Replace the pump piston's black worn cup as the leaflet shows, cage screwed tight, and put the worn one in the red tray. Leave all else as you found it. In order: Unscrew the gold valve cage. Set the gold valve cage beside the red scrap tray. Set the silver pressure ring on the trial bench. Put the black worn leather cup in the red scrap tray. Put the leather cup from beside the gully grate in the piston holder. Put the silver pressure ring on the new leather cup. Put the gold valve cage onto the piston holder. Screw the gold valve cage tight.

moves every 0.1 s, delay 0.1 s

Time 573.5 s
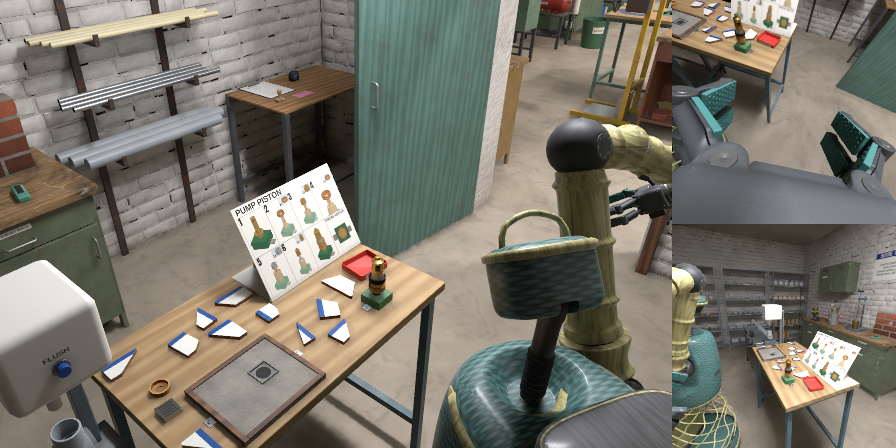C531 R678685562429559537554513583112e617607493

hold
B500500505
B500500517
R499500500 B500500534
R497500501 B500500549
B500500560
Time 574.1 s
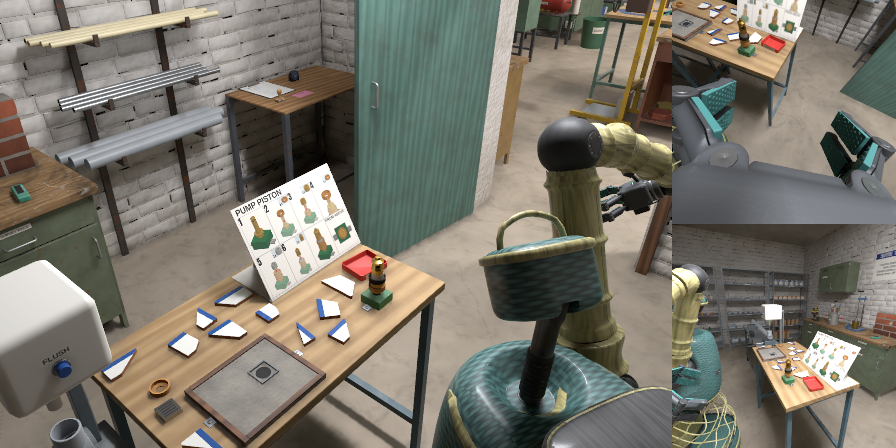C531 R659685572425559529544513589112e609607495

R498499500 B500500565
R499499500 B500500566
B500500562
B500500554
B500500541
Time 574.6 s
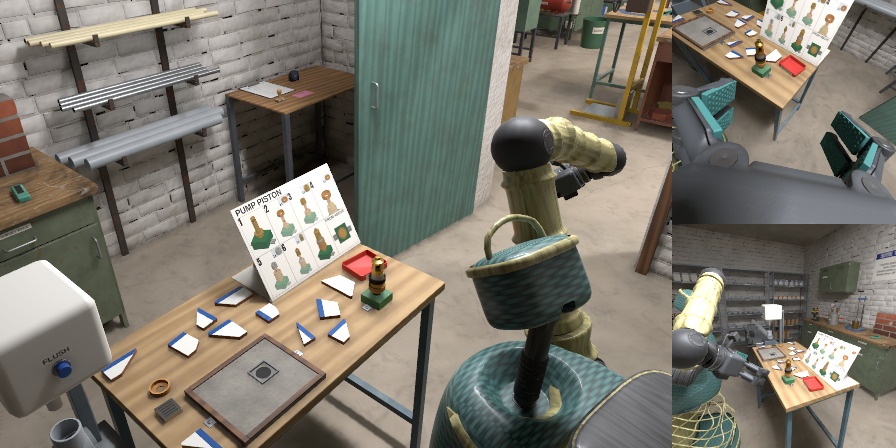C531 R620685583420560511523513596112e588607497

R501500499 B500500525
R502500499 B500500510
R503500499
hold
hold
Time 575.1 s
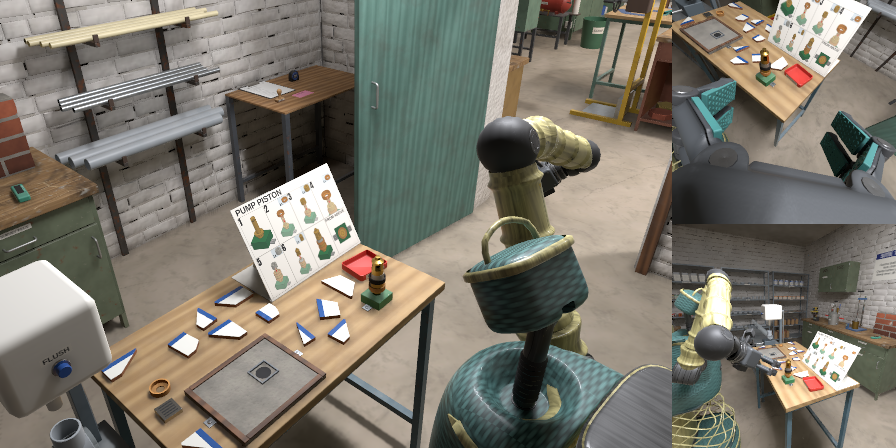C531 R615685583420559509520513597112e584607496

hold
R500499500
R500496500e500496500
R500490499e500490500
R499484499e500484500
R500479499e500480499
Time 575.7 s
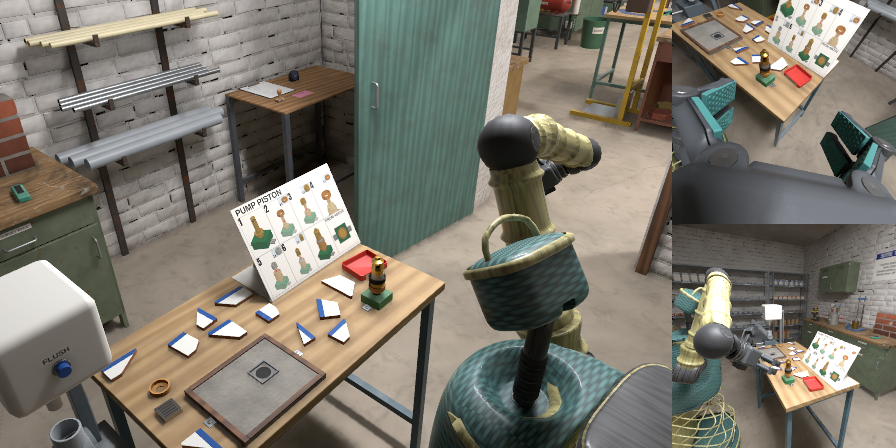C531 R615682583420559509520513597112e584603496

R500474500e500478498
R500473500e500478498
R499477499e500479499
R500480499e500479500
R500480500e500479500
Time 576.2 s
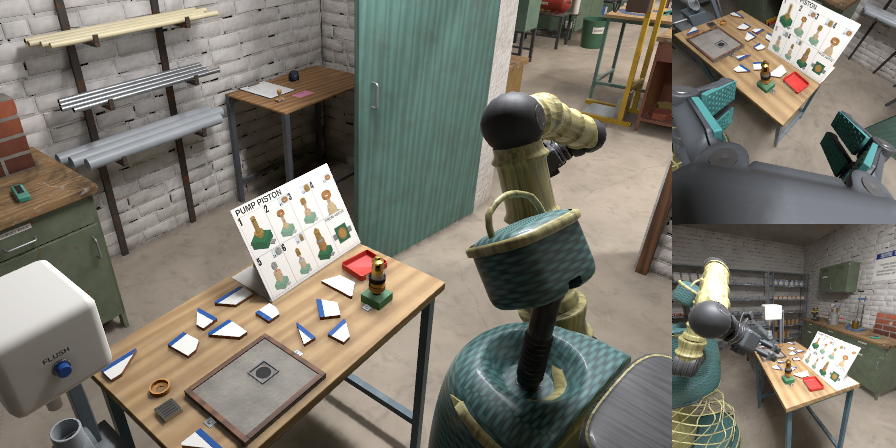C531 R615669583420560509520513597112e584591496

R500479500e500479500
R500479500e500479500
R500479499e500479500
R500480499e500479500
R499479500e500479500
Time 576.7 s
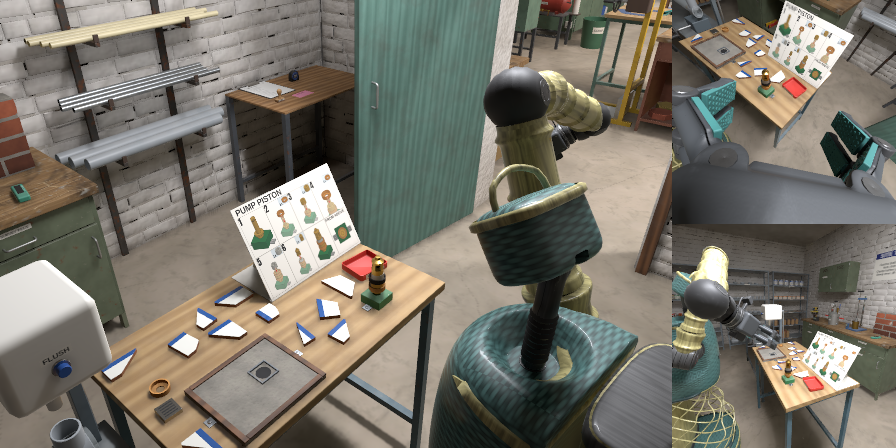C531 R615656583420559509520513597112e584579496

R499479500e500479500
R500480499e500479500
R500480499e500479500
R500480500e500480501
R499484500e500481502
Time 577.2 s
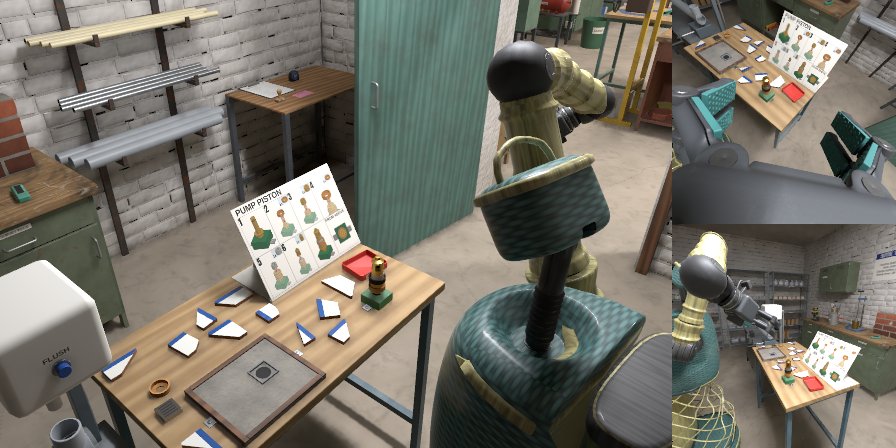C531 R615646583420559509520513597112e584568496

R499490500e500485503
hold
hold
hold
R500498499
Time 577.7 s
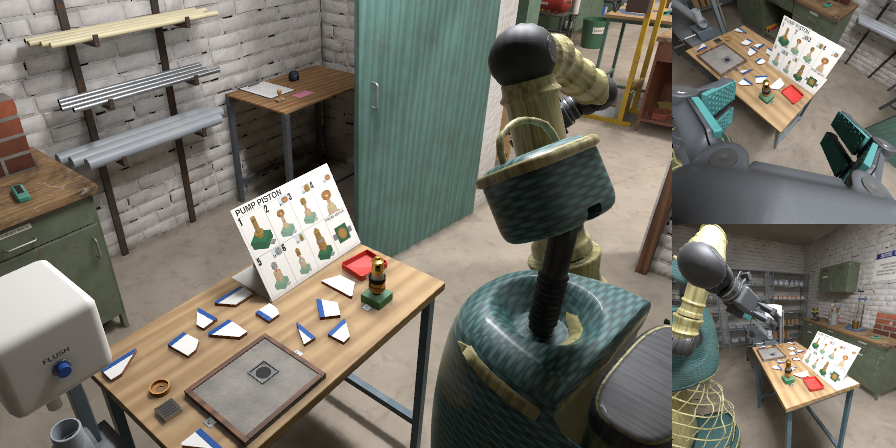C531 R615643584420559509520513597112e584564497

hold
hold
Re507496495
Re515492490
Re519491487
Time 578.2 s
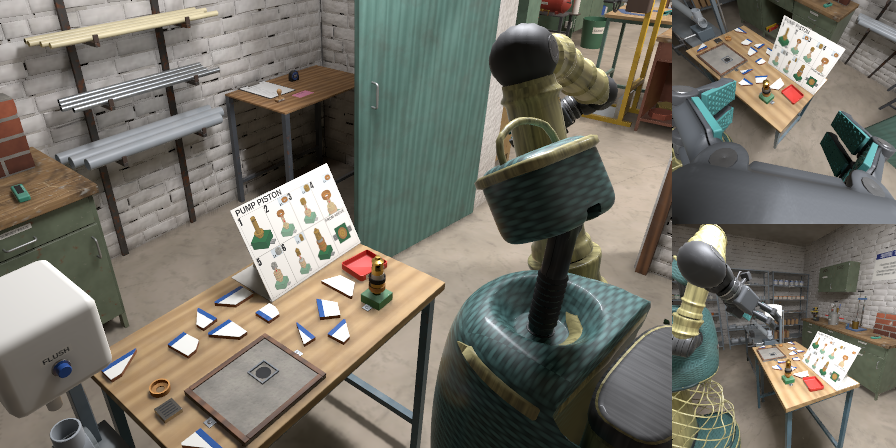C531 R615643583420559508520513597112e588562494

Re519492487
R497500501
R490504503502499497500
R480509505503497495500e478506502
R469513507504495493500e468509502
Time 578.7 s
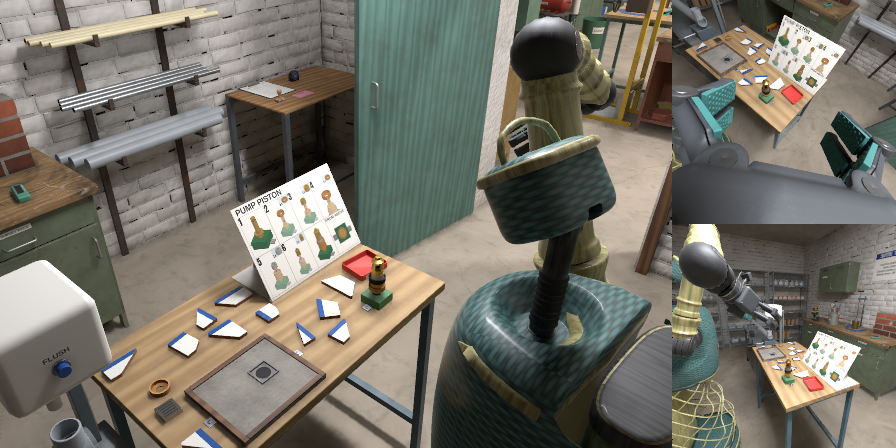C531 R611644584422562508518510598112e588562492

R462518509506494491500e462511500
R456523510507493489500e457514497
R452526509507492488500e453517495
R450527508507491487500e456517492
R451528506508490487500e470510486
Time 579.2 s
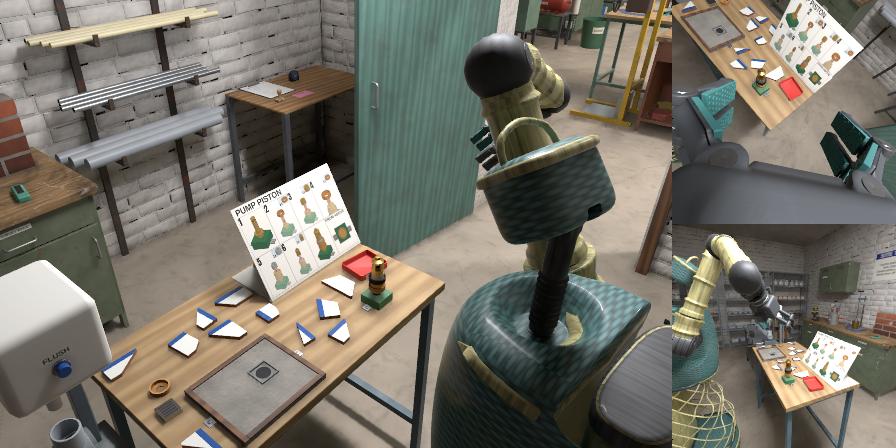C531 R590656589433574507506497600112e565570490

R453530504507489486500e493498480
R453531501507489486500e502494481
R454531499506488486500e507492484
R454534496506487485500e505495489
R456535494506486485500e499499492
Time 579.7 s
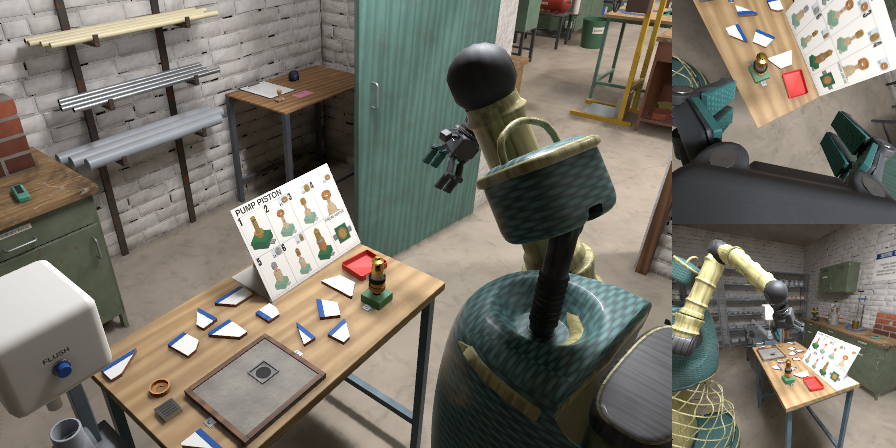C531 R563674589454588504481486597112e564568482

R458536490505486485500e495502496
R460536487504485485500e494503499
R463538484503485485500e495503502
R466539480502485485500e496503506
R469538478501485486500e493505507
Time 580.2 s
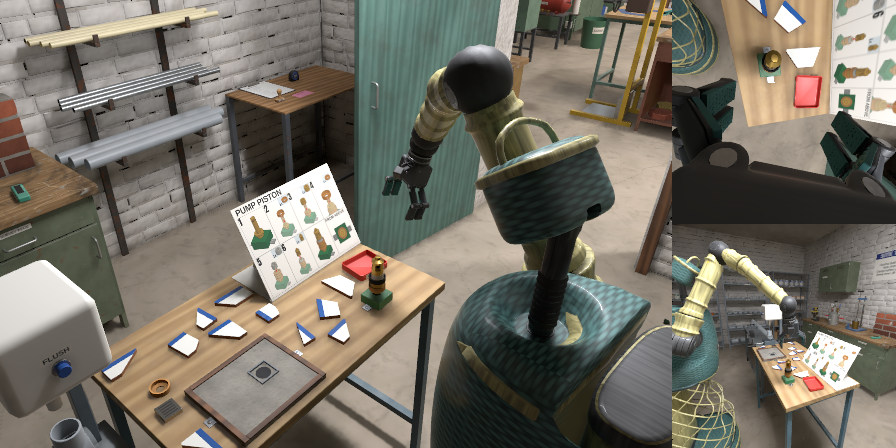C531 R541695582480598502450488586112e561570482

R474535479500486488500e491507508
R479530481499489490500e493507508
R485521485499492493500e497504508
R491513490500494495500e500501507
R496506495
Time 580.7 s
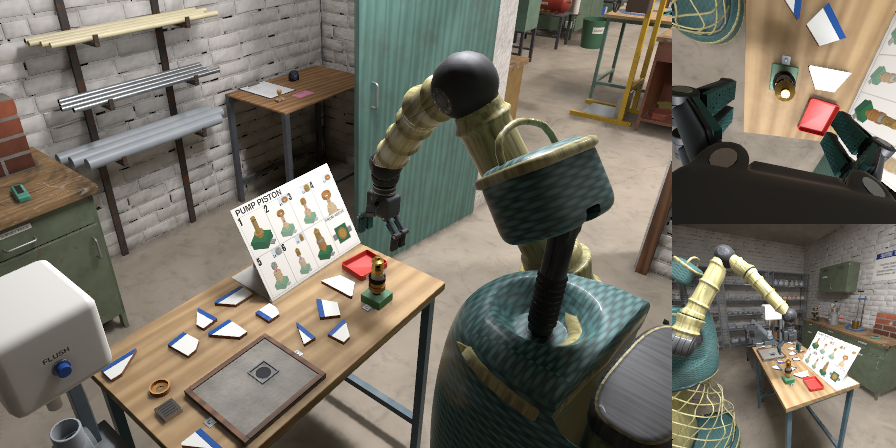C531 R529711571500600500431500572112e557573486

R498501498
hold
hold
R501500500
R501500500500500500460
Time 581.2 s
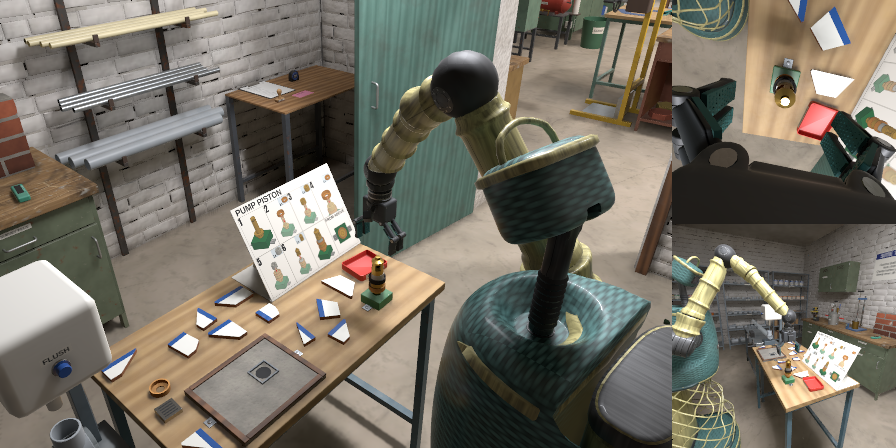C531 R529712571500600500431500572112e557573486

R500508501500500500460
R499518502500500500460
R499528502500500500463
R500534501500500500485
R500530500
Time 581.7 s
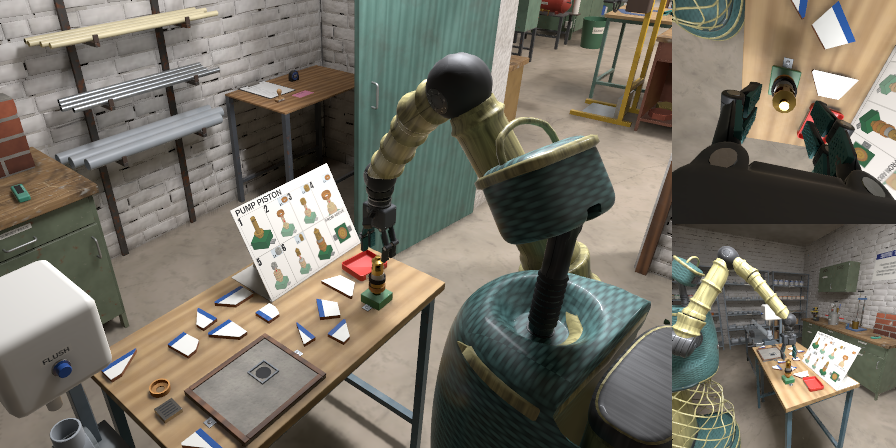C531 R529721572500600500431500572054e554577493

R500521499
R500513499
R501509499
R500505500
R500502500
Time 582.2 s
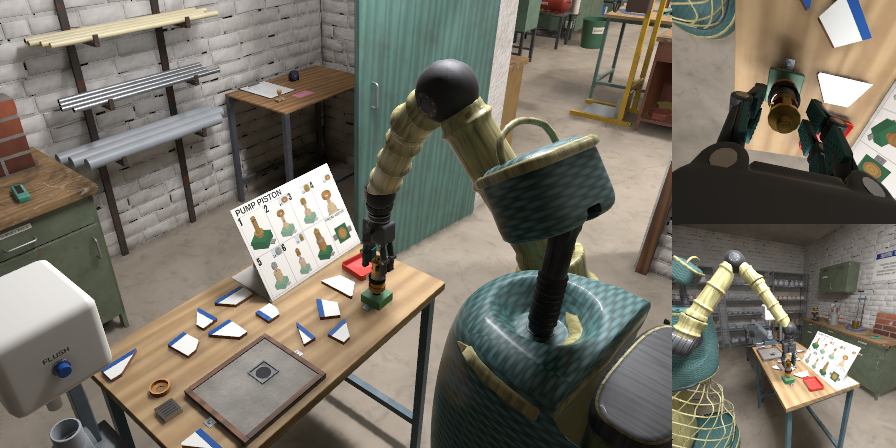C531 R529731572500600500431500572054e552580498

R500500499
hold
hold
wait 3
R499499499
hold
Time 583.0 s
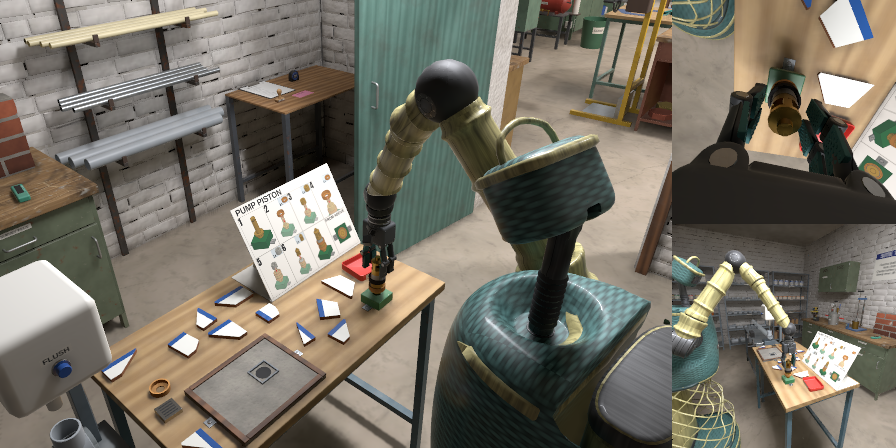C531 R529731571500600500431500572054e552580498

R500500500
hold
R500500500500500500460
R500500500500500500460
R500500499500500500460
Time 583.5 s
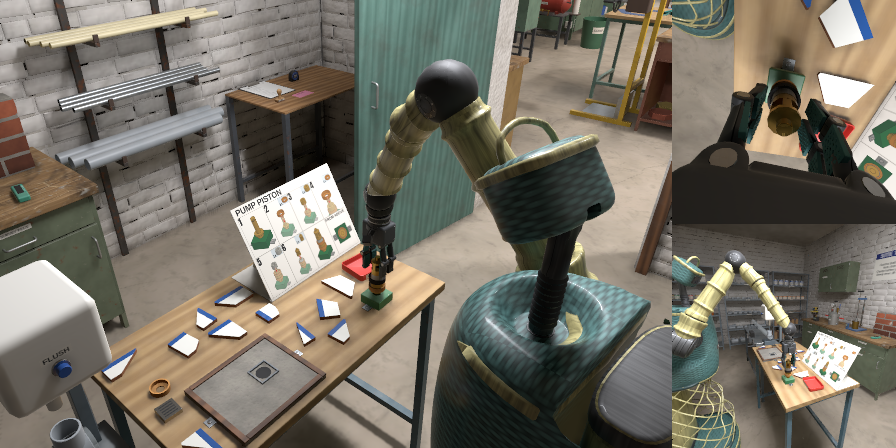C531 R529731572500600500431500572033e552580498

R500500500500500500490
R500500499500498500490
R500500499500491500490
R500500499500480500500
R500500499500463500500
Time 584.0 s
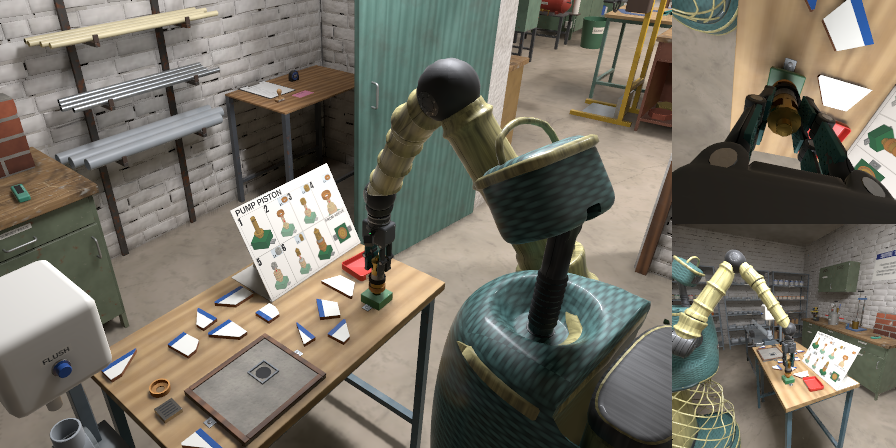C531 R529731572500600501417500555033e555579500

R500500499499450500500
R500500499499445500500
R500500499499445500500
R500500499499445500500
R500500499499445500500
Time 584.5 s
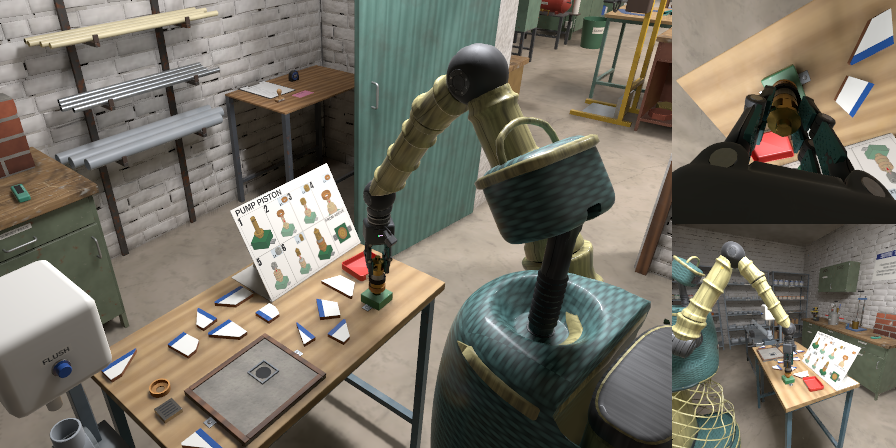C531 R529731572500600501410500457033e573576514

R501500499499445499500
R501500499499445499500
R501500499499445499500
R501500499499445499500
R501501499499445499500
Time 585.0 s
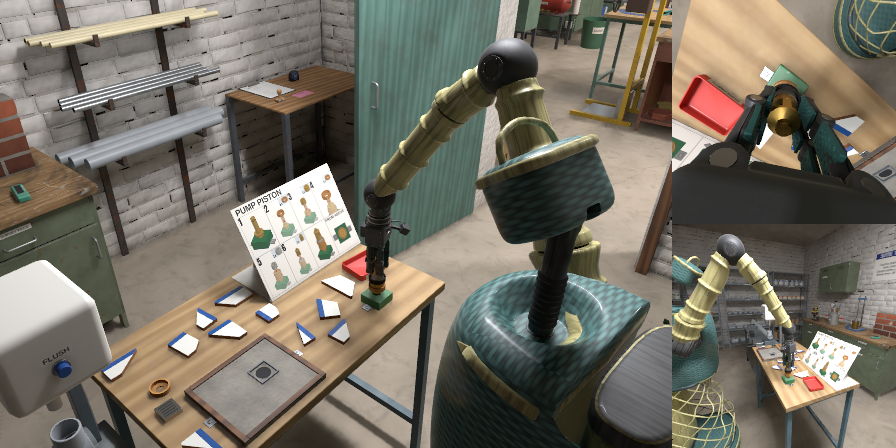C531 R529730571500600501481501402033e592578529

R500501499499445499500
R500501499499445499500
R500501499499445499500
R501501499499445500500
R500501499498445500500e538528533
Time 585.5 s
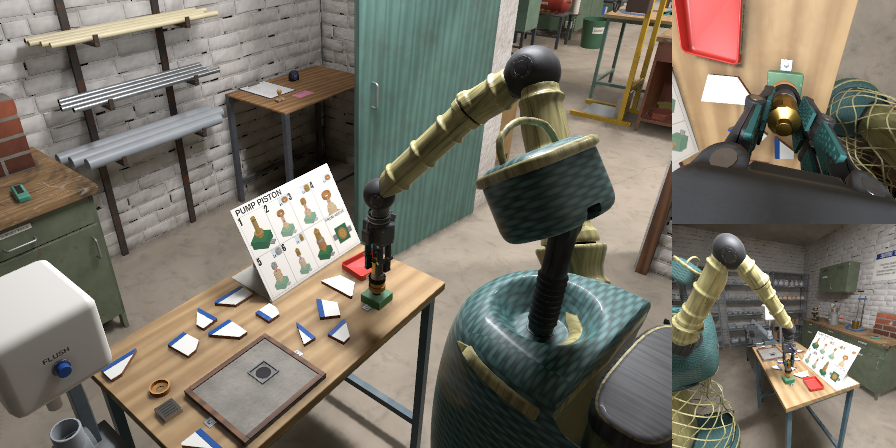C531 R529730572500600501575501434033e610587545

R500501499499445500500
R500501499499452500500
R500501499499473500500
hold
R500501499499499500500
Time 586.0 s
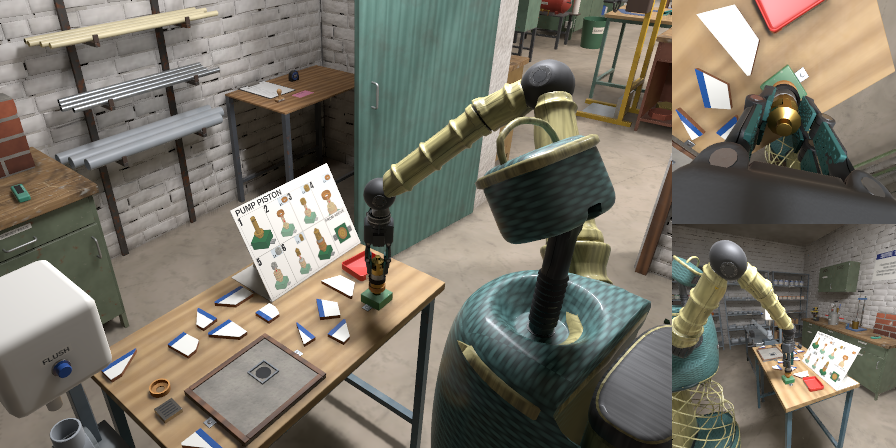C531 R529730572500600501600500494033e621596555

hold
hold
R500501499499506500512
R500500499499515500500e495497497
R500500499499530500500
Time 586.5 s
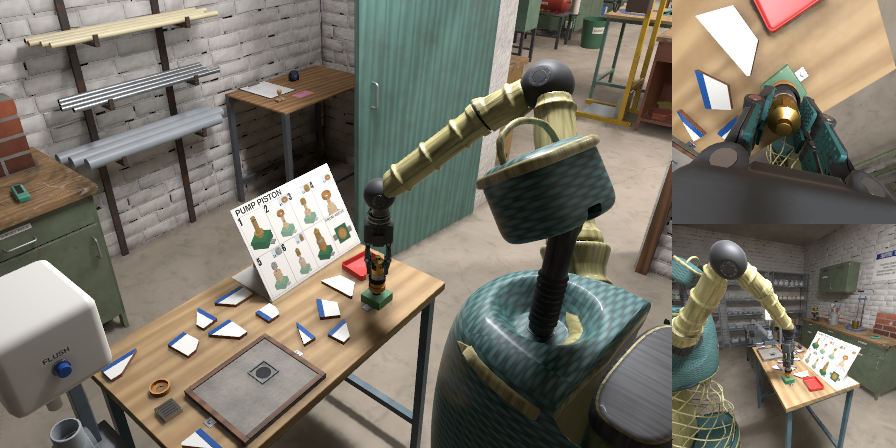C531 R529730571500600500598500478045e620595554

R500499500500544500500
R500499499500551500500
R499499499500552500500
R500499500500551500500
R500499500500551500500e469483474
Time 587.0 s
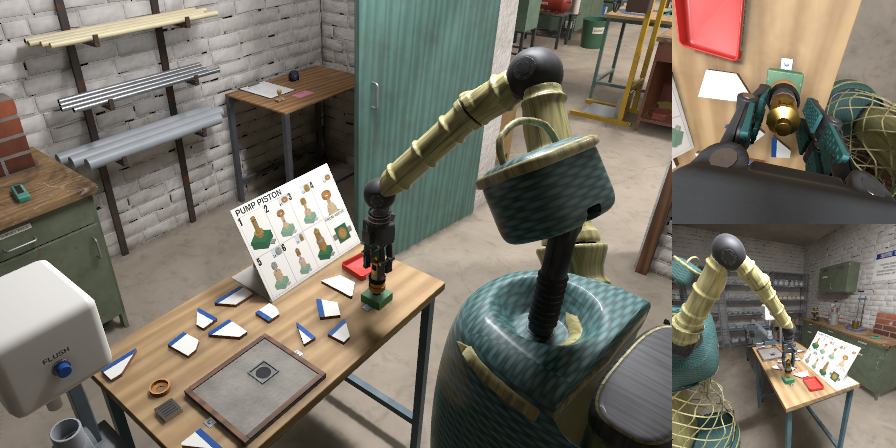C531 R529730571500600500547500412045e605584541

R499499500500552500500
R499499500501552500500
R500500499500551499500
R500500499500551500500
R500500500500551500500
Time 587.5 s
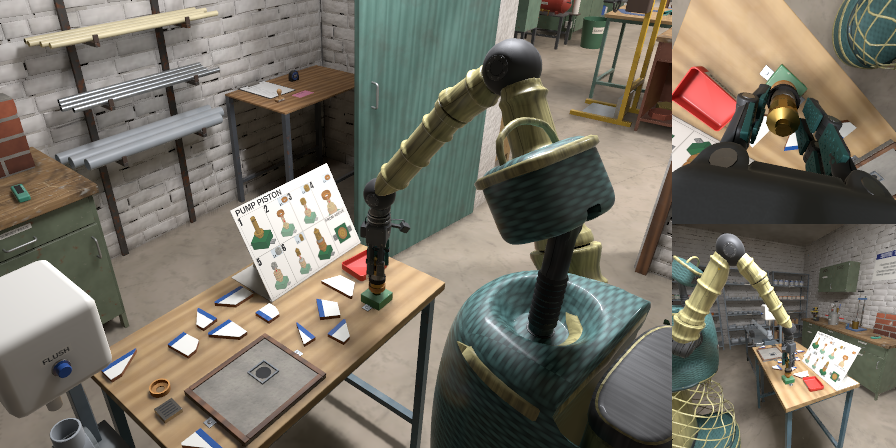C531 R529730571500600500444500417045e587577526

R500499500500551500500
R499499500500551500500
R500500500500551500500e469499476
R500500500500551500500
R500500499500551500500
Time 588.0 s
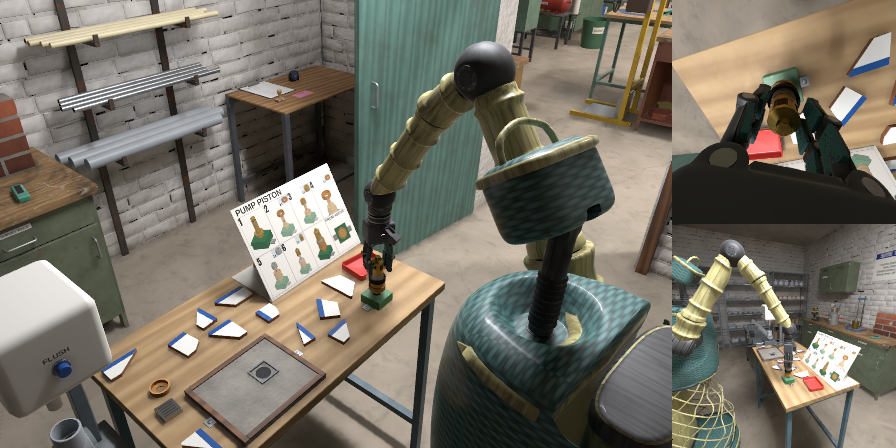C531 R529730572500600500400500491045e570576511

R499499499500551500500
R499499499500551500500
R500500500500551500500
R500500500500550500500
R500500500500548500500e477508484
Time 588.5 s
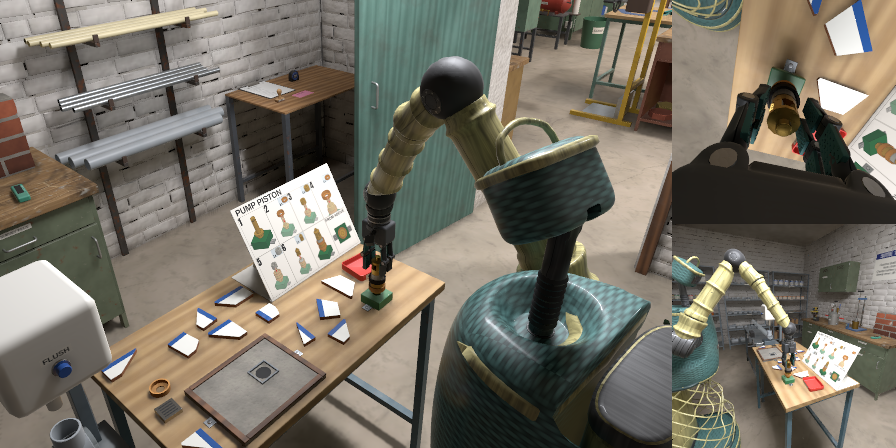C531 R529730571500600500436500577045e551580497

R500500500500545500460e491503494
R501500500500527500460e502499502
R500500499500502500460
R499500499500478500500
R499500499500459500500
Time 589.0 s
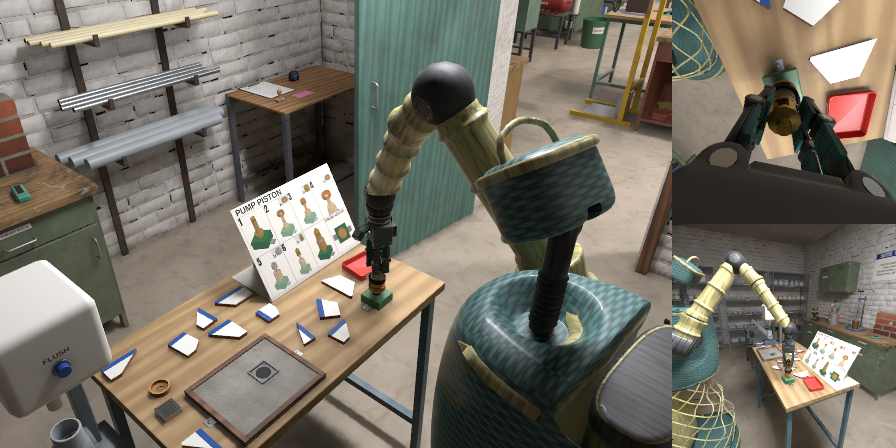C531 R529730571500600500453500588034e552579498

R499500499500449500500
R499500499500446500500
R499500499499447500500e539494530
R499500499499447500500
R499500499499447500500
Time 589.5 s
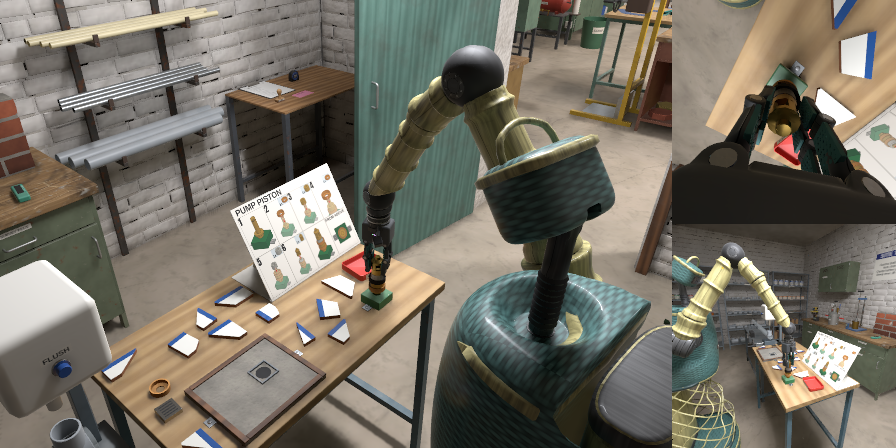C531 R529730571500600501400500509034e570576511

R500500500499447500500
R500500500499447500500
R499501500499447500500
R499501500499448500500
R499501500499448500500
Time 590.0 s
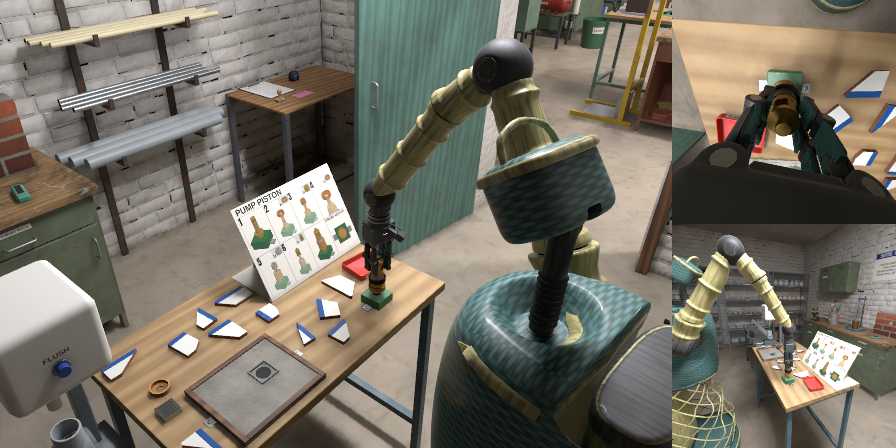C531 R529730571500600501431501428034e587577526

R499501499499447500500e540513533
R499501499499447500500
R499501499498448500500
R499501499498448500500
R499501499498447500500
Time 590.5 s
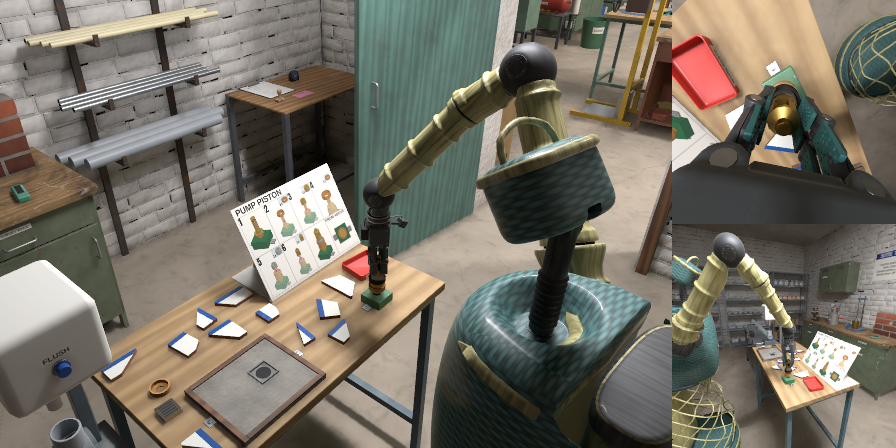C531 R529730572501600501532501405034e606584541

R499501499498447501500
R499501499498448501500
R499501499498448500500e533530529
R499501498498448500500
R499501498498448500500
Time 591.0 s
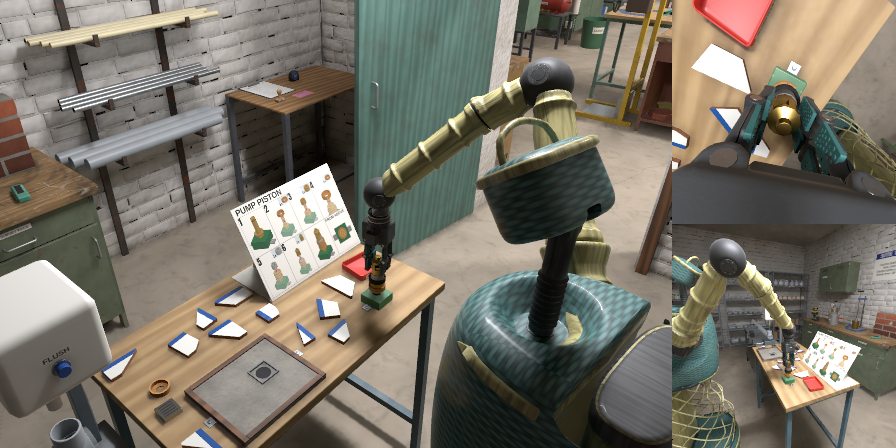C531 R529730572500600501597501475034e622597555

R499501498498447499500
R499501498499447499500e519528521
R499501498499448499500
R499502498499448499500
R499502498499447499500
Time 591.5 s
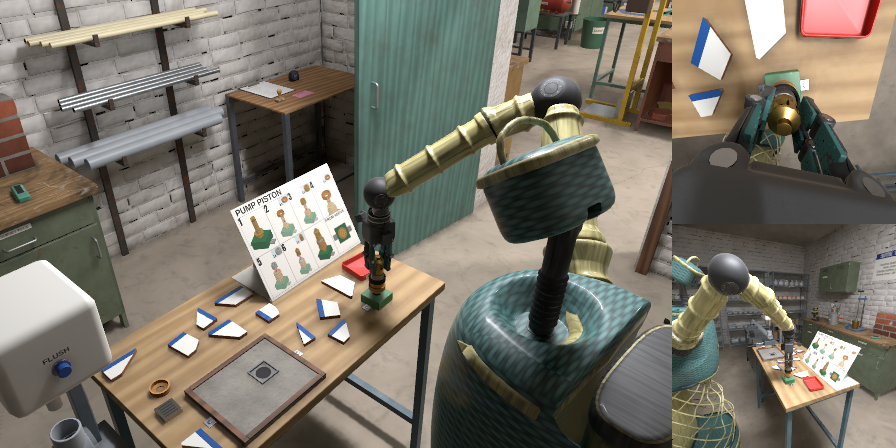C531 R529729572500600501574500567034e632610565

R499502498499448500500e512524513
R499502498499463500500
R499502498499484500500
hold
hold
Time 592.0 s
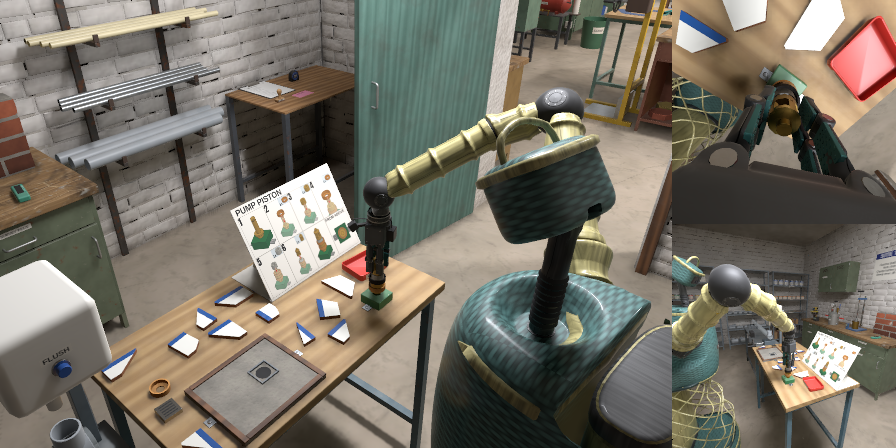C531 R529729572500600500539500592034e636616569

R499500500500500500500
hold
hold
hold
R500500500
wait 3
R499501499500507500511
R499501498499515500500
R499502498499531500500
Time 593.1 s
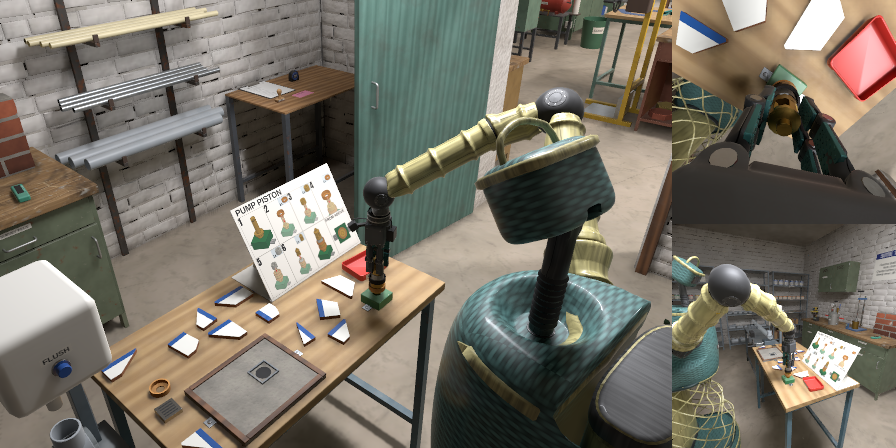C531 R529730572500600500545500589039e635615568

R499500499500547500500e489483490
R499499499501554500500
R500499499501554500500e485477486
R500499500500554500500
R500500500500555500500
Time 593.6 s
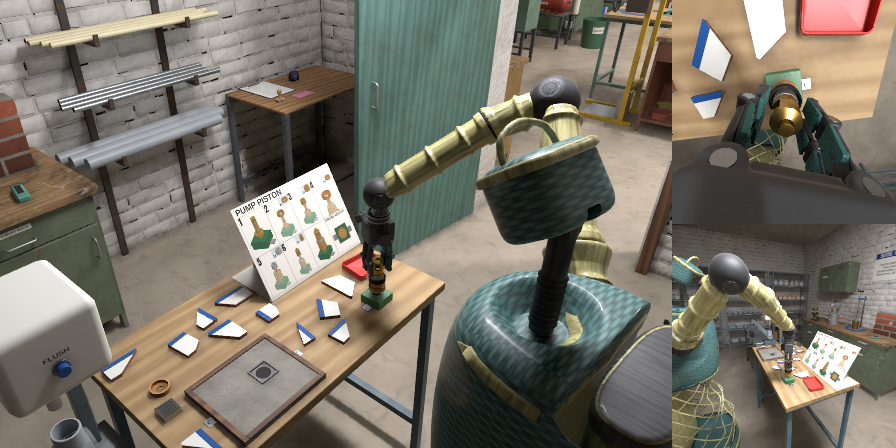C531 R528730571500600500598500521045e627604561

R500500500500555500500e478475481
R500499499500555500500
R500499499500555500500
R500499500500554500500e472476476
R499499500500554499500
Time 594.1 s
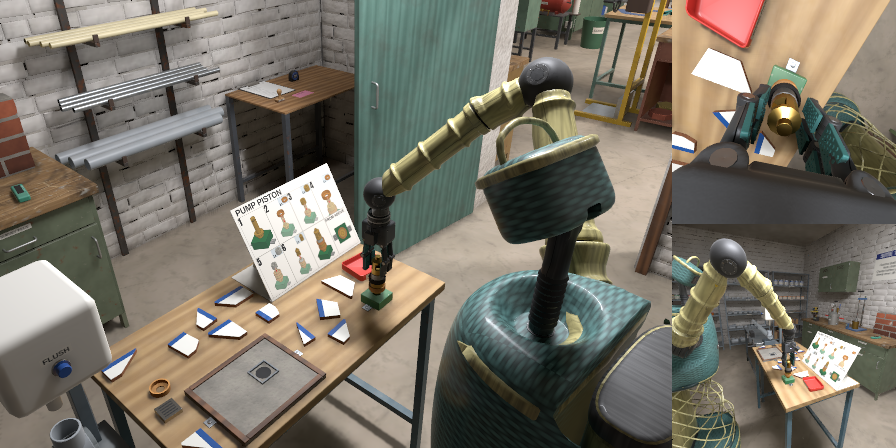C531 R528730571499600500567500426045e614590549

R500499500500554499500e468479473
R500499499501554500500
R500500499501555500500
R500499500500555500500
R500499500500554500500e467488474
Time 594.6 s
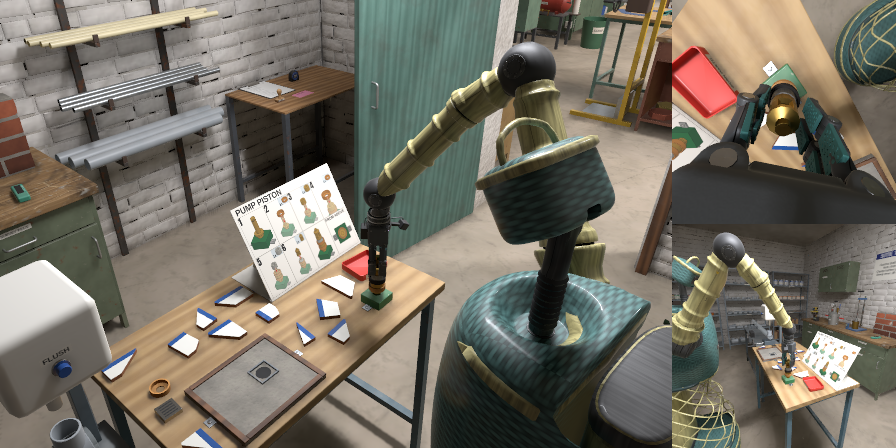C531 R528730571500600500460500408045e595579532

R500500500500554500500
R500500500500554500500
R499499499500554500500
R500499499500554500500
R500500500500554500500
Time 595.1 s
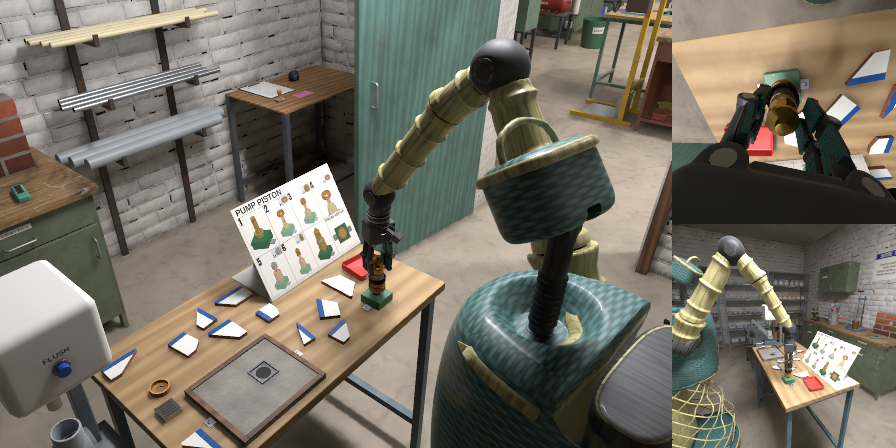C531 R528730571500600500402500478045e577575517

R500500500500554500500
R499500500500554500500
R500500499500554500500e466505474
R500499499500554500500
R500499500500549500460
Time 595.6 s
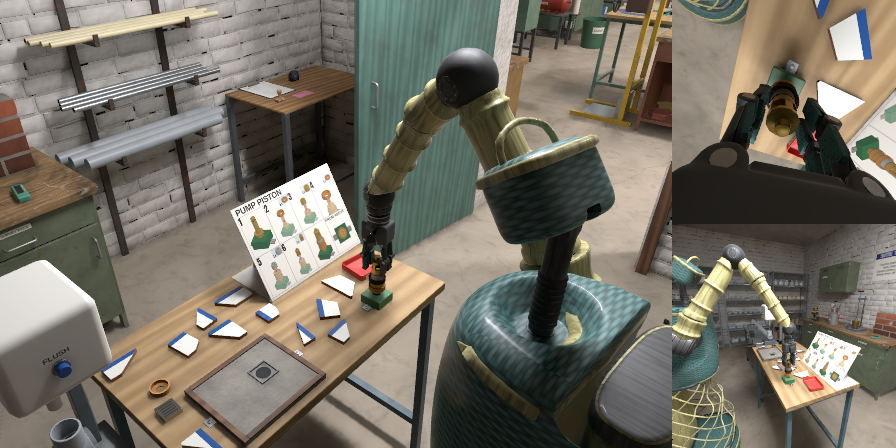C531 R528730571500600500432500573045e558578502

R499500500500525500460
R500500500500497500460
R501500500500472500490
R500500500500455500490
R499500499500448500490
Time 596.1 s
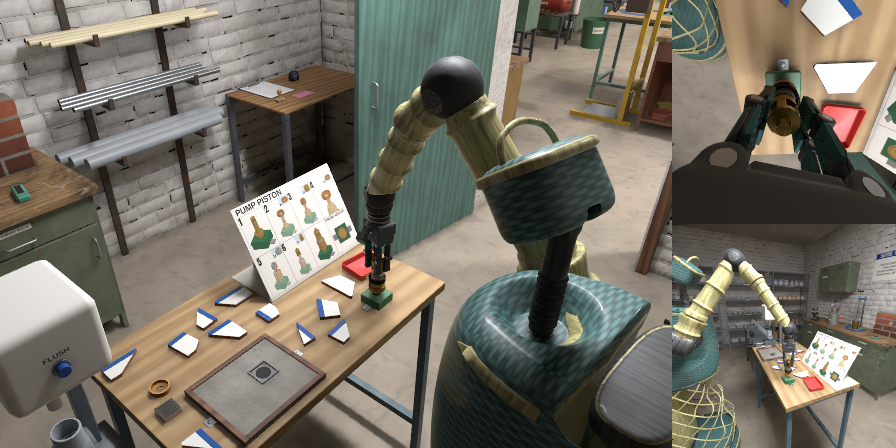C531 R529730571500600500429500570033e560577503

R499500499500446500500e538494529
R499500499499447500500
R499501499499447500500
R499501499499447500500
R499501499499447500500
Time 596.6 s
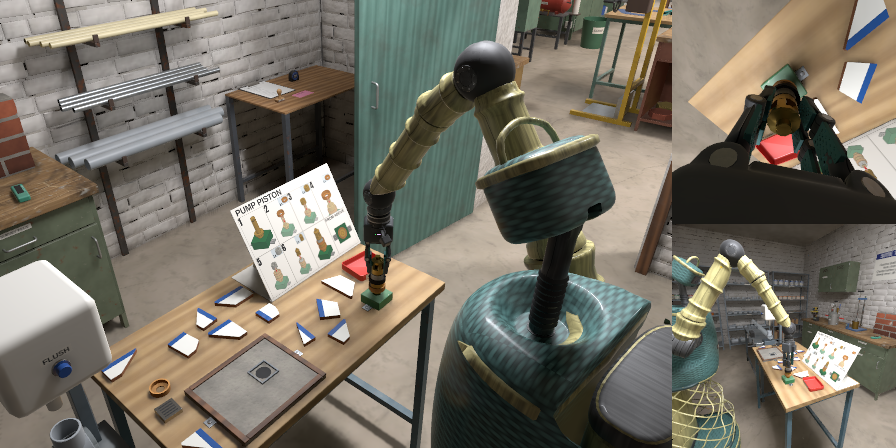C531 R529730571500600501402501479033e578575517

R499501499499447500500
R499501499499447500500
R499501499499447500500e538512532
R499501499499447500500
R499501499499447500500
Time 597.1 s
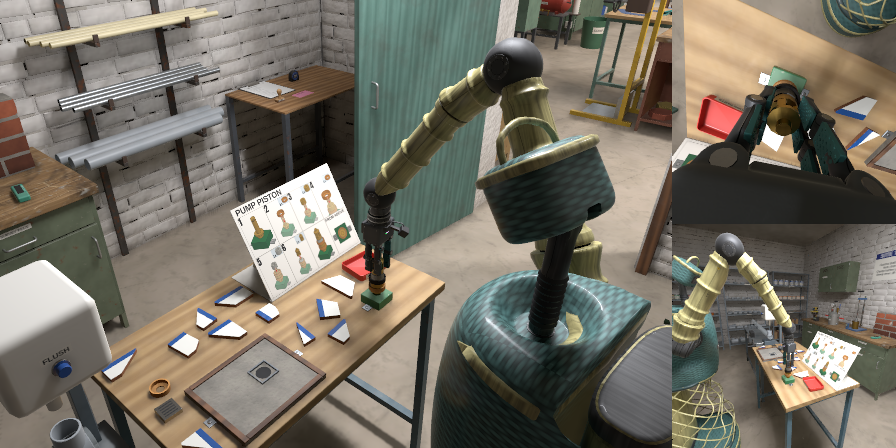C531 R529729571500600501455501411033e597579533

R498501499499447500500
R498501499499447500500
R498501499499447500500e535524531
R499501499499447500500
R499501498499447500500
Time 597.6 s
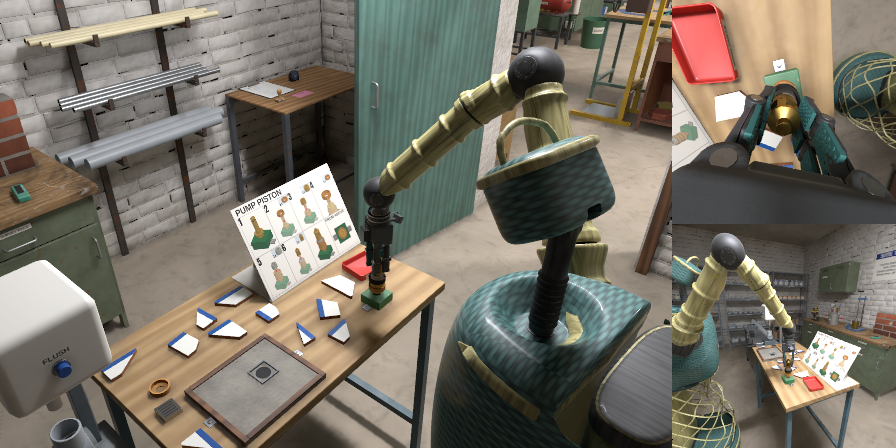C531 R529729572500600501559500419033e614590548

R499502498499447500500
R498502498499447500500e528530527
R498502498498448500500
R498502498498448500500
R499502498499447500500
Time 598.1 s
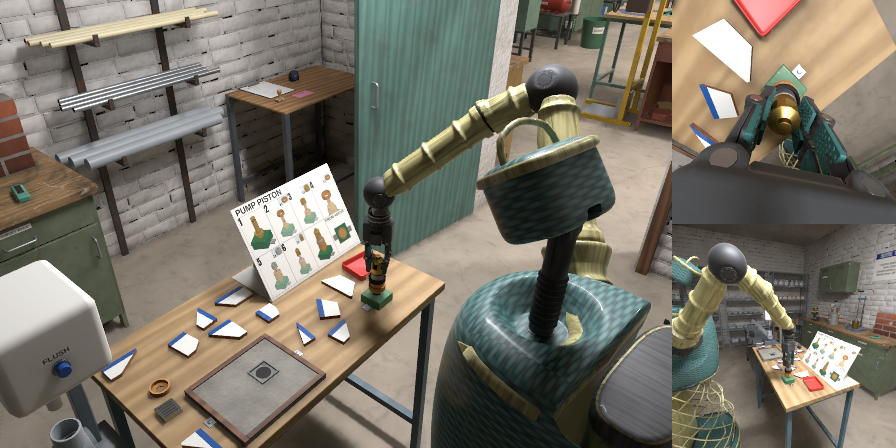C531 R529729572500600501600500504033e627603560

R498502498499447499500e516526518
R498502498499447499500
R498502498499447499500
R498502498499447499500e511523513
R498502498499451499500
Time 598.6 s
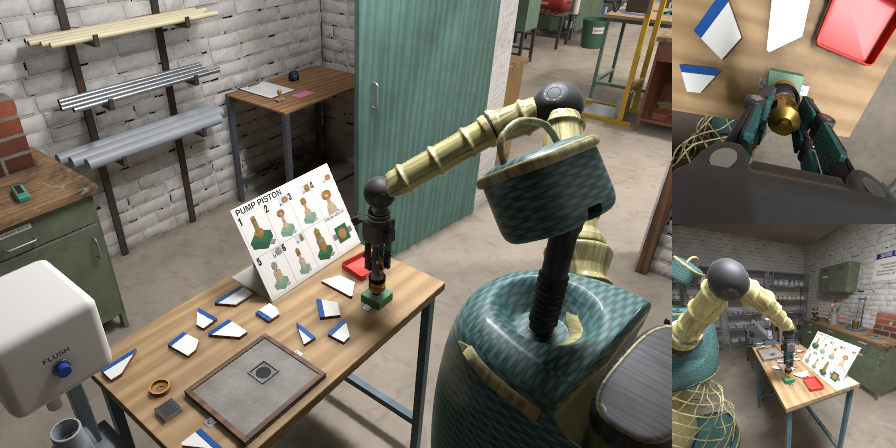C531 R529729572500600500551500586033e635615568

R499502498499469500500
hold
R498502498500498500500
hold
hold
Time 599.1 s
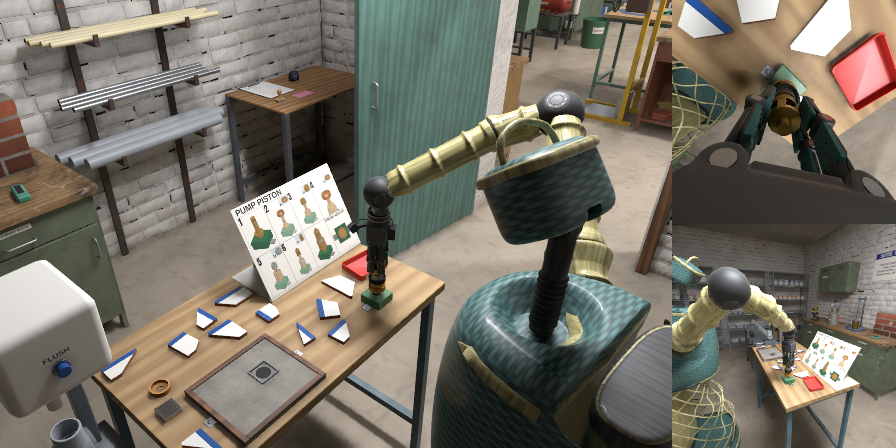C531 R529729572500600500526500597033e637618569

R499500499
hold
hold
hold
R499500499
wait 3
R499500499500501500512
R499501499500505500500
R499502498500513500500
R499501499500529500500
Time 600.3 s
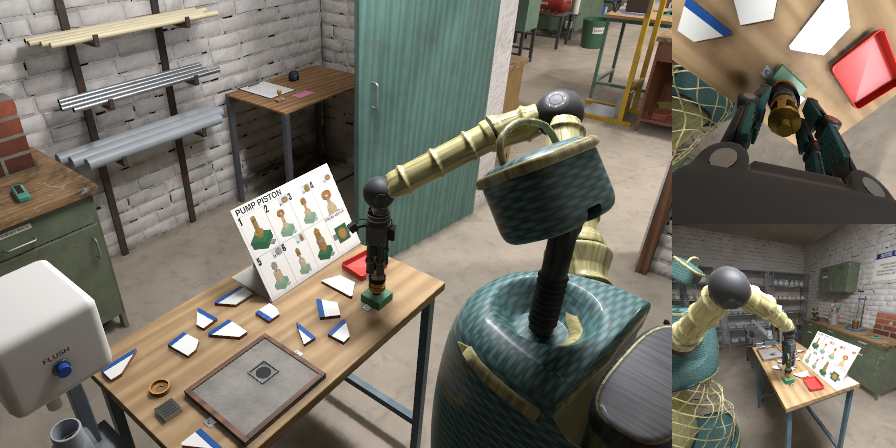C531 R529730571500600500540500591045e636617569

R499500499500544500500e491485492
R500499499500551500500
R500499500500552500500
R500499500500552500500e486478487
R500499499500552500500
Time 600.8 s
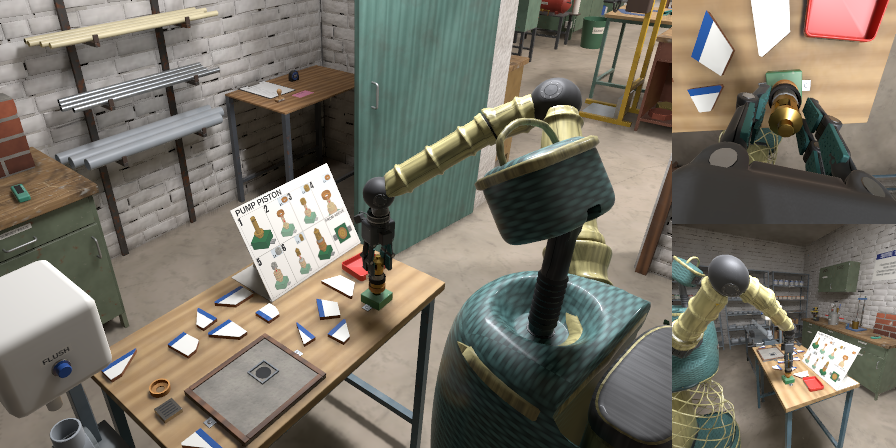C531 R528730571500600500596500529045e630607563

R500499500501552500500e482477484
R500499500501552500500
R499500499500552500500
R499500499500552500500
R500499500500552500500
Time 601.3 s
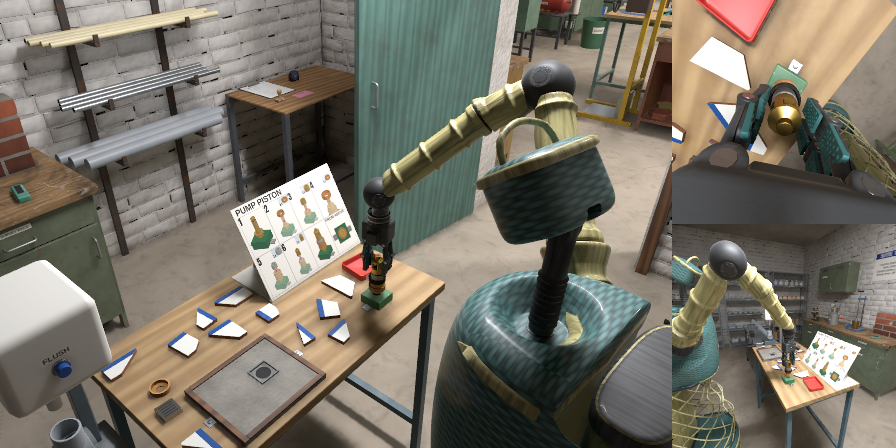C531 R528730571500600500576500435045e618593552

R500499500500552500500e473478476
R500499500500552500500
R500499500500552500500
R499499499500552500500e467482473
R499499499500551499500
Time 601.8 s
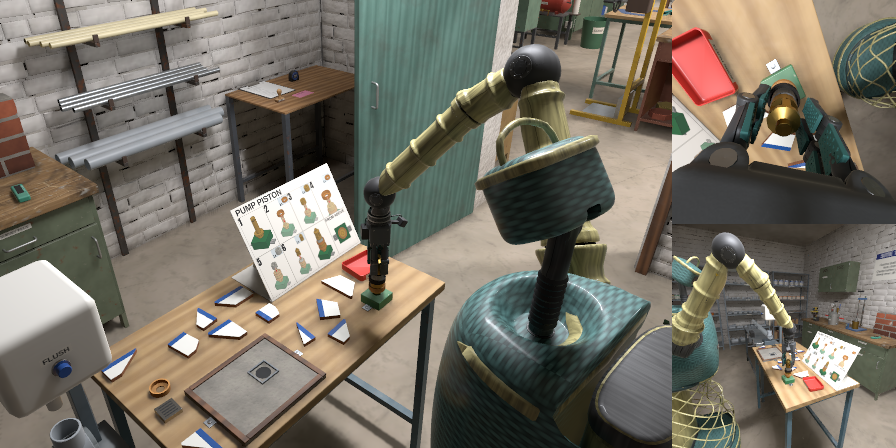C531 R528729571500600500478499403045e602582537

R500500500500551499500
R500500500501552500500e467489473
R500500500501552500500
R500499499500552500500
R500499500500551500500
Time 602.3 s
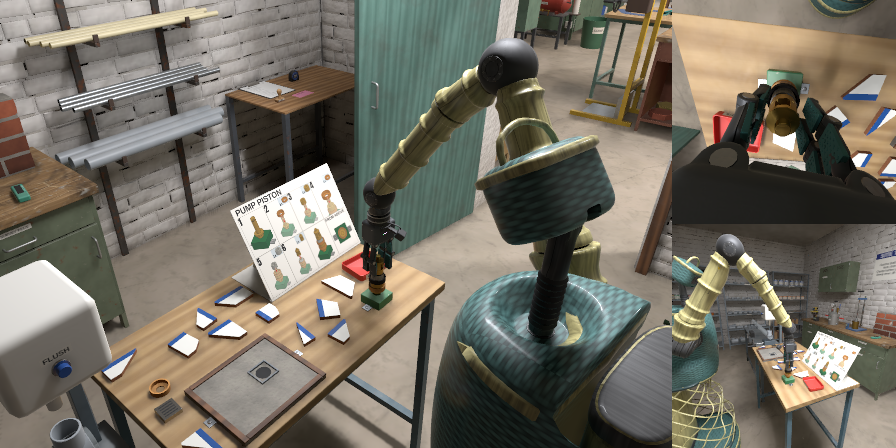C531 R528730571500600500406500465045e584576522

R500500500500551500500
R500500500500552500500
R500499500500552500500
R499499499500551500500
R499500499500551500500
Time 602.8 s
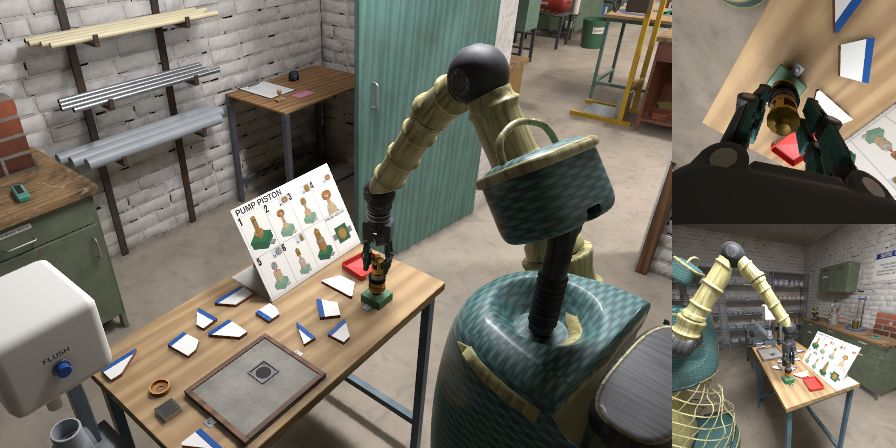C531 R528729571500600500414500551045e565576507

R500500500500551500500
R500500500500547500460e470508478
R500500500500524500460
R501500500500496500460
R501500500500471500490
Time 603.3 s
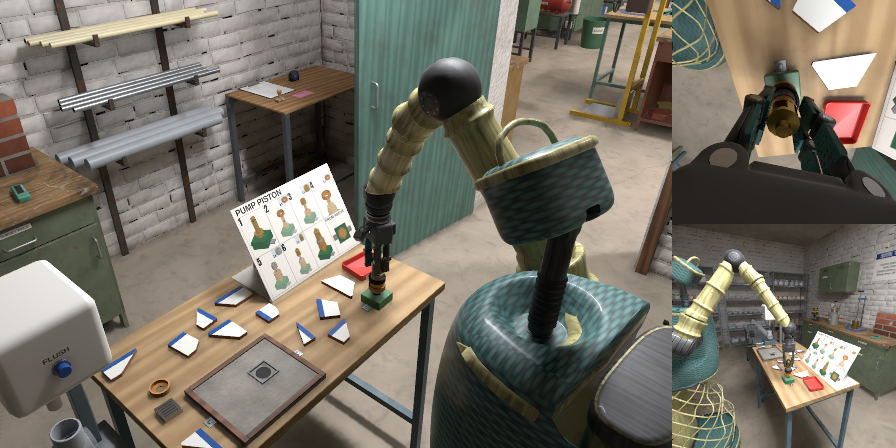C531 R528730571500600500449500586034e555579499

R501500500500455500490
R501500500500448500490
R501500501500447500500
R500500501500447500500
R500500501500448500500
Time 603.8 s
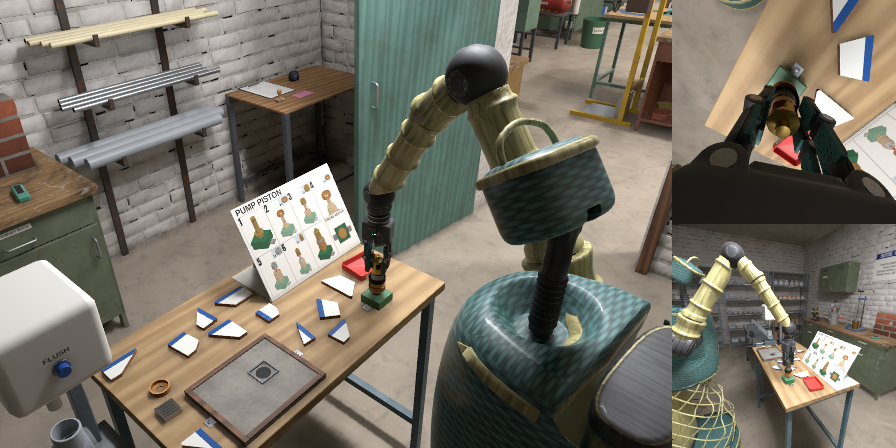C531 R529729571500600500400500508034e571575512

R499500501500447500500e537502530
R499500501499447500500
R499500501499447500500
R498500501500447500500
R498501501500447500500
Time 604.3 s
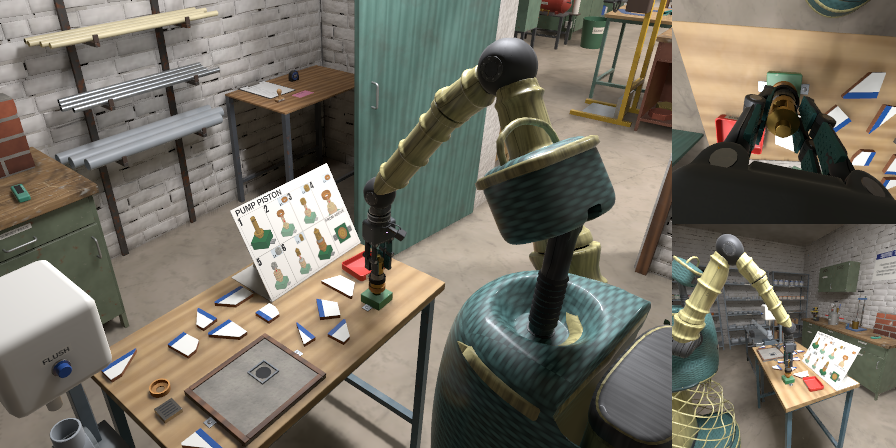C531 R529729571501600500431500427034e590577527

R498501501500447501500
R497501500500447501500
R497501500500447501500e537519531
R497501499499447501500
R497501499499447501500
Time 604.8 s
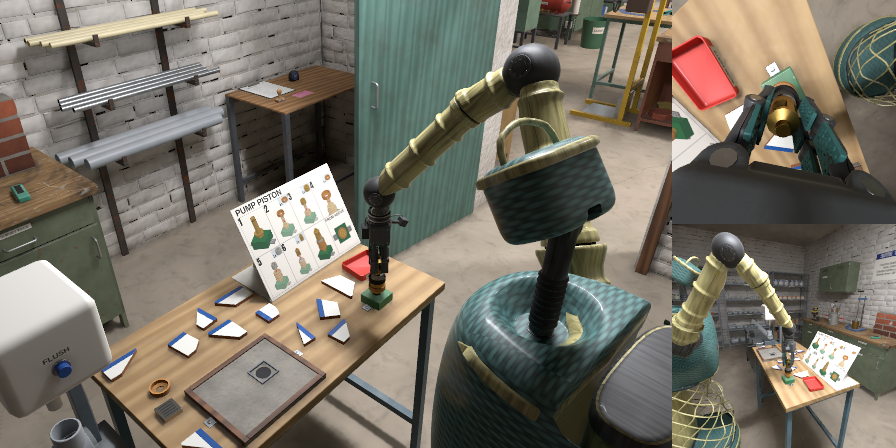C531 R529729572501600501532500405034e608585542

R497501498499447501500
R497501498499447501500
R497501497498447501500e532530529
R497501497498447500500
R497501497498447500500
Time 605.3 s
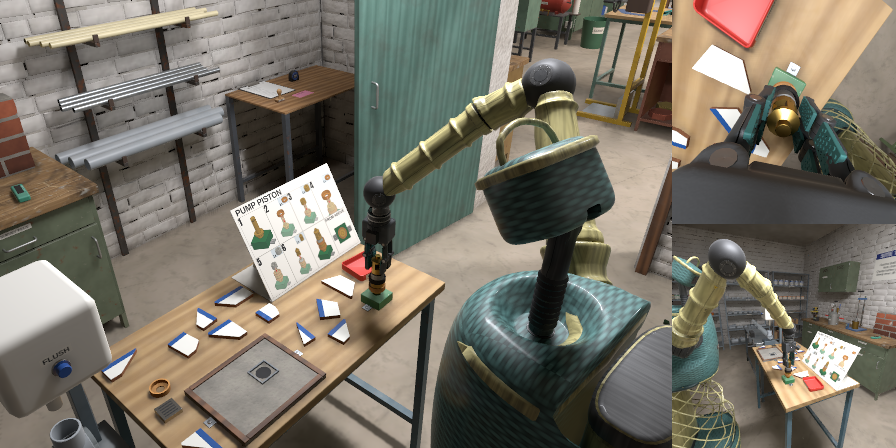C531 R529729572500600501594500466034e623598556

R498501496498447500500e523529522
R498501496499447500500e521529520
R499501496499447500500e517527518
R499501496498447500500e514525516
R499501496498447499500e512523514
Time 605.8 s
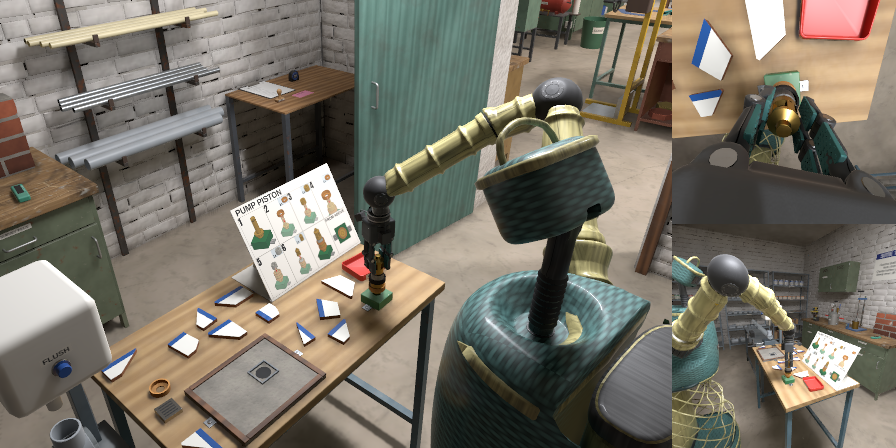C531 R528729572500600501574500568034e633611565

R499501496499447499500e511522512
R500501497499451500500e510520510
R500501497499469500500
hold
hold
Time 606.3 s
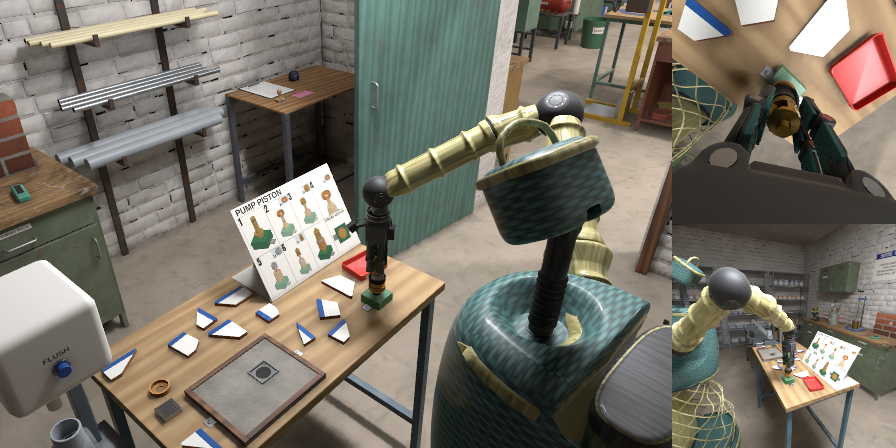C531 R528729572500600501526499597034e637618569

R500501498499499500500
hold
hold
R500500499500500500500
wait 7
R500500499500501500511
R500500499499506500500
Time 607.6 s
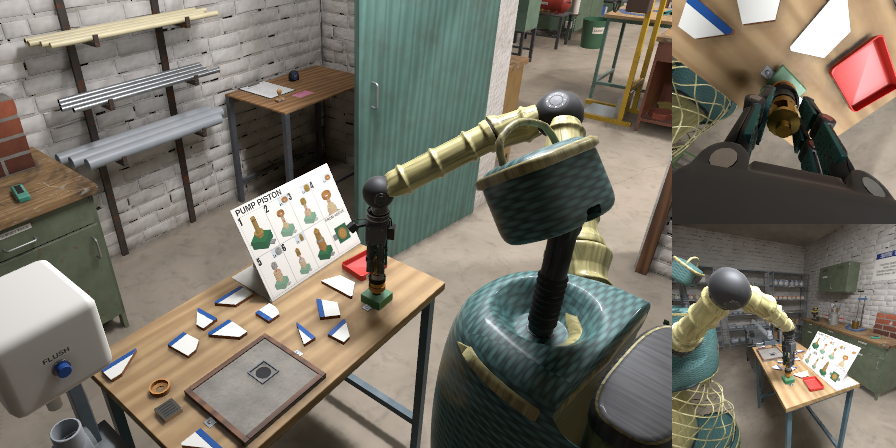C531 R528729572500600501526499597036e637618569

R500501498499514500500
R500501498500529500500
R500500499501544500500e491484491
R499499499501551500500
R500499499500552500500
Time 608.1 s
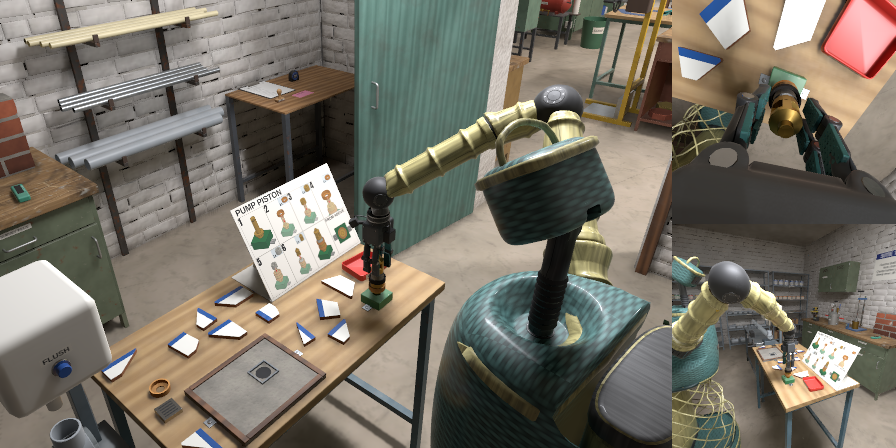C531 R528729571500600500577500563045e633612566

R500499500500552500500e487479487
R500499500500552500500
R500499500500552500500
R500499500500552500500e480476482
R499499499501552500500
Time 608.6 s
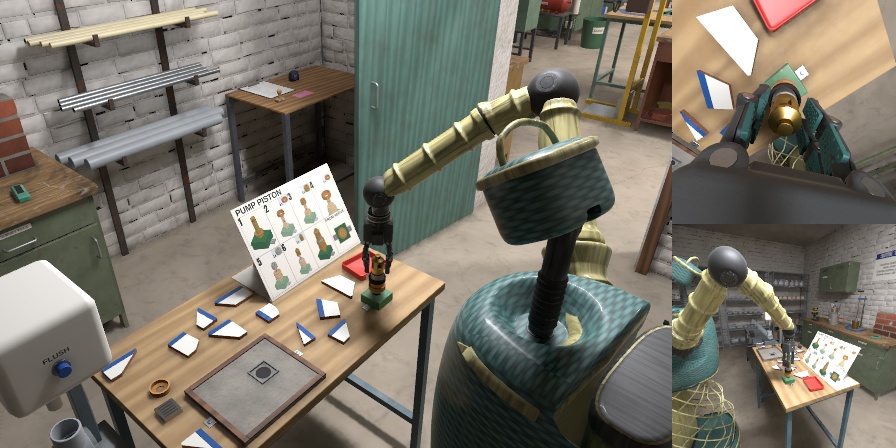C531 R528729571500600500592500461045e624599557

R500500499501552500500e476476480
R500500500500552500500
R500500500500552500500
R500499500500552500500
R499499499500552500500
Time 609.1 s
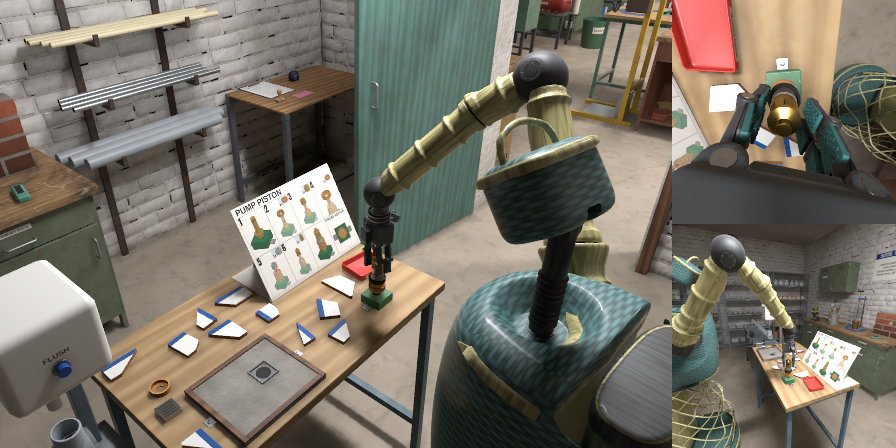C531 R528729571500600500517500402045e610586544

R500499499500552500500
R500499500500552500500
R500499500500551500500e468487473
R500500500500551499500
R500500500500552500500
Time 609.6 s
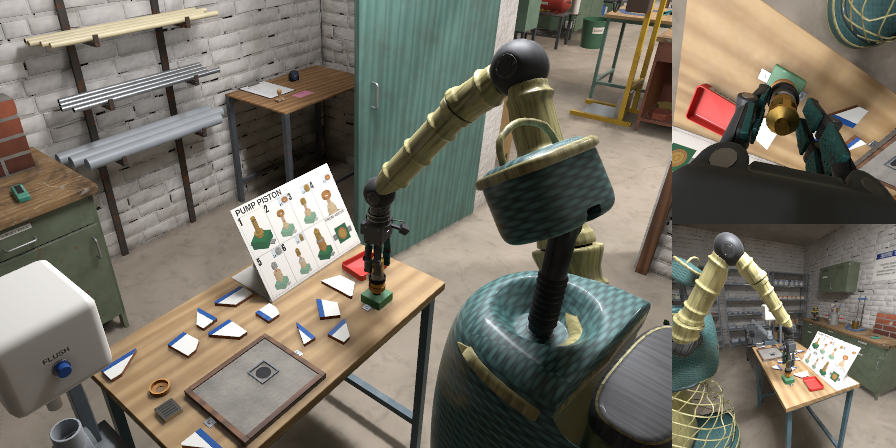C531 R528729571500600500434500425045e592578528

R500499500500552500500
R500499499500551500500e468495474
R500500499500551500500
R500500500500552500500
R499499500500552500500
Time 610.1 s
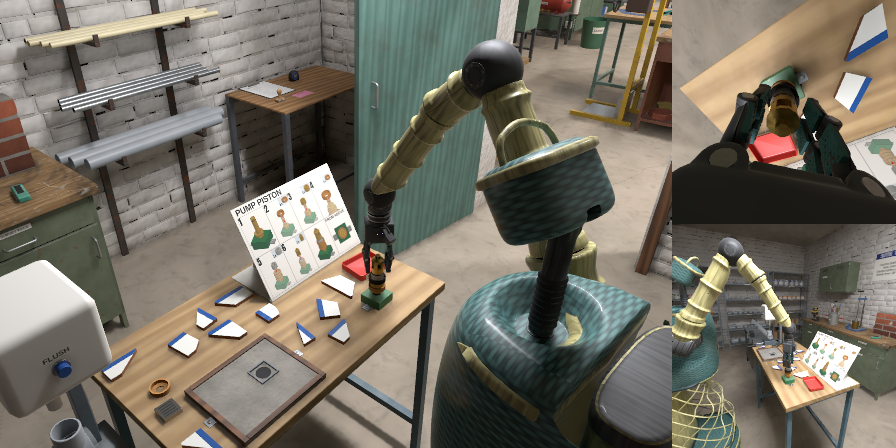C531 R528729571500600500403500524045e574575513

R499499500500551500500e467503475
R500500500500551500500
R501500500500552500500
R500500499500547500460
R499500499500523500460
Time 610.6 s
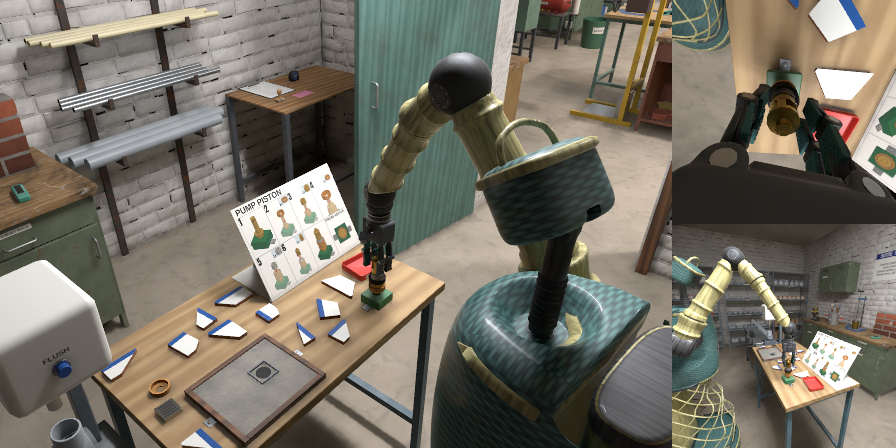C531 R528729571500600500459500591039e555578499

R500500500500496499460
R501500501500472499465
R501500501500455500500e533491525
R501500501500448500500
R501500501500447500500
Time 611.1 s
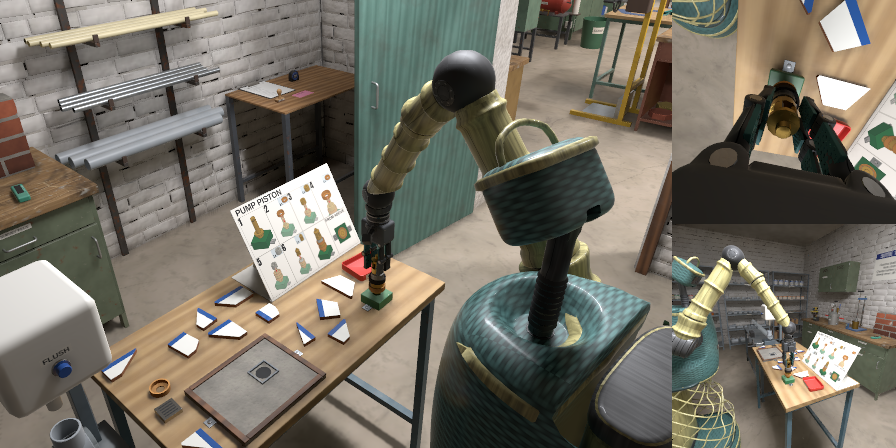C531 R528729571500600500416500555034e565576506

R500500502500447500500
R500500502500447500500
R499500502499446500500
R499500502499446500500e539504531
R498500502500447501500
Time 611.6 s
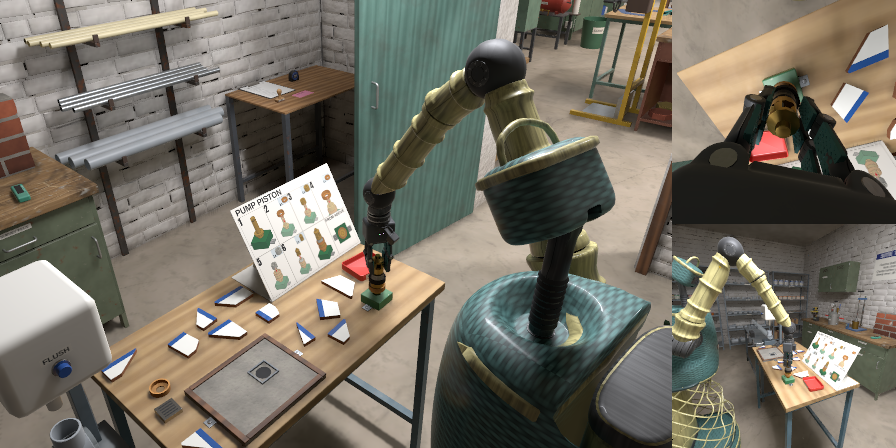C531 R529729571501600500408501460034e583576521

R498500501500447501500
R497500501500447501500
R497500501499447501500
R497500500499446501500e541517533
R497499500499446502500
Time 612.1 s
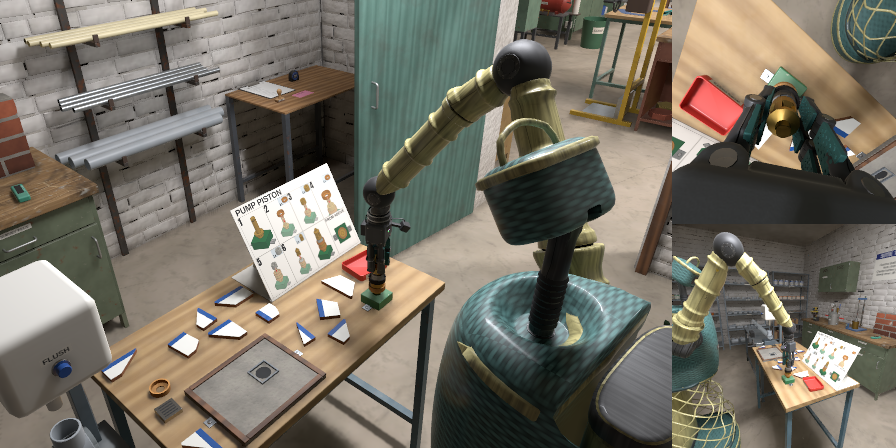C531 R529729572502600501492501400034e601581536

R496499499499447502500
R496499498498447501500
R496499498498446501500
R497498497498446501500
R497498497498447501500e533529529
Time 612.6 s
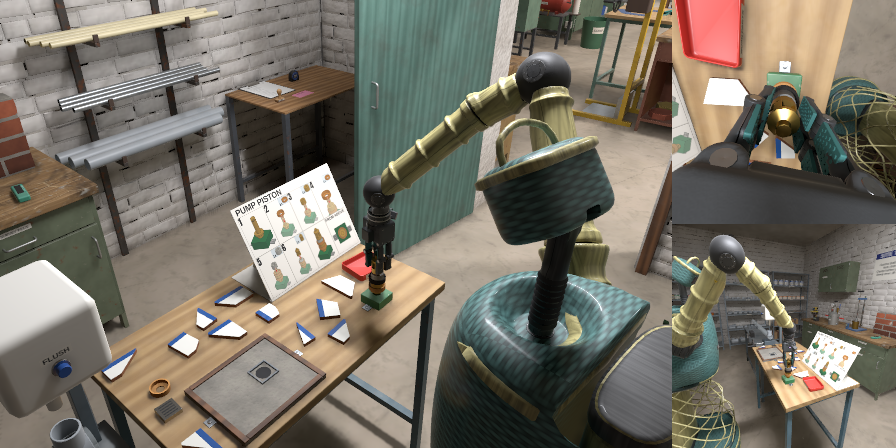C531 R529729572501600501573500432034e618592550

R497498497498447500500
R497497496498447500500
R498497496498447500500e524529521
R498497496498447500500e522529520
R499497496499447500500e518526517
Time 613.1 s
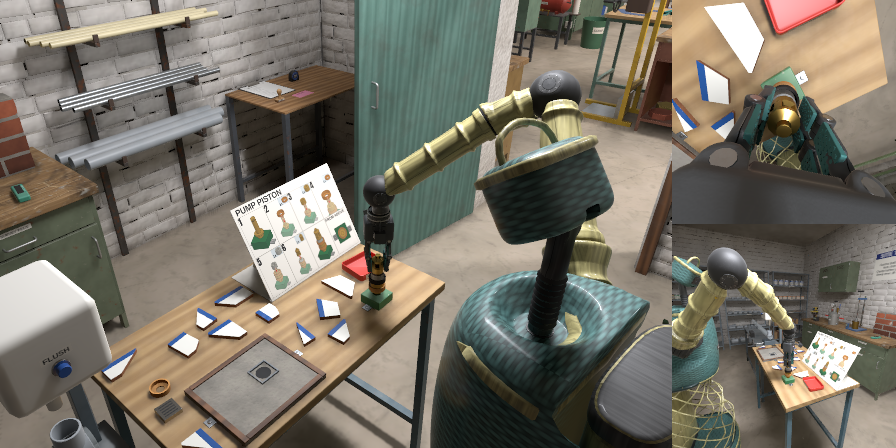C531 R528728572500600501595500532034e630606562

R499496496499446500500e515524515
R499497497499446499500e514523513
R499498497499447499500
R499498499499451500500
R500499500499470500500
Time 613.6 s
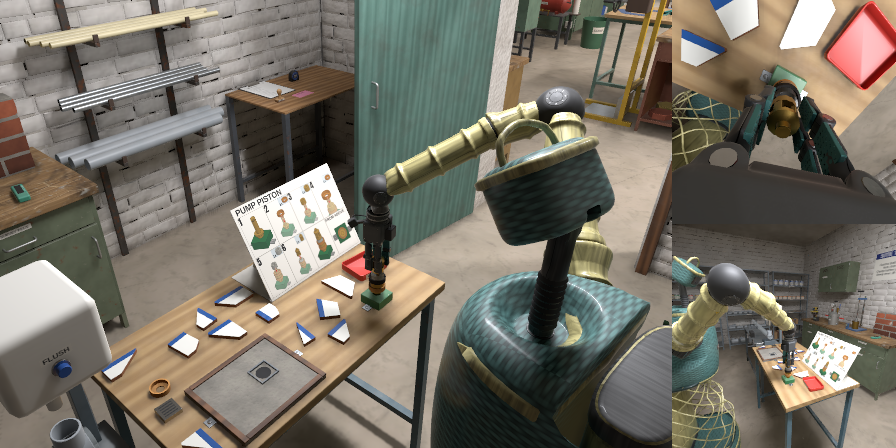C531 R528728571500600500535500594033e637617569

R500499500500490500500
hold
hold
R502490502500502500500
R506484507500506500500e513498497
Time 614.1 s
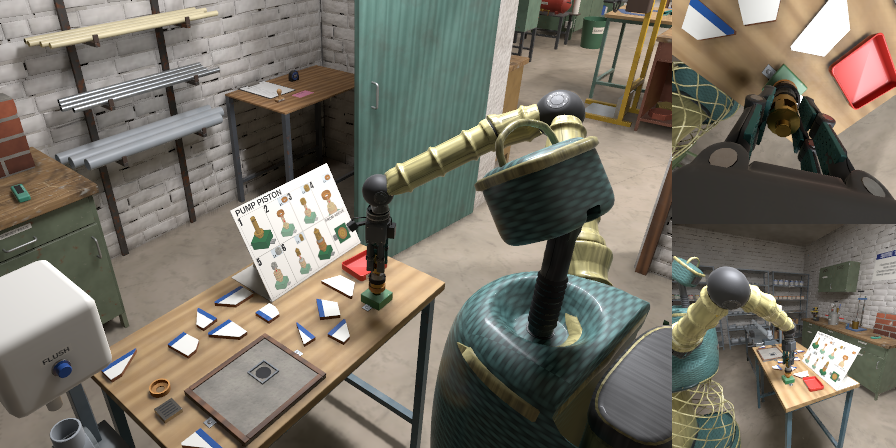C531 R529725572500600500529500596034e638618569

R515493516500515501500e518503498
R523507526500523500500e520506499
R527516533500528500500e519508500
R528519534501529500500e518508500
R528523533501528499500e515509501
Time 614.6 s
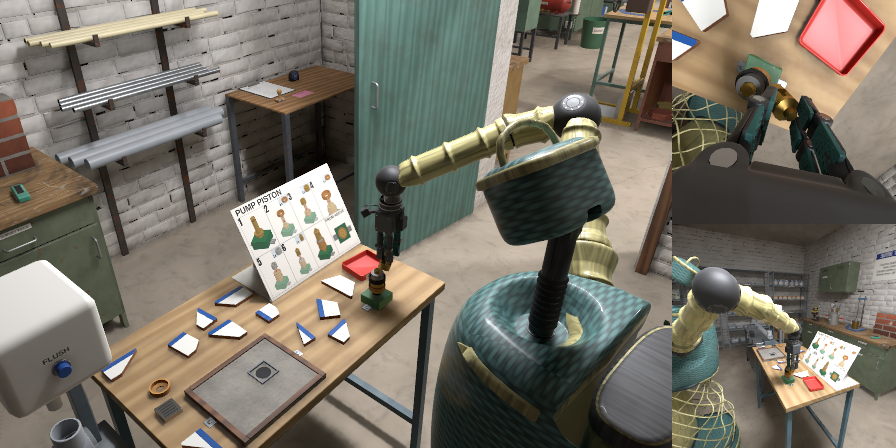C531 R540730586499600499565501576028e649621568

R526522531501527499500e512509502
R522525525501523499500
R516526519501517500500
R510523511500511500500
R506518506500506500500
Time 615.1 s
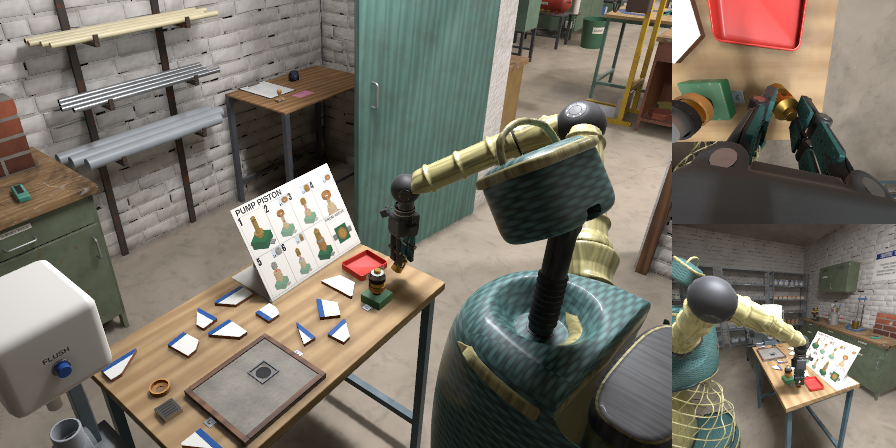C531 R551744599500600499589500546028e652626570

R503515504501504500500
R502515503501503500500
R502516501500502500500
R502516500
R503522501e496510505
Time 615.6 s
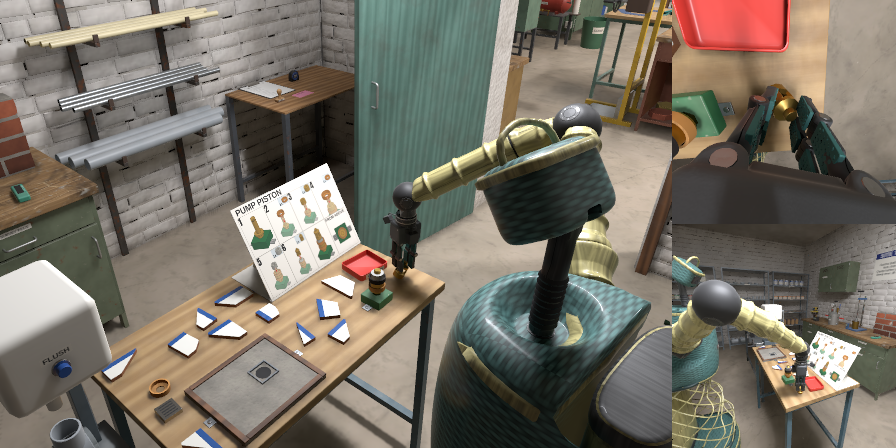C531 R551749600499600501590501543028e650628572

R503527501e495512506
R504531501
R504533501499501499526
hold
R499499504500500500500
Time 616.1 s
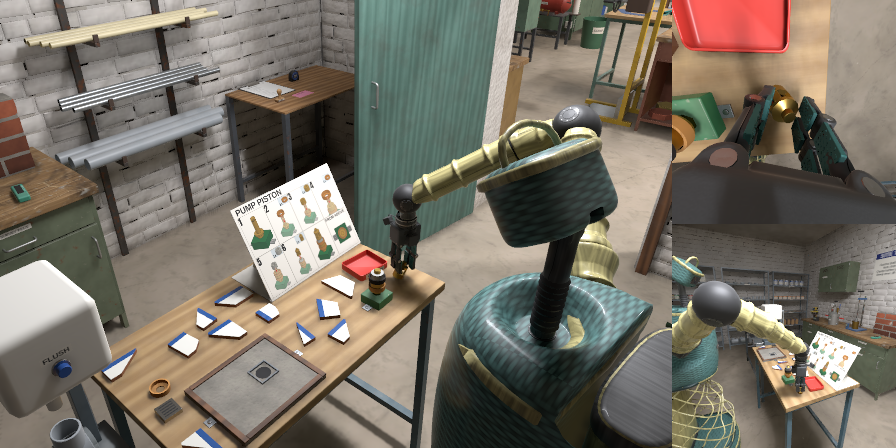C531 R552756600500600500591500542054e649631573

hold
hold
R498500496500499499474
hold
hold
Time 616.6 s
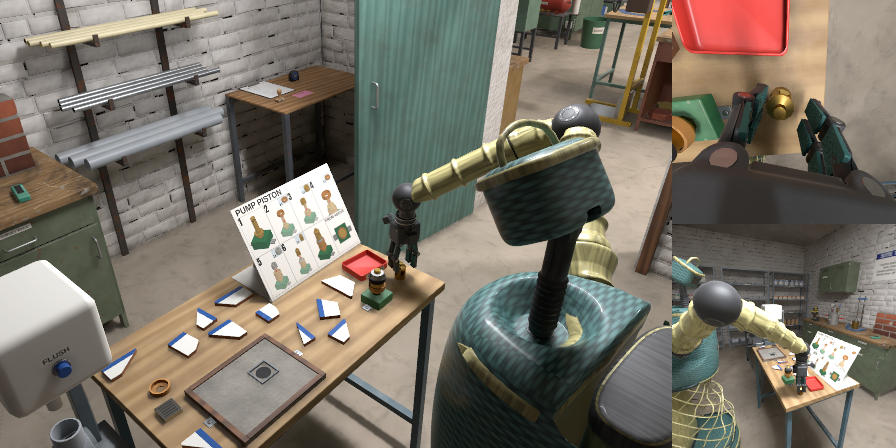C531 R550750601499600501590500543034e650628572

hold
R500489500500501500520
R498477498501500500500e508493495
R495464494503498502500e514488490
R492458490506495504500e515485487
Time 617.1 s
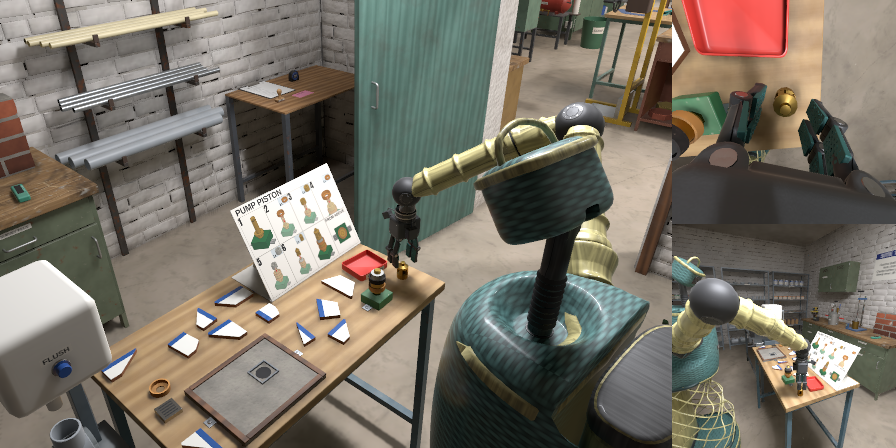C531 R550741600497600503590501544054e653625569

R483461481509493505500e509481486
R473469470510492506500e500478487
R467479463511492506500e489477490
R466486461512492506500e481477491
R467490462511492506500e477477492
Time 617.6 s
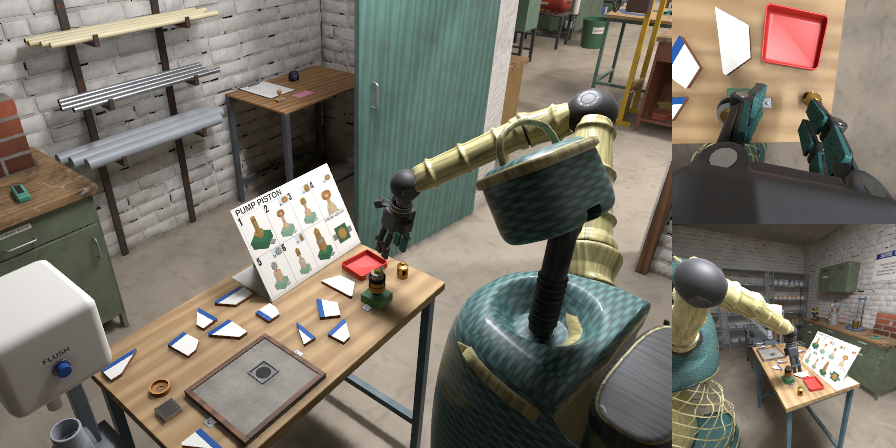C531 R535725582483596523582501558054e651613563

R470493465510493505500e475480493
R479502475507495504500
R489512486503497502500
R495510496501499501500
hold
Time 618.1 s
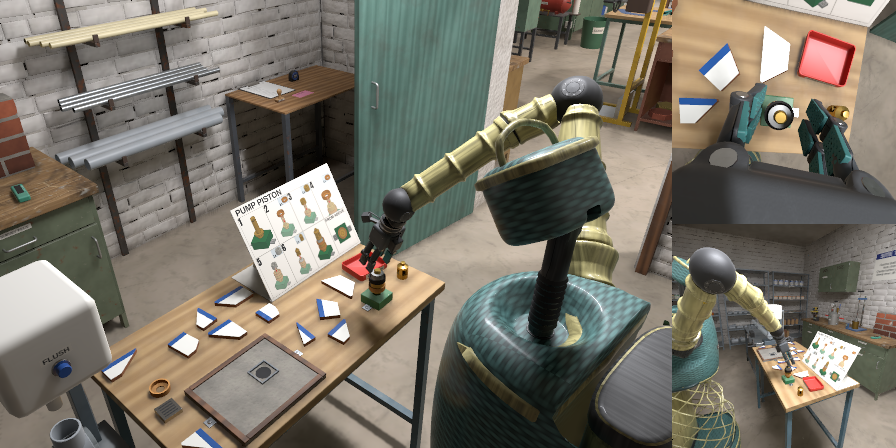C531 R527727573477593530578499563054e641607561

hold
hold
hold
hold
R501500500
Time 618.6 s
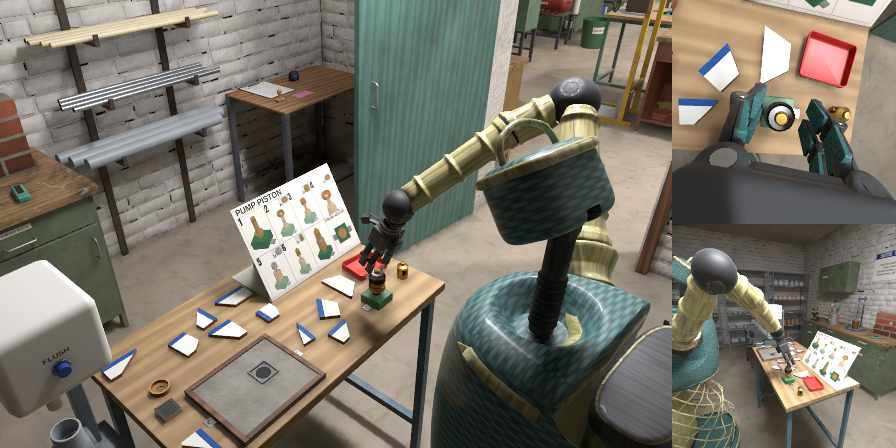C531 R527727573477593530578499563054e641607561

R501500500
hold
hold
R500507499500500500489
R501514499500500501500
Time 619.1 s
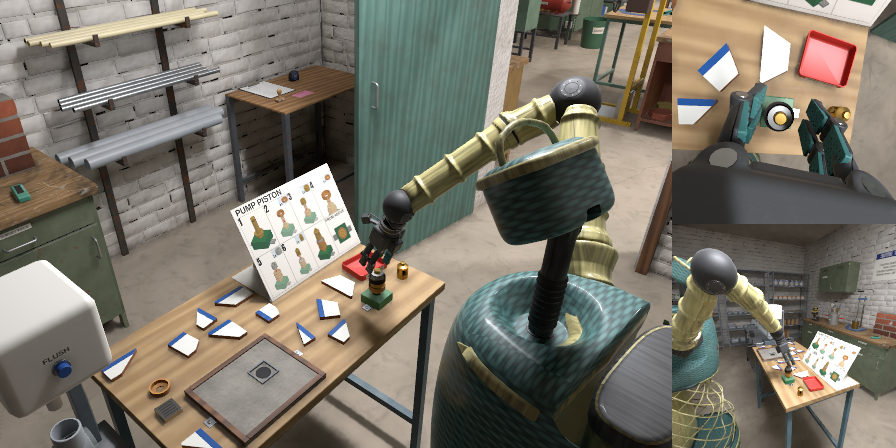C531 R527729573477593530578499563049e641608562

R501515499
R501512499
R500508499
R500505499
R500504500
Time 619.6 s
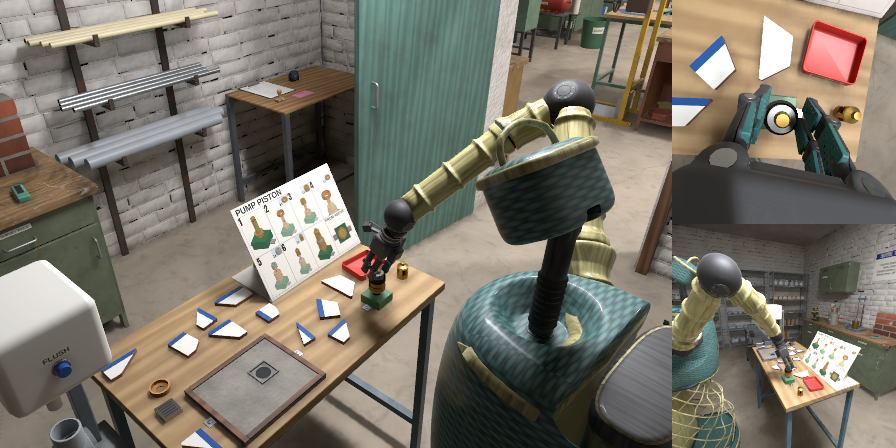C531 R528734573476592530578500563043e639610564

R500503500e500504503
R499503500
hold
hold
R500502500500500500490
R500502500500500500490
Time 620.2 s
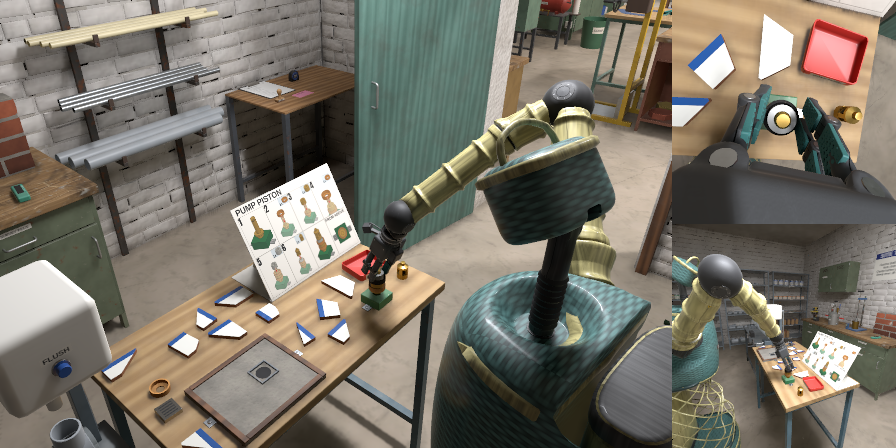C531 R528734573476592530578500563043e638610564

R500502500500500501490
R500504501500500501490
R499504501500500500490
R499504501500500500490
hold
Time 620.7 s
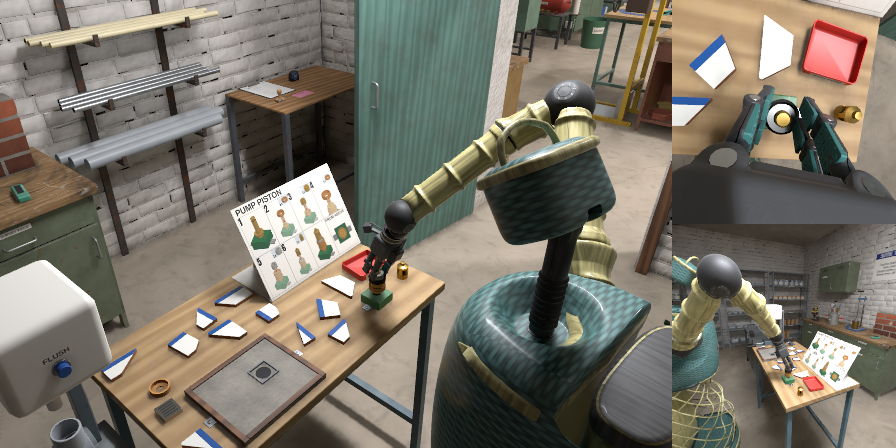C531 R528734572476592530578500563036e639610564

hold
R499495501
R500484501
R502469501500501500500e515489489
R506462502501502500500e522490487
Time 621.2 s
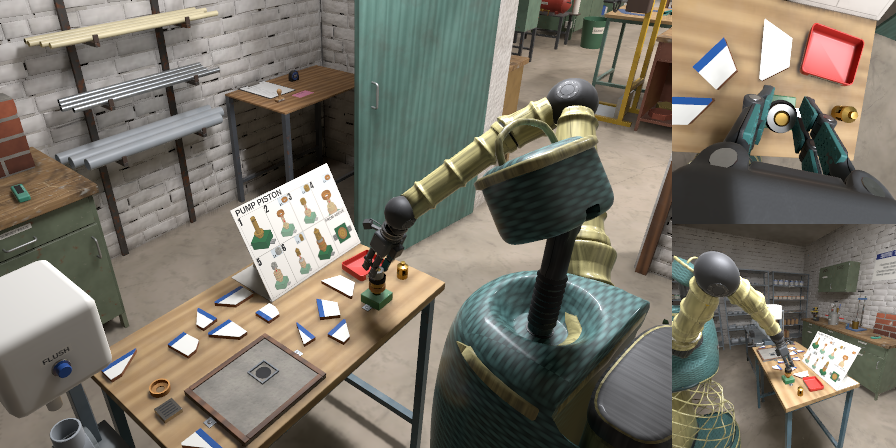C531 R528725573476592530578501562036e643608561

R522479507501505500500e529498490
R538502512500508500500e536508494
R543517514500509500500e536516499
R541524513500508499500e531519502
R534531510500507499500e521520505
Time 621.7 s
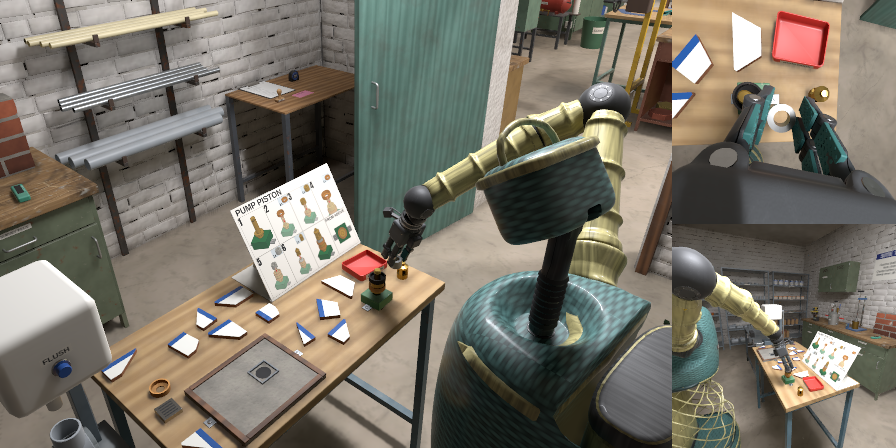C531 R548730580480592533586500551036e661613559

R527537507500506499500e512521508
R518536505501504499500e504519511
R510531503501502500500
R505523501500501500500
R502516499
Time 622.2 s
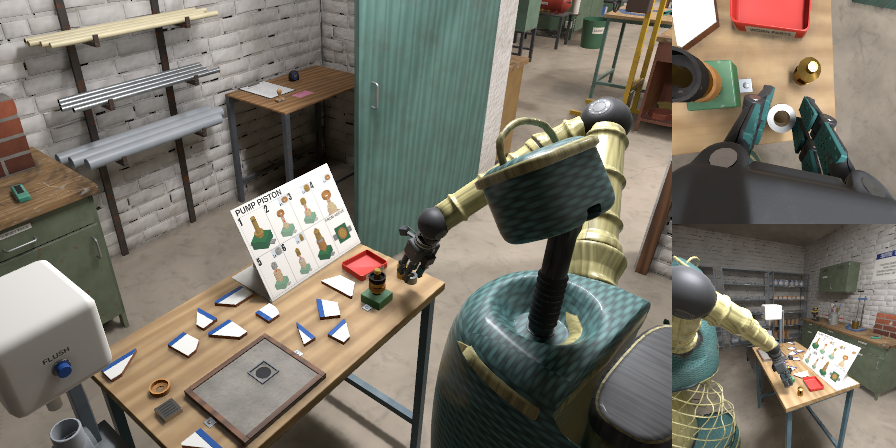C531 R555746582482592534588500547036e663622565

R500512499
R500512499
R500510500e498508505
R500507500
R500505499
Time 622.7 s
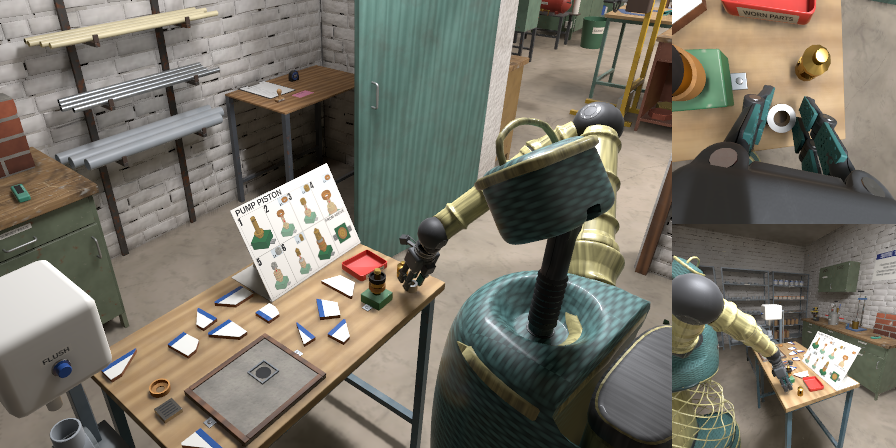C531 R555753582482592534588500547036e661626567

R499504499
R499504499
R500505500500500500518
hold
R500501499
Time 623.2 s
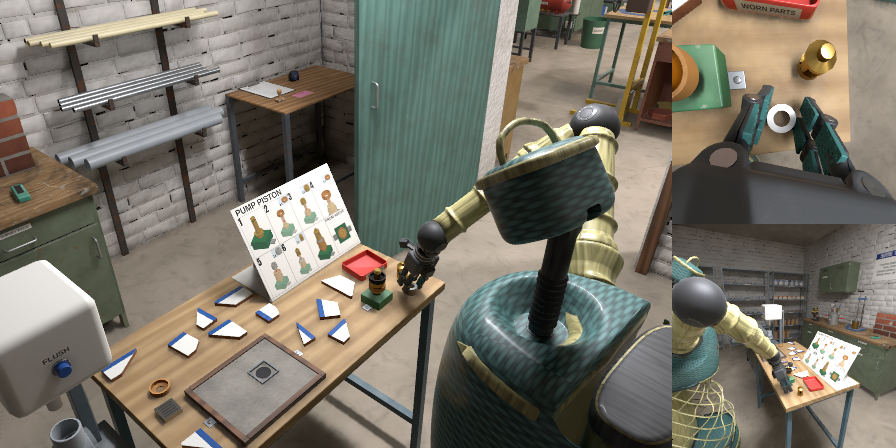C531 R555755582482592534589500547054e660627568

hold
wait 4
R500499499
hold
hold
hold
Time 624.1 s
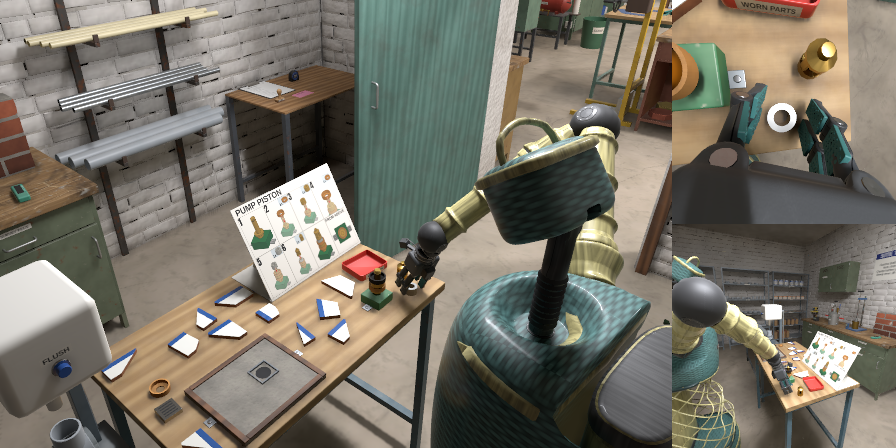C531 R555755582482592534588500547054e660627568

R499490500
R499479499e507490491
R497467498500499500500e511484487
R493459497500497500503e509480484
R484457495500495500500e500476485
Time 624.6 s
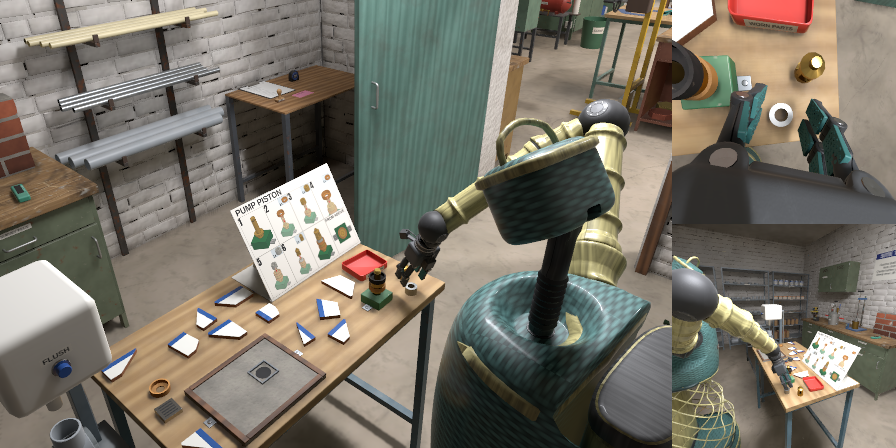C531 R553739581481592533587500549056e664620563

R475460492500493499508e489475489
R465467489500493499500e476476494
R459474487500493500503e467479498
R458481487500493500500e465483500
R461487489500494501500e466487501
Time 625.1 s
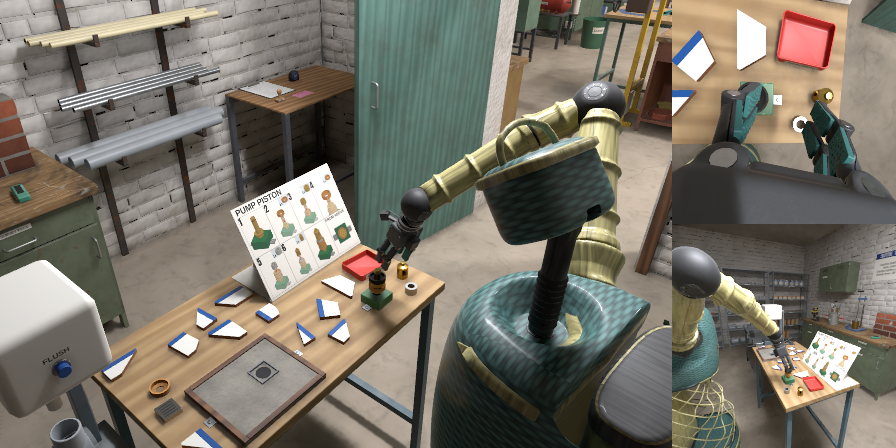C531 R533724575478592531580499560065e651608559

R473500491500496501500e474495504
R486509495500498500500
R495509499
R499503500500499501500
hold
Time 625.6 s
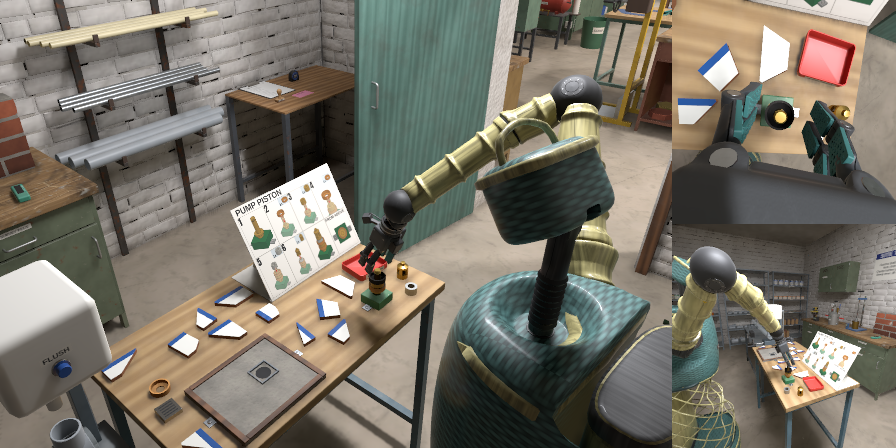C531 R528727573476592530578500563065e642607561

hold
R500508500
R500517500
R500519500
R500516500e494508507
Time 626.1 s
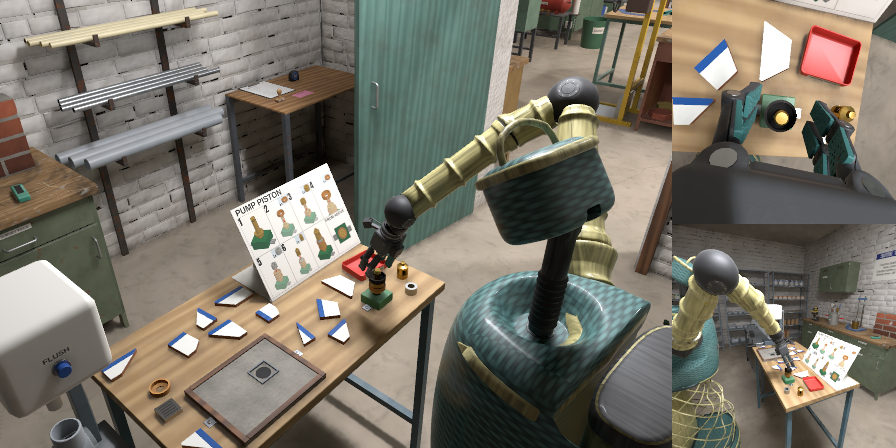C531 R528732573476592530578500563065e639608562

R500511500e497507506
R500507500
R500505500
R500504499
R500502499
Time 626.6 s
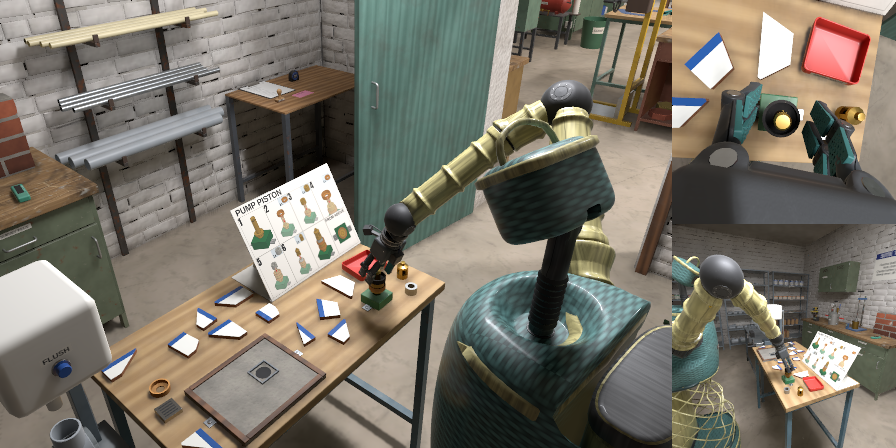C531 R528737573476592530578500563065e638611564

R500501500
hold
R500500500500500500477
hold
hold
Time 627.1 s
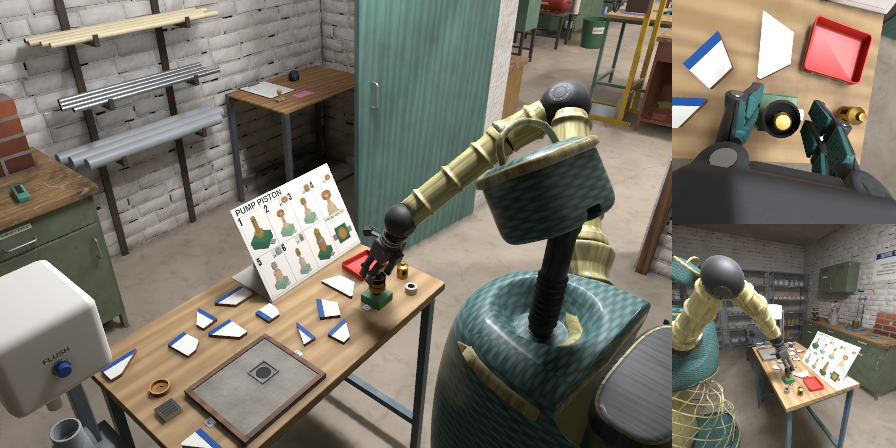C531 R528737573476592530578500563048e637611565

hold
R500500500
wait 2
R500491500
R500481500
R500469500e513489489
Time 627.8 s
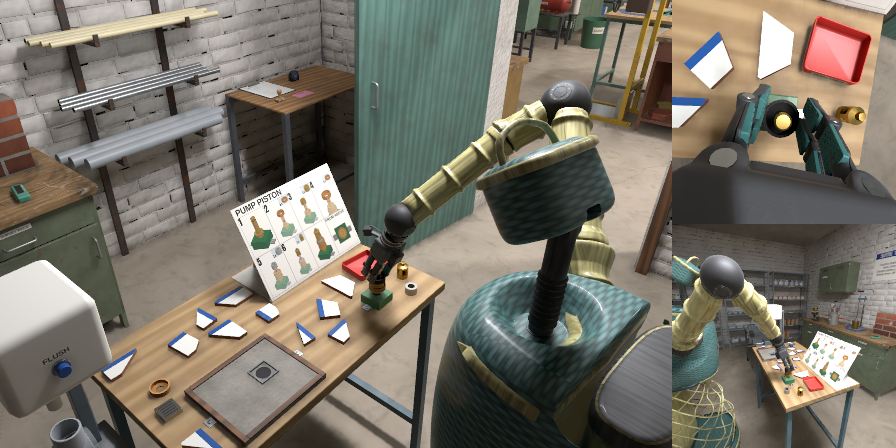C531 R528733573476592530578500563046e639609563

R499465505e515490489
R496476521500502500500e508497495
R494493537500503500500e498505504
R492504546500504500500e492510509
R492508547500504500500e489511510
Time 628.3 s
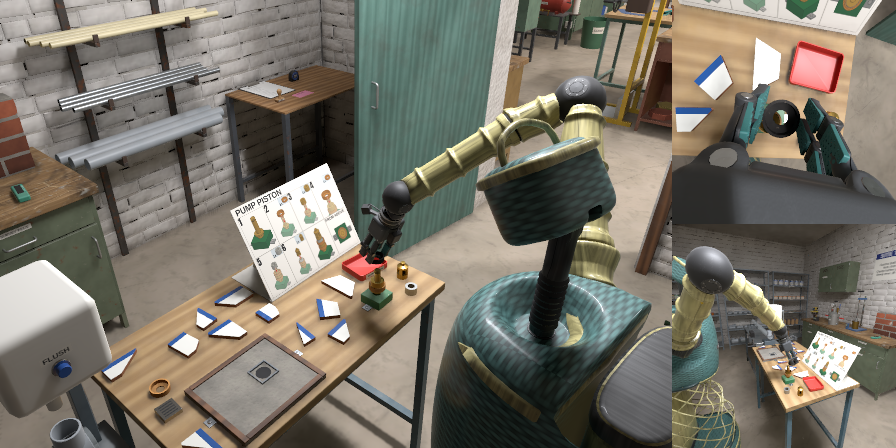C531 R525724587477592531580500560048e642609562

R493510545500503500500e487513511
R493514543501503500500e486514512
R493523539501503500500e483516514
R494531534501503500500e481517514
R496535524e482517513
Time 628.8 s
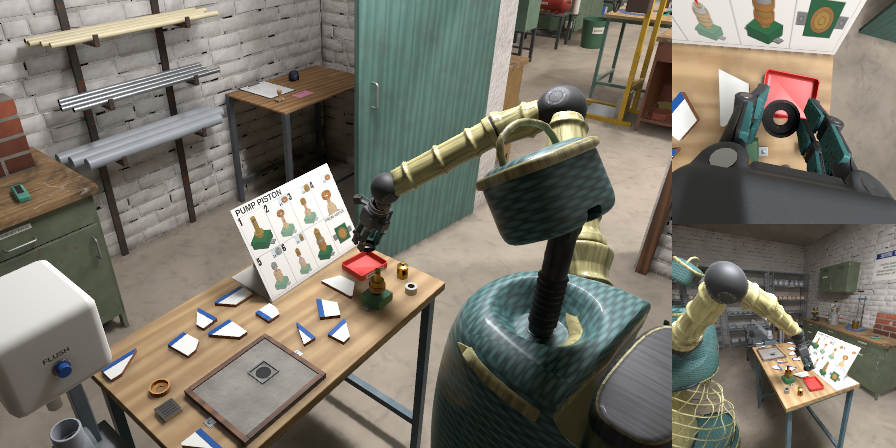C531 R522733607479593531583500555048e633617569

R498536513501501501500e484516511
R499529505e488512508
R499520501e492510506
R500510500
R500503499
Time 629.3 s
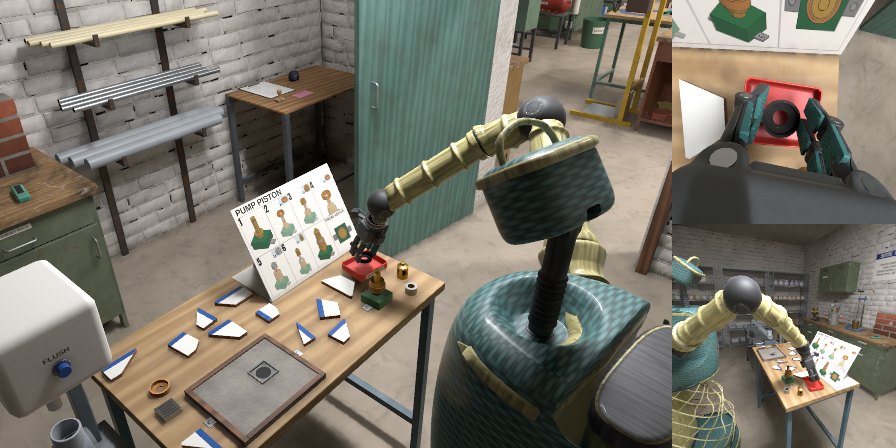C531 R521748613479592532584500554048e627623573

hold
hold
R499506499
R499511500
R500512500
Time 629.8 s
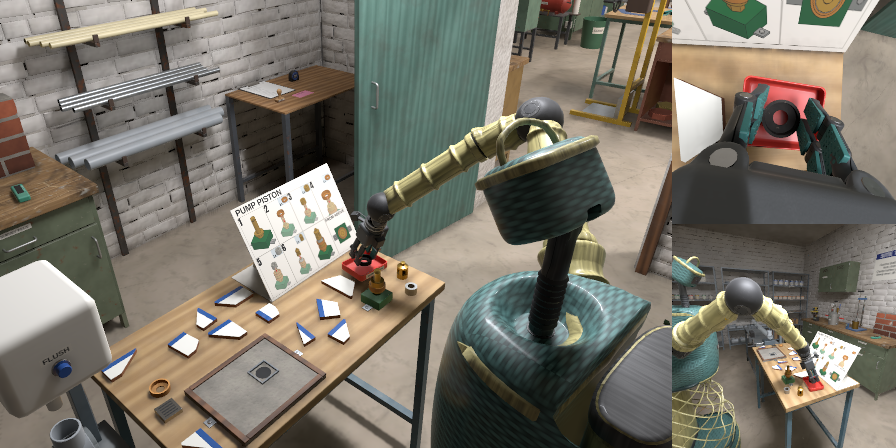C531 R520752613479592532584500554048e626624574

R500510500
R500507499
R500505499
R500505500
R500505500500500500514
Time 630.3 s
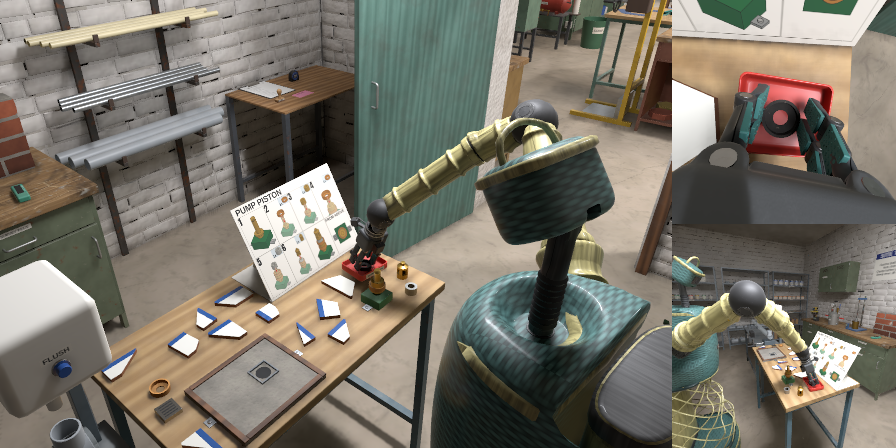C531 R521755613479592532584500554048e624626575

hold
hold
hold
hold
hold
R500491499e505498499
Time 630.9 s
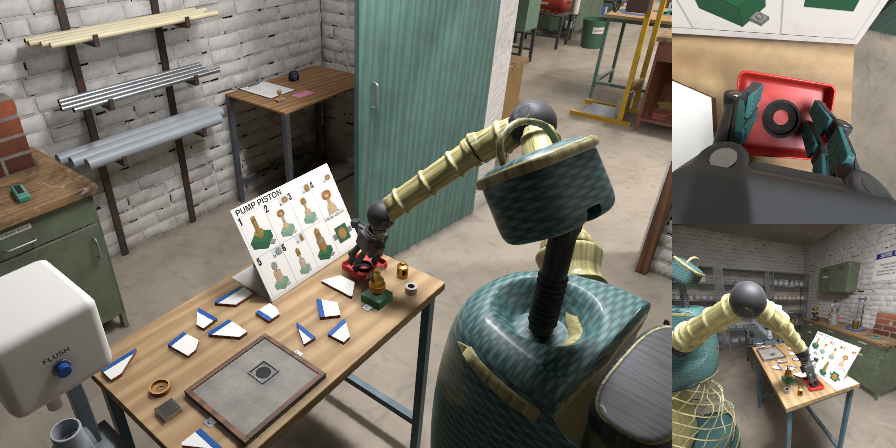C531 R521756613479592532584500554062e624626575

R499482499e508494496
R497473497e507489494
R494470493e504486492
R483468485e495483491
R473472475500499499500e485483491
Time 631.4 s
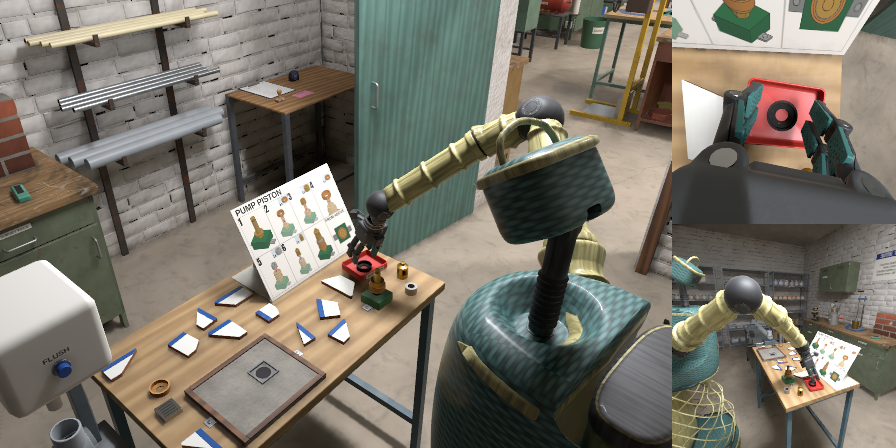C531 R517742610479592532584500554062e626620571

R463481467500497500500e473485493
R457492462500496500500e463489494
R455498460501495500500e458491494
R455500460501495500500e458494493
R455500459500495501500e458495492
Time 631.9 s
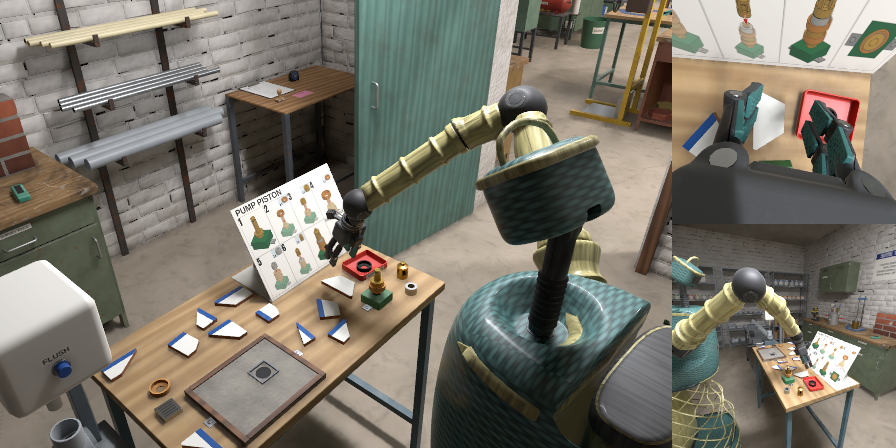C531 R498737592477592532580499559062e606613567

R455500459500495501500e458496491
R455500459500495501500e457497490
R455500460500496501500e457498488
R455500460500496501500e457500487
R455500460500495501500e458501486
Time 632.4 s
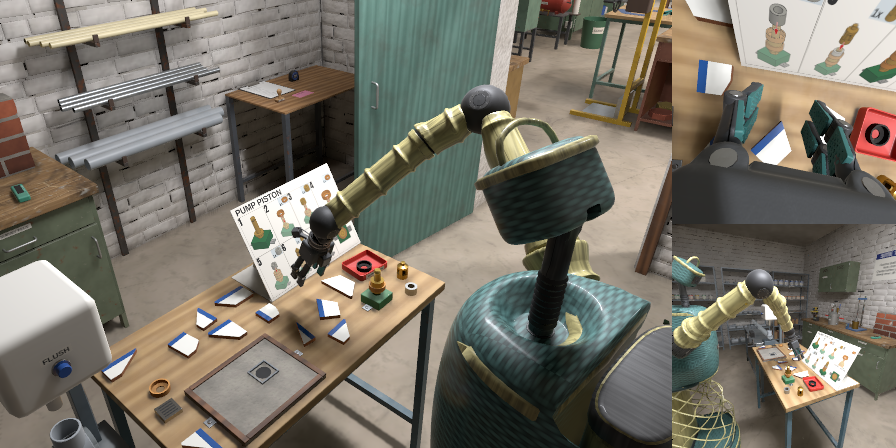C531 R473737569474592530575500566062e582612560

R455500459501495501500e459502485
R456500459501495501500
R456500459500495501500
R455499460500495501503e460506481
R455500460501495501500e461509482
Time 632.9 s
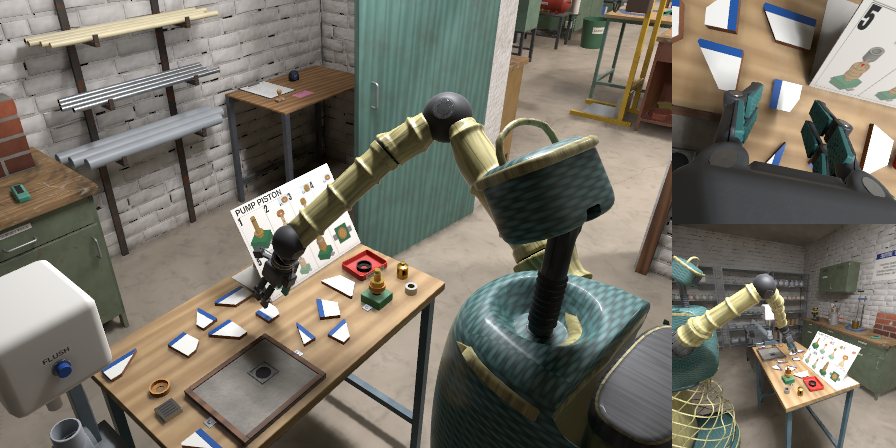C531 R449737546470591528569500573062e559614549

R455501460501495501500e462509480
R455500459501495501500e462509477
R455500459501495502500e463511477
R455500460501495502500e464512476
R455502460500495501500e464514475
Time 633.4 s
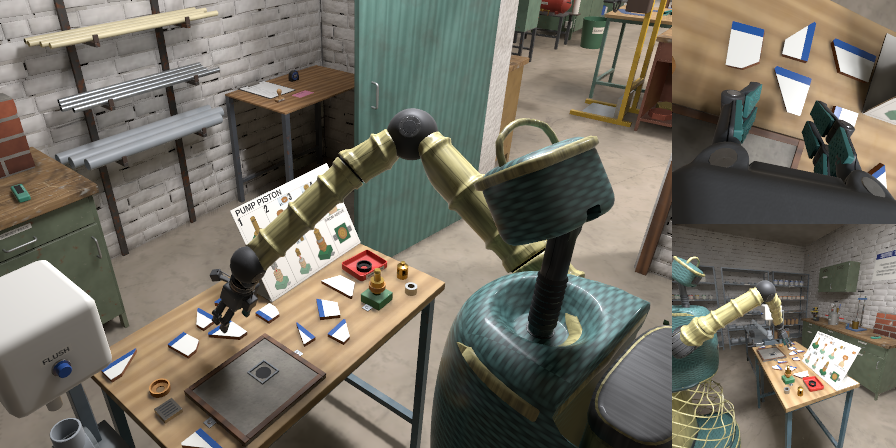C531 R425738523466590527562500578065e538620536

R455504460500496501500e463517473
R456506460501497501500e464519472
R458510462501497501500e465522472
R461512465e468523472
R467513470e473521475
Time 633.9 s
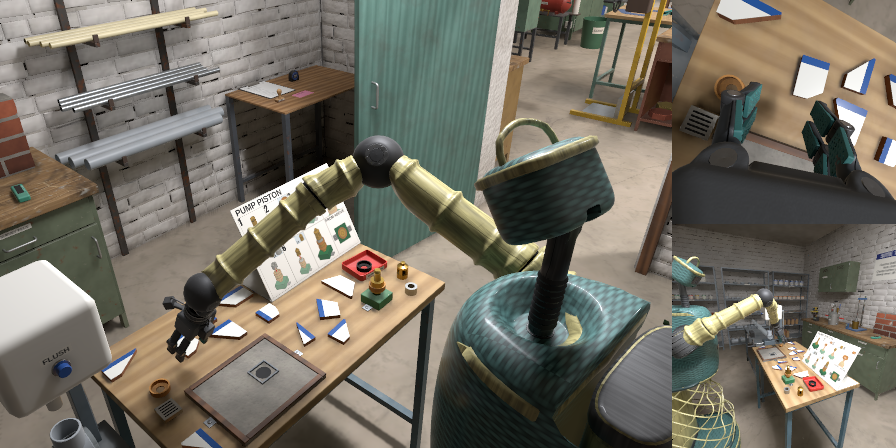C531 R401741501465590525557499582065e519631520

R473512476500499501500e478520480
R480509483e485514485
R487507489e490510489
R494503495e496504495
Re499501499
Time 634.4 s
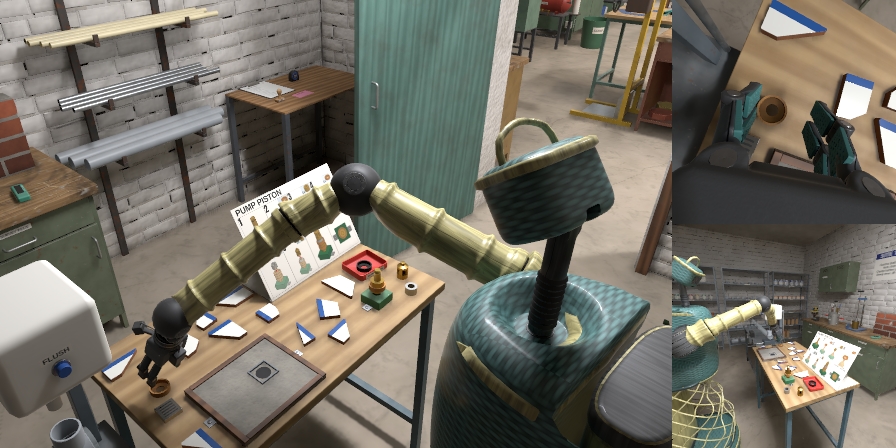C531 R390747490464590525556500583065e511639512

hold
hold
hold
hold
R496506498
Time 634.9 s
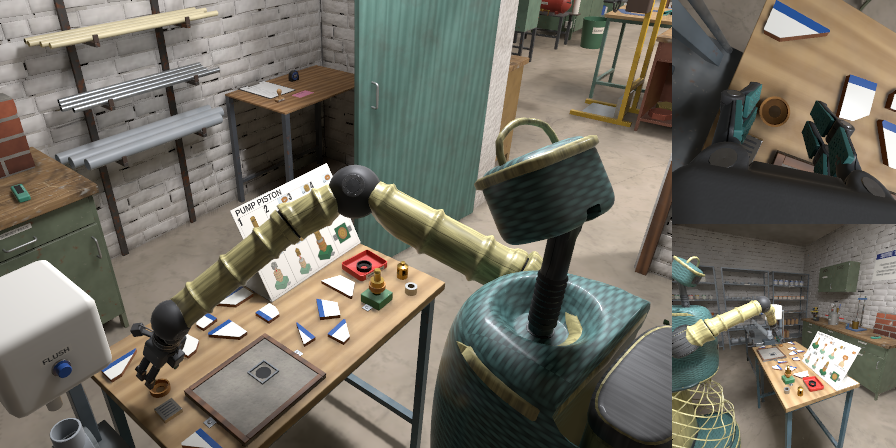C531 R390747490464590525556500583065e511639513

R492513497
R493518497e493515496
R496516498e496518504
R500511499e499515508
R501507500e500512508
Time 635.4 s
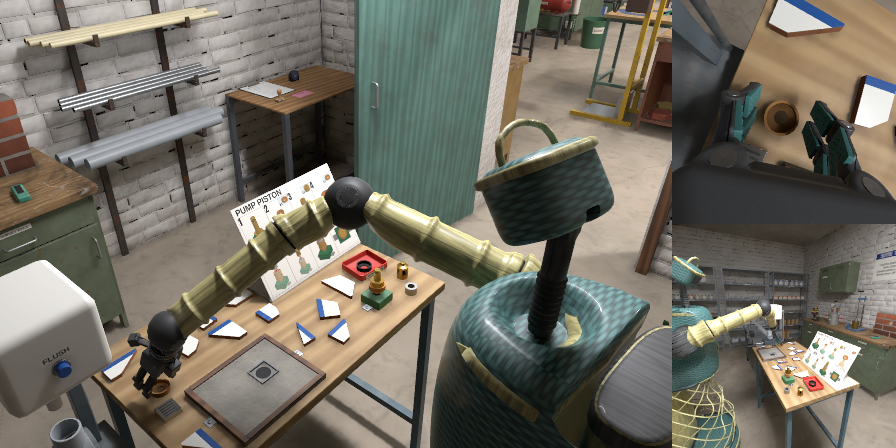C531 R387755489464590525556500583065e508647513

R500506499e500508505
R500505499e499504501
R499502501e500501500
Re500501500
hold
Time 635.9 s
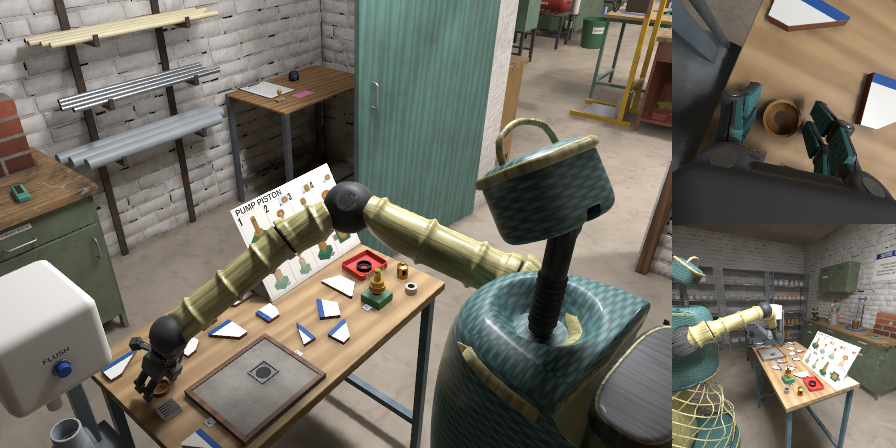C531 R387756489464590525556500583065e508649514

R500499499500500501477
hold
R501500500
hold
hold
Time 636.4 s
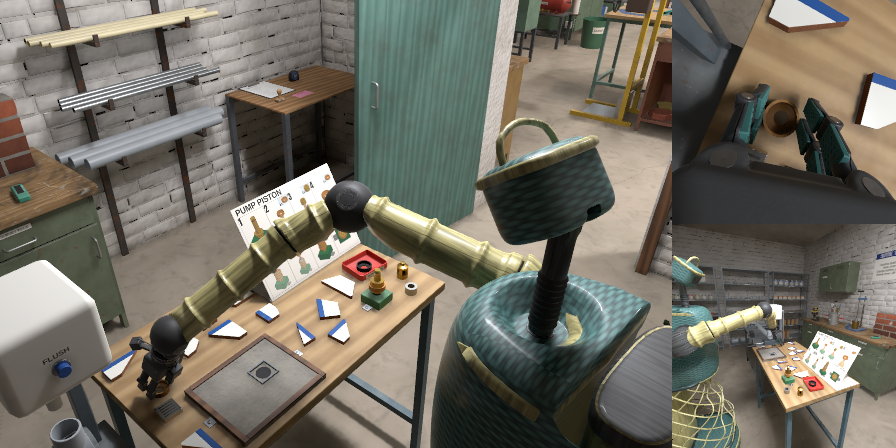C531 R387756488463589525556500583046e508649514

hold
R500492500
R501484501
R508477504e509484507
R516474508e515479513
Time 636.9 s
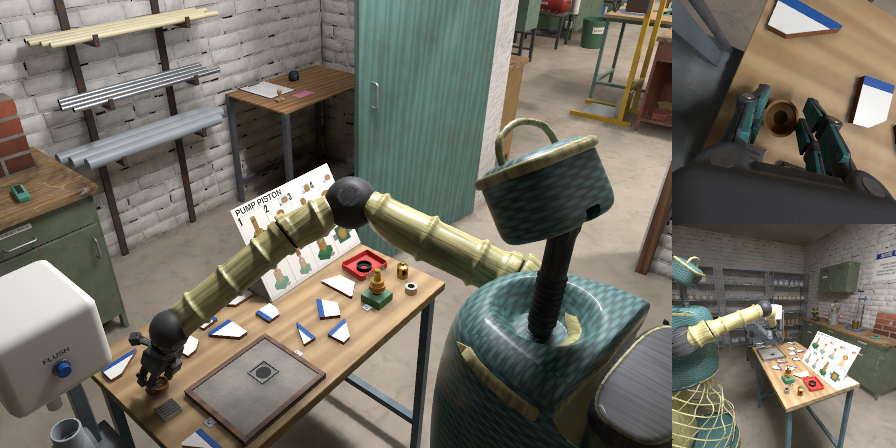C531 R389750489463589525556500583046e510644515

R525471515e522471518
R534472520500501499500e528469523
R542477524500502499500e533469526
R548483527500503499500e536470527
R551488529499504499500e538472527
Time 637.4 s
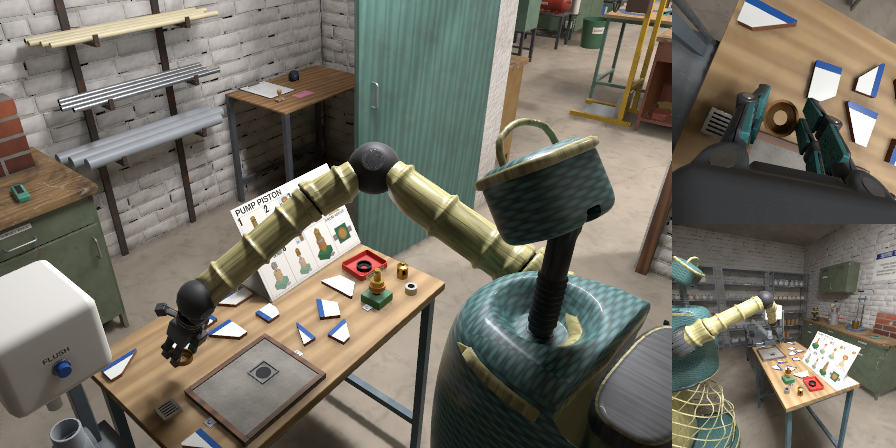C531 R408737501463589526558500581046e526627528

R552490529499504499500e539474525
R552492529500504499500e540477524
R552492529500505499500e541479523
R552491530500505499500e542480522
R553491530500504498500e544481520
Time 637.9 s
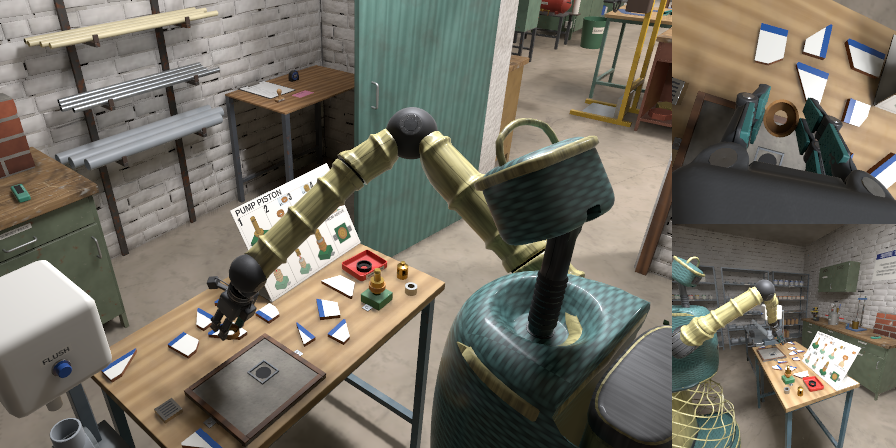C531 R436732517465589529564500577046e548614541

R553491529500504499500e545483519
R552492529500504499500e547485519
R552492529500504499500e548486517
R552492530500504499500e549488516
R552491530500504499500e551490515
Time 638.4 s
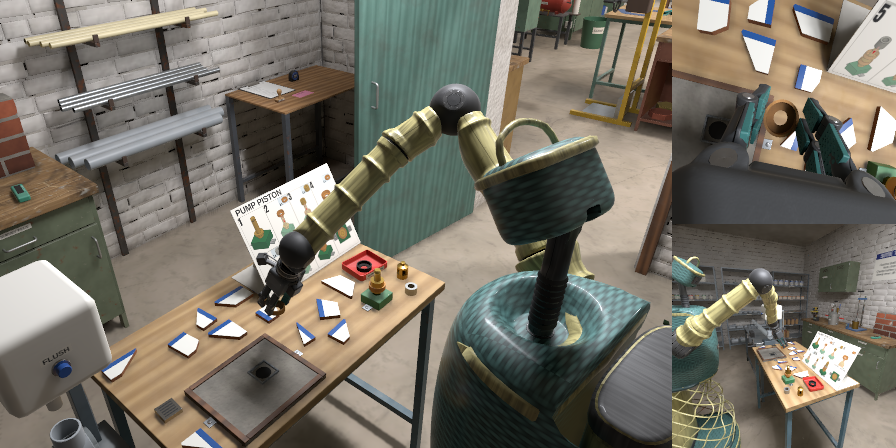C531 R466726536468589531570500572046e574606552

R552492530500505499500e553492514
R552492529500505499500e554494512
R552492529500504499500e556495510
R552493529500504499500e557498509
R552495530500504499500e558501508
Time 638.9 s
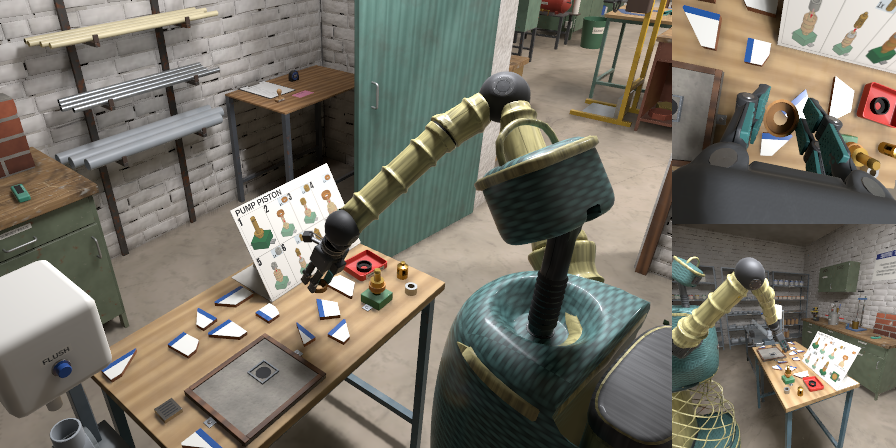C531 R492722550470589533574500567046e605603559

R552499530500503499500e559505508
R552502529500503500500e558508506
R548504527e554510504
R543504525500502499500e548512503
R536506520e540512502
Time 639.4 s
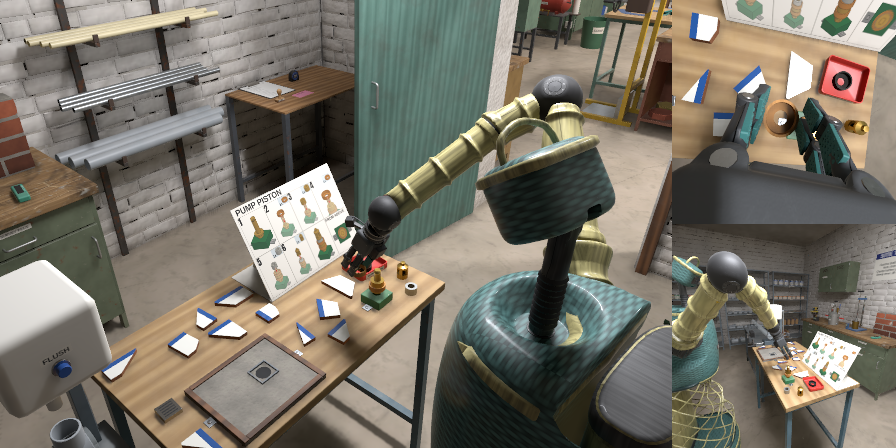C531 R518723566471589534577501564046e636608563

R528506516e531511501
R520505512501501499500e522508500
R514503508
hold
hold
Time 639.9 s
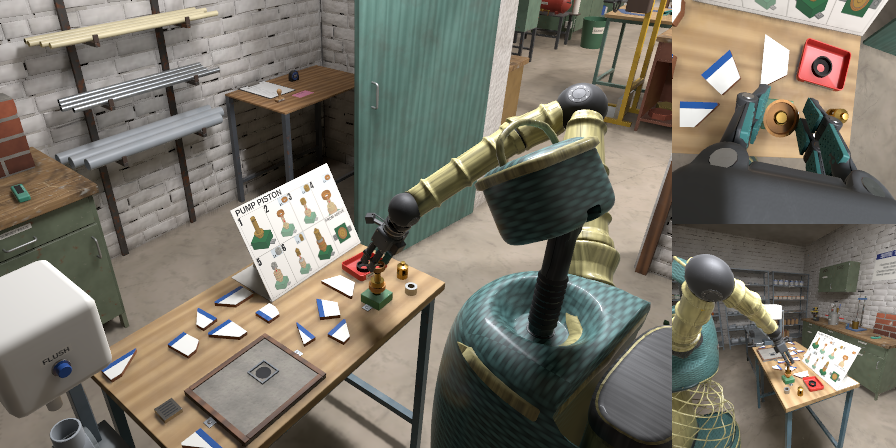C531 R528725572472590535578500563046e647612563

R500499500
hold
R500500500
R499502500
R499504500
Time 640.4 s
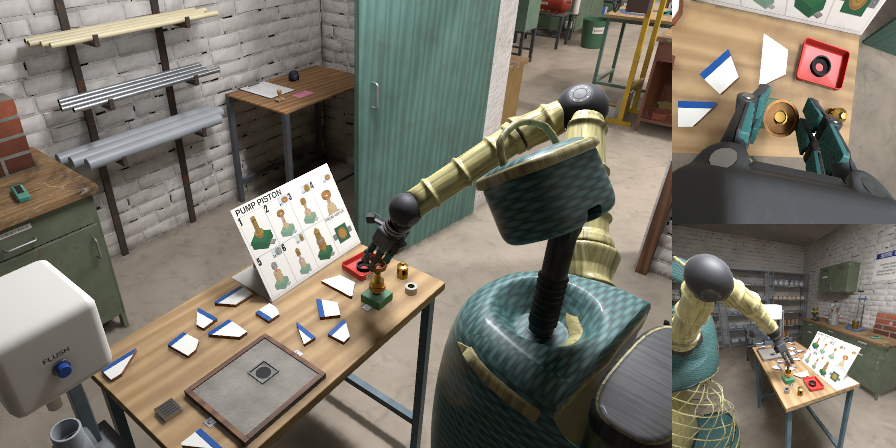C531 R528726572472590535578499563046e647612563

R500505500
R500505500
R500505499
R500506499
R500506500
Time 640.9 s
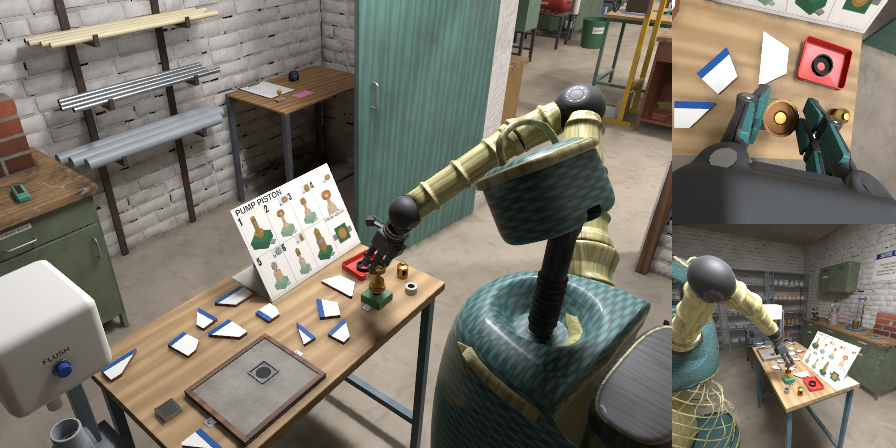C531 R528729572472590535578499563046e646613564

R500505500
R500505500
R500505499
R499505499
R499505500e500505504
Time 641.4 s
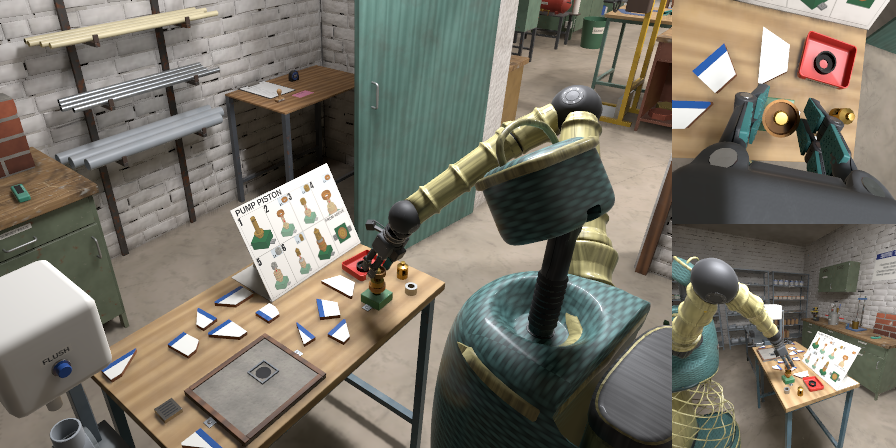C531 R528732572472590535578499563048e644614565

R500505500
R500505500
R500505499
R500505499
R500505500
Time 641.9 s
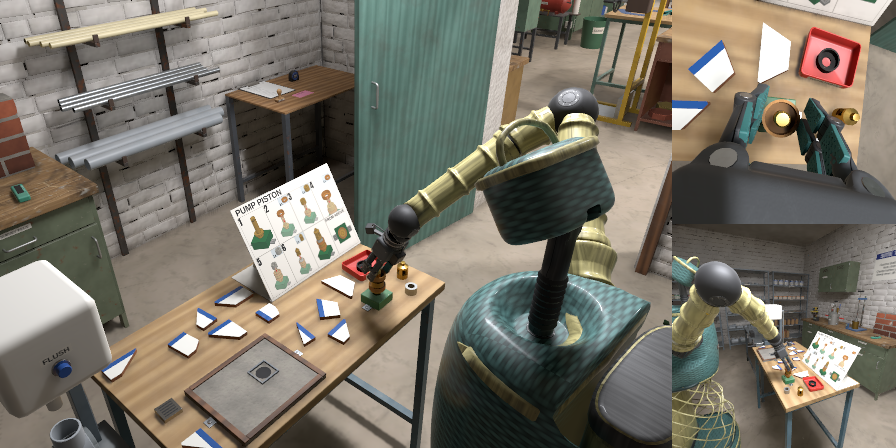C531 R528735572472590535578499563049e643616567

R500505500
R500506500
R500505499
hold
hold
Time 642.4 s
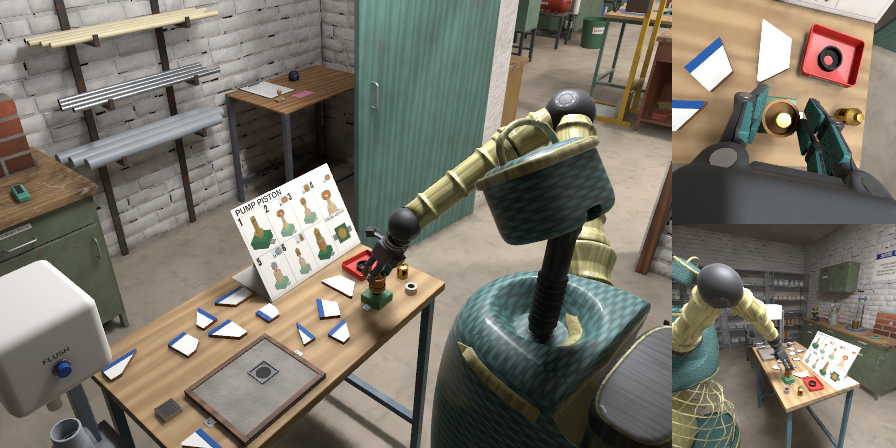C531 R528736572472589535578500563049e642617567

R500500500
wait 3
R499500500500500500517
R499501500
R500502500
hold
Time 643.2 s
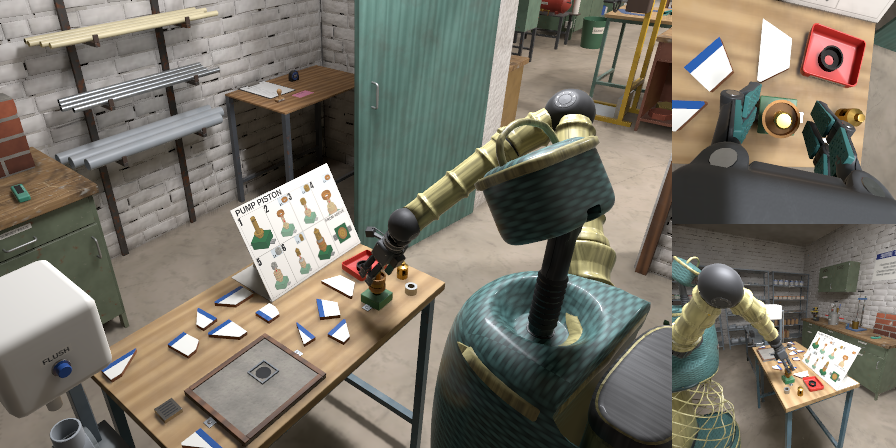C531 R528737573472590535578500563066e642617568

R500496499
R499486499
R502476500
R508467502499502500500e522489487
R518471505499504499494e530495488
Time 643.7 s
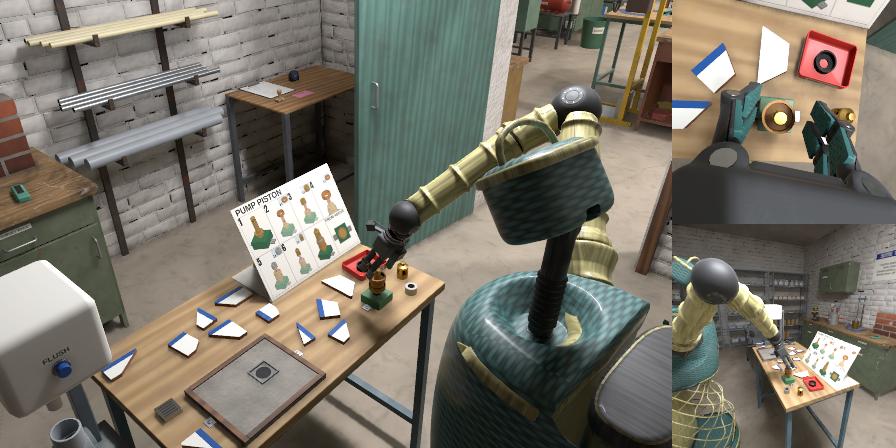C531 R531726573473590535579500561066e648613564

R533492511498507498500e535507493
R543514515497509498492e537518498
R544526516497509498500e534522501
R538533513497508498500e526523503
R528538509498506498500e513522507
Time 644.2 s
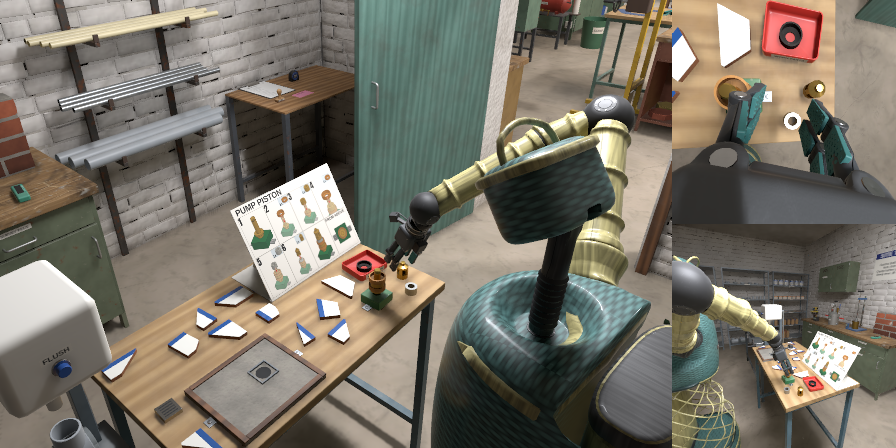C531 R550734581480592534587501550056e666622563

R518539505499504499500e502519509
R508532503500502499500e495514510
R503521500500501499500
R501509499
R500502499
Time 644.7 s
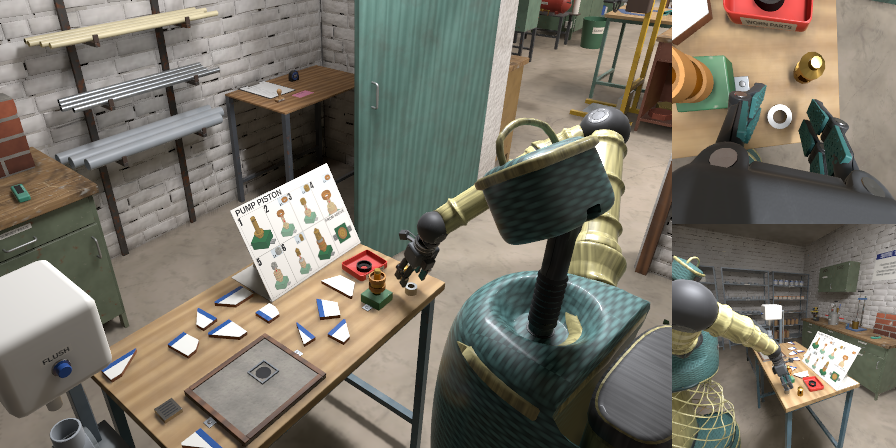C531 R555748583483593533589500547056e666629567

hold
hold
R499506500
R499511499
R499510499500500500497
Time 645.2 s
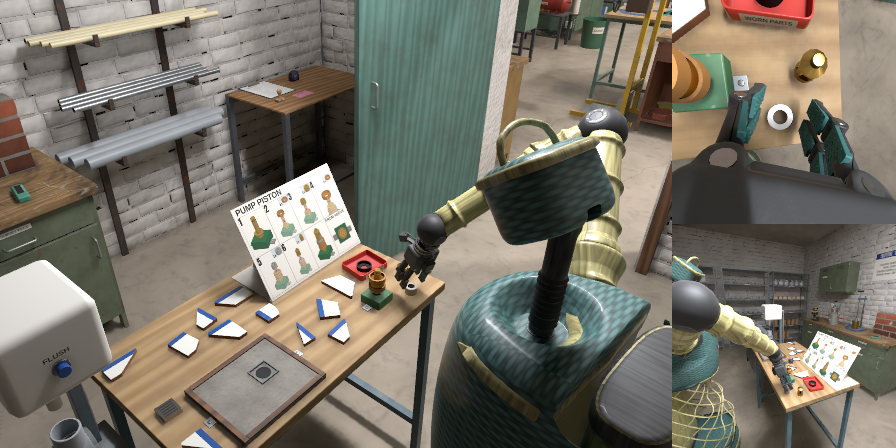C531 R555752582483593533589500546056e664629568

R500506500
R500504499
R500504499
hold
hold
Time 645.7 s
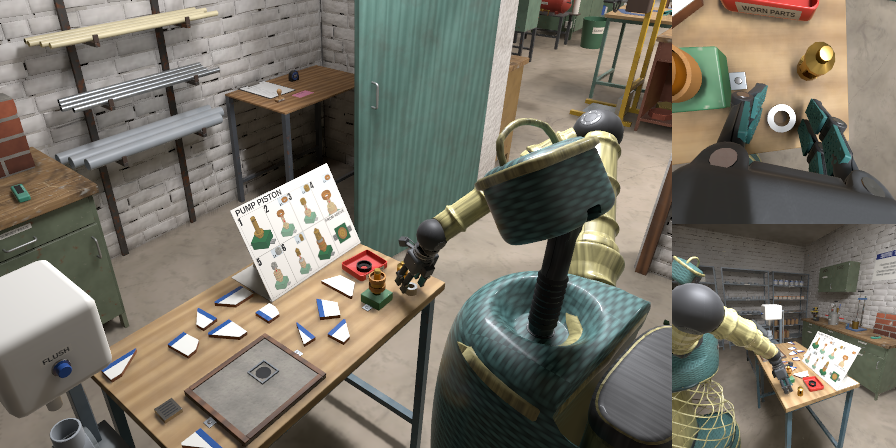C531 R555754582483593533589500546053e663630569

R500499500500500500460
R499500500500500500460
R499500500500500500460
R500500499500500500464
hold
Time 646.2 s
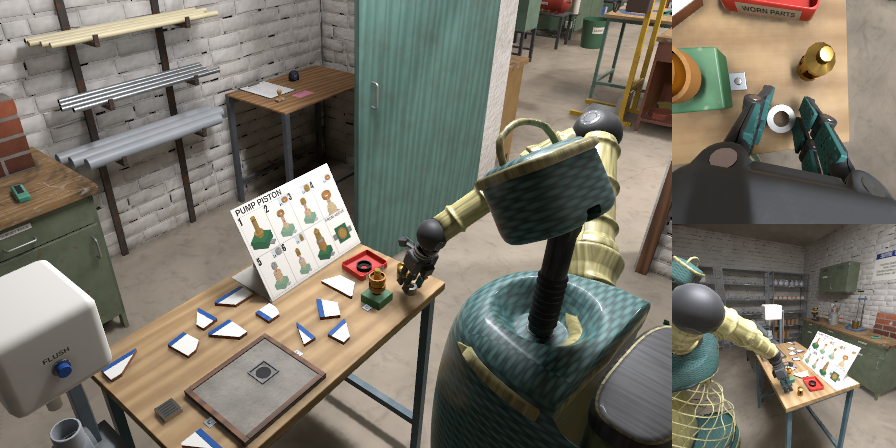C531 R555754582483593533589500546036e663630569

hold
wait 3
R499490500e505498497
R498479499500499500500e509493493
R495467498500497500500e509485489
R491459496500496500500e506480486
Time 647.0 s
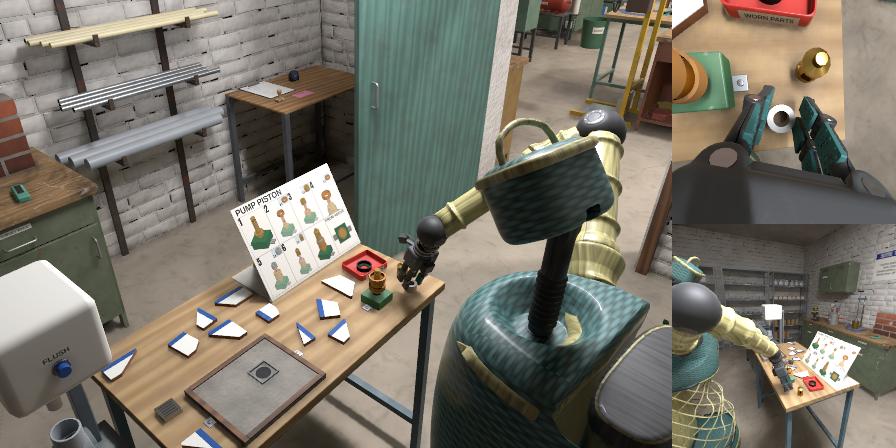C531 R555748582482593533588500548035e666627566

R482457493500495500500e497477488
R474459491500494500500e487476491
R467464489500494499500e477475495
R462469487500493500500e471477497
R461475487500494500500e468480499
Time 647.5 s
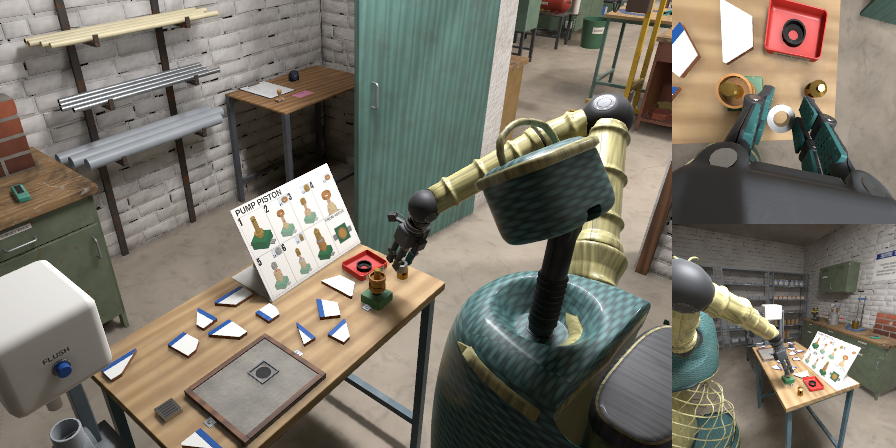C531 R542727577480593531583499556035e658614561

R464481488500495501500
R475495491500496501500
R486507495500497501500
R495507498
R499502499
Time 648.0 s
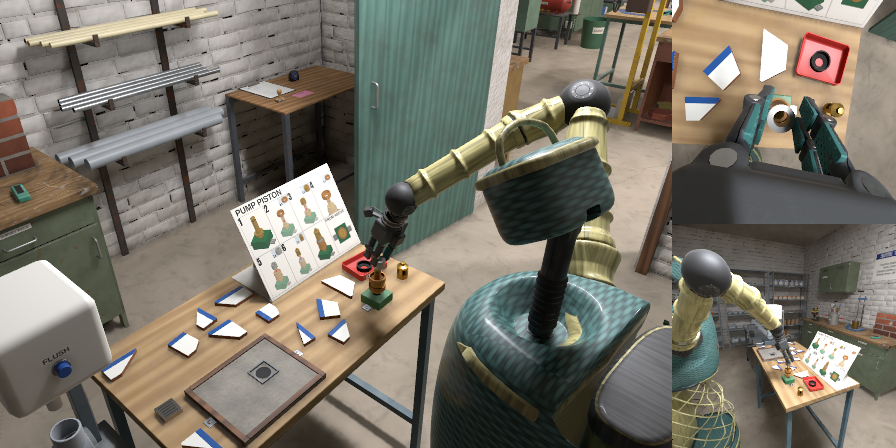C531 R528723572476593529578500563035e646610562

hold
hold
R500500500
R500502501
R500504501
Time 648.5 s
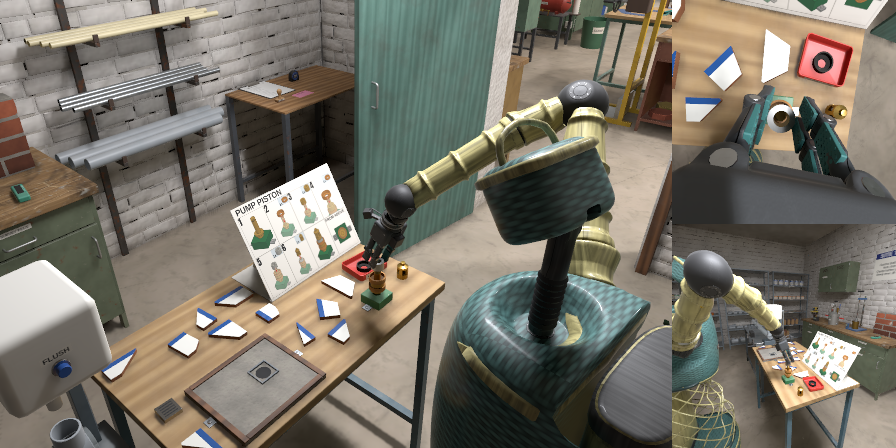C531 R528723573476593529578500563035e646610562

R499505500
R499505499
R500505499
R500505499
R500505500
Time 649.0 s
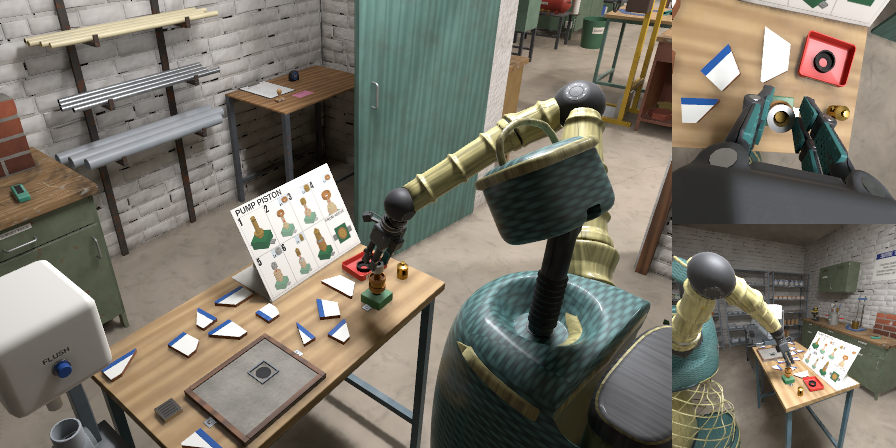C531 R528726573476593529578500563035e644611563

R500505500
R500505499
R500505499e498504503
R500505500e498504503
R500505500e498503502
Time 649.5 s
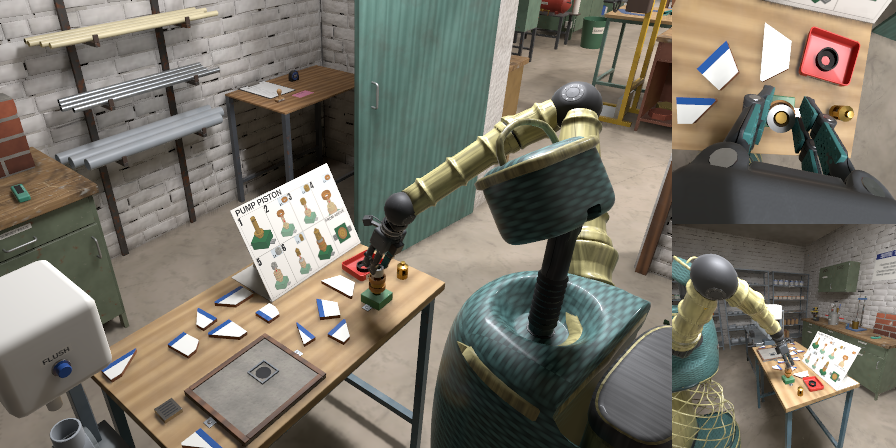C531 R528730573476593529578500563035e643612564

R500504499e498502501
R500504499e497502501
R500504500e496502501
R500505500e497503502
R500505499e497503502
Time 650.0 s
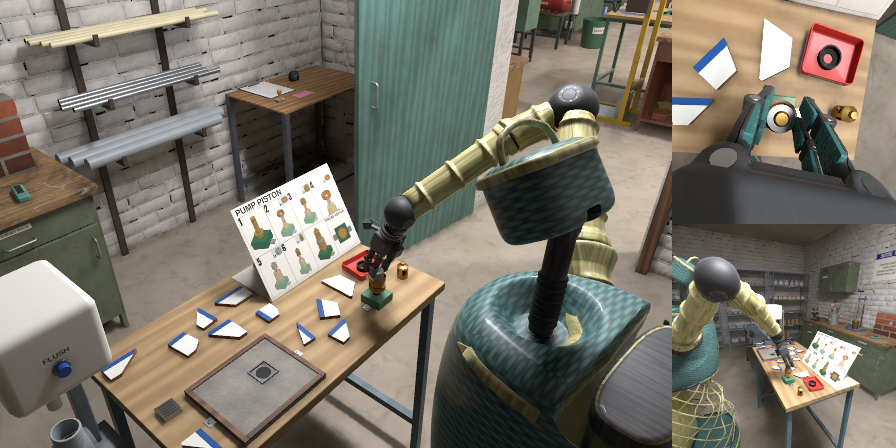C531 R528732573476593529578500563035e642613565

R500505499e497502502
Re498502501
hold
hold
hold
R500500500
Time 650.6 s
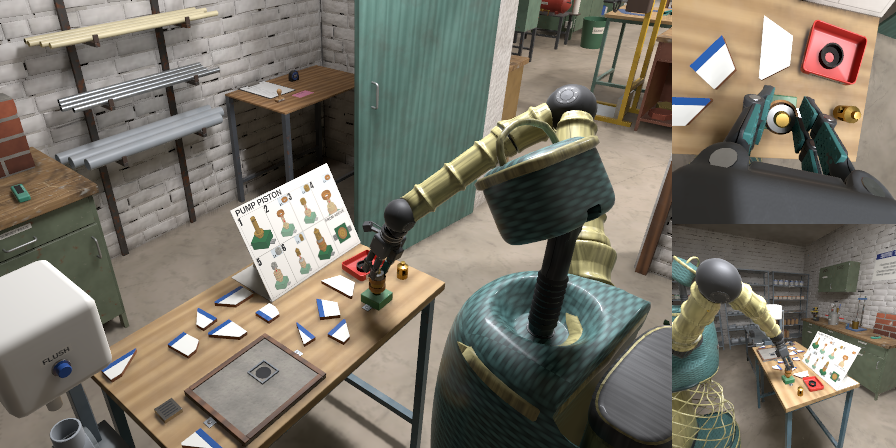C531 R528733573476593529578500563035e642614566

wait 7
R500500500500500500518
hold
R499501500
hold
R499498499
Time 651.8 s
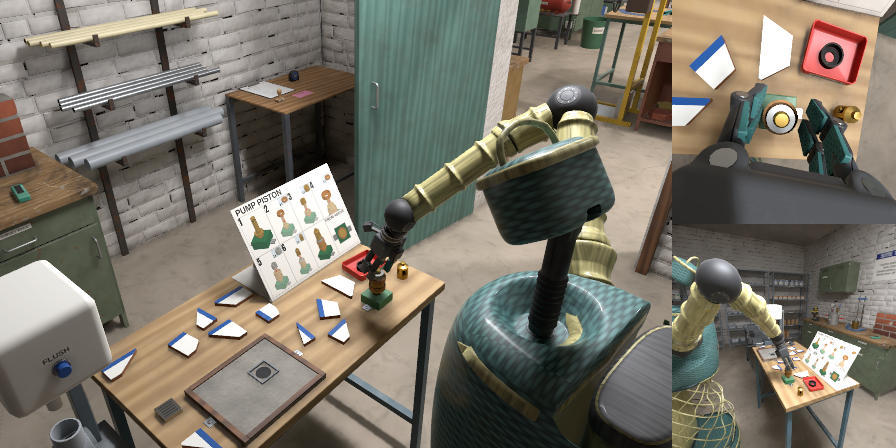C531 R528734573476593529578500563054e641614566

R500488499
R502479501500500499500
R509476510497501497500e518496493
R517480520493501495500e525505497
R526494531489501493500e525514502
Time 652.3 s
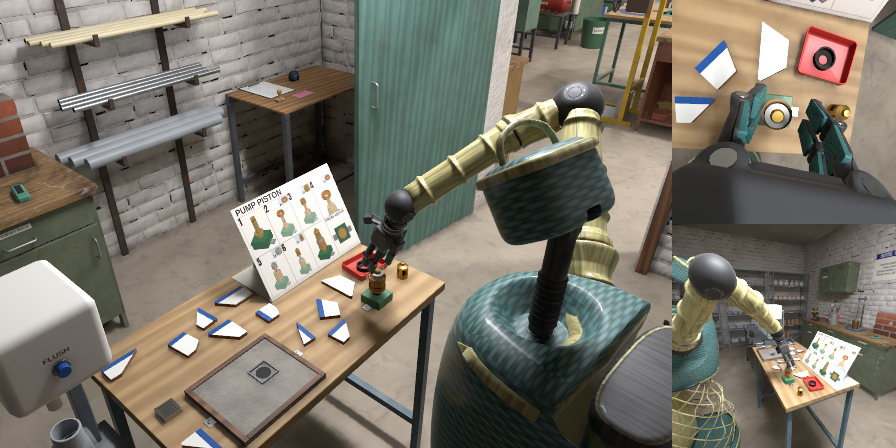C531 R532724577480595525578500562054e649612563

R531507538488502491500e520521507
R532513540487502490500e513524510
R531516538488502490500e507521510
R526526531490502492500
R519533522493502494500
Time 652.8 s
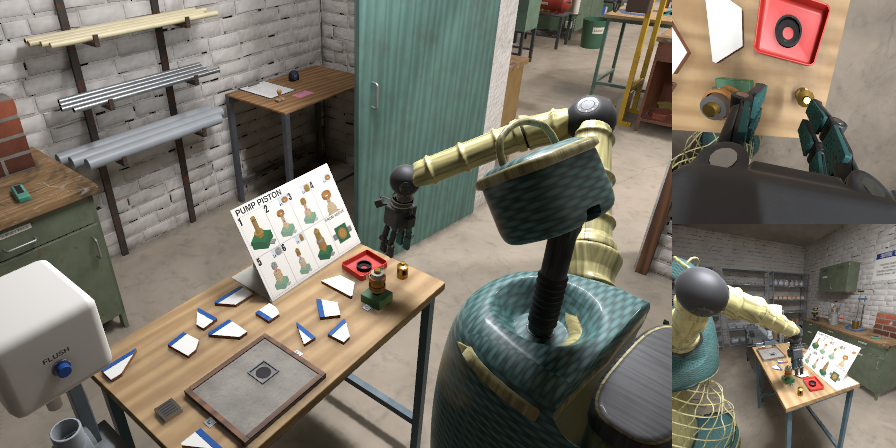C531 R548732598497600503580501559054e655624568

R509531512
R503522504500500499500
R500511500
hold
hold
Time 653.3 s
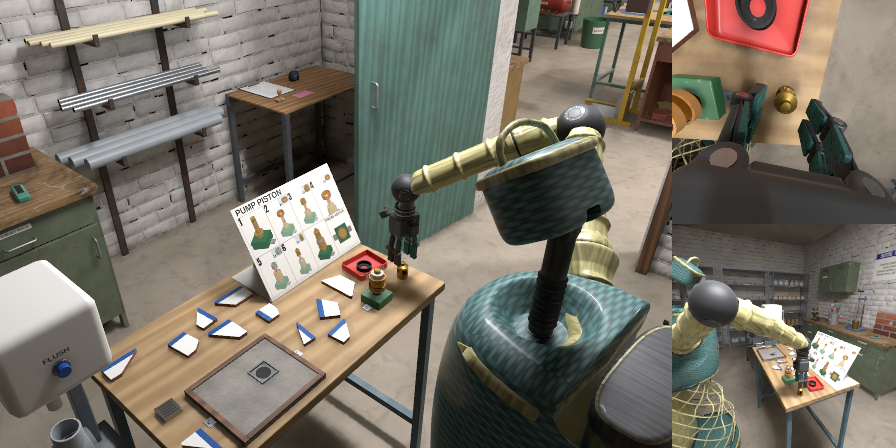C531 R550743601500600500581500559054e652628571

R500501499
R502507499
R503515500
R502518500e497508505
R501518500e496509506
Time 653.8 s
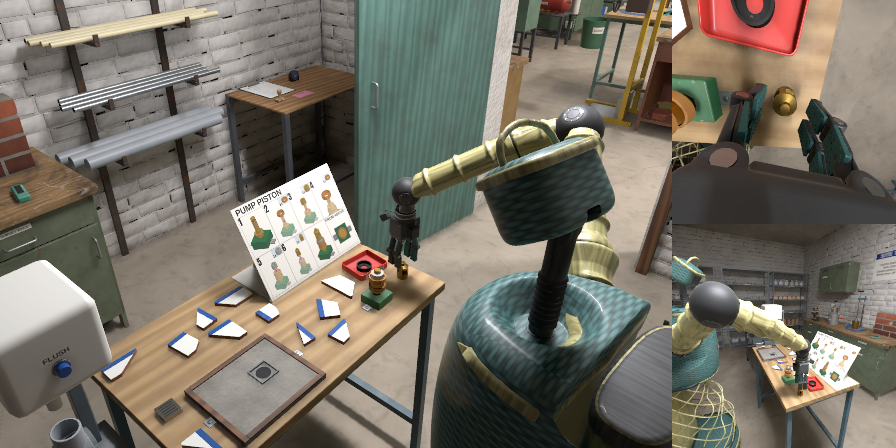C531 R551748601500600500581500559054e652630572

R500517499500500500500e495508505
R499516499
R499511500
R500507500
R500505499
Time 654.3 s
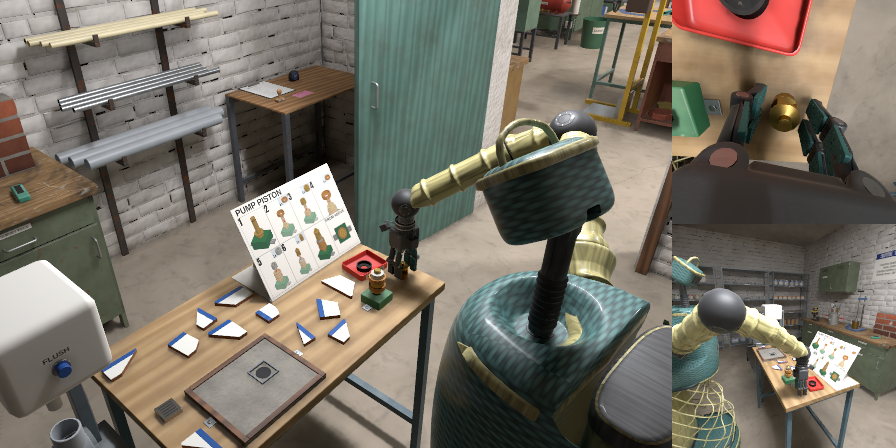C531 R551755601500600500581500559054e649633574

R500504499
hold
R500501500
R500500500500500500460
R500499499500500500460
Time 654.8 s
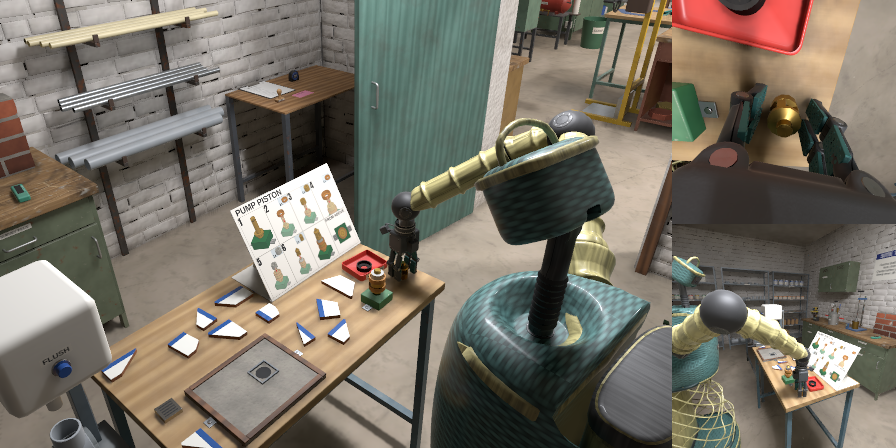C531 R551757601500600500581500559052e649633575

R499499499500500500460
R499499500500500500467
hold
hold
R500499499
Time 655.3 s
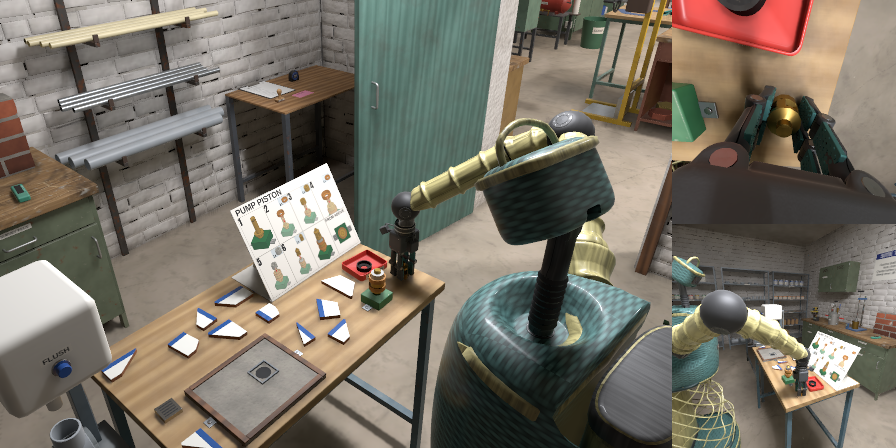C531 R551757601500600500581500559033e649633575

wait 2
R500490499
R499480499500499500500
R497468496500497500500e508490493
R494460492500495499500e508488492
R489457486500494499500
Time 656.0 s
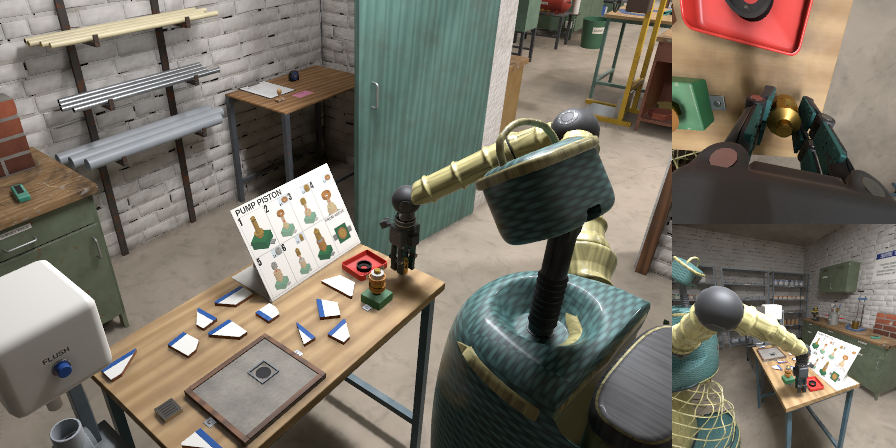C531 R550745600500600500578500562033e652629572

R484458480500493500500
R479463473500493500500
R476470469500493500500e487484495
R472476466500493500500e482484496
R472480465499494500500e478484496
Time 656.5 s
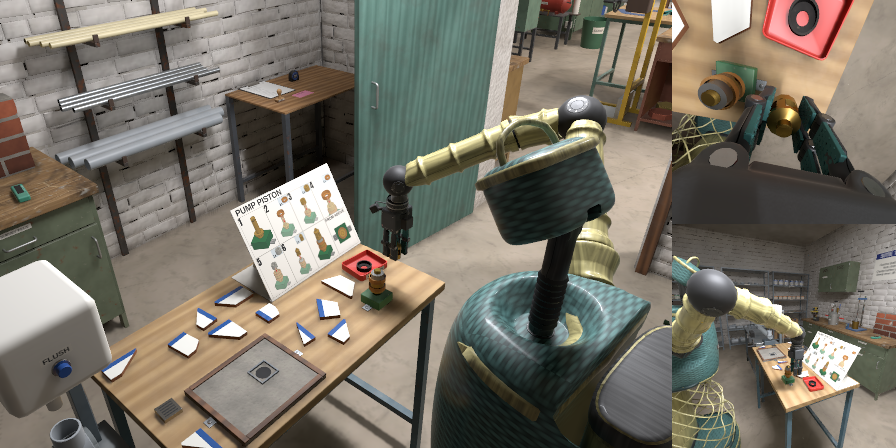C531 R540728587500600501570499571033e647619568

R474483467499494500500e479486496
R478487472500495500500e481489497
R485497480500496500500
R491506489
R496511495
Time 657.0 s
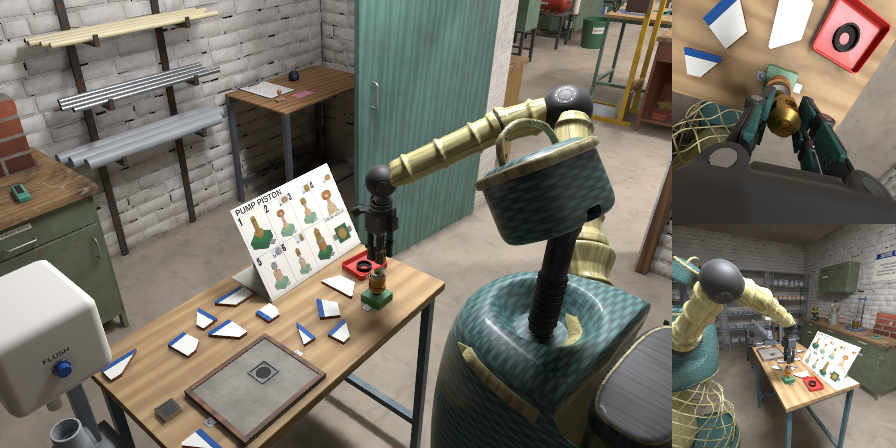C531 R529723572500600501563499577033e638614566

R498511499
R500506499
R500501499
hold
hold
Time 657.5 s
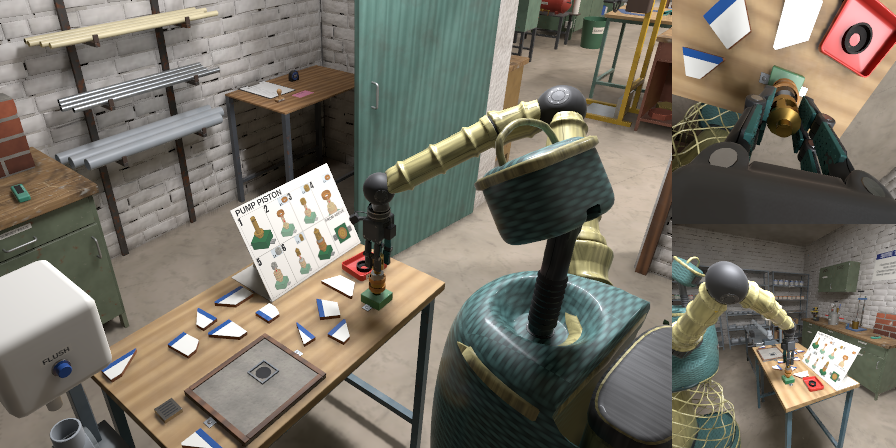C531 R529726571500600500563500577033e636614567

R500500500
R500502500
R500503500
R500504500
R500504500
R500504499
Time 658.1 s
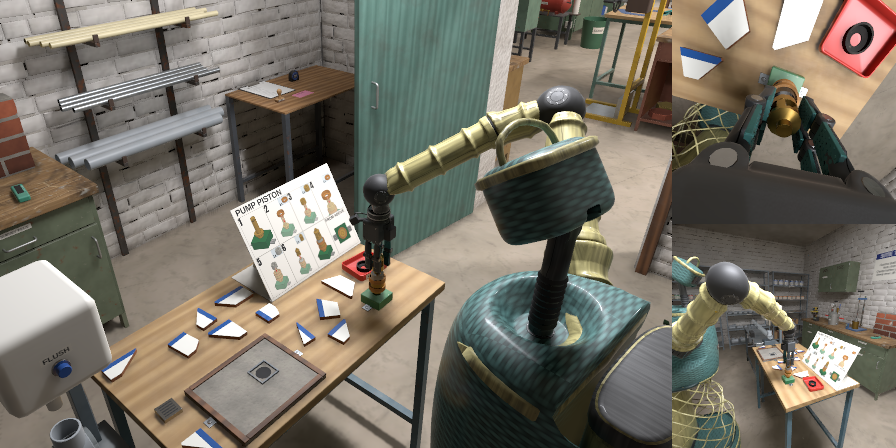C531 R529728572500600500563500577033e636615567

R499504499
hold
hold
R500501500500522500500e496494497
R500501500500544500500
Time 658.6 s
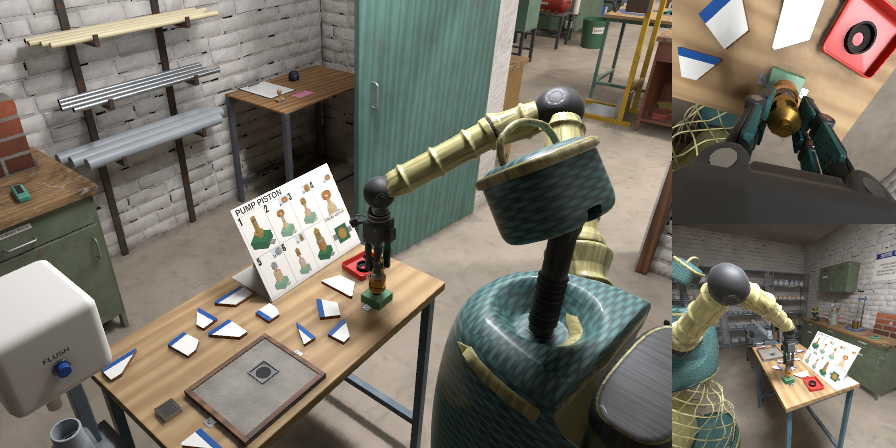C531 R529729572500600500573500569033e635614567

R500501500500553500500
R500501500500553500500e485480487
R500501500500553500500
R500501500500553500500e482478485
R500501500500553500500
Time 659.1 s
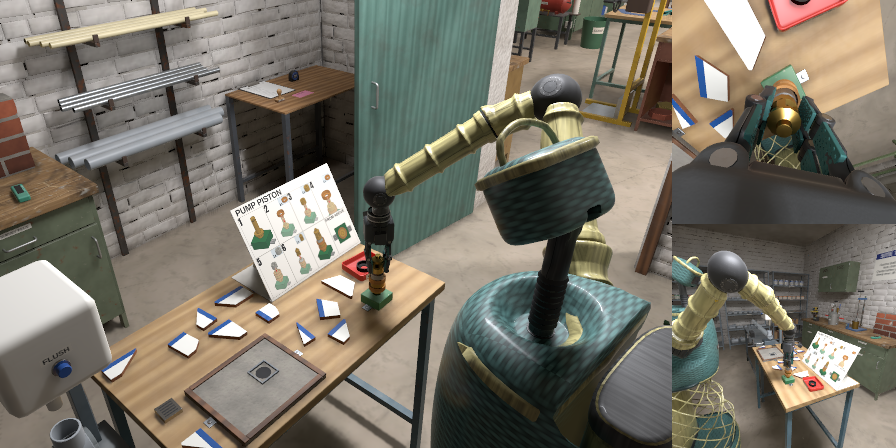C531 R529729572500600500599500486033e627602559

R500501500500553500500e477476481
R500501500501553500500
R500501500501553499500e473476477
R500501500500553499500
R500500500500553499500
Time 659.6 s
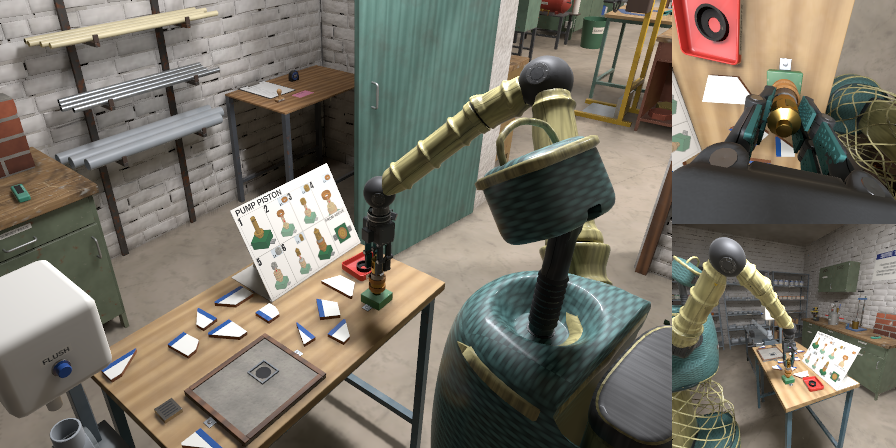C531 R529729572500600499541500409033e614590548

R500500500500553499500
R500500500500553499500
R500500500500553499500
R500500500500553499500e465486473
R500500500500553499500
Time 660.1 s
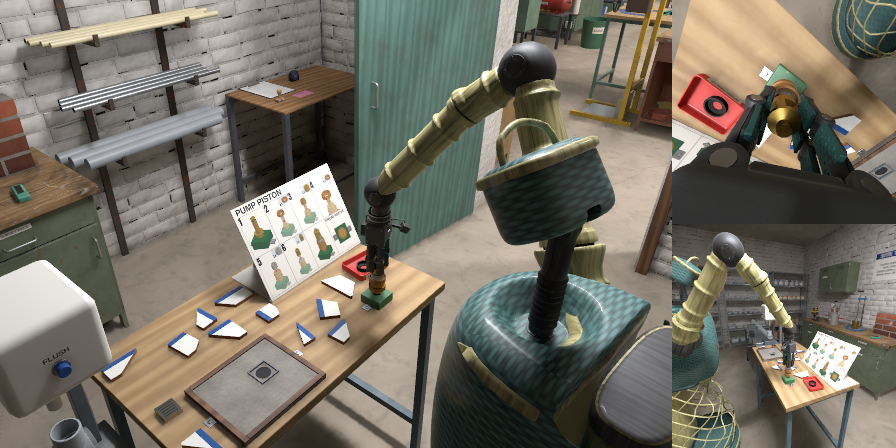C531 R529729572499600500436499423033e596579532

R500500500500553499500
R500499500500553499500
R500499500500552500500
R500499500500552500500
R500499500500553500500e466500474
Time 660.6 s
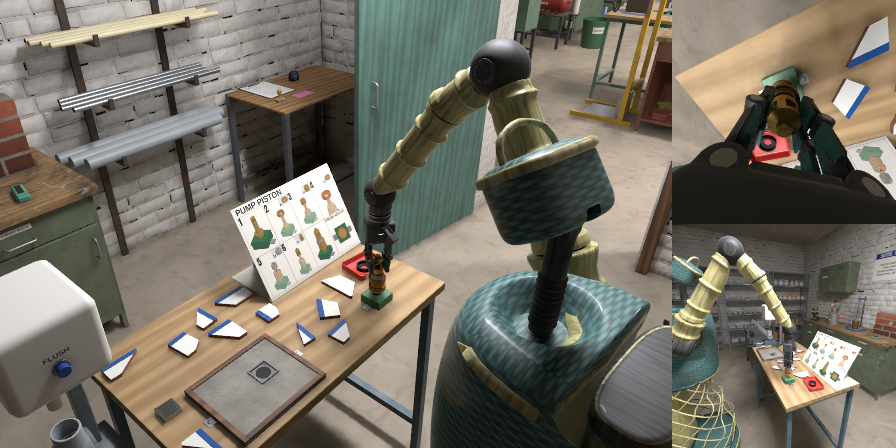C531 R529730571499600500400499503033e577576516

R500499500500553500500
R500499500500552500500
R500499501500552500500
R500499501500549499500e466507475
R500498501501530499500
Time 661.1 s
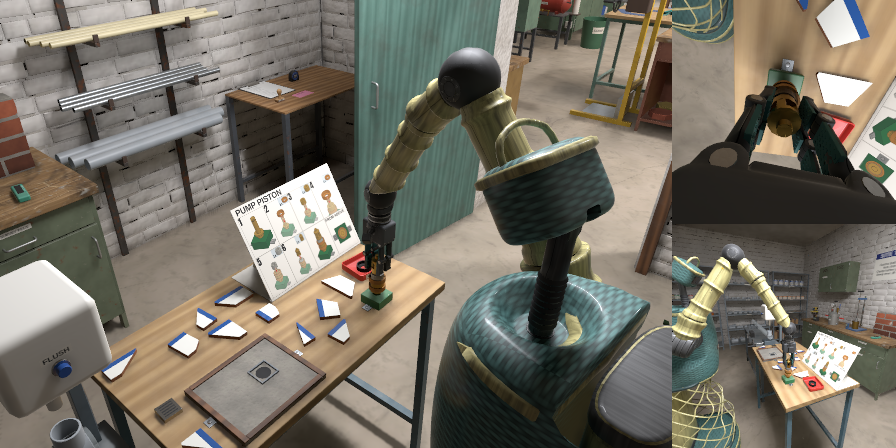C531 R529730571499600500448500586033e559578502

R500498501501510499500
hold
hold
R500498501500494499512
R500498501500485499500
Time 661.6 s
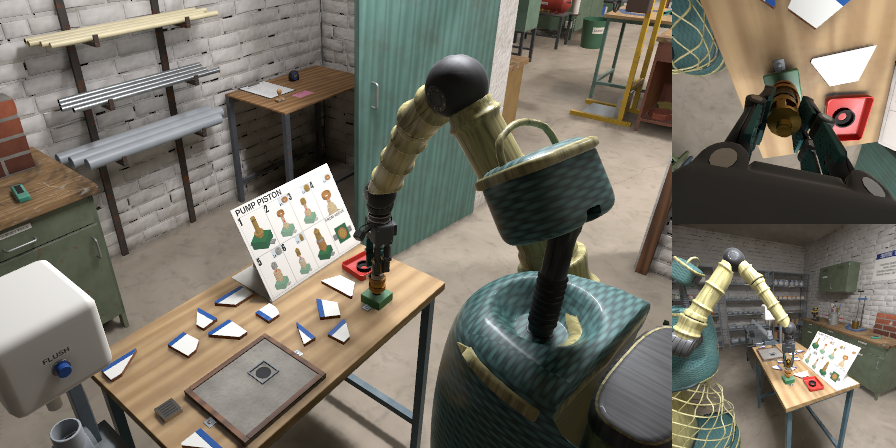C531 R529730572500600500462500593039e558578501

R500499499500469500500
R500500499500456500500
R501500500501450500500
R500500500500449500500
R499500499500449500500
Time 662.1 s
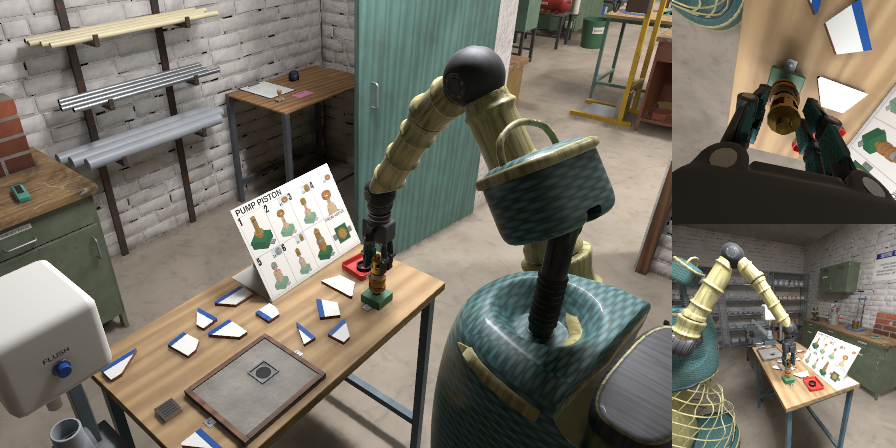C531 R529729572500600500408500538045e572576512

R500500499500450500500e535501527
R500500499500450500500
R500500500500450500500
R500500500500450500500
R500500500500449500500
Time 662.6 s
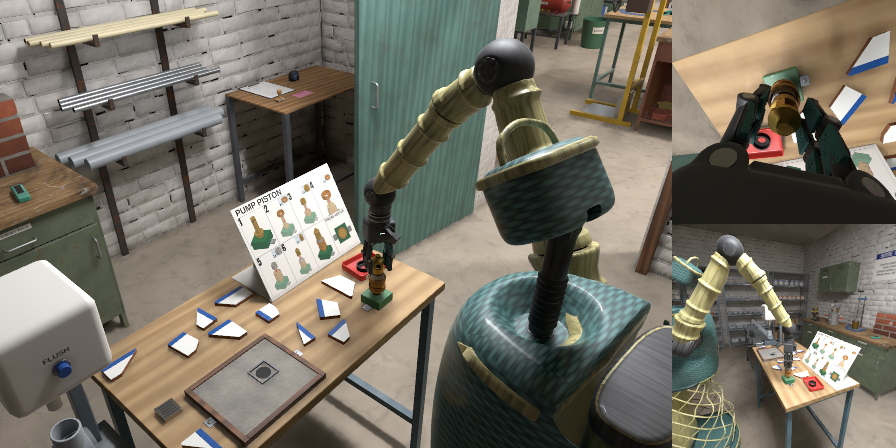C531 R529729572500600500416500446045e590577527

R500500500500449500500e534511528
R500500499500450499500
R500500499500450500500
R499500499500450500500e535519529
R500500500500450500500
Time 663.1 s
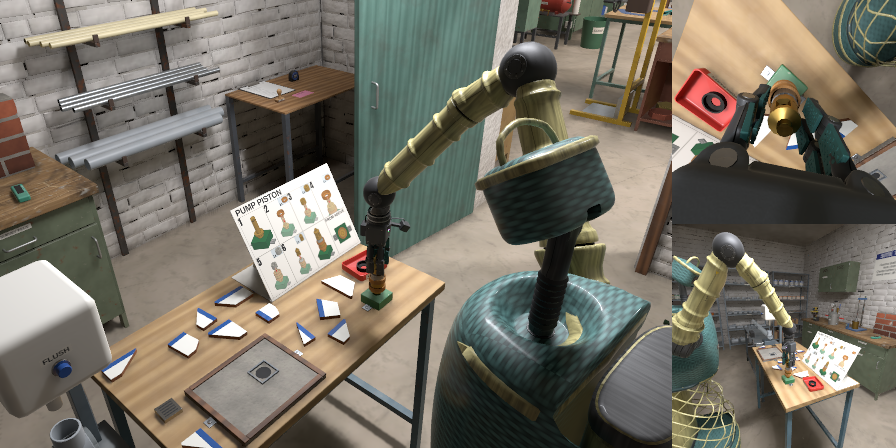C531 R529729572500600500487500401045e608585542

R500500500499450500500
R500500499499450500500
R499500499500449500500
R500500499500449500500
R500501499500450500500e523525521
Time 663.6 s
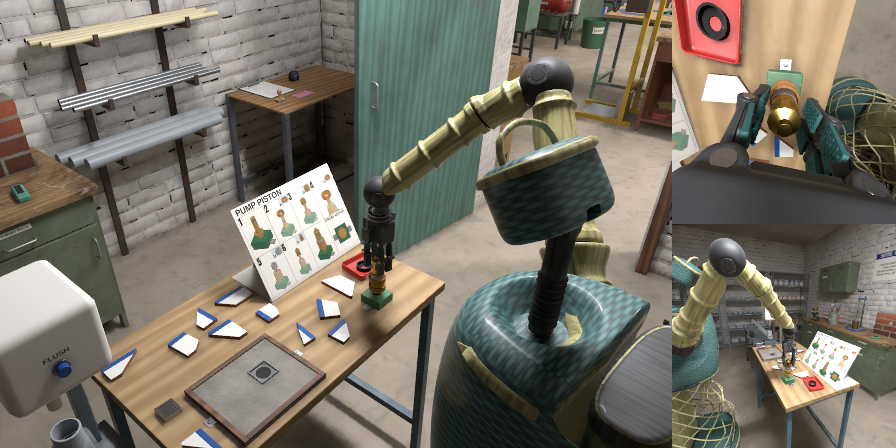C531 R529729572500600500574500433045e622597555

R499500500500450500500
R500500500500454500460
R500500499500476500460
R499500499500504500460
R500500499500529500466e491490492
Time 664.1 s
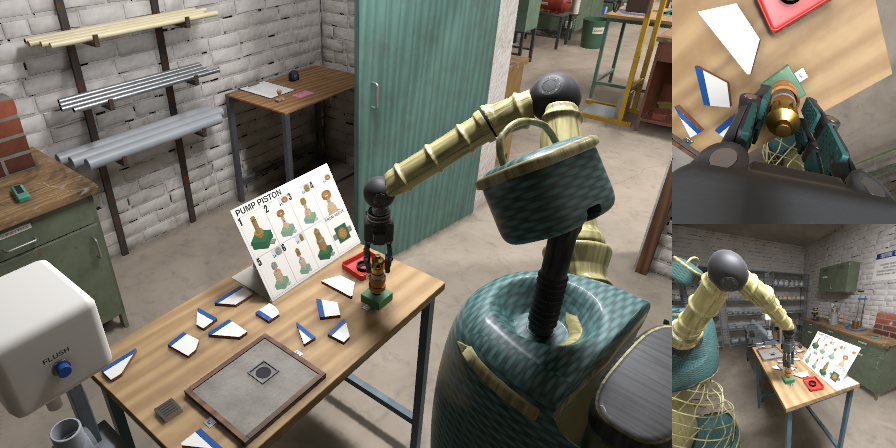C531 R529729572500600500600500495033e628604561

R500500499500545500500
R500500500500551500500
R500500500500553500500e477476480
R500500500500553500500
R500500500500552500500
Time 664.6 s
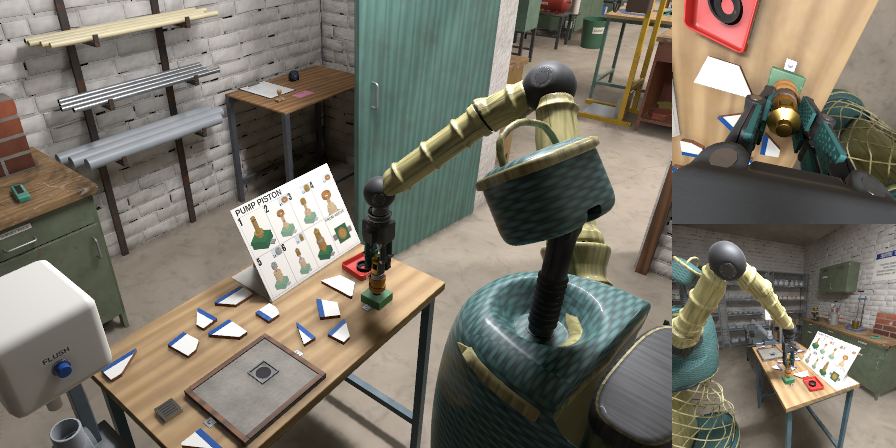C531 R529729572500600499552500415033e618593551

R500500500500552499500e470477475
R500499500500552499500
R500499500500552499500
R500499500500552499500e466482473
R500499500500552499500
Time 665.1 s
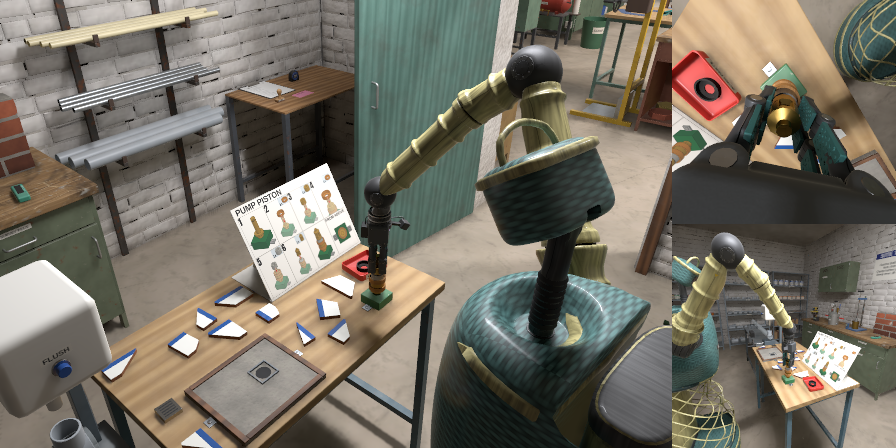C531 R529730572499600500458499409033e601582537

R500499500500552499500
R500499500500552499500
R500499500500552499500e467492474
R500499501500552500500
R500499501500552500500
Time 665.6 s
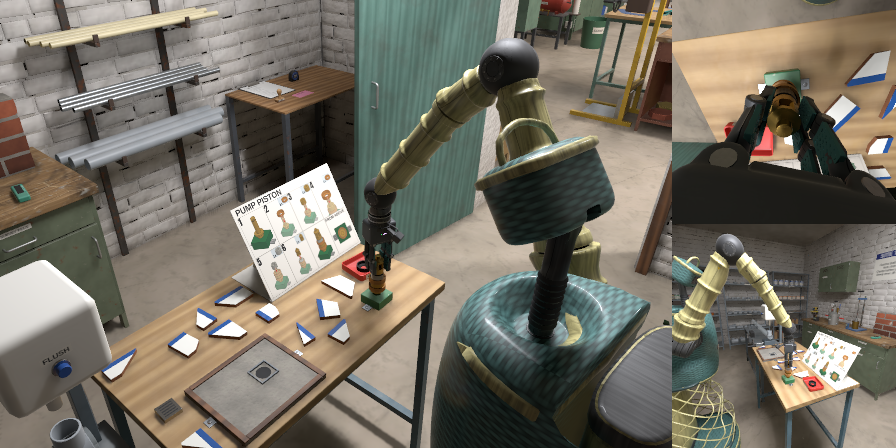C531 R529730571499600500403499476033e583576521

R500499501500551500500
R500499501500551500500
R500499501500552500500
R500499501500552500500
R500498501500552500500
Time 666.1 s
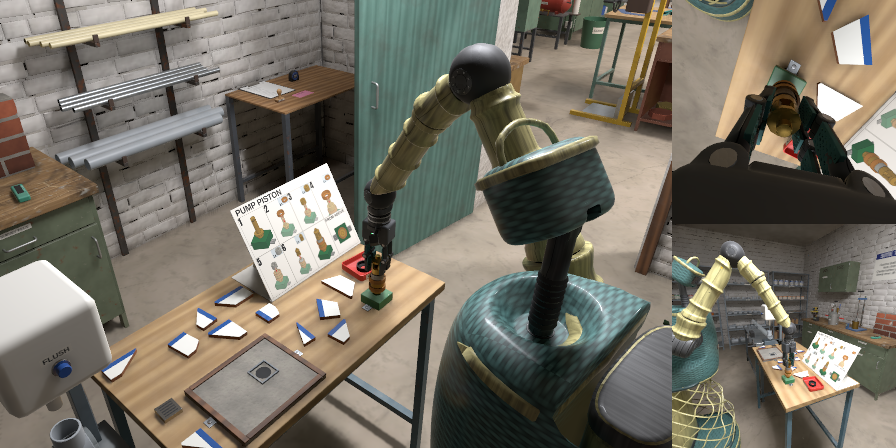C531 R529730571499600500434500575033e565576507

R500498501500551500500e465508473
R500498501500549499500
R500498501500547499500e470509478
R500498501500545499500e482506486
R500498501500545499500e490503492
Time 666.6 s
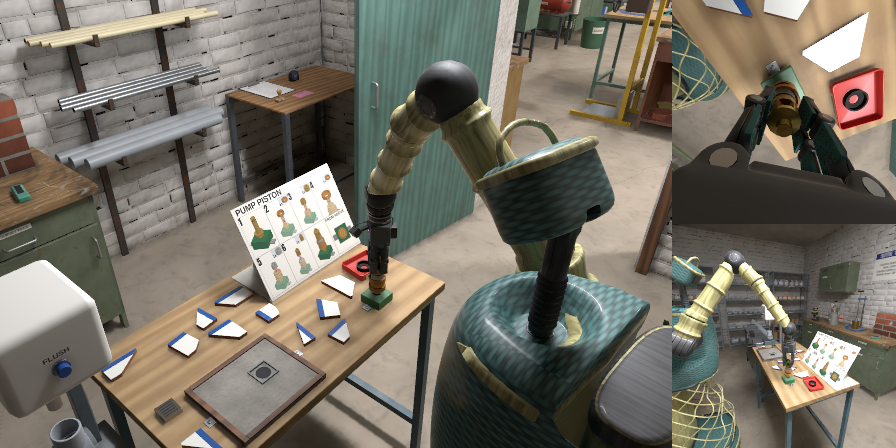C531 R529730571499600500512500599033e550581495

R500498501500545499500e497501497
R500498501500545499500e499500499
R500498501500540500500e500500499
R500498501500524500500e500500500
hold
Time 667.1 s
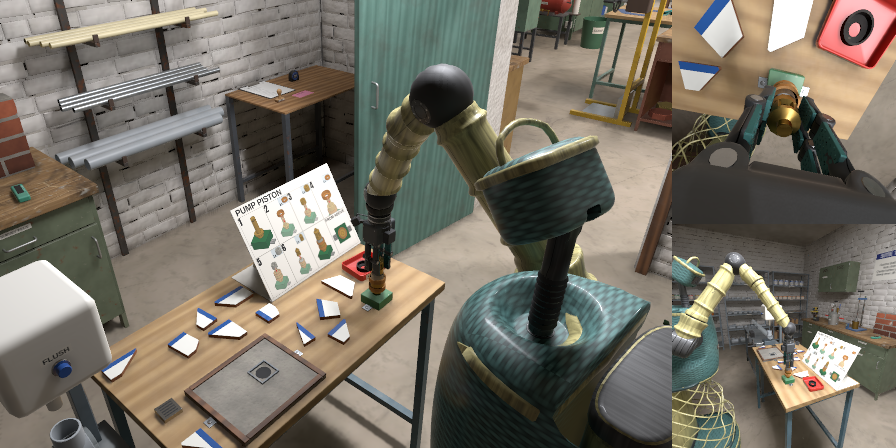C531 R529730571500600500579500562033e549581495

hold
R500500500500500500500
hold
hold
hold
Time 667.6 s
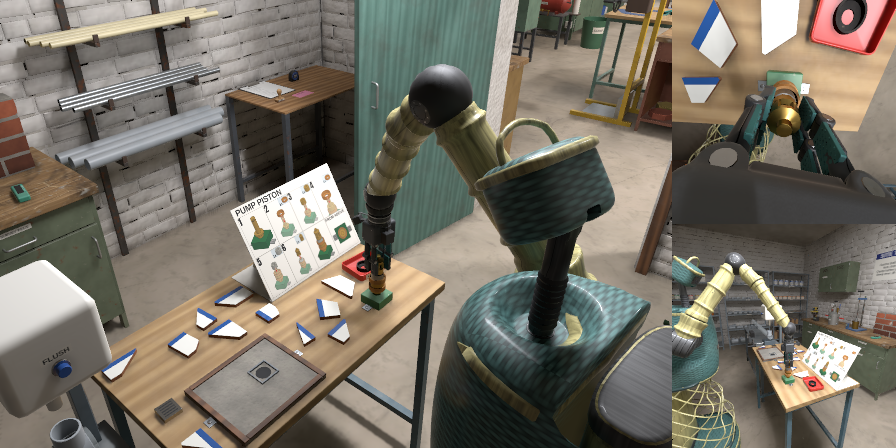C531 R529730571500600500581500558033e549581495

hold
R500500500500500500500
hold
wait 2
R500499500500492500512
R500498500500483499500
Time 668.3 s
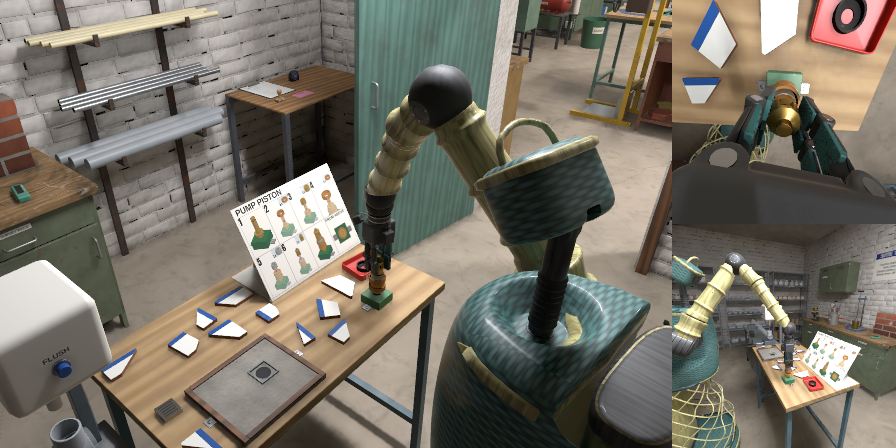C531 R529730571500600500579500561033e550581495

R500498500500467499500
R500500500500453500500
R500500500499446500500e539490530
R501500500499445500500
R500500500500445500500
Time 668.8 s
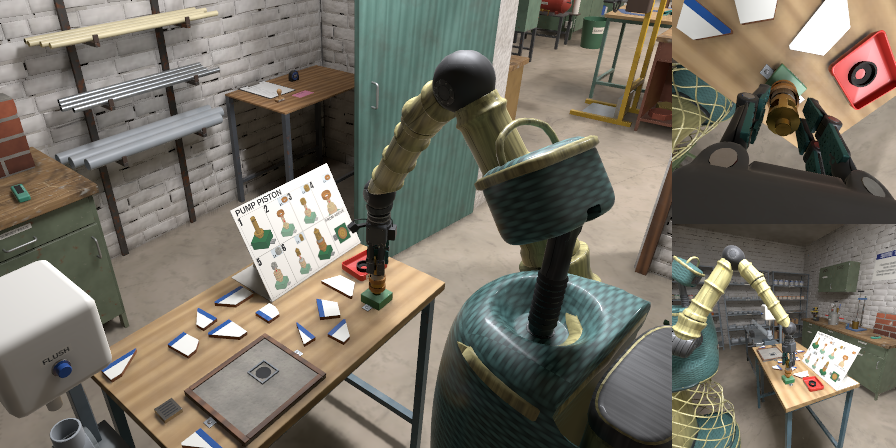C531 R529730572500600500506500600045e565576507

R499500499500446500500e537497528
R500500499500446500500
R501500500500446500500
R500500500500446500500e537504528
R499500499500445500500
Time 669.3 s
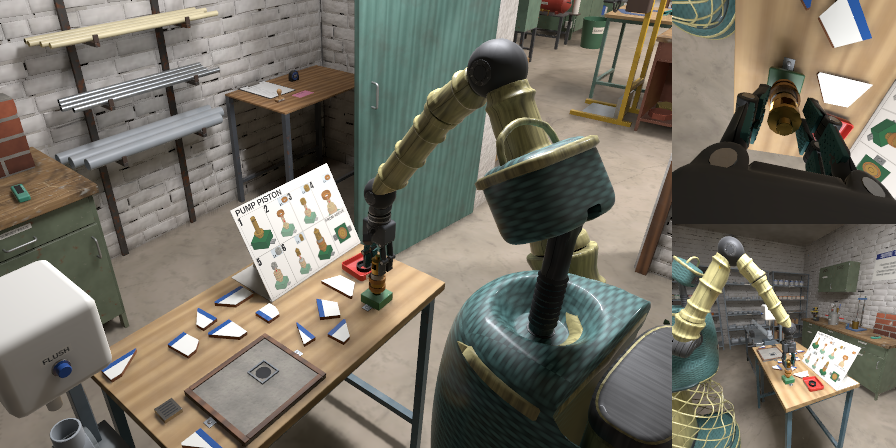C531 R529730572500600500417500556045e585576523

R500500499500445500500
R500500500499446500500e537512530
R500500500500446499500e538515532
R500500500500446500500
R500500499499446500500
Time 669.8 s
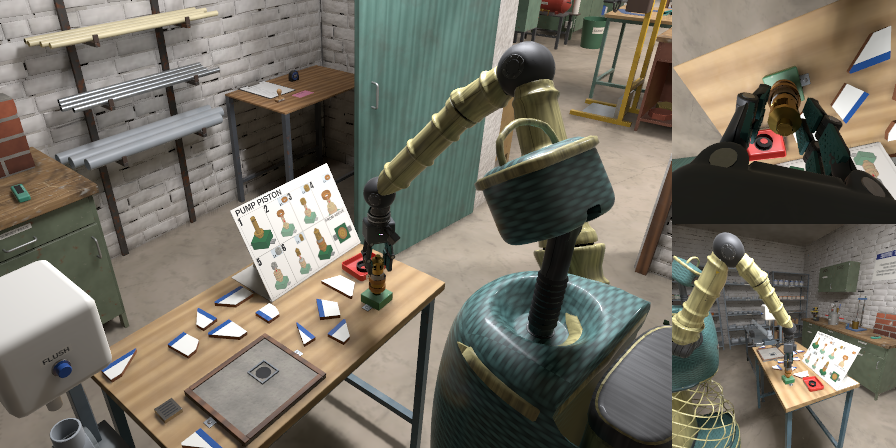C531 R529730572500600500410500456045e605583540

R500500499500446500500
R499500499500445500500e531523527
R499500499500445500500
R500500500500446500500e529527525
R500500500500446500500
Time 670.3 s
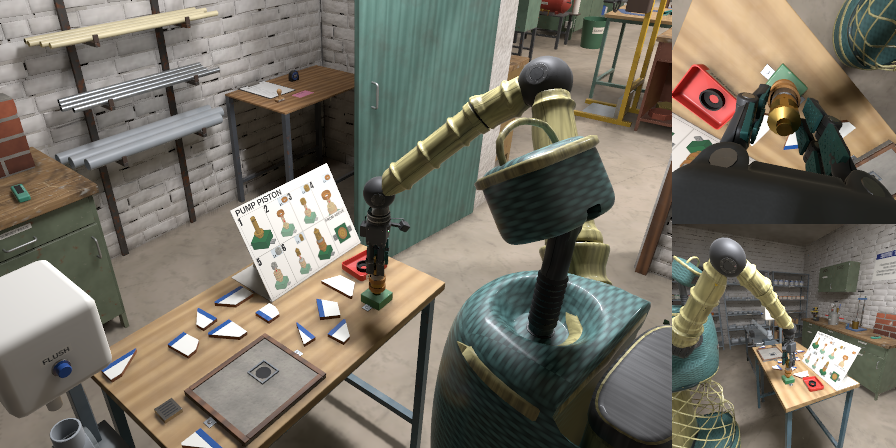C531 R529729572500600500492500400045e621596554

R500500499500446500500
R500500499500445500500e520526519
R500501499500445499500
R500501500500446500500e516525516
R499500499499446500500
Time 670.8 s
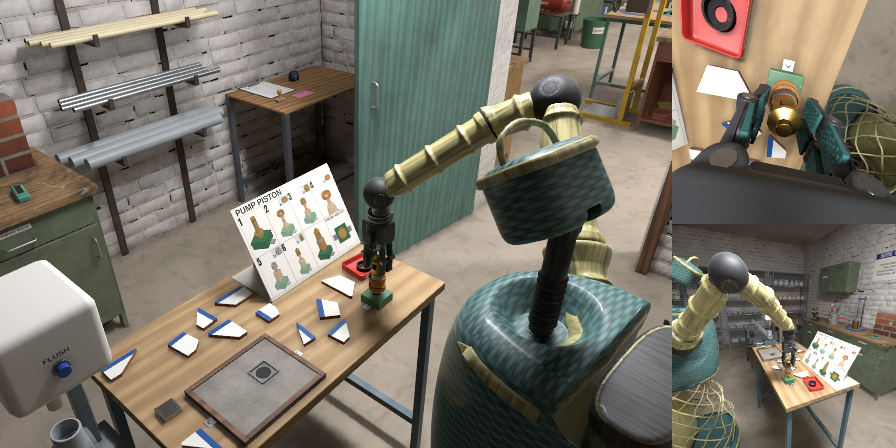C531 R529730572500600500587500451045e632610564

R500500499499450500460e513522512
R500500500500474500460
R500500500500503500460
R499499499500528500466e494489495
R500499499500545500500
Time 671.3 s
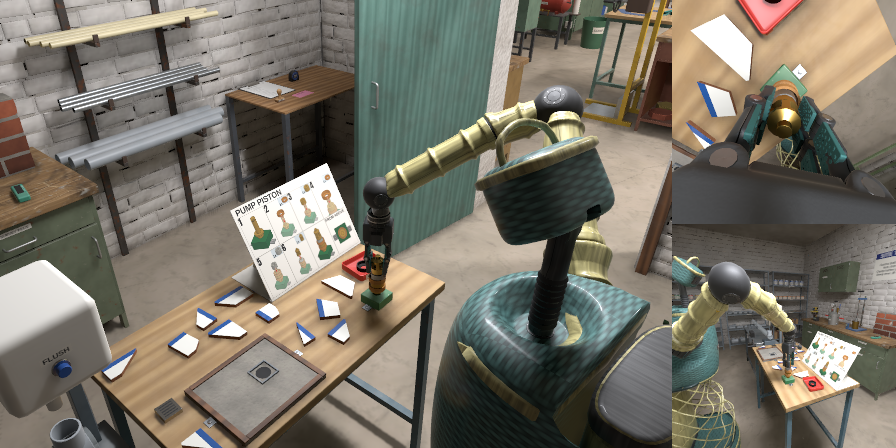C531 R529730572500600500594500465033e634613567

R500499499500551500500e486479487
R500499499500552499500
R500499499500552499500e482477484
R500499500500552499500
R500499500500552499500e479476482
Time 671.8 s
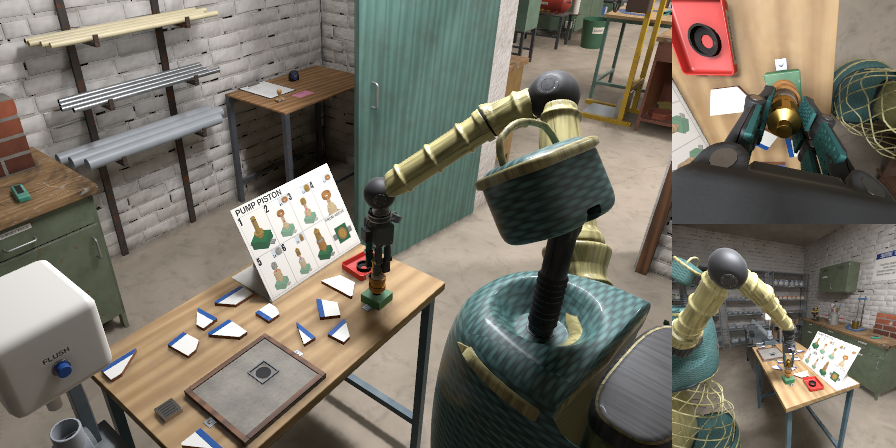C531 R529730572499600499514499401033e625601558

R500499500500552499500
R500499500500552499500e474475478
R500499500500552499500
R500498500500553499500e470477475
R500498500500553499500
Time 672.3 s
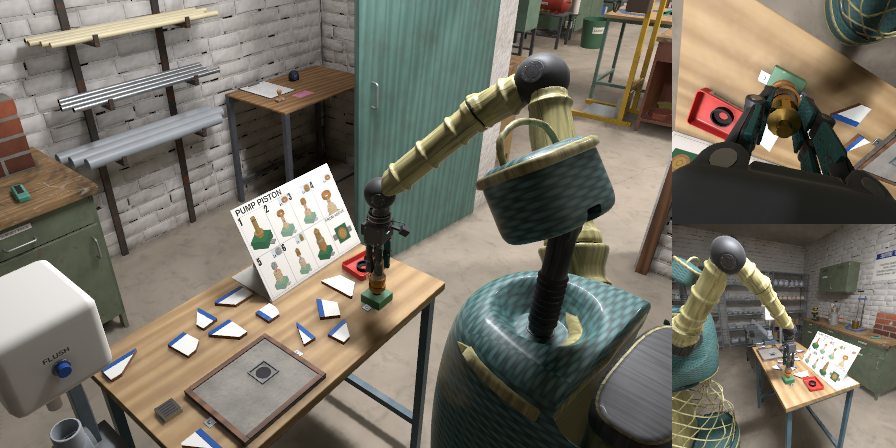C531 R529730572499600499431499428033e612588546

R500498500501552499500e467480472
R500498500501552499500
R500498500500552499500
R500498500501552499500
R500498500501552499500e464488471
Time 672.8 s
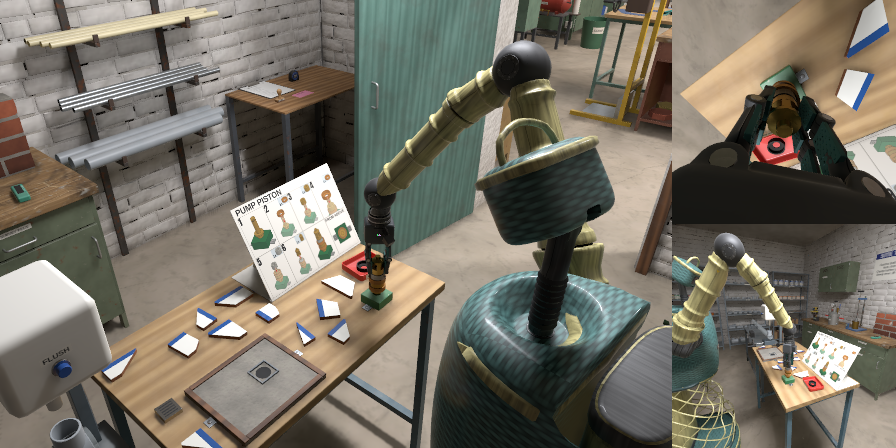C531 R529730571499600499402499518033e593579530

R500498500501552499500
R500498500500551499500
R500498500500551499500
R500498500501552499500e465497471
R500498500501552499500
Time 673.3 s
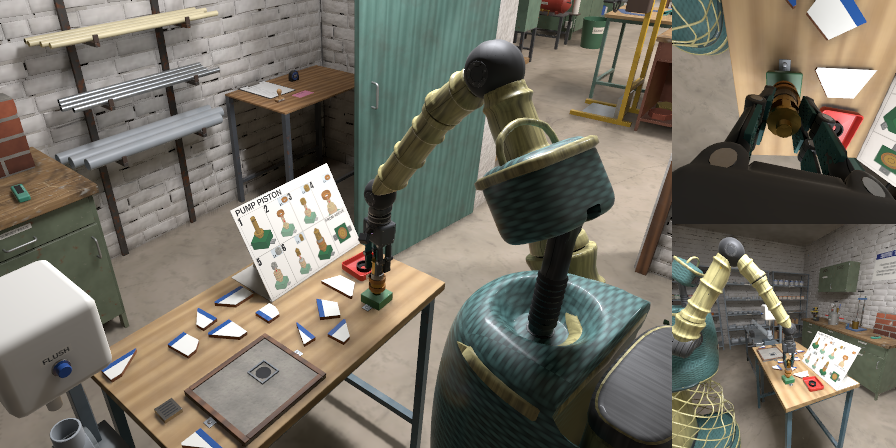C531 R529730571499600500461500592033e576576516

R500498500501552499500
R500498500501552499500
R500497500501552499500e464505472
R500497501501551499500
R500497501501548500500
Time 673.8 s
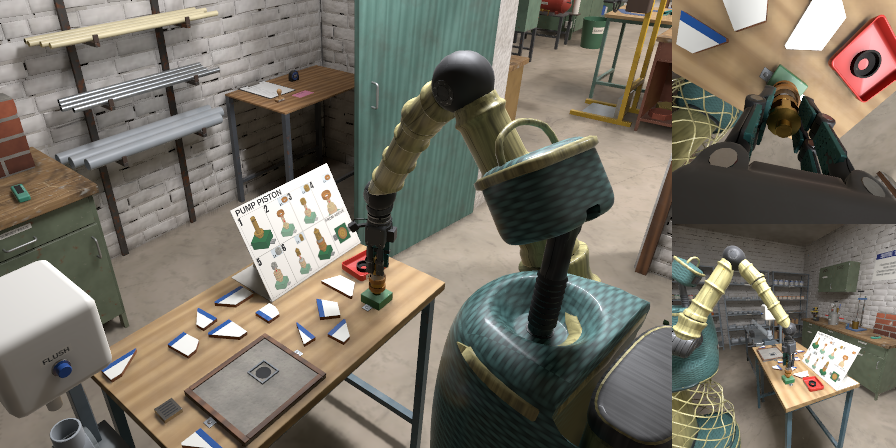C531 R529731571500600499563501577033e557578502

R500497501501546499500e469510475
R500497501501532499500
hold
R500497501501502499500
hold
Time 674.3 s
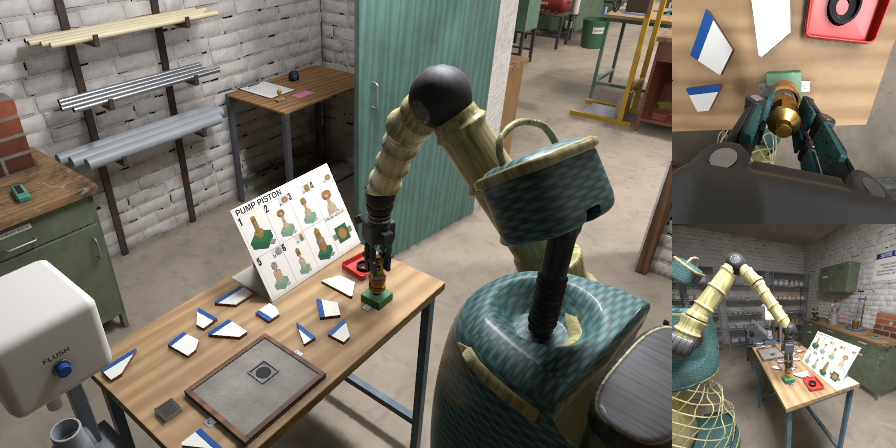C531 R529731571500600500588500548033e549581495

R500500500500500500500
hold
hold
hold
hold
R500499500501492500512
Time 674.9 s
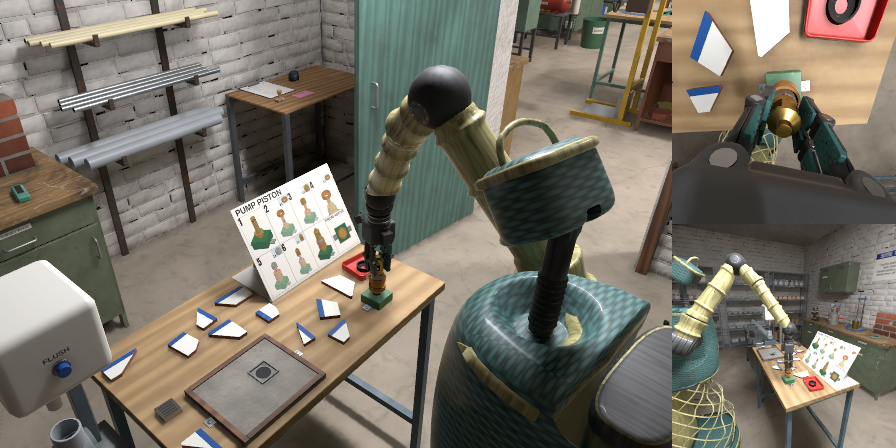C531 R529731571500600500588500547033e549581495

R500498500501484500500
R500498500500469499500
R500499500500455499500
R500500500500449500500e537490527
R501500499499448500500
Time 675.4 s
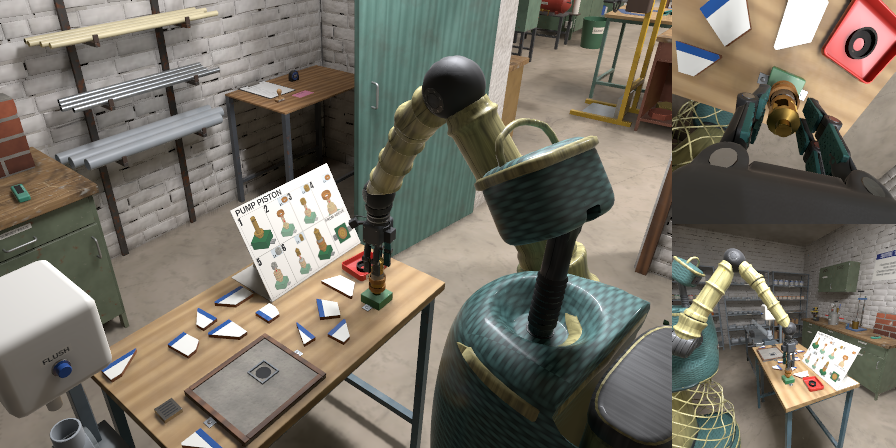C531 R528730572500600501542499591045e560577504

R501500500499448500500
R500500500500448500500e536497527
R499500499500448500500
R500500499500448500500
R500500500500449500500e535503528
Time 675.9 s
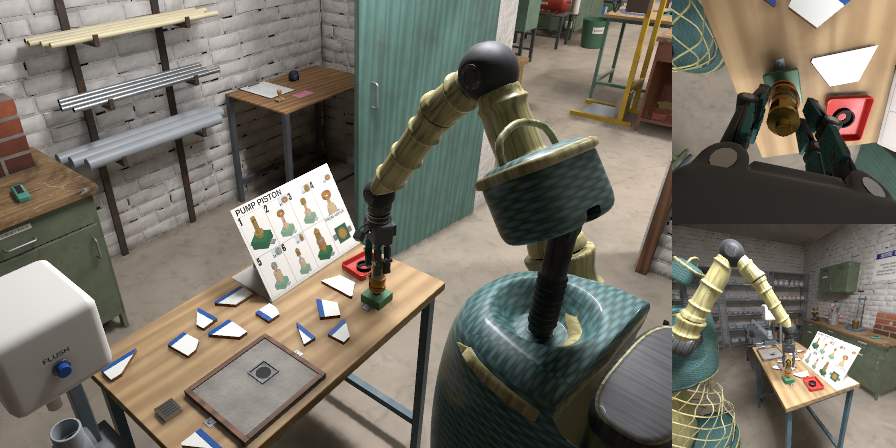C531 R529730572500600500446500584045e579576518

R500500500500449500500
R500500500500448500500
R500500499499448500500
R500500499499449500500e536512529
R500500500500449500500e536515529
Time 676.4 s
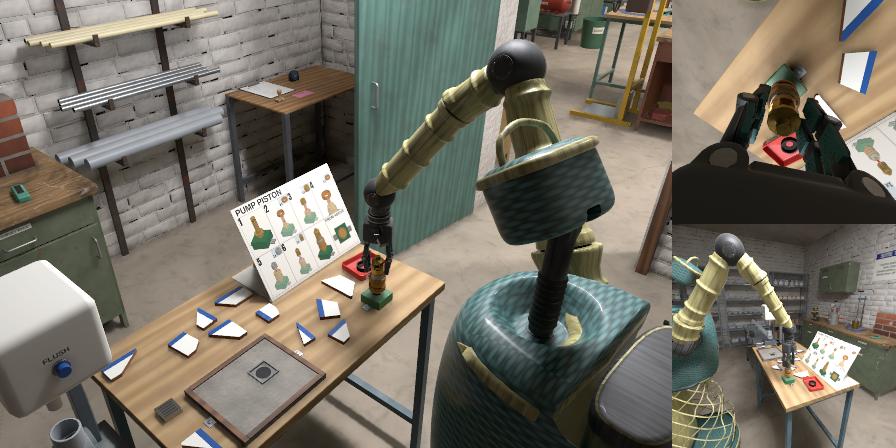C531 R529730572500600500400500492045e597580534

R500500500500448500500
R500500499500448500500e533519528
R500500499500449500500
R500500500500449500500e531523527
R500500500500448500500
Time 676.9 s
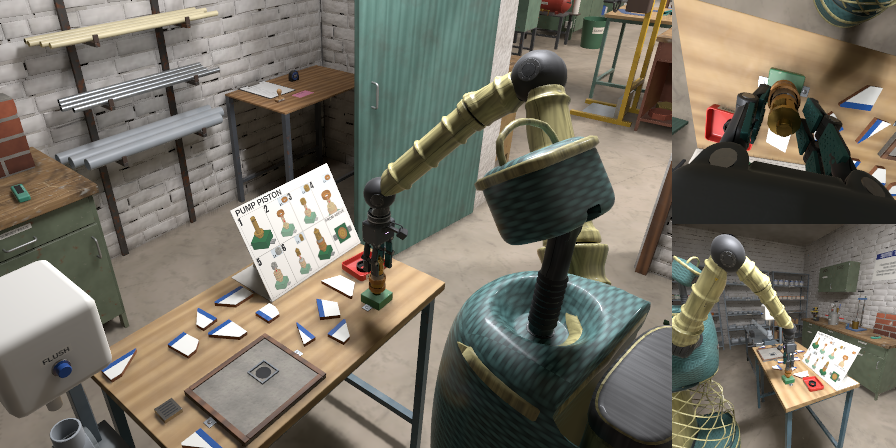C531 R529730572500600500452500412045e615591549

R500500500500448500500
R500500499500448500500e524526522
R499500499500448500500
R500500499500449500500e520525518
R500500499500449499500
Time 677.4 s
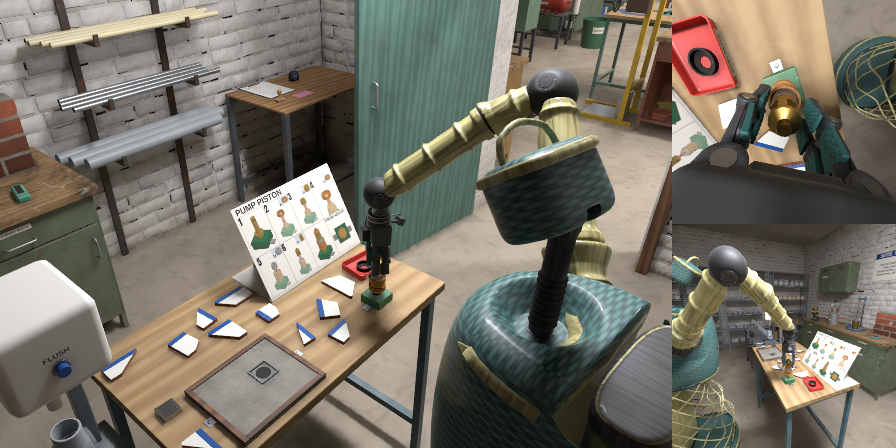C531 R529730572500600500538500408045e628604561

R500500499500448499500e516524516
R499500499499448500500
R500501500499448500500
R500500500500452500460e511518510
R499500499500476500460
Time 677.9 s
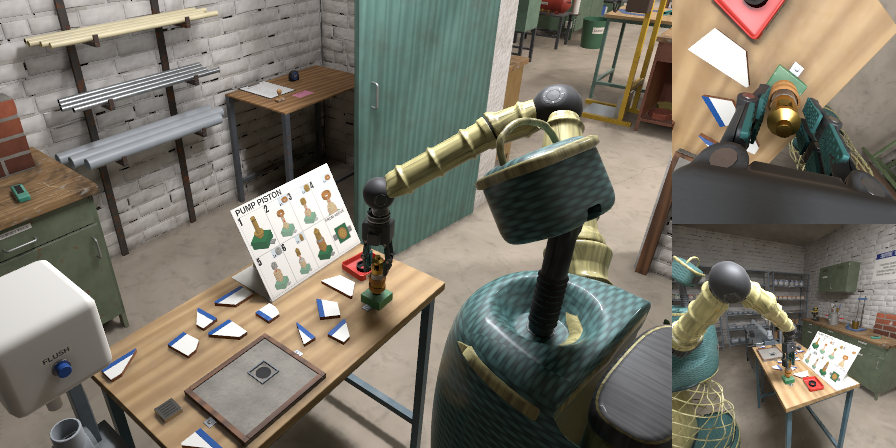C531 R529730572501600500598499479045e635616568

R499500500500504500460
R500500499500528500466
R500500499500544500500e491483490
R500500499500551500500
R500500499501553500500e486479487
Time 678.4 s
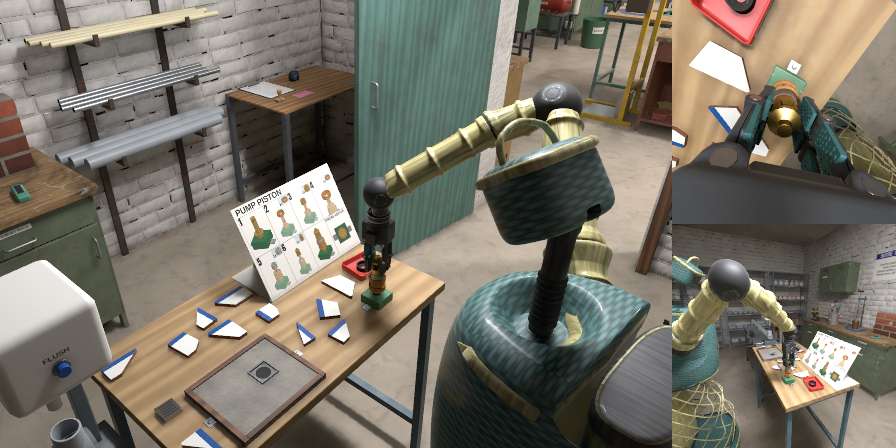C531 R529730572500600499567500426034e632610565

R500500499501553500500
R500500500500552500500
R500500500500552500500e480476482
R500500500501552499500e478476481
R500500500501552499500
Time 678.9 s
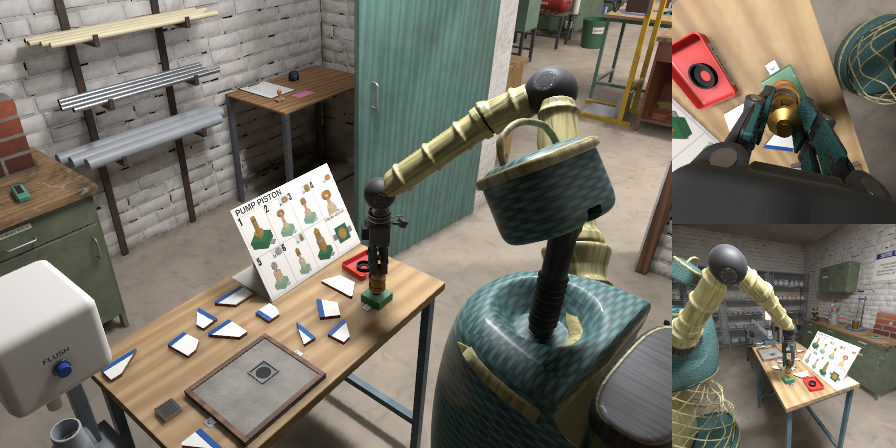C531 R529730572500600499474499403034e622598556

R500499500500552500500
R500499500501552500500e471475475
R500499500501552499500
R500499500501553499500
R500499500501552499500e465480471
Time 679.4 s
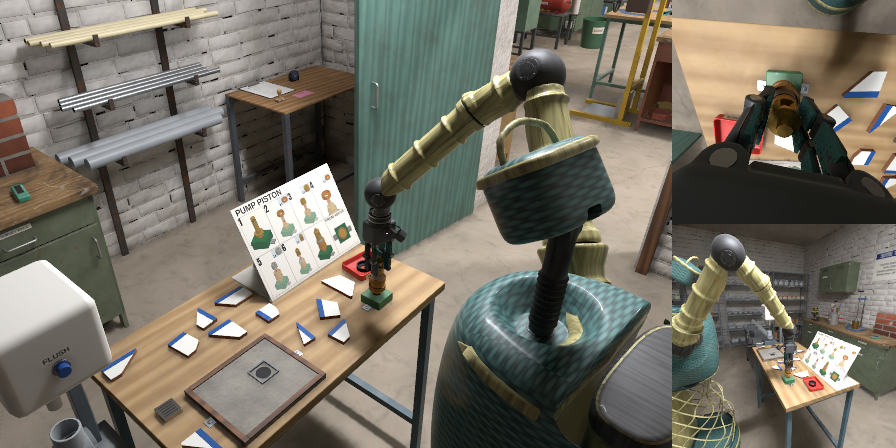C531 R529730572499600499408499460034e607585542

R500499500501552499500
R500499500500552499500
R500499500500552499500e462487470
R500499500500552498500
R500499501500552498500e462492471
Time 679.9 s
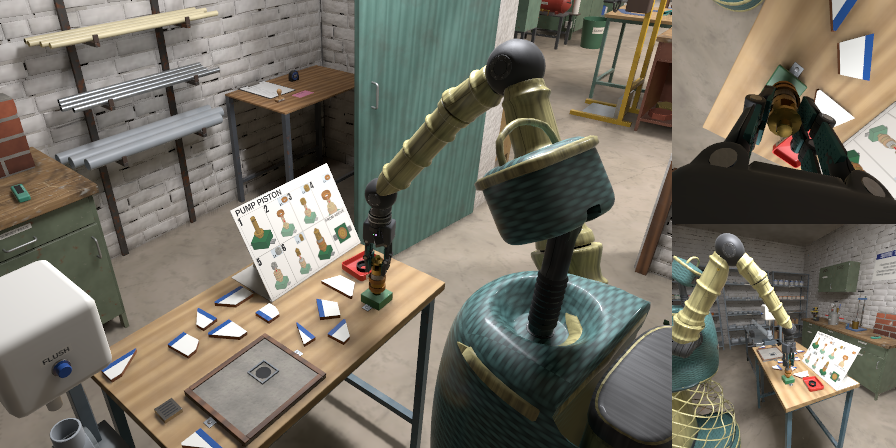C531 R529730571498600499416499555034e589578527

R500499501501552498500
R500499501501552499500e463496471
R500499501500551499500
R500498501500551499500
R500498501500552499500e462503471
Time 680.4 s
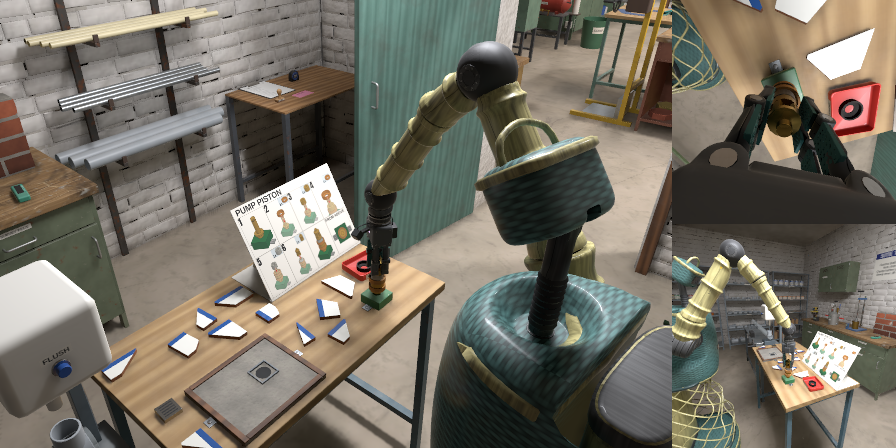C531 R529731571499600500500500600034e571576512

R500498501500552499500
R500498501500552499500e462507472
R500498501500552499500
R500498500500548499500
R500498500501530499500e477507482
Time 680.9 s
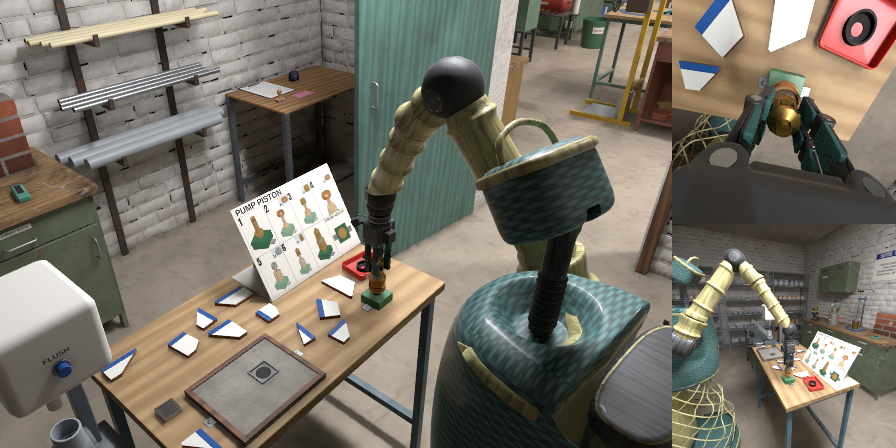C531 R529731572499600499582501557034e552580498

hold
hold
hold
R500500500500500500500
hold
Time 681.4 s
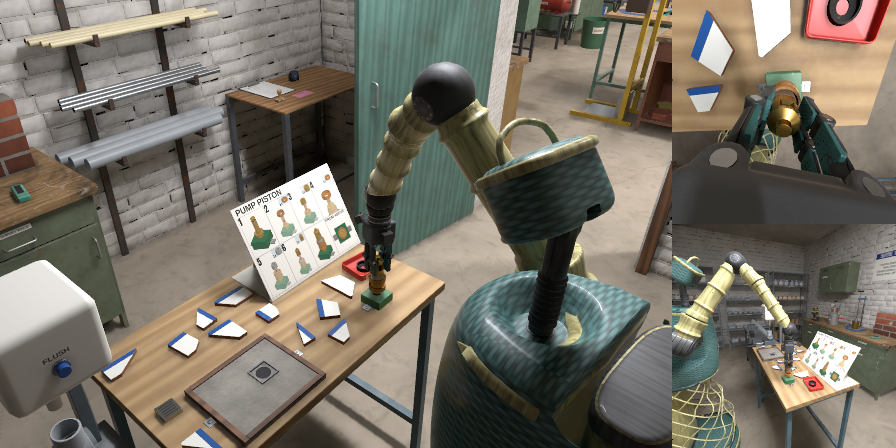C531 R529731572499600500588501548034e551580497

hold
hold
R500499500501493499511
R500498500501484499500
R500499500500468499500
R500500499500454500500e531491524
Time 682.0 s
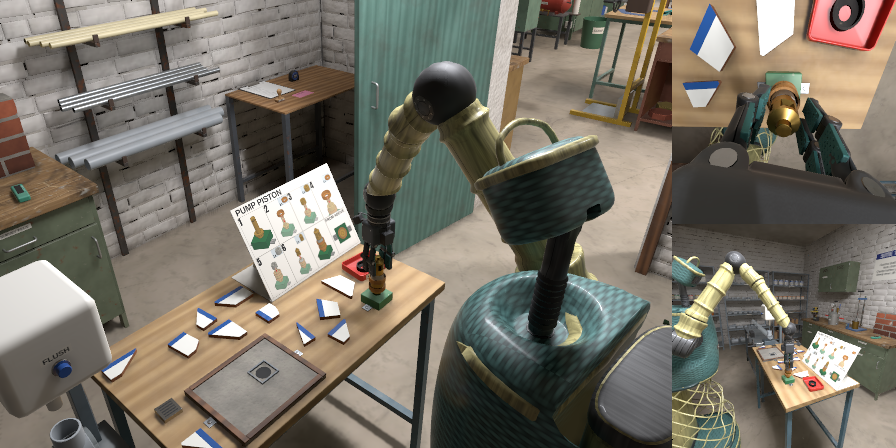C531 R529730572500600500572499569045e554579499

R500500499500447500500
R500500500500446500500e538493528
R500500499500446500500
R500500500499446500500
R500500500499446499500e536500528
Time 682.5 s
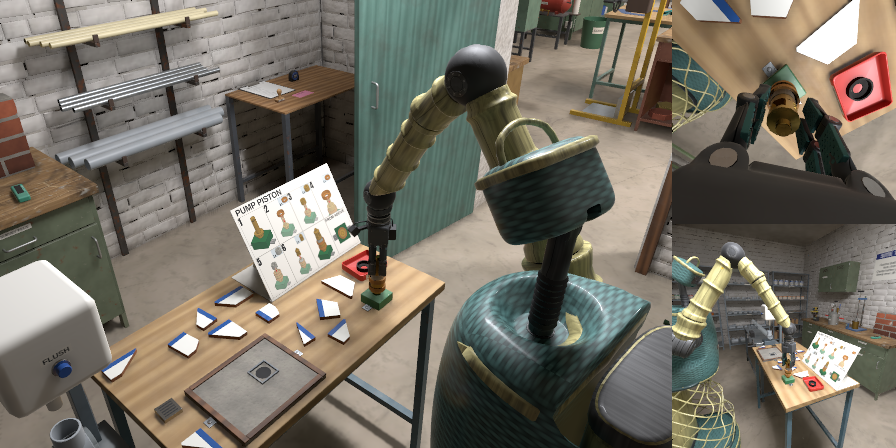C531 R529730572500600501489499599045e573576514

R500500500500446500500
R500500499500446500500
R500500499500446500500e535507528
R500500499500446500500
R500500500500446500500e537512530
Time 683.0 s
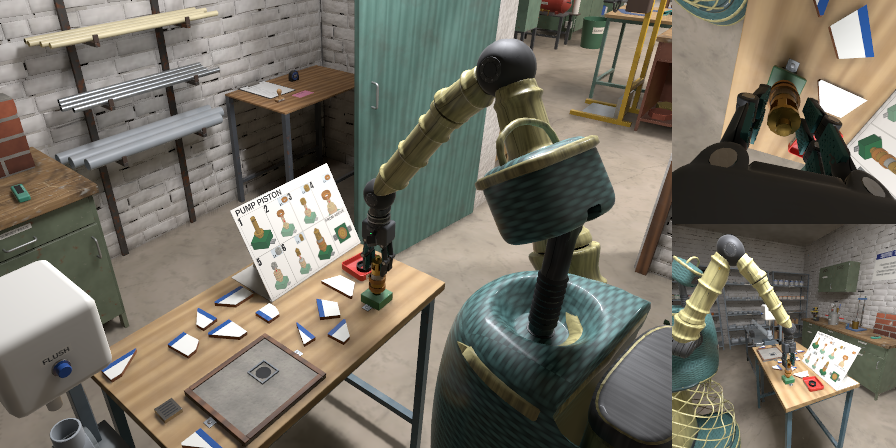C531 R529730572500600500405500531045e593579530

R500500500500446500500
R500500500499447500500
R499500499499447500500e535520530
R499500499500446500500e534522529
R500500500500446500500
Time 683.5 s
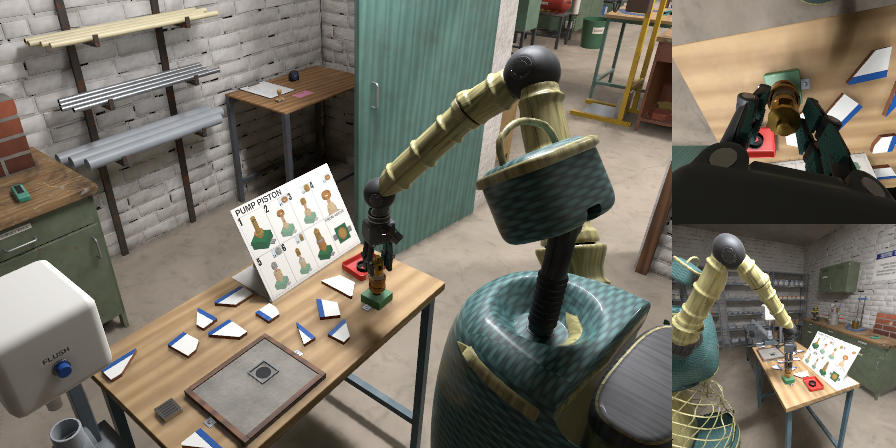C531 R529730572500600500424500434045e612588547

R500500500500446500500e530525526
R500500499500446500500
R500501499500446500500e525527522
R500500499500446500500
R500500500500451500460e519524518
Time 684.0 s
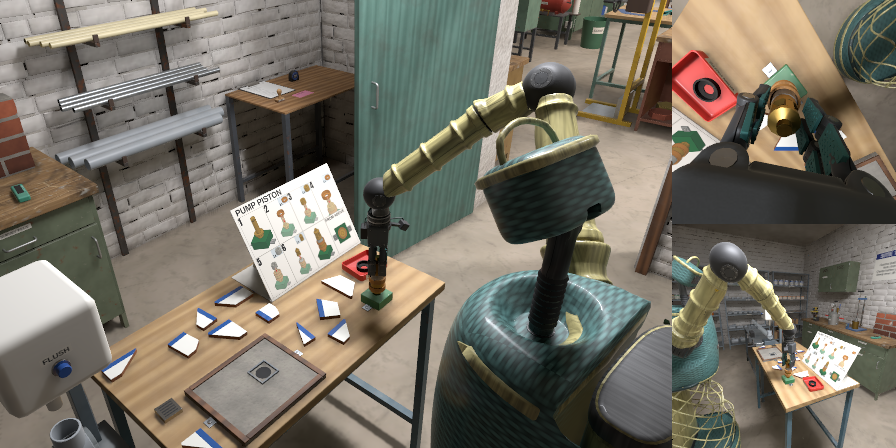C531 R529730572500600500507500400045e626602559

R499500500500474500460
R500500499500503500460
R499500500500529500467
R499500500500546500500e482479484
R499500500500553500500e478476480
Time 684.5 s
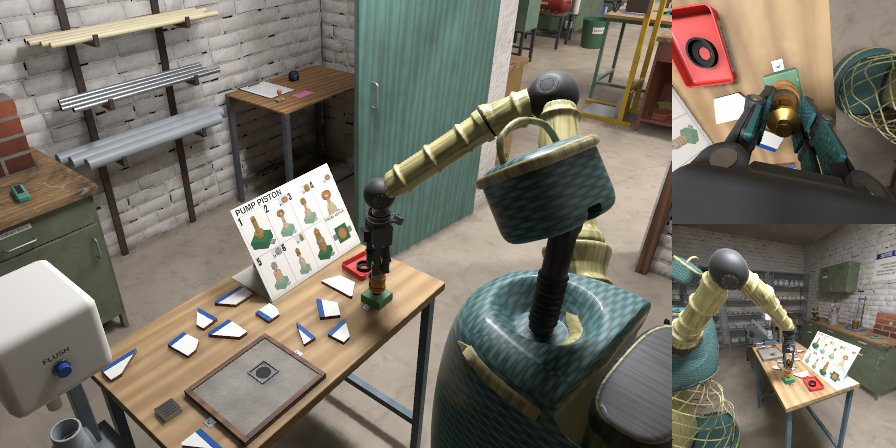C531 R529730572500600499502499400033e624600558

R499500500500555500500e475475478
R499500500500555499500
R499500500500554499500e469475475
R500499500500554499500
R500499500500554499500e466478472
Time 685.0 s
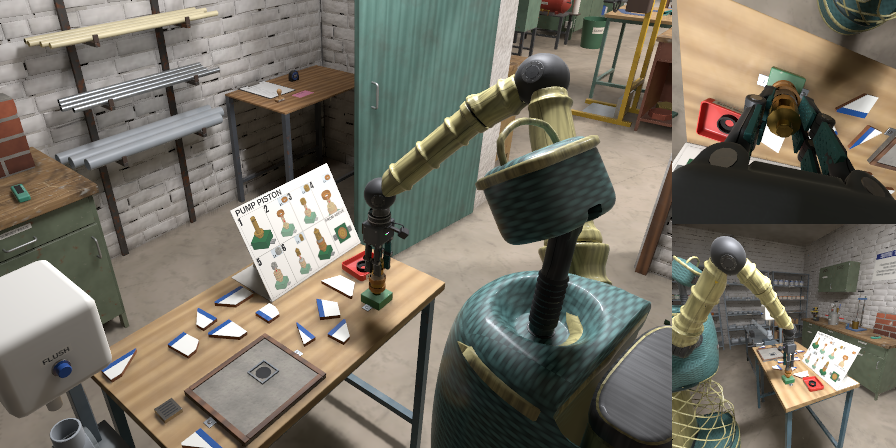C531 R529731572499600499422499438033e610587545

R500499500500554499500
R500499500501554499500e463482471
R500499500501554499500
R500499500501554499500
R500499500501553499500e462490469
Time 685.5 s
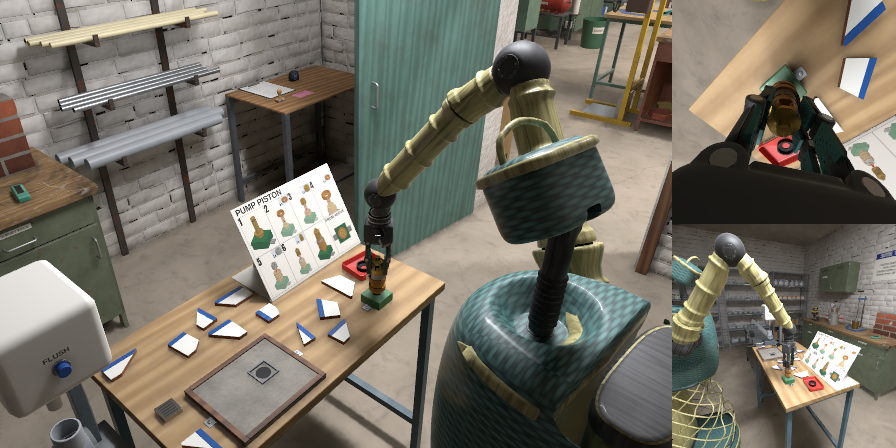C531 R529731571499600499406499535033e591578529

R500499500501551499500
R500499501500540499500
R500499501500528499500
R500499501501523499500
R500499500501522499500
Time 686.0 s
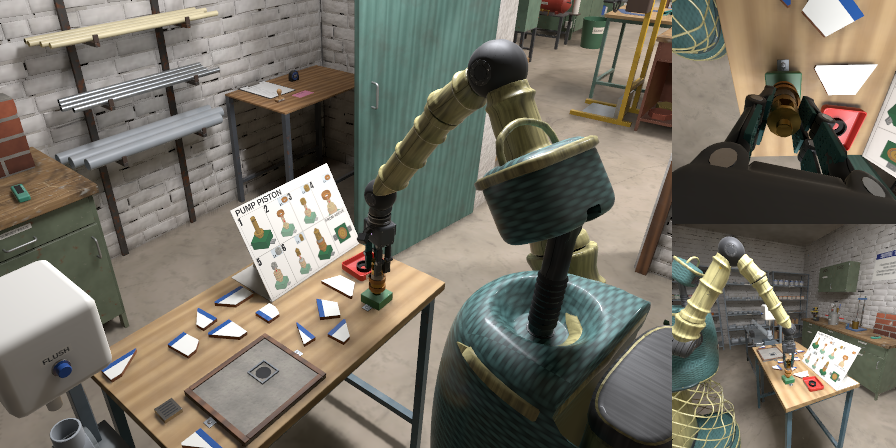C531 R529731571499600500457500590033e578576519

R500499500500521499500e485499488
R500498500500521499500
R500498500500522499500
R500498500500522499500
R500500499500494500500
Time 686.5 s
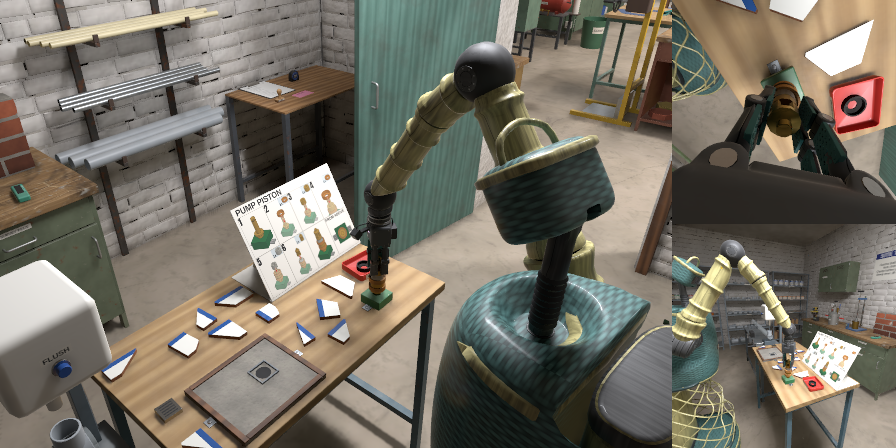C531 R529731571500600500498500600033e570576512

hold
R500500500
hold
hold
R500500500500501500500
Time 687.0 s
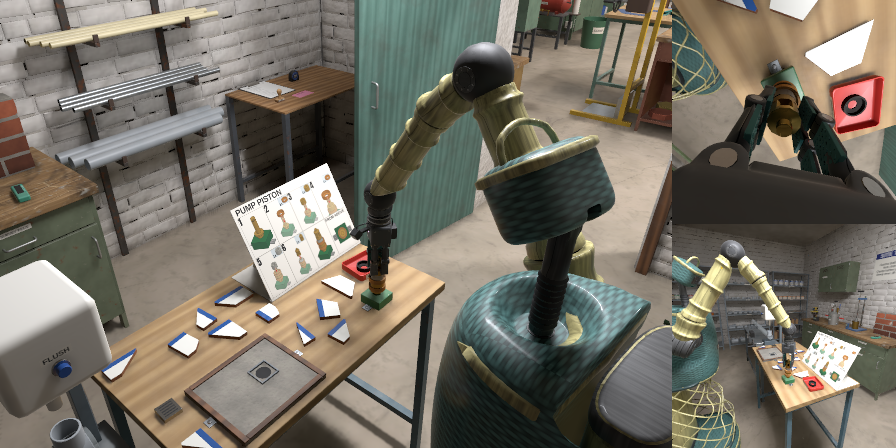C531 R529731571500600500487500599033e572576514

R500500500500502500500
R500500500500502500500
hold
hold
R500500500500501500525
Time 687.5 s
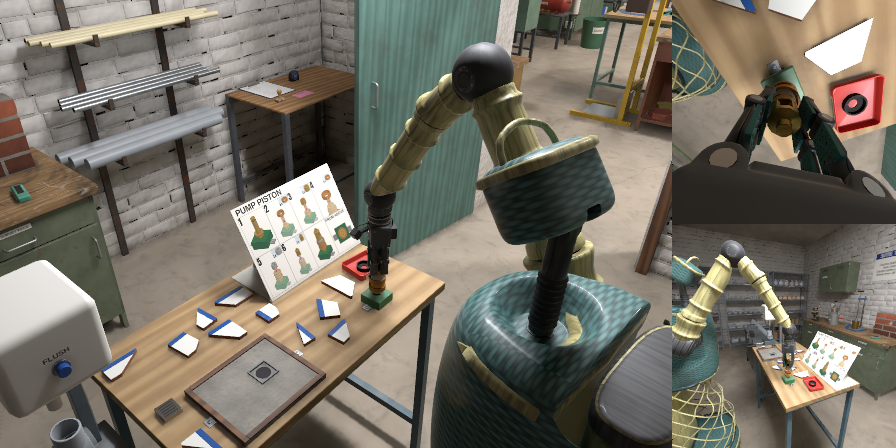C531 R529731571500600500489500599034e572576514

R500499500
hold
hold
R500495499
R500486499
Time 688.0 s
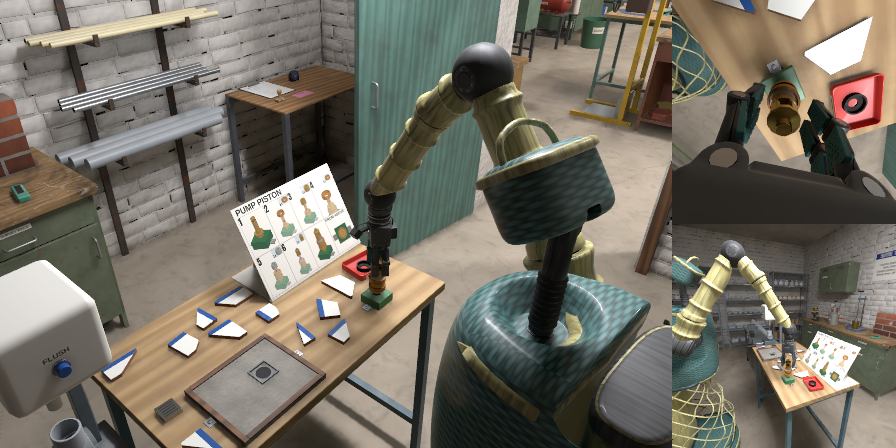C531 R529730572500600500489500599058e572576513

R501474499501500501522e516487487
R503464498503500503500
R508461496506500505532
R513464494511500508500
R516469493514500510514
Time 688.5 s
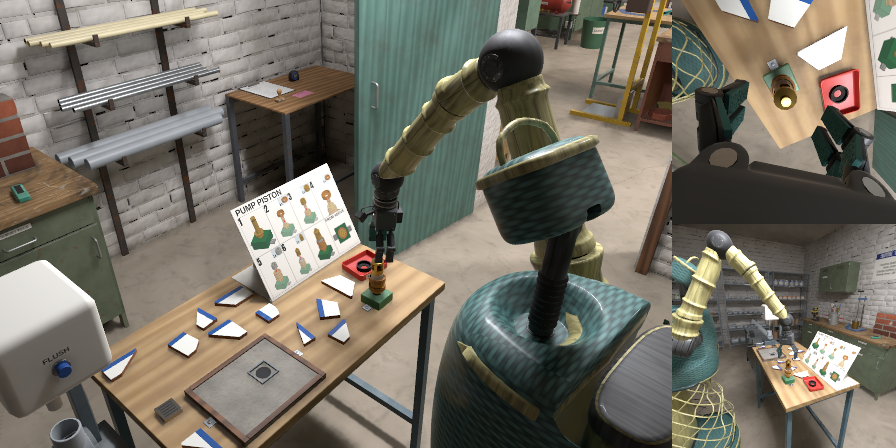C531 R532712570491599510490490599096e585565500

R517475493514500511500
R516480494513500510507
R514483495512500509500
R509488496508500506500
R504494497
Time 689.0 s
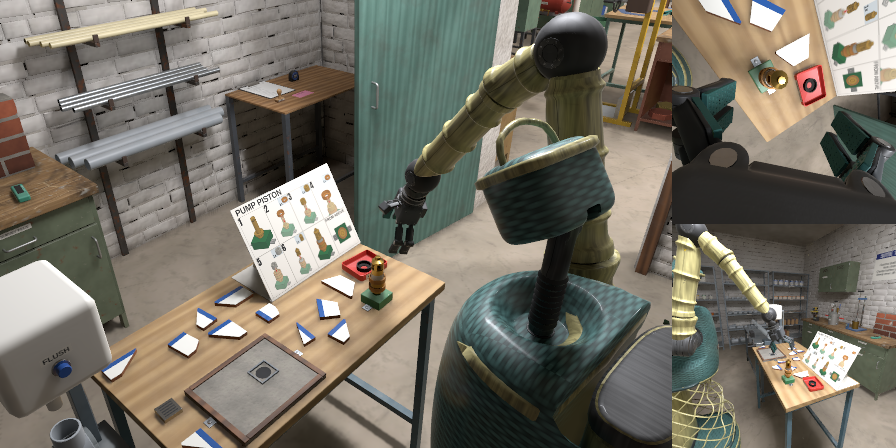C531 R540701567474591531494466594112e603558486

R500499500501500500500
hold
hold
hold
hold
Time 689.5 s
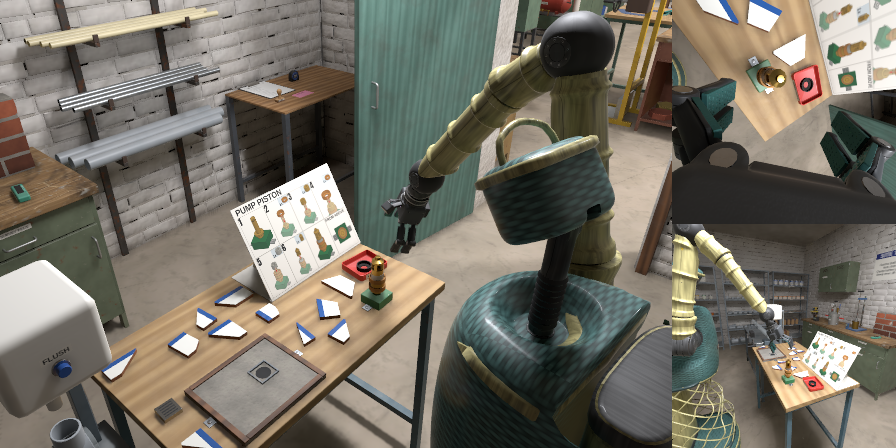C531 R540701567474591532494465594112e603557485

hold
hold
hold
hold
hold
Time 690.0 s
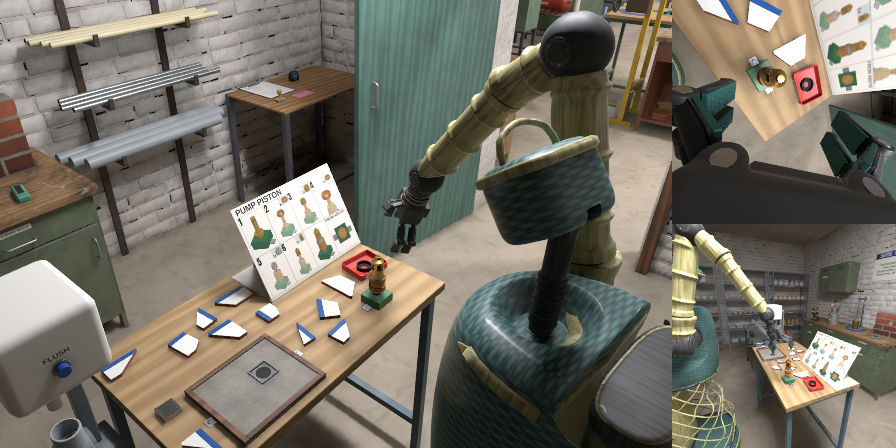C531 R540701567474591532494465594112e603557485

hold
hold
hold
hold
hold
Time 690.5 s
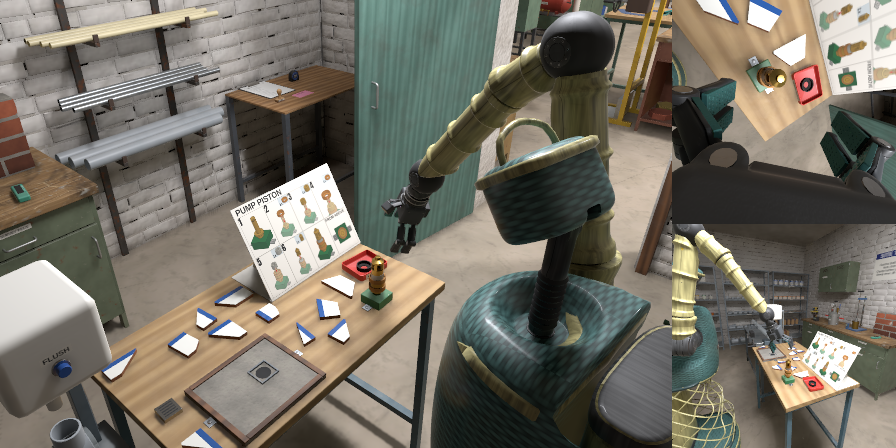C531 R540701567474591532494465594112e603557485

done
